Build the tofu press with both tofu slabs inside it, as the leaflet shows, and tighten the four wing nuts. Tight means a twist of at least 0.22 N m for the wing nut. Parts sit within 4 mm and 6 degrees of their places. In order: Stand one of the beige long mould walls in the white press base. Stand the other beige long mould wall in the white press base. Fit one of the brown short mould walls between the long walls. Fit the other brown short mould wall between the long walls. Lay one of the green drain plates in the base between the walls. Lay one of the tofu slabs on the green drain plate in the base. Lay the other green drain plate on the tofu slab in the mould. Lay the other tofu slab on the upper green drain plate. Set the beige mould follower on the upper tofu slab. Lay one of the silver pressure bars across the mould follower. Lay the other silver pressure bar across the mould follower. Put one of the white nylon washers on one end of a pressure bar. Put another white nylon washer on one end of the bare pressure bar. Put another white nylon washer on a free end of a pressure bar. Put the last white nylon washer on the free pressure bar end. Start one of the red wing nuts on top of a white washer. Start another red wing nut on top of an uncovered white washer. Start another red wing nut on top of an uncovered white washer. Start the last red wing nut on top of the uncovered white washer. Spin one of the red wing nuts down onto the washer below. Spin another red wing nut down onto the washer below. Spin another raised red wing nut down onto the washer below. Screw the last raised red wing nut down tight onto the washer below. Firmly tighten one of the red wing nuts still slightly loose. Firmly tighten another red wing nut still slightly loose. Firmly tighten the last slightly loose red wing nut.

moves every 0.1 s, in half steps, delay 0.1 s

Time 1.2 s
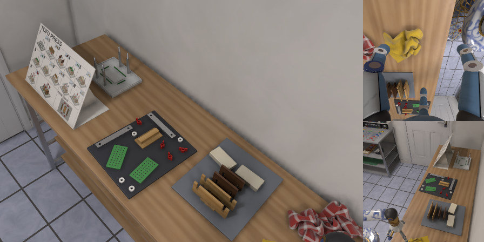C548 R595715306500600501405500469142t500418647i571541647m429541647e560665233

hold
R500496500
R500488500e500488500
R500476500e500476500
R500466500e500462500
R500456500e500458500
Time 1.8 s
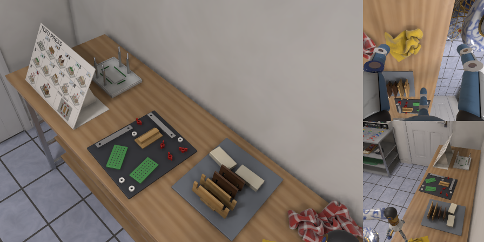C548 R595711306500600501405500469142t500418647i571541647m429541647e560663233

R500446500e500456502
R500446500e502458502
R500452500e502458500
R500458500e500458500
R500460500e498458500
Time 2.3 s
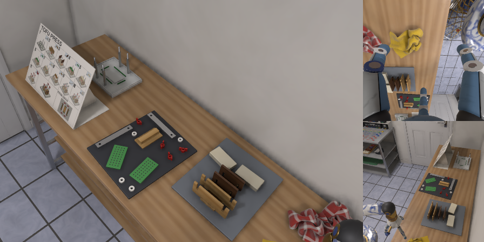C548 R595699306500600501405500469142t500418647i571541647m429541647e561652233

R500458500e500458500
R500460500e500458500
R500458500e500458500
R500460500e500458500
R500458500e500458500
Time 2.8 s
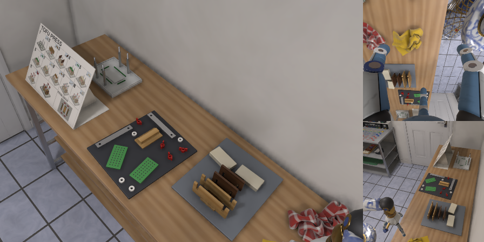C548 R595688306500600501405500469142t500418647i571541647m429541647e561641234

R500458500e500458500
R500458500e500458500
R500460500e500458500
R500458500e500458500
R500456500e500458500
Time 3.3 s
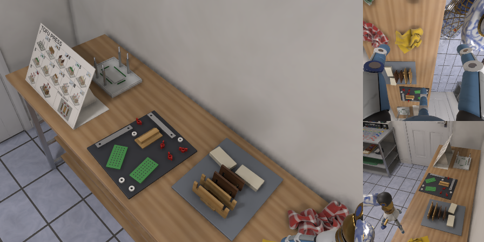C548 R595677306500600501405500469142t500418647i571541647m429541647e561630233

R500458500e500458500
R500462500e500458500
R500472500e498458498
R500482500e498470498
hold
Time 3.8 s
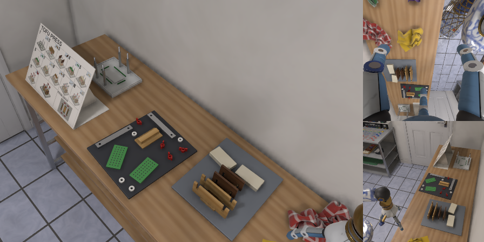C548 R595668306500600501405500469142t500418647i571541647m429541647e560619233

hold
hold
hold
hold
R500488500t500504500i496498500m504498500
R500480500t500510500i492495500m508495500
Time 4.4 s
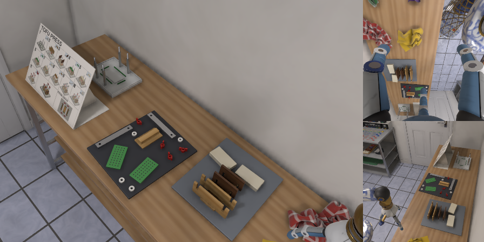C548 R595668306500600501405500469142t500418647i571541647m429541647e560617233

Rt500512500i490494500m510494500
R500494500t500510500i491495500m509495500
Rt500507500i491495500m509495500
Rt500505500i491495500m509495500
Rt500505500i491495500m509495500
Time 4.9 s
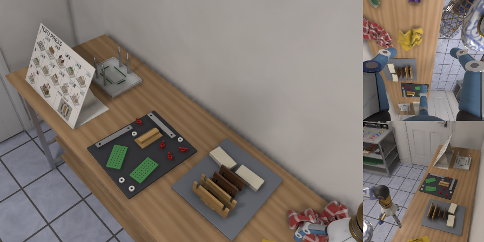C548 R595665306500600501405500469118t500433647i558533647m442533647e561617234

Rt500506500i491495500m509495500 B501501499
Rt500507500i491495500m509495500 B503504497
Rt500508500i491495500m509495500 B505508494
Rt500508500i490494500m510494500 B508513490
Rt500508500i490494500m510494500 B512518487
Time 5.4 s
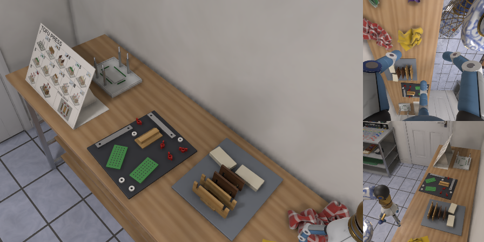C548 R594665306500600501405500470090t500443647i544526647m456526647e559617234

Rt500508500i490494500m510494500 B515522484
Rt500508500i489494500m511494500 B518525481
Rt500511500i489494500m511494500 B520529477
Rt500512499i489493499m511493499 B523533474
R498500500t500513499i495497499m505497499 B525537472
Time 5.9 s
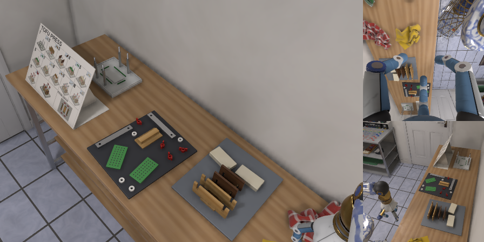C548 R587665308500600501403500476058t500456647i529517647m471517647e548617238

Rt500513500i495497500m505497500 B528540469
Rt500512500i496498500m504498500 B530543466
Rt500502499i495497498m505497498 B533546464
Rt500511495i482490492m518490492 B535549462
Rt500502500i499500500m501500500 B537552460
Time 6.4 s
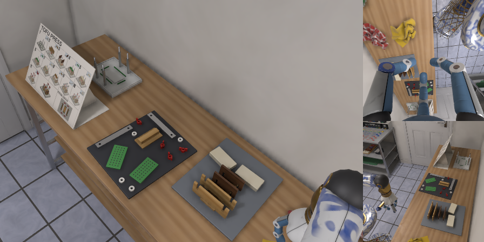C548 R574665311500600501401500487033t500474646i520512646m480512646e527617246

Rt500509498i492495497m508495497 B539554458
Rt500496503i508505504m492505504 B540557456
Rt500498502 B542558455
Rt500497502i507504503 B543560454
B544561452
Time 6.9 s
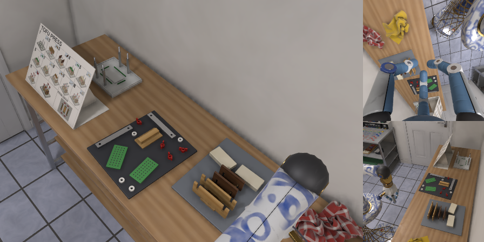C548 R558665318500600501400500502025t500477646i517510646m483510646e501617261

B545562451
B546563451
B546564451
B546564450
B546563450
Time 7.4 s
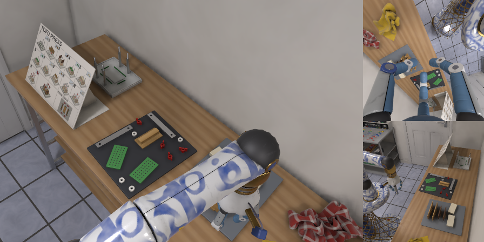C548 R541665330500600501402500520030t500477647i519511647m481512647e475617283

B546563451
B545563451
B545562452
B544561453
B543559454
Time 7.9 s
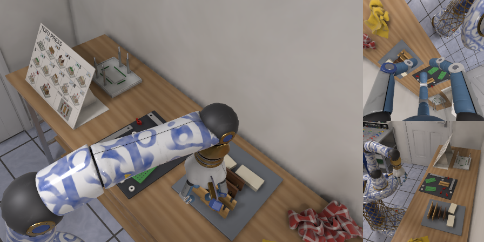C548 R525665344500600501407500537030t500477647i519511647m481512647e453617310

B541557455
B540555456
B538554458
B536551461
B534548463
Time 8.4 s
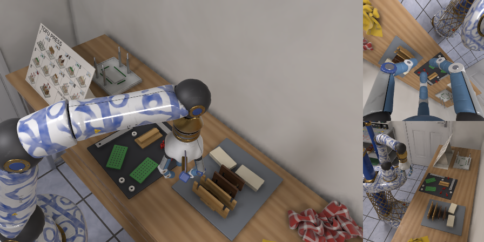C548 R515665358501600501414500551030t500477647i519511647m481512647e437617337

B532545465
B530543467
B527539470
B524535473
B522531476
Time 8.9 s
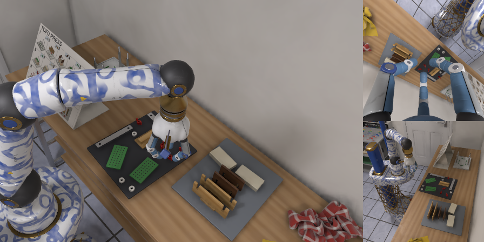C548 R507665371501600501421500561030t500477647i519511647m481512647e428617359

B520528479
B516524482
B513520485
B510516488
B508511491
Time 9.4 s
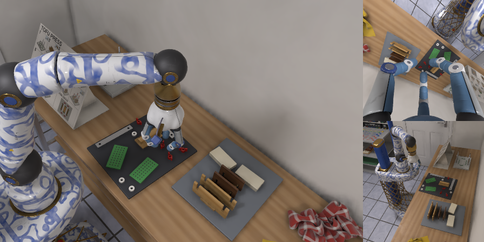C548 R504665379501600501426500567030t500477647i519511647m481512647e424617373

B505507495
hold
hold
hold
hold
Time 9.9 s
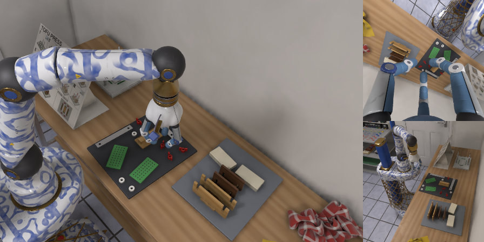C548 R503665381501600501427500568030t500477647i519511647m481512647e423617376

hold
hold
hold
R504502500500502500500
R516512499502510501500
R538528499504524500500
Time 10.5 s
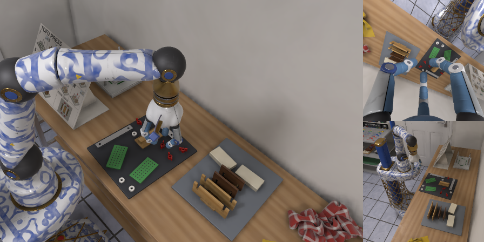C548 R504665381501600501428500569030t500477647i519511647m481512647e424617376

R563550500504540500500
R584572502506556501500
R598596505505570503500
R608618507505580503500
R610638513503586504500
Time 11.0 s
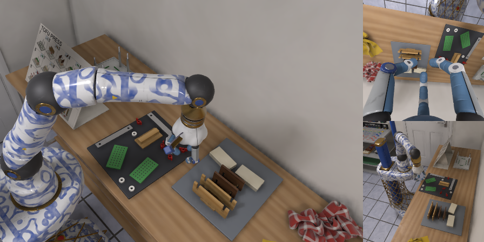C548 R523683382499600505466495594030t500477647i519511647m481512647e440624374

R606652517498590504500
R594660518496590503500
R579656522495584502500
R563646521494574499500
R546626519492560498500
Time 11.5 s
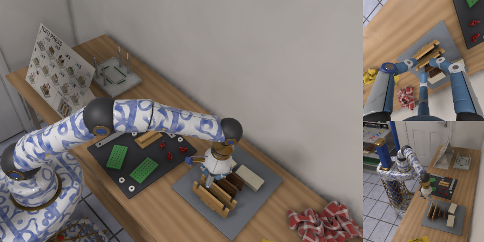C548 R547722386498600504541497591030t500477647i519511647m481512647e466644378

R533600514493548496500
R520568510495532497500
R509536504498518499500
hold
R500500500
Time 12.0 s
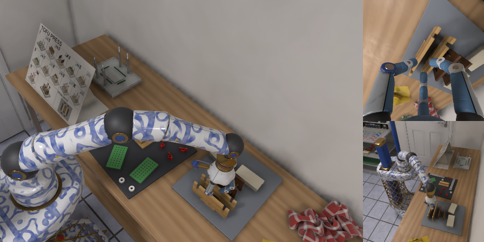C548 R554741389499600500568501574030t500477647i519511647m481512647e476658384

hold
hold
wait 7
R498514499
R495528497
R493532496
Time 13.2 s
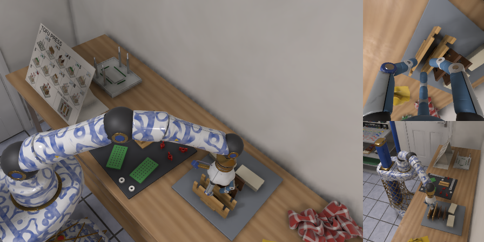C548 R553743388500600500568500574030t500477647i519511647m481512647e476658383

R495524497
R496514500
hold
hold
hold
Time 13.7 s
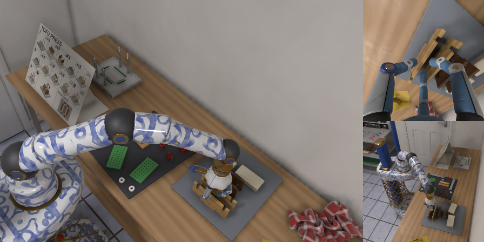C548 R552748388500600500568500574030t500477647i519511647m481512647e476658383

R500502500
R500504500
R500508500
R500508500
R500508500
R500508500
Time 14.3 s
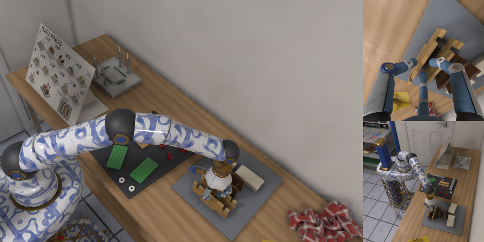C548 R552749388500600500568500574030t500477647i519511647m481512647e476659383

R500510500
R500510500
R500510500
R500508500
R500510500
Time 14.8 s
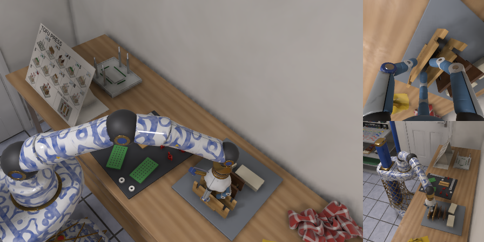C548 R553751388499600500568500574030t500477647i519511647m481512647e477660383

R500510500
R498508499
R497506496
R496504496
hold
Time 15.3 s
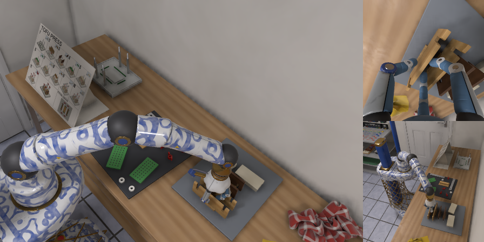C548 R552754388500600500568500574030t500477647i519511647m481512647e477661383

hold
hold
Rt500506501i496498501m504497501
Rt500507500
Rt500508499
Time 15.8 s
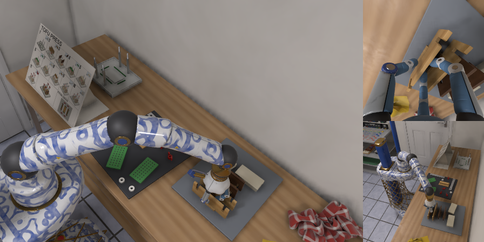C548 R552754388500600500568500574026t500480647i518511647m482511647e477660383

Rt500510497i495497499m506497499
Rt500510497i495497499
Rt500509497m504498499
Rt500508498i495496498m504496498
Rt500508498i495494497m506493497
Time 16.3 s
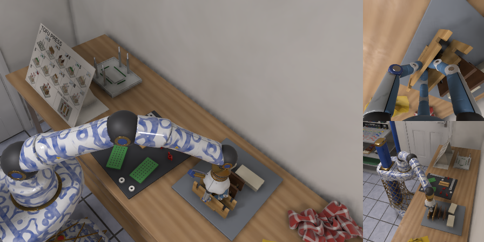C548 R552754388500600500568500574013t500489646i514510648m487510648e477660383

Rt500508498i495492497m505491497
Rt500510496i495490496m505490496
Rt500510496i495489496m505489496
hold
R500498500
R500484500
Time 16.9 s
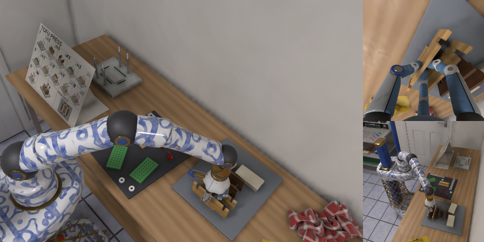C548 R552754388500600500568500574011t500489648i512508647m488508647e477660383

R497464505
R478440527
R455428554500502500500
R434436579
R422454593
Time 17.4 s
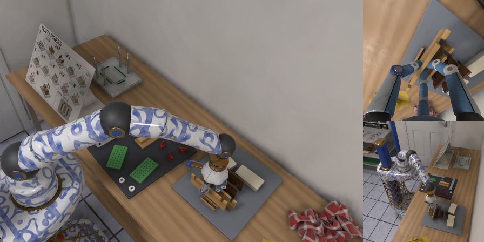C548 R548743393500600500568500573010t500488648i512507647m488507647e472652386

R416466601500500500500
R413472602
R413474602
R413476602499502502500
R413478602
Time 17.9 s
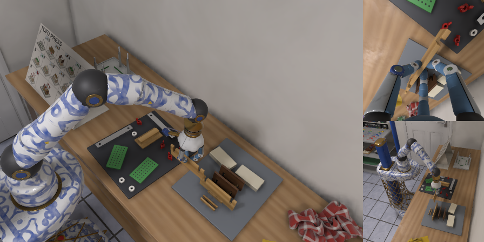C548 R526734418501600500568499573010t500488648i512507647m488507647e456636396

R412478604
R415480603
R415480603
R413480602
R413480602502502501500
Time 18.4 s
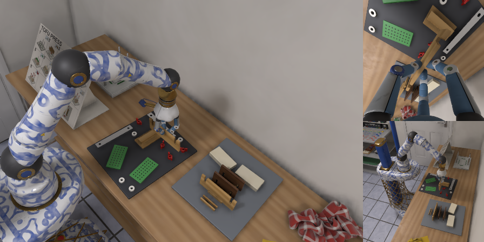C548 R501728447500600500569500572010t500488648i512507647m488507647e441629406

R415480603
R415480603
R415480603
R413480602
R415480603500502500500
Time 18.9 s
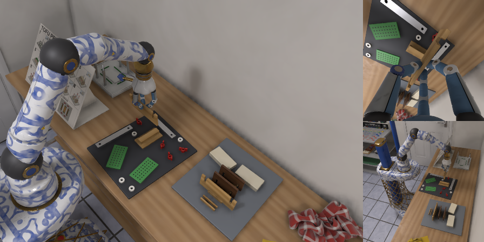C548 R481724471500600500570500572010t500488648i512507647m488507647e434629413

R415480603
R415480603
R415480603
R416480601
R417480599
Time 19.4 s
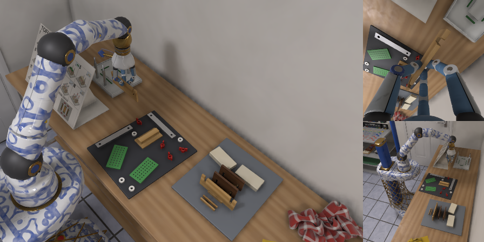C548 R456718501500600499570500571010t500488648i512507647m488507647e426636429

R427482587
R440486571502502501500
R461490547
R476494530
R489498513
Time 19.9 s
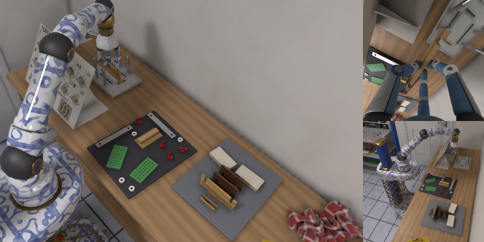C548 R441714518500600500571501571010t500488648i512507647m488507647e422644440

hold
R500498500
hold
hold
B501501500
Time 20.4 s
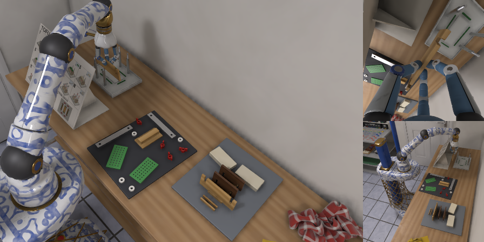C548 R439714520499600500571500571010t500488648i512507647m488507647e421645441

B505508500
B512520500
B520534499
B526544499
B528547499
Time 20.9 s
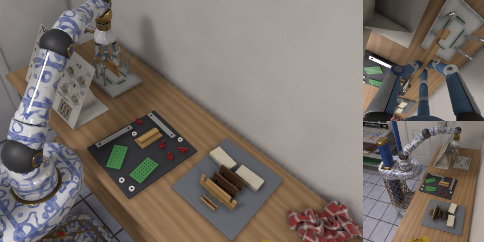C548 R437714528499600500571500571010t500488648i512507647m488507647e419645449

B527545499
B522537499
B515525499
hold
hold
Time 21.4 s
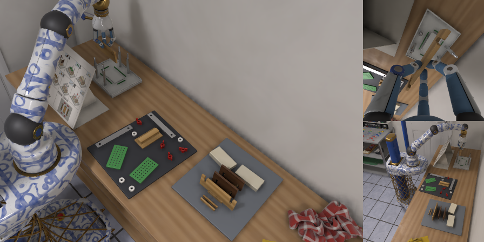C548 R431714552500600500571501570010t500488648i512507647m488507647e413645472

hold
hold
R499502502
hold
hold
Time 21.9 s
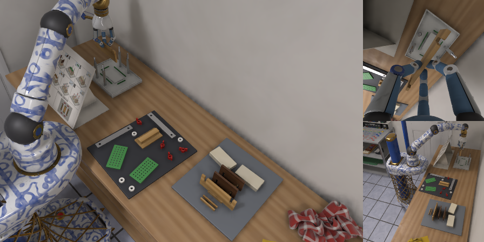C548 R431714551499600500571500570010t500488648i512507647m488507647e413645472

hold
R496500504
R492498507500498500500
hold
hold
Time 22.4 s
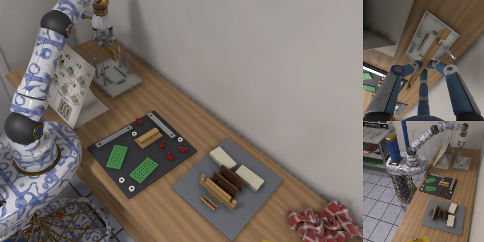C548 R430714552499600500571500571010t500488648i512507647m488507647e412646473

hold
hold
hold
R499510502497500505500
R499526502494502508500
R501556503491502509500
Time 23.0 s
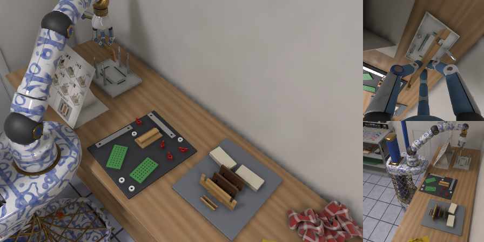C548 R430715552497600499571503571010t500488648i512507647m488507647e413647474

R501582503493500510500
R499600502495500506500
R500602500498500504500
R498590499
R501576498
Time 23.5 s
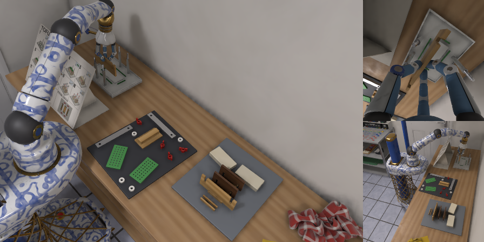C548 R429738553492599494571510570010t500488648i512507647m488507647e416656479

R501552498
R500532500
R500512500
R500504500
hold
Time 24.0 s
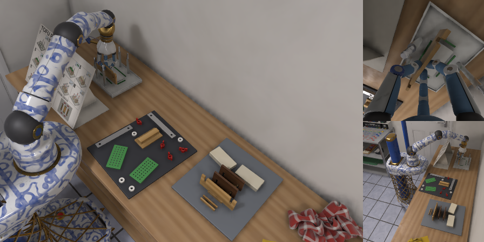C548 R430748553492599494571510570010t500488648i512507647m488507647e417660481

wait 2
R500500500
R501504498
R503506499
R503508499
R502508501
R500510500
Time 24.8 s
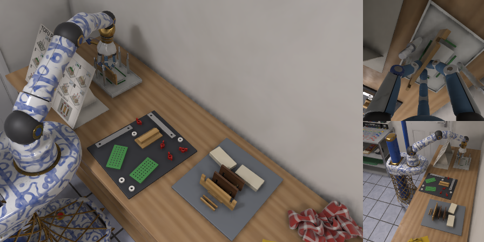C548 R430750553492599494571510570010t500488648i512507647m488507647e417661481

R500510500
R500510500
R500506500
hold
hold
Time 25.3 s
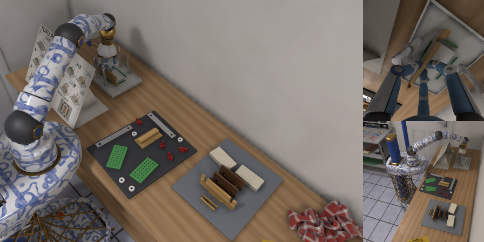C548 R430752553492599494571510570010t500488648i512507647m488507647e417662482

R500500500t500509496i500500499m500500499
R502500501t500503499i500499500m500500499
Rt500499500i501500500m499500500
R502500501t500497500
R502500501t500497500i502499500m498499500
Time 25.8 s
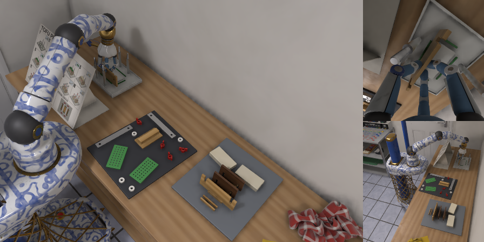C548 R430752553492599494571510570013t500487648i512509647m488509647e417662482

Rt500498500i503500500m497500500
R502498501t500494500i505502500m495502500
Rt500492499i507504500m494503500
Rt500494499i504502500m496502500
Rt500498499i501501500m499501500
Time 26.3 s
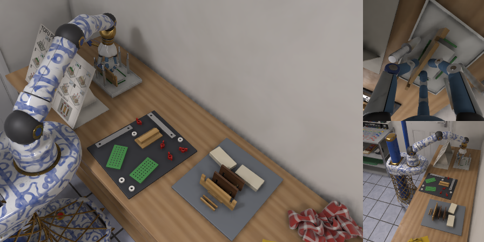C548 R430752553492599494571510570026t500479648i518511647m482510647e418663482

Rt500500499i500500499m499500499
R500496500t500499499i501500499m499501499
R500490500
R500480500t500499500
R498472499
R501458498
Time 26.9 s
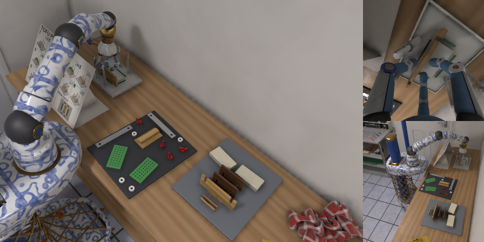C548 R430749553492599494571510570030t500477646i520511646m481512646e417662482

R504442496
R518422482498504499500
R536412464499508497500
R559430440499514497500
R578458420498518499500
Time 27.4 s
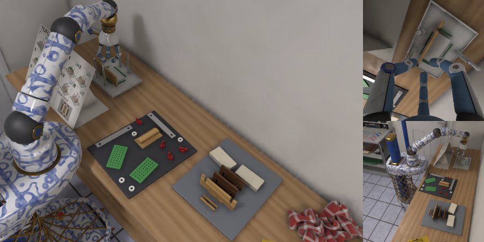C548 R437731546493600495575509566030t500477647i520511646m481512646e419650474

R586480411498518499500
R590492408499518497500
R591498407499520497500
R589502406499520497500
R586506407499520497500
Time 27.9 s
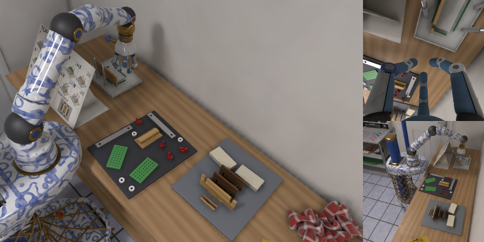C548 R461728523494600496585508552030t500477647i520511646m480512646e425639459

R583510405499520497500
R583516405499520497500
R584518403499518497500
R581518404499518497500
R580518401499520497500
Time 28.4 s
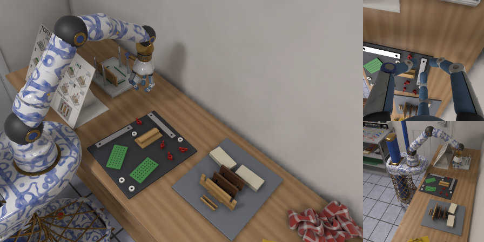C548 R481732501495600497592506538030t500477647i520511646m480512646e431636451

R578518400499520497500
R578518400499520497500
R576516401499520497500
R575514399499518497500
R576510397501518498500
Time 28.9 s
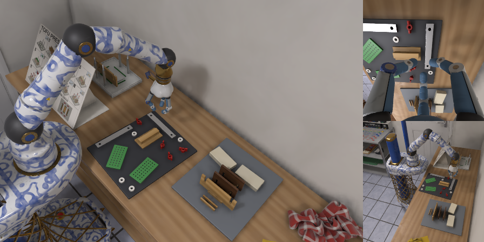C548 R501736475496600497598504521030t500477647i520511646m480512646e439636442

R574510396501520498500
R572510395501520498500
R572510395499520497500
R570508394499520497500
R570508394500520496500
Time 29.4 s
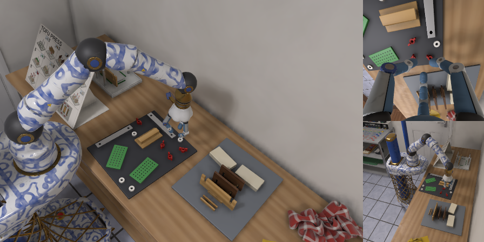C548 R522739445497600499600503502030t500477647i520511646m480512646e452642431

R569510392502520496500
R567510392501520498500
R564510393501518498500
R561512399499518497500
R553512410499516497500
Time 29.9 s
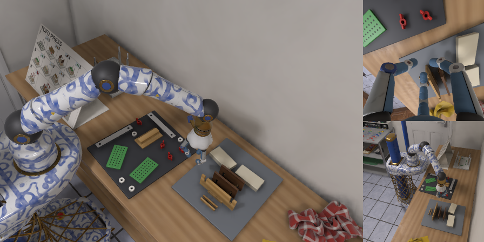C548 R538742420498600500599502487030t500477647i520511646m480512646e461651422

R543514427499514497500
R528514453
R515514474501504498500
R507508490501502498500
hold
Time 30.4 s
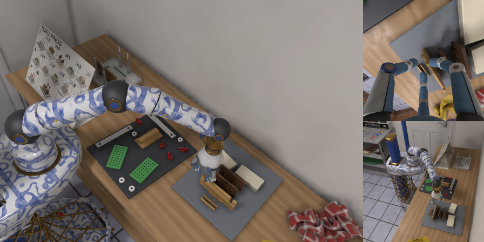C548 R546745406499600500598501478030t500477647i520511646m480512646e469661413

hold
R499500502
B500499500
B500493500
B500481500
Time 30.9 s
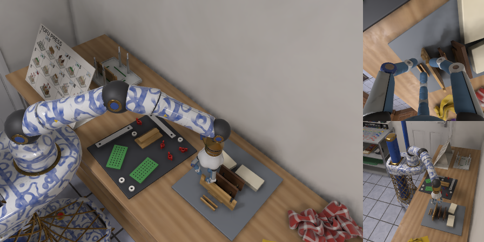C548 R547745406500600500597501478030t500477647i520511646m480512646e469661413

B499470500
B499466500
B499470500
B500481501
hold
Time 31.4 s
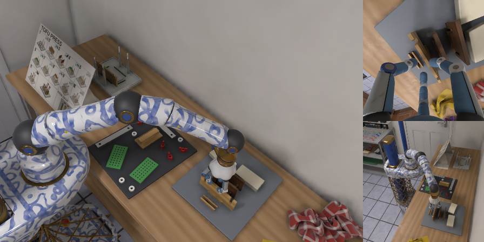C548 R558746395499600500598501478030t500477647i520511646m480512646e480661403

hold
hold
hold
hold
hold
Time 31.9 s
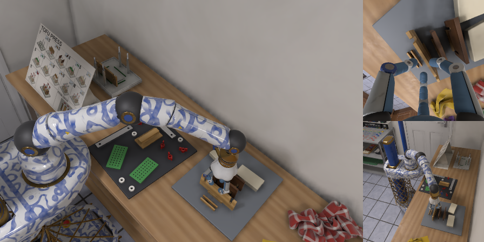C548 R558745396499600500598501478030t500477647i520511646m480512646e479661403

R497502496
R497506492
hold
R499502497
hold
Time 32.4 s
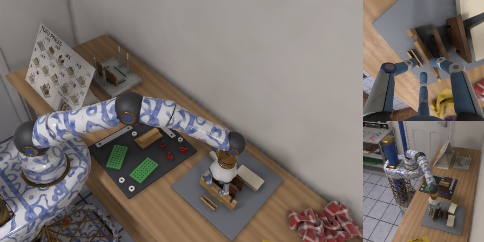C548 R557746395500600500598500478030t500477647i520511646m480512646e480661402

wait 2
R502502501
R504506502
R506508501
R506508501
R504508500
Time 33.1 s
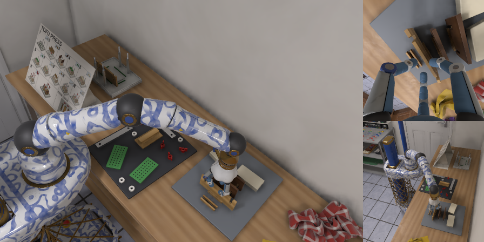C548 R558747395500600500598501478030t500477647i520511646m480512646e480663402

R502508501
R502508501
R500510500
R500510500
R500510500
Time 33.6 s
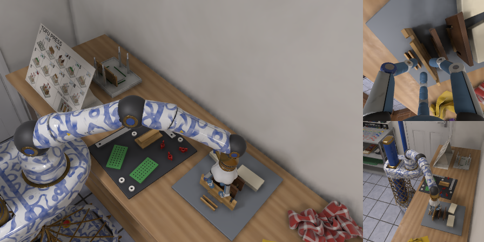C548 R559750395500600500598501478030t500477647i520511646m480512646e481664402

R500510500
R500510500
R500510500
R500510500
R500508500
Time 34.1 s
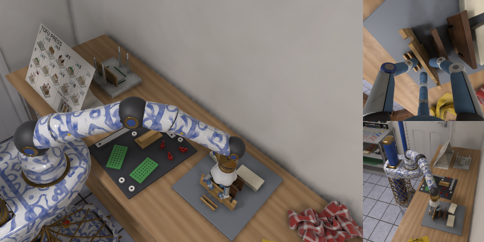C548 R559753395499600500598501478030t500477647i520511646m480512646e482666402

R501506503
R503504504
hold
hold
hold
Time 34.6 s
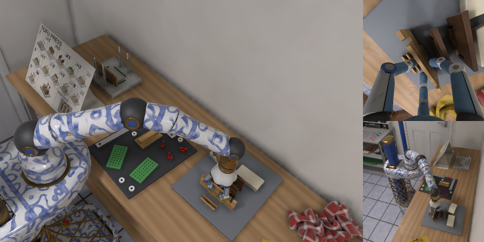C548 R559754395499600500598501478030t500477647i520511646m480512646e482667402

Rt500509500i490495499m508495500
Ri488494496
Ri488493496
Rt500503500i488493495m503498500
Rt500504500i488492494m504498500
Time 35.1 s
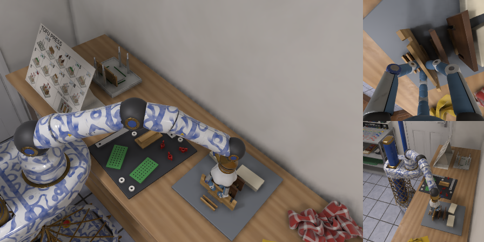C548 R559754395500600500598501478013t500485647i511507645m486507647e482667402

Rt500506499i488493493m506498499
Rt500508497i489493493m508499498
Rt500509496m509500497
Rt500509495m509501496
Rt500509494m509502495
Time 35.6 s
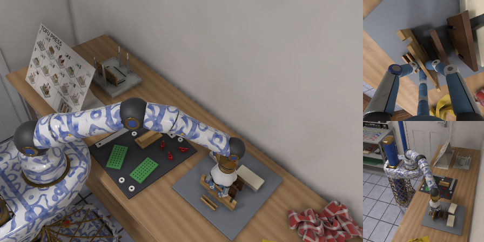C548 R559754395499600500598501478010t500487647i510506645m488506647e482667402

hold
hold
R500482500
R496462504
R479442525
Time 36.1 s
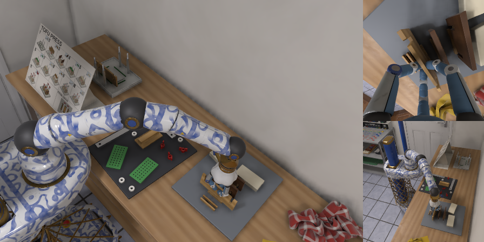C548 R559752395500600500598500478009t500489645i511507645m489506646e482666402

R457436550
R438444576
R423462591
R417474599
R418480602499502502500
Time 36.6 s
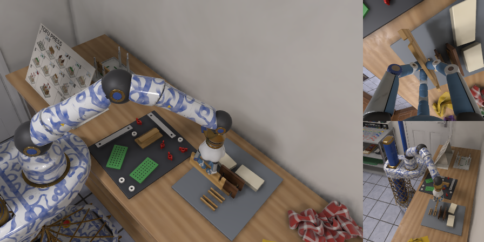C548 R543739415500600500598500478009t500489645i511507645m489506645e467645413

R420484603
R421488604
R421490604
R423490605
R426492608500502500500
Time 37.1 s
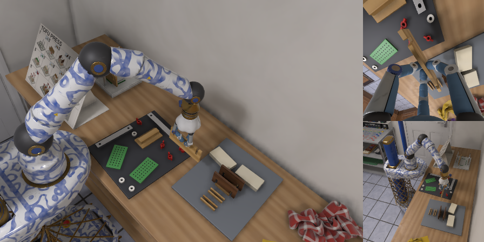C548 R524736439500600500597500477009t500489645i511507645m489506645e455636422

R428494609
R428494609
R430494610
R433494612
R435494613
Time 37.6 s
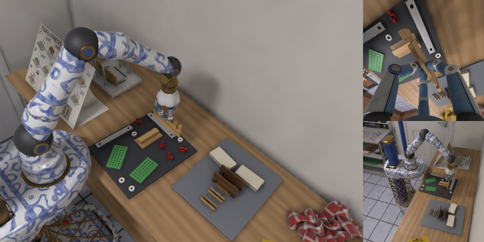C548 R505734468500600500597500476009t500489645i511507645m489506645e444632432

R435492613500502500500
R435492613
R438492615
R442494616
R444494617502502501500
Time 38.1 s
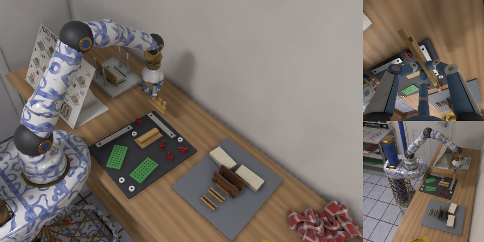C548 R488732497500600499597500475009t500489645i511507645m489506645e437635444

R444494617
R445492615
R448494613
R455494598
R464496581
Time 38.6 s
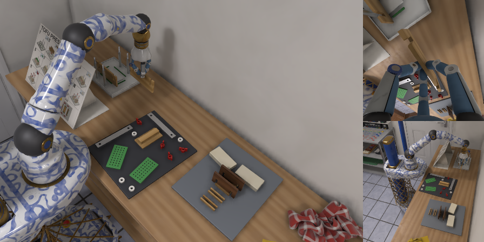C548 R473731529499600499597500474009t500489645i511507645m489506645e433649461

R475496555503502499500
R485498535
hold
R497500505500500500500
hold
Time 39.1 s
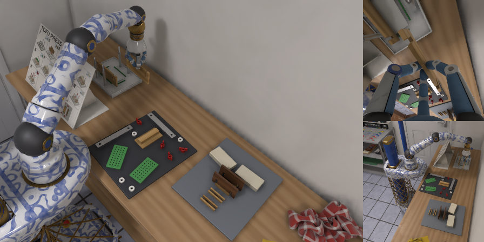C548 R469730538500600500596500473009t500489645i511507645m489506645e432655466

hold
hold
R501498498 B500506500
B500516500
B501527500
B501536500
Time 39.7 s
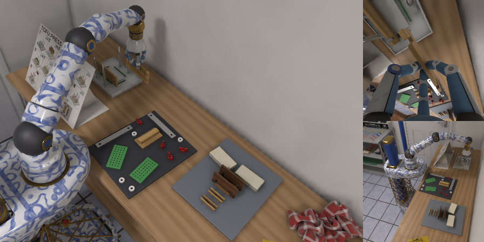C548 R467730539500600500596500473009t500489645i511507645m489506645e430655468

B501543500
B500547500
B501547500
B501543500
B501537500
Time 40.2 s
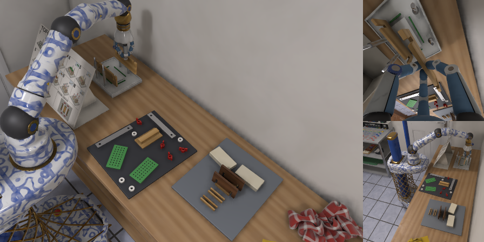C548 R451730555500600500596500473009t500489645i511507645m489506645e414655483

B500528500
B500518500
hold
hold
hold
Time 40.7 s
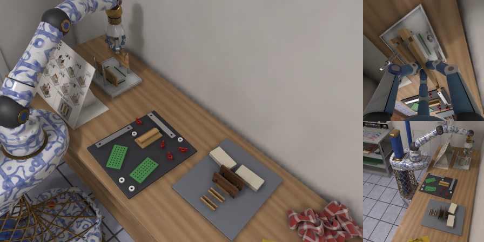C548 R442730564500600500596500473009t500489645i511507645m489506645e405655492

hold
hold
hold
R500518500
R501540503
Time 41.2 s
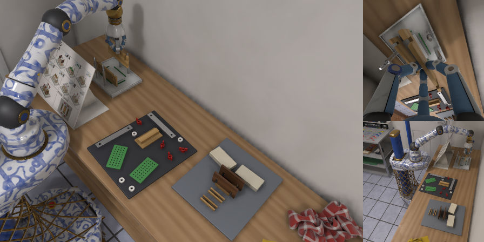C548 R442730563500600500596500473009t500489645i511507645m489506645e405655492

R501564507
R503574508
R502564505
R501540503
R500518500
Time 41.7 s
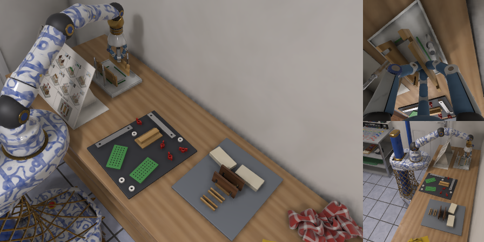C548 R443745565500600500596500473009t500489645i511507645m489506645e406662495

hold
R500500500500502500500
hold
hold
R496502498504498496500
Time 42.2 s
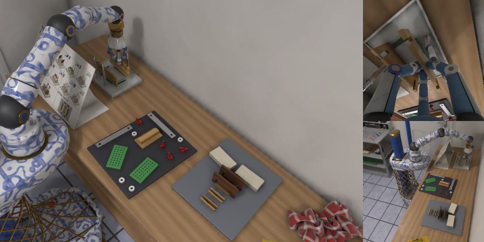C548 R443748565500600500596500473009t500489645i511507645m489506645e407663496

R490504497508496493500
R488502496508496493500
R491502496507496495500
R496502498
R498500499
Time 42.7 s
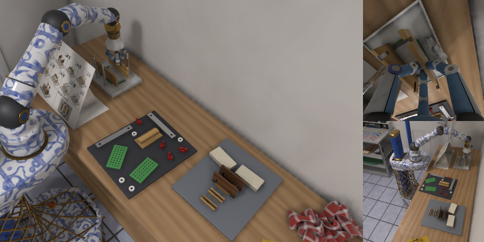C548 R441749564504600505597497475009t500489645i511507645m489506645e404657494

hold
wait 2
R500500500501500498500
R500504500
R500508500501498498500
R502508501
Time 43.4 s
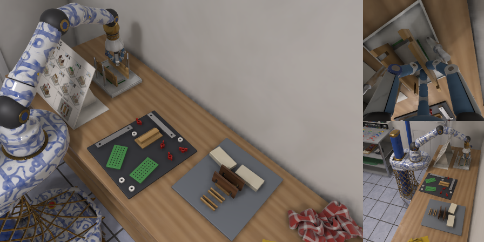C548 R441749564505600506597496475009t500489645i511507645m489506645e403656493

R500508500
R500508500
R500510500
R500510500
R500508500
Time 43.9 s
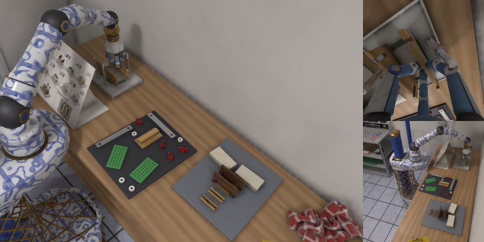C548 R441752565506600506597496476009t500489645i511507645m489506645e403657494

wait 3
Rt500499501i494496497m499500501
Rt500499500i499500500m500500501
R498500499i501500500m499501500
Rt500499499i501501500
Rt500498499i501501499m498502499
Rt500497500i502501499m497502500
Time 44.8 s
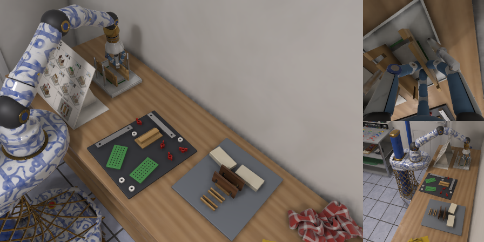C548 R441753565506600506597496476012t500488645i513508646m488506646e403658494

Rt500496500i503501499m497502500
Ri502501500
Rt500497501i502501501m497502500
Rt500497502i502501502m497502501
R501500498t500497502
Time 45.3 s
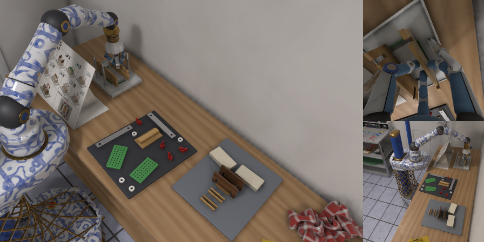C548 R441753565506600506597496476021t500482645i516510645m484509646e403658494

hold
Rt500498500i501500500
R498498499
Rt500499500
hold
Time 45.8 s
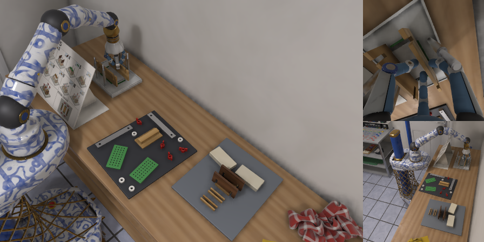C548 R441753564506600506597496476025t500479646i518511647m482510646e403657494

hold
R500494500t500498500i502501500m498502500
R500488500
R500480500m498501500
R500474500
R500456500
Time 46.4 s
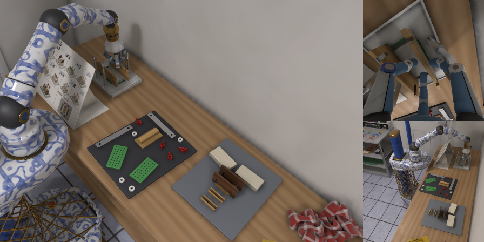C548 R441750564506600506597496476030t500477646i520512647m480511646e403656494

R504440496
R515422474
R530416448
R545436418499500502500
R558468397496500503500
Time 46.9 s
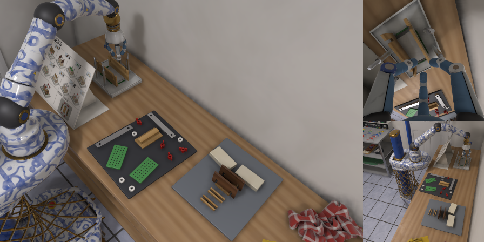C548 R445732557506600507597496476030t500477646i520512647m480511647e402647487

R565492387
R568504386496500503500
R568510386
R571516388
R573520393497498501500
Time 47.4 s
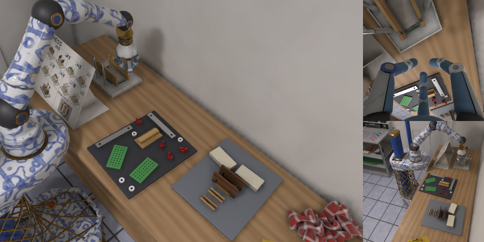C548 R462732528504600505597497476030t500477646i520512647m480511647e408636472

R575522394496498503500
R577522395496500503500
R579522396
R581520400497500501500
R584518399497500501500
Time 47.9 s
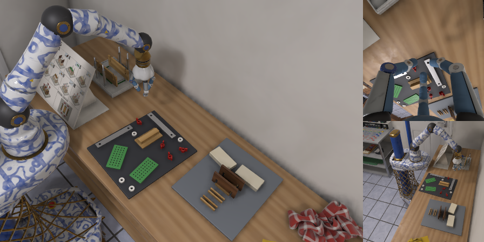C548 R482738501503600503597498477030t500477646i520512647m480511647e418636463

R587516402497500501500
R588514403497500501500
R592514405497500501500
R594514406
R592514410499500502500
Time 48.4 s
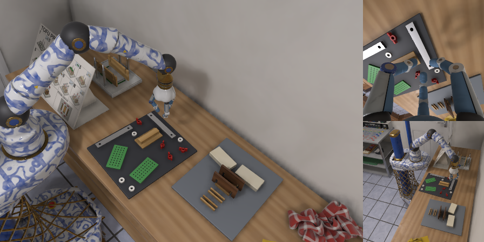C548 R506742476501600501597500477030t500477646i520512647m480511647e433643455

R590514413
R580514424498500499500
R566510439498500499500
R545506460
R529504474
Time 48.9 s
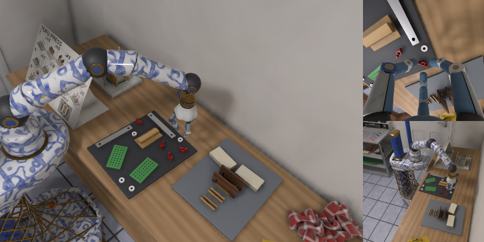C548 R526745456499600500597501477030t500477646i520512647m480511647e448658446

R513502488
hold
hold
hold
hold
B500498500
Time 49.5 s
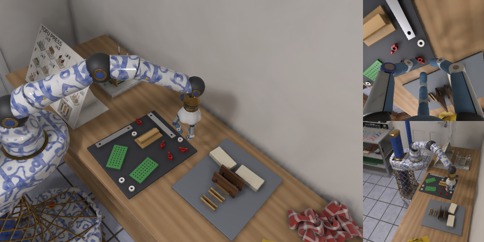C548 R528745454500600500597500477030t500477646i520512647m480511647e451661444

B500492500
B500482500
B499472501
B499464501
B499458501
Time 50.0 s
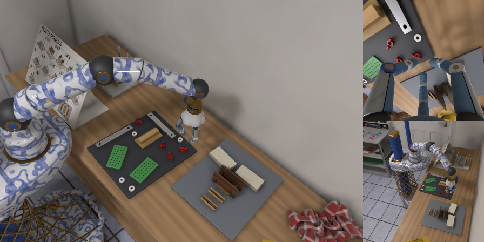C548 R533745450500600500597500478030t500477646i520512647m480511647e455661440

B499453501
B499448501
B499446501
B499446501
B499448501
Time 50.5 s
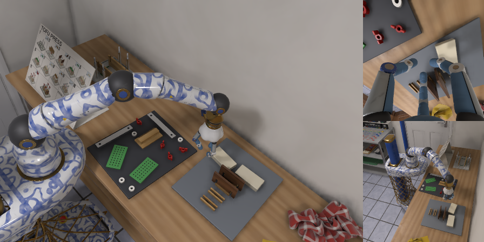C548 R551745433500600500598500478030t500477646i520512647m480511647e473661423

B499452501
B499457501
B499464501
B500472500
B500481500
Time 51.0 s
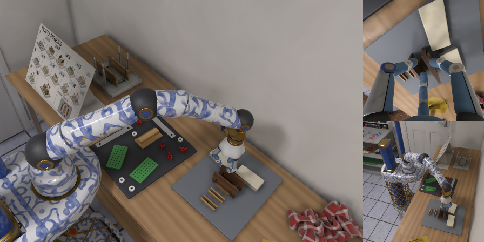C548 R568745417500600500598500478030t500477646i520512647m480511647e490661406

B500490500
hold
hold
hold
hold
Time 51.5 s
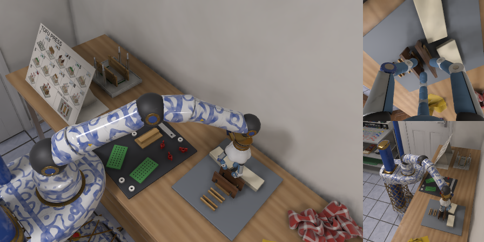C548 R571745414500600500598500478030t500477646i520512647m480511647e494661403

R505504496
R508508493
R508508493
R505508494
hold
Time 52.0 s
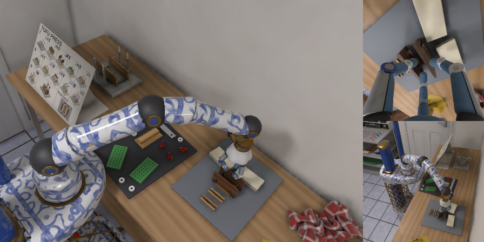C548 R573746413500600500598500478030t500477646i520512647m480511647e495663402

hold
R501498498
hold
hold
R500500500
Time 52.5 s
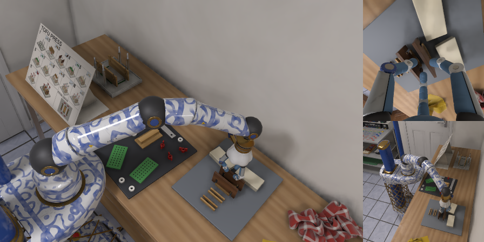C548 R573747412500600500598500478030t500477646i520512647m480511647e495664402

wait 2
R500502500
R501504498
R504508497
R505508496
R504508497
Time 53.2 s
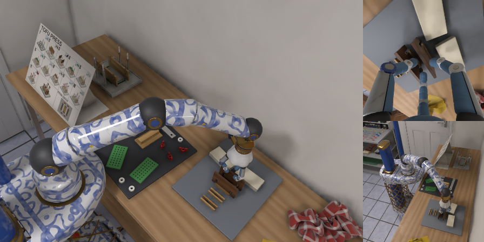C548 R574748412500600500598500478030t500477646i520512647m480511647e496664402

R501508498
R500510500
R500510500
R499508502
R499508502
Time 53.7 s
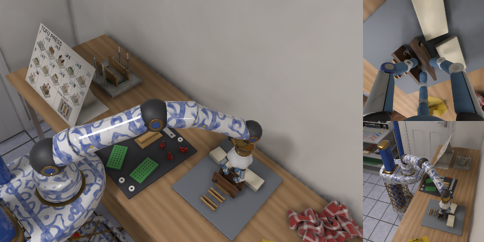C548 R574751411500600500598500478030t500477646i520512647m480511647e496666402

R500508500
R500510500
R500508500
R499506502
hold
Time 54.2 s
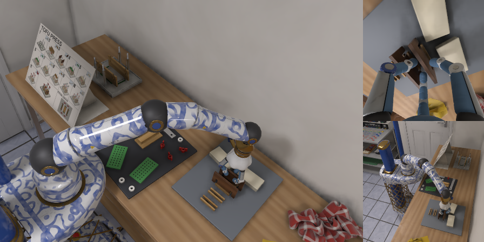C548 R574753412500600500598500478030t500477646i520512647m480511647e497667402

hold
hold
Rt500511500i491494499m508496500
Ri488493496m508496501
Rt500509500i487492495m509495500
Ri487493494
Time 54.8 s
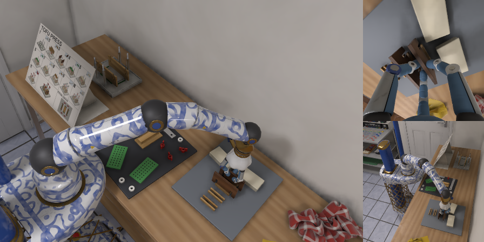C548 R574753412500600500598500478014t500486647i512507645m486508647e497667402

Rt500504499i487492493m506497498
R502500501t500506499i487492493m508497498
Rt500509498m510497496
R500500500t500510496m511498495
Rt500510495m511499494
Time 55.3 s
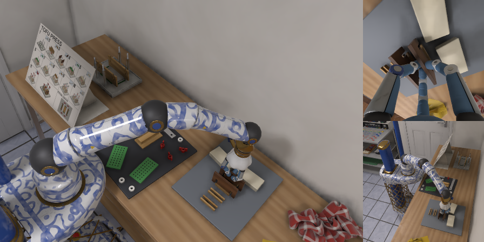C548 R574753412500600500598500478008t500488648i511506645m489504647e497667402

Rt500510494i487492492m511501495
hold
hold
R500484500
R496464503
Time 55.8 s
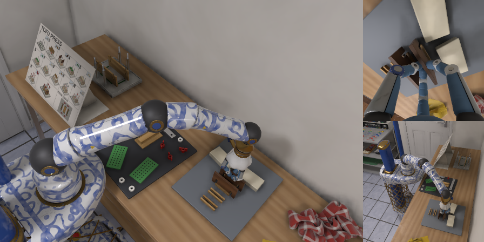C548 R574753412500600500598500478006t500491646i511508646m492504646e497667402

R477446522500492500500
R455438549500480500500
R433450574500472500500
R419468589499466502500
R413482597499464502500
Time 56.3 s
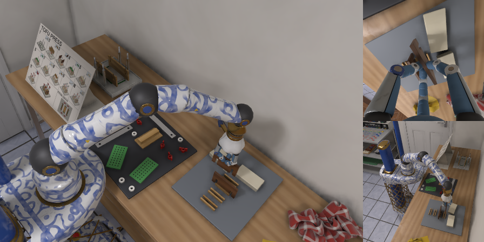C548 R564741423500600500600500493006t500491646i511508646m492504646e489655406

R413486597500462500500
R413488597502462501500
R413488597501462503500
R413488597499464502500
R413488597499464502500
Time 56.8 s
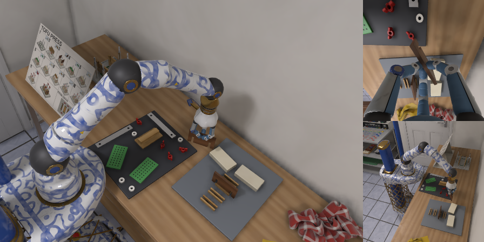C548 R539737451500600500595500530006t500491646i511508646m492504646e473641416

R414488595501464503500
R414488595502462501500
R413488597500464500500
R413486597500464500500
R413488597501464503500
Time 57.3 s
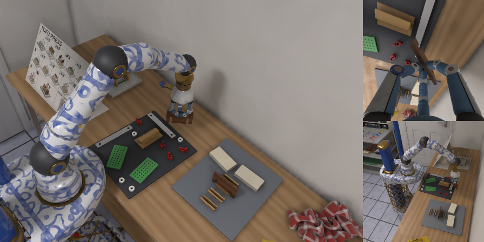C548 R518734473500600500583500556006t500491646i511508646m492504646e464638422

R414488595501464503500
R414488595500462500500
R413488597500462500500
R413488597502464501500
R413490597502464501500
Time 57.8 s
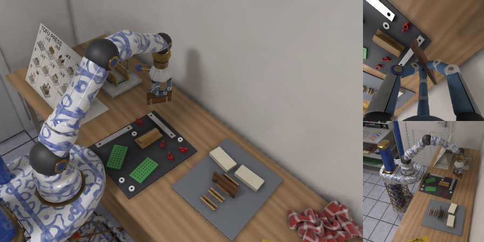C548 R495731498500600500559500581006t500491646i511508646m492504646e456640432

R416488594502464501500
R417490592500464500500
R428490580500470500500
R442492565502476501500
R460494543502482501500
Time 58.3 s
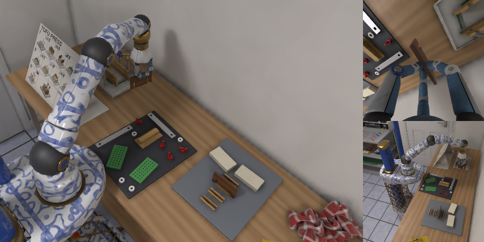C548 R474729521500600499533501594006t500491646i511508646m492504646e450648444

R476498526502490501500
R486498513
R497498505501498498500
hold
hold
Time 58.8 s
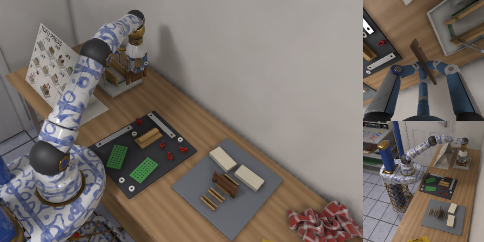C548 R469728526500600500526500597006t500491646i511508646m492504646e447652449

B500501500
B500506500
B500517500
B501529500
B501538500
B501542500
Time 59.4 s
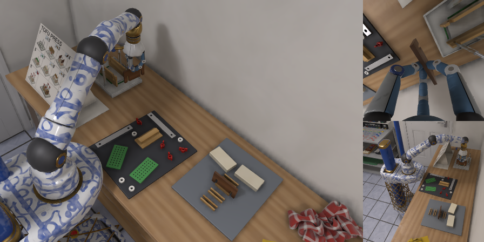C548 R465728530500600500526500597006t500491646i511508646m492504646e443652453

B501543500
B502540500
B501533500
B501523500
R502498496
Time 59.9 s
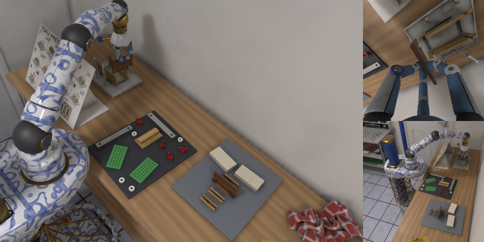C548 R449728546500600500526500597006t500491646i511508646m492504646e427652469

hold
hold
hold
hold
hold
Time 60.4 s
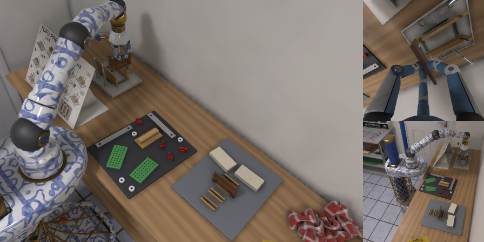C548 R449728546500600500526500597006t500491646i511508646m492504646e426652469

hold
R498506499
R497512501
R497512501
R497510501
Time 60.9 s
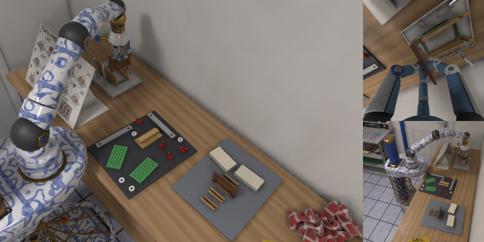C548 R448730547500600500526500597006t500491646i511508646m492504646e426653469

hold
R500502500
hold
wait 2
R500502500503498504500
R498506499504494505500
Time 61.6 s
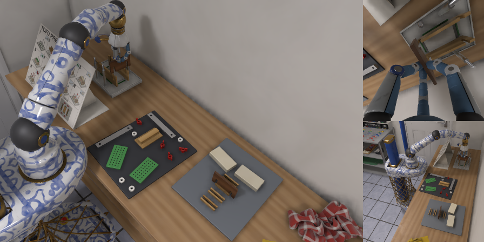C548 R448731547500600500526500597006t500491646i511508646m492504646e426653469

R498508499504494506500
R498508499504496506500
hold
R500500500502498501500
hold
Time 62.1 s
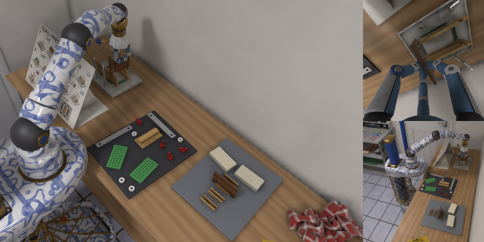C548 R448733547496600503522498597006t500491646i511508646m492504646e428652468

hold
hold
R498502499
R498506499
R500508500
R500508500502500501500
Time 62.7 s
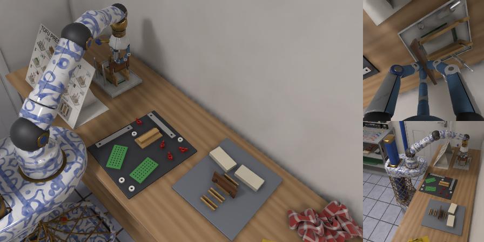C548 R447734547496600503522498598006t500491646i511508646m492504646e428652468

R500508500
R500508500
R500508500
R500508500
R501510498
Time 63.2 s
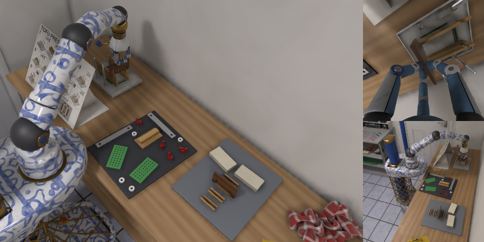C548 R447736547495600504522497598006t500491646i511508646m492504646e429653468

R501510498
R500510500
R500510500
R498510499
R500510500
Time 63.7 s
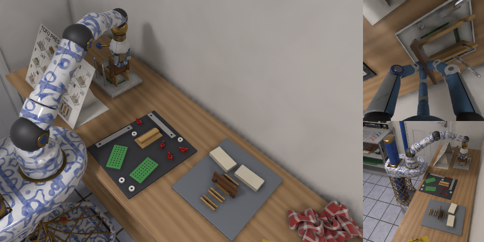C548 R447739547495600504522497598006t500491646i511508646m492504646e429654469

R500508500
R500510500
hold
R500502500
R500500500
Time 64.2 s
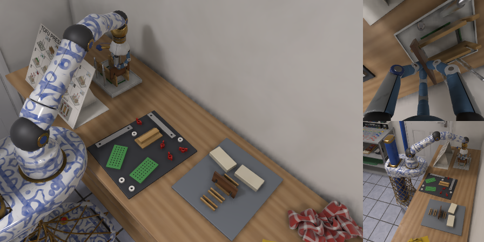C548 R447741547495600504522497598006t500491646i511508646m492504646e429654469

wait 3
R500500500
R500504500
R500506500
R501508498
R501508498
R501508498
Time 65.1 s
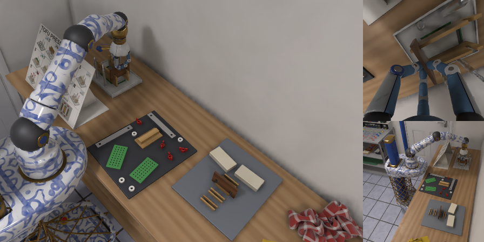C548 R447743547495600504522497598006t500491646i511508646m492504646e429655470

R500510500
R500510500
R500510500
R500510500
R500512500
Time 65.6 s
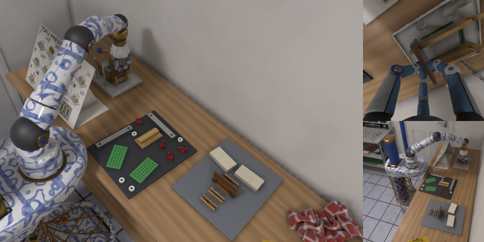C548 R447745547495600504522497598006t500491646i511508646m492504646e430656470

R500512500
R501512498
R501510498
R500510500
R500510500
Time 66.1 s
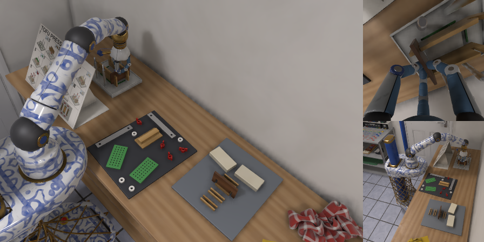C548 R447748547495600504522497598006t500491646i511508646m492504646e430657471

R500510500
R500510500
R500510500
R500510500
hold
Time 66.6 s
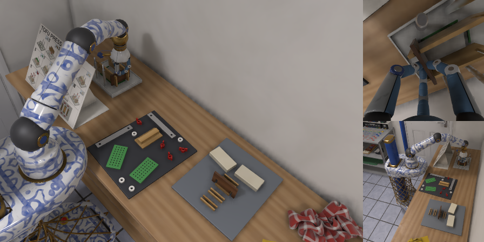C548 R447751547495600504522497598006t500491646i511508646m492504646e430658471

R500502500
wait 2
R500500500t500498500i493495496m499501500
Rt500499500i499500500m500500501
Ri501501500m499501500
Rt500499500i501501500
Ri501501500m498502500
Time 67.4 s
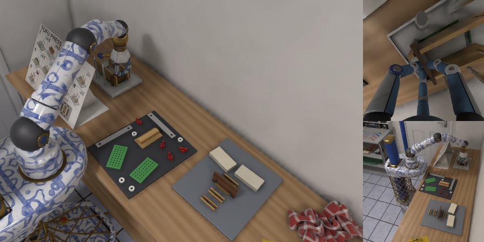C548 R447752547495600504522497598008t500489646i513509646m490504646e430659471

Rt500497500i502501500m497503500
Rt500497500i502501500
hold
Ri500500499
Ri498499500
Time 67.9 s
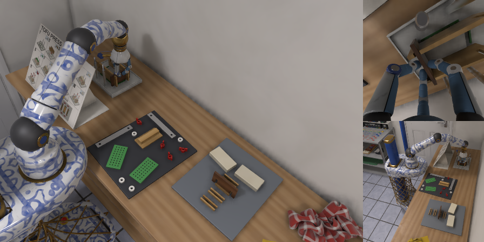C548 R447752547495600504522497598015t500486646i515510646m488506646e430659472

hold
Ri498499500
hold
R500498500
hold
hold
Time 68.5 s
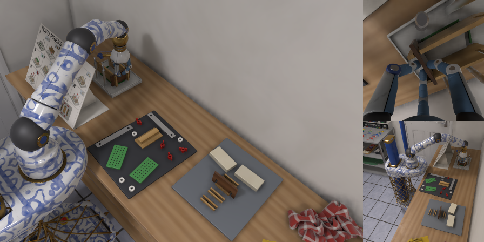C548 R447752547495600504522497598014t500486646i513509646m487507646e430659471

hold
R498494499t500494500i504502500m495503500
R498488499t500492500i506502500m493504500
R500482500m494504501
R502476496t500496501i504501501
R511464488
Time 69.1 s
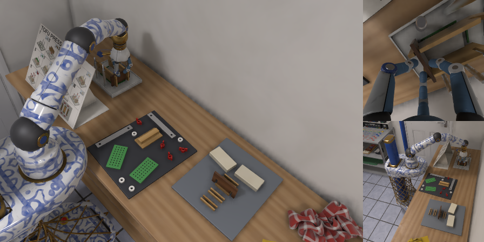C548 R447749547495600504522497598027t500478646i519511646m481510646e430658471

R523454473498502499500m499501500
R546462445498506499500
R567476417498510499500
R580488399498512499500
R584496397498512499500
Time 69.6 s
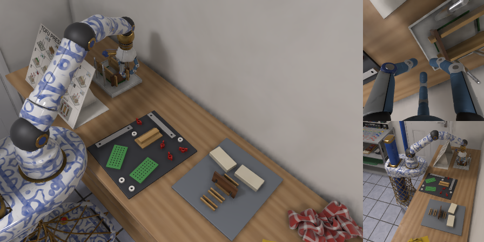C548 R458741534496600504527497596030t500477647i520511647m480511647e433648463

R583502399497512501500
R583504399497512501500
R583502399498512499500
R583502399498512499500
R583502399498512499500
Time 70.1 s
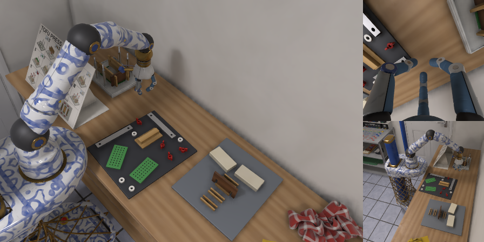C548 R480741507497600504537498593030t500477647i520511647m480511647e440640448

R584504397496512500500
R583502399496512498500
R582502400498512499500
R583502399498512499500
R584504397498512499500
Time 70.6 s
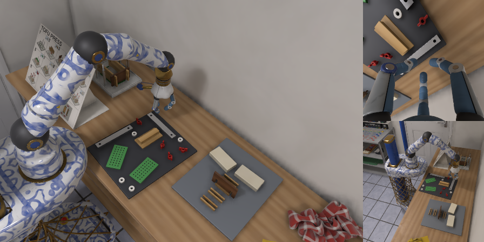C548 R502742481498600502547499588030t500477647i520511647m480511647e448638437

R583502399498512499500
R583502399498512499500
R583504399498512499500
R583504399499512497500
R583504399499514497500
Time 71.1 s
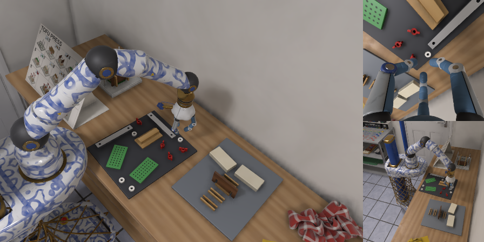C548 R524743454498600501556500583030t500477647i520511647m480511647e458642426

R583502399499514497500
R582502400498512499500
R578504403496510498500
R569506416497510496500
R557508432499508497500
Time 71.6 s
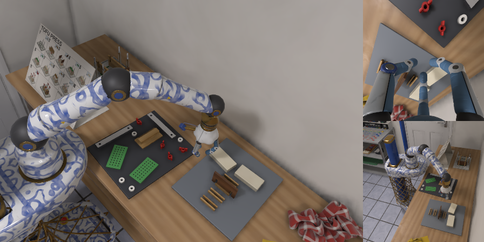C548 R545744429499600500565500576030t500477647i520511647m480511647e469652416

R536508456501506498500
R523508473
R510506489498502499500
hold
hold
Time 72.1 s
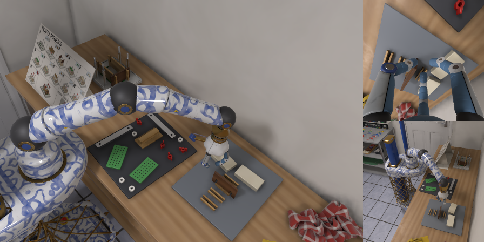C548 R553746420500600500568500574030t500477647i520511647m480511647e475661412

hold
B500499500
B500493500
B499481500
B499469500
B499462500
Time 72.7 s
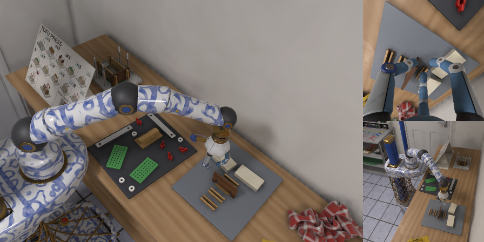C548 R554745418500600500568500574030t500477647i520511647m480511647e477661410

R501500498 B499462500
B499467500
B499477500
hold
hold
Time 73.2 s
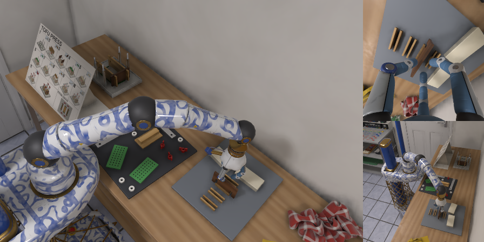C548 R567746405500600500568500574030t500477647i520511647m480511647e489661398

hold
hold
hold
hold
hold
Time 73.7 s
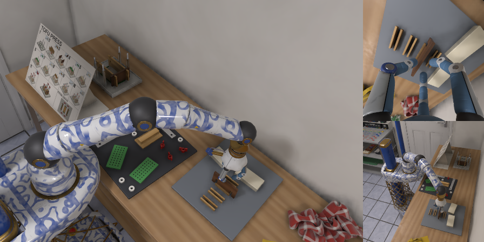C548 R567746406500600500568500574030t500477647i520511647m480511647e489661397

R498508499
R496514500
hold
R498502499
hold
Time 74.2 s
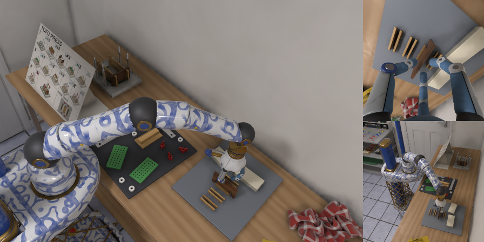C548 R567748406500600500568500574030t500477647i520511647m480511647e489661397

R500500500
hold
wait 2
R501502498
R504504497
R506508496
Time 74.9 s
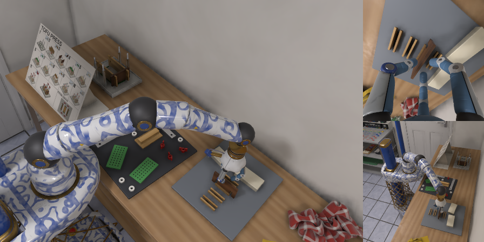C548 R567748405500600500568500574030t500477647i520511647m480511647e489661397

R508508497
R505508498
R503510499
R500512500
R500512500
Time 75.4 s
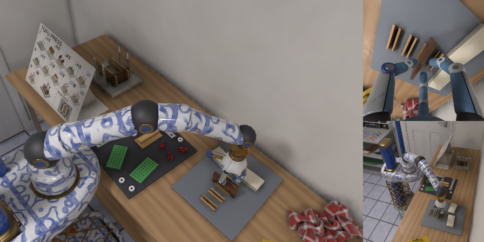C548 R568750405500600500568500574030t500477647i520511647m480511647e491663397

R499510502
R500510500
R500510500
R499508497
hold
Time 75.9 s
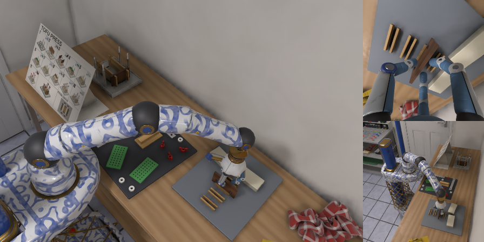C548 R568753405500600500568500574030t500477647i520511647m480511647e491664397

R498500499
hold
hold
Rt500506501i496498501m504498501
Rt500509499
Rt500510498i496498501m504497501
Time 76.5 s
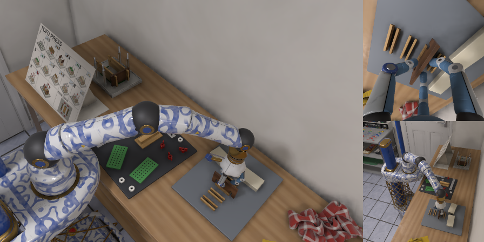C548 R568754405500600500568500574023t500482647i518510648m482510647e491664397

Rt500512496i494497499m505497500
Rt500511496i494496499m506497499
Rt500510497i494496499m506496499
Rt500509498i494494498m506495498
Rt500509498i494492497m505494498
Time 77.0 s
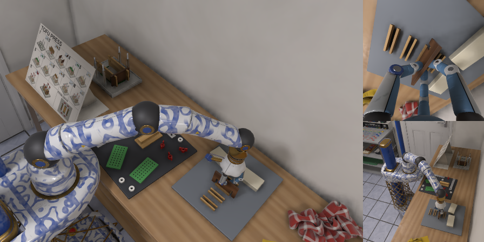C548 R568754405500600500568500574013t500490646i513510648m486510648e491664397

Rt500510497i494489496
Rt500511496i494487495
Rt500511495
hold
R500498500
R500484500
R497466505
R480446526500492500500
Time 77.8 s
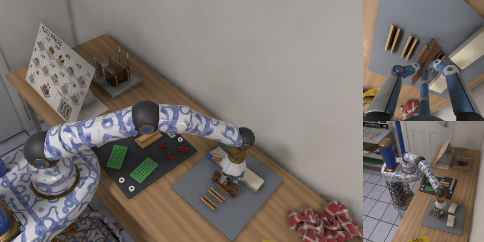C548 R568751405500600500568500574012t500491647i513510649m487510649e491664397

R459436549500482500500
R440442575500474500500
R427458591500468500500
R421472599499466502500
R419476598499466502500
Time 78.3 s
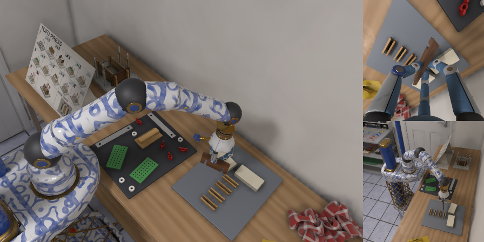C548 R554739421501600500552500586012t500491647i514508649m488511649e481649402

R419478598501466503500
R419476598501466503500
R421476599501466503500
R421476599500466500500
R420478601500466500500
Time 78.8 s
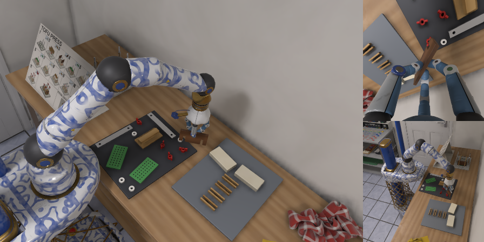C548 R533733447500600500523500597012t500491647i514508649m488511649e469638410

R418478600502466501500
R421478599501466503500
R421476599499466502500
R421478599500466500500
R419478598502466501500
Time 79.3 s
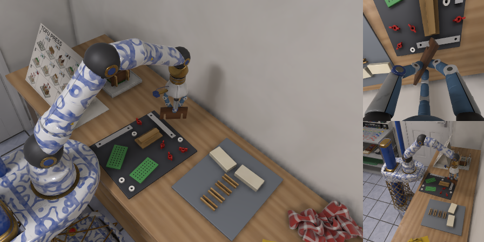C548 R512727473500600499493501600012t500491647i514508649m488511649e459634418

R419478598502466501500
R420478601499466502500
R420478601500466500500
R421478599502466501500
R421476599502466501500
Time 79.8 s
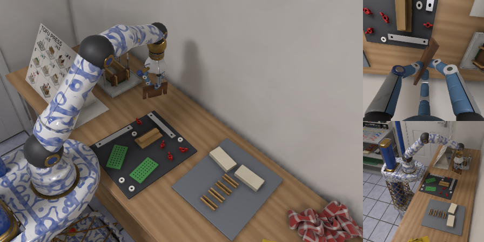C548 R491721499500600500463501593012t500491647i514508649m488511649e454635429

R421478599500466500500
R421478599500468500500
R423480593502468501500
R433482583502472501500
R449486566500478500500
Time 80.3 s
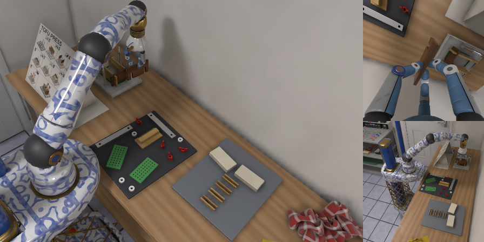C548 R470716523500600500437500578012t500491647i514508649m488511649e448644444

R463490546500484500500
R477494527502490501500
R490496511
hold
hold
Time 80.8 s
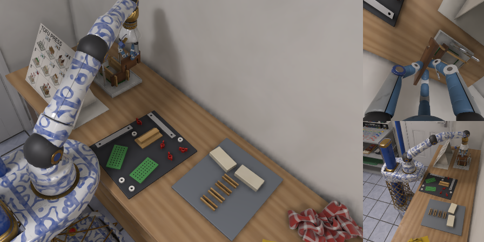C548 R463714532500600500429500571012t500491647i514508649m488511649e444652453

hold
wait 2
B500505500
B500513500
B501522500
B501531500
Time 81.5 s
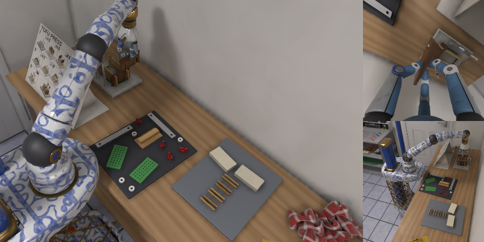C548 R461714534500600500430500571012t500491647i514508649m488511649e443652454

R499500502 B501538500
B501544500
B501548501
B501550500
B501550500
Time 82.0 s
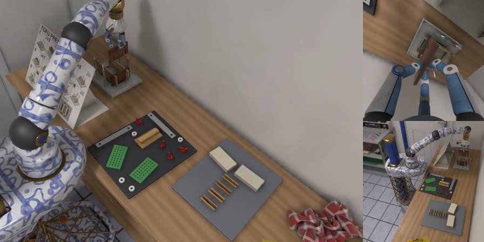C548 R445714550500600500429500571012t500491647i514508649m488511649e428652468

B501549500
B501546501
B501541500
B501534500
B500526500
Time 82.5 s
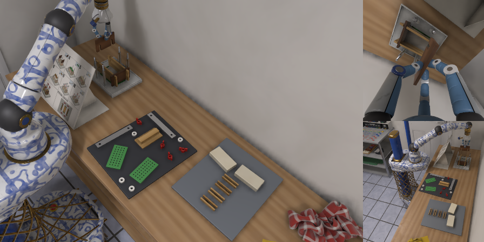C548 R428714566500600500429500571012t500491647i514508649m488511649e411652485

B500517500
hold
hold
hold
hold
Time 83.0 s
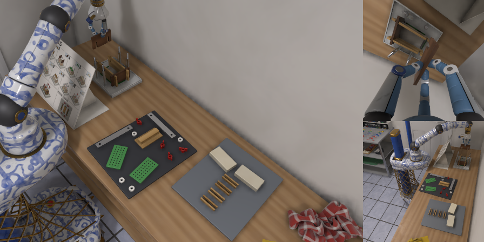C548 R424714570500600500430500571012t500491647i514508649m488511649e405652491

hold
hold
hold
R501518498
R503538499
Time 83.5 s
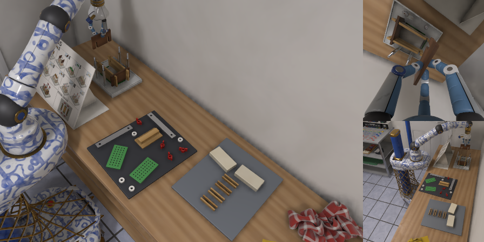C548 R424714570500600500429500571012t500491647i514508649m488511649e405652491

R505562498
R504572497
R504562497
R504540497
R503518499
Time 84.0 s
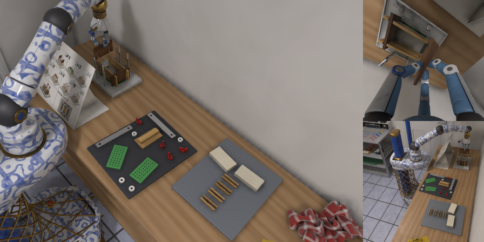C548 R425729569500600500430500571012t500491647i514508649m488511649e407654491

hold
hold
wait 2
R500504500502508501500
R499508502504514500500
R499510502504514500500
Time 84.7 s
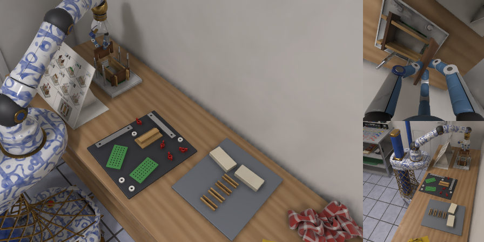C548 R425731569500600500431499572012t500491647i514508649m488511649e408654491

R499508502504512502500
R500506500
hold
hold
hold
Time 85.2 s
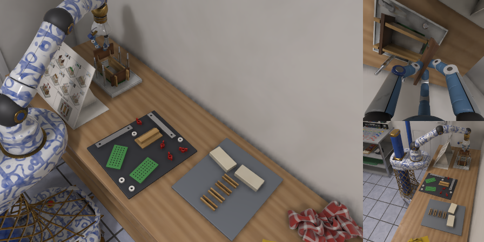C548 R425733570499600503437497578012t500491647i514508649m488511649e408653490

hold
R500500500
R500504500501502498500
R502508501
R501508498
R501508498
R501508498
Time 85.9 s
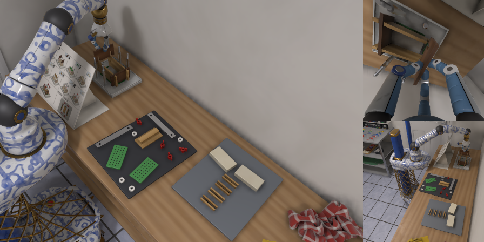C548 R425735570500600503438497578012t500491647i514508649m488511649e408654490

R500510500
R500510500
R500510500
R500510500
R500510500
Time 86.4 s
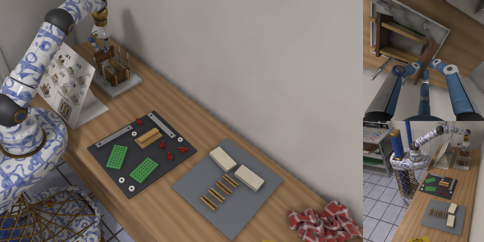C548 R425737570500600503438497578012t500491647i514508649m488511649e408654491

R500508500
R500508500502500501500
R500510500
R500510500
R500510500
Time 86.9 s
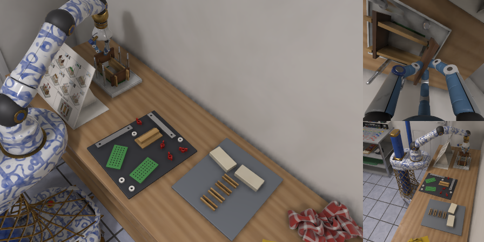C548 R425740570499600504438496578012t500491647i514508649m488511649e409655491

R500508500
hold
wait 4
R498502499
R498504499
R501506498
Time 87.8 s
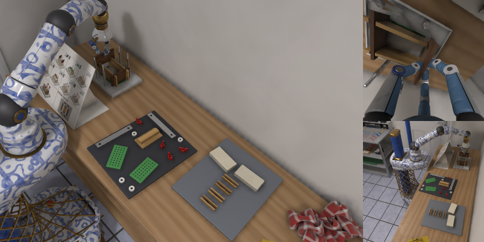C548 R425742570499600504438496578012t500491647i514508649m488511649e409655491

R501508498
R501508498498498499500
R498508499
R500508500500500500500
R500508500
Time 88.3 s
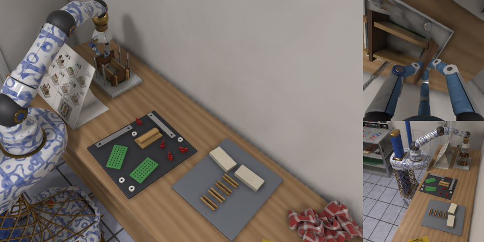C548 R425744570500600503437497578012t500491647i514508649m488511649e409656492

R501508498
R500510500
R500510500
R500512500
R501512498
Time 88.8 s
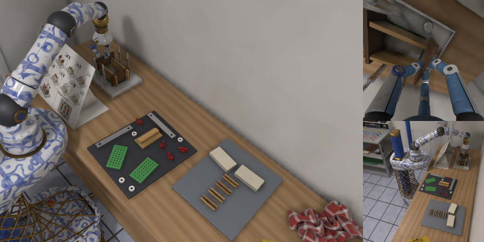C548 R425746570499600504438497578012t500491647i514508649m488511649e409657492

R501512498
R500510500
R500510500
R500510500
R500510500
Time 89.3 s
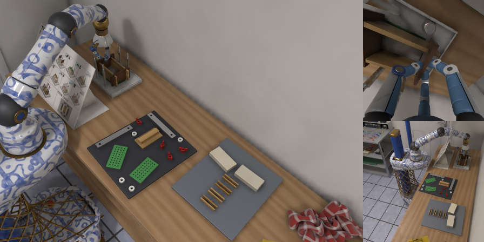C548 R425749570499600503438497578012t500491647i514508649m488511649e409658493

R500510500
R500508500
R500506500
hold
R500500500
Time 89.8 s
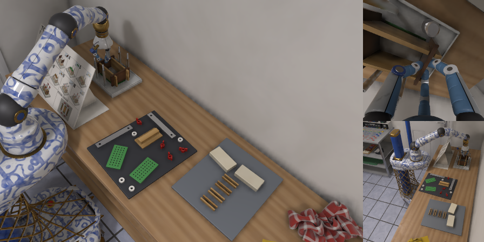C548 R425752570500600504438497578012t500491647i514508649m488511649e410659493

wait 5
Rt500508497i495493497m502495499
R497500501t500502499i499498499m501499500
Rt500499500i501500500m499500500
R496500503i501500500m499501500
R498498504t500499500i502501500m498501500
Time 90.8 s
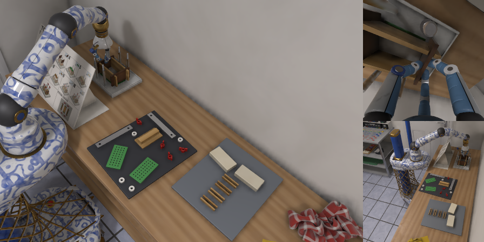C548 R425752570500600504438497578014t500489648i514509649m488512649e409659493

Rt500498499i503501499m497501499
R500498500t500493499i505502499m495501499
Rt500492499i502501499m497499499
Rt500495499i499499499m499497499
Rt500499500
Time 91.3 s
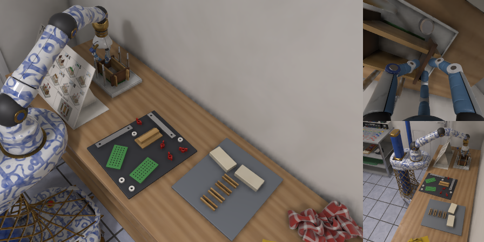C548 R424751570499600504438497578024t500481647i518511648m484512648e409660494

Rt500501500m501497499
R500498500t500497500i503501499m497500499
R500494500t500491500i508504500m492504500
R500488500t500486500i512507500m485507500
R500480500t500483500i515509500m483509500
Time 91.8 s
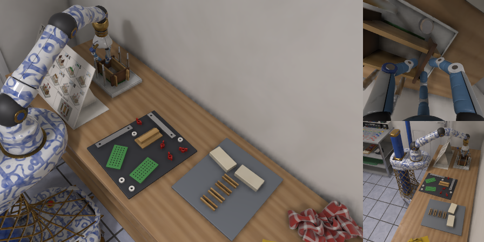C548 R424750570499600504438497578036t500473647i523513647m478513647e409659493

R501470498t500482500i516510500m479512499
R505454494t500485500i516509500m478512499
R516442481500504500500i510505500m488507500
R539432455500510500500i504502499m498501500
R560436427497514501500
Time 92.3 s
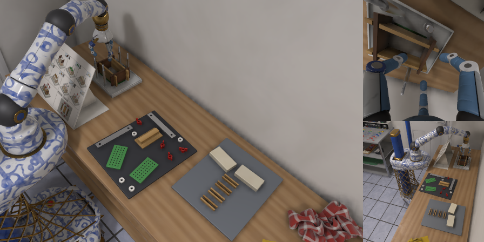C548 R427740568500600504439497579081t500453647i540523647m456526646e409655490

R574452408497516501500
R578472400497518501500m502499500
R577486393499520502500
R574496390499520502500
R569510387497520501500
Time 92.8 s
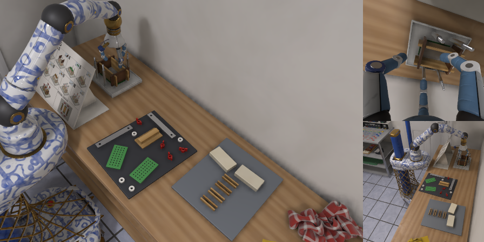C548 R446731543500600504453497588079t500453647i540523646m459524646e414640473

R560522387497520501500
R552532385497520501500
R547538382497520501500
R540538381497520501500
R532538380497520501500
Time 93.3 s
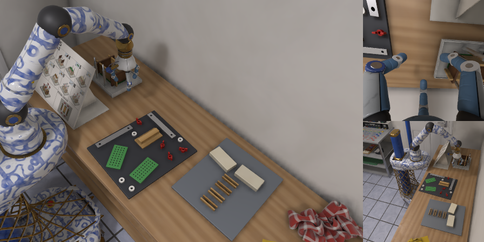C548 R460738513499600503469497595078t500453647i540523646m459524646e418633458

R523534375498520499500
R517532374498520499500
R509528372497522501500
R503526371497522501500
R494524371497520501500
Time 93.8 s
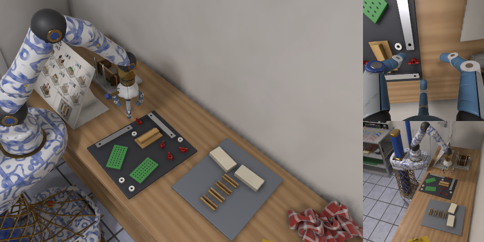C548 R466747480500600502488498599078t500453647i540523646m459524646e418629446

R487524372497520501500
R481524374497520501500
R475524373497520501500
R471524375498518499500
R470526383500518500500
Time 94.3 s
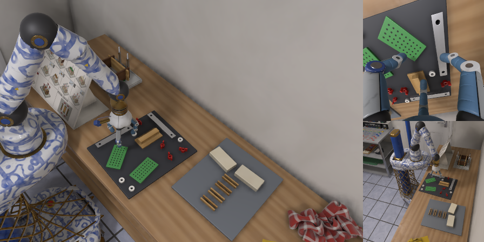C548 R462753447500600501506499600078t500453647i540523646m459524646e416625434

R473528403499514502500
R480528425497510501500
R489526456497506501500
R493520478498504499500
R499510493
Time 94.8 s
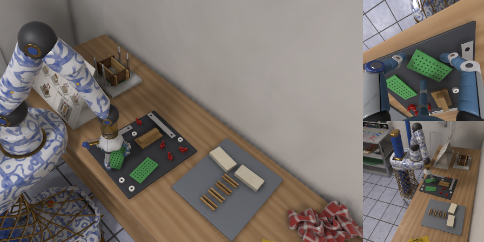C548 R456760427499600501516500599078t500453647i540523646m459524646e417626425

hold
R500500500
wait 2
R508500497
R514502494
R513502493
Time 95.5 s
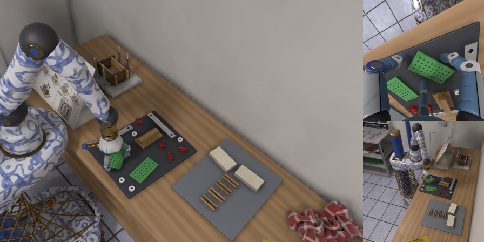C548 R457761426500600500516500599078t500453647i540523646m459524646e419627424

hold
hold
hold
R500502500
R500504500
R500506500
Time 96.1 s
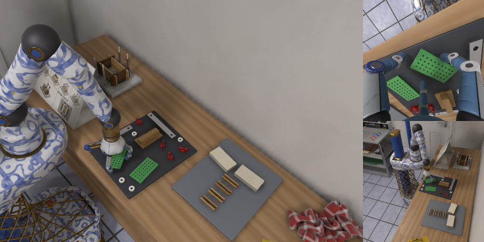C548 R458762425500600500516500599078t500453647i540523646m459524646e420627424

R500508500
R500508500
R499508502
R500508500
R500510500
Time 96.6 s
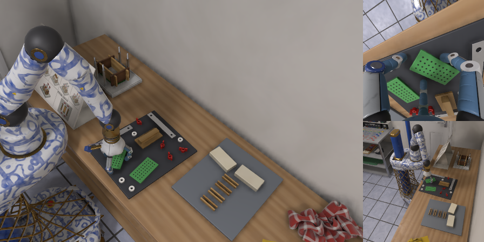C548 R458764425500600500516500599078t500453647i540523646m459524646e422628424

R500510500
R500510500
R500500500
Ri500500501
hold
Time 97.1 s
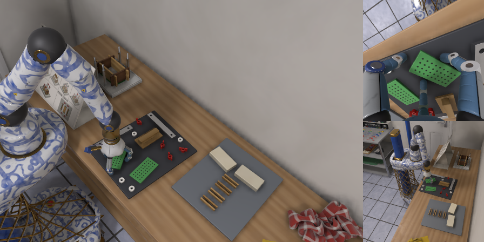C548 R458765425500600500516500599078t500453647i540523646m459524646e423629424

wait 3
Ri501500500
R500498500
hold
R500498500
hold
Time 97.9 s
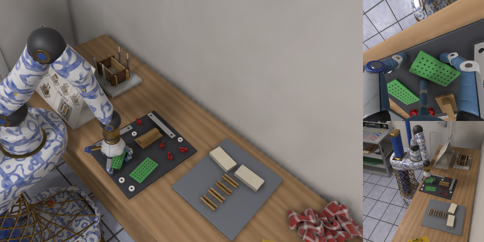C548 R458765425500600500516500599079t500453647i541523647m459524646e423629424

hold
Rt500505500i495498500m504497501
hold
Rt500505500m504497500
Rt500506500i496497500m505498500
Rt500506500i496497500m505498500
Rt500506500i499499500m501500500
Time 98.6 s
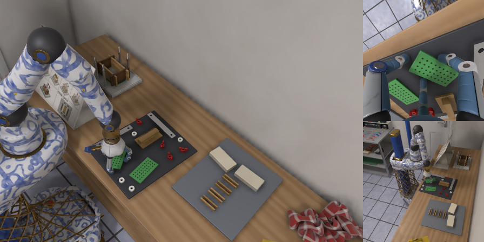C548 R458765425500600500516500599068t500459647i536521647m463521647e423629424

Rt500506500
Rt500506500
Rt500506500
Rt500506500
Rt500506500
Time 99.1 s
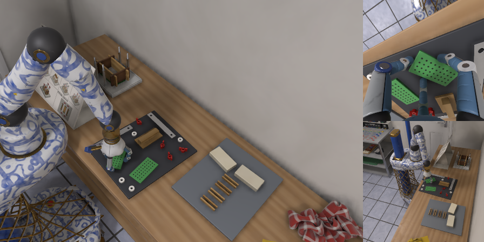C548 R458765425500600500516500599061t500468647i536520647m463521647e423629424

Rt500503499i495497499m505497499
Rt500505498i490494498m510494498
hold
Rt500504498i491496498m509496498
Ri491497498
hold
Ri492498499
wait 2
R500498500
R500496500t500503499i491498498m508498498
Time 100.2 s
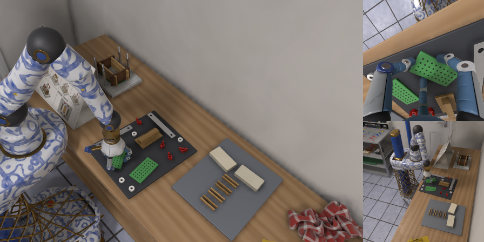C548 R458765425500600500516500599055t500473646i535519647m465519646e423629424

hold
R500498500t500504499i493497498m507497499
R500498500i493496498
R500496500m507497499
R500494500
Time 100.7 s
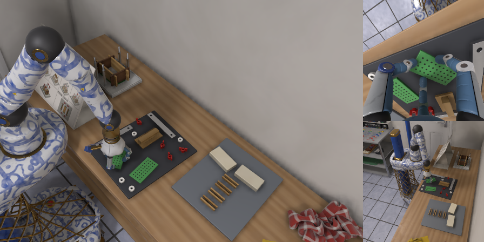C548 R458764425500600500516500599048t500477645i532517646m468517646e422629424

R500492500i493498499
R500490500
R502480505
R503468517499498502500
R509460545500492500500
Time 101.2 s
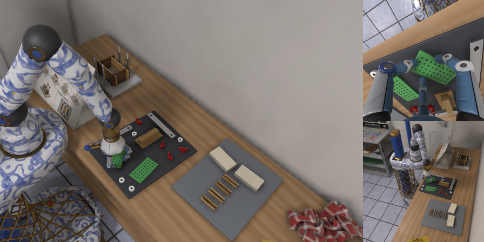C548 R458761426500600500516500599048t500477645i532516646m468517646e420627424

R517458581500482500500
R524462611500476500500
R523470626500474500500
R521476630500474500500
R516476632502474501500
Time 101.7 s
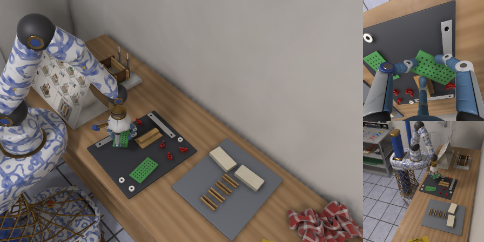C548 R463751451500600499498501600048t500477645i532516646m468517646e415625435

R511476633502474501500
R504476632502472501500
R496474631501472498500
R490470630501472498500
R484468629503472499500
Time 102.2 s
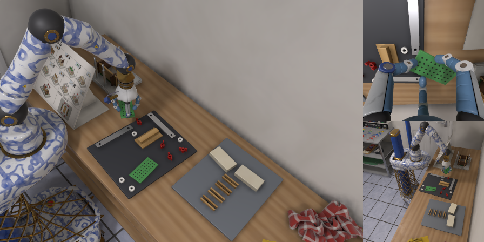C548 R464745482499600499476501597048t500477645i532516646m468517646e417628445

R480464627502472501500
R474462626502474501500
R466464624502474501500
R460472623503474499500
R454480625503472499500
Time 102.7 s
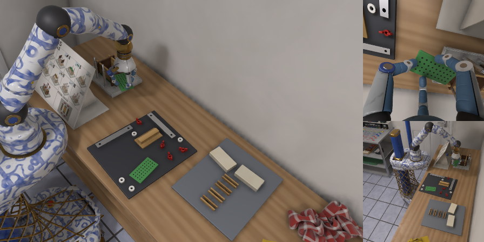C548 R458736515499600499453500588048t500477645i532516646m468517646e418633458

R448490624501472498500
R444500619500474500500
R446516605502478501500
R457532584502482501500
R473538553503488499500
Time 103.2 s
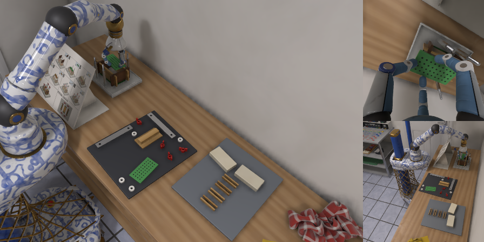C548 R443736548499600499433500574048t500477645i532516646m468517646e416646479

R489534526503494499500
R496524507
R500512500
hold
hold
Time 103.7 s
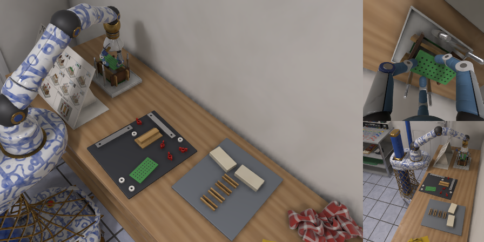C548 R441742553500600500430500571048t500477645i532516646m468517646e417650482

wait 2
R501500498
R503504499
R503506499500502500500
R503508499
R503508499500502500500
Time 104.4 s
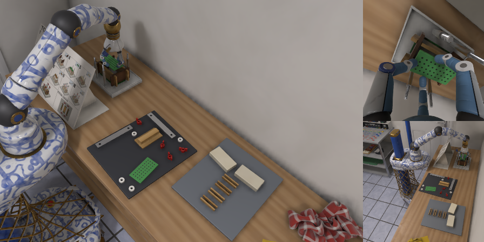C548 R441743553500600500430500572048t500477645i532516646m468517646e417650482

R502508501
R500508500
R498510499
R500510500
R500510500
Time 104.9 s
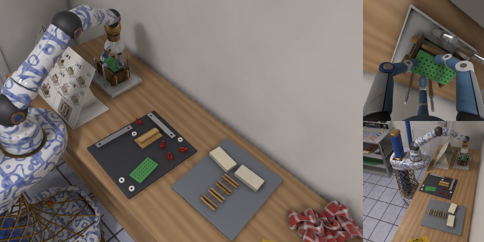C548 R441745553500600500431500572048t500477645i532516646m468517646e417651482

R500506500
hold
R500500500
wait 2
Rt500499500i494499498m506499499
Rt500491502i498501500m502501500
Rt500483502i503504500m497504500
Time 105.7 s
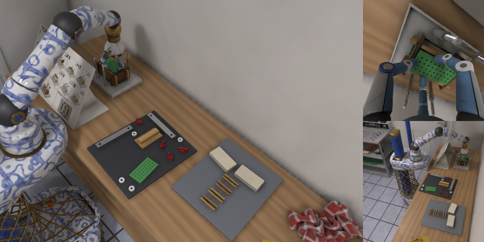C548 R441747553500600500431500572048t500477645i532516646m468517646e417652483

Rt500482501i505505500m495504500
Rt500488500i506505500m495504500
Ri503502500
hold
hold
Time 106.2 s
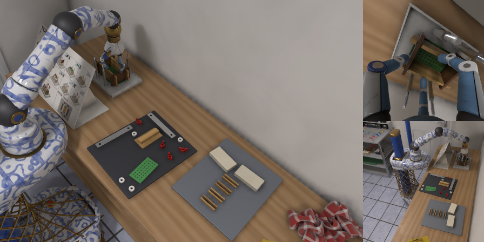C548 R441747553500600500431500572070t500457646i537521646m463522646e417652483

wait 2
R501482498t500494500i505503500m495503500
R505460496
R519430485
R538412470
R566426446500498500500
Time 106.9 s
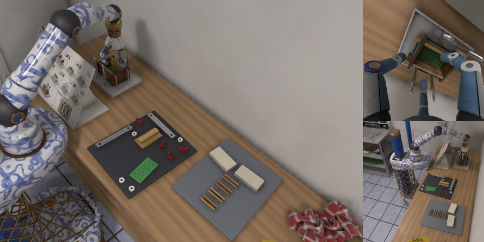C548 R444737551500600500431500572081t500452646i541524646m458524646e417648480

R587458426
R600496418499496502500
R600526418
R595550423498496499500
R591562423
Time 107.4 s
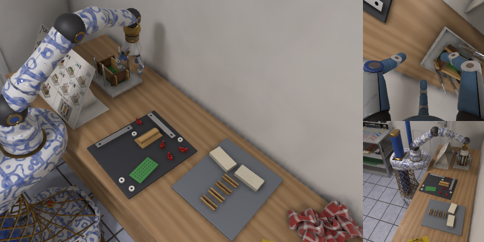C548 R469734531499600500429500570081t500451646i542524646m458525646e427645467

R591564423500498500500
R596558421500496500500
R597548419
R599540420501496498500
R600538418
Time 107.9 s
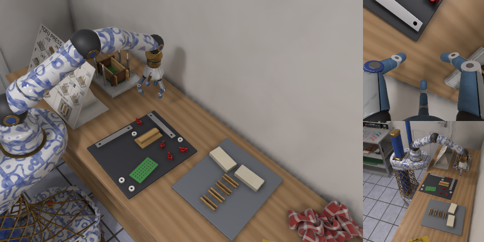C548 R492748512499600500427500568081t500451646i542524646m458525646e437652461

R597538419500498500500
R586532429500498500500
R569526443
R548518459499498497500
R528512476
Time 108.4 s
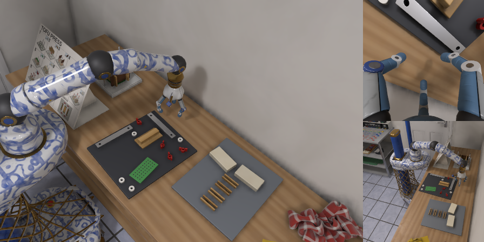C548 R514756494499600500425499567081t500451646i542524646m458525646e449666453

R513504488
hold
hold
hold
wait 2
B500497500
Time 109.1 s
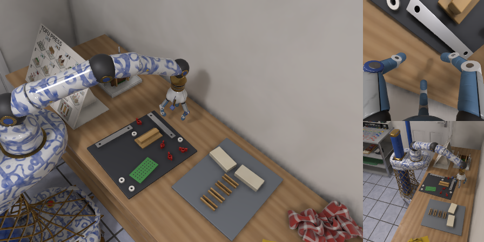C548 R516757492500600500425500566081t500451646i542524646m458525646e450669452

B500491500
B500484500
B499477500
B499471500
B499466500
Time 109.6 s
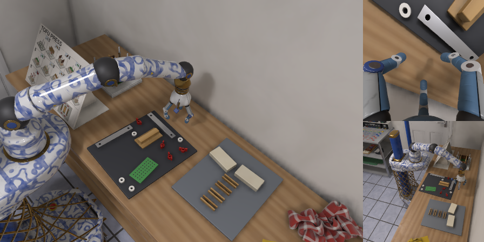C548 R521757487500600500425500566081t500451646i542524646m458525646e454669448

B499461500
B499456500
B499451499
B499447499
B499444500
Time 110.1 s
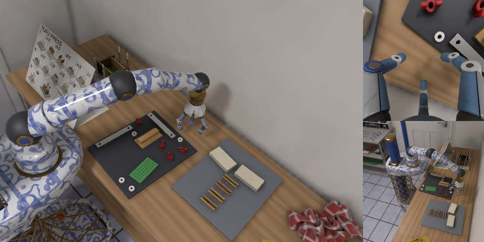C548 R538757472500600500425500566081t500451646i542524646m458525646e469669434

B499442500
B498440500
B498440499
B498440500
B499441500
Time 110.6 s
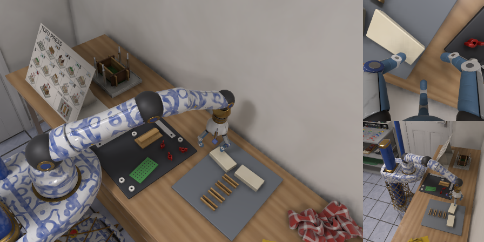C548 R560757450500600500425500566081t500451646i542524646m458525646e491669412

B499442500
B499444499
B499447499
B499451500
R499500502 B499455500
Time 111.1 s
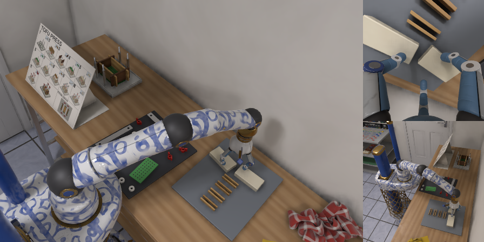C548 R581757429500600500425500566081t500451646i542524646m458525646e513669392

B499459500
B499465500
B499470500
B499477500
B500483500
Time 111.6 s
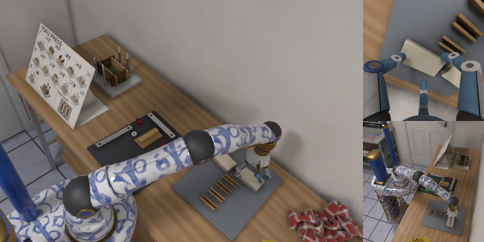C548 R595757416500600500425500566081t500451646i542524646m458525646e529669376

B500490500
hold
hold
hold
hold
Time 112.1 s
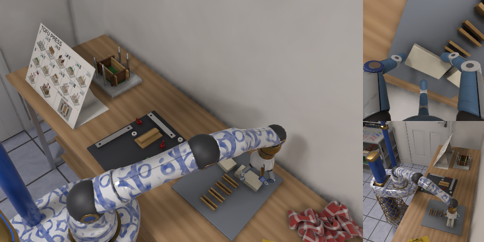C548 R597757414500600500425500566081t500451646i542524646m458525646e530669374

hold
hold
R499506502
R498512504
R498510504500498500500
hold
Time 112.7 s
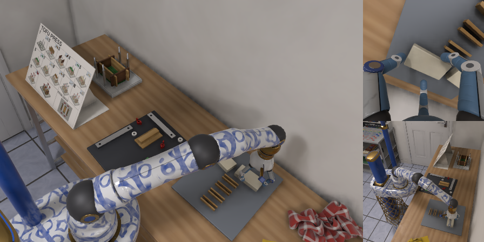C548 R596758414500600500425500566081t500451646i542524646m458525646e531669375

hold
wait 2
R502502501
R503504499
R504508497
R504508496
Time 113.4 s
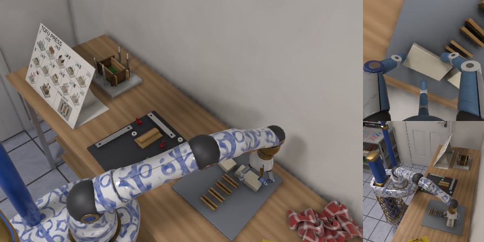C548 R597759415500600500425500566081t500451646i542524646m458525646e531670375

R504508497500498500500
R501508498
R500510500
R500510500
R499510502
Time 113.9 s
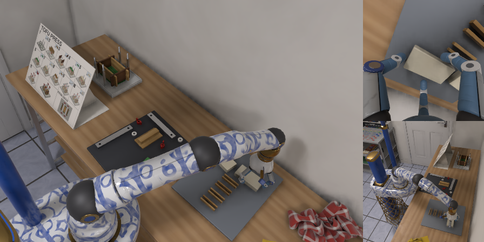C548 R597761414500600500424500565081t500451646i542524646m458525646e532672375

R498510499
R498510499
R500510500
hold
R500502500
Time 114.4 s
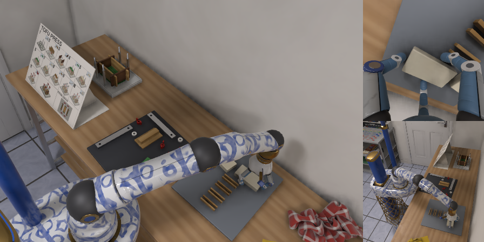C548 R597764414500600500424500565081t500451646i542524646m458525646e532674375

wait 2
R500500500
Rt500505500i496497500m504497500
hold
Rt500505500i496498500m504497500
Rt500501500i496498500m504498500
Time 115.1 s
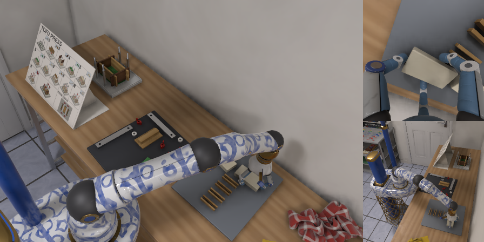C548 R597765414500600500424500565074t500455646i539522646m461522646e532674375

Rt500499500i496498500m504498500
Ri496498500m504498500
Ri496498500m504498500
Rt500501500i499500500m501500500
Rt500504499i495498499m505498499
Rt500506500i494497499m506497499
Ri493496499m507496499
Rt500505500
hold
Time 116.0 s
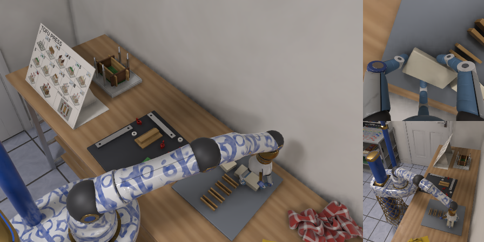C548 R597765414500600500424500565065t500457647i534519646m466519646e532674375

hold
R500498500
R500496500
hold
R500494500
R500494500
R500494500
R500494500
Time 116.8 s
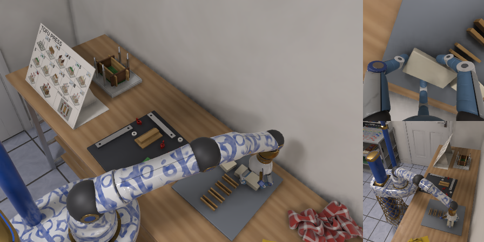C548 R597764414500600500424500565064t500457647i533519646m467519646e532673375

R500492500
R498490499
R498486499
R500472500
R496456504
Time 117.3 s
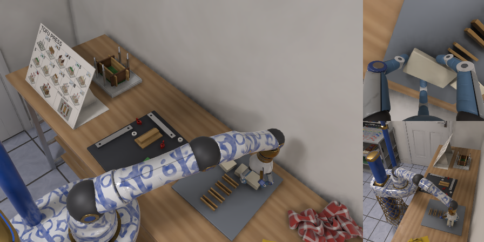C548 R597762414500600500424500565063t500458647i533519646m467519646e531672375

R472444524500502500500
R443442545
R422452566
R410468576500502500500
R407478578
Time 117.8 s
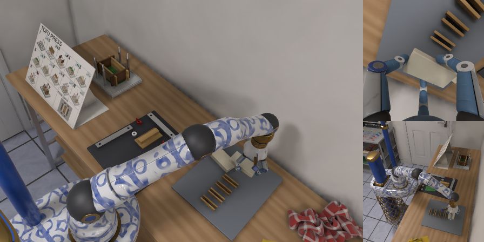C548 R587750423500600500425500566063t500458647i533519646m467519646e525660377

R404480579
R404480579499502502500
R406480580
R408480581502502501500
R406480580502502501500
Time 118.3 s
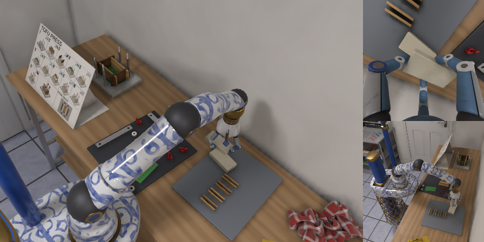C548 R563744443500600499426501567063t500458647i533519646m467519646e514650386

R405480577
R406482580499502502500
R406480580500504500500
R406480580
R406480580
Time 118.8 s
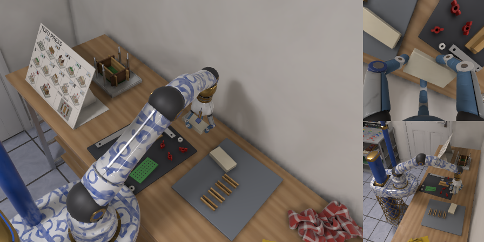C548 R538740464500600499428500569063t500458647i533519646m467519646e503648397

R406482580502502501500
R407482578
R411482574500502500500
R426484563500502500500
R440488553
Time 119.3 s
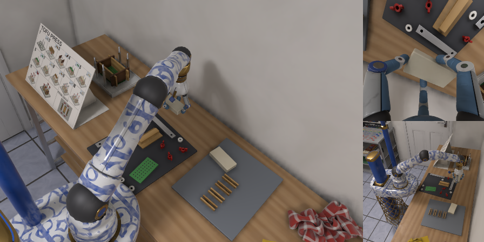C548 R511735486500600499429501570062t500458647i533519646m467519646e490653411

R460490536
R474494520
R488496510
hold
hold
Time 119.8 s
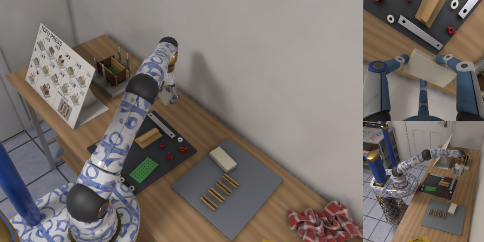C548 R503733493500600499429501571062t500458647i533519646m467519646e486655415

R501500498
hold
B500503500
B500509500
B500517500
B500523499
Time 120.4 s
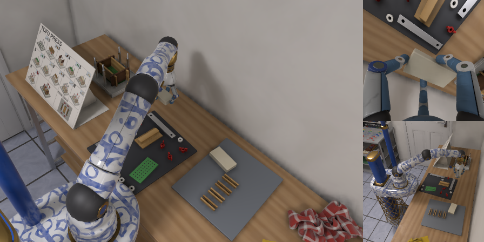C548 R503733493500600500429500571062t500458647i533519646m467519646e486655416

B501529499
B501535499
B501540500
B500544499
B501548499
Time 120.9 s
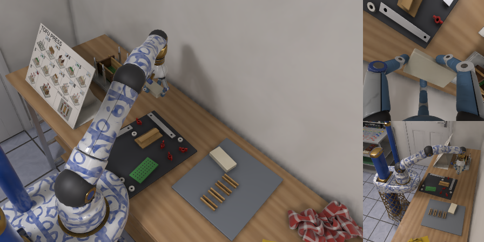C548 R491733504500600500429500571062t500458647i533519646m467519646e474655426

B501552499
B501554499
B500554499
B501554499
B501554499
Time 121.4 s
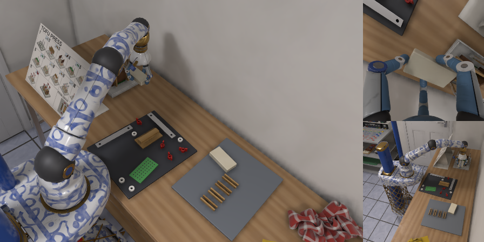C548 R473733523500600500430500571062t500458647i533519646m467519646e455655445

Rt500504499i496496499m504498499 B501553499
B501550499
B501547499
Ri495498499 B501543499
B500538499
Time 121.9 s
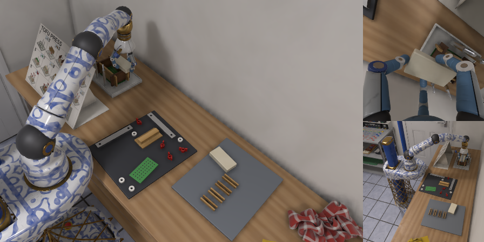C548 R454733541500600500430500571061t500459646i533517646m467519646e437655463

B500532500
B500527500
B501520500
Ri495499499 B500514499
hold
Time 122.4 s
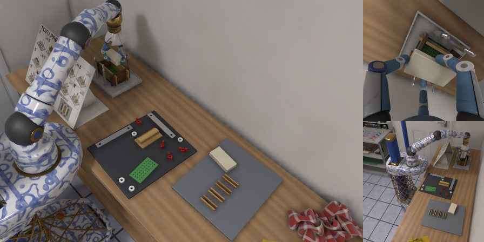C548 R443733552500600499430501571061t500459646i533518646m467519646e425655474

hold
Rm505498499
hold
hold
hold
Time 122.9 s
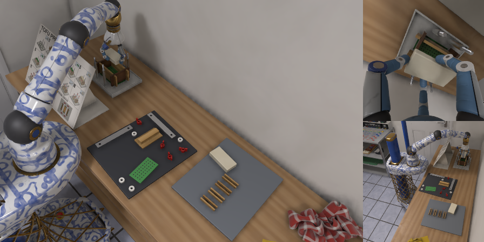C548 R442733553500600500430500571061t500460646i533518646m467519646e424655475

hold
R492514503
R482528505500498500500m505499499
R479534506
R484526505
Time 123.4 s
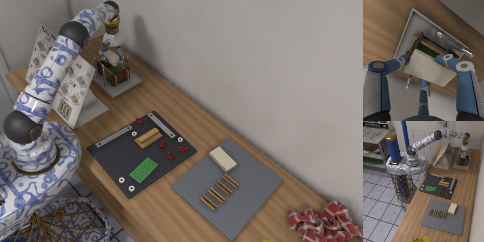C548 R440737554500600499429501571061t500460646i533518646m467519646e424656476

R489514504t500502500i495499499m505498499
hold
hold
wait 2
R502500501
R504504502
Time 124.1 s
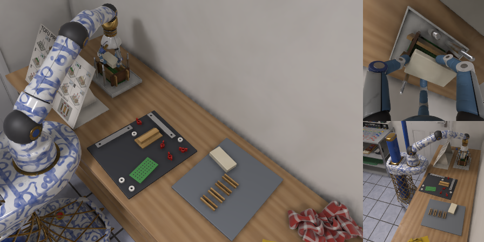C548 R438740554500600499429501571061t500460646i532519646m467519646e423657477

R505508503i495499499
R505508503
R504506502
R502506501
R500508500
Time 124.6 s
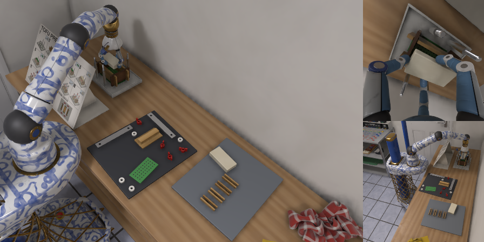C548 R439742555500600499429501571061t500460646i532519646m467519646e423659478

R500510500
R500510500
R500508500
R501508498
R501508498
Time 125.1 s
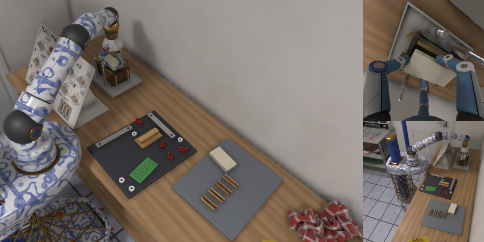C548 R439745555500600499429501571061t500460646i532519646m467519646e424660479

R500510500
R498510499
R498506499
hold
hold
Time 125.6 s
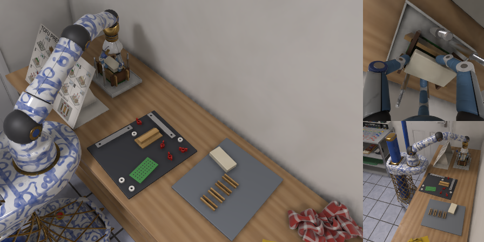C548 R439747555500600499429501571061t500460646i532519646m467519646e424661479

Rt500501500i503502500m497502500
Rt501500500i504502501
Rm496502501
R500500500i503502500m496502500
hold
Ri502501500
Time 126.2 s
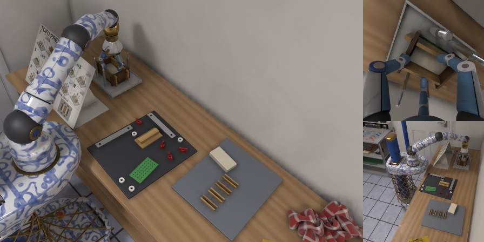C548 R439747555500600500429500571067t500460646i536521647m464521647e424661479

Ri502501500
Ri502501500m499500500
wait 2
R501482498t500493500i502501499m498501500
R504462495
R515434478500506500500i502501500
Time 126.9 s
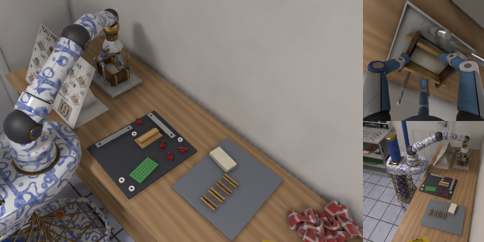C548 R439744555500600500429500571075t500455646i540523646m460523646e424659478

R529418459500514500500m499501500
R549430428500522500500
R564458405500530500500
R572484388500534500500
R570498385497536501500
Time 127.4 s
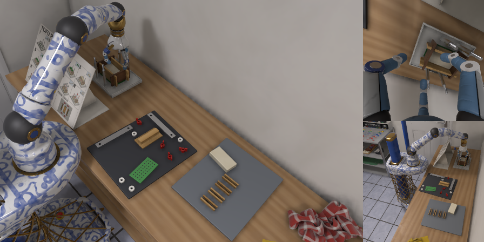C548 R450730539500600501443500582078t500453646i541524647m460523646e426646466

R566510383497536501500
R563520384497536501500
R558528381500534500500
R554534381500534500500
R549538382498534499500
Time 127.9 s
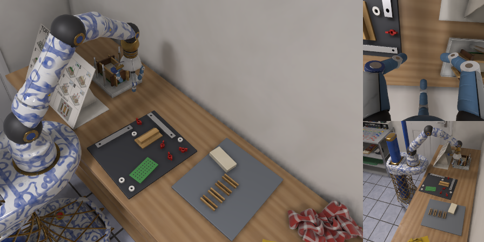C548 R467735509500600501472499596078t500453646i541524647m460523646e430634449

R546538380497536501500
R539534379497536501500
R535530374500534500500
R531528373500534500500
R527526373498536499500
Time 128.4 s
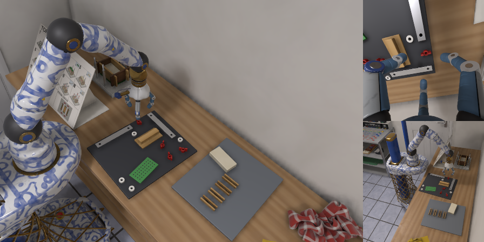C548 R478744477500600500503500600078t500453646i541524647m460523646e432629437

R522524373498536499500
R517522370498536499500
R513522368500536500500
R509522368500534500500
R505524371497534501500
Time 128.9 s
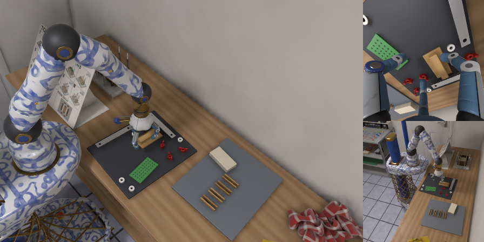C548 R483750443500600501535499594078t500453646i541524647m460523646e433626425

R501524376497532501500
R501526394498528499500
R500528413500524500500
R500526445500514500500
R501522471498506499500
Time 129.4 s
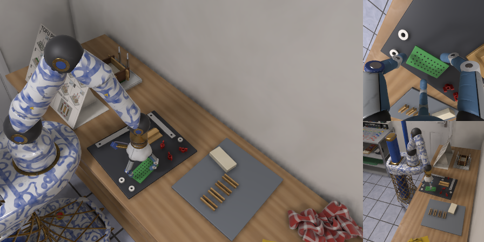C548 R484757415500600500558500582078t500453646i541524647m460523646e437627414

R500514491
hold
R500500500500502500500
hold
hold
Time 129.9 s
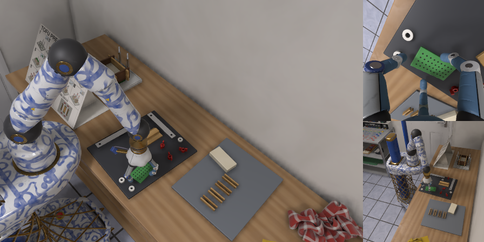C548 R484760413500600500559500581078t500453646i541524647m460523646e439629413

hold
R500500500
R500504500
R502508501
R503508499
R503508499500502500500
R502510501
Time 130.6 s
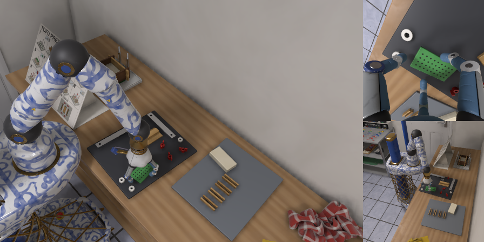C548 R484761413500600500559500581078t500453646i541524647m460523646e440630413

R502510501
R500510500
R498510499
R500512500
R500512500
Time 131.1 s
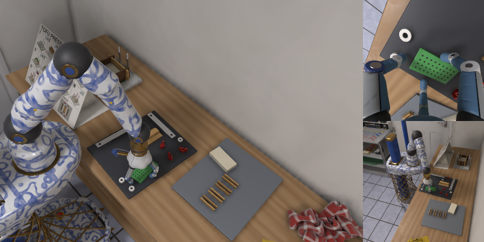C548 R484764413500600500560500580078t500453646i541524647m460523646e442631413

R500510500
R500510500
R500500500
hold
hold
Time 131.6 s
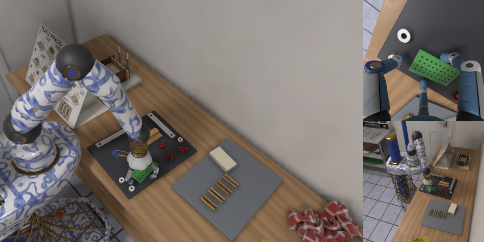C548 R484765413501600500560499580078t500453646i541524646m460523646e444632413

hold
Ri500499500
hold
hold
R500498500
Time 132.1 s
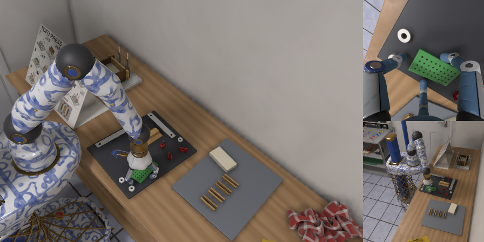C548 R484765413500600500560500580078t500453646i541524647m459524646e444632413

R500496500
hold
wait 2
Rt500504500i496498500m504498500
Rt500505500
Rt500505500i496498500m504497500
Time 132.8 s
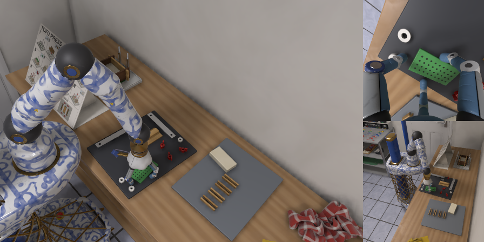C548 R484765413500600500560500580075t500455646i540523647m461523646e443632413

Rt500505500i496498500m504497500
Rt500505500i496498500m504498500
Rt500504500i496498500m504498500
Rt500504500i499500500m500501500
Rt500504500i500501500m500501500
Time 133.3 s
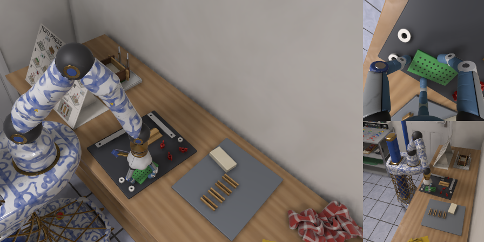C548 R484765413500600500560500580064t500462646i536520647m465520646e443632413

Rt500504500
Rt500504500
Rt500504500
Rt500504500
Rt500501499i496497499m504497499
Rt500504498i491495498m508495498
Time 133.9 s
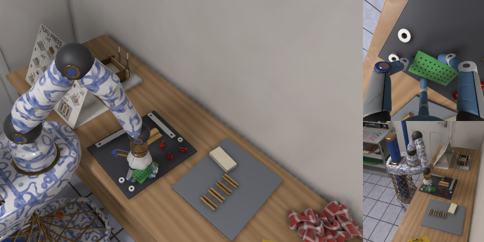C548 R484765413500600500560500580061t500468646i537521647m464521646e443632413

Ri491495498m509495498
Rt500504499
Rt500503500m507497499
Ri494498499
Rt500503499i493497499m506497499
Rt500504499i493497499m507497499
R500502500
R500500500i493497499m507497499
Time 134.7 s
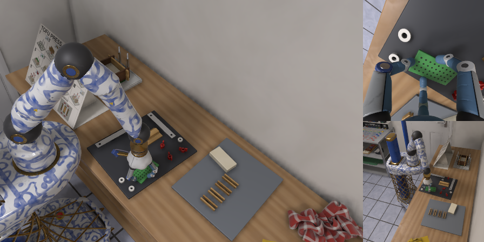C548 R485764413501600500560500580052t500473645i533518646m468518646e443631413

R500500500
R500498500
R499496497
hold
R500494500
R499492502
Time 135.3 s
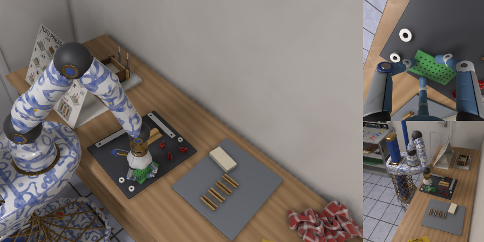C548 R484764413500600500560500580050t500474645i533517646m468517646e442631413

R500490500
R500484504500498500500
R500470513500496500500
R501460538500490500500
R501456576500480500500
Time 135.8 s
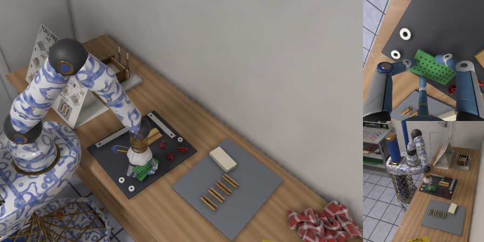C548 R484759415500600500558500581050t500474645i532517646m468517646e439629414

R500460609500470500500
R498466626499466502500
R498474632501464503500
R494478635502464501500
R488480634502464501500
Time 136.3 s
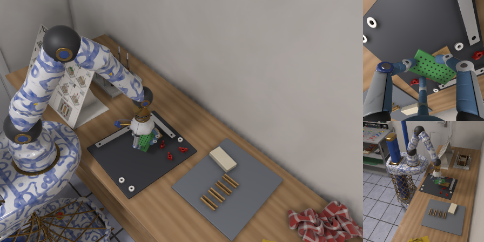C548 R484750445500600499534501594050t500474645i532517646m468517646e434627423

R484480633501464498500
R480480633503462499500
R473480632502462501500
R468478629502464501500
R464478627500464500500
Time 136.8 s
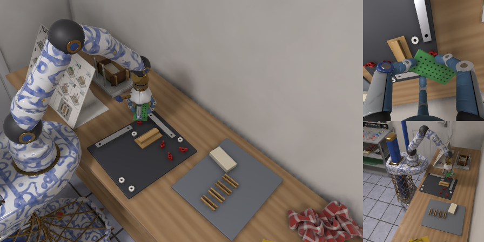C548 R477744483500600499498501600050t500474645i532517646m468517646e433630438

R460474627503462499500
R455472625503462499500
R449470622502464501500
R445472622500464500500
R442480619500464500500
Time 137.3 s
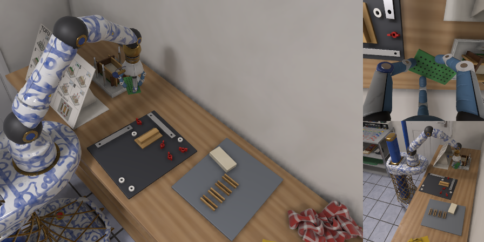C548 R466737512500600499468500595050t500474645i532517646m468517646e431635449

R436486618502464501500
R433490614502464501500
R429498612503464499500
R431508604503466499500
R440520586502472501500
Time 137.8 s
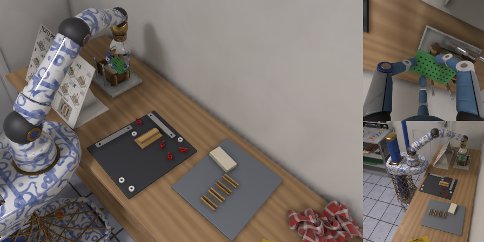C548 R449735542500600499439500579050t500474645i532517646m468517646e428646466

R458530562502480501500
R477532533503490499500
R491524513503496499500
R499512502
hold
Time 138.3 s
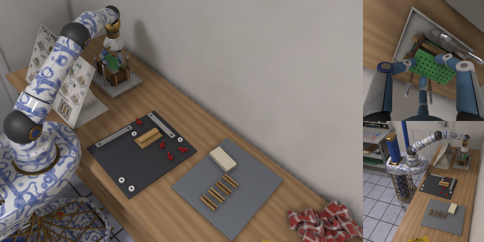C548 R441742553500600500430500571050t500474645i532517646m468517646e425657476

hold
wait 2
R500500500
R499502502500502500500
R499506502
R499508502500504500500
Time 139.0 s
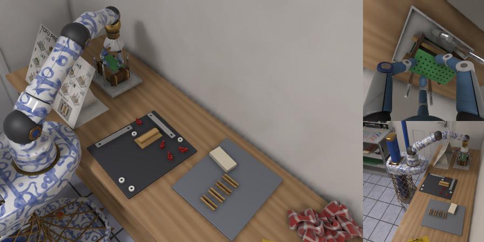C548 R441742553500600500430500572050t500474645i532517646m468517646e425657476

R500510500
R500510500
R500510500
R500510500
R500512500
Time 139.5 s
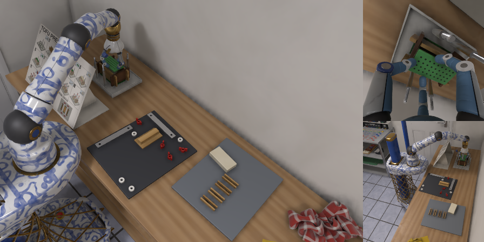C548 R441745554500600500431500573050t500474645i532517646m468517646e425659477

R500512500
R500510500
hold
hold
hold
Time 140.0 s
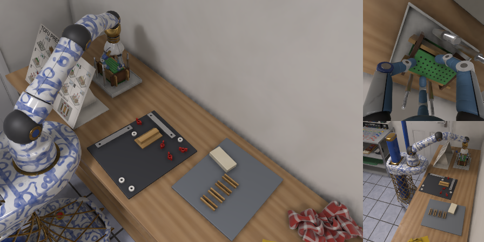C548 R441747554500600500431500573050t500474645i532517646m468517646e425660478

Rt500500501m506498499
Rt500494501i497501500m503501500
Rt500487501i502504500m498504500
Rt500484501i505505500m495505500
hold
hold
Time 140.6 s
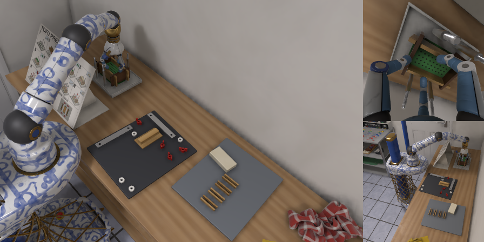C548 R441747554500600500431500573066t500459646i536521646m464521646e425660478

hold
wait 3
R501482498t500495500i504502500m496502500
R504460495t500493500i505503500m494503500
R520432481
R541416462500502500500
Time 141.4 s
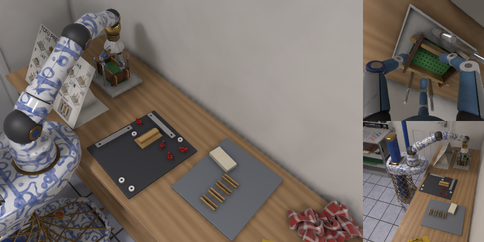C548 R441744553500600500431500573076t500454646i540523646m460523646e425658477

R568428438
R588456421497502501500
R599484412497504501500
R598504410
R597524412500502500500
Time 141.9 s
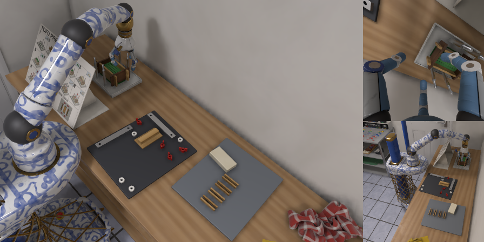C548 R459729537500600500433500574082t500451646i542524646m457524646e431646464

R596538413500504500500
R593550414
R593552414
R593548414500502500500
R596542413500504500500
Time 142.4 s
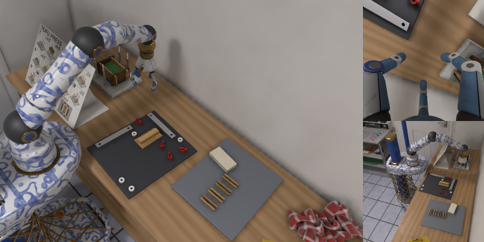C548 R484739515500600500434500576082t500451646i542524646m457524646e443646452

R596536413
R597532412498504499500
R597530412
R599528412501504498500
R599528412
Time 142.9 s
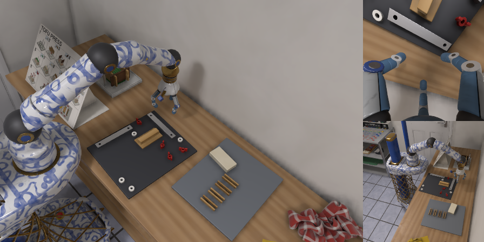C548 R509749492499600500437500577082t500451646i542524646m457524646e455653443

R596528413501504498500
R582524424
R567520440
R545514458
R528508474498502499500
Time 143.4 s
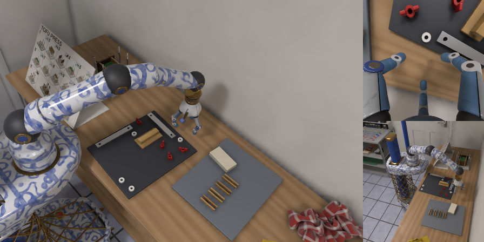C548 R533756471500600501439499579082t500451646i542524646m457524646e467667433

R512502488
hold
R500500500
hold
R500500500
B500494500
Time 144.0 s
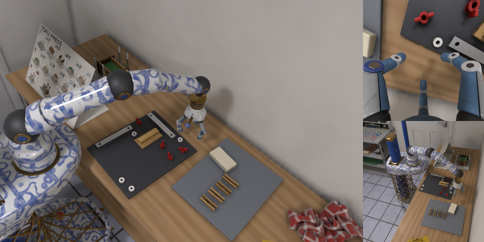C548 R536757468500600500439500579082t500451646i542524646m457524646e468668433

B500485500
B500473500
B500463500
B499455500
B499450499
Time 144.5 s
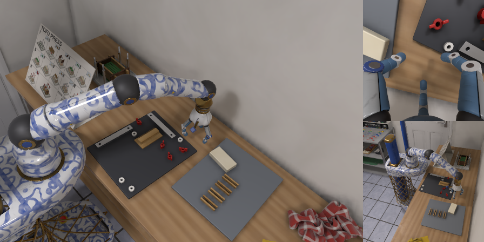C548 R543757462500600500439500579082t500451646i542524646m457524646e475668426

B499448499
B500448500
B500450500
B500455499
B499463499
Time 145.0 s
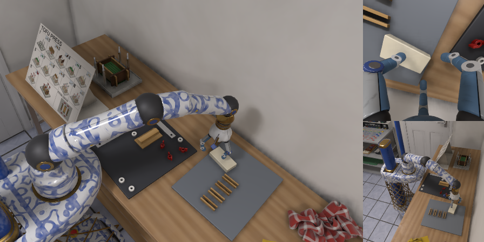C548 R562757443500600500439500579082t500451646i542524646m457524646e493668408

B500473500
B500484500
hold
hold
hold
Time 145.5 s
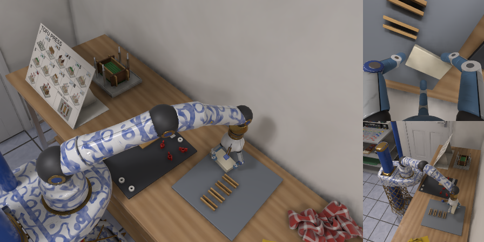C548 R571757434500600500439500580082t500451646i542524646m457524646e503668399

hold
hold
hold
R502506501
R502512501500498500500
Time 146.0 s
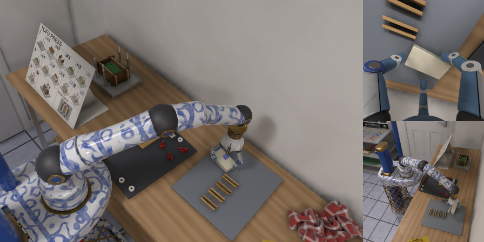C548 R571757434500600500439500580082t500451646i542524646m457524646e502668399

R501510503
hold
R500500500
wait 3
R500502500
R502504501
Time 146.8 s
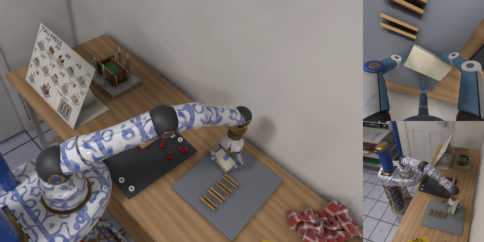C548 R571759435500600500439500579082t500451646i542524646m457524646e503669399

R504506500
R504508500500498500500
R503510499
R500510500
R500510500
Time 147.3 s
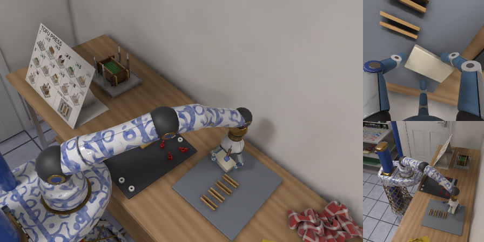C548 R572761435500600500438500579082t500451646i542524646m457524646e503671400

R500512500
R500512500
R500512500
R500512500
R500512500
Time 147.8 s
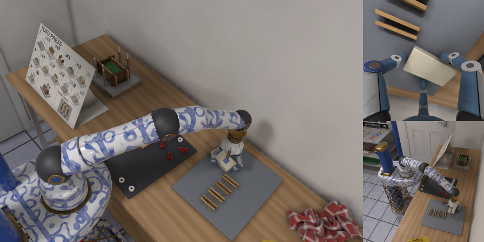C548 R572764435500600500438500579082t500451646i542524646m457524646e504673400

R500508500
hold
R500500500i501500501m500500501
hold
hold
Rm500501501
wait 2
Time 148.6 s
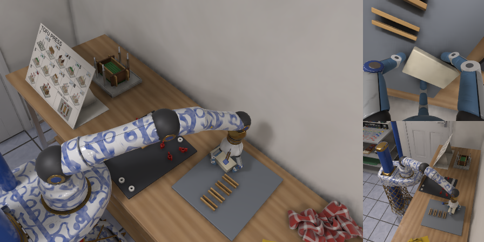C548 R572765435500600500438500579082t500451646i543524647m458524647e504674400

R498486499
R497468501
R499452502
R500450500m500500499
R500474500
R498504499
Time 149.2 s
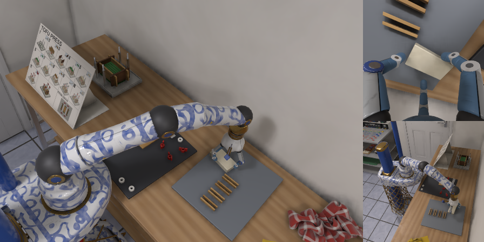C548 R572756435500600500438500579083t500451646i543524647m458525647e503669400

R500514500
hold
hold
hold
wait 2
R498504499
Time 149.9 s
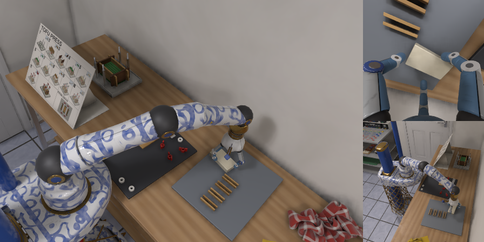C548 R572758435500600500438500579083t500451646i543524647m458525646e503670400

R499508497
R499508497
R499508497
R500510500
R500510500
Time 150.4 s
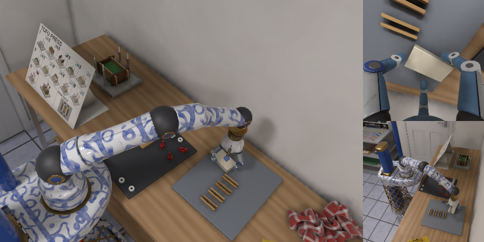C548 R572760434500600500438500579083t500451646i543524647m458525646e503670399

R500510500
R500508500
R500510500
R500510500
R500510500
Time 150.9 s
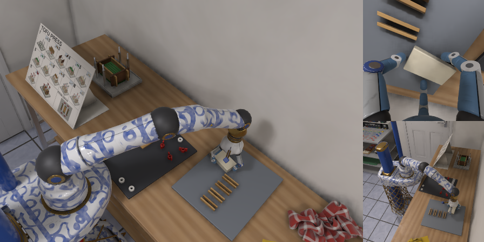C548 R572762434500600500438500579083t500451646i543524647m458525646e504672400

R500508500
R500510500
R498508499
R500504500
hold
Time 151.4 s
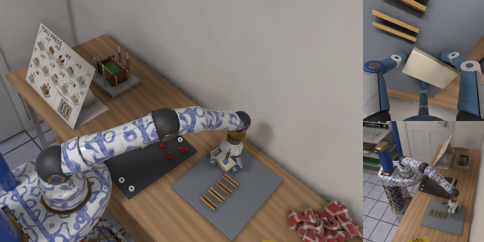C548 R572765434500600500438500579083t500451646i543524647m458525646e504673400

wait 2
Rt500505500i496498499m504497500
hold
Rt500505500i496498500m504497500
Rt500505500i496498500m504498500
Rt500505500i496498500m504498500
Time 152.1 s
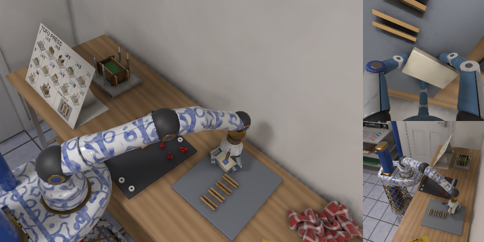C548 R572765434500600500438500579074t500455646i539523646m461522646e504673400

Rt500499500i496498500m504498500
Ri496498500m504498500
Ri496498500m504498500
Rt500503500i498499500m502499500
Rt500507499i494497499m506497499
hold
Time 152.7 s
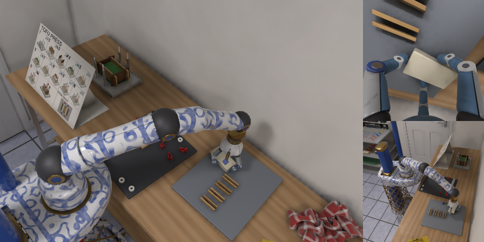C548 R572765434500600500438500579067t500456647i535520647m465520647e504673400

Rt500506499i493496498m507496498
hold
Ri494497499
Rm506497499
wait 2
R500498500
R500496500
hold
R498494499
R498494499
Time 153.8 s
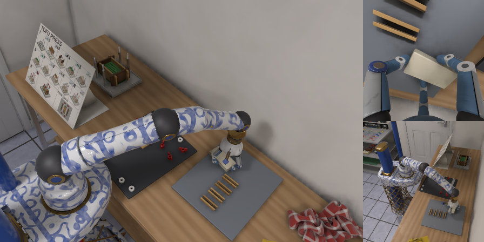C548 R572764434500600500438500579062t500460646i534520646m467519646e504673400

R500494500
R500494500
R500492500
R500490500
R499484502
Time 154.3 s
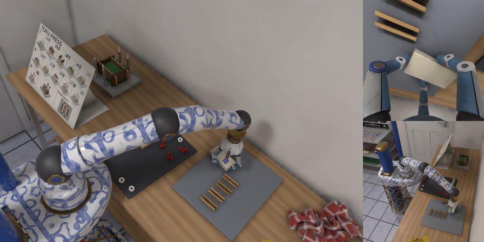C548 R572763434500600500438500579062t500460646i533519646m467519646e504672400

R493472505500498500500
R484460514
R457454537500498500500
R431454560500498500500
R412460575500496500500
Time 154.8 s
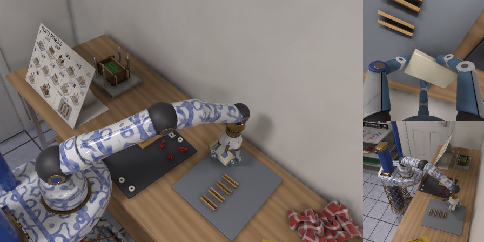C548 R568756438500600500437500578061t500460646i533519646m467519646e501665401

R405468581499496502500
R403472584499496502500
R403472584501496503500
R403472584502496501500
R405474585502496501500
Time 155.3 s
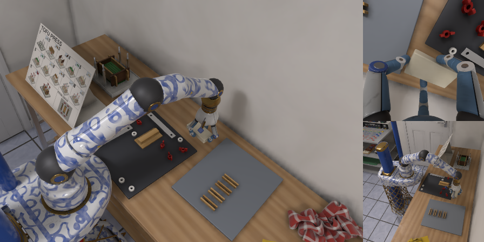C548 R544748458500600500435500576061t500460646i533519646m467519646e489651409

R405474585499496502500
R406474583499496502500
R404474583500496500500
R404472583502496501500
R406472583502496501500
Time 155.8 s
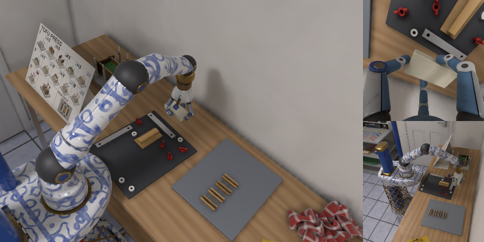C548 R519741480500600500432501574061t500461646i533519646m468519646e477646419

R410476581499496502500
R421478571500496500500
R435482555
R456486536
R473492523
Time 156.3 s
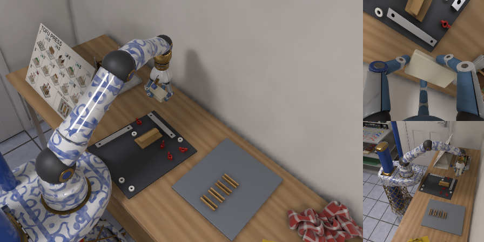C548 R497735499500600499430501571061t500461646i533519646m468519646e468646428

R488496510
hold
R500498500
hold
hold
B500504500
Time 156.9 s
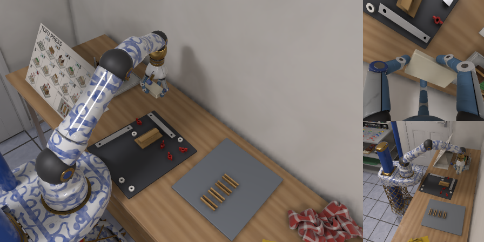C548 R493734502500600500430500571061t500461646i533519646m468519646e466646430

B500511500
B500519500
R497500501500498500500 B500526500
B500533500
R500498500 B500539500
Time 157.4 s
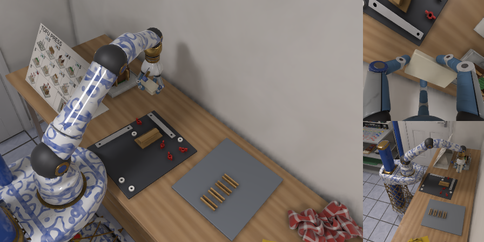C548 R487734508500600500429500571061t500461646i533519646m468519646e461646435

B500545500
B500549500
B500552499
B501553500
B501554500
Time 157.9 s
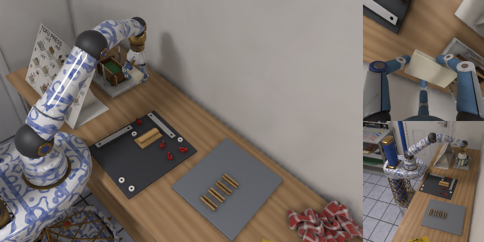C548 R469734525500600500429500571061t500461646i533519646m468519646e444646451

B500554500
B500552499
B500549500
B500545500
B500540500
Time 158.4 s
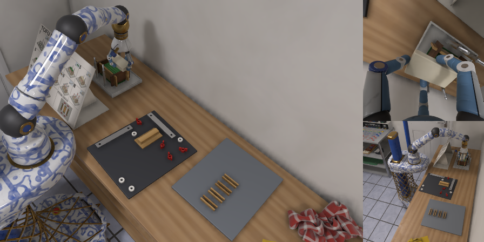C548 R449734546500600500429500571061t500461646i533519646m468519646e422646473

Ri495496499 B500534500
B500527500
B500520500
B500512500
hold
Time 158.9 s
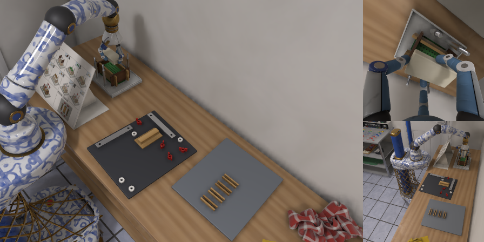C548 R439734554500600500429500571060t500461646i533518646m468519646e413646481

hold
hold
hold
R499514502
R499530502i495498499
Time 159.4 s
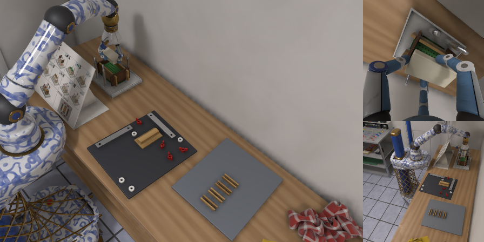C548 R439734554500600500429500571060t500461646i533518646m468519646e412646482

R500536504
R498528504
R499516502
hold
hold
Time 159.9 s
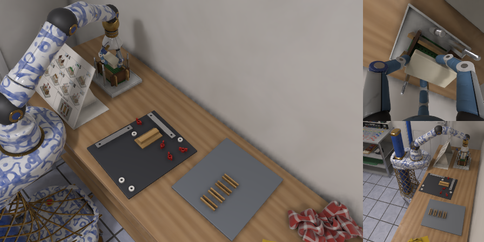C548 R439742555500600500429500571060t500461646i533518646m468519646e413649484

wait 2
R500500500
R500504500
R501506498500502500500
R501506498
R501508498
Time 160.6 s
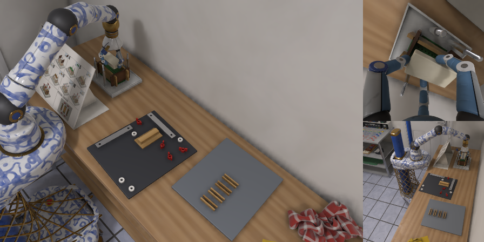C548 R439742555500600500430500571060t500461646i533518646m468519646e413650484

R501510498i495499499m505497499
R500510500
R500508500
R500508500
R500510500
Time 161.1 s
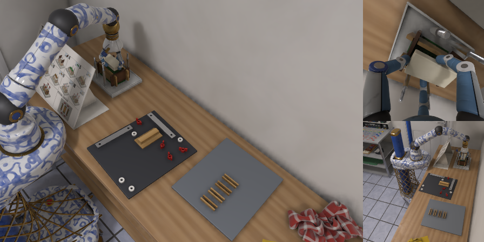C548 R439745555500600500430500571060t500461646i532519646m467519646e414651485

R498510499
R498510499
R500506500
hold
hold
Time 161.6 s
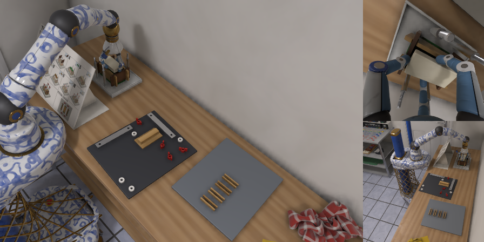C548 R439748555500600500430500571060t500461646i532519646m467519646e414652485

hold
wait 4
Rt499500500i503502500m497502500
hold
Ri504502501m496502501
R501500498i504502500m496502500
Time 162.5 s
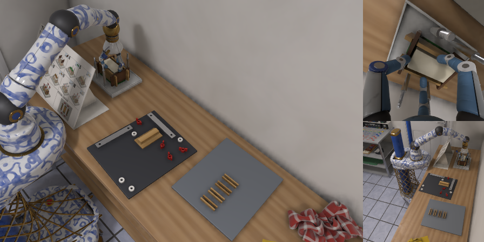C548 R439748555500600500430500572064t500461646i535520646m465520646e414652485

Rm497502500
Rm497502500
Rm497502500
Rm497503500
Rm497503500
hold
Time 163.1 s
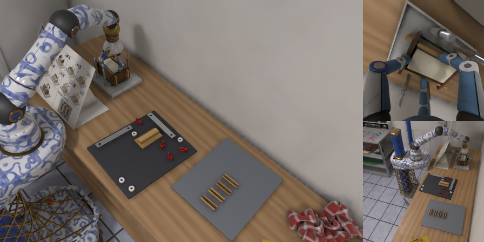C548 R440748555500600500430500572070t500461646i538522646m461523646e414651485

hold
R500484500t500504500i495497500m505497500
R504466495i491494500m510494500
R520444476i490494500m510494500
R539434452t500504500i496498500m509494500
R560450427i497498500m504497500
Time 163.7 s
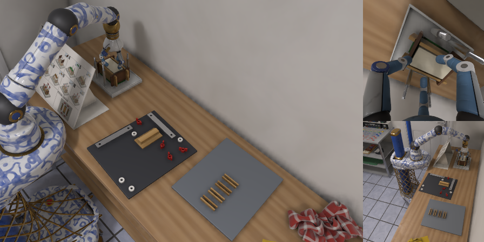C548 R441741553500600500430500571057t500465646i531518646m467519646e414648482

R572476411t500500501m501499500
R577498402t500503499i493496498m505497498
R576512399499502502500t500501500i499499500m501499500
R569524398t500504499i495497499m505497499
R566532396t500500501i500500501m500500501
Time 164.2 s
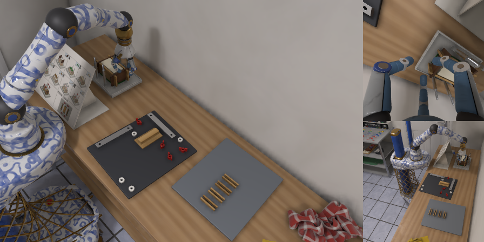C548 R459736531500600500430500572045t500468646i525515646m474515645e419640468

R562534395t500499501i502501501m499501501
R559532393i503502501
R553528390
R550524387
R547522385498502499500m499500500
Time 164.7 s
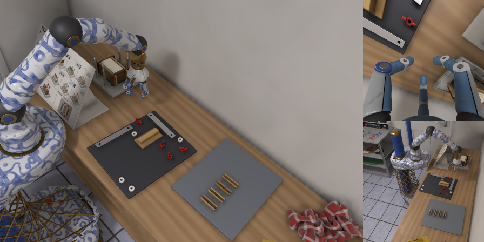C548 R475744503499600500431499572047t500468647i527515647m473516647e426639454

R545522384
R538522385
R533522390500500500500
R528524405
R521526425
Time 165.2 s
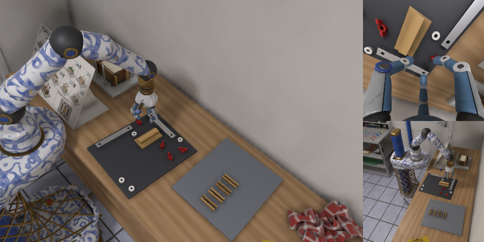C548 R486750474500600500431500573048t500468647i527516647m472516647e430638441

R513526455
R506522478
R501512494
R501504498
hold
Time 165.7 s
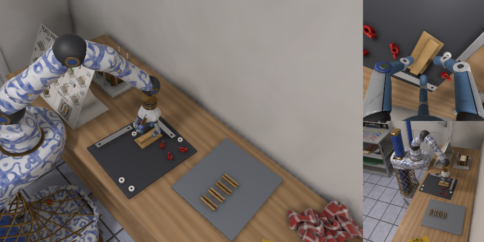C548 R489756462500600500431500573048t500468647i527516647m472516647e433640436

hold
hold
R498502499
R496504498500502500500
R495506497
R495508497
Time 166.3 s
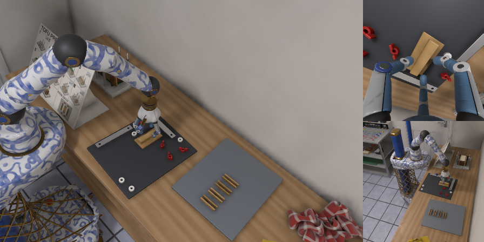C548 R489757462500600500432500573048t500468647i527516647m472516647e433641436

R496508498
R498510499
R500510500
R500510500
R500508500
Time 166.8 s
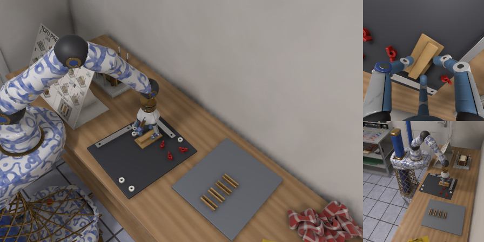C548 R488759462500600500432500573048t500468647i527516647m472516647e434641436

R499510502
R499510502
R500510500
R501508498
R501506498
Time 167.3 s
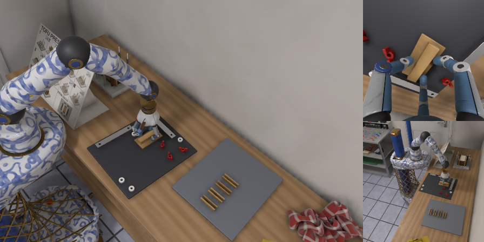C548 R488762462500600500432500573048t500468647i527516647m472516647e436643436

R501504498
hold
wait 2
Rt500503501i498499501m502499501
Rt500504501
Rm502499501
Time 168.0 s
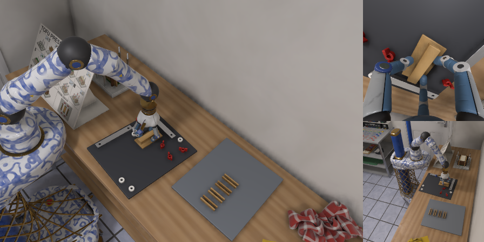C548 R489762462500600500432500573047t500469647i527516647m472516647e436643436

Rt500504500i497498500m503498500
Rt500504501i497498500m503498500
Ri496498500m504498500
Rt500504500i496498499m504498499
Rt500505499i496498499m504498499
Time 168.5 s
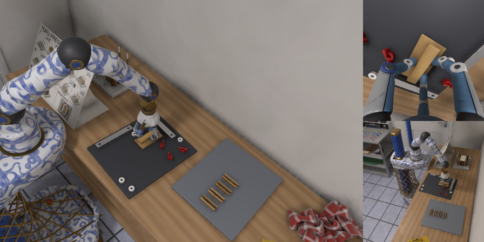C548 R489762462500600500432500573036t500475649i523513648m477513648e436643436

Ri496497499m504497499
Rt500504500
Rt500504500i497496499m503496499
Ri497495499m503496499
R500496500i497494498m503495499
R499484502i497493498m503494499
R500468509500504500500
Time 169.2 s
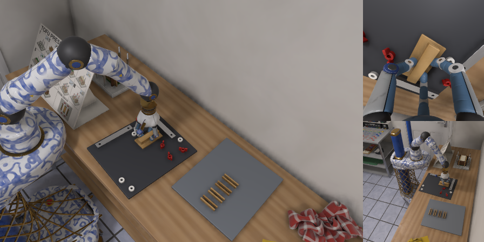C548 R489762462500600500432500573031t500476650i520512647m480512647e436643436

R496452540500516500500
R494444577500530500500
R488454607500540500500
R485468622500546500500
R478476627500548500500
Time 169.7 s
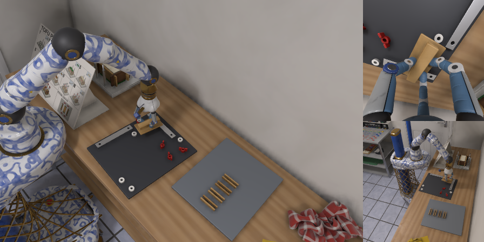C548 R487751476500600500447500585031t500474650i520510647m480511647e431639444

R474476627500550500500
R465476623500550500500
R457478621500550500500
R449478620500552500500
R443476617500552500500
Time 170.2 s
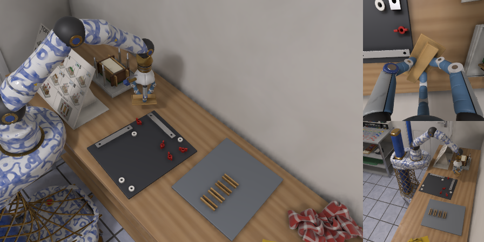C548 R479745508499600499488501599031t500474650i520510647m481511647e426642462

R436476609498552499500
R429478606498552499500
R422480602500552500500
R415482597500550500500
R412484591501548498500
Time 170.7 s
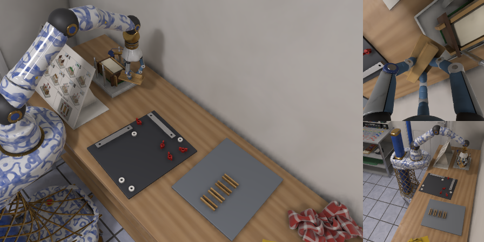C548 R461740537499600498534502594031t500474650i520510647m481511647e416646478

R409486587501548498500
R419492572500542500500
R433500556500534500500
R456506536500522500500
R475510519500512500500
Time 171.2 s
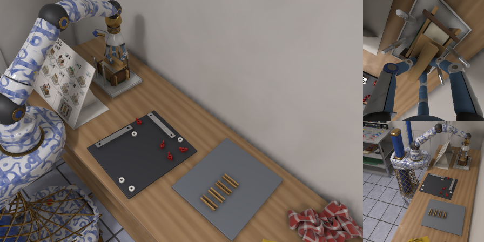C548 R440737557499600498567502574031t500474650i520510647m481511647e404649489

R492508507
R499502502
R500498500502500501500
hold
hold
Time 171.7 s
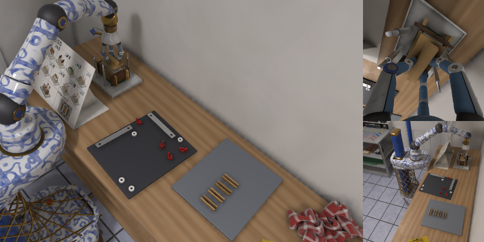C548 R437739560499600499571502570031t500474650i520510647m481511647e403651491

R502502501
R502504501502500501500
R503506499
R503508499502502501500
R502508501
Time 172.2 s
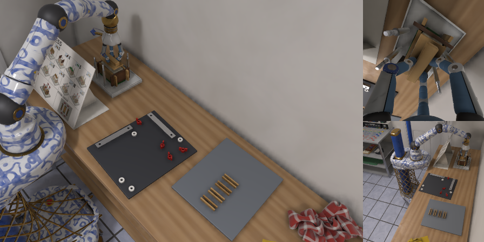C548 R437740560498600500571502570031t500474650i520510647m481511647e404651491

R502508501
R500508500
R500510500
R500510500
R500510500
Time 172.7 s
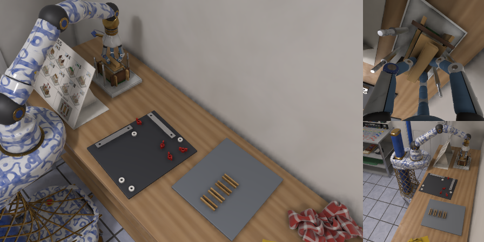C548 R437742560498600500572501569031t500474650i520510647m481511647e404652492

R498508499
R498508499
R500506500
hold
hold
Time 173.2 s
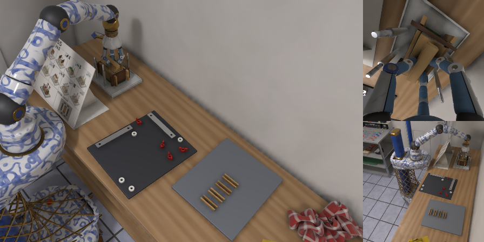C548 R437744560498600500572502569031t500474650i520510647m481511647e404653492

hold
Rt500497499i502501499m498501499
hold
Rt500497499
Rt500497499i503502500m497502500
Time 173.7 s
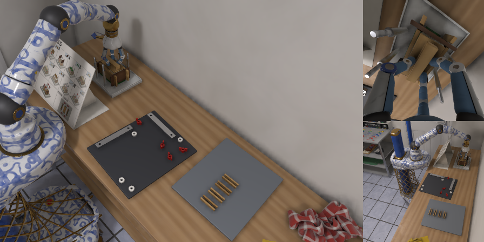C548 R437744560498600500572502569035t500471649i521511646m479511646e404653492

Rt500496500i504502501m496502501
Rt500498499i504503500m497502500
Rt500501498i503503500m497502500
Ri502502500
Rt500502499
Rm499501500
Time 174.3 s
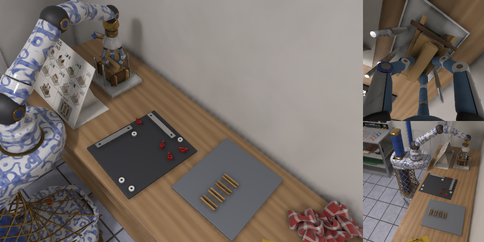C548 R437744560498600500572501569043t500470647i526514646m475514647e404653492

Rt500501500
Rt500501500
Rt500499500
R500496500
R501490498
R501474498
R506460492500498500500
R533458465500494500500
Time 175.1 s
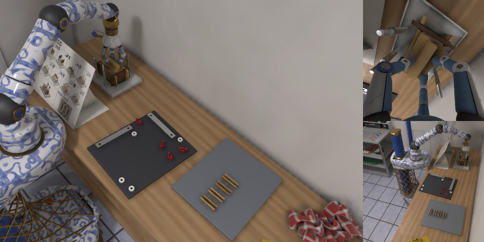C548 R438741560498600500572501570044t500470647i526514646m474515647e404652492

R564466436500490500500
R584488414500488500500
R586508406500486500500
R580520399500486500500
R574524393500486500500
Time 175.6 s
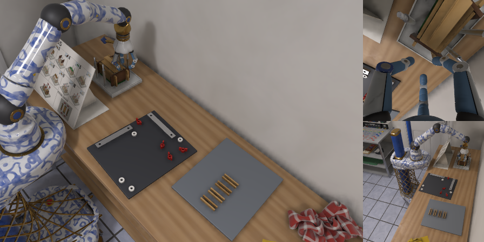C548 R457738538498600501564501577044t500470647i526515646m474515647e412643479

R563526388500484500500
R550528382498482499500
R532528378498482499500
R519528374500484500500
R504526373500484500500
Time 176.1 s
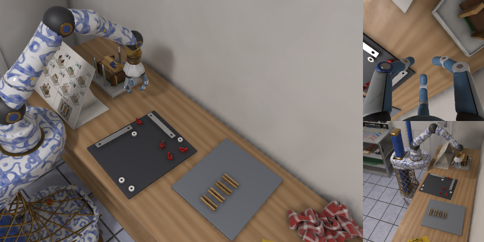C548 R469745511499600500552500585044t500470647i526515646m474515647e417639468

R490526373498484499500
R474526374498484499500
R462526377498486499500
R453524382500486500500
R449524389500486500500
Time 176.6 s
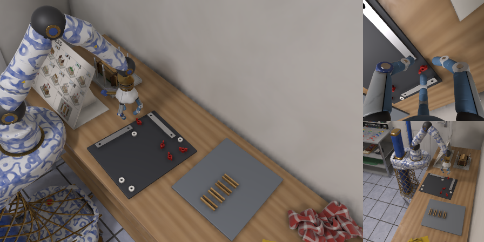C548 R464752478500600501540500592044t500470647i526515646m474515647e416630452

R452526406497488501500
R460528427497492501500
R475526455499496502500
R489522477499498502500
R497514492
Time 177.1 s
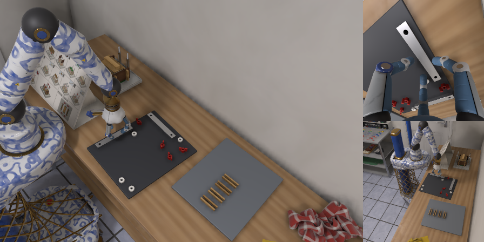C548 R454758459500600501533500595044t500470647i526515646m474515647e414626442

hold
hold
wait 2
R500502500
R501506498
R499508497
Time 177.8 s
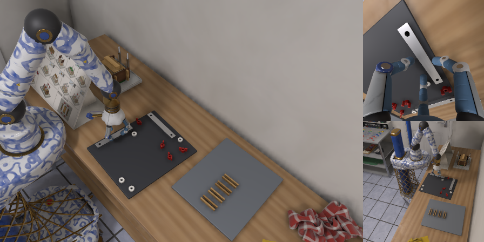C548 R454760458500600500532500595044t500470647i526515646m474515647e415627443

R499508497500498500500
R499508497
R501510498
R500510500
R500510500
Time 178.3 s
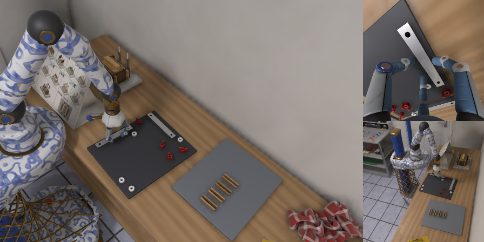C548 R454762458499600500532500595044t500470647i526515646m474515647e417628443

R500510500
R500512500
R500512500
R500510500
R500510500
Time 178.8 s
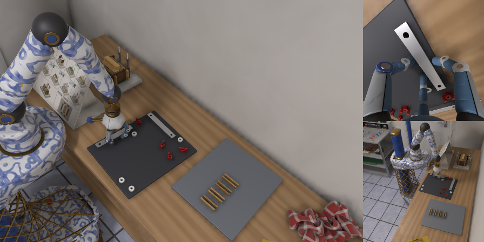C548 R454765458499600500532500595044t500470647i526515646m474515647e419630444

R500498500
Rm499501501
Ri500501500
R498500499
hold
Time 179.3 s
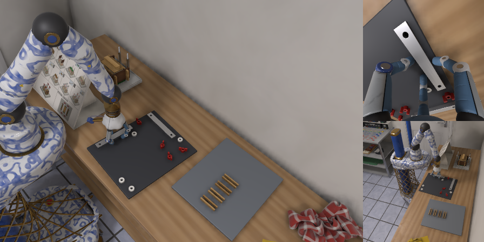C548 R454765458500600500532500595045t500470647i526515646m474515647e419630444

hold
hold
hold
R500498500m500500499
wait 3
Rt500506500i496497501m503498501
Ri496497501
Rt500506500i496497500m503498501
Rt500506500i494497500m505497500
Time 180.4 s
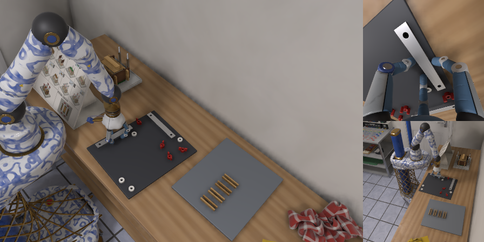C548 R454765458500600500532500595039t500474647i524514647m475514647e419630444

Rt500503500i498499500m505497500
Rt500500499i499499499m505497499
Rt500499499m506497499
hold
R500500500m505498500
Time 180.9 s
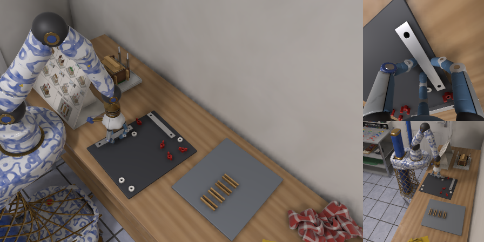C548 R454765458500600500532500595032t500476647i523513647m480511647e419630444

Rm505498500
Rm506498499
Rt500501500i496499499m504499499
Rt500505498i492496497m507497496
Ri491496497
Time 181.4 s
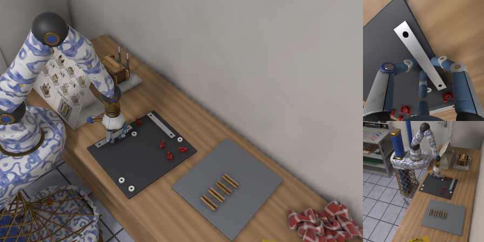C548 R454765458500600500532500595030t500476646i524513647m484508647e419630444

hold
hold
R500484504
R505468513
R517452539
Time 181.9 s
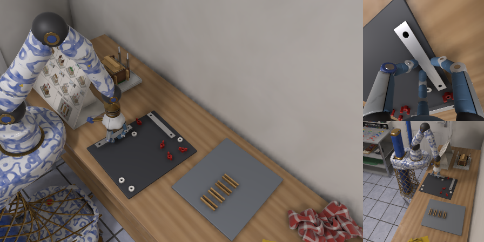C548 R454764458499600500532500595026t500479645i523512647m485506646e419630444

R529446568
R541448593
R543456608500498500500
R540462615
R533464616503498499500
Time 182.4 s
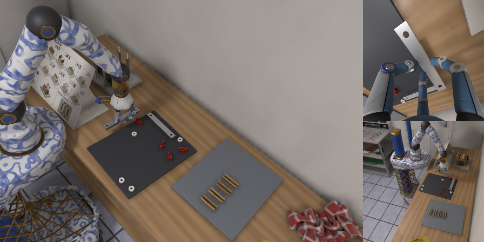C548 R462752476499600500531501595026t500479645i523513647m485506645e415629449

R523462618
R514460618
R502458619502498501500
R490458617
R477458616
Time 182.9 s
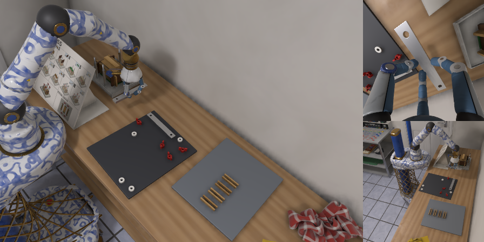C548 R466741507499600500530500595026t500479645i523513647m485506645e416634461

R466456612503498499500
R454458609
R442458605
R432462600502498501500
R425468595
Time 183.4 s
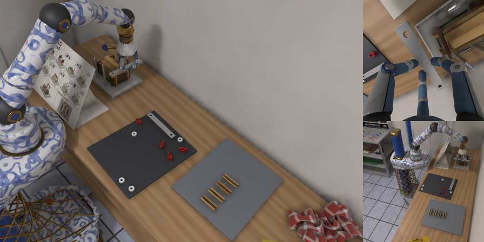C548 R456731536499600501529499596026t500479645i523513647m485506645e412639474

R419474590
R418480582502498501500
R427492569
R443506554
R466516534
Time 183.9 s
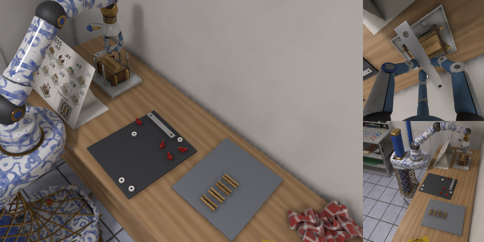C548 R436725558498600502527499596026t500479645i523513647m485506645e405644485

R483518516
R496510503
R498504499
hold
hold
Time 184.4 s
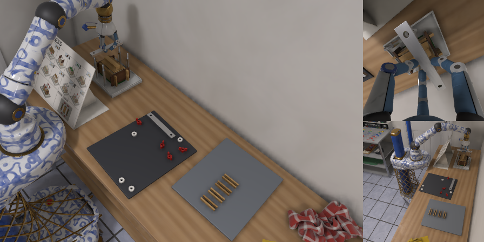C548 R431728563498600502527499596026t500479645i523513647m485506645e403647488

hold
R500500500
R502504501
R502506501499498502500
R502508501
R500508500
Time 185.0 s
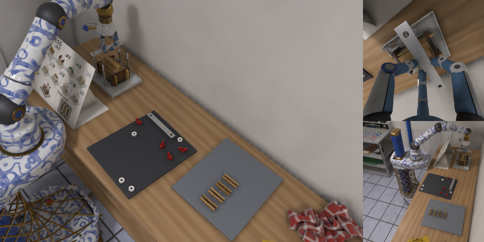C548 R431730563497600502526499597026t500479645i523513647m485506645e404648489

R500508500
R501508498
R501510498
R500510500
R500508500
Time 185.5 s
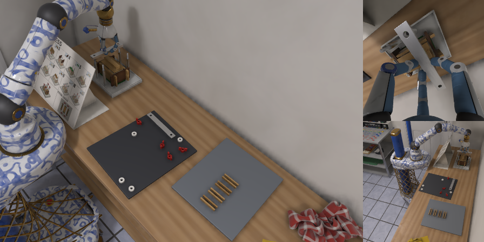C548 R431732563497600502526499597026t500479645i523513647m485506645e404649489

R500508500
R500510500
R500510500
R500510500
R501510498
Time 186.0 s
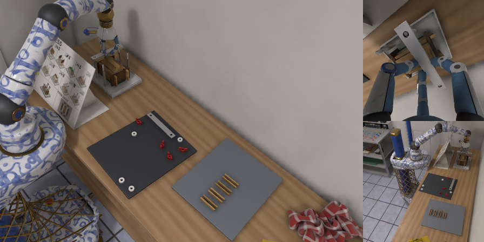C548 R431735563497600502526499597026t500479645i523512647m485506645e404649490

R501510498
R500510500
R500510500
R500510500
R500508500
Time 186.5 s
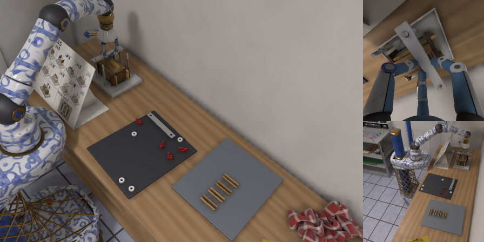C548 R431738563497600502526499597026t500479645i523512647m485506645e405650490

R500508500
R500510500
R500508500
hold
hold
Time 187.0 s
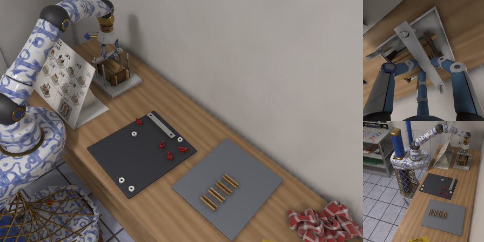C548 R431740563497600502526499597026t500479645i523512647m485506646e405651491

Ri494497498m504500499
Rt500501500i498499500m501500500
Rt500499500i501500500m499500500
Rt500498500i501501500m499501500
Rt500498500i502501500m498502500
Rt500497500i502501500m498502500
Rt500495500i503502499m495504500
Rt500495501i501501500m493506501
Ri499500500m493506501
Rt500498501
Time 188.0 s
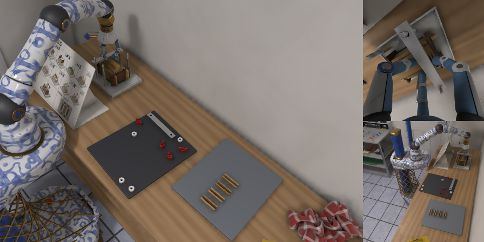C548 R431740563497600502526499597037t500473646i527515647m479510646e405651491

hold
hold
Rm500501500
hold
hold
R498498499
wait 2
R500500500
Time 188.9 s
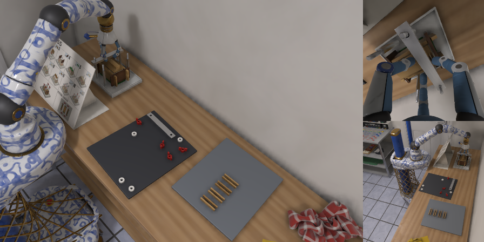C548 R431740563497600502526499597041t500471647i525514647m475514647e405651491

Rt500498500i501501500m498501500
R500496500
R500490500
R504474497
R510464489500502500500
R533468460500508500500
R558482430499514502500
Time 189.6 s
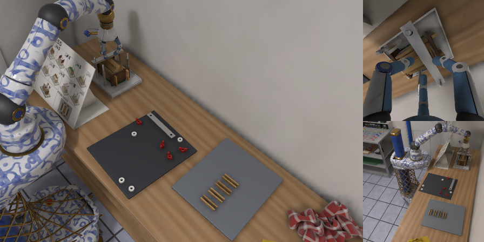C548 R434734560497600502528499596045t500470647i526515647m473515647e405647487

R574500411499518502500
R578516407498518499500
R579526405498518499500
R580528403498518499500
R580526403498518499500
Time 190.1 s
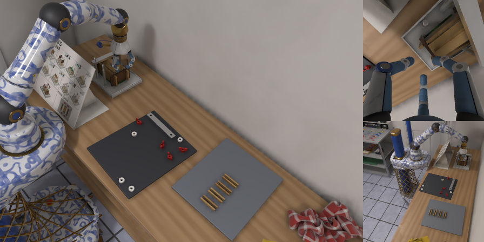C548 R452737539497600502542500591045t500470647i526515647m473515647e411642478

R579528405498518499500
R578528407498518499500
R579528405498520499500
R579528405498520499500
R579528405499518497500
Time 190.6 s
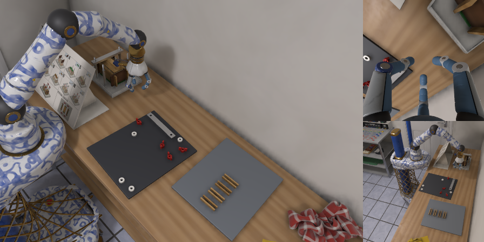C548 R473745514498600501557500582045t500470647i526515647m473515647e420641468

R579528405499518497500
R578528407498518499500
R578528409498518499500
R574530411499518497500
R563530424499516497500
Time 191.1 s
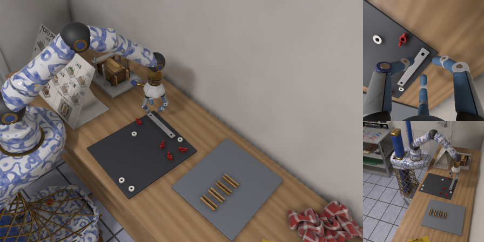C548 R495753488499600500570500571045t500470647i526515647m473515647e433648458

R548532443499512497500
R530528466
R512522484
R503514495
R500504500500500500500
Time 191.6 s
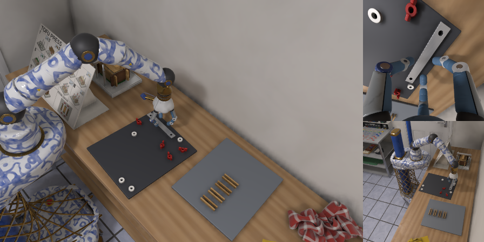C548 R503759479500600500574500567045t500470647i526515647m473515647e438653456

hold
hold
R500500500
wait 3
R500500500
R501504503
R503508504
R503508504
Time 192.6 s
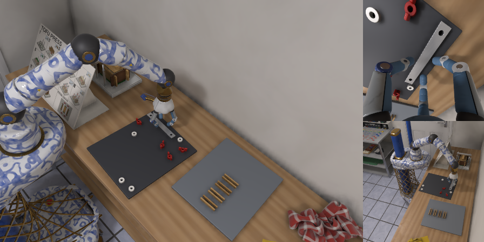C548 R503760480500600500574500567045t500470647i526515647m473515647e439653456

R501508503
R501510503
R500512500
R500510500
R500510500
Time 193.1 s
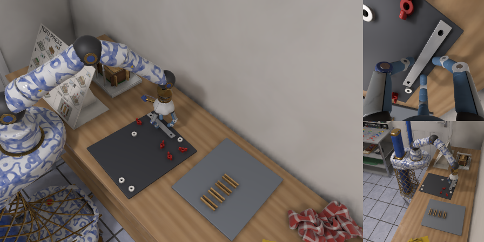C548 R503763480500600500574500567045t500470647i526515647m473515647e440655457

R500510500
R500512500
R498510499
R498510499
R500500500
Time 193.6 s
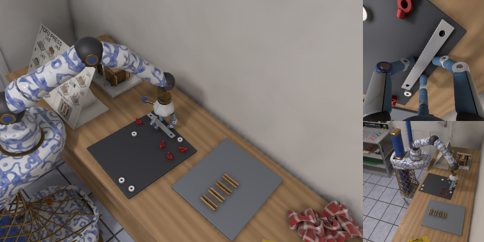C548 R503765480500600500574500567045t500470647i526515647m473515646e440656457

Ri501501500
Rm501500500
hold
hold
hold
R500498500
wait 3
Rt500505500i496497500m504498500
hold
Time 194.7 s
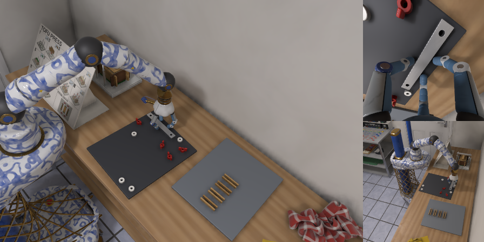C548 R503765480500600500574500567045t500470647i527515647m474515646e440656457

Rt500505500i496497500m504497500
Rt500499500i495498500m504497500
Rt500499500i495498500m504497500
Ri495498500m504497500
Ri495497500m505497500
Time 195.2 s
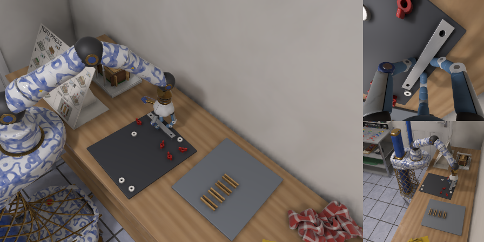C548 R503765480500600500574500567034t500473647i521512647m479512647e440656457

Ri495497500m505497500
Ri495497500m505497500
Ri495496500m500500499
Ri495496499
Ri494496499
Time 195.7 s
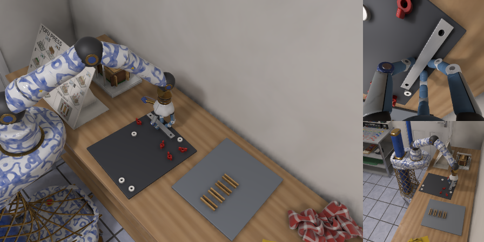C548 R503765480500600500574500567027t500472647i515509648m484510647e440656457

Ri494496499m499500500
Rt500503499i497497498m501499500
Rt500507498i494495496m506496498
hold
Rt500507498i495494497
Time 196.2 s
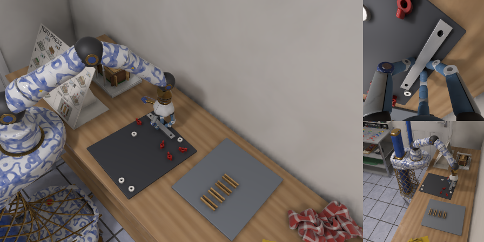C548 R503765480500600500574500567022t500472647i510508647m486509646e440656457

Ri495494497
hold
hold
R497484501
R492466507500504500500
R475448528500518500500
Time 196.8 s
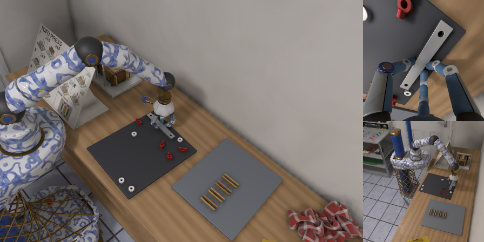C548 R503764480500600500574500567021t500472647i509508646m487509645e440656457

R455438552500534500500
R437440574500546500500
R428448585500552500500
R425454590499556502500
R422456591499558502500
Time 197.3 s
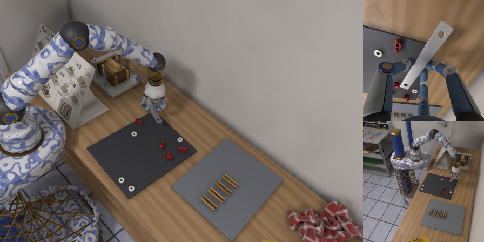C548 R489749497500600501593500537021t500472647i509508646m487508645e425644466

R422456591499558502500
R422456591499556502500
R425456590502556501500i497493497m501497499
R423458590502558501500
R422456591499558502500
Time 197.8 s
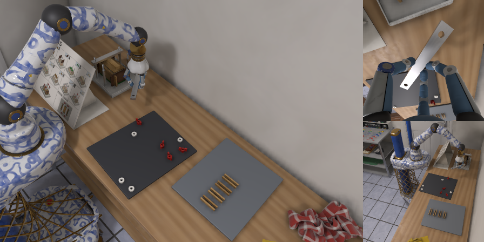C548 R471739518499600501600501492021t500472647i509508646m487508645e413640474

R424456592499556502500
R425458590499556502500
R428460585502554501500
R436472573500548500500
R449486560499540502500
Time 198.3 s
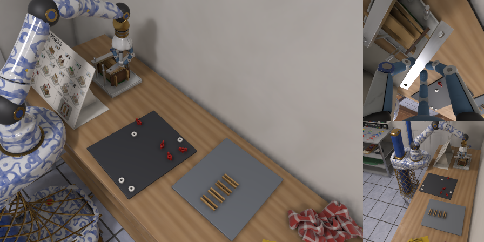C548 R451728541499600501583502444021t500472647i509508646m487508645e400640483

R468502538501526503500
R486510520502512501500
R495510506
hold
Ri498493497m500498499
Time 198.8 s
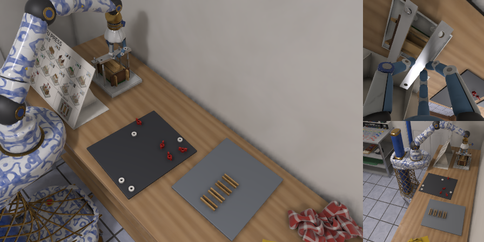C548 R443728551498600502570503429021t500472647i509508646m487508645e396643488

hold
hold
hold
R500500500
R503504499500498500500
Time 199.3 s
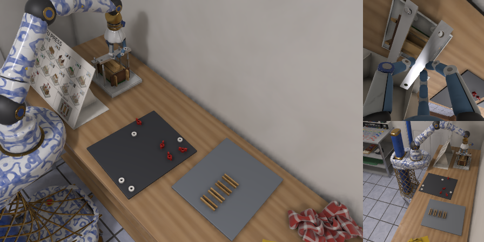C548 R443728551498600502570503429021t500472647i509508646m487508645e396643488

R503506499499496502500
R504508500501496503500
R502508501502496501500
R500510500
R500510500
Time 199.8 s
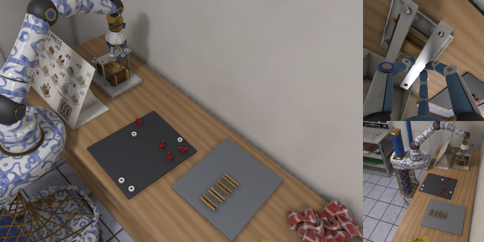C548 R444730551497600502572504431021t500472647i509508646m487508645e397644488

R500510500
R501510498
R501510498
R500510500
R500512500t500508497i499493498m499498500
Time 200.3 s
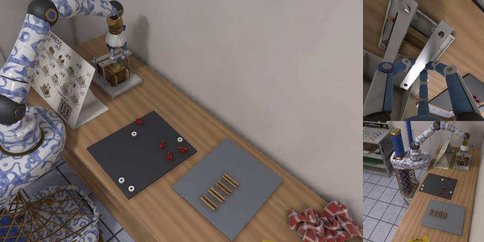C548 R444734551497600502572504431021t500472647i509508646m487508645e397645489

R500512500
R500510500
R500510500
R501510498
R501510498
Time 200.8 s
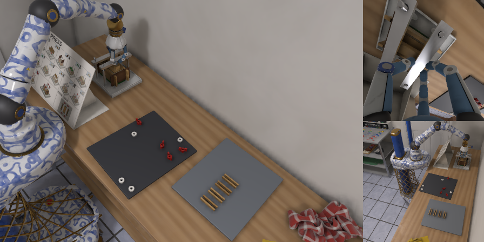C548 R444737551497600502572504431021t500472647i509508646m487508645e398646490

R500510500
R498510499
R498512499
R500508500
R500504500
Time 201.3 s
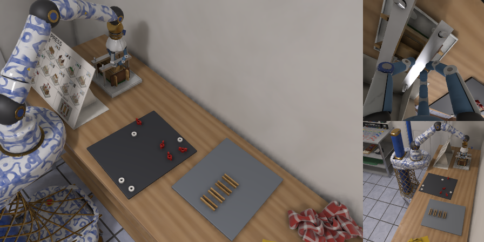C548 R444740551497600502572504431021t500472647i509508646m487508645e398647490

hold
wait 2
Rt500504499i499497499m500499500
R499498502t500499500i499500500m500499500
Ri501500500m499500500
R497500501t500499500i502500500m498501500
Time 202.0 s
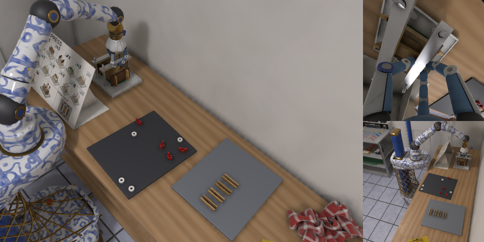C548 R443740551497600502572504431023t500471647i509509646m487508645e398647490

R497498501t500498500i503501500m497501500
Rt500497500i503501500m497502500
Rt500495500i511504500m492504501
Rt500498500i516506500m492504501
Rt500501499m493504501
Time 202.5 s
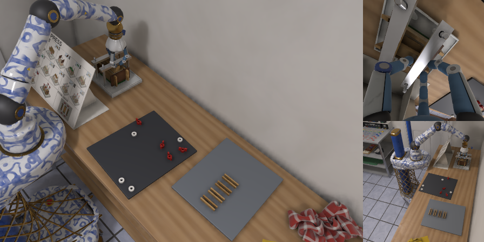C548 R443740551497600502572504431035t500466647i516511646m481511646e398647490

Rt500504499i506503500
Rt500504499i501500500
R500496500t500503500
R500490500m499500500
R500482500
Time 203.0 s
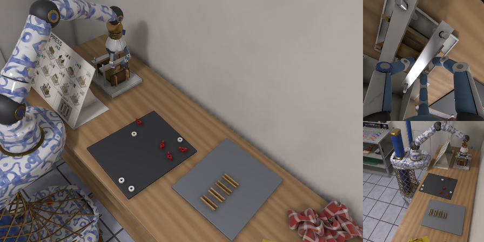C548 R443739551497600502572504431042t500470646i525515646m476514646e398647490

R501474498
R503466495
R505464494
R504484495
R504506497
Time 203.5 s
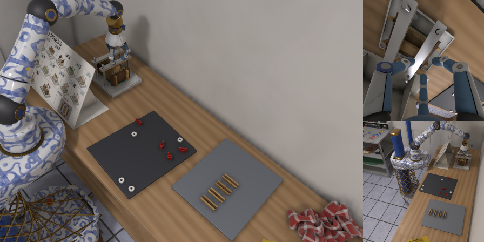C548 R444732550497600503572504431042t500471646i525515646m475514646e397644488

R501512498
hold
hold
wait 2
R500500500t500492503i506504503m493504503
Rt500479504i521512505m479513505
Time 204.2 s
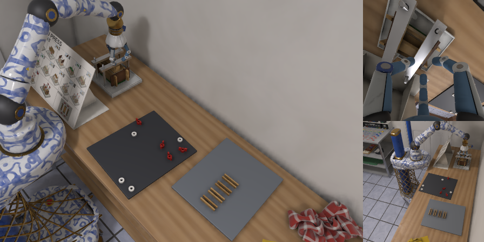C548 R444734550497600502572504431042t500471646i525515646m475514646e398645489

Rt500458503i534520503m466520503
Rt500459498i537521497m463522497
Ri527516495m473515495
Rt500484496m485508496
Rt500492498
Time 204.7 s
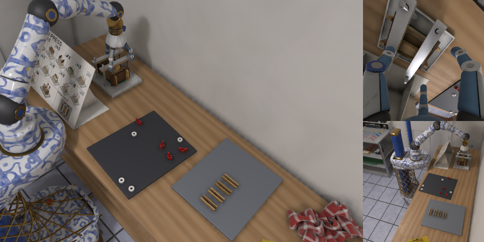C548 R444734550497600502572504431135t500424649i565538648m435538649e398645489

hold
R501498498t500506500i498498500m502499500
R508492493500502500500t500513500i493495500m507496500
R519486480t500512500i490494500m510495500
R540490455500506500500t500510499i490495499m509495499
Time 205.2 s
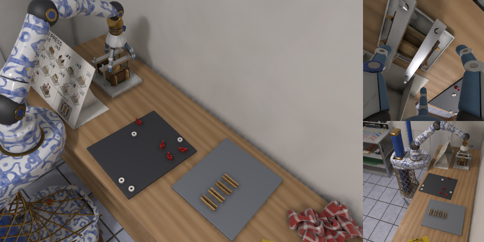C548 R445733549497600502572504430134t500426647i565537647m434538647e398644488

R561500429498508499500t500506499i490495499m509495499
R575510414498508499500t500505500i490494500m509495500
R579518410498508499500t500505500i489493500m510494500
R580520408500510500500t500506500i489493500m511494500
R581522406498510499500t500507500i489494500m510494500
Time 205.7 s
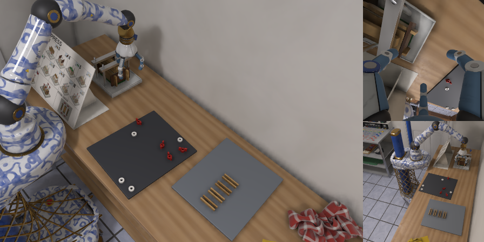C548 R462735530498600502567503426104t500437647i549528646m449529647e406641480

R583524407498510499500t500508500i489494498m510494500
R580526408498510499500t500508500i489494494m510494497
R580526408498510499500t500509500i490494491m510494494
R581526406498510499500t500509500i489494489m510494490
R583526407499510497500t500509499i490494492m511494489
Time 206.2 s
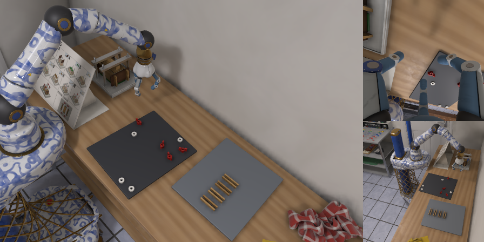C548 R481741508498600501561502420073t500448647i533519641m463521644e416643475

R583526407501510498500t500511493i491495495m510494492
R582524409501510498500t500512489i498499498m508495496
R580526408498510499500t500512488i497498499m502499498
R580526408498510499500t500511492m503499499
R580526408499510497500t500508496i498499500
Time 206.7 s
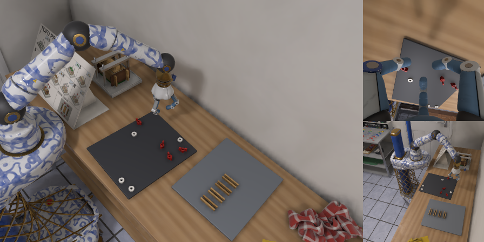C548 R503747484499600501553501415043t500466636i524514633m477513633e431652467

R579530410499508497500t500502502i499499500
R571536417499508497500t500496503i496498498m505497498
R554548439499506497500t500498499i500500501m500499500
R534556463501504498500t500504498i501501501m499500501
R514548485
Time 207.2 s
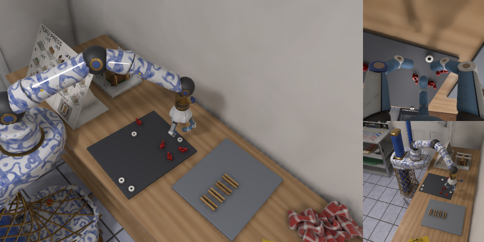C548 R522756463499600500547500412035t500470635i520512632m480512631e446666457

R504532495
R499514502
R499504502
hold
hold
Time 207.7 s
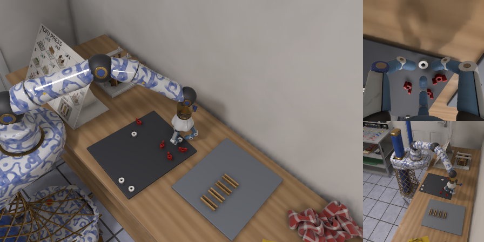C548 R524764461500600500546500411034t500475633i522513633m478512633e448671456

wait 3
R500502500
R500506500
R497508501
R497508501
R499510502
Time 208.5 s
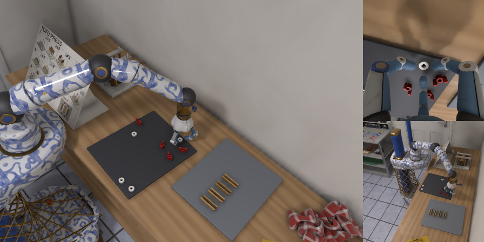C548 R523765461500600500546500411034t500475633i522513633m478512633e448672456

R500512500
R500512500
R500510500
R500510500
R500512500
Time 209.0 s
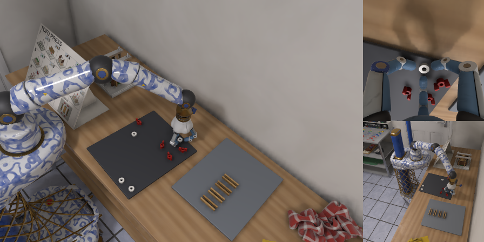C548 R523768461500600500546500411034t500475633i522513633m478512633e449673456

R500512500
R500498500
hold
hold
R498500499
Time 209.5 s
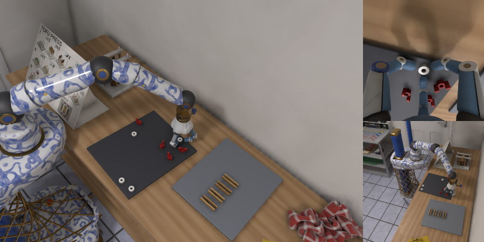C548 R523769461500600500546500411035t500475633i522513633m478512633e449674456

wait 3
Rt500505500i495497500m505498500
hold
Rm505497500
Rt500503500i495497500m505497500
Rt500503500i496497500m505497500
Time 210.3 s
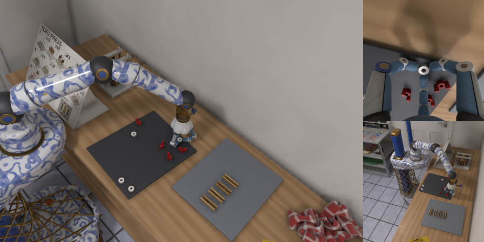C548 R523769461500600500546500411025t500479633i518510633m482511633e449674456

Rt500504500i495497500m505497500
Rt500504500i495497500m505497500
Rt500501499i497499498m503498498
Rt500502497i495497496m505497496
hold
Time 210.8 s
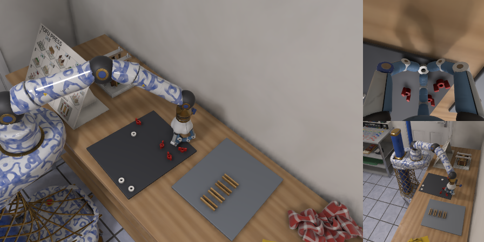C548 R523769461500600500546500411018t500482634i515508634m486508634e449673456

Rm504498497
Ri496498497m504499497
hold
hold
R497484501
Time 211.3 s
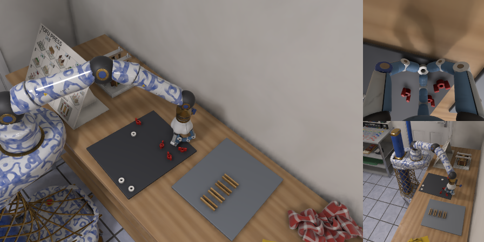C548 R523769461500600500546500411017t500482632i514508632m487507632e449674456

R492468507500498500500
R469452527
R441446549500498500500
R419448567498498499500
R410456576497496501500
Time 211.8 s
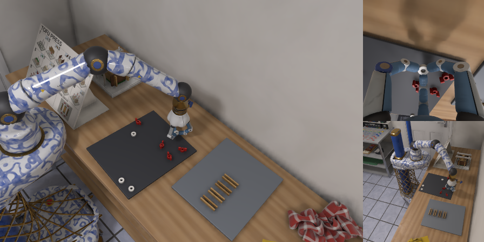C548 R517760466500600501547500412017t500482632i514508632m487507632e443664460

R406464579499496502500
R405466581499496502500
R404466580499496502500
R405466581
R406468579499496502500
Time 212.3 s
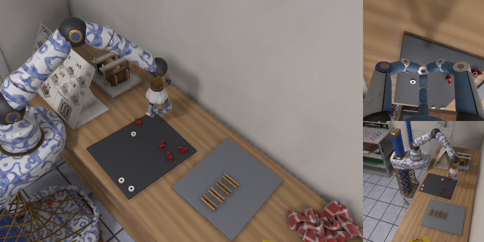C548 R493750486501600500550499414017t500482632i514508632m487507632e425646470

R405468581
R405466581501496503500
R406466579
R406466579500496500500
R406468579500496500500
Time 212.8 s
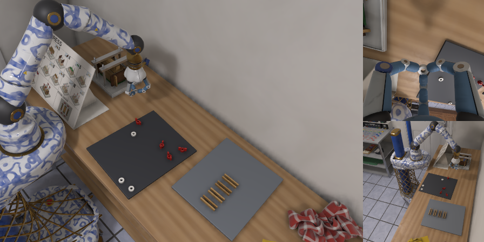C548 R466741509500600500553500415017t500482632i514508632m487507632e404635475

R405466581
R406466579499496502500
R407468577
R412470575500496500500
R424476565
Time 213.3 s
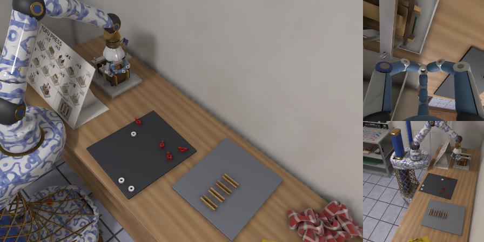C548 R444733527500600500555499417017t500482632i514508632m487507632e392633477

R436482554
R458494535
R476502522501498503500
hold
R496500503
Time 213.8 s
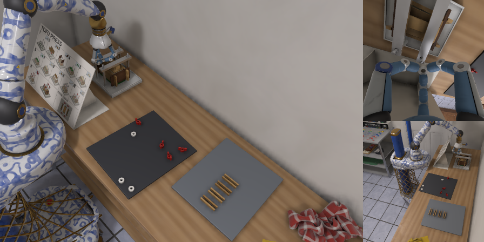C548 R429730540500600500557500418017t500482632i514508632m487507632e386633480

hold
R500500500
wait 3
R501500498
R501504498
R501508498
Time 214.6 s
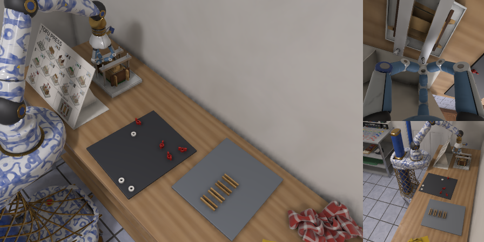C548 R429730540500600500557500418017t500482632i514508632m487507632e386633480

R501508498
R503508499
R502510501
R500512500
R500510500
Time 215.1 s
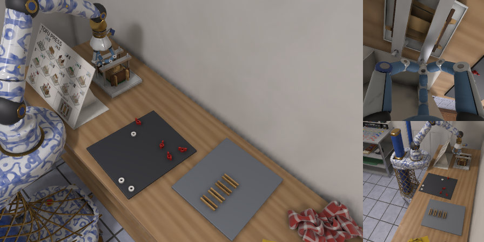C548 R429733540499600500557500418017t500482632i514508632m487507632e386634481

R501510498
R500510500
R498510499
R500510500
R500510500
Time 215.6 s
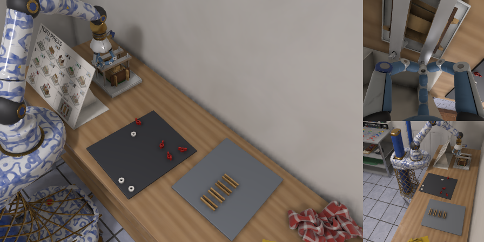C548 R429736540499600500557500418017t500482632i514508632m487507632e387635482

R500510500
R500512500
R500512500
R500510500
R500508500
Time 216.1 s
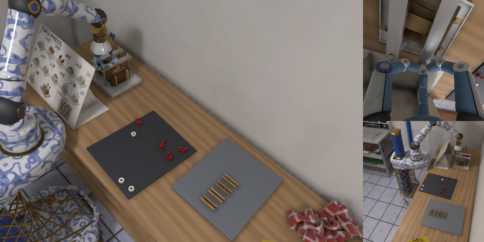C548 R429739540499600500557500418017t500482632i514508632m487507632e387636483

R501510498
R501512498t500502499m503499498
R500508500
hold
hold
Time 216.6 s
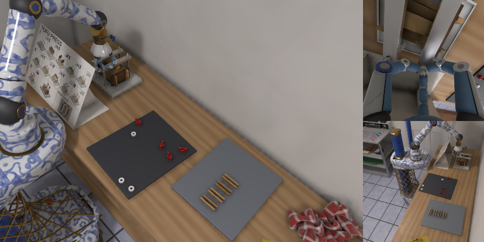C548 R429741540500600500557500418017t500482632i514508632m486508632e387637484

hold
Rt500501499i498498498m502499499
Rt500499500i499500500m501500500
Ri501501500m499501500
Rt500498500i501501500m498501500
Rt500498500i502501500m498501500
Rt500497500i503501500m497502500
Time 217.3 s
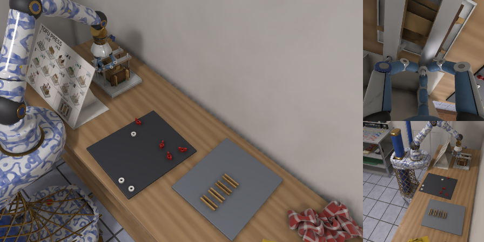C548 R429741540500600500557500418020t500480632i516509632m485508632e387637484

Rt500497500i505503500m495503500
hold
hold
hold
hold
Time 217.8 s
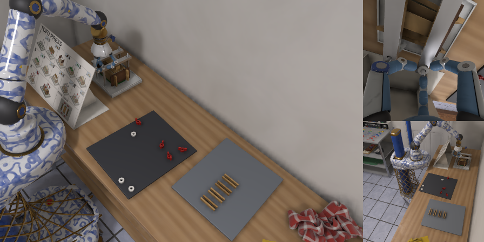C548 R429741540500600500557500418031t500477632i521512632m480511632e387637484

hold
R500482500t500498500i501501500m499501500
R505466494
R531458468m499501500
R560464440500502500500
R581484419
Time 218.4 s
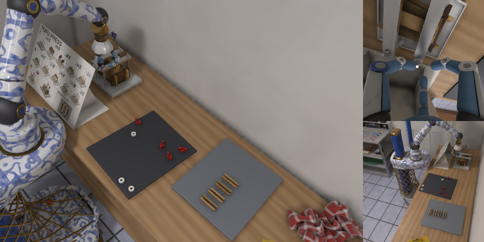C548 R433735536500600500557500418034t500475632i522512632m479512632e388634481

R590506410500502500500
R591520404498504499500t500500501
R588524400
R582526395500502500500
R576526393500504500500
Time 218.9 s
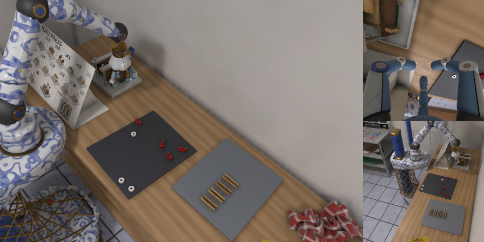C548 R456737512500600500555500416034t500475633i522512632m479512633e398632474

R569526389
R564526386
R558526381500502500500
R552526379500504500500
R542526376500504500500
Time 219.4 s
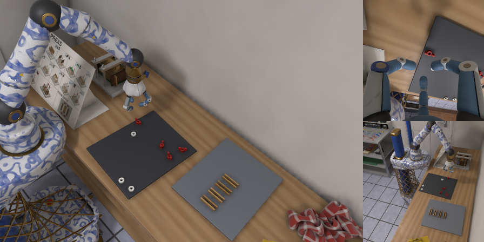C548 R473744482499600500553501415034t500475633i522512632m479512633e410633466

R535526373498504499500
R527524371
R521526370500504500500
R514526371
R505526369500504500500
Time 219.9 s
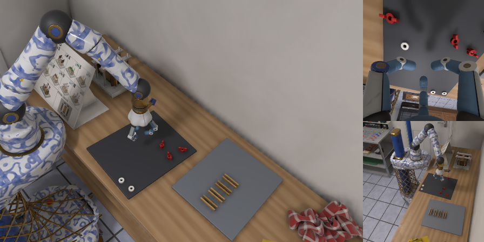C548 R481751449499600500550501413034t500475633i522512632m479512633e420634454

R498522370
R492524370498502499500
R488524370498502499500
R485526375500504500500
R484526390
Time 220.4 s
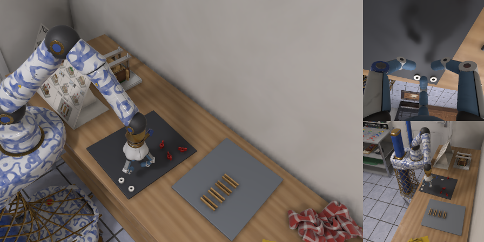C548 R480758414500600500548500412034t500475633i522512632m479512633e428636439

R487526412
R491522445
R496520471
R498512490
hold
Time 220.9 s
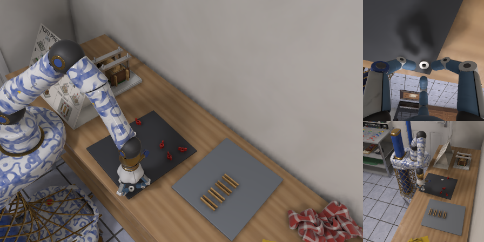C548 R478764398499600500547501412034t500475633i522512632m479512633e433640427

hold
R500500500
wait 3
R500500500500502500500
R500504500
R500506500
R498508499
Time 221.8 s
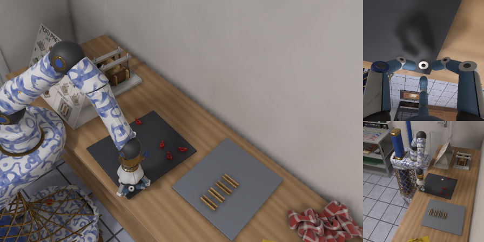C548 R478765398500600500546500411034t500475633i522512632m479512633e434640427

R498510499
R500510500
R500510500
R500512500
R500512500
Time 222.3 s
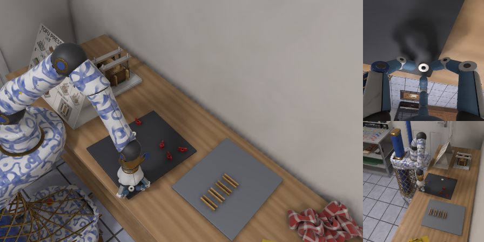C548 R478767397499600500546500411034t500475633i522512632m479512633e435642426

R500512500
R500512500
R500500500
Ri500500501
hold
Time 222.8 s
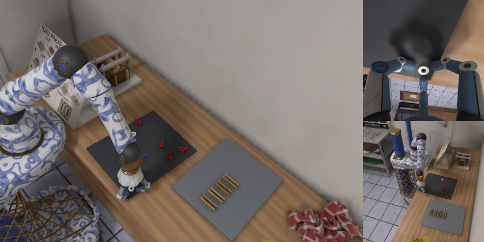C548 R478769397500600500546500411034t500475633i522513632m479513632e436643426

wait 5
R500498500
hold
hold
hold
Rt500505500i495497500m504497500
hold
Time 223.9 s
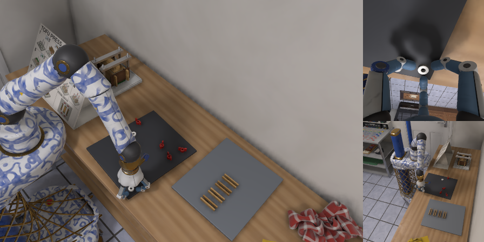C548 R478769397500600500546500411034t500475633i522512633m479513632e436643426

Rt500505500m504498500
Rt500504500i495497500m504498500
Ri495497500m504498500
Rt500504500i495497500m504498500
Rt500504499i498499499m504497500
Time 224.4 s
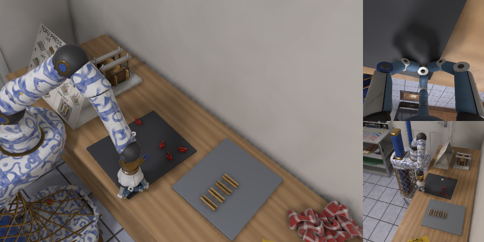C548 R478769397500600500546500411019t500482633i514508633m485509633e436643426

Rt500501499i498499498m502499499
Rt500502497i495497496m504497496
Rt500501498m504498497
Ri497498498m502499498
hold
hold
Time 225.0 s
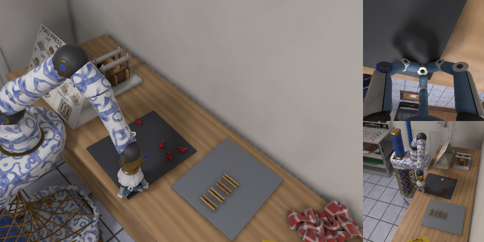C548 R478769397500600500546500411017t500482632i513507632m486508632e436643426

R499484506m503499498
R500468518
R503454553
R506452588
R507458614498498499500m503498499
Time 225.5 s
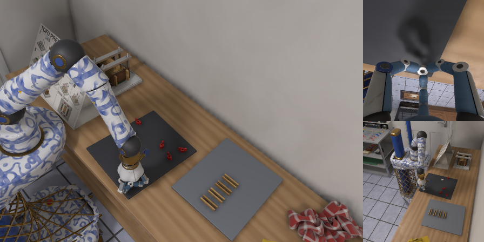C548 R478763402500600500546500411018t500482632i513507632m485508632e433639430

R506466625
R505472631500496500500t500502499i497499498m503498498
R501474631
R496474632i496498498m504498497
R491474629500498500500m504498498
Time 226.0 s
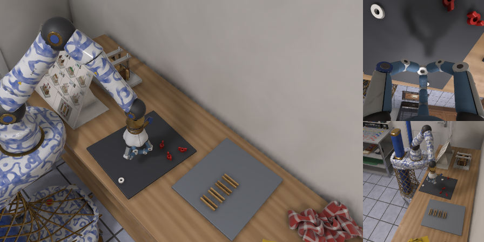C548 R479754434500600499548499412017t500482632i513508632m485508632e423634447

R484474630502496501500
R479472630502496501500
R472472626500496500500
R469472625
R460472623500498500500
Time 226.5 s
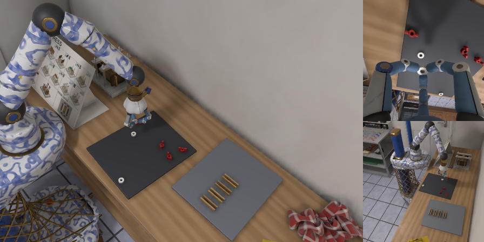C548 R474747468500600499550499414017t500482632i513507632m486508632e413632460

R454472622502496501500
R449472620
R443470617
R439470613500498500500
R433472610500496500500
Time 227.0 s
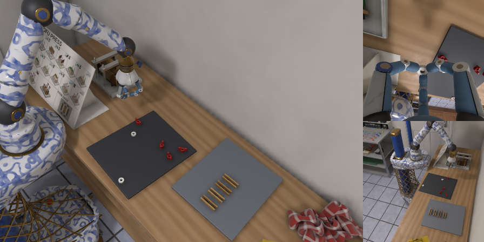C548 R462740500500600500552500415017t500482632i513507632m486508632e402631470

R427474609
R422476607502498501500
R417476602502496501500
R415478597
R410478594500498500500
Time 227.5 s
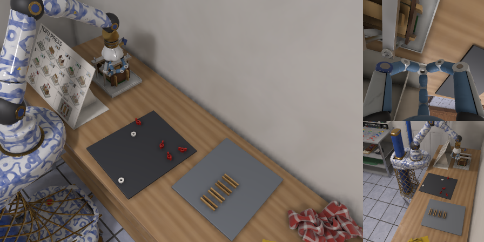C548 R440732530500600500555500417017t500482632i513507632m486508632e389633479

R410482590500498500500
R421488580
R437494565502498501500
R458502542
R475506524
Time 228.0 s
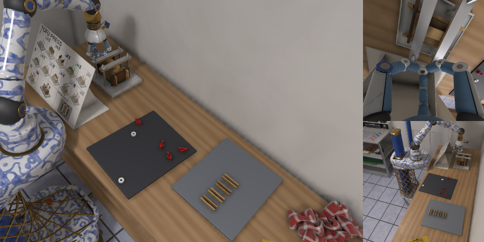C548 R421729549500600500556499417017t500482632i513507632m486508632e383636485

R490506511
hold
hold
hold
hold
R499502497
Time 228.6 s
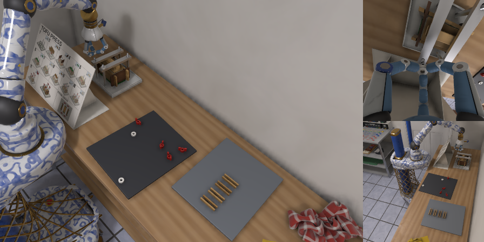C548 R418730553500600500556500417017t500482632i513507632m486508632e382638486

R499504497
R499506497
R499508497
R499510497t500503498i497498498
R498510499
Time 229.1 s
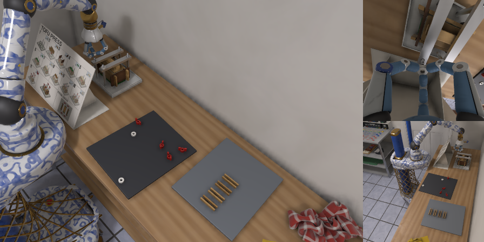C548 R417732552500600500556500417017t500482632i513507632m486508632e381638486

R498510499
R500510500
R500510500
R500510500
R501510498
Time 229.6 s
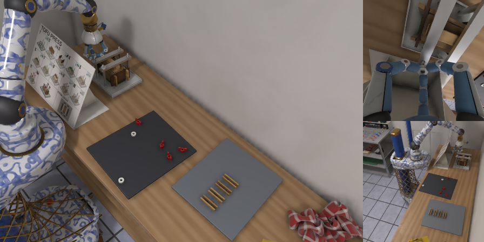C548 R417734552500600500556500417017t500482632i513507632m486508632e382638487

R501512498
R500512500
R500510500
R500510500
R500510500t500502499m504497497
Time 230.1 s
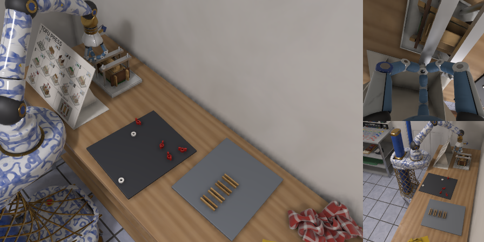C548 R417738552500600500556500417017t500482632i513507632m486508632e382640488

R500510500
R500510500
R500510500
R500510500
R500508500i498498499m503498498
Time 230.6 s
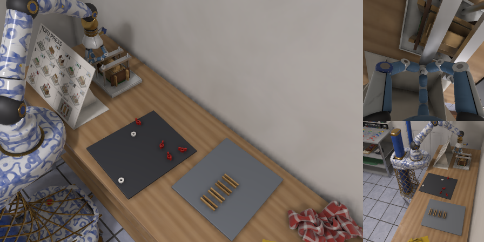C548 R417740552500600500556500417017t500482632i513507632m486508632e382640489

Rt500501499i498499499
Rm502498498
hold
hold
Rt500501500i499499500m501499500
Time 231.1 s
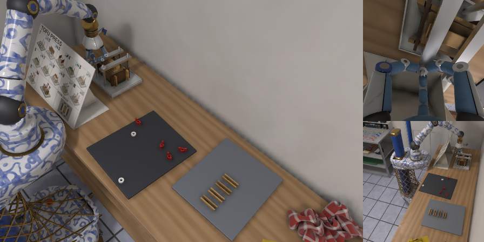C548 R417741552500600500556500417018t500482632i514507632m485508631e382641489

Rt500500501i500499500m501500500
Rt500499500i501500500m499501500
Rt500498500i502501500
Rt500497500i502502500m498501500
Rt500497500i503502500m497501500
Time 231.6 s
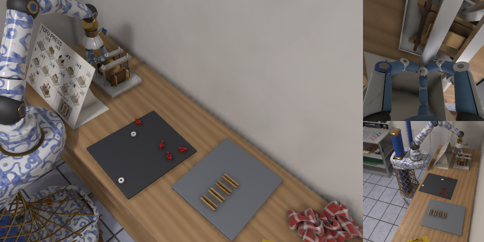C548 R417741552500600500556500417021t500480632i515508633m484509632e382641489

Rt500497500i506504500m496503500
R501500498
Rt500498500m498502501
Rt500499500
R500500500
Rm499500500
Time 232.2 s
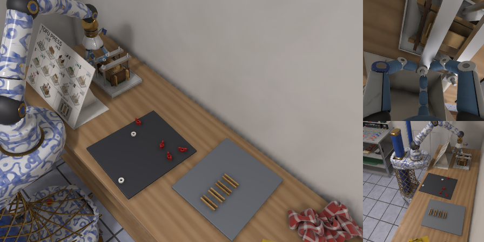C548 R417741552500600500556500417032t500476632i521512632m480512633e382641489

Ri500501500
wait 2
R500484500t500499500i502501501m499501500
R504466495
R524452474i501501500
R549450450
R571468426500502500500i499500500
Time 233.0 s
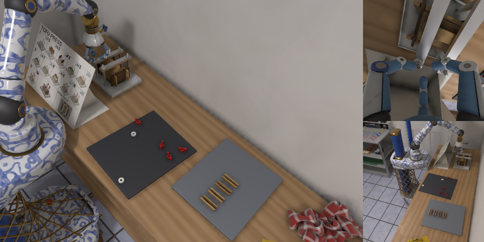C548 R420734549500600500556500417034t500475632i522513633m478512633e382638486

R584490414
R587508407498502499500
R586516404498504499500
R580520403
R576522399499502502500
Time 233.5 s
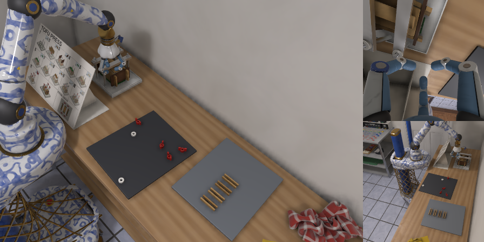C548 R442734526500600500554500416034t500475632i521513633m478512633e390632477

R570524396500502500500
R565528394500504500500
R558530390
R552530388498504499500
R548530383
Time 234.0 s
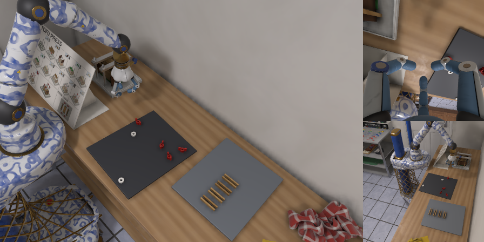C548 R459741499500600501552501415034t500475632i521513633m478512633e400630469

R541530382500502500500
R533528381500504500500
R528526378
R520526376498502499500
R514526375500502500500
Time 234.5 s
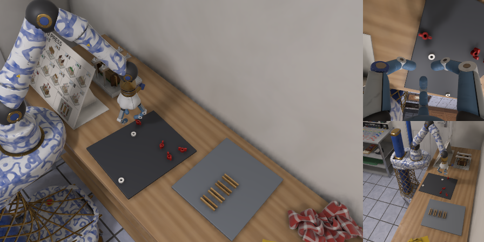C548 R469748467500600500550500413034t500475632i521513633m478512633e410630460

R507526375500504500500
R503526375
R496526376498504499500
R491526376
R487524376
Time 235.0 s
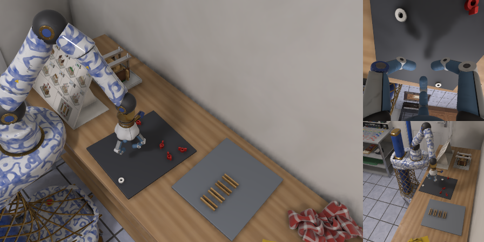C548 R470755434500600500547500412034t500475632i521513633m478512633e418630447

R485526384500502500500
R486526400500504500500
R489526421
R494522448
R496518471
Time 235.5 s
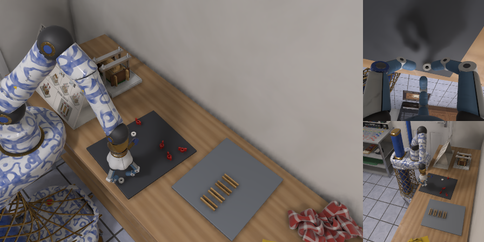C548 R467762408500600501546500411034t500475632i521513633m478512633e426633433

R498512490
hold
hold
R500498500
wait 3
R500502500
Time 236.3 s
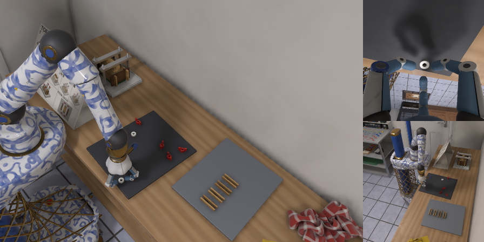C548 R467764406500600500546500411034t500475632i521513633m478512633e427635431

R501504498
R501508498
R502508496
R501508498
R501510498
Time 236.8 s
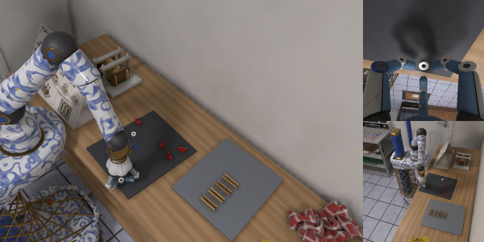C548 R467766406500600500546500411034t500475632i521513633m478512633e428635430

R500512500
R500512500
R500510500
R500510500
R500512500
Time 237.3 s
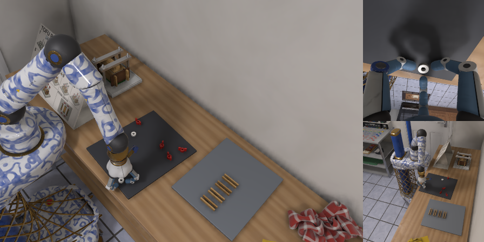C548 R467769405500600500546500411034t500475632i521513633m478512633e430637429

R500500500
Ri501500501
hold
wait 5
R499498502
hold
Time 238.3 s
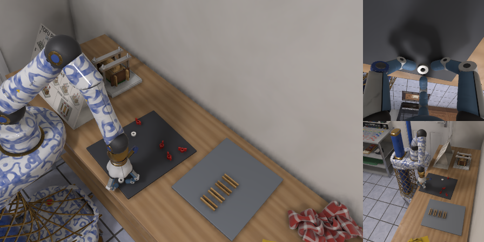C548 R467769405500600500546500411034t500475632i521512633m478512632e431637429

hold
hold
Rt500505500i495497500m504498500
hold
Rm504498500
Rt500503500i495497500m504498500
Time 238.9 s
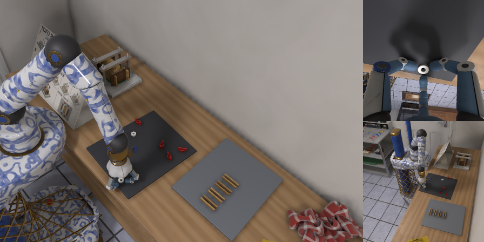C548 R467769406500600500546500411028t500479632i519511633m481511633e431637429

Rt500503500i495497500m504498500
Rt500503500i495497500m504497500
Rt500504500i495497499m504497500
Rt500500499i498499498m501499499
Rt500502498i496497496m504498497
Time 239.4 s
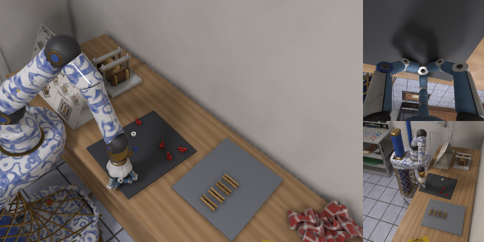C548 R467769406500600500546500411018t500482633i514508634m485509633e430637429

Ri495497496
hold
Ri496498498
hold
hold
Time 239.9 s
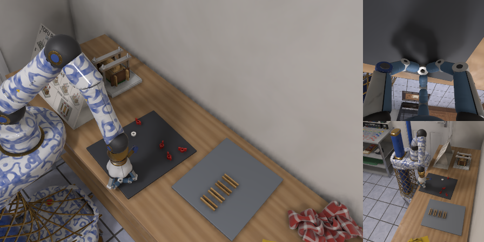C548 R467769406500600500546500411018t500482632i513507632m485508632e431637429

R500484504
R502466519
R505454554500498500500
R510450589
R513456615500496500500
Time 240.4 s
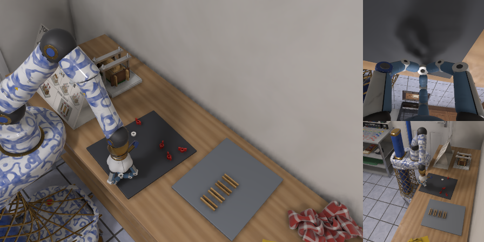C548 R467763410500600500546500411018t500482632i513507632m485508632e426634433

R512464626
R514468631499496502500
R516468632
R514470631500496500500
R514470631
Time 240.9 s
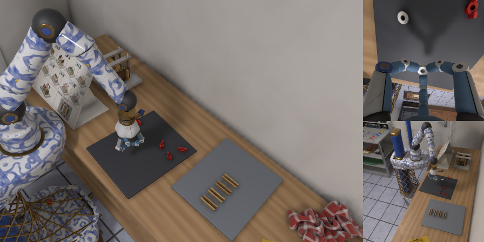C548 R471752446500600499549500413018t500482632i513507632m485508632e415630453

R514470631500496500500
R515470630500496500500
R515468630503496499500
R512468630503496499500
R514470631
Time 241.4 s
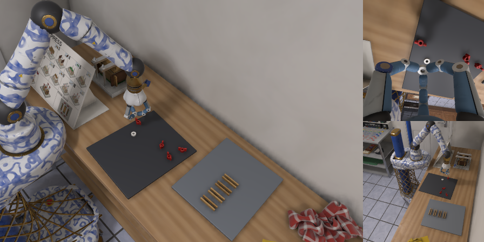C548 R475744481500600500552500414018t500482632i513507632m485508632e411634466

R514470631500496500500
R515470630
R514470631501496498500i497497498
R514470631503496499500
R514470627503496499500
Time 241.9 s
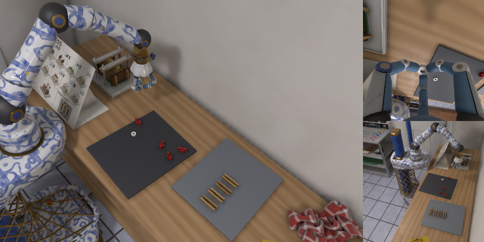C548 R477737511500600499554499416018t500482632i513507632m485508632e412642477

R516474610
R514480591
R509486564502498501500
R506490538
R503494517
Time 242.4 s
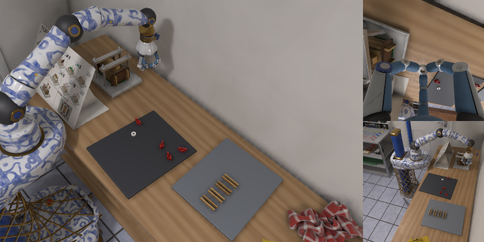C548 R480731538500600499556500417017t500482632i513507632m485508632e418658487

R502498505501500498500
R500500500
hold
hold
B500506500
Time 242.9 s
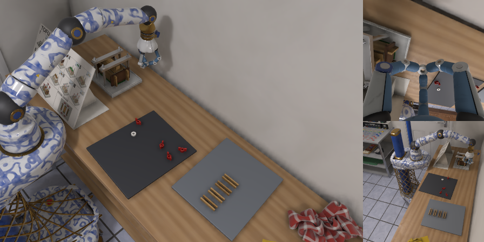C548 R480730540500600500557500418017t500482632i513507632m485508632e418660488

B500517500
B500529500
B500539500
B500545501
B500548501
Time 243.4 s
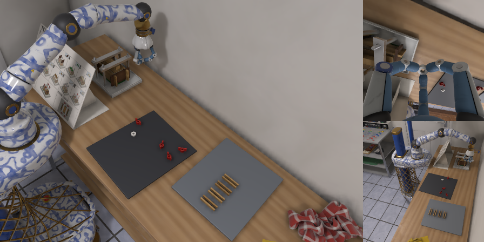C548 R473730547500600500557500418017t500482632i513507632m485508632e411660495

B500547500
B500542500
B500534500
B500524500
B500512500
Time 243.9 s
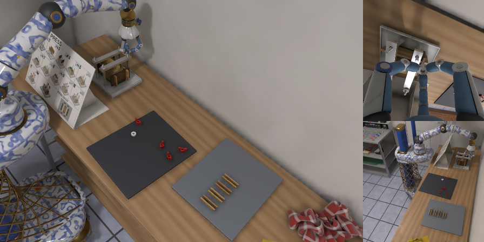C548 R456730563500600500557500418017t500482632i513507632m485508632e394660511

hold
hold
hold
hold
hold
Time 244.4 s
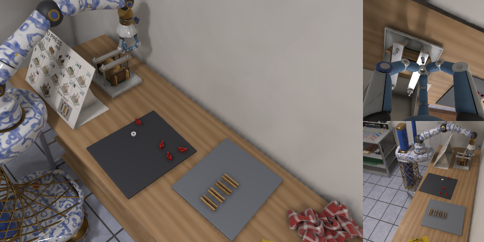C548 R454730565500600500557500418017t500482632i513507632m485508632e392660513

hold
R501498503
R502498505500498500500
R502498505
hold
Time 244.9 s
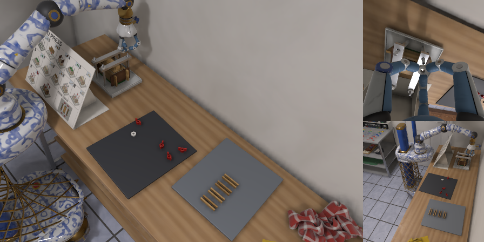C548 R454730566500600500557500418017t500482632i513507632m485508632e393660513

hold
Rt500503498i497498499m504498497
R500500500
hold
Rm503499499
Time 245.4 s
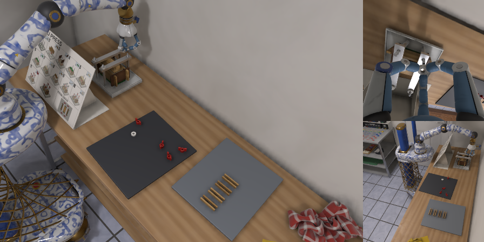C548 R455730566500600500557500418017t500482632i514507633m486508631e393661513

Rt500502499i497499498m502499499
hold
R501502498
R500506496i498498498
R500508496
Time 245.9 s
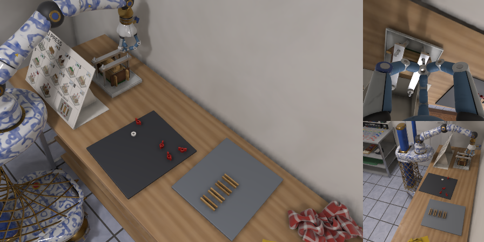C548 R455730566500600500557500418018t500482632i514508633m485508632e393661513

R500508496
R501508498
R501510498
R500512500
R498510499
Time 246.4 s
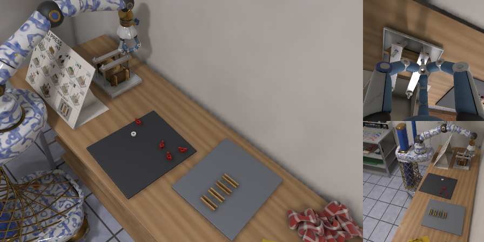C548 R455733565500600500557500418018t500482632i514507633m485508632e393661513

R498510499
R500510500
R500510500
R500510500
R500510500
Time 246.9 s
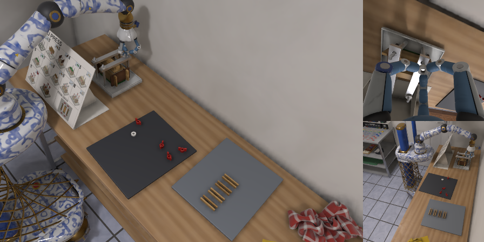C548 R455736565500600500557500418018t500482632i514507633m485508632e393661514

R500510500
R500510500
R500510500
R500510500
R500510500
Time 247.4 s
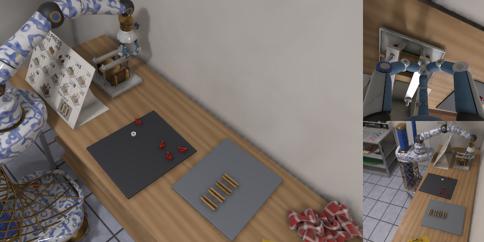C548 R455738565500600500557500418018t500482632i514507633m485508632e393662514

R500510500
R500510500
hold
hold
hold
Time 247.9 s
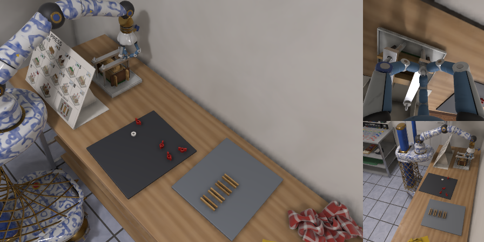C548 R455741565500600500557500418018t500482632i514507633m485508632e393663515

Rt500501499i498499499m501499499
Rt500501500i499500500m501500500
Rt500499500i501500500m499500500
Rt500498500i502501500m499501500
Rt500498500m498501500
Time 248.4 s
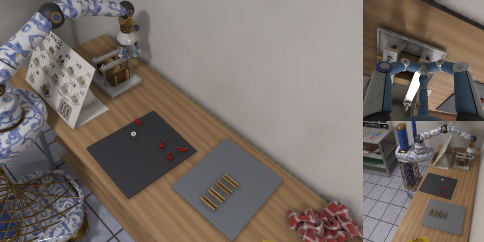C548 R455741565500600500557500418020t500481632i515508633m484509632e393663515

Rt500497500i502501500m498501500
Rt500496500i506503500m496502500
Ri505503500m496502500
hold
hold
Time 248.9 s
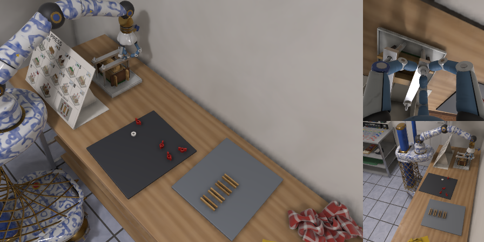C548 R455741565500600500557500418029t500477632i519510633m481511632e393663515

hold
Rt500500501
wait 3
R500486500t500499500i501501500m499501501
R501470494
R505458467500502500500
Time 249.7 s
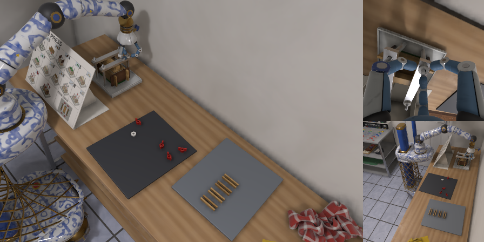C548 R455739565500600500557500418032t500476633i521512633m479512633e393662514

R512460435
R517484406500504500500
R519512387500504500500
R520530381500504500500
R520534381499504502500
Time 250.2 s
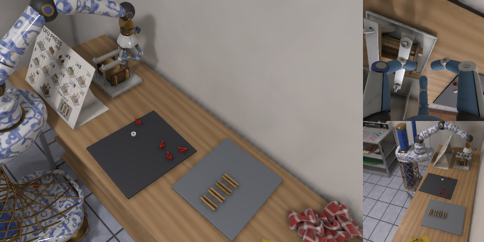C548 R458735548500600500555500417034t500475633i522512633m479512633e391650506

R521536383499504502500
R521538383500504500500
R521536383498504499500
R519536383498504499500
R521536383500506500500
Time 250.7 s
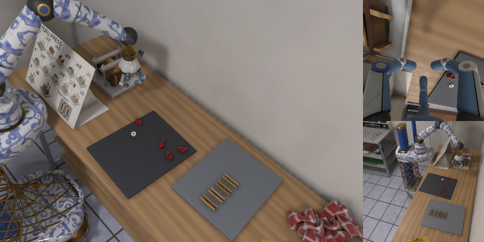C548 R464744517500600501552500415034t500475633i522512633m479512633e395644495

R521536383
R521536383499504502500
R521536383498504499500
R520536385498504499500
R520534390500504500500
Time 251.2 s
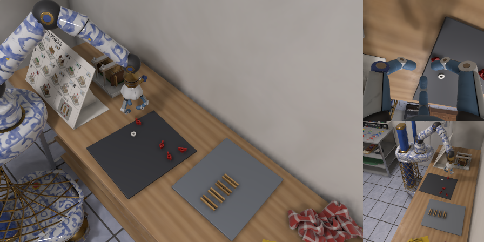C548 R470754486500600500549500413034t500475633i522512633m479512633e403644484

R516534408500504500500
R513532428
R508526457498502499500
R504520478
R502512492
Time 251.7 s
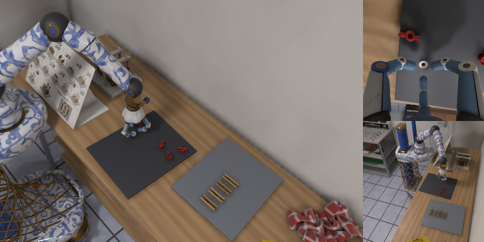C548 R473763465500600500546500411034t500475633i522512633m479512633e411648475

R498504499500500500500
R499500502
hold
hold
R499502502
R498504504
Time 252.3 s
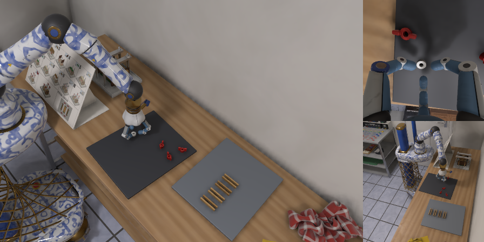C548 R474764464500600500546500411034t500475633i522512633m479512633e412649474

R496506505
R496508505
R496508505
R496510503
R499510502
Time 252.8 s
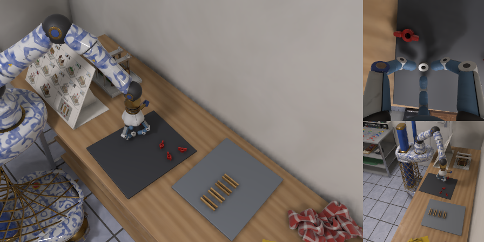C548 R473766465500600500546500411034t500475633i522512633m479512633e412650475

R500510500
R501510498
R500512500
R500512500
R500500500
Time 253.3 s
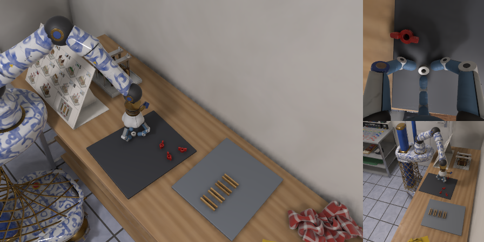C548 R473769465500600500546500411034t500475633i521512632m479512633e413651475

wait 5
Rm500500499
hold
R500498500
hold
Rm500500501
hold
hold
Rt500505500i495498500m504497500
Rm505497500
Rt500505500i495497500
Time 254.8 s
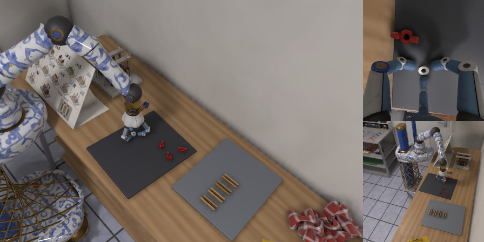C548 R473769465500600500546500411032t500476633i521512633m479512633e413651475

Rt500504500i496497500m505497500
Rt500503500i496497500m505497500
Rt500503500i495497500m505497500
Rt500499499i499500499m501500499
Rt500501498i497498497m503498497
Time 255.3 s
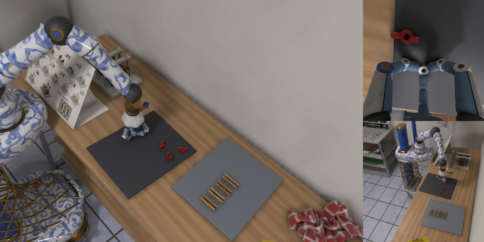C548 R473769465500600500546500411018t500482633i515508633m486508634e413651475

Rt500503497i495497496m505498496
Rt500503498
Ri496498498
Rt500502499m504498498
hold
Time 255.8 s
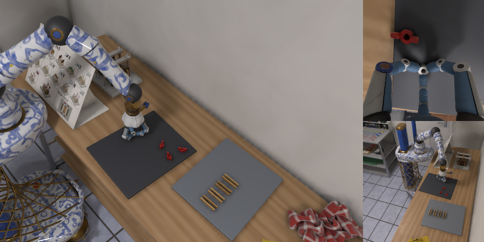C548 R473769465500600500546500411017t500482632i514508632m486508632e413651475

hold
R499486502
R497468510
R491452538
R486444571500498500500
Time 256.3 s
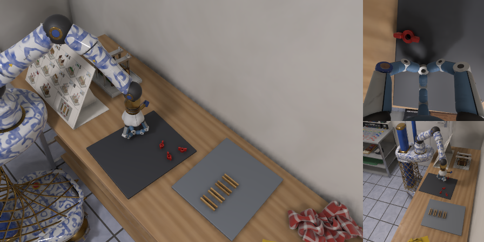C548 R473766466500600500546500411017t500482632i514508632m486507632e412649475

R480446597500496500500
R477454611499496502500
R477462616499496502500
R476464617500494500500
R474462617
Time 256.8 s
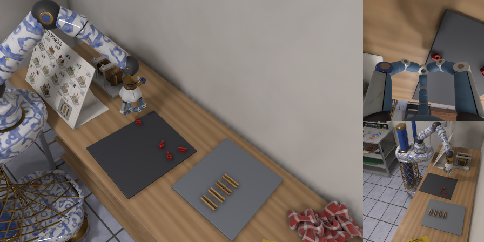C548 R467753490500600500549500413017t500482632i514508632m486507632e401643486

R474462617500496500500
R477464616500496500500
R476464617500496500500
R476464617502496501500
R476464617502496501500
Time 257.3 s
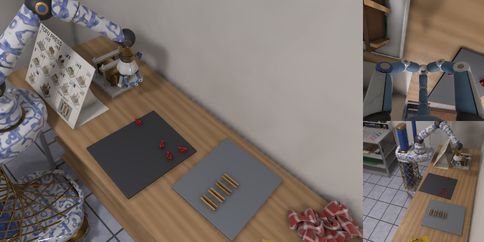C548 R461744520500600499552499415017t500482632i514508632m486507632e393643497

R477464616500496500500
R477464616500496500500
R477464616502496501500
R478466609502496501500
R480472595500496500500
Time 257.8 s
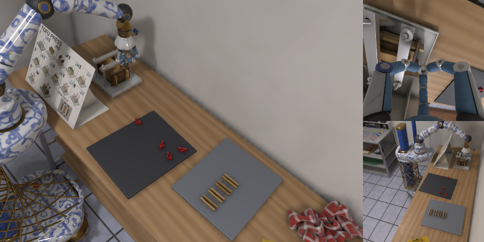C548 R454734551500600500555500417017t500482632i514508632m486507632e389650508

R485482577
R490492553503498499500
R494500530
R497502512
hold
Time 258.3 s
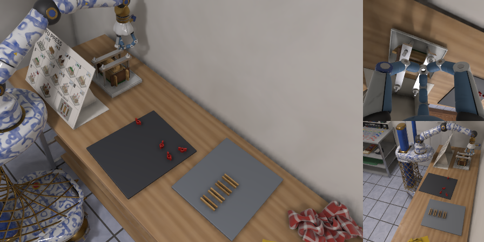C548 R450730569500600500557500418017t500482632i514508632m486507632e390659514

hold
hold
hold
B500501500
B500508500
B500519500
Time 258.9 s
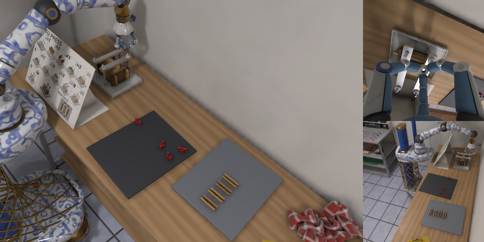C548 R450730569500600500557500418017t500482632i514508632m486507632e390659514

Rt500502500i496497497 B500528500
B500529501
B500521500
hold
R504500497
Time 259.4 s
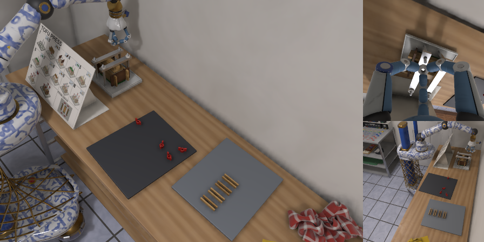C548 R441730578500600500557500418017t500482633i515507632m486507632e382659522

hold
hold
hold
hold
R504500502500502500500
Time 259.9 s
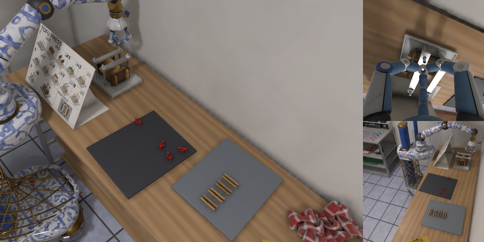C548 R442730577500600500557500418017t500482633i515507632m486507632e382659523

R505500504
R505500503
hold
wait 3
R500502500
R500504500
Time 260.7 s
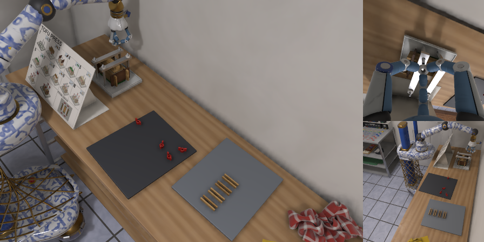C548 R443730578500600500556500417017t500482633i515507632m486507632e383661523

R499506497
R499508497t500503498i496499498m503497498
R499508497
R500510500
R500510500
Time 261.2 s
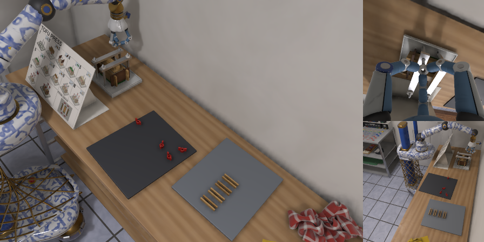C548 R442732577500600500556500417017t500482633i514508632m486506632e382661523

R500510500
R500510500
R500510500
R500510500
R500510500
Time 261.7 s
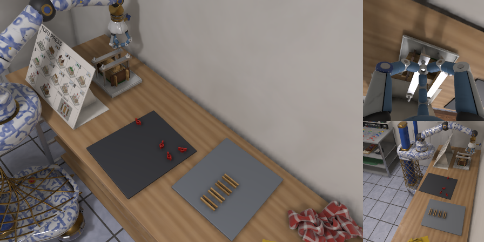C548 R443735577500600500556500417017t500482632i514508632m486506632e383661523

R500510500i497497498m504499498
R500510500
R500510500
R500510500
R498510499
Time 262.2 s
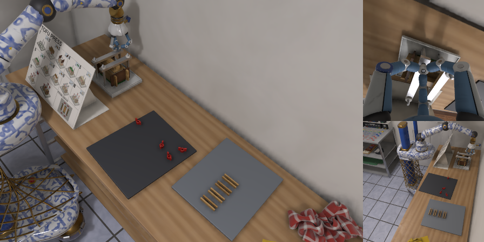C548 R443738577500600500556500417017t500482632i515507632m486507632e383662524

R499510497
R501510498
R500510500
R500508500
R500504500
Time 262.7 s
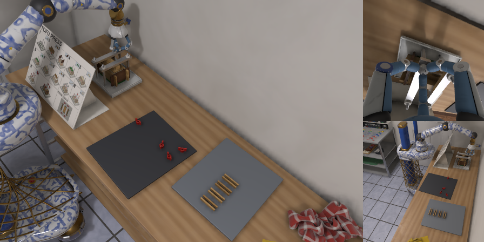C548 R443740577500600500556500417017t500482632i515507632m486507632e383663524

hold
hold
Rt500501499i498499499m502499499
Rt500500501i499500500m500499500
Rt500499500i501500500m499500500
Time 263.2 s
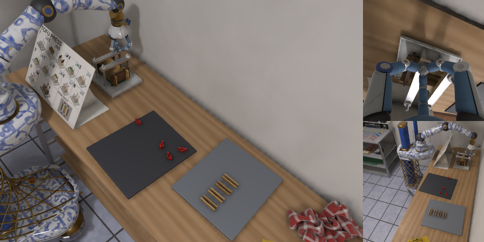C548 R443741577500600500556500417017t500482632i515507632m486507632e383663524

Rt500498500i502501500m498501500
Rt500497500
Rt500497500i503501500m498502500
Rt500496500i504503500m495504500
Ri504503500
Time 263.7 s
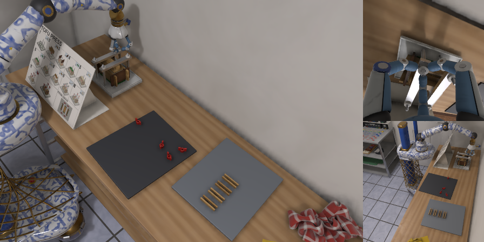C548 R443741577500600500556500417024t500478633i517509632m483508632e383663524

hold
hold
hold
Ri500501500
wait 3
R500488500
R501476498
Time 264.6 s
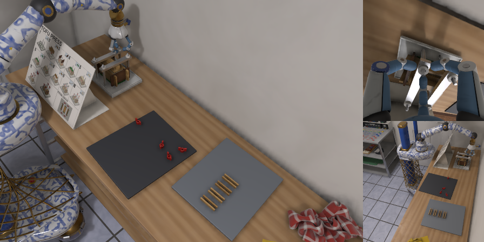C548 R443741577500600500556500417032t500476633i521512632m479511632e383663524

R503456490500496500500
R505446480500490500500
R509456467500484500500
R514478458500478500500
R513494464499482502500
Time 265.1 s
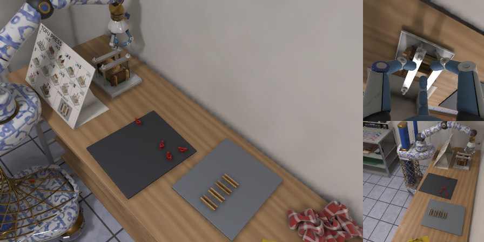C548 R444731572500600501563500422032t500476633i521512632m479511632e382657521

R508498475499488502500
hold
hold
hold
hold
Rt500498502i502501502m498502502
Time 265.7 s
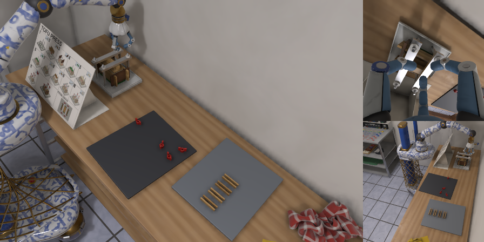C548 R446730568500600500569500427032t500476633i521512632m479511632e383654518

Rt500486510i513507511m488508511
Rt500467516i531518516m469518516
Rt500453512i541524512m459524512
Rt500458503i536521503m464521503
Rt500474498i523513498m477513498
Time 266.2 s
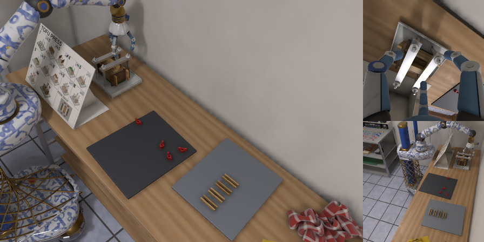C548 R446730568500600500569500427113t500436649i555532649m445532649e383654518

hold
Ri504502499m496502499
hold
R503494495500496500500t500509500i495497500m505497500
R506482483500492500500t500513500i490494500m510494500
R515482456500478500500i490494500m509495500
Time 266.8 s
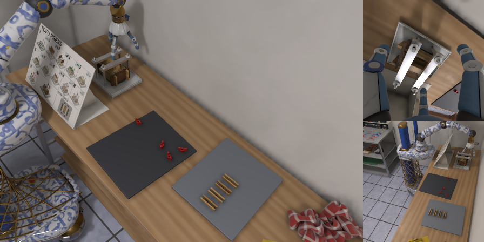C548 R446730568500600500570500428142t500420647i570540647m430540647e383654518

R528494420500458500500t500508499i491495499m509495499
R536512393500444500500t500506499i491495499m509495499
R543524381500438500500t500505500i491495500m509495500
R542530376500434500500t500505500i490494500m510494500
R542534376500434500500t500506500i489494500m511494500
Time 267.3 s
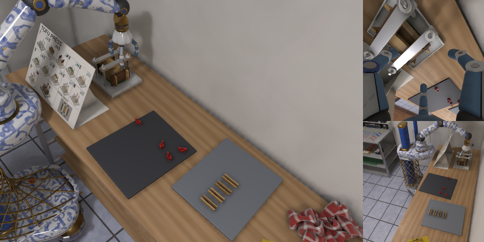C548 R454731544500600501593500464108t500436646i553530647m447531647e387644504

R542538378499434502500t500508500i490494500m510494500
R543542379499436502500t500508500i490494500m510494500
R543544379500436500500t500508500i490494500m510494500
R542544378500436500500t500508500i490494500m510494500
R540544381500436500500t500508500i490494500m511494500
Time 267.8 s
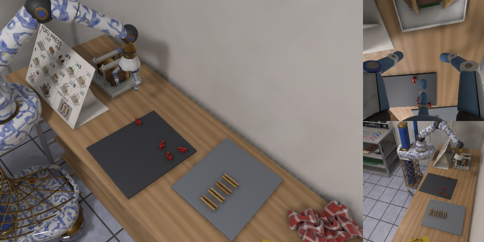C548 R465741515500600501599500516080t500446646i539522647m461523647e395644492

R542544382500436500500t500510500i489494500m511494500
R539542392500442500500t500512500i489494500m511494500
R531540408500452500500t500512500i495497500m505497500
R520536436501466498500t500512500i495497500m505497500
R513530464501480498500t500512500
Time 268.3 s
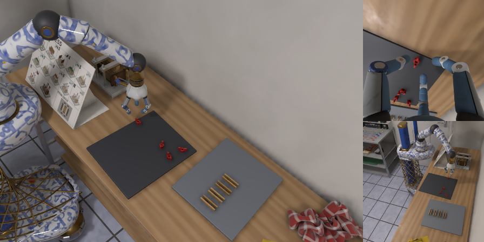C548 R475752487499600500577500563047t500462647i524514647m476514647e405649476

R504520487t500501500i496498499m504497499
R502510496498498499500t500504498i492495497m508495497
R500502500t500504500i499500500m500500499
Rt500504499i498499499m502499499
Rt500505499i495497498m505498498
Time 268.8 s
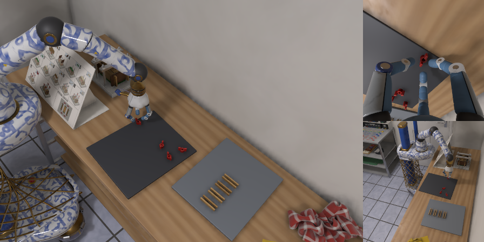C548 R476757482500600500571500570030t500473646i518510645m482510645e408652473

Rt500499501i503501501m498501501
Rt500500501i504502502m496502502
hold
hold
Ri501501500
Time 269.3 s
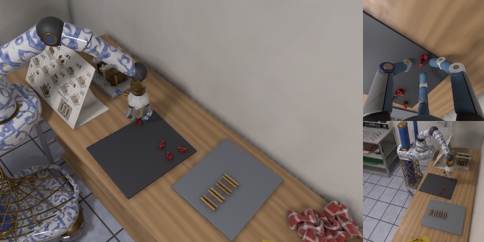C548 R477757482500600500571500570033t500475646i521512647m479512647e407652473

R500504500
R498508499
R497510501500502500500
R497508501
R500508500
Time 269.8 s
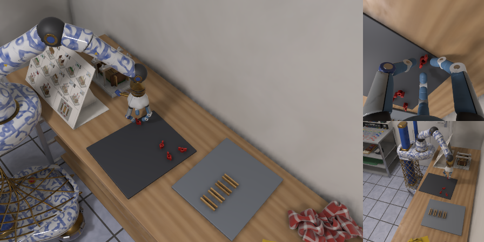C548 R476759482500600500572500569034t500475646i521512647m479512647e408652474

R500510500
R500512500
R500510500
R500510500
R500510500
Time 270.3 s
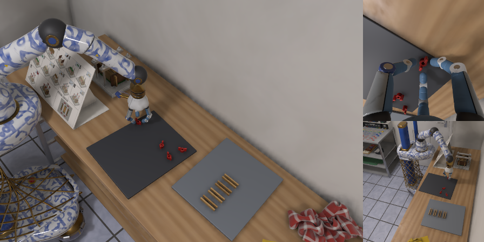C548 R476761482500600500572500569034t500475646i521512647m479512647e409653474

R500512500
R500512500
R500510500
R500510500
R500510500
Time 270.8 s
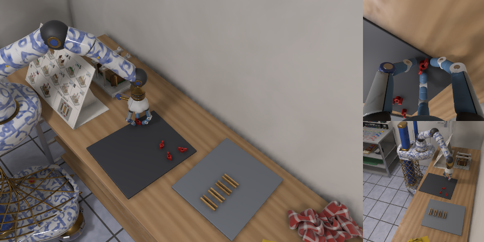C548 R476764482500600500572500569034t500475646i521512647m479512647e410655474

R500510500
R500510500
R500498500
R498498499
Rm500501500
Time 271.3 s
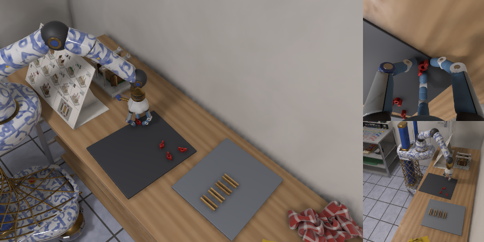C548 R476765482500600500572500569034t500475646i522512646m478512647e410656474

hold
R500500500
hold
Rt500504500i496498500m504497500
hold
Rt500504500i496497500m504497500
Rt500504500i496497500m504497500
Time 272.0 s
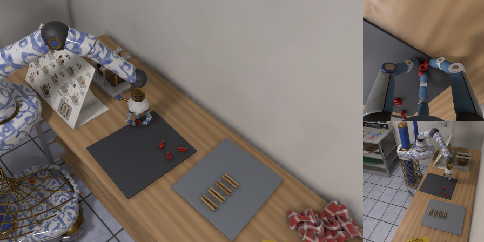C548 R476765482500600500572500569026t500479646i518511647m482510647e410656474

Rt500504500i496497500m504498500
Rt500504500i496498500m505498500
Rt500504500i495498500m505497500
Rt500499500i499500500m505497500
Rm503498500
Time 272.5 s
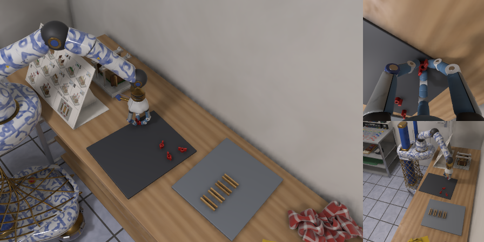C548 R476765482500600500572500569018t500483647i514509647m485509648e410655474

Rt500504498i495496497m505497497
Rt500509497i491494495m509495494
hold
Rm507495496
hold
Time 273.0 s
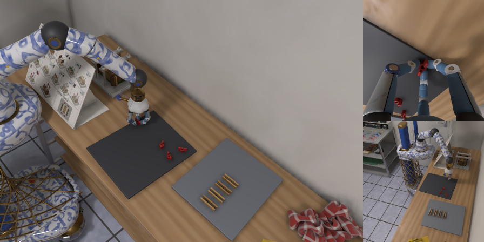C548 R476765482500600500572500569015t500483647i512508646m488507646e410656474

hold
R498484504500498500500
R497466512500492500500
R486448538500470500500
R477440566500444500500
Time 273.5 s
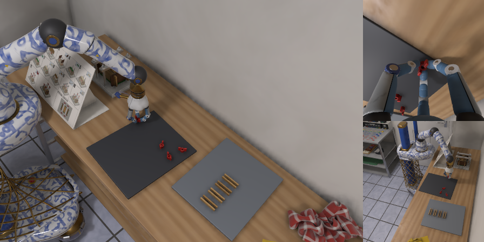C548 R475759485500600500565500576015t500483647i512508646m488507646e407652475

R468442589500424500500
R464450601500414500500
R462458606499410502500
R463460609499410502500m506496497
R462460606500410500500
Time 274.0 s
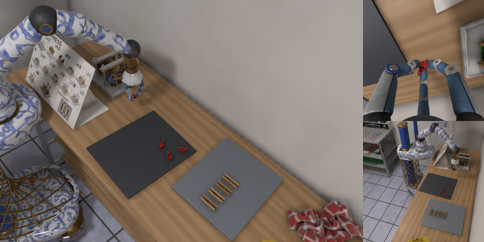C548 R467747508500600500504500600015t500483647i512508646m488507646e402646479

R462460606502410501500
R462458606501410503500
R463458609499410502500
R464460607500410500500
R462460606502410501500
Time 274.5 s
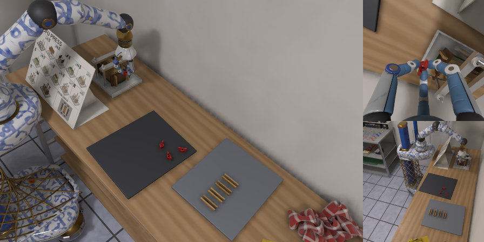C548 R457737536500600499430501571015t500483647i512508646m488507646e398645487

R462460606502410501500
R462462606502412501500t500508496i493494496m505496497
R462468606500412500500
R464472601500414500500
R469480587500426500500
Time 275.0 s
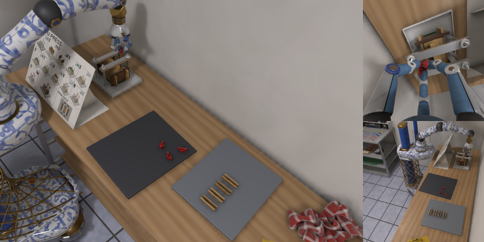C548 R446727563500600500400500499015t500484646i512508646m488508646e397651498

R475490570502440501500
R484500548502460501500
R491508527500478500500
R497506512500490500500
hold
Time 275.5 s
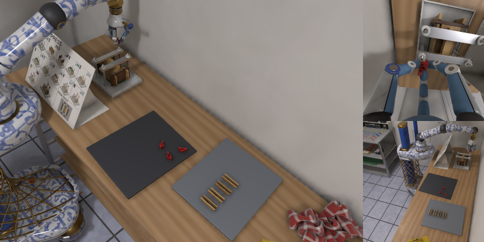C548 R441726577500600500409500460015t500484646i512508646m488508646e396660509

R500500500
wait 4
R503502499
R503506499
R504508500
R504508502
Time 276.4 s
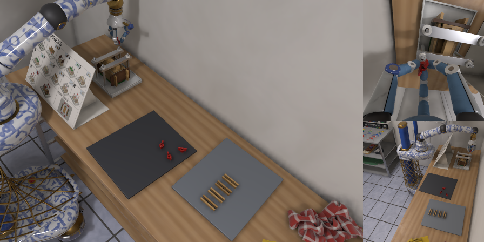C548 R442727577500600500409500459015t500484646i512508646m488508646e397661510

R502508501
R500510500
R500510500
R500510500
R500510500
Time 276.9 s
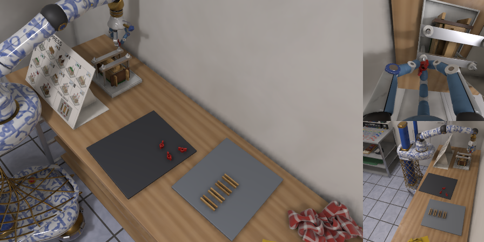C548 R442729577500600500409500459015t500484646i512508646m488508646e397662510

R501510498
R500510500
R500510500
R500510500
R500508500
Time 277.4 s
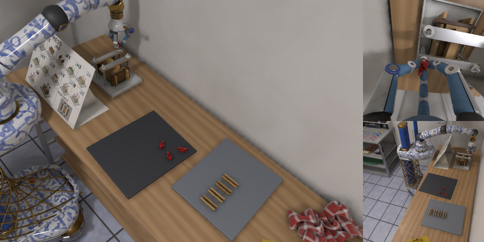C548 R442732578500600500409500459015t500484646i512508646m488508646e397662510

R500508500
R498508499
R500506500
R500502500
R500500500
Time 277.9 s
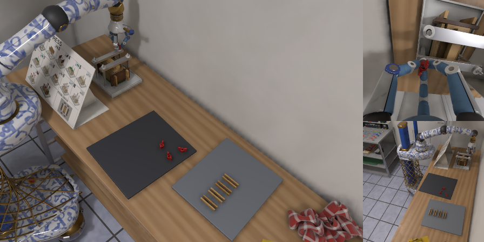C548 R442734577500600500409500459014t500484646i512509646m488508646e398663510

hold
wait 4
R500500500500528500500t500512494i487490492m511494495
R498500499500558500500t500517491i480486487m518490490
R498500499501586498500t500518490i480486486m518489489
R498502499501604498500
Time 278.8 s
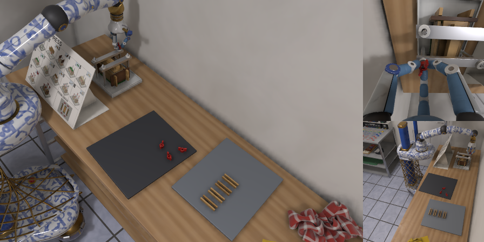C548 R442734577500600500403500477013t500484646i512508646m489508646e397662510

R498500499500612500500
R500500500500614500500
R500500500500616500500i479490487m516487489
R498500499500616500500
R498500499500616500500
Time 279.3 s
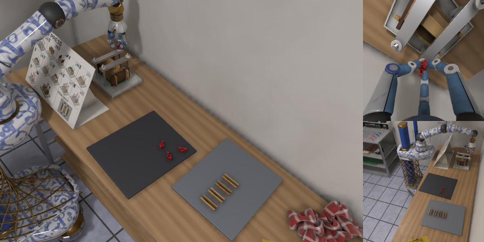C548 R442734578500600500427500568013t500485646i512506645m490509646e394661512

R498500499500614500500
R500500500500614500500m516485489
R500500500500614500500
R498500499500616500500
R498502499500614500500
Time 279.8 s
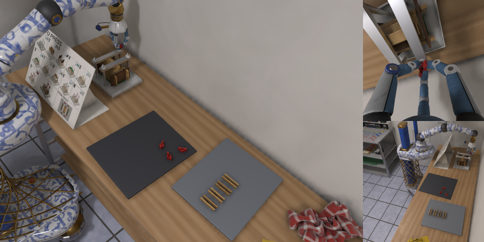C548 R442734578500600500520499598013t500485645i511507645m488509646e391660515

R499502497500614500500
R499500497500616500500
R499500497500616500500
R498502499500616500500
R498502499500616500500i480490487m516484489
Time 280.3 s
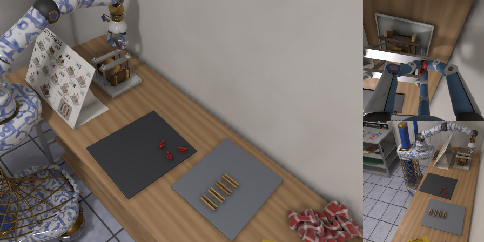C548 R443734578500600501594499533013t500485645i511507645m488509646e388660518

R496502498500614500500
R497502496500614500500
R496502498500612500500
R496502498500596500500
R496500498500574500500
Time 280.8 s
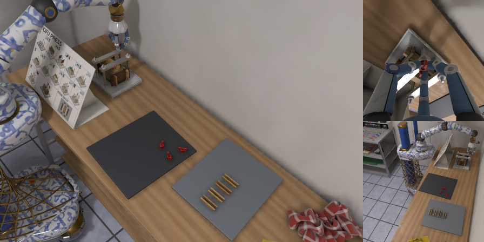C548 R443734578501600500578500437013t500485645i511508646m488509646e385660520

R496502498499542502500
R496502498499516502500
hold
R496500500500500500500
hold
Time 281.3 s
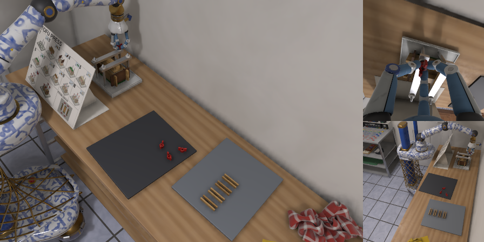C548 R443734577500600500551500414013t500485645i511508646m489509646e384661521

Ri479490487m515483489
R498498499500500500500
hold
hold
hold
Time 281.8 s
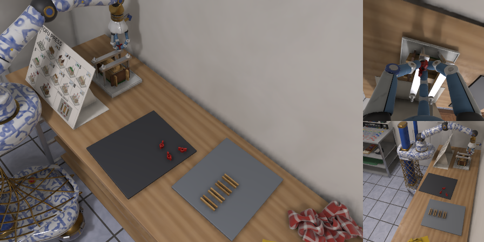C548 R443734577500600500550500413013t500485645i510509646m487507647e384661521

R498498499500500500500i481488487m517486488
Rm519488487
hold
Ri483486488m520489488
R500498500t499516492i484487488m518490489
R498500499500496500500t500508496i492493495m509495495
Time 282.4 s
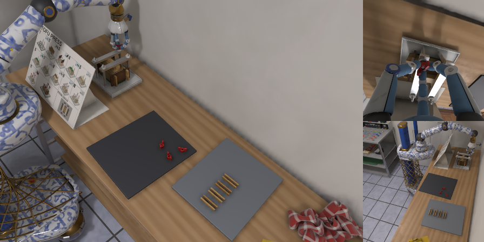C548 R443734577500600500549500413013t500485645i509510645m487505646e384661522

R498500499500494500500t500499500i499500500m500499500
R496500500500494500500i501501500m499500500
R497500501500494500500t500499500i501501500m499501500
R497498501500494500500t500498500i502500500m498501500
Rt500497500i502500500m497501500
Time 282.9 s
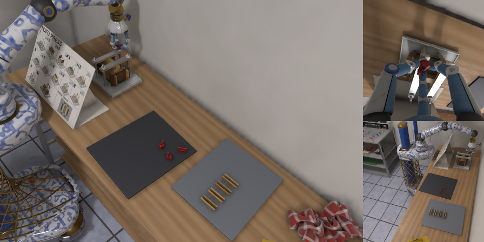C548 R442734577500600500553500415017t500483646i511512646m485507647e384660521

R500492500t500493501i510502500m492505500
R500484500i512502500m494505500
R502470496i512501500
R504454491500498500500t500498500i509499500
R516458463500494500500i503498500m500501500
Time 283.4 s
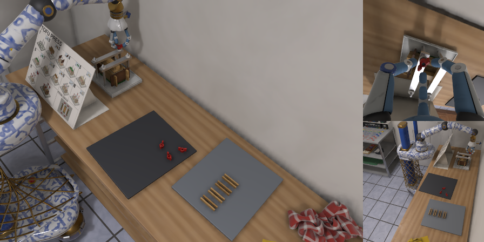C548 R442730577500600500554500416034t500476647i523514646m478511647e384659521

R533478423500488500500i498498501
R544502395499484502500
R547520385499482502500
R547530385500480500500
R547530385500482500500
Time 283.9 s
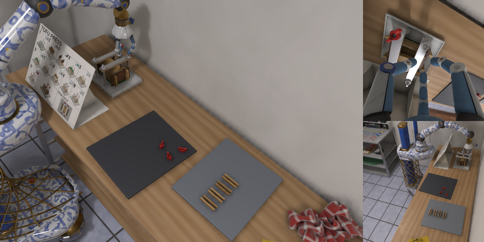C548 R452729555500600500564500423034t500475646i522512647m478512647e386650511

R550530384500482500500
R549532386500482500500
R549532386500482500500
R547530385500482500500
R549532386500482500500
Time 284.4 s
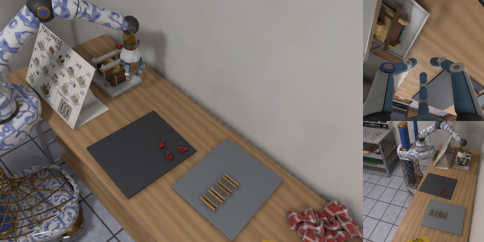C548 R465737525500600501576501435034t500475646i522512647m478512647e393646498

R549532386500482500500
R549532386498482499500
R549532386498482499500
R549532386500482500500
R547532385500482500500
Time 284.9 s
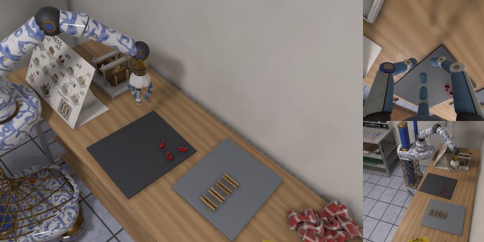C548 R478745495500600500586500448034t500475646i522512647m478512647e403650485

R546530387500484500500
R547530389500484500500
R545528399499484497500
R537524416499486497500
R525516439501490498500
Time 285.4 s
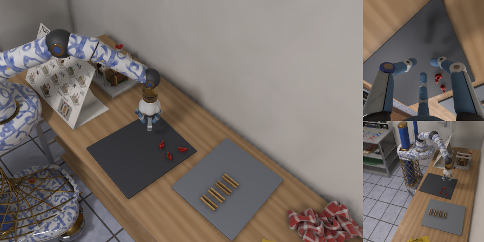C548 R490753467500600500592500462034t500475646i522512647m478512647e413661470

R517512461500494500500
R508506479
hold
hold
hold
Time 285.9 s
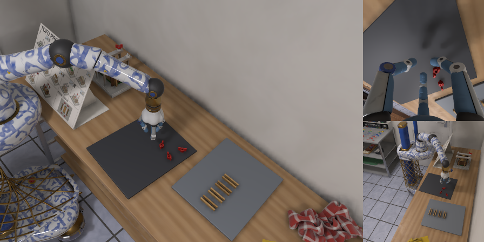C548 R493755460500600500594500465034t500475646i522512647m478512647e416666465

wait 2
B500496500
B500486500
B500474501
B500467501
B500468501
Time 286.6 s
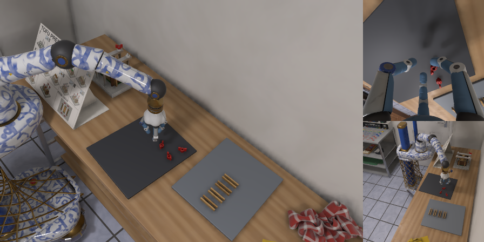C548 R497755457500600500594500465034t500475646i522512647m478512647e420666461

B500477500
R499498502
hold
hold
hold
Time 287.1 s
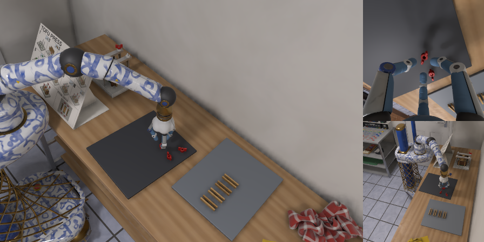C548 R504755450500600500594500465034t500475646i522512647m478512647e427666455

hold
hold
R500500500
R502506501
R502510501
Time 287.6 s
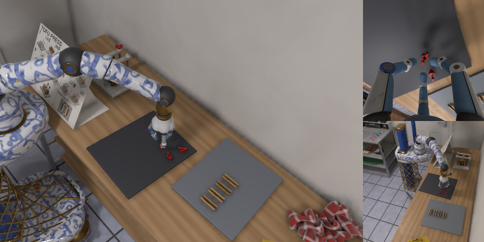C548 R504755450500600500594500465034t500475646i522512647m478512647e427666455

R502508501
hold
R500500500
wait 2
R500502500500496500500
R501504503500490500500
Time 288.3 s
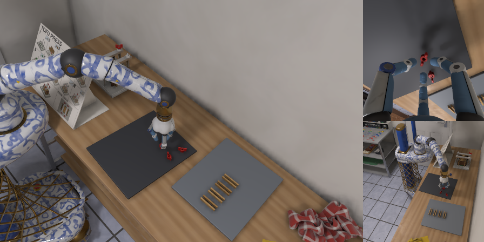C548 R504757450500600500594500465034t500475646i522512647m478512647e427667455

R501506503500486500500
R501508503500484500500
R502510501500488500500
R500510500500494500500
R500510500
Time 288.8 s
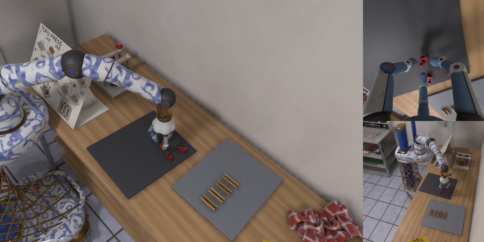C548 R504759451500600500597500476034t500475646i522512647m478512647e428669455

R500510500
R500510500
R500510500
R499512502
R500512500
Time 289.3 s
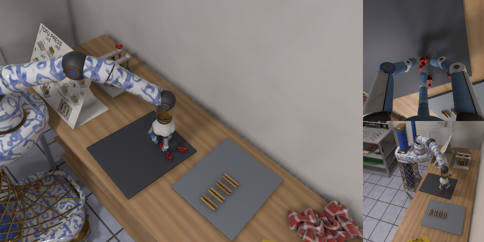C548 R504761451500600500597500476034t500475646i522512647m478512647e428670455

R500512500
R500510500
R500510500
R500510500
R500512500
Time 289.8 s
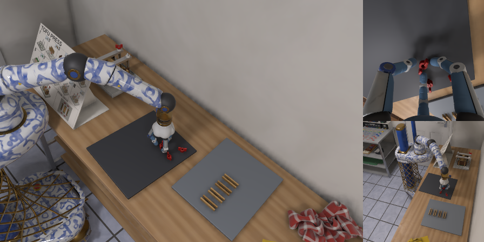C548 R504764451500600500597500476034t500475646i522512647m478512647e429672455

R500500500
Ri500501500m500501500
hold
hold
hold
hold
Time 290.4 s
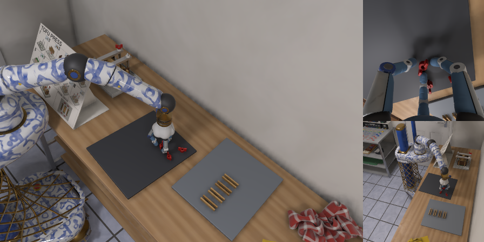C548 R504765451500600500597500476034t500475646i522512647m478513647e429672455

R498498499
hold
R500498500
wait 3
Rt500505500i496497500m505497500
hold
Rt500505500i495497500
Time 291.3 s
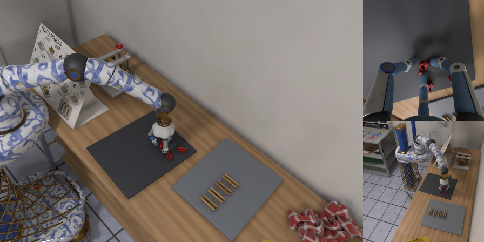C548 R504765451500600500597500476032t500476646i521512647m479512647e429672455

Rt500505500i495498500m505497500
Rt500505500i495498500m505497500
Rt500505500i495497500m505497500
Rt500499500i495497500m501499500
Ri495496499
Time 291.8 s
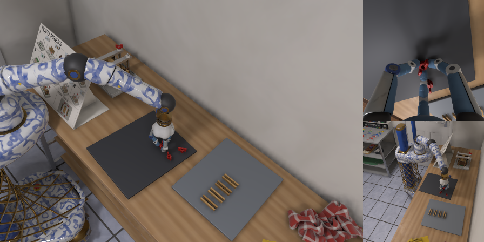C548 R504765451500600500597500476018t500483647i515509647m486509647e429672455

Ri494496499
Ri494496499m500500499
Rt500504499i497498498m505498498
Rt500507497i494497496m509495495
Rt500508496i493496495m511493494
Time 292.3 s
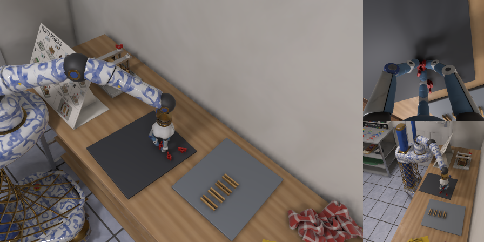C548 R504765451500600500597500476016t500481647i510506647m485508647e429672455

Rt500507497m510493495
Rt500506498i494497497m508494496
Rt500504499i495498498m506495498
Rt500505498m506495497
hold
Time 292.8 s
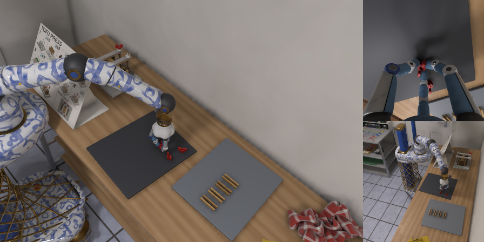C548 R504765451500600500597500476014t500482647i510506646m487508647e429672455

hold
R498484504500496500500
R494468513500488500500
R483452539500464500500
R471448564500440500500
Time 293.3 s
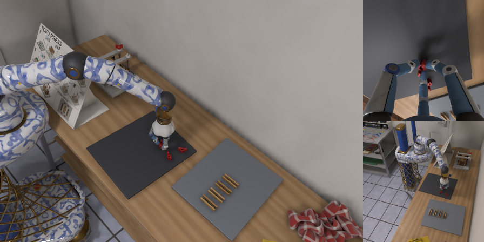C548 R504762452500600500598500480014t500482647i510506647m487508647e428669455

R464454583500422500500i495499497m507494496
R461464590500414500500t500506498i494498497m508493496
R459470593501410503500t500507497i493498496m508492495
R458472595501410503500m509492495
R459472593501410503500
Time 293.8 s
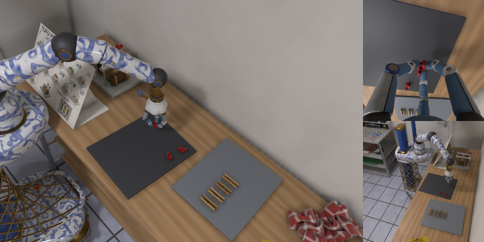C548 R494750474500600500585500553014t500483647i509506646m486507647e420654463

R459472593500410500500m509493495
R460472592500412500500i494497497
R459474593501410503500
R459474593501410503500
R459474593502412501500
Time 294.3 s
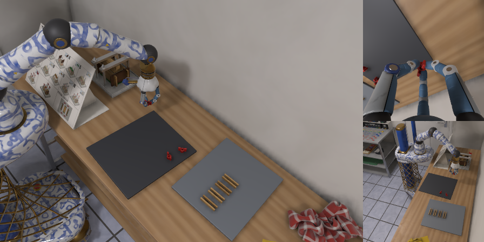C548 R484744496500600500528500596014t500483647i509506646m486507647e415649468

R459472593502412501500
R459472593500410500500
R461474592500410500500
R459472593502410501500i495498498
R459474593501410503500
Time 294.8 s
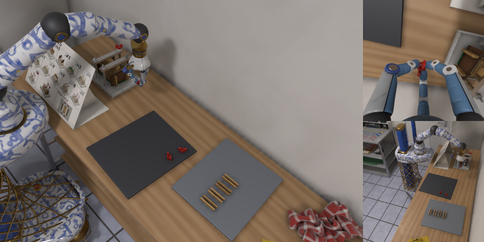C548 R473737521500600500450500587014t500483647i509506646m486507647e412647474

R459474593500410500500
R461474594500412500500
R459472593502412501500
R460474592502412501500
R462476586500416500500
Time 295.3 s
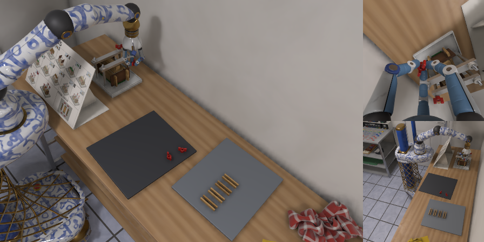C548 R462730545500600500403500524014t500483647i510506646m487508647e411651484

R468482575500426500500
R474488563500440500500
R482496542502460501500
R489504523502476501500
R496504509i496499498m508493495
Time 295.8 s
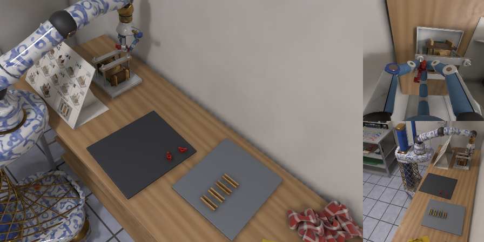C548 R454726563500600500406500465014t500483647i510506646m487508647e409659495

Rt500505498i497499499m507494496
hold
R500500500
hold
hold
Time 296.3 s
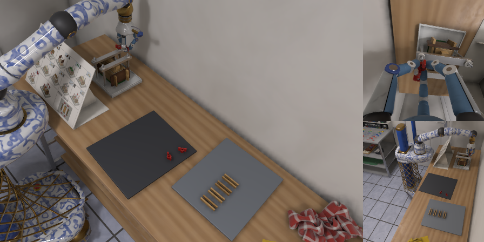C548 R454727564499600500408500461014t500483647i510507647m487508647e409660496

R500500500
R502504501
R502506501
R502508501
R500508500
R500510500
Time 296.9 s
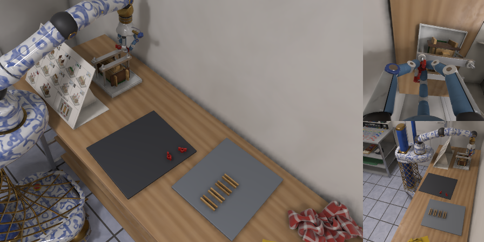C548 R454728565499600500408500461014t500483647i510507647m487508647e409660496

R500510500
R500510500
R500510500
R500512500
R500512500
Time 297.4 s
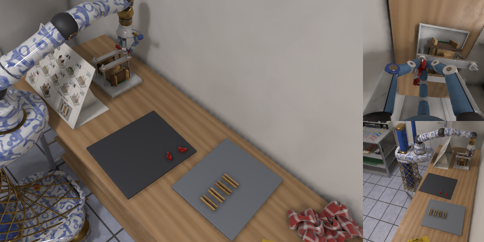C548 R454731565499600500408500461014t500483647i510507647m487508647e410661497

R500512500
R500510500
R500510500
R500508500
hold
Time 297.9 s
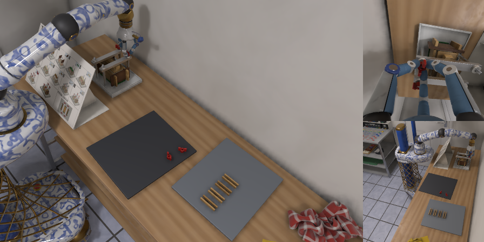C548 R454734565499600500408500461014t500483647i510507647m487508647e410662497

R500498500
hold
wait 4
R498502499498526499500t500508496i492497496m511490493
R498504499498556499500t499512494i486494492m515487490
R497504501500586500500i486494492
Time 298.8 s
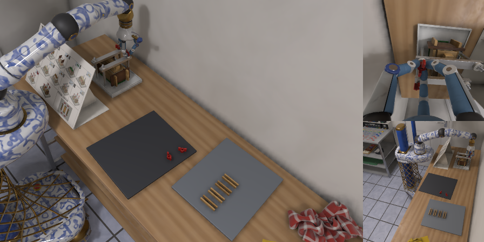C548 R454734564500600500404500472013t500483646i510506647m488508646e410662497

R497502501500604500500t499513494i486494492m515486490
R497502501498614499500t499515493i484492491m517485488
R499502502498614499500t499517491i483491489m519484486
R499502502498614499500t499518491i482490488m520484485
R499502502500616500500t499518491i483490489
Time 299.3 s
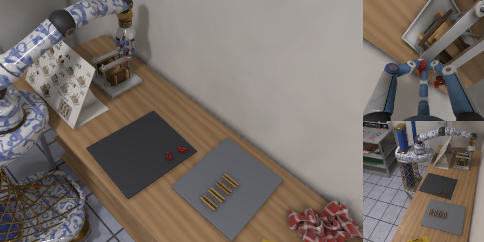C548 R453734565500600500420500561012t500483646i508506646m488508646e407660499

R499502502500616500500t499517491
R499502502498614499500
R502502501498616499500
R502502501500616500500
R500502500500616500500t499517491i484490489m519483485
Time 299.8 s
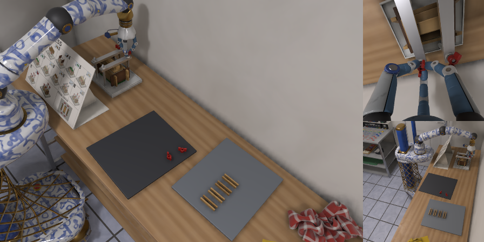C548 R454734566500600500522500598012t500483646i508506646m488508646e403660503

R500502500500614500500
R501502498498614499500
R501502498498614499500
R501502498500616500500
R501502498500614500500
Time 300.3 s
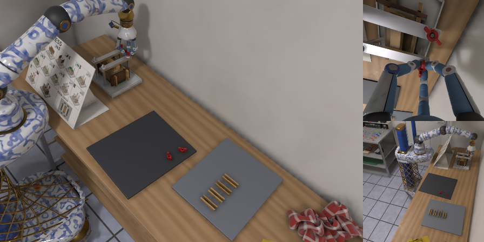C548 R455734566500600500591500542012t500484646i508507646m488508646e401661506

R501502498500614500500
R499502497498614499500
R499502497498616499500
R499502497500612500500t499517491i485490489m518482485
R499502497501598498500
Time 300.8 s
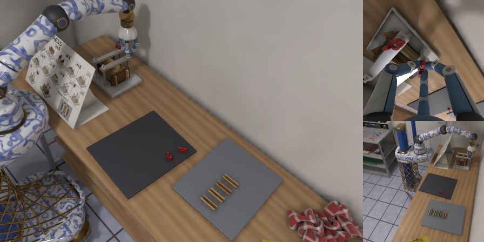C548 R456734566500600500583500444011t500483646i508506646m488508646e399661508

R499502497501576498500
R498502499500544500500
hold
hold
Ri485490491m518481486
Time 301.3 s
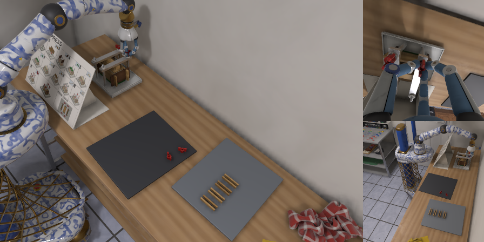C548 R455734565500600500550500413012t500483646i509506646m489508646e397660509

Rt499513494i489492493m514486490
R499500502498498499500t500505498i496497498m505495497
R499500502498496499500t500499500i500500499m499500500
R500500500500494500500t500499500i501501500m499500500
R500500500t500498500m499500500
R500498500500496500500t500498500i501501500m498500500
R500496500t500494500i506503500m494502500
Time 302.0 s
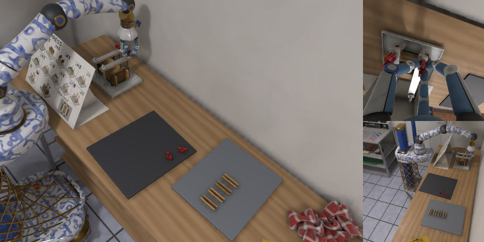C548 R455734565500600500552500415016t500481646i511507646m487510646e397661509

R500488500t500493500i512506500m491503500
R501478498500498500500t500496500i510505500m490503500
R503462495500496500500i506503500m494502500
R507454481500486500500m499501500
R525470445500460500500m501500500
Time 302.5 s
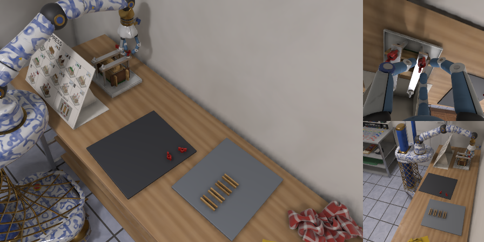C548 R456729565500600500555500417035t500475646i521513646m477513646e397658508

R542498409500432500500
R553520388501418503500e529458432
R552532385501414503500e534470430
R553538383500412500500
R551540387500412500500
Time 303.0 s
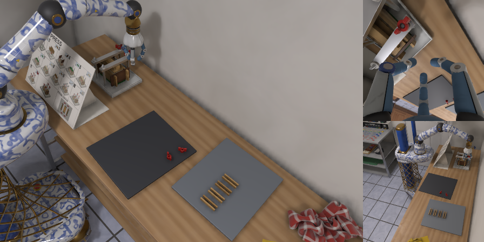C548 R466730543500600500591500458034t500475646i521513646m478513646e402650495

R552540385499412502500
R554540386499414502500
R554540386500414500500
R552540385500412500500
R552540385500412500500
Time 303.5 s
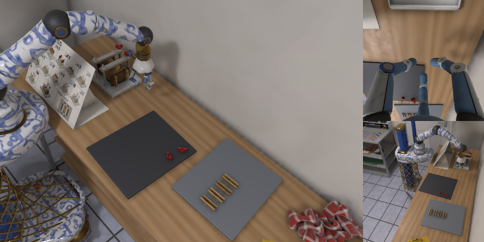C548 R480741513500600500594500534034t500475646i521513646m478513646e412650479

R554540386500414500500
R553538388500414500500
R549538390500416500500
R542532405500426500500
R536526422500440500500
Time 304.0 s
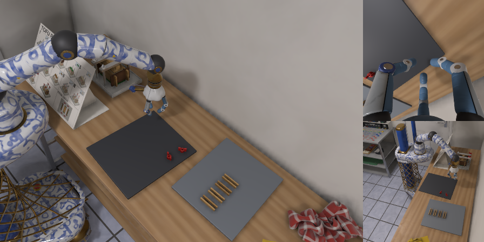C548 R493751484500600500543500590034t500475646i521513646m478513646e422657461

R525518448500458500500
R514512467500474500500
R507506486
R503502495
hold
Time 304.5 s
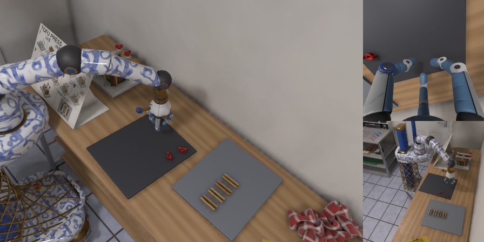C548 R499756471499600500511500599034t500475646i521513646m478513646e426664453

hold
hold
B500494500
B500483500
B500471501
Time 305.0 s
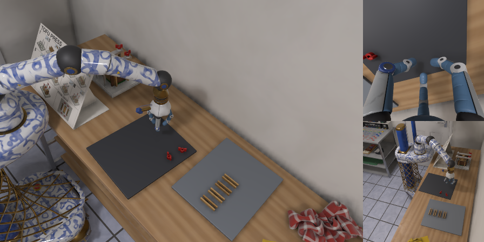C548 R500755471500600500511500599034t500475646i521513646m478513646e426664453

B500462501
B500456501
B500453501
B500453501
B500457501
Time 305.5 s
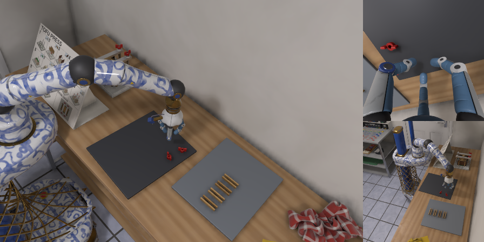C548 R514756458500600500511500599034t500475646i521513646m478513646e440664440

B500466500
B500477500
B500489500
hold
hold
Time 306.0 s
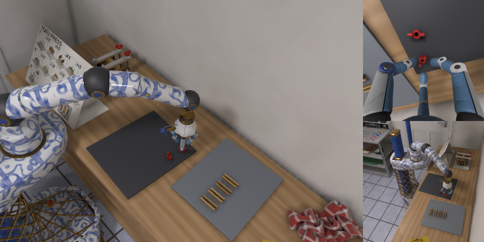C548 R525756447500600500511500599034t500475646i521513646m478513646e452664429

hold
hold
hold
hold
R505504498
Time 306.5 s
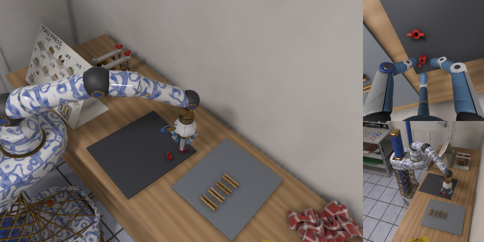C548 R525756447500600500511500599034t500475646i521513646m478513646e451664430

R511508496498502499500
R511506496
hold
hold
hold
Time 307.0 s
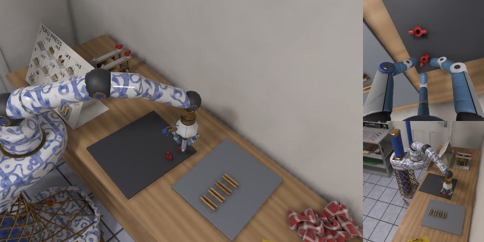C548 R527757447500600499511501599034t500475646i521513646m478513646e452666430

hold
R498502499
R497504501500502500500
R499506502
R499508502500502500500
R497510501500502500500
R497510501
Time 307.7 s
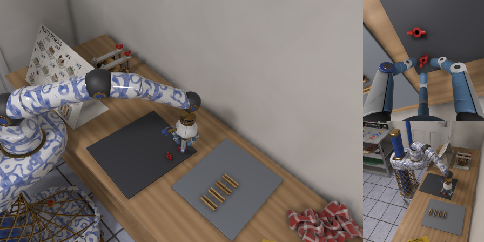C548 R527758447500600499513501599034t500475646i521513646m478513646e452666430

R500510500
R500510500
R500510500
R500510500
R500510500
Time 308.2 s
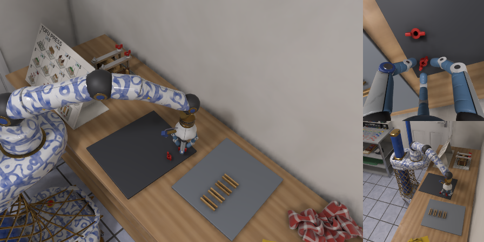C548 R526761447500600499513501599034t500475646i521513646m478513646e453667430

R500512500
R500512500
R500510500
R500510500
R500510500
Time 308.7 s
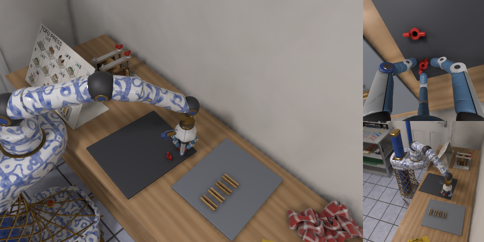C548 R526764447500600499513501599034t500475646i521513646m478513646e454669430

R500510500
R500510500
R500498500
Ri500500501m500500501
R500500500
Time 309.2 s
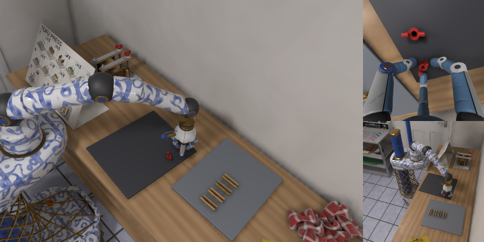C548 R526765447500600499513501599034t500475646i522513646m478513646e454670430

R498500499
hold
hold
R498500499500502500500
R496498500500504500500
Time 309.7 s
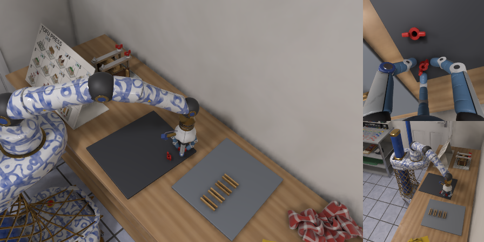C548 R526765447500600499513501599034t500475646i522513647m478513647e454669430

hold
hold
hold
Rt500504500i495497500m505497500
hold
Rt500504501i495497500m505497500
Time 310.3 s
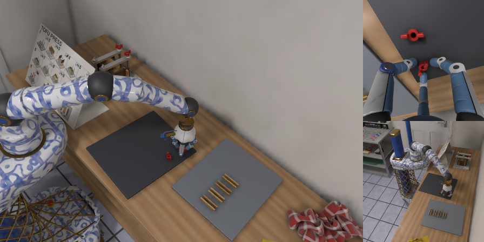C548 R526765447500600499515501599030t500477646i520512647m480511647e454669430

Rt500504500i495497499m505497499
Rt500505500i495497500m505497500
Rt500506500i495497500m505497500
Rt500501500i496497500m504497500
Rt500502499i498498499m503498499
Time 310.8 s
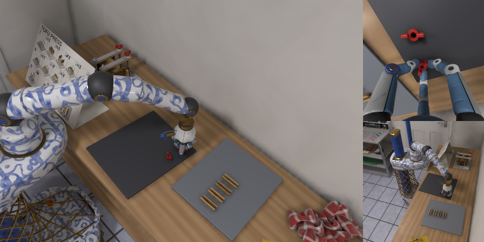C548 R526765447500600499515501599017t500482648i513508647m487508648e454669430

Rt500506497i494496496m506496496
Rt500508496i492495495m508495495
hold
Ri493496496m507495496
hold
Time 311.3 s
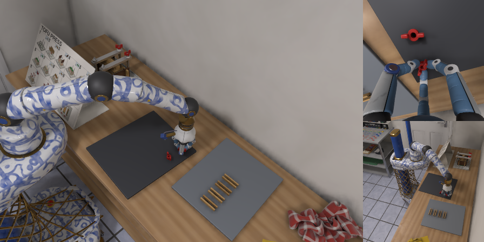C548 R526765447500600499515501599015t500483646i512507646m488508647e454669430

hold
R496484503500498500500
R490468511500492500500
R468454533500478500500
R445448558502462501500
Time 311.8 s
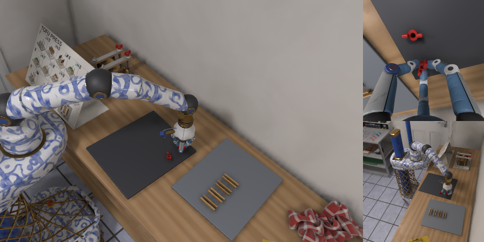C548 R524761448500600499511501599015t500483646i512507646m488508647e453666430

R425452575502450501500i494496497m507494496
R415460583499442502500
R410468587499440502500
R409470589499440502500
R409470589501440503500
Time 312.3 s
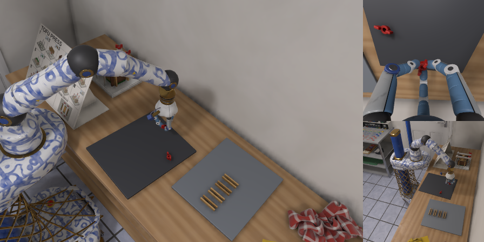C548 R501749471501600499459501591015t500483646i512507646m488507647e440646436

R409470589501438503500
R412472588501440503500
R411472590499440502500
R411470590499440502500i494495497m507493496
R409470589501438503500
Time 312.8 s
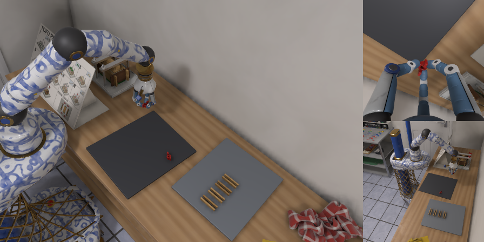C548 R480743492501600499421501561015t500483646i512507646m488507647e432639441

R410470587501438503500
R413470586501440503500
R412468588501442503500
R412468588499440502500
R412470588500440500500e491506536
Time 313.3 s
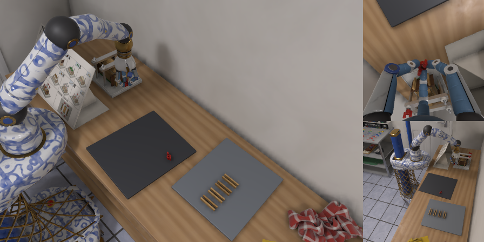C548 R454734517500600499400500505015t500482646i512507646m487507647e424635451

R412472588502440501500
R412474588501440503500
R409476589501440503500
R411478590502440501500
R415482585502442501500
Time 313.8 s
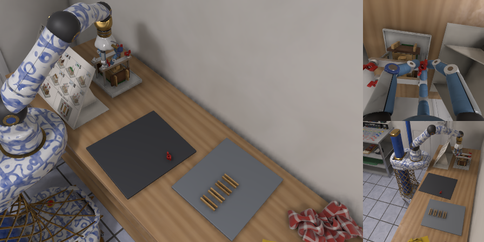C548 R433728537500600499410500457015t500482646i512507646m487507647e423638460

R426488573500450500500
R439496559500460500500
R459504538502472501500
R477508520502484501500
R491506509
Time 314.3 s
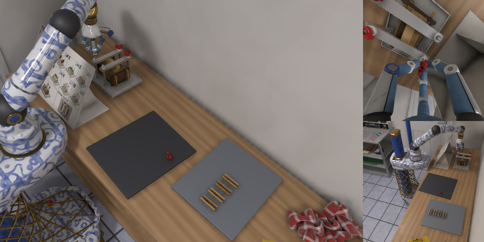C548 R417727552500600499431499428015t500482646i512507646m487507647e419644473

hold
Ri495495497m506493496
hold
hold
hold
R499498493
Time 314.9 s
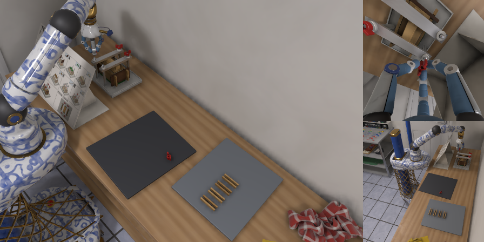C548 R417727553500600500432500427015t500482646i512507646m487507646e419645474

R495498487
R497498487
hold
hold
hold
hold
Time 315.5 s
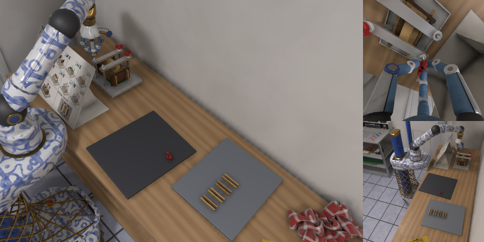C548 R416727551500600500432500427015t500482646i512507646m487507646e419643473

R498502499
R497504501
R497506501
R500508500
R500508500i496495497
R500510500
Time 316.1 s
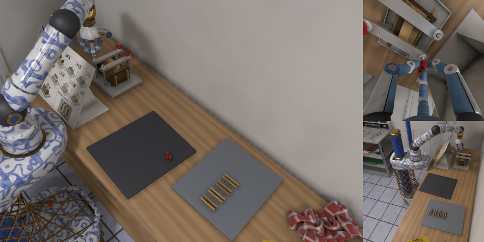C548 R416728551500600500432500427015t500482646i512507646m487507646e419644473

R500510500
R500510500
R500510500
R500510500
R501510498
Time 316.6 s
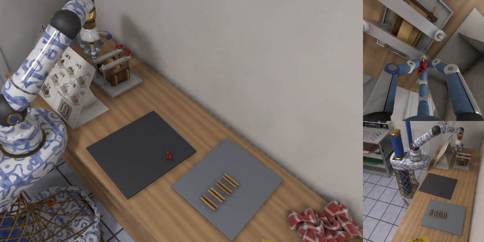C548 R416731552500600500432500427015t500482647i512506646m487507646e420645474

R501510498
R500512500
R498512499
R498508499
hold
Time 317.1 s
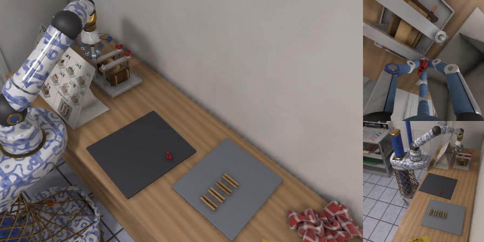C548 R416734551500600500432500427015t500482647i513506646m488506646e420646474

R500500500
hold
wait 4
R500498500500526500500t500511495i494495496m507492495
R500498500500558500500t500516493i486490492m513488491
R500498500500586500500t500519490i482488488m517485487
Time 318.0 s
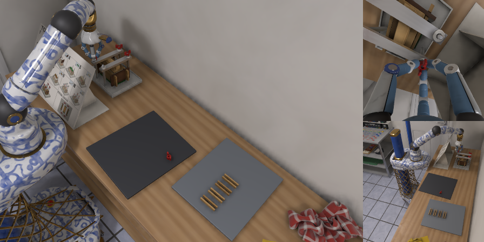C548 R416734551500600500423500436014t500482646i513506646m488507646e420645474

R497498501500602500500
R497498501500612500500t500517492i485491491m515486489
R499498502500616500500t500518491i483490489m517484487
R499498502501616498500
R499500502501614498500t500519490
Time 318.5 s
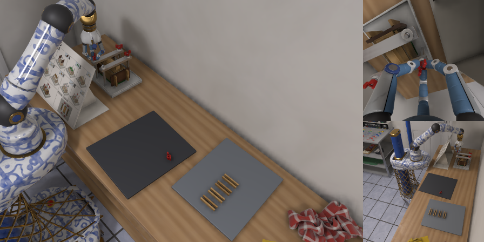C548 R416734552499600500403500524013t500483646i511505646m488506646e413642476

R500498500500614500500i484491489
R500498500500614500500
R500500500498614499500
R501498498498616499500
R501498498500614500500
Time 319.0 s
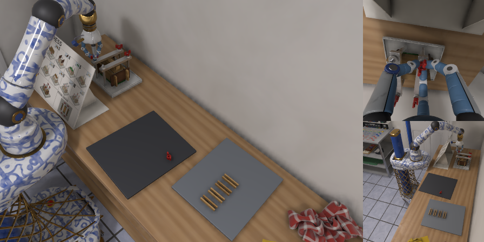C548 R416734553500600500470500596013t500483646i511505645m488506646e406639478

R501500498500614500500
R501500498500614500500
R499500497500614500500
R499500497501614498500
R500500496498616499500i485490490m518483486
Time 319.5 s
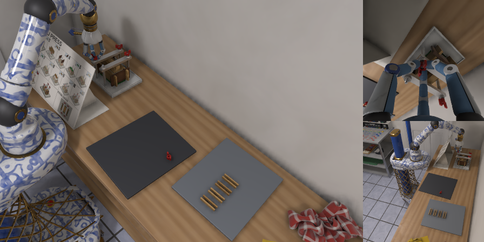C548 R417734553500600500566500575013t500484646i511506645m488507646e399638480

R500500496498616499500
R500500496498614499500
R498500495501614498500e480498504
R497500496501612498500
R497500496500596500500
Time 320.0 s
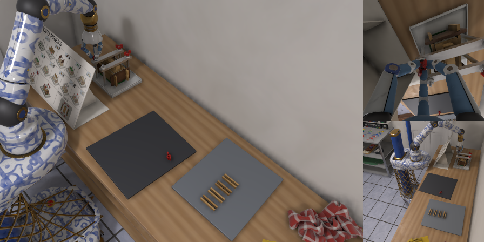C548 R417734552500600500598500482013t500484646i511506646m488507646e393638482

R497500496498574499500
R497500496498544499500t500517491i484491491m517482486
hold
hold
hold
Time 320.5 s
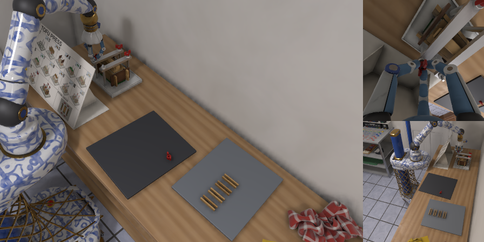C548 R417734552500600500580500440013t500484646i511506646m488507646e390638483

R496498498500496500500t500509496i492495496m510491494
Rt500499500i500499500m501500500
R496498498500494500500i501500500m499500500
Rt500499500i501500500m498500500
R498498499499494502500t500498499i501500499m498500499
R499496497t500497500i502500499m497500500
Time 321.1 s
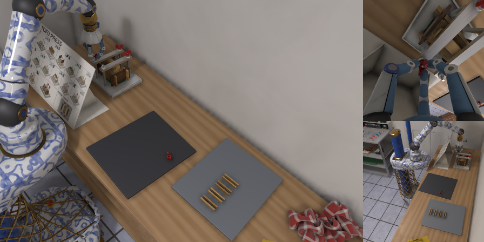C548 R417734552500600500582500442017t500482646i513508647m487509647e390637483

R500488500t500493500i508504499m491503500
R501478498t500495501i509505500m490504500
R505464494500498500500i507504500m493503500
R516454481500494500500i503502500m498501500
R540464451500486500500
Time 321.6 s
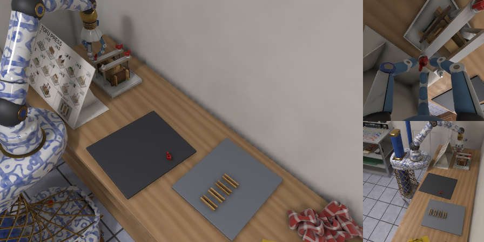C548 R417730551499600500583500444034t500475647i522512646m478512646e390636481

R567486419500480500500i499500500
R583508400500476500500
R584520397500474500500
R582526398497474501500
R583526396497474501500
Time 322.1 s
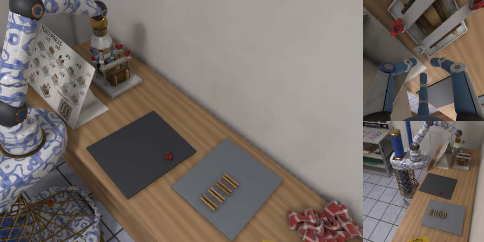C548 R434727532500600501591500459034t500475647i522513646m478512646e395629469

R584526399500474500500
R584526399500474500500
R584526399500472500500
R585528397498472499500
R584528399498474499500
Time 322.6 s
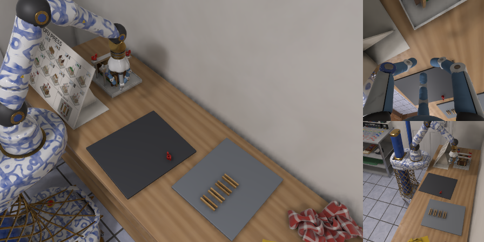C548 R456734505499600500598501482034t500475647i522513646m478512646e405627460

R582526398500474500500
R582526398500474500500
R585526397500474500500
R584528399498474499500
R584528399500474500500
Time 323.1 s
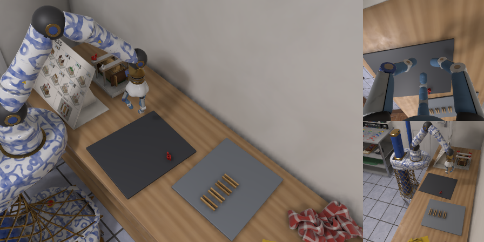C548 R478741479499600500600501506034t500475647i522513646m478512646e418631452

R584526399500474500500
R585526397501474498500
R583528400499474497500
R579528403499474497500
R568530416500478500500
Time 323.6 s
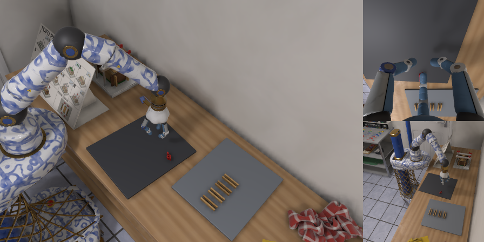C548 R500748452499600500596501529034t500475647i522513646m478512646e434640441

R555532434501482498500
R534530459499490497500
R517524479499494497500
R505514494
R503504499
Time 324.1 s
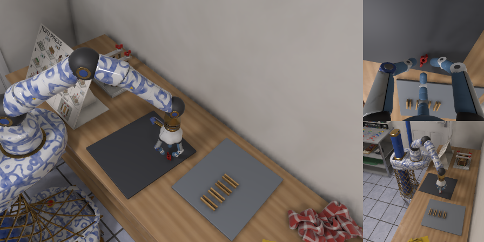C548 R512756437500600500591500542034t500475647i522513646m478512646e443650434

hold
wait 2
R500500500
R500504500500502500500
R503508499
R503508499500502500500
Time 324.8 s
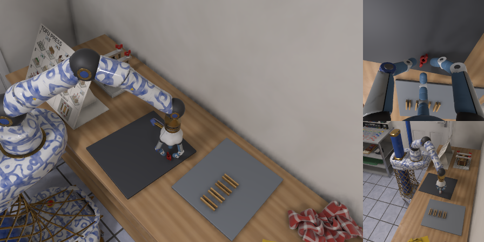C548 R512757437500600500591500542034t500475647i522513646m478512646e444651434

R503508499500502500500
R500510500
R500512500
R500512500
R500510500
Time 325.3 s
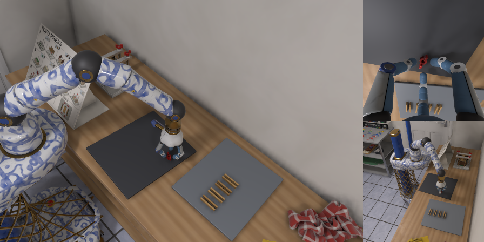C548 R513760437500600500591500540034t500475647i522513646m478512646e445653434

R500510500
R498512499
R500512500
R500512500
R499510502
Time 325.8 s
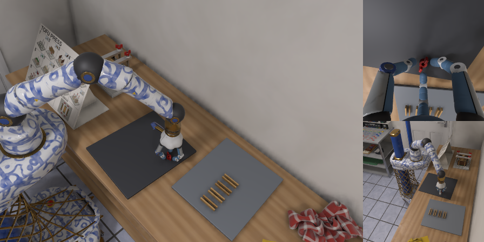C548 R513763437500600500591500540034t500475647i522513646m478512646e446654434

R500510500
R500510500
R500512500
R498512499
R500500500
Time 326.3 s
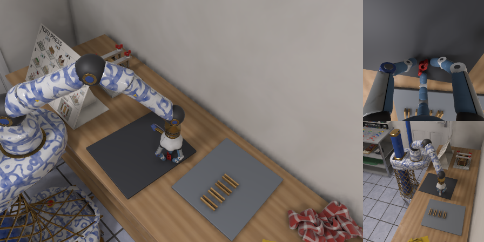C548 R513765437500600500591500540034t500475647i522513646m478512646e447655434

hold
R500500500
hold
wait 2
R497498501
R496498500500498500500
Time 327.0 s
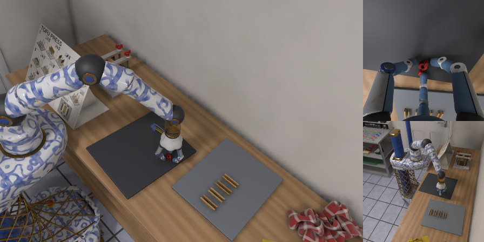C548 R513765437500600500591500540034t500475647i521513646m478513646e447655434

hold
hold
hold
Rt500506500i497498500m504498500
hold
Rt500506500i496498500m504498500
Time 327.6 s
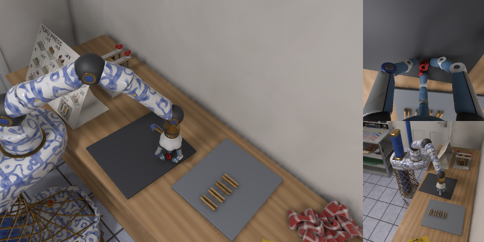C548 R512765437500600500591500541030t500478647i520512646m480512647e446655434

Rt500506500i496498500m504498500
Rt500506500i496498500m504498500
Rt500506500i496497500m504497500
Rt500500499i496497500m500499500
Ri495496500
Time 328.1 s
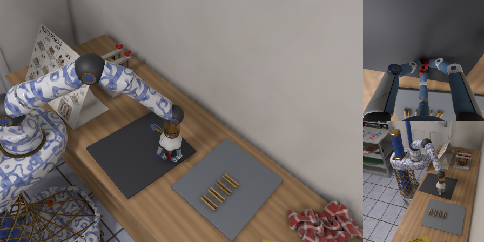C548 R512765437500600500591500541020t500485648i516510647m484510647e446655434

Ri495496499
Ri494496499
Rt500505498i496497497m505497498
Rt500509497i493495496m509495496
Rt500508497i495496496
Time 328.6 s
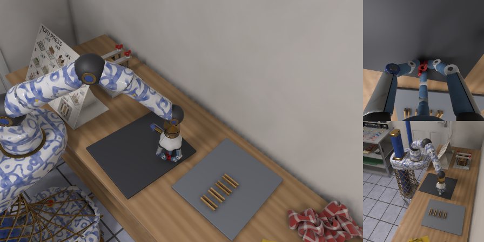C548 R512765437500600500591500541016t500484647i512508647m486509646e446655434

Rt500506497i496496497m504497498
Rm503496498
Rt500505498i496495498
hold
R497490501
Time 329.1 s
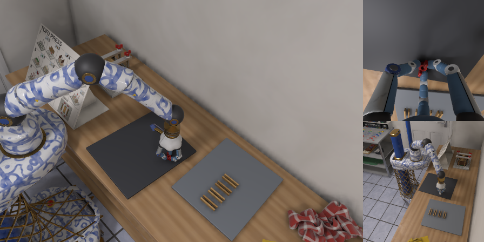C548 R512765437500600500591500541016t500484647i512508646m486509646e446655434

R496476504500496500500
R483460521500480500500
R464450547500456500500t500507497i497496497m502496498
R443448570500434500500
R431456586499418502500
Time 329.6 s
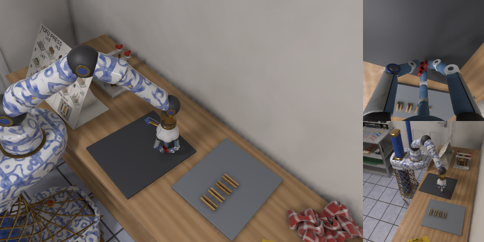C548 R507756443501600500581499559016t500484647i512508646m486508646e442649435

R425464592501412503500t500508497i496495498m503495498
R424468594501410503500i495494498m504494498
R425468592501410503500i495494497
R424470592499410502500
R425470592501410503500t500508496m504494497
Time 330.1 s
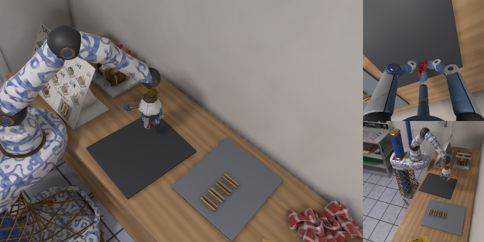C548 R488747467500600500514500599015t500484647i512508646m486508646e430636439

R424470594501410503500i496494497
R425470592501412503500
R425470592502412501500
R425470592502412501500
R425470592499410502500
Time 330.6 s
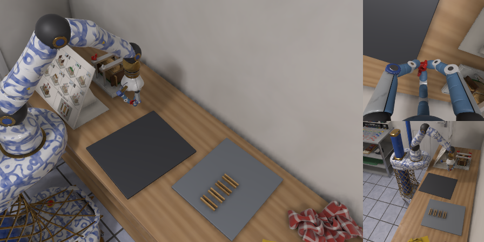C548 R468740491500600500438500578015t500483647i512507646m486508646e421631443

R425470592499410502500
R425470592502412501500
R425472592502412501500i497494498m503494498
R427472593501412503500
R427472593501412503500
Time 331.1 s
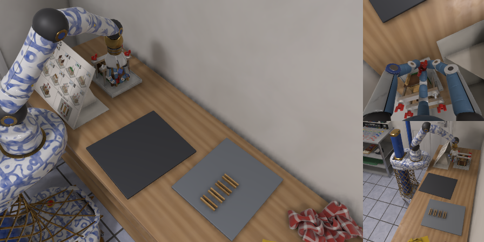C548 R448732515500600500400500509015t500483647i512507646m486508646e418630449

R428470592502414501500
R432476583500422500500
R444482568500434500500
R459490551502450501500
R473498531502468501500
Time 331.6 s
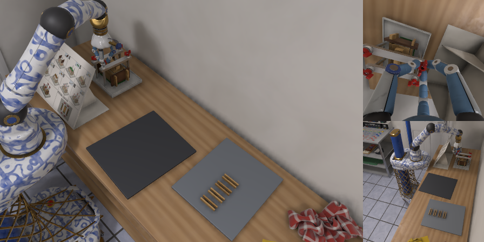C548 R431726536500600499418500443015t500483647i512507646m486508646e419635460

R485504517502484501500i498495498m502495498
Rt500507497i499496499m501496499
hold
R501500498500500500500
Ri498496498
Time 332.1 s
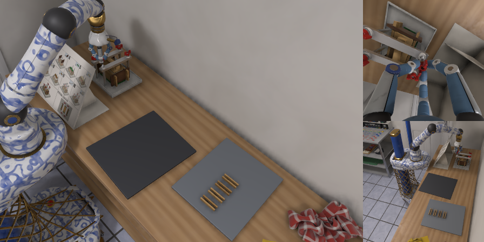C548 R428726539500600500424500435016t500483647i512507647m485508646e419637463

hold
hold
R500500500
R502504501
R502508501
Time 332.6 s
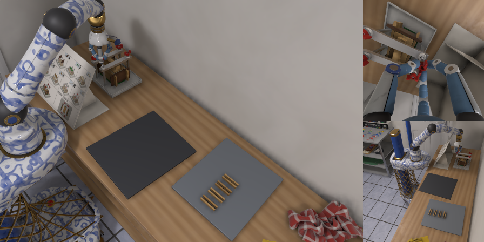C548 R428727539500600500424500435016t500483647i512507646m485508646e419637463

R502508501
R500508500
R500508500
R500510500
R500510500
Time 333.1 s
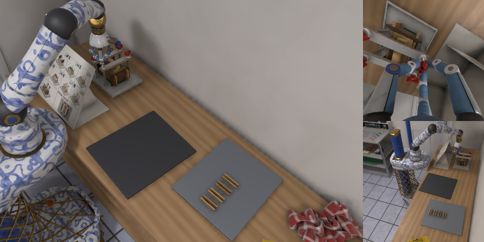C548 R429729539500600500424500435016t500483647i512507646m485508646e420638463

R500510500
R501510498
R501510498
R500508500
R500508500
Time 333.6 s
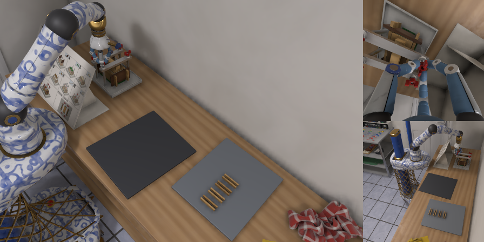C548 R429732539500600500424500435016t500483647i512507646m485508646e421639464

R500510500
R500510500
R500510500
R500508500
hold
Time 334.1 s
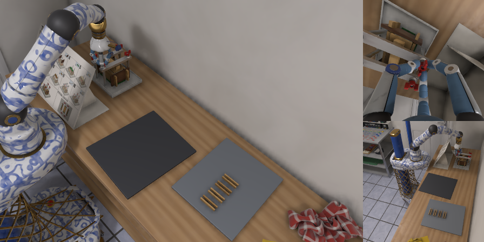C548 R429734539500600500424500435016t500483647i512507646m486508646e421640465

R500500500
Rm503495498
hold
Rm502495498
Rt500508497
hold
R500500500500506500500t500509496i496494498m504495498
R498498499500530500500t500513494i491491495m509491495
R498498499500558500500t500515493i489489493m511489493
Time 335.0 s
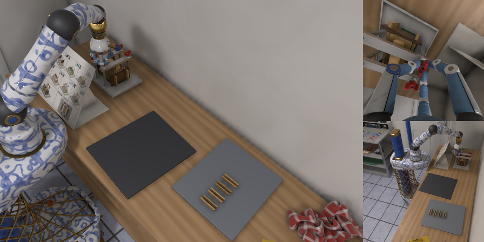C548 R429734539500600500422500438015t500484647i512507646m486508646e421639465

R498498499500586500500i489491493
R498498499500606500500
R498498499500614500500t500516492i488491492m511488492
R498498499500614500500t500517491i486490491m513486491
R497498501498614499500t500519490i485489489m515485489
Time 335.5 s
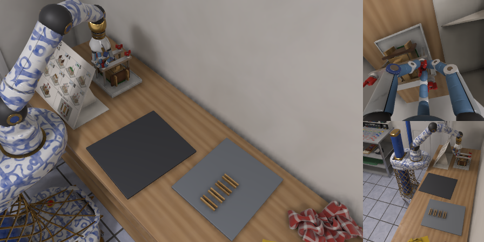C548 R428734540500600500402500518013t500484647i511506646m487508646e415637467

R497498501498614499500t500520489i484488489m516484488
R497498501500614500500
R498498499501614498500t500519489i485488489
R500498500498616499500
R500498500498616499500
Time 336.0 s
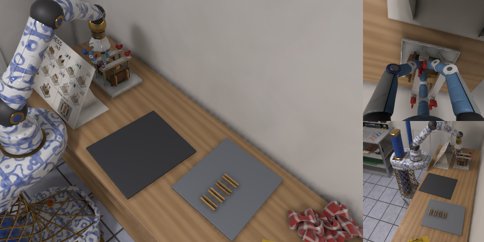C548 R428734540500600500474500596013t500485646i510506646m486508646e407634471

R500498500500614500500
R498498499501614498500
R499498497500614500500
R499498497500614500500
R499498497498614499500i486488490m515483488
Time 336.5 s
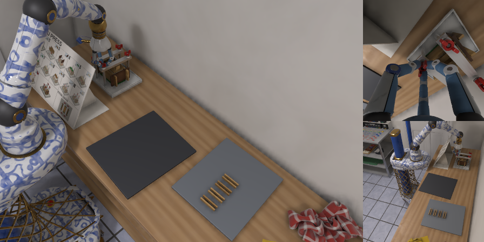C548 R429734541499600500561500579013t500485646i511506646m487508646e402634473

R499498497498614499500
R499498497498614499500
R499498497501614498500
R499498497501614498500
R499498497500612500500
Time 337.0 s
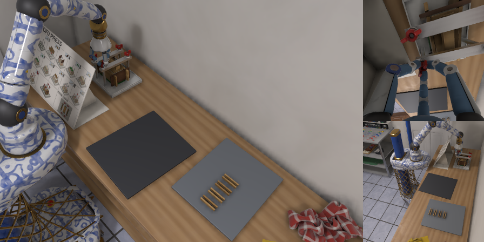C548 R429734540500600500598500479013t500485646i511507646m487508646e395634477

R497498496498594499500t500518490m514482488
R497498496498572499500
R497498496500540500500
R496498498500514500500
hold
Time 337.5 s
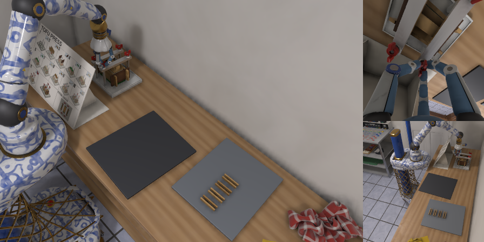C548 R430734540500600500573500432013t500485646i511506646m487508646e392634478

hold
R498498499500500500500
Ri486489490m513481488
hold
hold
R498498499500496500500t500515493i489491493m513487491
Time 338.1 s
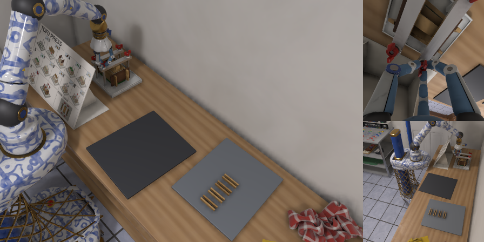C548 R430734540500600500572500431013t500485646i511506646m486507646e392634478

R496498498500494500500t500506497i496496497m504494497
R496496498499494502500t500499500i501500500m500501500
R496496498499494502500i501500500m499501500
R498496499500494500500t500499500i501500500m498500500
R498494499t500498499i501500499m497500499
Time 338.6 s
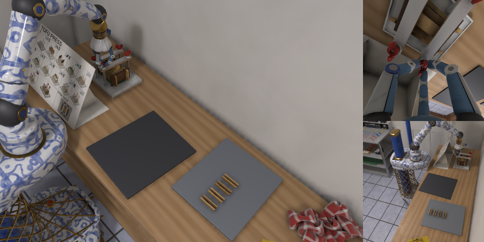C548 R429734540499600500575500433017t500483647i513508647m486509646e392634478

R498488499t500495499i505502499m495502500
R500482500t500492500i510505499m491504500
R500480500500504500500i511505500m491504501
R500478500500506500500i507503501m496502501
R500462500t500499500i502501500
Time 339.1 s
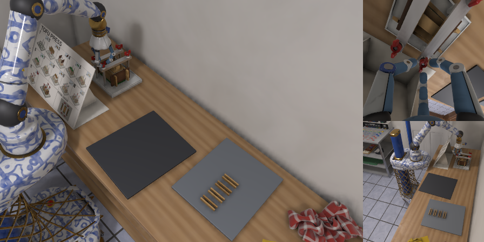C548 R429731540500600500575500434034t500475646i521512646m478512646e391633477

R501450498498498499500i499500500m501500500
R501472498498496499500
R502504501
R502516501
hold
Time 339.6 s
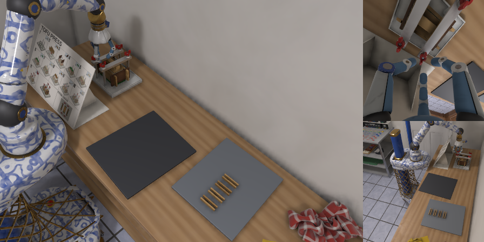C548 R429725540500600500575500434037t500474646i523513646m477513647e390632475

hold
hold
R500500500i500500501
Rt500509501i497499502m502499502
Rt500526500i495499505m502499506
Rt500545492i492499508m506496508
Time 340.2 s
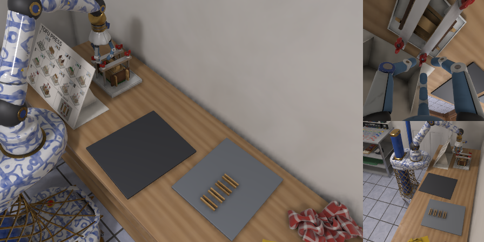C548 R429726540500600500575500434035t500476647i522513647m477513647e391632475

Rt500547484i495501507m503497507
Ri493499503m506496502
Rm504497500
Rt500506496m504497499
Rt500499501i496497497m504498497
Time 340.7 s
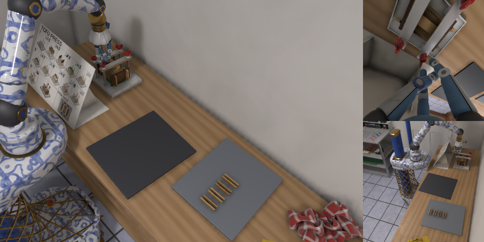C548 R429726540500600500575500434031t500530633i515513656m482510655e391632475

Rt500492505i496495485m506497486
Rt500476513i500496467m504498468
Rt500475512i505499459m496503460
Ri509503471m492505469
Rt500486507i503504481m496505481
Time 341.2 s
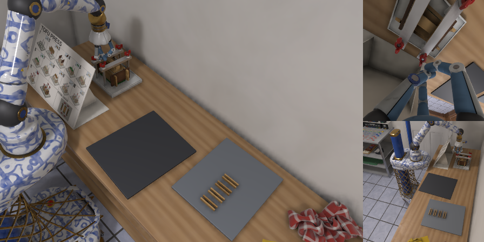C548 R429726540500600500575500434015t500515640i514506622m486505622e391632475

Rt500490504i503503496m497503496
Ri502501497m499501497
R500498500500498500500
R500492500500490500500t500499500
R501486498502480501500
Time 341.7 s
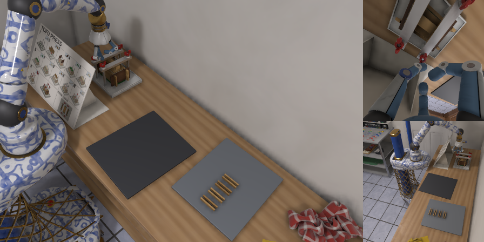C548 R429725540500600500575500434009t500500647i516509609m484509609e391632475

R504486496501460503500
R505490494499438502500
R508496493500424500500
R506500492500418500500
R507502490500416500500
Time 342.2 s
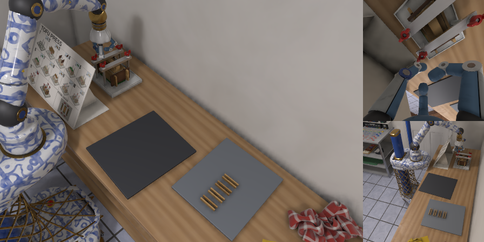C548 R430723539500600500596500471009t500500646i516509608m484509608e393631473

R508504493499420502500
R507506495499432502500
R504508496500446500500
R502510496500462500500
R501510498500478500500
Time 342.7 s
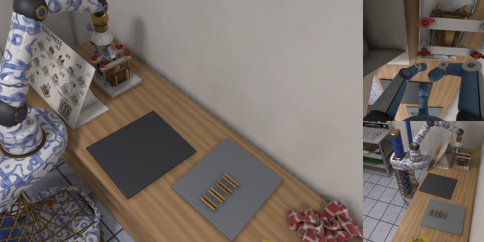C548 R432725537500600500593500538009t500500646i516509608m484509608e397631471

R501508498
R500504500500498500500
hold
hold
hold
R500508500
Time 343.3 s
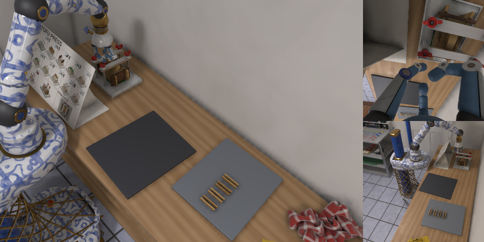C548 R432726537500600500590500544009t500500646i516509608m484509608e397631471

R500518500
R500524500
R500524500
R495518493
R487510489
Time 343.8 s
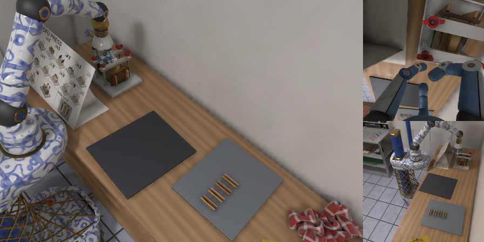C548 R432730537500600499590500544009t500500646i516509608m484509608e398632473

R478504491
R470500497
R470500507
R472500520
R481500529t500498501
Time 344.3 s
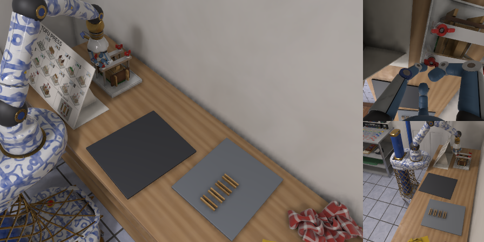C548 R427732536500600500590500543010t500501646i516509608m484509608e396630471

R493500532
R506500532t500498501
R519500529t500500501
R529500519t500501500
R532500507t500503499
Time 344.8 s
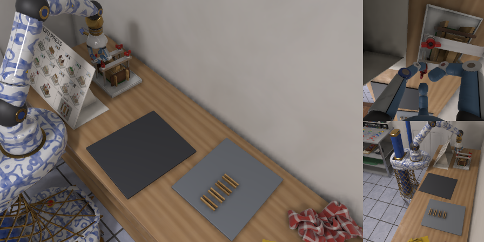C548 R426732543500600499590500544011t500497648i516509608m484509608e396634476

R532500494t500504498
R531502482t500505498
R524502469t500505497
R511500463
R496500462500500500500
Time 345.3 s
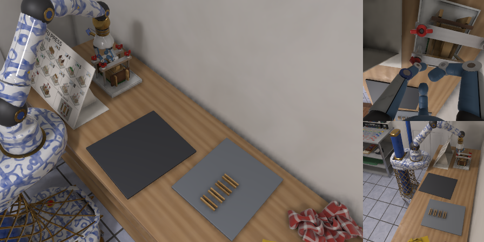C548 R433732542500600500590500544010t500502646i516509608m484509608e399635476

R483502467
R473502478t500496503
R467502490t500495503
R465502503t500493504
R469502514t500493504
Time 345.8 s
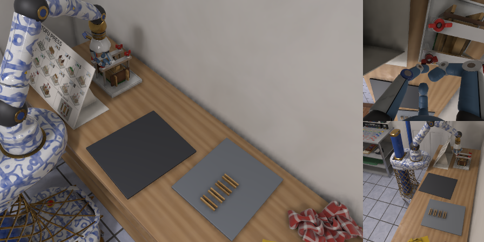C548 R429732536500600500590500544013t500505644i516509608m484509608e397631471

R478500527t500493504
R489500532t500494503
R504500533
R514500529t500499500
R525502521t500502499
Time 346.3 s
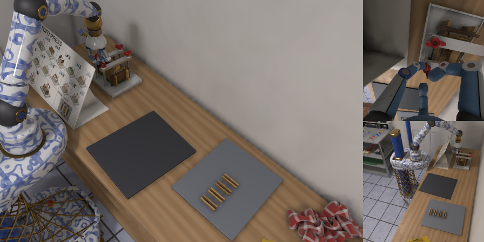C548 R425732542500600500590500544013t500495649i516509608m484509608e396634476

R530500511t500503498
R533500496t500504498
R532500485t500505497
R525500472t500506497
R517500461t500506497
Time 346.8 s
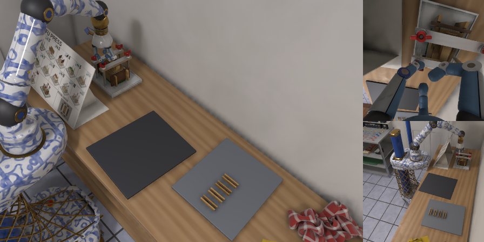C548 R431732544500600500590500544012t500496648i516509608m484509608e399636477

R502500461t500505498
R488502465
R475502474
R467502486t500496503
R467502499
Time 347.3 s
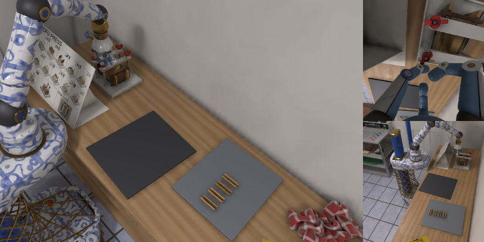C548 R431732536500600500590500543013t500506643i516509608m484509608e398631472

R470502512t500494504
R475502523t500493504
R484500532t500493504
R498500535t500493503
R511500532
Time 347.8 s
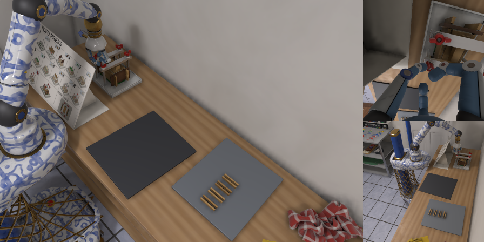C548 R424732539500600500590500543009t500500647i516509608m484509608e395632474

R522500522
R530500515t500502499
R533502501
R533500487t500504498
R526500475t500505497
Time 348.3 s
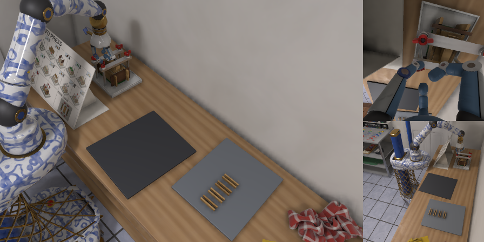C548 R429732544500600500590500544013t500494650i516509608m484509608e398636477

R520500463t500506497
R506500461t500505498
R494500462
R478502473
R468502484t500497502
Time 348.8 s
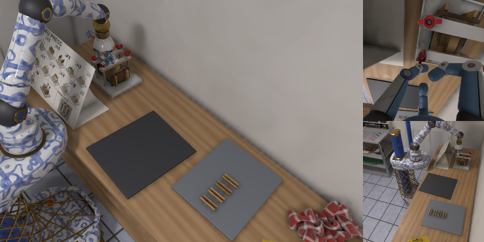C548 R433732537500600500590500543012t500505644i516509608m484509608e399633473

R466502497
R468502506t500495503
R474502516t500494504
R482500518t500493504
R492494512t500493503
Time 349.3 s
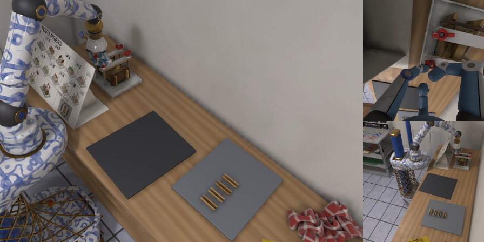C548 R425732537500600500590500544012t500504645i516509608m484509608e395631472

R500488504t500495502
R502490501
hold
Rt500503499
Rt500503498
R501496498t500503498
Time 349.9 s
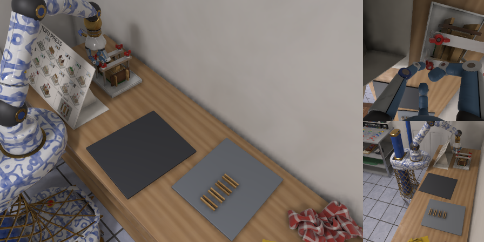C548 R424731538500600500590500544011t500497648i516509608m484509608e395631472

R500488500
R500476504
R493464519
R487460536
R482476549
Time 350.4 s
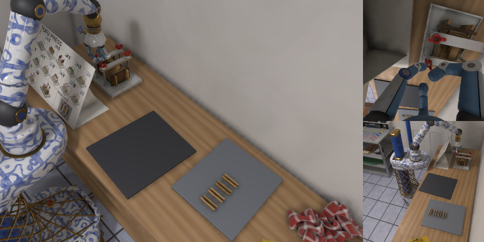C548 R424726540500600500590500544009t500500647i516509608m484509608e394630472

R484496550
R489510535
R494512517
R497508505
hold
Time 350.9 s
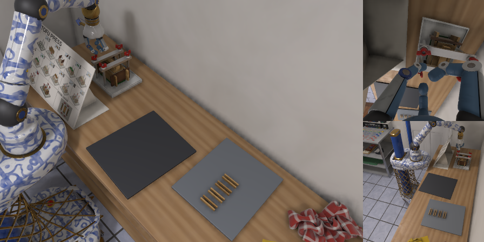C548 R421725549500600500590500544009t500500647i516509608m484509608e394635478

hold
hold
hold
R500510500
R499522497
R499528497
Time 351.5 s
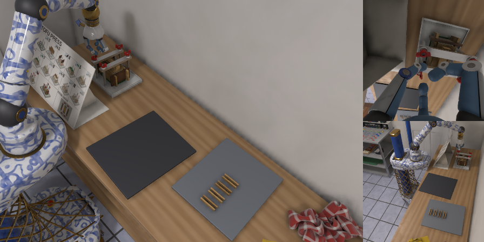C548 R420727550500600500590500544009t500500647i516509608m484509608e394635478

R499526497
R496518496
R487510489
R478504489
R472500493
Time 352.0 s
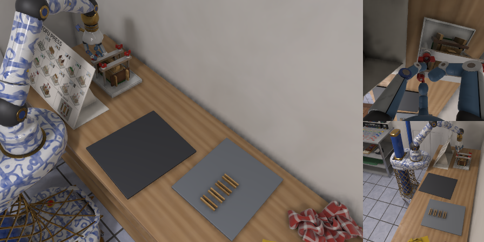C548 R419732548500600500590500544009t500500647i516509608m484509608e394635479

R469500505
R470500516t500498501
R479500525t500498502
R489500532
R504500533t500498501
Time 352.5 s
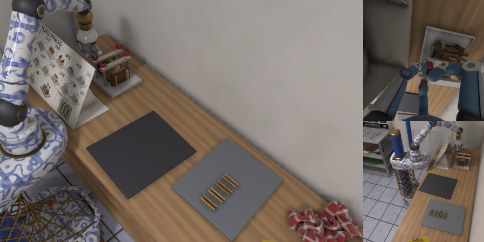C548 R412732552500600500590500544010t500499647i516509608m484509608e391636481

R516502530
R525500521t500501499
R532500511t500503499
R533500496t500504498
R532500485t500505498
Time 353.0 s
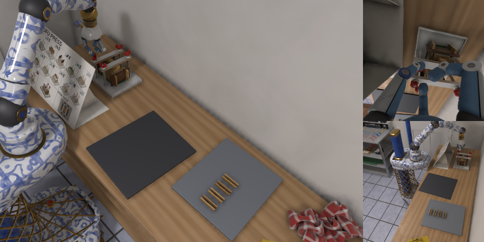C548 R417732556500600500590501544012t500496649i516509608m484509608e394640484

R524500474t500506497
R515500465
R498500463
R486500466
R475502474t500497502
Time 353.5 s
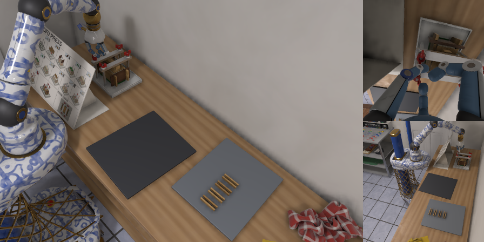C548 R420732550500600500590500544013t500505644i516509608m484509608e395637480

R469502487t500495503
R466502501
R469502514t500494504
R475502523t500493504
R484500532t500493503
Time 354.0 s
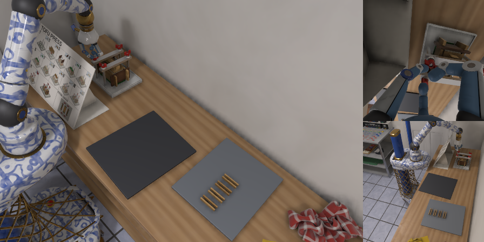C548 R414732549500600500590500543011t500503645i516509608m484509608e392634478

R498500535t500494502
R513500533
R524500523
R531500513
R533500501
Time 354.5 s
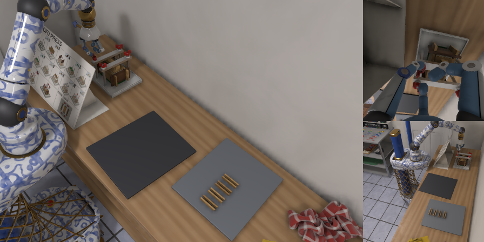C548 R415732556500600500590500544013t500494649i516509608m484509608e393639484

R532502489t500503499
R525500477t500504498
R519500462t500505498
R504500460t500505498
R494500462t500505498
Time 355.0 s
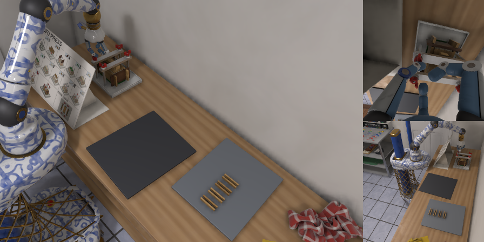C548 R421732553500600500590500544009t500500647i516509608m484509608e395638482

R478502471
R468502484t500497502
R465502498
R469502509t500495503
R474502521t500494503
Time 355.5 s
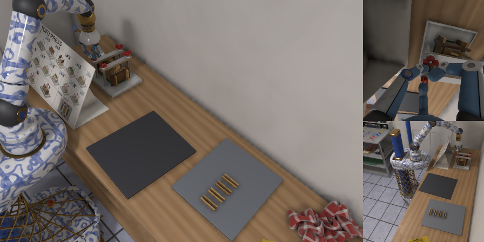C548 R415732548500600500590500543012t500505644i516509608m484509608e393634478

R480500531t500494503
R494500535t500493503
R508500533t500496502
R522500527
R530500517t500501500
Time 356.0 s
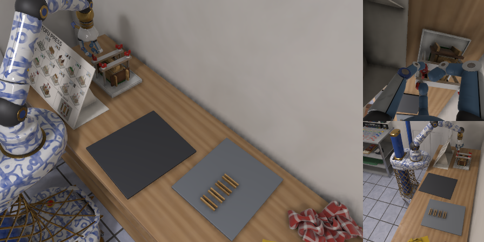C548 R413732555500600499590501544012t500495649i516509608m484509608e392638483

R533500505t500503499
R533502492t500504498
R528500480t500506497
R521500466t500506497
R508500462t500505498
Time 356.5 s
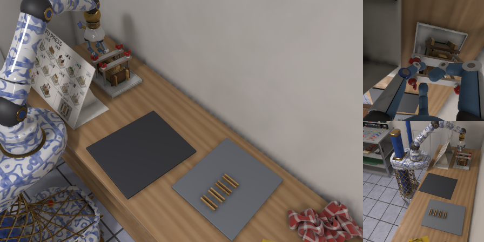C548 R420732555500600500590500544010t500498647i516509608m484509608e395640484

R494502463
R480502472
R471500481
R466500492t500496502
R466500506
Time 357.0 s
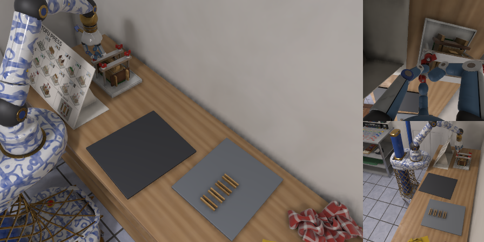C548 R417732548500600500590500543013t500506644i516509608m484509608e394635478

R473502514t500494503
R480500517t500493504
R490496511t500492504
R498490504t500493503
R502490501
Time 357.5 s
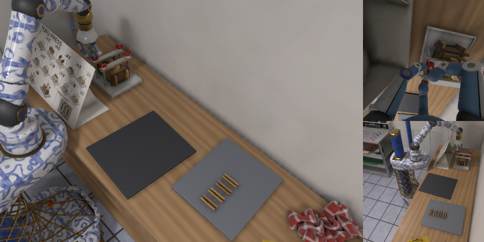C548 R412732550500600500590500544010t500498648i516509608m484509608e391635479

Rt500499500
Rt500503499
Rt500504498
R503496499
R507484499
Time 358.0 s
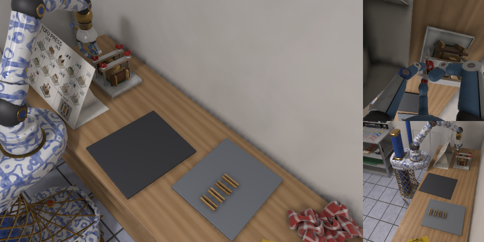C548 R413731550500600500590500544010t500499647i516509608m484509608e391635479

R517472497t500501500
R550466489
R585470482
R613482475
R624496474
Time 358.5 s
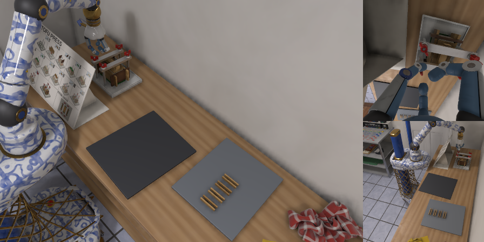C548 R429724547500600500590500544009t500500647i516509608m484509608e397635477

R627502473
R629502474
R624502474
R619504476
R605504478
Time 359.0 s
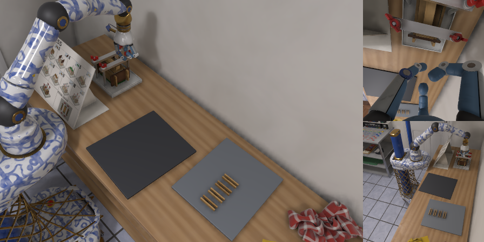C548 R458724541499600500590501544009t500500647i516509608m484509608e410641478

R585502482
R557500488
R535500493
R517500497
hold
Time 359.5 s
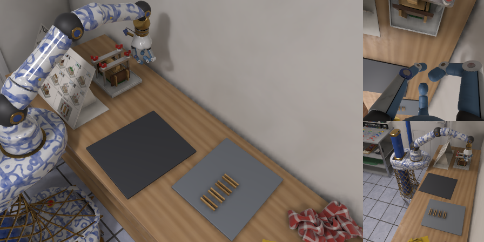C548 R475725537500600500590500544009t500500647i516509608m484509608e420650478

hold
hold
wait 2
B501506500
B501516500
B502528500
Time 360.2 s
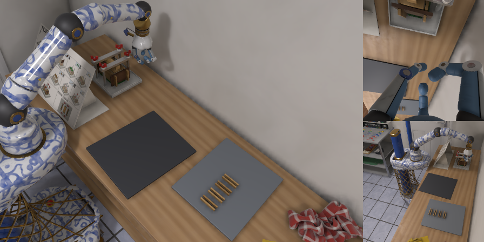C548 R474725539500600500590500544009t500500647i516509608m484509608e419650480

B503538500
B504546500
B504551500
B505553501
B505553501
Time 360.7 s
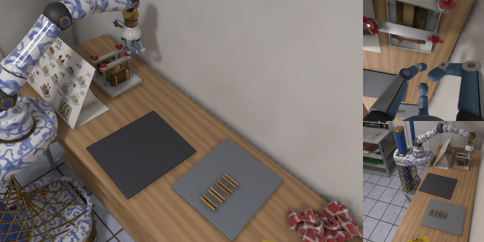C548 R460725555500600500590500544009t500500647i516509608m484509608e407650494

B504549501
B503544500
B503535500
B502525500
B501513500
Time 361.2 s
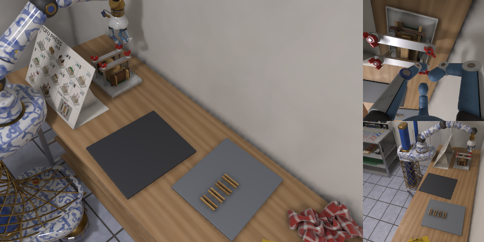C548 R444725572500600500590500544009t500500647i516509608m484509608e390650512

hold
hold
hold
hold
hold
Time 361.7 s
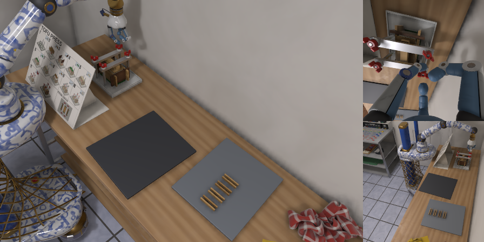C548 R443725573500600500590500544009t500500647i516509608m484509608e388650514

hold
R501504498
R501508498
R503506499
hold
hold
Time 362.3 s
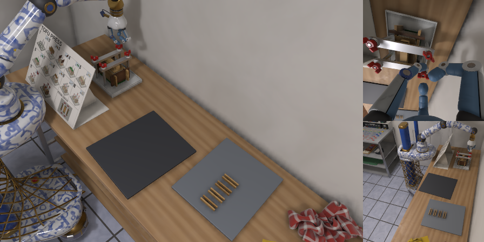C548 R443726573500600500590500544009t500500647i516509608m484509608e388650514

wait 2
R501508498
R504518497
R504526497
R501526498
R492520498
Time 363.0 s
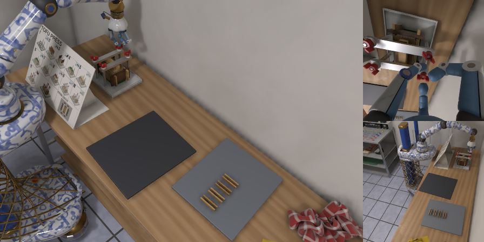C548 R444729573500600500590500544009t500500647i516509608m484509608e389651515

R483510498
R475504505
R473500513
R479500523
R488500530
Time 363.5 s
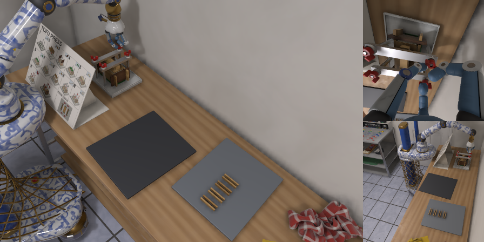C548 R439732574500600500590500544009t500500647i516509608m484509608e387650515

R499500533
R511500532
R523500525
R530500515
R533500501t500503498
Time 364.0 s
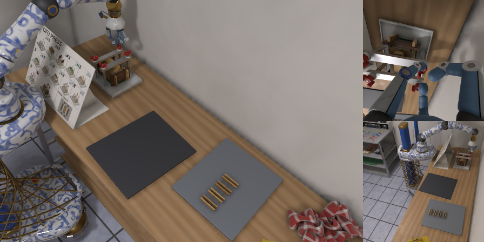C548 R440732581500600500590500544011t500498648i516509608m484509608e389657520

R533500487
R526500475t500505497
R519500467
R505500462
R491502464
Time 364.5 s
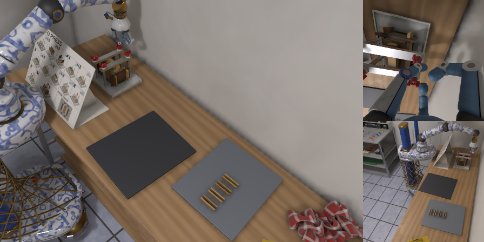C548 R446732579500600500590500544011t500503645i516509608m484509608e392659519

R478502473
R469502482t500496503
R466502497t500494503
R467502508t500493504
R474500521t500492504
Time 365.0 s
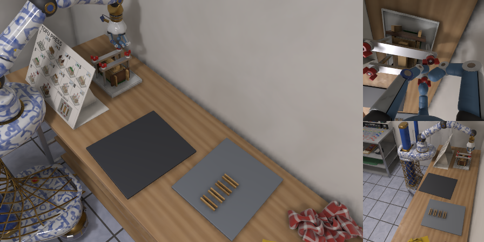C548 R442732573500600500590500544013t500505644i516509608m484509608e388650515

R483500530t500493504
R497500534
R510500534
R521502526t500501500
R528502516
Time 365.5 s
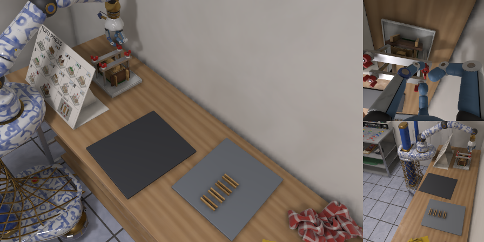C548 R439732580500600500590500544013t500495649i516509608m484509608e388656520

R534500503t500504498
R534500490t500505498
R529500478t500506497
R521502466t500506497
R508500462t500504498
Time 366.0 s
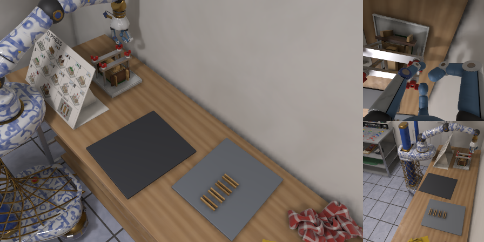C548 R445732581500600500590500544010t500498648i516509608m484509608e392661520

R497500461
R481502471
R470502480
R467502495t500496502
R468500506t500495503
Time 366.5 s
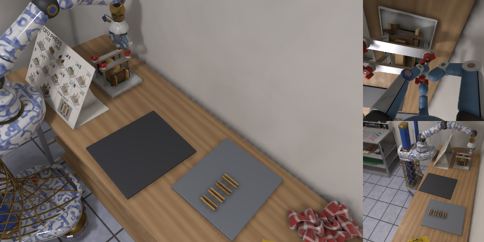C548 R444732573500600500590500544013t500506644i516509608m484509608e389652515

R473500518t500494503
R480500528t500493504
R492500534t500493503
R505500534t500495502
R520500528
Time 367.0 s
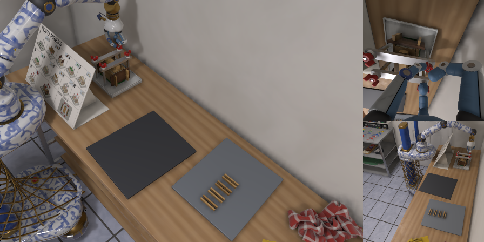C548 R438732577500600500590500544010t500498648i516509608m484509608e387652517

R526500520t500501500
R532500507
R534502495
R529502481t500505498
R524502470t500506497
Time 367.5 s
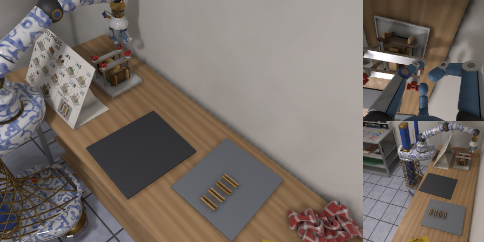C548 R444732582500600500590500544013t500495649i516509608m484509608e392661520

R513502460t500505497
R500500460
R486502466t500501500
R473502478t500497502
R466502492
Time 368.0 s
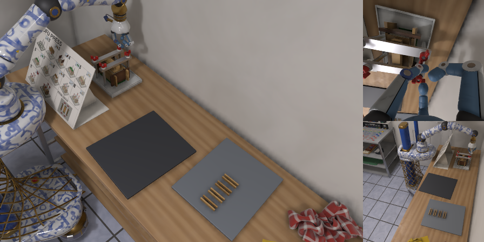C548 R446732574500600500590500544013t500505644i516509608m484509608e391654516

R465500503
R472500515t500494504
R479500525t500493504
R486502529t500493504
R495500524t500494502
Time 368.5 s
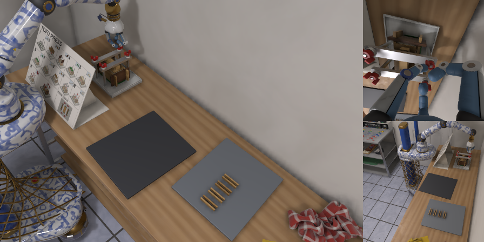C548 R439733575500600500590500544010t500502646i516509608m484509608e387650516

R500494513t500497501
R503488504
R501490498t500502499
Rt500503499
Rt500504498
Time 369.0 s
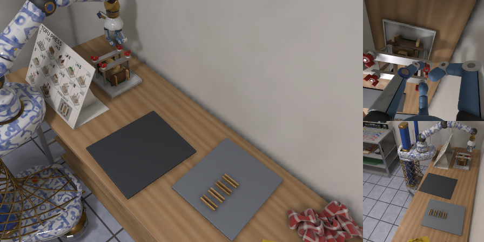C548 R438731578500600500590500544013t500495649i516509608m484509608e387652517

Rt500505498
R503496499t500505497
R506482496t500506497
R514466489t500506497
R541462467
R569466443t500499500
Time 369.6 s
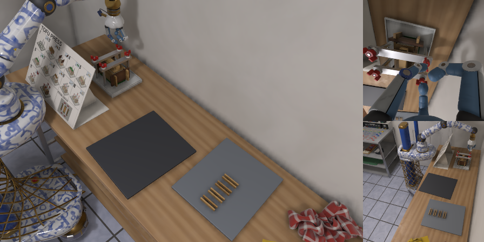C548 R440727577500600500590500544010t500502646i516509608m484509608e387651516

R580482433t500498501
R570500439
R548510457
R528512476
R512508490
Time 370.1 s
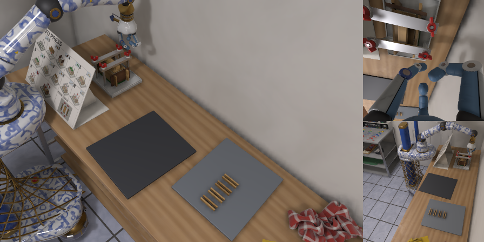C548 R456725563500600500590500544009t500500647i516509608m484509608e395652510

hold
hold
R500500500
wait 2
R500508500
R500518500
R500526500
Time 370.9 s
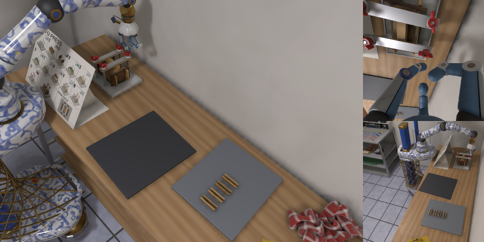C548 R457726562500600500590500544009t500500647i516509608m484509608e396653510

R498526499
R492520494
R487510491
R477504493
R470500501
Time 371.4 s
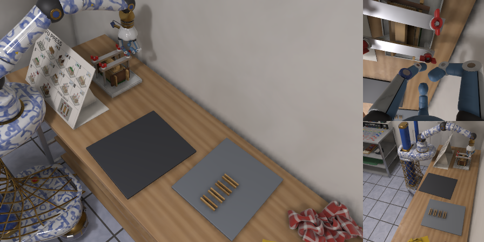C548 R456732561500600500590500544009t500500647i516509608m484509608e395652510

R471500513
R475498523
R485500530
R495500533
R509500531
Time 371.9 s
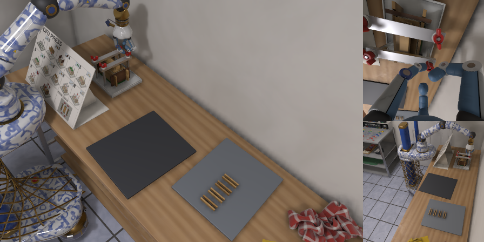C548 R450732564500600500590500544009t500500647i516509608m484509608e392650511

R522500527
R530500515
R534502503t500503499
R532500489t500504498
R527500478
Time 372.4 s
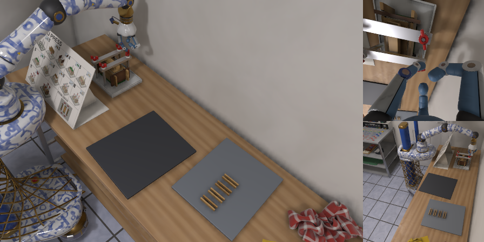C548 R455732570500600500590500544011t500497648i516509608m484509608e396659515

R518500469t500504498
R507500463t500504498
R494502463
R480502468t500497501
R471502481t500496502
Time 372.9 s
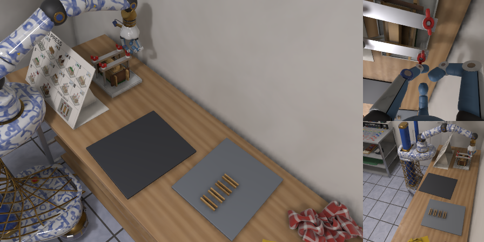C548 R458732563500600500590500544013t500506644i516509608m484509608e397656511

R466502492t500495503
R467502508t500493504
R472500520t500492505
R481500529t500492505
R492500534t500493504
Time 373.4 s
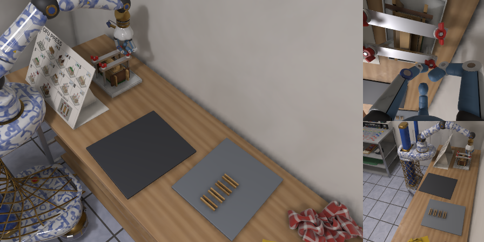C548 R451732562500600500590500544011t500502645i516509608m484509608e392649510

R505502534
R519502529
R528500516t500501499
R533500505t500503498
R533500492t500504498
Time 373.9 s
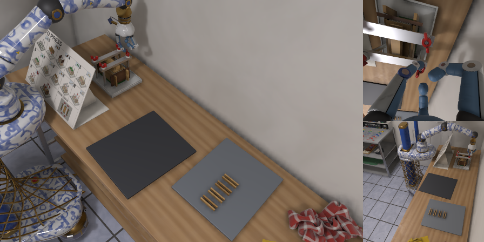C548 R454732570500600500590500544014t500493650i516509608m484509608e396659515

R529500481t500505497
R521500468t500506497
R514500458t500506497
R498500459t500505498
R487502464t500502499
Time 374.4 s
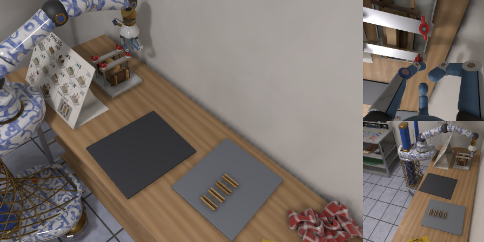C548 R458732566500600500590500544009t500500646i516509608m484509608e397658513

R473502478
R466502492t500496502
R466500505t500495503
R470500516t500494504
R480500528t500493504
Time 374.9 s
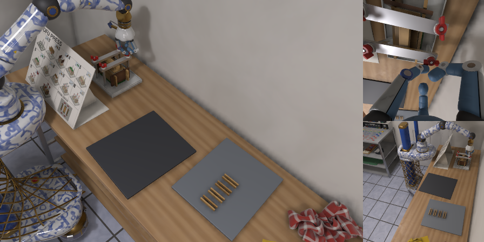C548 R452732561500600500590500544012t500505644i516509608m484509608e392649510

R490500533t500493504
R503502535t500495503
R515500532
R525500521
R533500510t500502499
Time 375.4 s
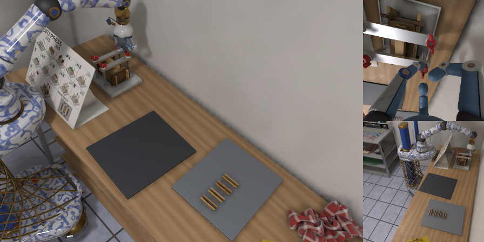C548 R451732568500600500590500544012t500496649i516509608m484509608e393654513

R534502495
R530502484t500505498
R523500471t500506497
R517500462t500505497
R502500461t500504498
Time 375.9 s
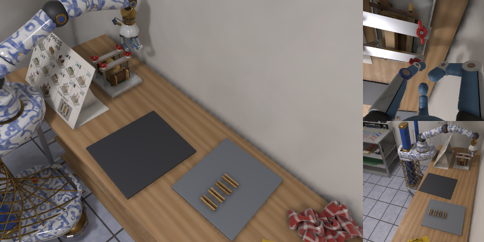C548 R458732568500600500590500544011t500498648i516509608m484509608e398660514

R487502464
R475502474t500497502
R469500487
R466500501
R469500514t500494503
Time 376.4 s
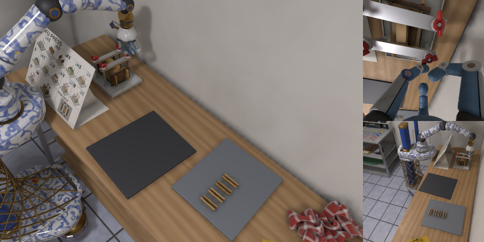C548 R455732561500600500590500544013t500506644i516509608m484509608e394651509

R477502520t500493503
R486500520t500493504
R494494513t500494503
R500488504
hold
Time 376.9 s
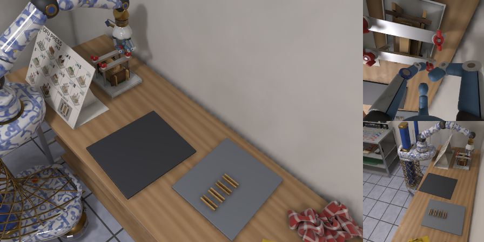C548 R450732564500600500590500544011t500497648i516509608m484509608e392650511

R501496498t500501499
Rt500503498
Rt500504498
R500496500
R500488500
R500476500
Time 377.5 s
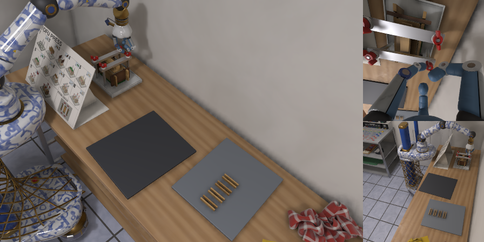C548 R450731564500600500590500544010t500499647i516509608m484509608e392649510

R502470501
R503472499
R503490499
R501508498
R500512500
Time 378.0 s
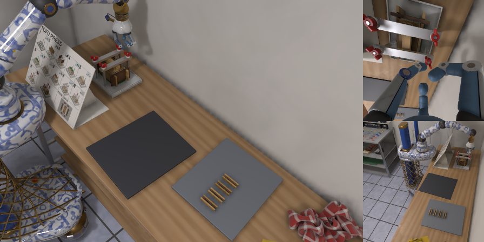C548 R450725564500600500590500544009t500500646i516509608m484509608e391648510

hold
hold
hold
Rt500496502i501501504m499501504
Rt500476508i508505521m491505522
Rt500452508i529517536m471517537
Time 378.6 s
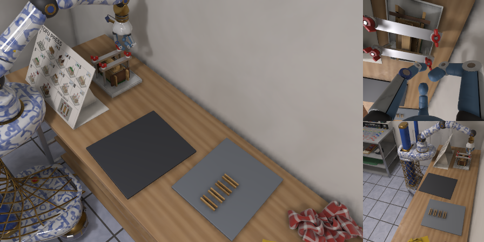C548 R450727564500600500590500544010t500499647i517509609m484509609e391649510

Rt500434501i543525533m457525533
Rt500443493i545526516m455526516
Rt500464491
Ri514508498m486508498
hold
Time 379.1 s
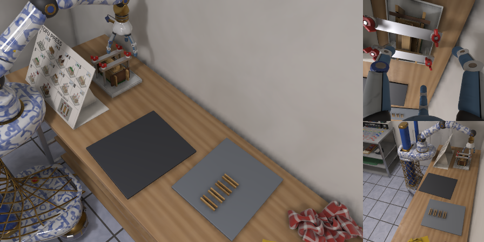C548 R450727564500600500590500544142t500421648i568539647m432539647e391649510

hold
R503486499t500506500i494497500m505497500
R510478498500502500500t500512500i489494500m510494500
R525492499500506500500t500512500i490494500m510494500
R536514500500508500500t500510500i490495500m510495500
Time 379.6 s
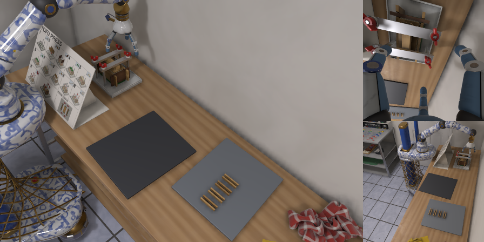C548 R451724564500600500590500544135t500424647i565537647m435537647e392649510

R528524498t500506500i490494500m510495500
R512522499t500505500i490494500m510494500
R500512500t500505500i490494500m510494500
Rt500507500i490494500m510494500
Rt500508500i490494500m510494500
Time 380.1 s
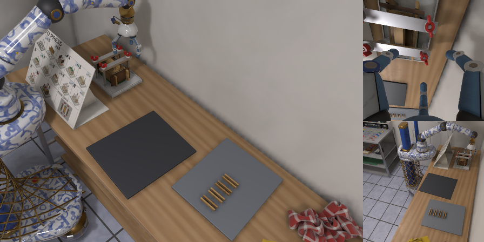C548 R456728564500600500591500540103t500437647i550529647m450529647e395654511

Rt500508500i490494500m510494500
Rt500509500i490494500m510494500
Rt500509500i490494500m510494500
Rt500508500i489494500m511494500
Rt500510500i489494500m511494500
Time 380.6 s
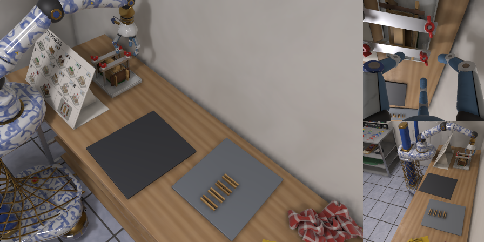C548 R456728564500600500591500540071t500450647i535520647m465520647e395654511

Rt500512500i489494500m511494500
Rt500512500i489494500m511494500
Rt500513500i495497500m505497500
Rt500513500i495497500m505497500
Rt500513500i497498500m504498500
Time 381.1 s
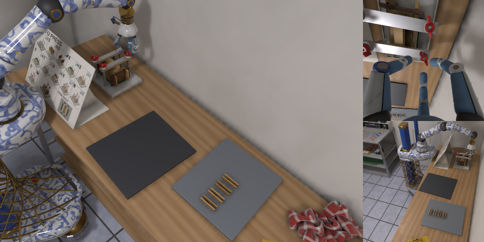C548 R456728564500600500591500540037t500467647i520512647m480512647e395654511

Rt500503499i493496498m507496498
Rt500511495i483490491m517490491
Rt500502499i499499499m501499499
Rt500509498i494496497m507496497
Rt500512496i490494494m510494494
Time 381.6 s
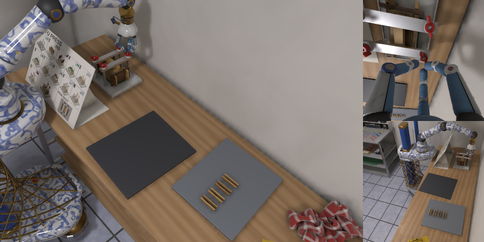C548 R456728564500600500591500540009t500482644i508505642m492505642e395654511

R500504500500504500500t500497502i505503503m494503503
R501512498500510500500t500494504i510506505m490506505
R499520497500520500500t500493504
R499522497500530500500t500498501
R498516499500538500500
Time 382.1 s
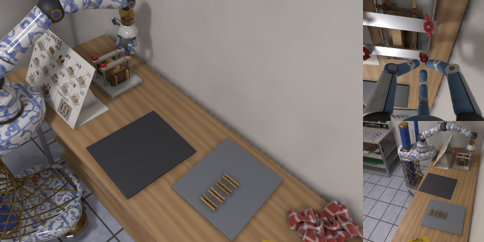C548 R456731564500600500594500534019t500481647i515508646m485508646e395654512

R497508496500546500500
R495502497501558498500
R495500497499572497500
R494498499500582500500i499500500
R493500496500586500500
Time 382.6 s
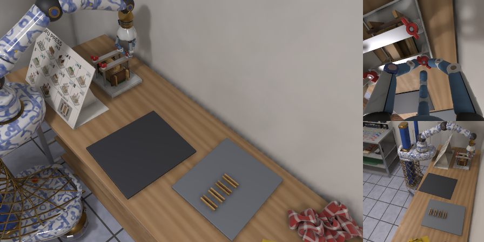C548 R455733563501600500599499487023t500481647i518509647m484509647e393654513

R492500498500586500500i498500499
R493498501499586497500
R495500502500572500500i497501499
R496500500500550500500i496501499
R498500499500538500500
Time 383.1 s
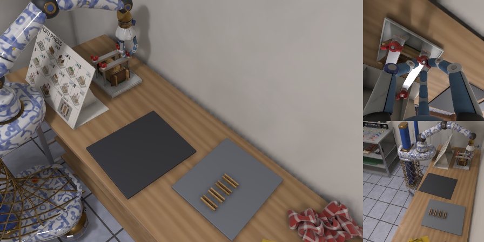C548 R453733563500600500565500424023t500481647i518509647m484509647e390653516

R497498501500538500500
R497498501500542500500i496501499
R497500501498544499500i495501499
R497500501498546499500
R497500501501544498500
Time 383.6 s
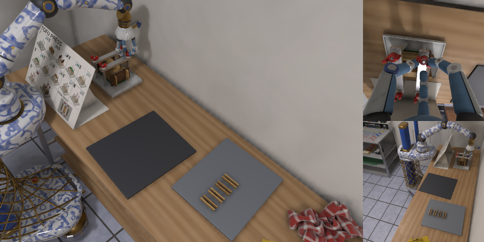C548 R453733564500600500529500404023t500481647i518509647m484509647e388654518

R497500501501544498500i495501498
R497498501500544500500t500501499i495501498
R497500501500544500500i494501498
R498500504500544500500
R499498502500546500500i494502498
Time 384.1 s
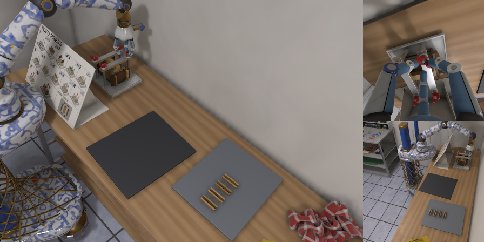C548 R452733564500600500494500400023t500480646i518509647m484509647e386654519

R498498504500546500500
R499498502498544499500i493502498
R499498502498544499500t500502500
R499498502500542500500i492502498
R500498500500534500500
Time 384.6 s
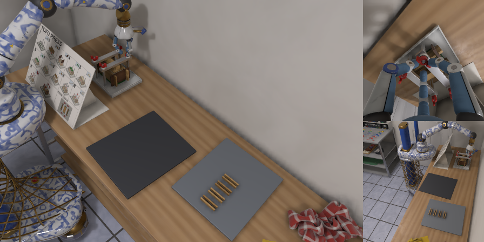C548 R452733565500600500455500411023t500481646i518509647m484509647e385655521

R500500500500524500500i491502498
Ri490502498
Ri489502497
hold
hold
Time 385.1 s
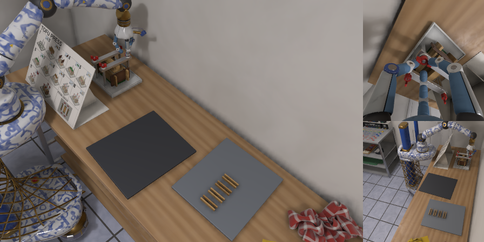C548 R452733566500600500440500420023t500481647i519509647m484509647e385656522

R499498497500506500500i488502496
R499498497500512500500t500501500
R501500498500514500500i487502496
R501500498500514500500
R499500497500512500500i486503496
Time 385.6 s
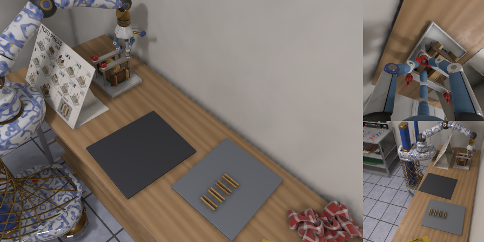C548 R452733566500600500435500424023t500481647i519509647m484509647e385656522

R499500497500512500500t500501499i486503495
hold
Rt500501499i485503495
R499498497
Ri485503495
hold
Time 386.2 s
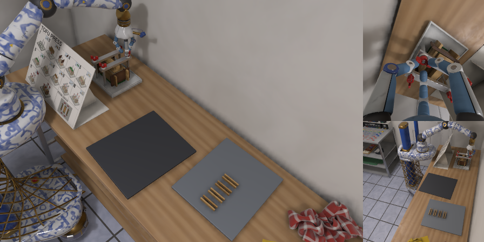C548 R452733566500600500430500428023t500481646i518509647m484509647e385656523

Ri484503495
R499498497500498500500
R500498496500484500500
R498496495500470500500i484503494
R498488495500462500500
R496478494500460500500
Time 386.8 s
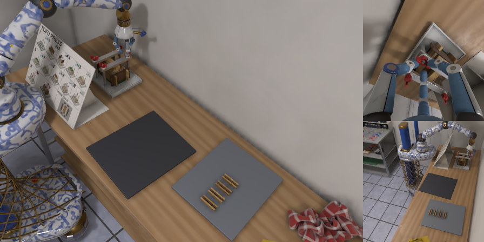C548 R452733566501600500441500419022t500480647i515510646m484509647e385656522

R491460496502462501500
R487450496500464500500i490500496
R478458491499446502500i505497502
R467474486499422502500t500499501i511497505
R461486483499408502500i512497505
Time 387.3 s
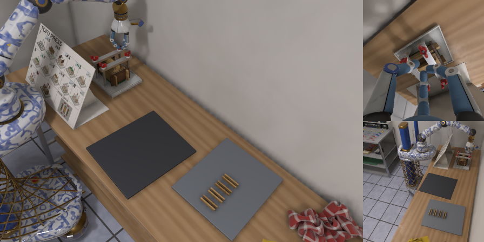C548 R449724564500600500479500402017t500482646i506511643m484509647e383650519

R459494484500406500500i508499502
R461498485499406502500
R461500483499404502500
R461500483499404502500
R460500482501406503500
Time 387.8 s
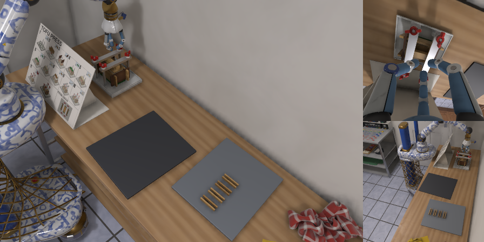C548 R439723559501600500560499420022t500481647i516510646m484509647e377639511

R459498484499406502500
R461498483499404502500
R461498483499404502500
R461500483499406502500
R461502483499406502500
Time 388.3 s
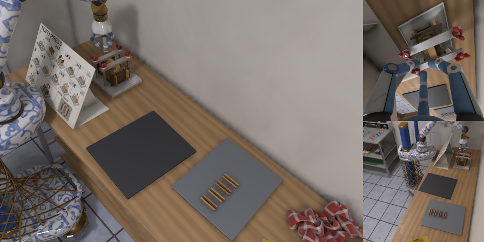C548 R427723554501600500600499501022t500481647i516510646m484509647e373630501

R461504485499410502500
R467510486499420502500
R472518488499434502500
R484524492499458502500
R491522496502478501500
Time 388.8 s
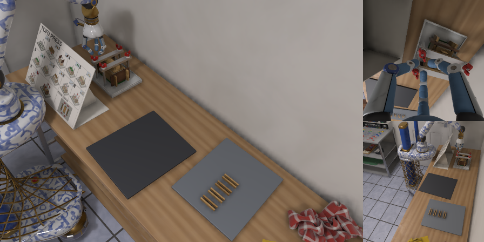C548 R420726551501600500581500559022t500481647i516510646m484509647e371627497

R496514498
R500506500500498500500
hold
hold
hold
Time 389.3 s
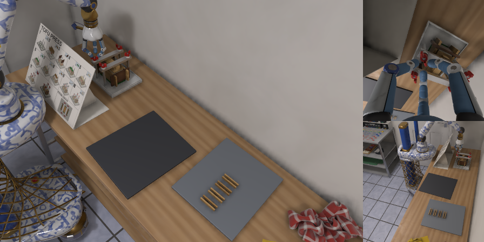C548 R419729551500600500577500564022t500481647i516510646m484509647e372628497

R499510497500508500500
R499520497500516500500
R499524497500526500500
R499520497500534500500
R499512497500542500500
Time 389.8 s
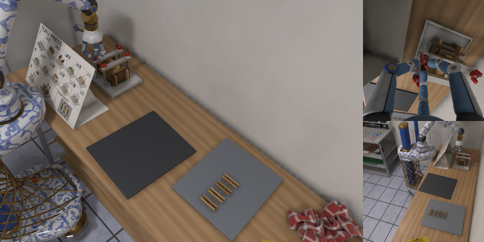C548 R419732551500600500585500552022t500481647i516510646m484509647e372628498

R499504497500550500500
R496500496501564498500
R494500495501576498500
R494498495500584500500
R495500497500586500500
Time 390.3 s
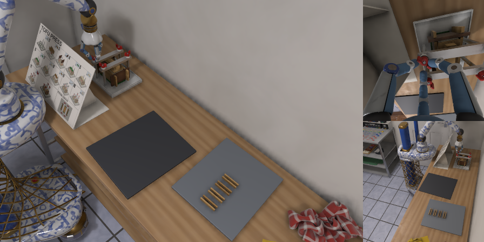C548 R418733550500600500600500500023t500481647i518510647m484509647e370628500

R494500499498586499500i497500500
R494500499498582499500t500501499
R496500500500562500500i496500500
R496500498501544498500i496500499
R496500498501540498500i496500499
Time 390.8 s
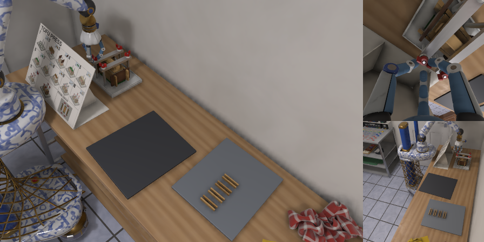C548 R417733550500600500579500438023t500480647i518509647m484509647e366628502

R496500500500544500500i496501499
R496500500500548500500i495501499
R496500500500548500500
R497500501500548500500t500501500i495501498
R497500501500548500500i494501498
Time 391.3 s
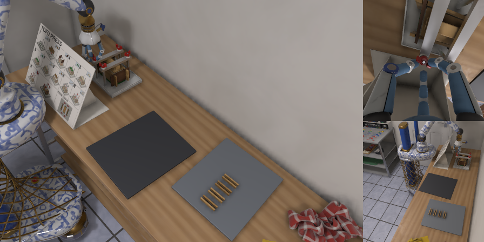C548 R416733550500600500544500410023t500481646i518509647m484509647e363628504

R497500501500550500500
R497500501500550500500i494502498
R497500501498548499500
R497500501498548499500i493502498
R497500501500550500500
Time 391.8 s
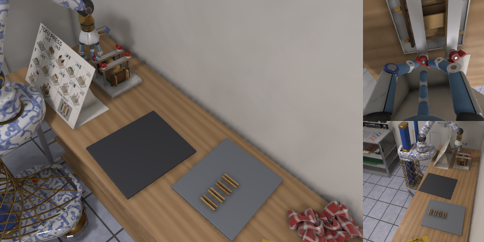C548 R415733551500600500506500400023t500481647i518509647m484509647e361629506

R499500502500550500500i492502498
R499500502500550500500
R499500502500546500500t500502500i491503498
R500498500500534500500
R501500498500520500500t500502499i490503497
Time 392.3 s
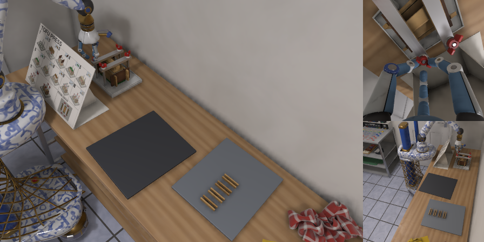C548 R414733552500600500465500406023t500481647i519509647m484509647e359630508

R501500498498514499500t500501499
R499500497498512499500i489503497
R499500497500510500500i488503496
R502500496500510500500
R501500498500498500500i487503496
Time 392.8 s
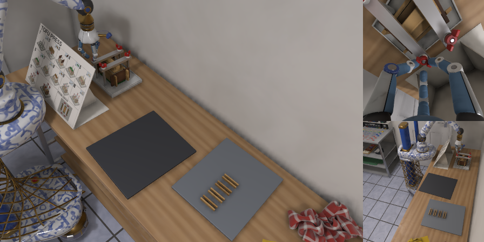C548 R414733552501600500455500411023t500481647i519509647m484509647e358630509

hold
R499498497500498500500i487503496
Ri487503496
Ri486503496
R499498497500498500500
R500498496499484502500
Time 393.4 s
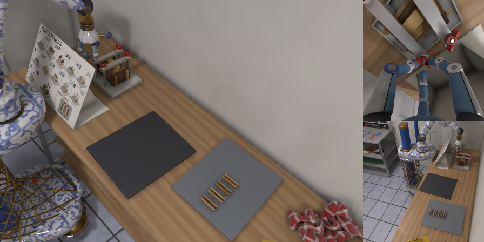C548 R415733552501600500456500410023t500481646i518509647m484509647e358630509

R499496493501468503500i485503495
R499488493501460503500
R499478493499458502500t500501500
R500462496500462500500
R504452496500464500500i490500496
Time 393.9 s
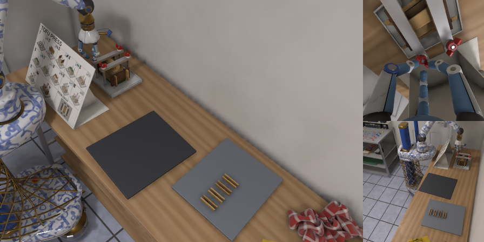C548 R415732551500600500480500402022t500481647i513513646m484509647e360629507

R513458491500446500500t500499500i505497501
R520474487499422502500i511497504
R523488485501408503500i511497504
R522496482501406503500
R522500482502406501500
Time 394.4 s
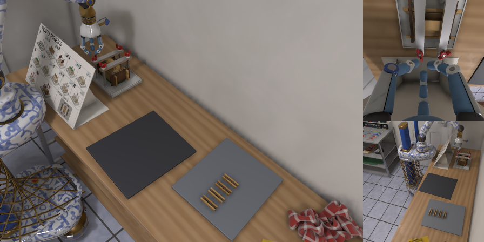C548 R418723548500600500536500407021t500481647i513510646m484509647e362626501

R521500484502406501500
R522500482500406500500i501500500
R522500482500404500500
R522500482500404500500
R521500484502406501500
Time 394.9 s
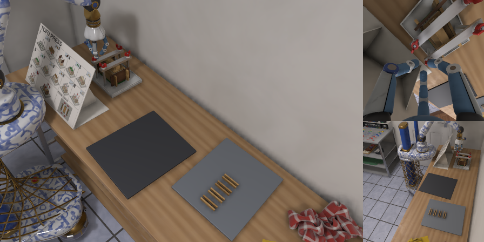C548 R425723543500600500596500473022t500481647i516509647m484509647e368626496

R523500485501408503500
R521504484499410502500
R519512485500420500500
R515518487500434500500
R510522494500458500500
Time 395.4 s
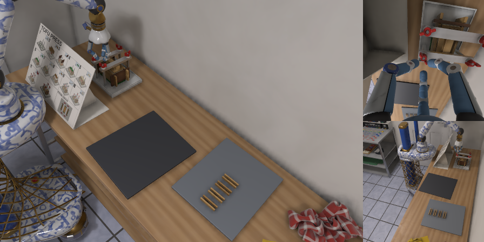C548 R429725540500600500590500543022t500481647i516509647m484509647e373627494

R505524498500478500500
R501516498500492500500
hold
hold
hold
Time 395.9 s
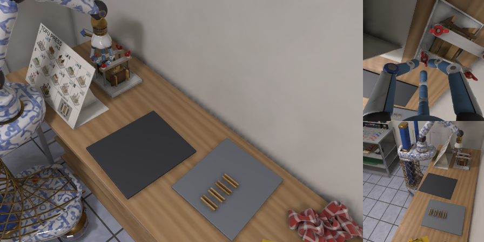C548 R431729539500600500579500561022t500481647i516509647m484509647e375628494

hold
R501506498500506500500
R501516498500514500500
R499520497500526500500
R497520496500536500500
R497512496500542500500
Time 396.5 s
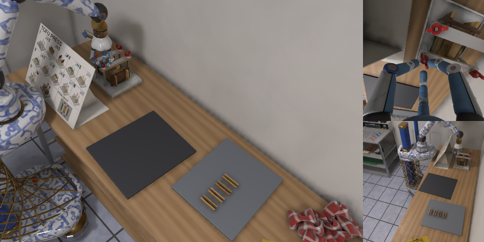C548 R431732538500600500587501550022t500481647i516509647m484509647e376628495

R497504496500550500500
R497500496501564498500
R496500496499578497500
R493500496498584499500
R493500496500584500500
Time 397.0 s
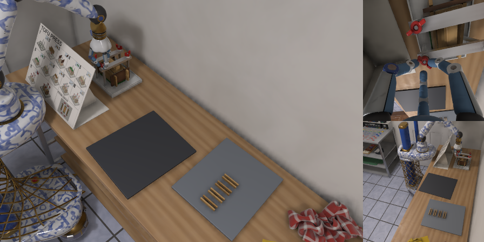C548 R430733538500600500600500496023t500481647i518509647m484509647e373628497

R495500497500584500500i497501499
R494500499498580499500
R496500500498564499500i496501499
R496500498500544500500i495502499
R496500498500538500500
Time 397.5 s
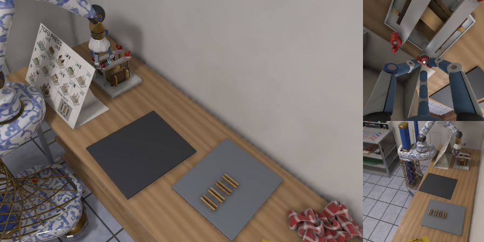C548 R428733538500600500576500436023t500481647i519509647m484509647e370628500

R496500498500544500500i494502499
R496500500500548500500
R496500500498548499500
R496500500498548499500i494502499
R496500500500548500500i493502498
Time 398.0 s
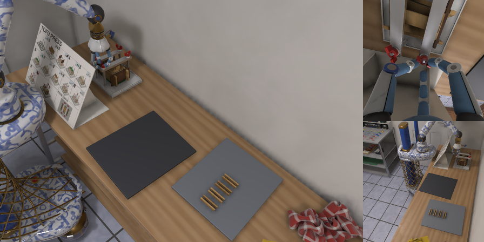C548 R428733538500600500545500411023t500481647i518509647m484509647e368629502

R496500500500548500500i493503498
R496500500500548500500
R496500500498548499500t500501500i493503498
R496500500498548499500i492503498
R496498503500548500500
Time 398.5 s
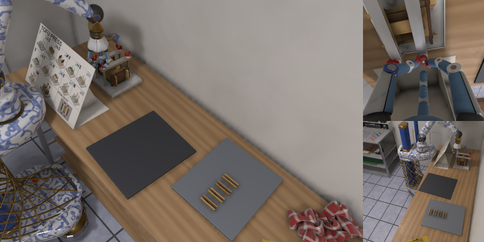C548 R427733539500600500500500400023t500480647i518509647m484509647e365629505

R497498501500550500500i492504498
R497500501499548502500i491504498
R497500501499548502500
R497500501498550499500
R497500501498548499500i490504497
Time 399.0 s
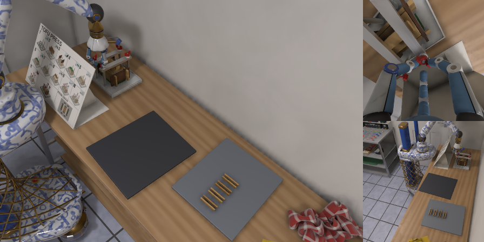C548 R427733540499600500462500408023t500480647i518509647m484509647e364630507

R497500501500534500500t500502499
R498500499500518500500i489505497
R499500497500512500500
R499500497499512502500i487505496
R498498499500496500500
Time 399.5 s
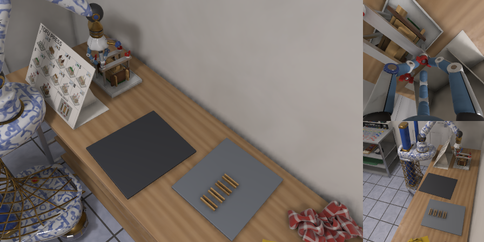C548 R427733540500600500442500419024t500481647i519509647m484509647e362631509

Ri486505496
hold
Ri486504496
Ri486504495
R497498496500494500500
R496498494499478502500i485504495
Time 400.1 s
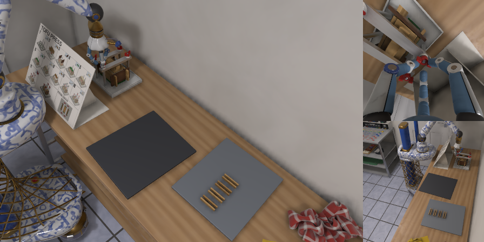C548 R427733540500600500445500417023t500481646i518510647m484509647e362631509

R497494492499464502500
R497486492501458503500t500501500
R497472496502460501500t500501500
R499458502500468500500i489501496
R502456510500462500500i497499499
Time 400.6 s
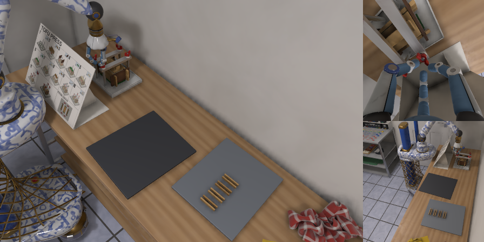C548 R426729539500600500472500404020t500482647i506515644m484509647e363629505

R505464516500440500500i508497503
R510478521500420500500t500499500i511496504
R511490523500412500500i510496503
R510498525501410503500
R508498524501410503500
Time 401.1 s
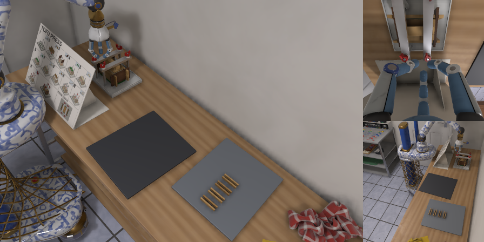C548 R428723545500600500540500408022t500481647i515509646m484509647e366629503

R509500522502410501500
R509500522500410500500
R510500525502410501500
R510500525502410501500
R509500522502410501500
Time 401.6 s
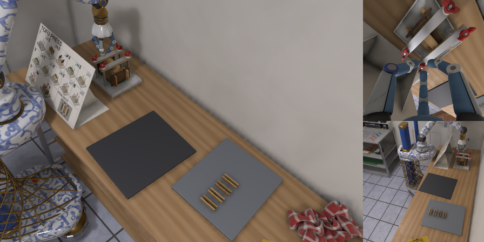C548 R431723550499600500591500459022t500481647i516509647m484509647e371631503

R509500522500410500500
R508500524500410500500
R508500524502410501500
R508500524502410501500
R511498523502410501500
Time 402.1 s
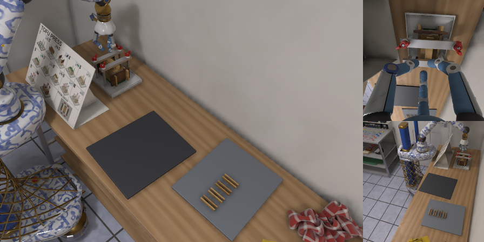C548 R433723556500600500593500537022t500481647i516509647m484509647e376633504

R511500523500410500500
R508500524500410500500
R508500524500410500500
R510500525502410501500
R511500523502410501500
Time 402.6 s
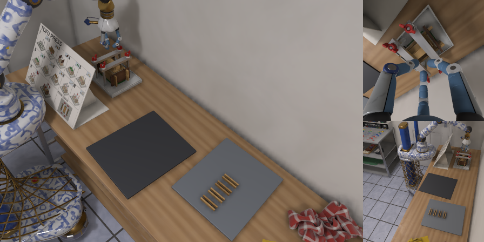C548 R435723563500600500537500593022t500481647i516509647m484509647e382637505

R509500522499410502500
R508498524500410500500
R508500524502410501500
R508500524502410501500
R509500522500410500500
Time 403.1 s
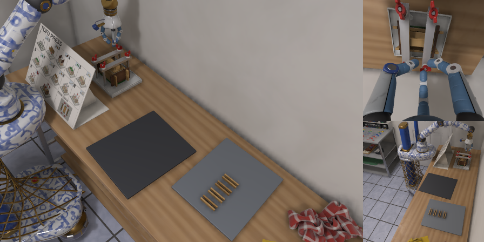C548 R437723569499600500458500591022t500481647i516509647m484509647e388643506

R508500524500410500500
R508500524500410500500
R511500523502412501500
R511504523502412501500
R509508522500418500500
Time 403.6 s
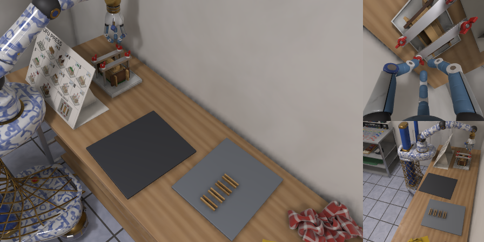C548 R440723575499600500405499533022t500481647i516509647m484509647e393649508

R506514519500432500500
R505520513500450500500
R503524508502470501500
R501520503503486499500
R500510500
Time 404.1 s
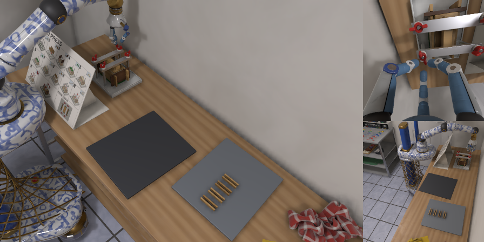C548 R441728579499600500401499486022t500481647i516509647m484509647e397656511

hold
hold
hold
hold
R500510500500506500500
R499518502500514500500
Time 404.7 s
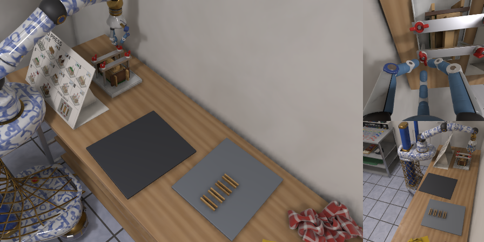C548 R441728579500600501401500485022t500481647i516509647m484509647e397656511

R501522503498526499500
R502520501500534500500
R502512501500542500500
R504504502500550500500
R505500503500564500500
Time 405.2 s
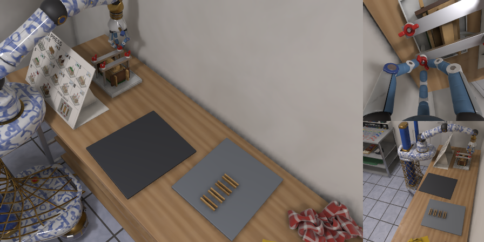C548 R442733579500600500401500514022t500481647i516509647m484509647e397657512

R506500501500576500500
R505498498500582500500
R505500498498582499500
R506500496498584499500
R504500496500580500500t500501500
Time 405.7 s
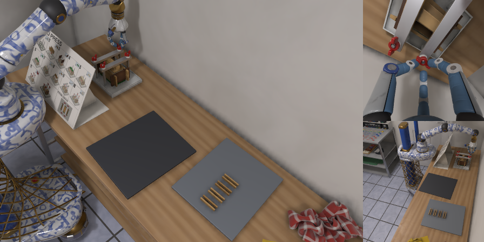C548 R443733580500600500432500574022t500481647i517509647m484509647e395658515

R504498496500562500500
R502498496500542500500
R501500498500538500500
R502498496500542500500t500499500
R502498496500546500500
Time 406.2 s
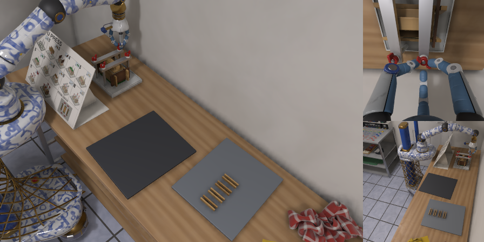C548 R444733579499600500475500597022t500482647i517509647m484509647e394658516

R500500496500546500500
R500500496498546499500
R500498496498546499500
R500498496500546500500i498500499
R500498496500548500500t500498501
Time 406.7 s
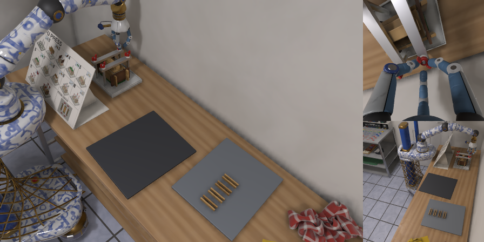C548 R445733578500600500517500599022t500482646i518509647m484509647e393658517

R499498497500548500500
R497498496500546500500
R497498496501546498500i496500499
R497498496500548500500
R497498496500548500500t500497501i495501499
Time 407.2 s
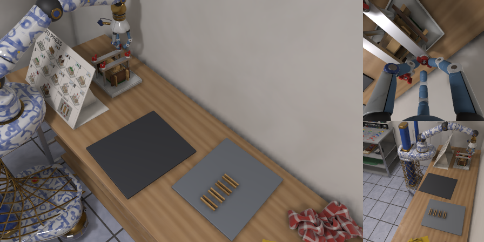C548 R445733577500600500555500583023t500482646i519509647m484509647e392657517

R497500496500546500500i494501498
R497498496498546499500i493501498
R495500497498548499500i492501498
R495500497500548500500
R495498497500546500500i490501497
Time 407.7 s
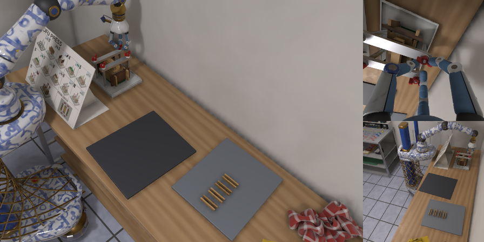C548 R445733576500600500585500553024t500482646i521509647m484509647e390656518

R496500500500536500500t500496501i489501497
R497500501500524500500i487501496
R497500501500518500500i486502496
R499500502500496500500i485502496
Rt500495501i484502495
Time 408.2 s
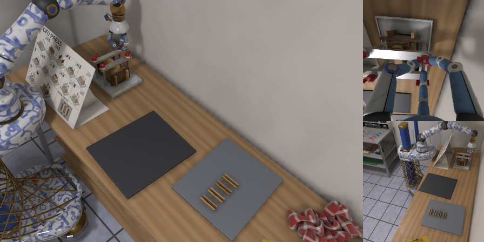C548 R444733575500600500595500532024t500482646i522509648m484509647e389655518

Ri483502495
Ri483502495
Rt500495502
R500498500500496500500t500490502i487505495m495503500
R498496504500480500500t500482501i492508495m491505500
R499494506500466500500t500477501i497511496m489507500
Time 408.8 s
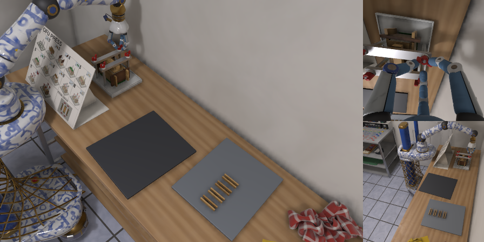C548 R444733575500600500592500538025t500481646i520509647m483510647e389655518

R500484504500460500500t500479500i499511496
R504474502500466500500t500498499i503509498m495503500
R503462499500482500500t500506500i509500502
R499446493t500508500i510497504
R495424478t500505500i509495503
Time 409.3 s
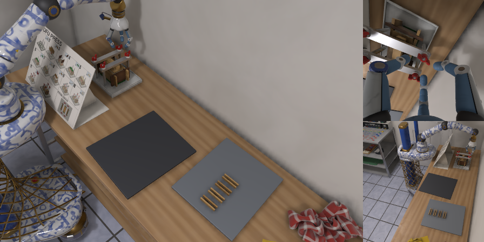C548 R444728576500600500578500562051t500462647i520522643m472517647e390655517

R491412460500500500500
R486416442
R486430435
R486448437
R490464448
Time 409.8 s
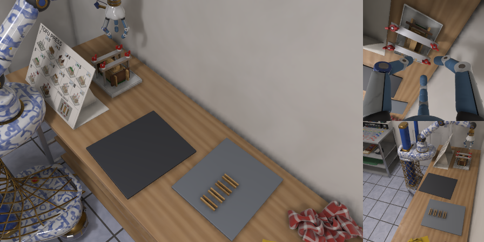C548 R442708565500600501578499562050t500467647i528517646m472517647e385641508

R495478466
R496488480
hold
hold
hold
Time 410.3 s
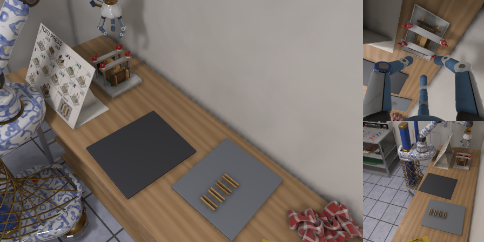C548 R441703557500600500578500562050t500467647i529517646m472517647e381635502

hold
R500498500
hold
hold
hold
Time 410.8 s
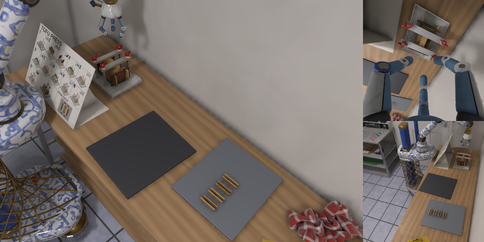C548 R441703557500600500578500562050t500467647i529517646m472517647e381635502

hold
hold
hold
hold
hold
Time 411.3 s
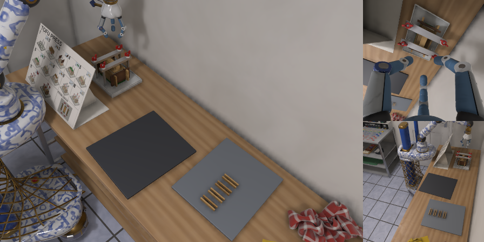C548 R441703557500600500578500562050t500467647i529517646m472517647e381635502

done
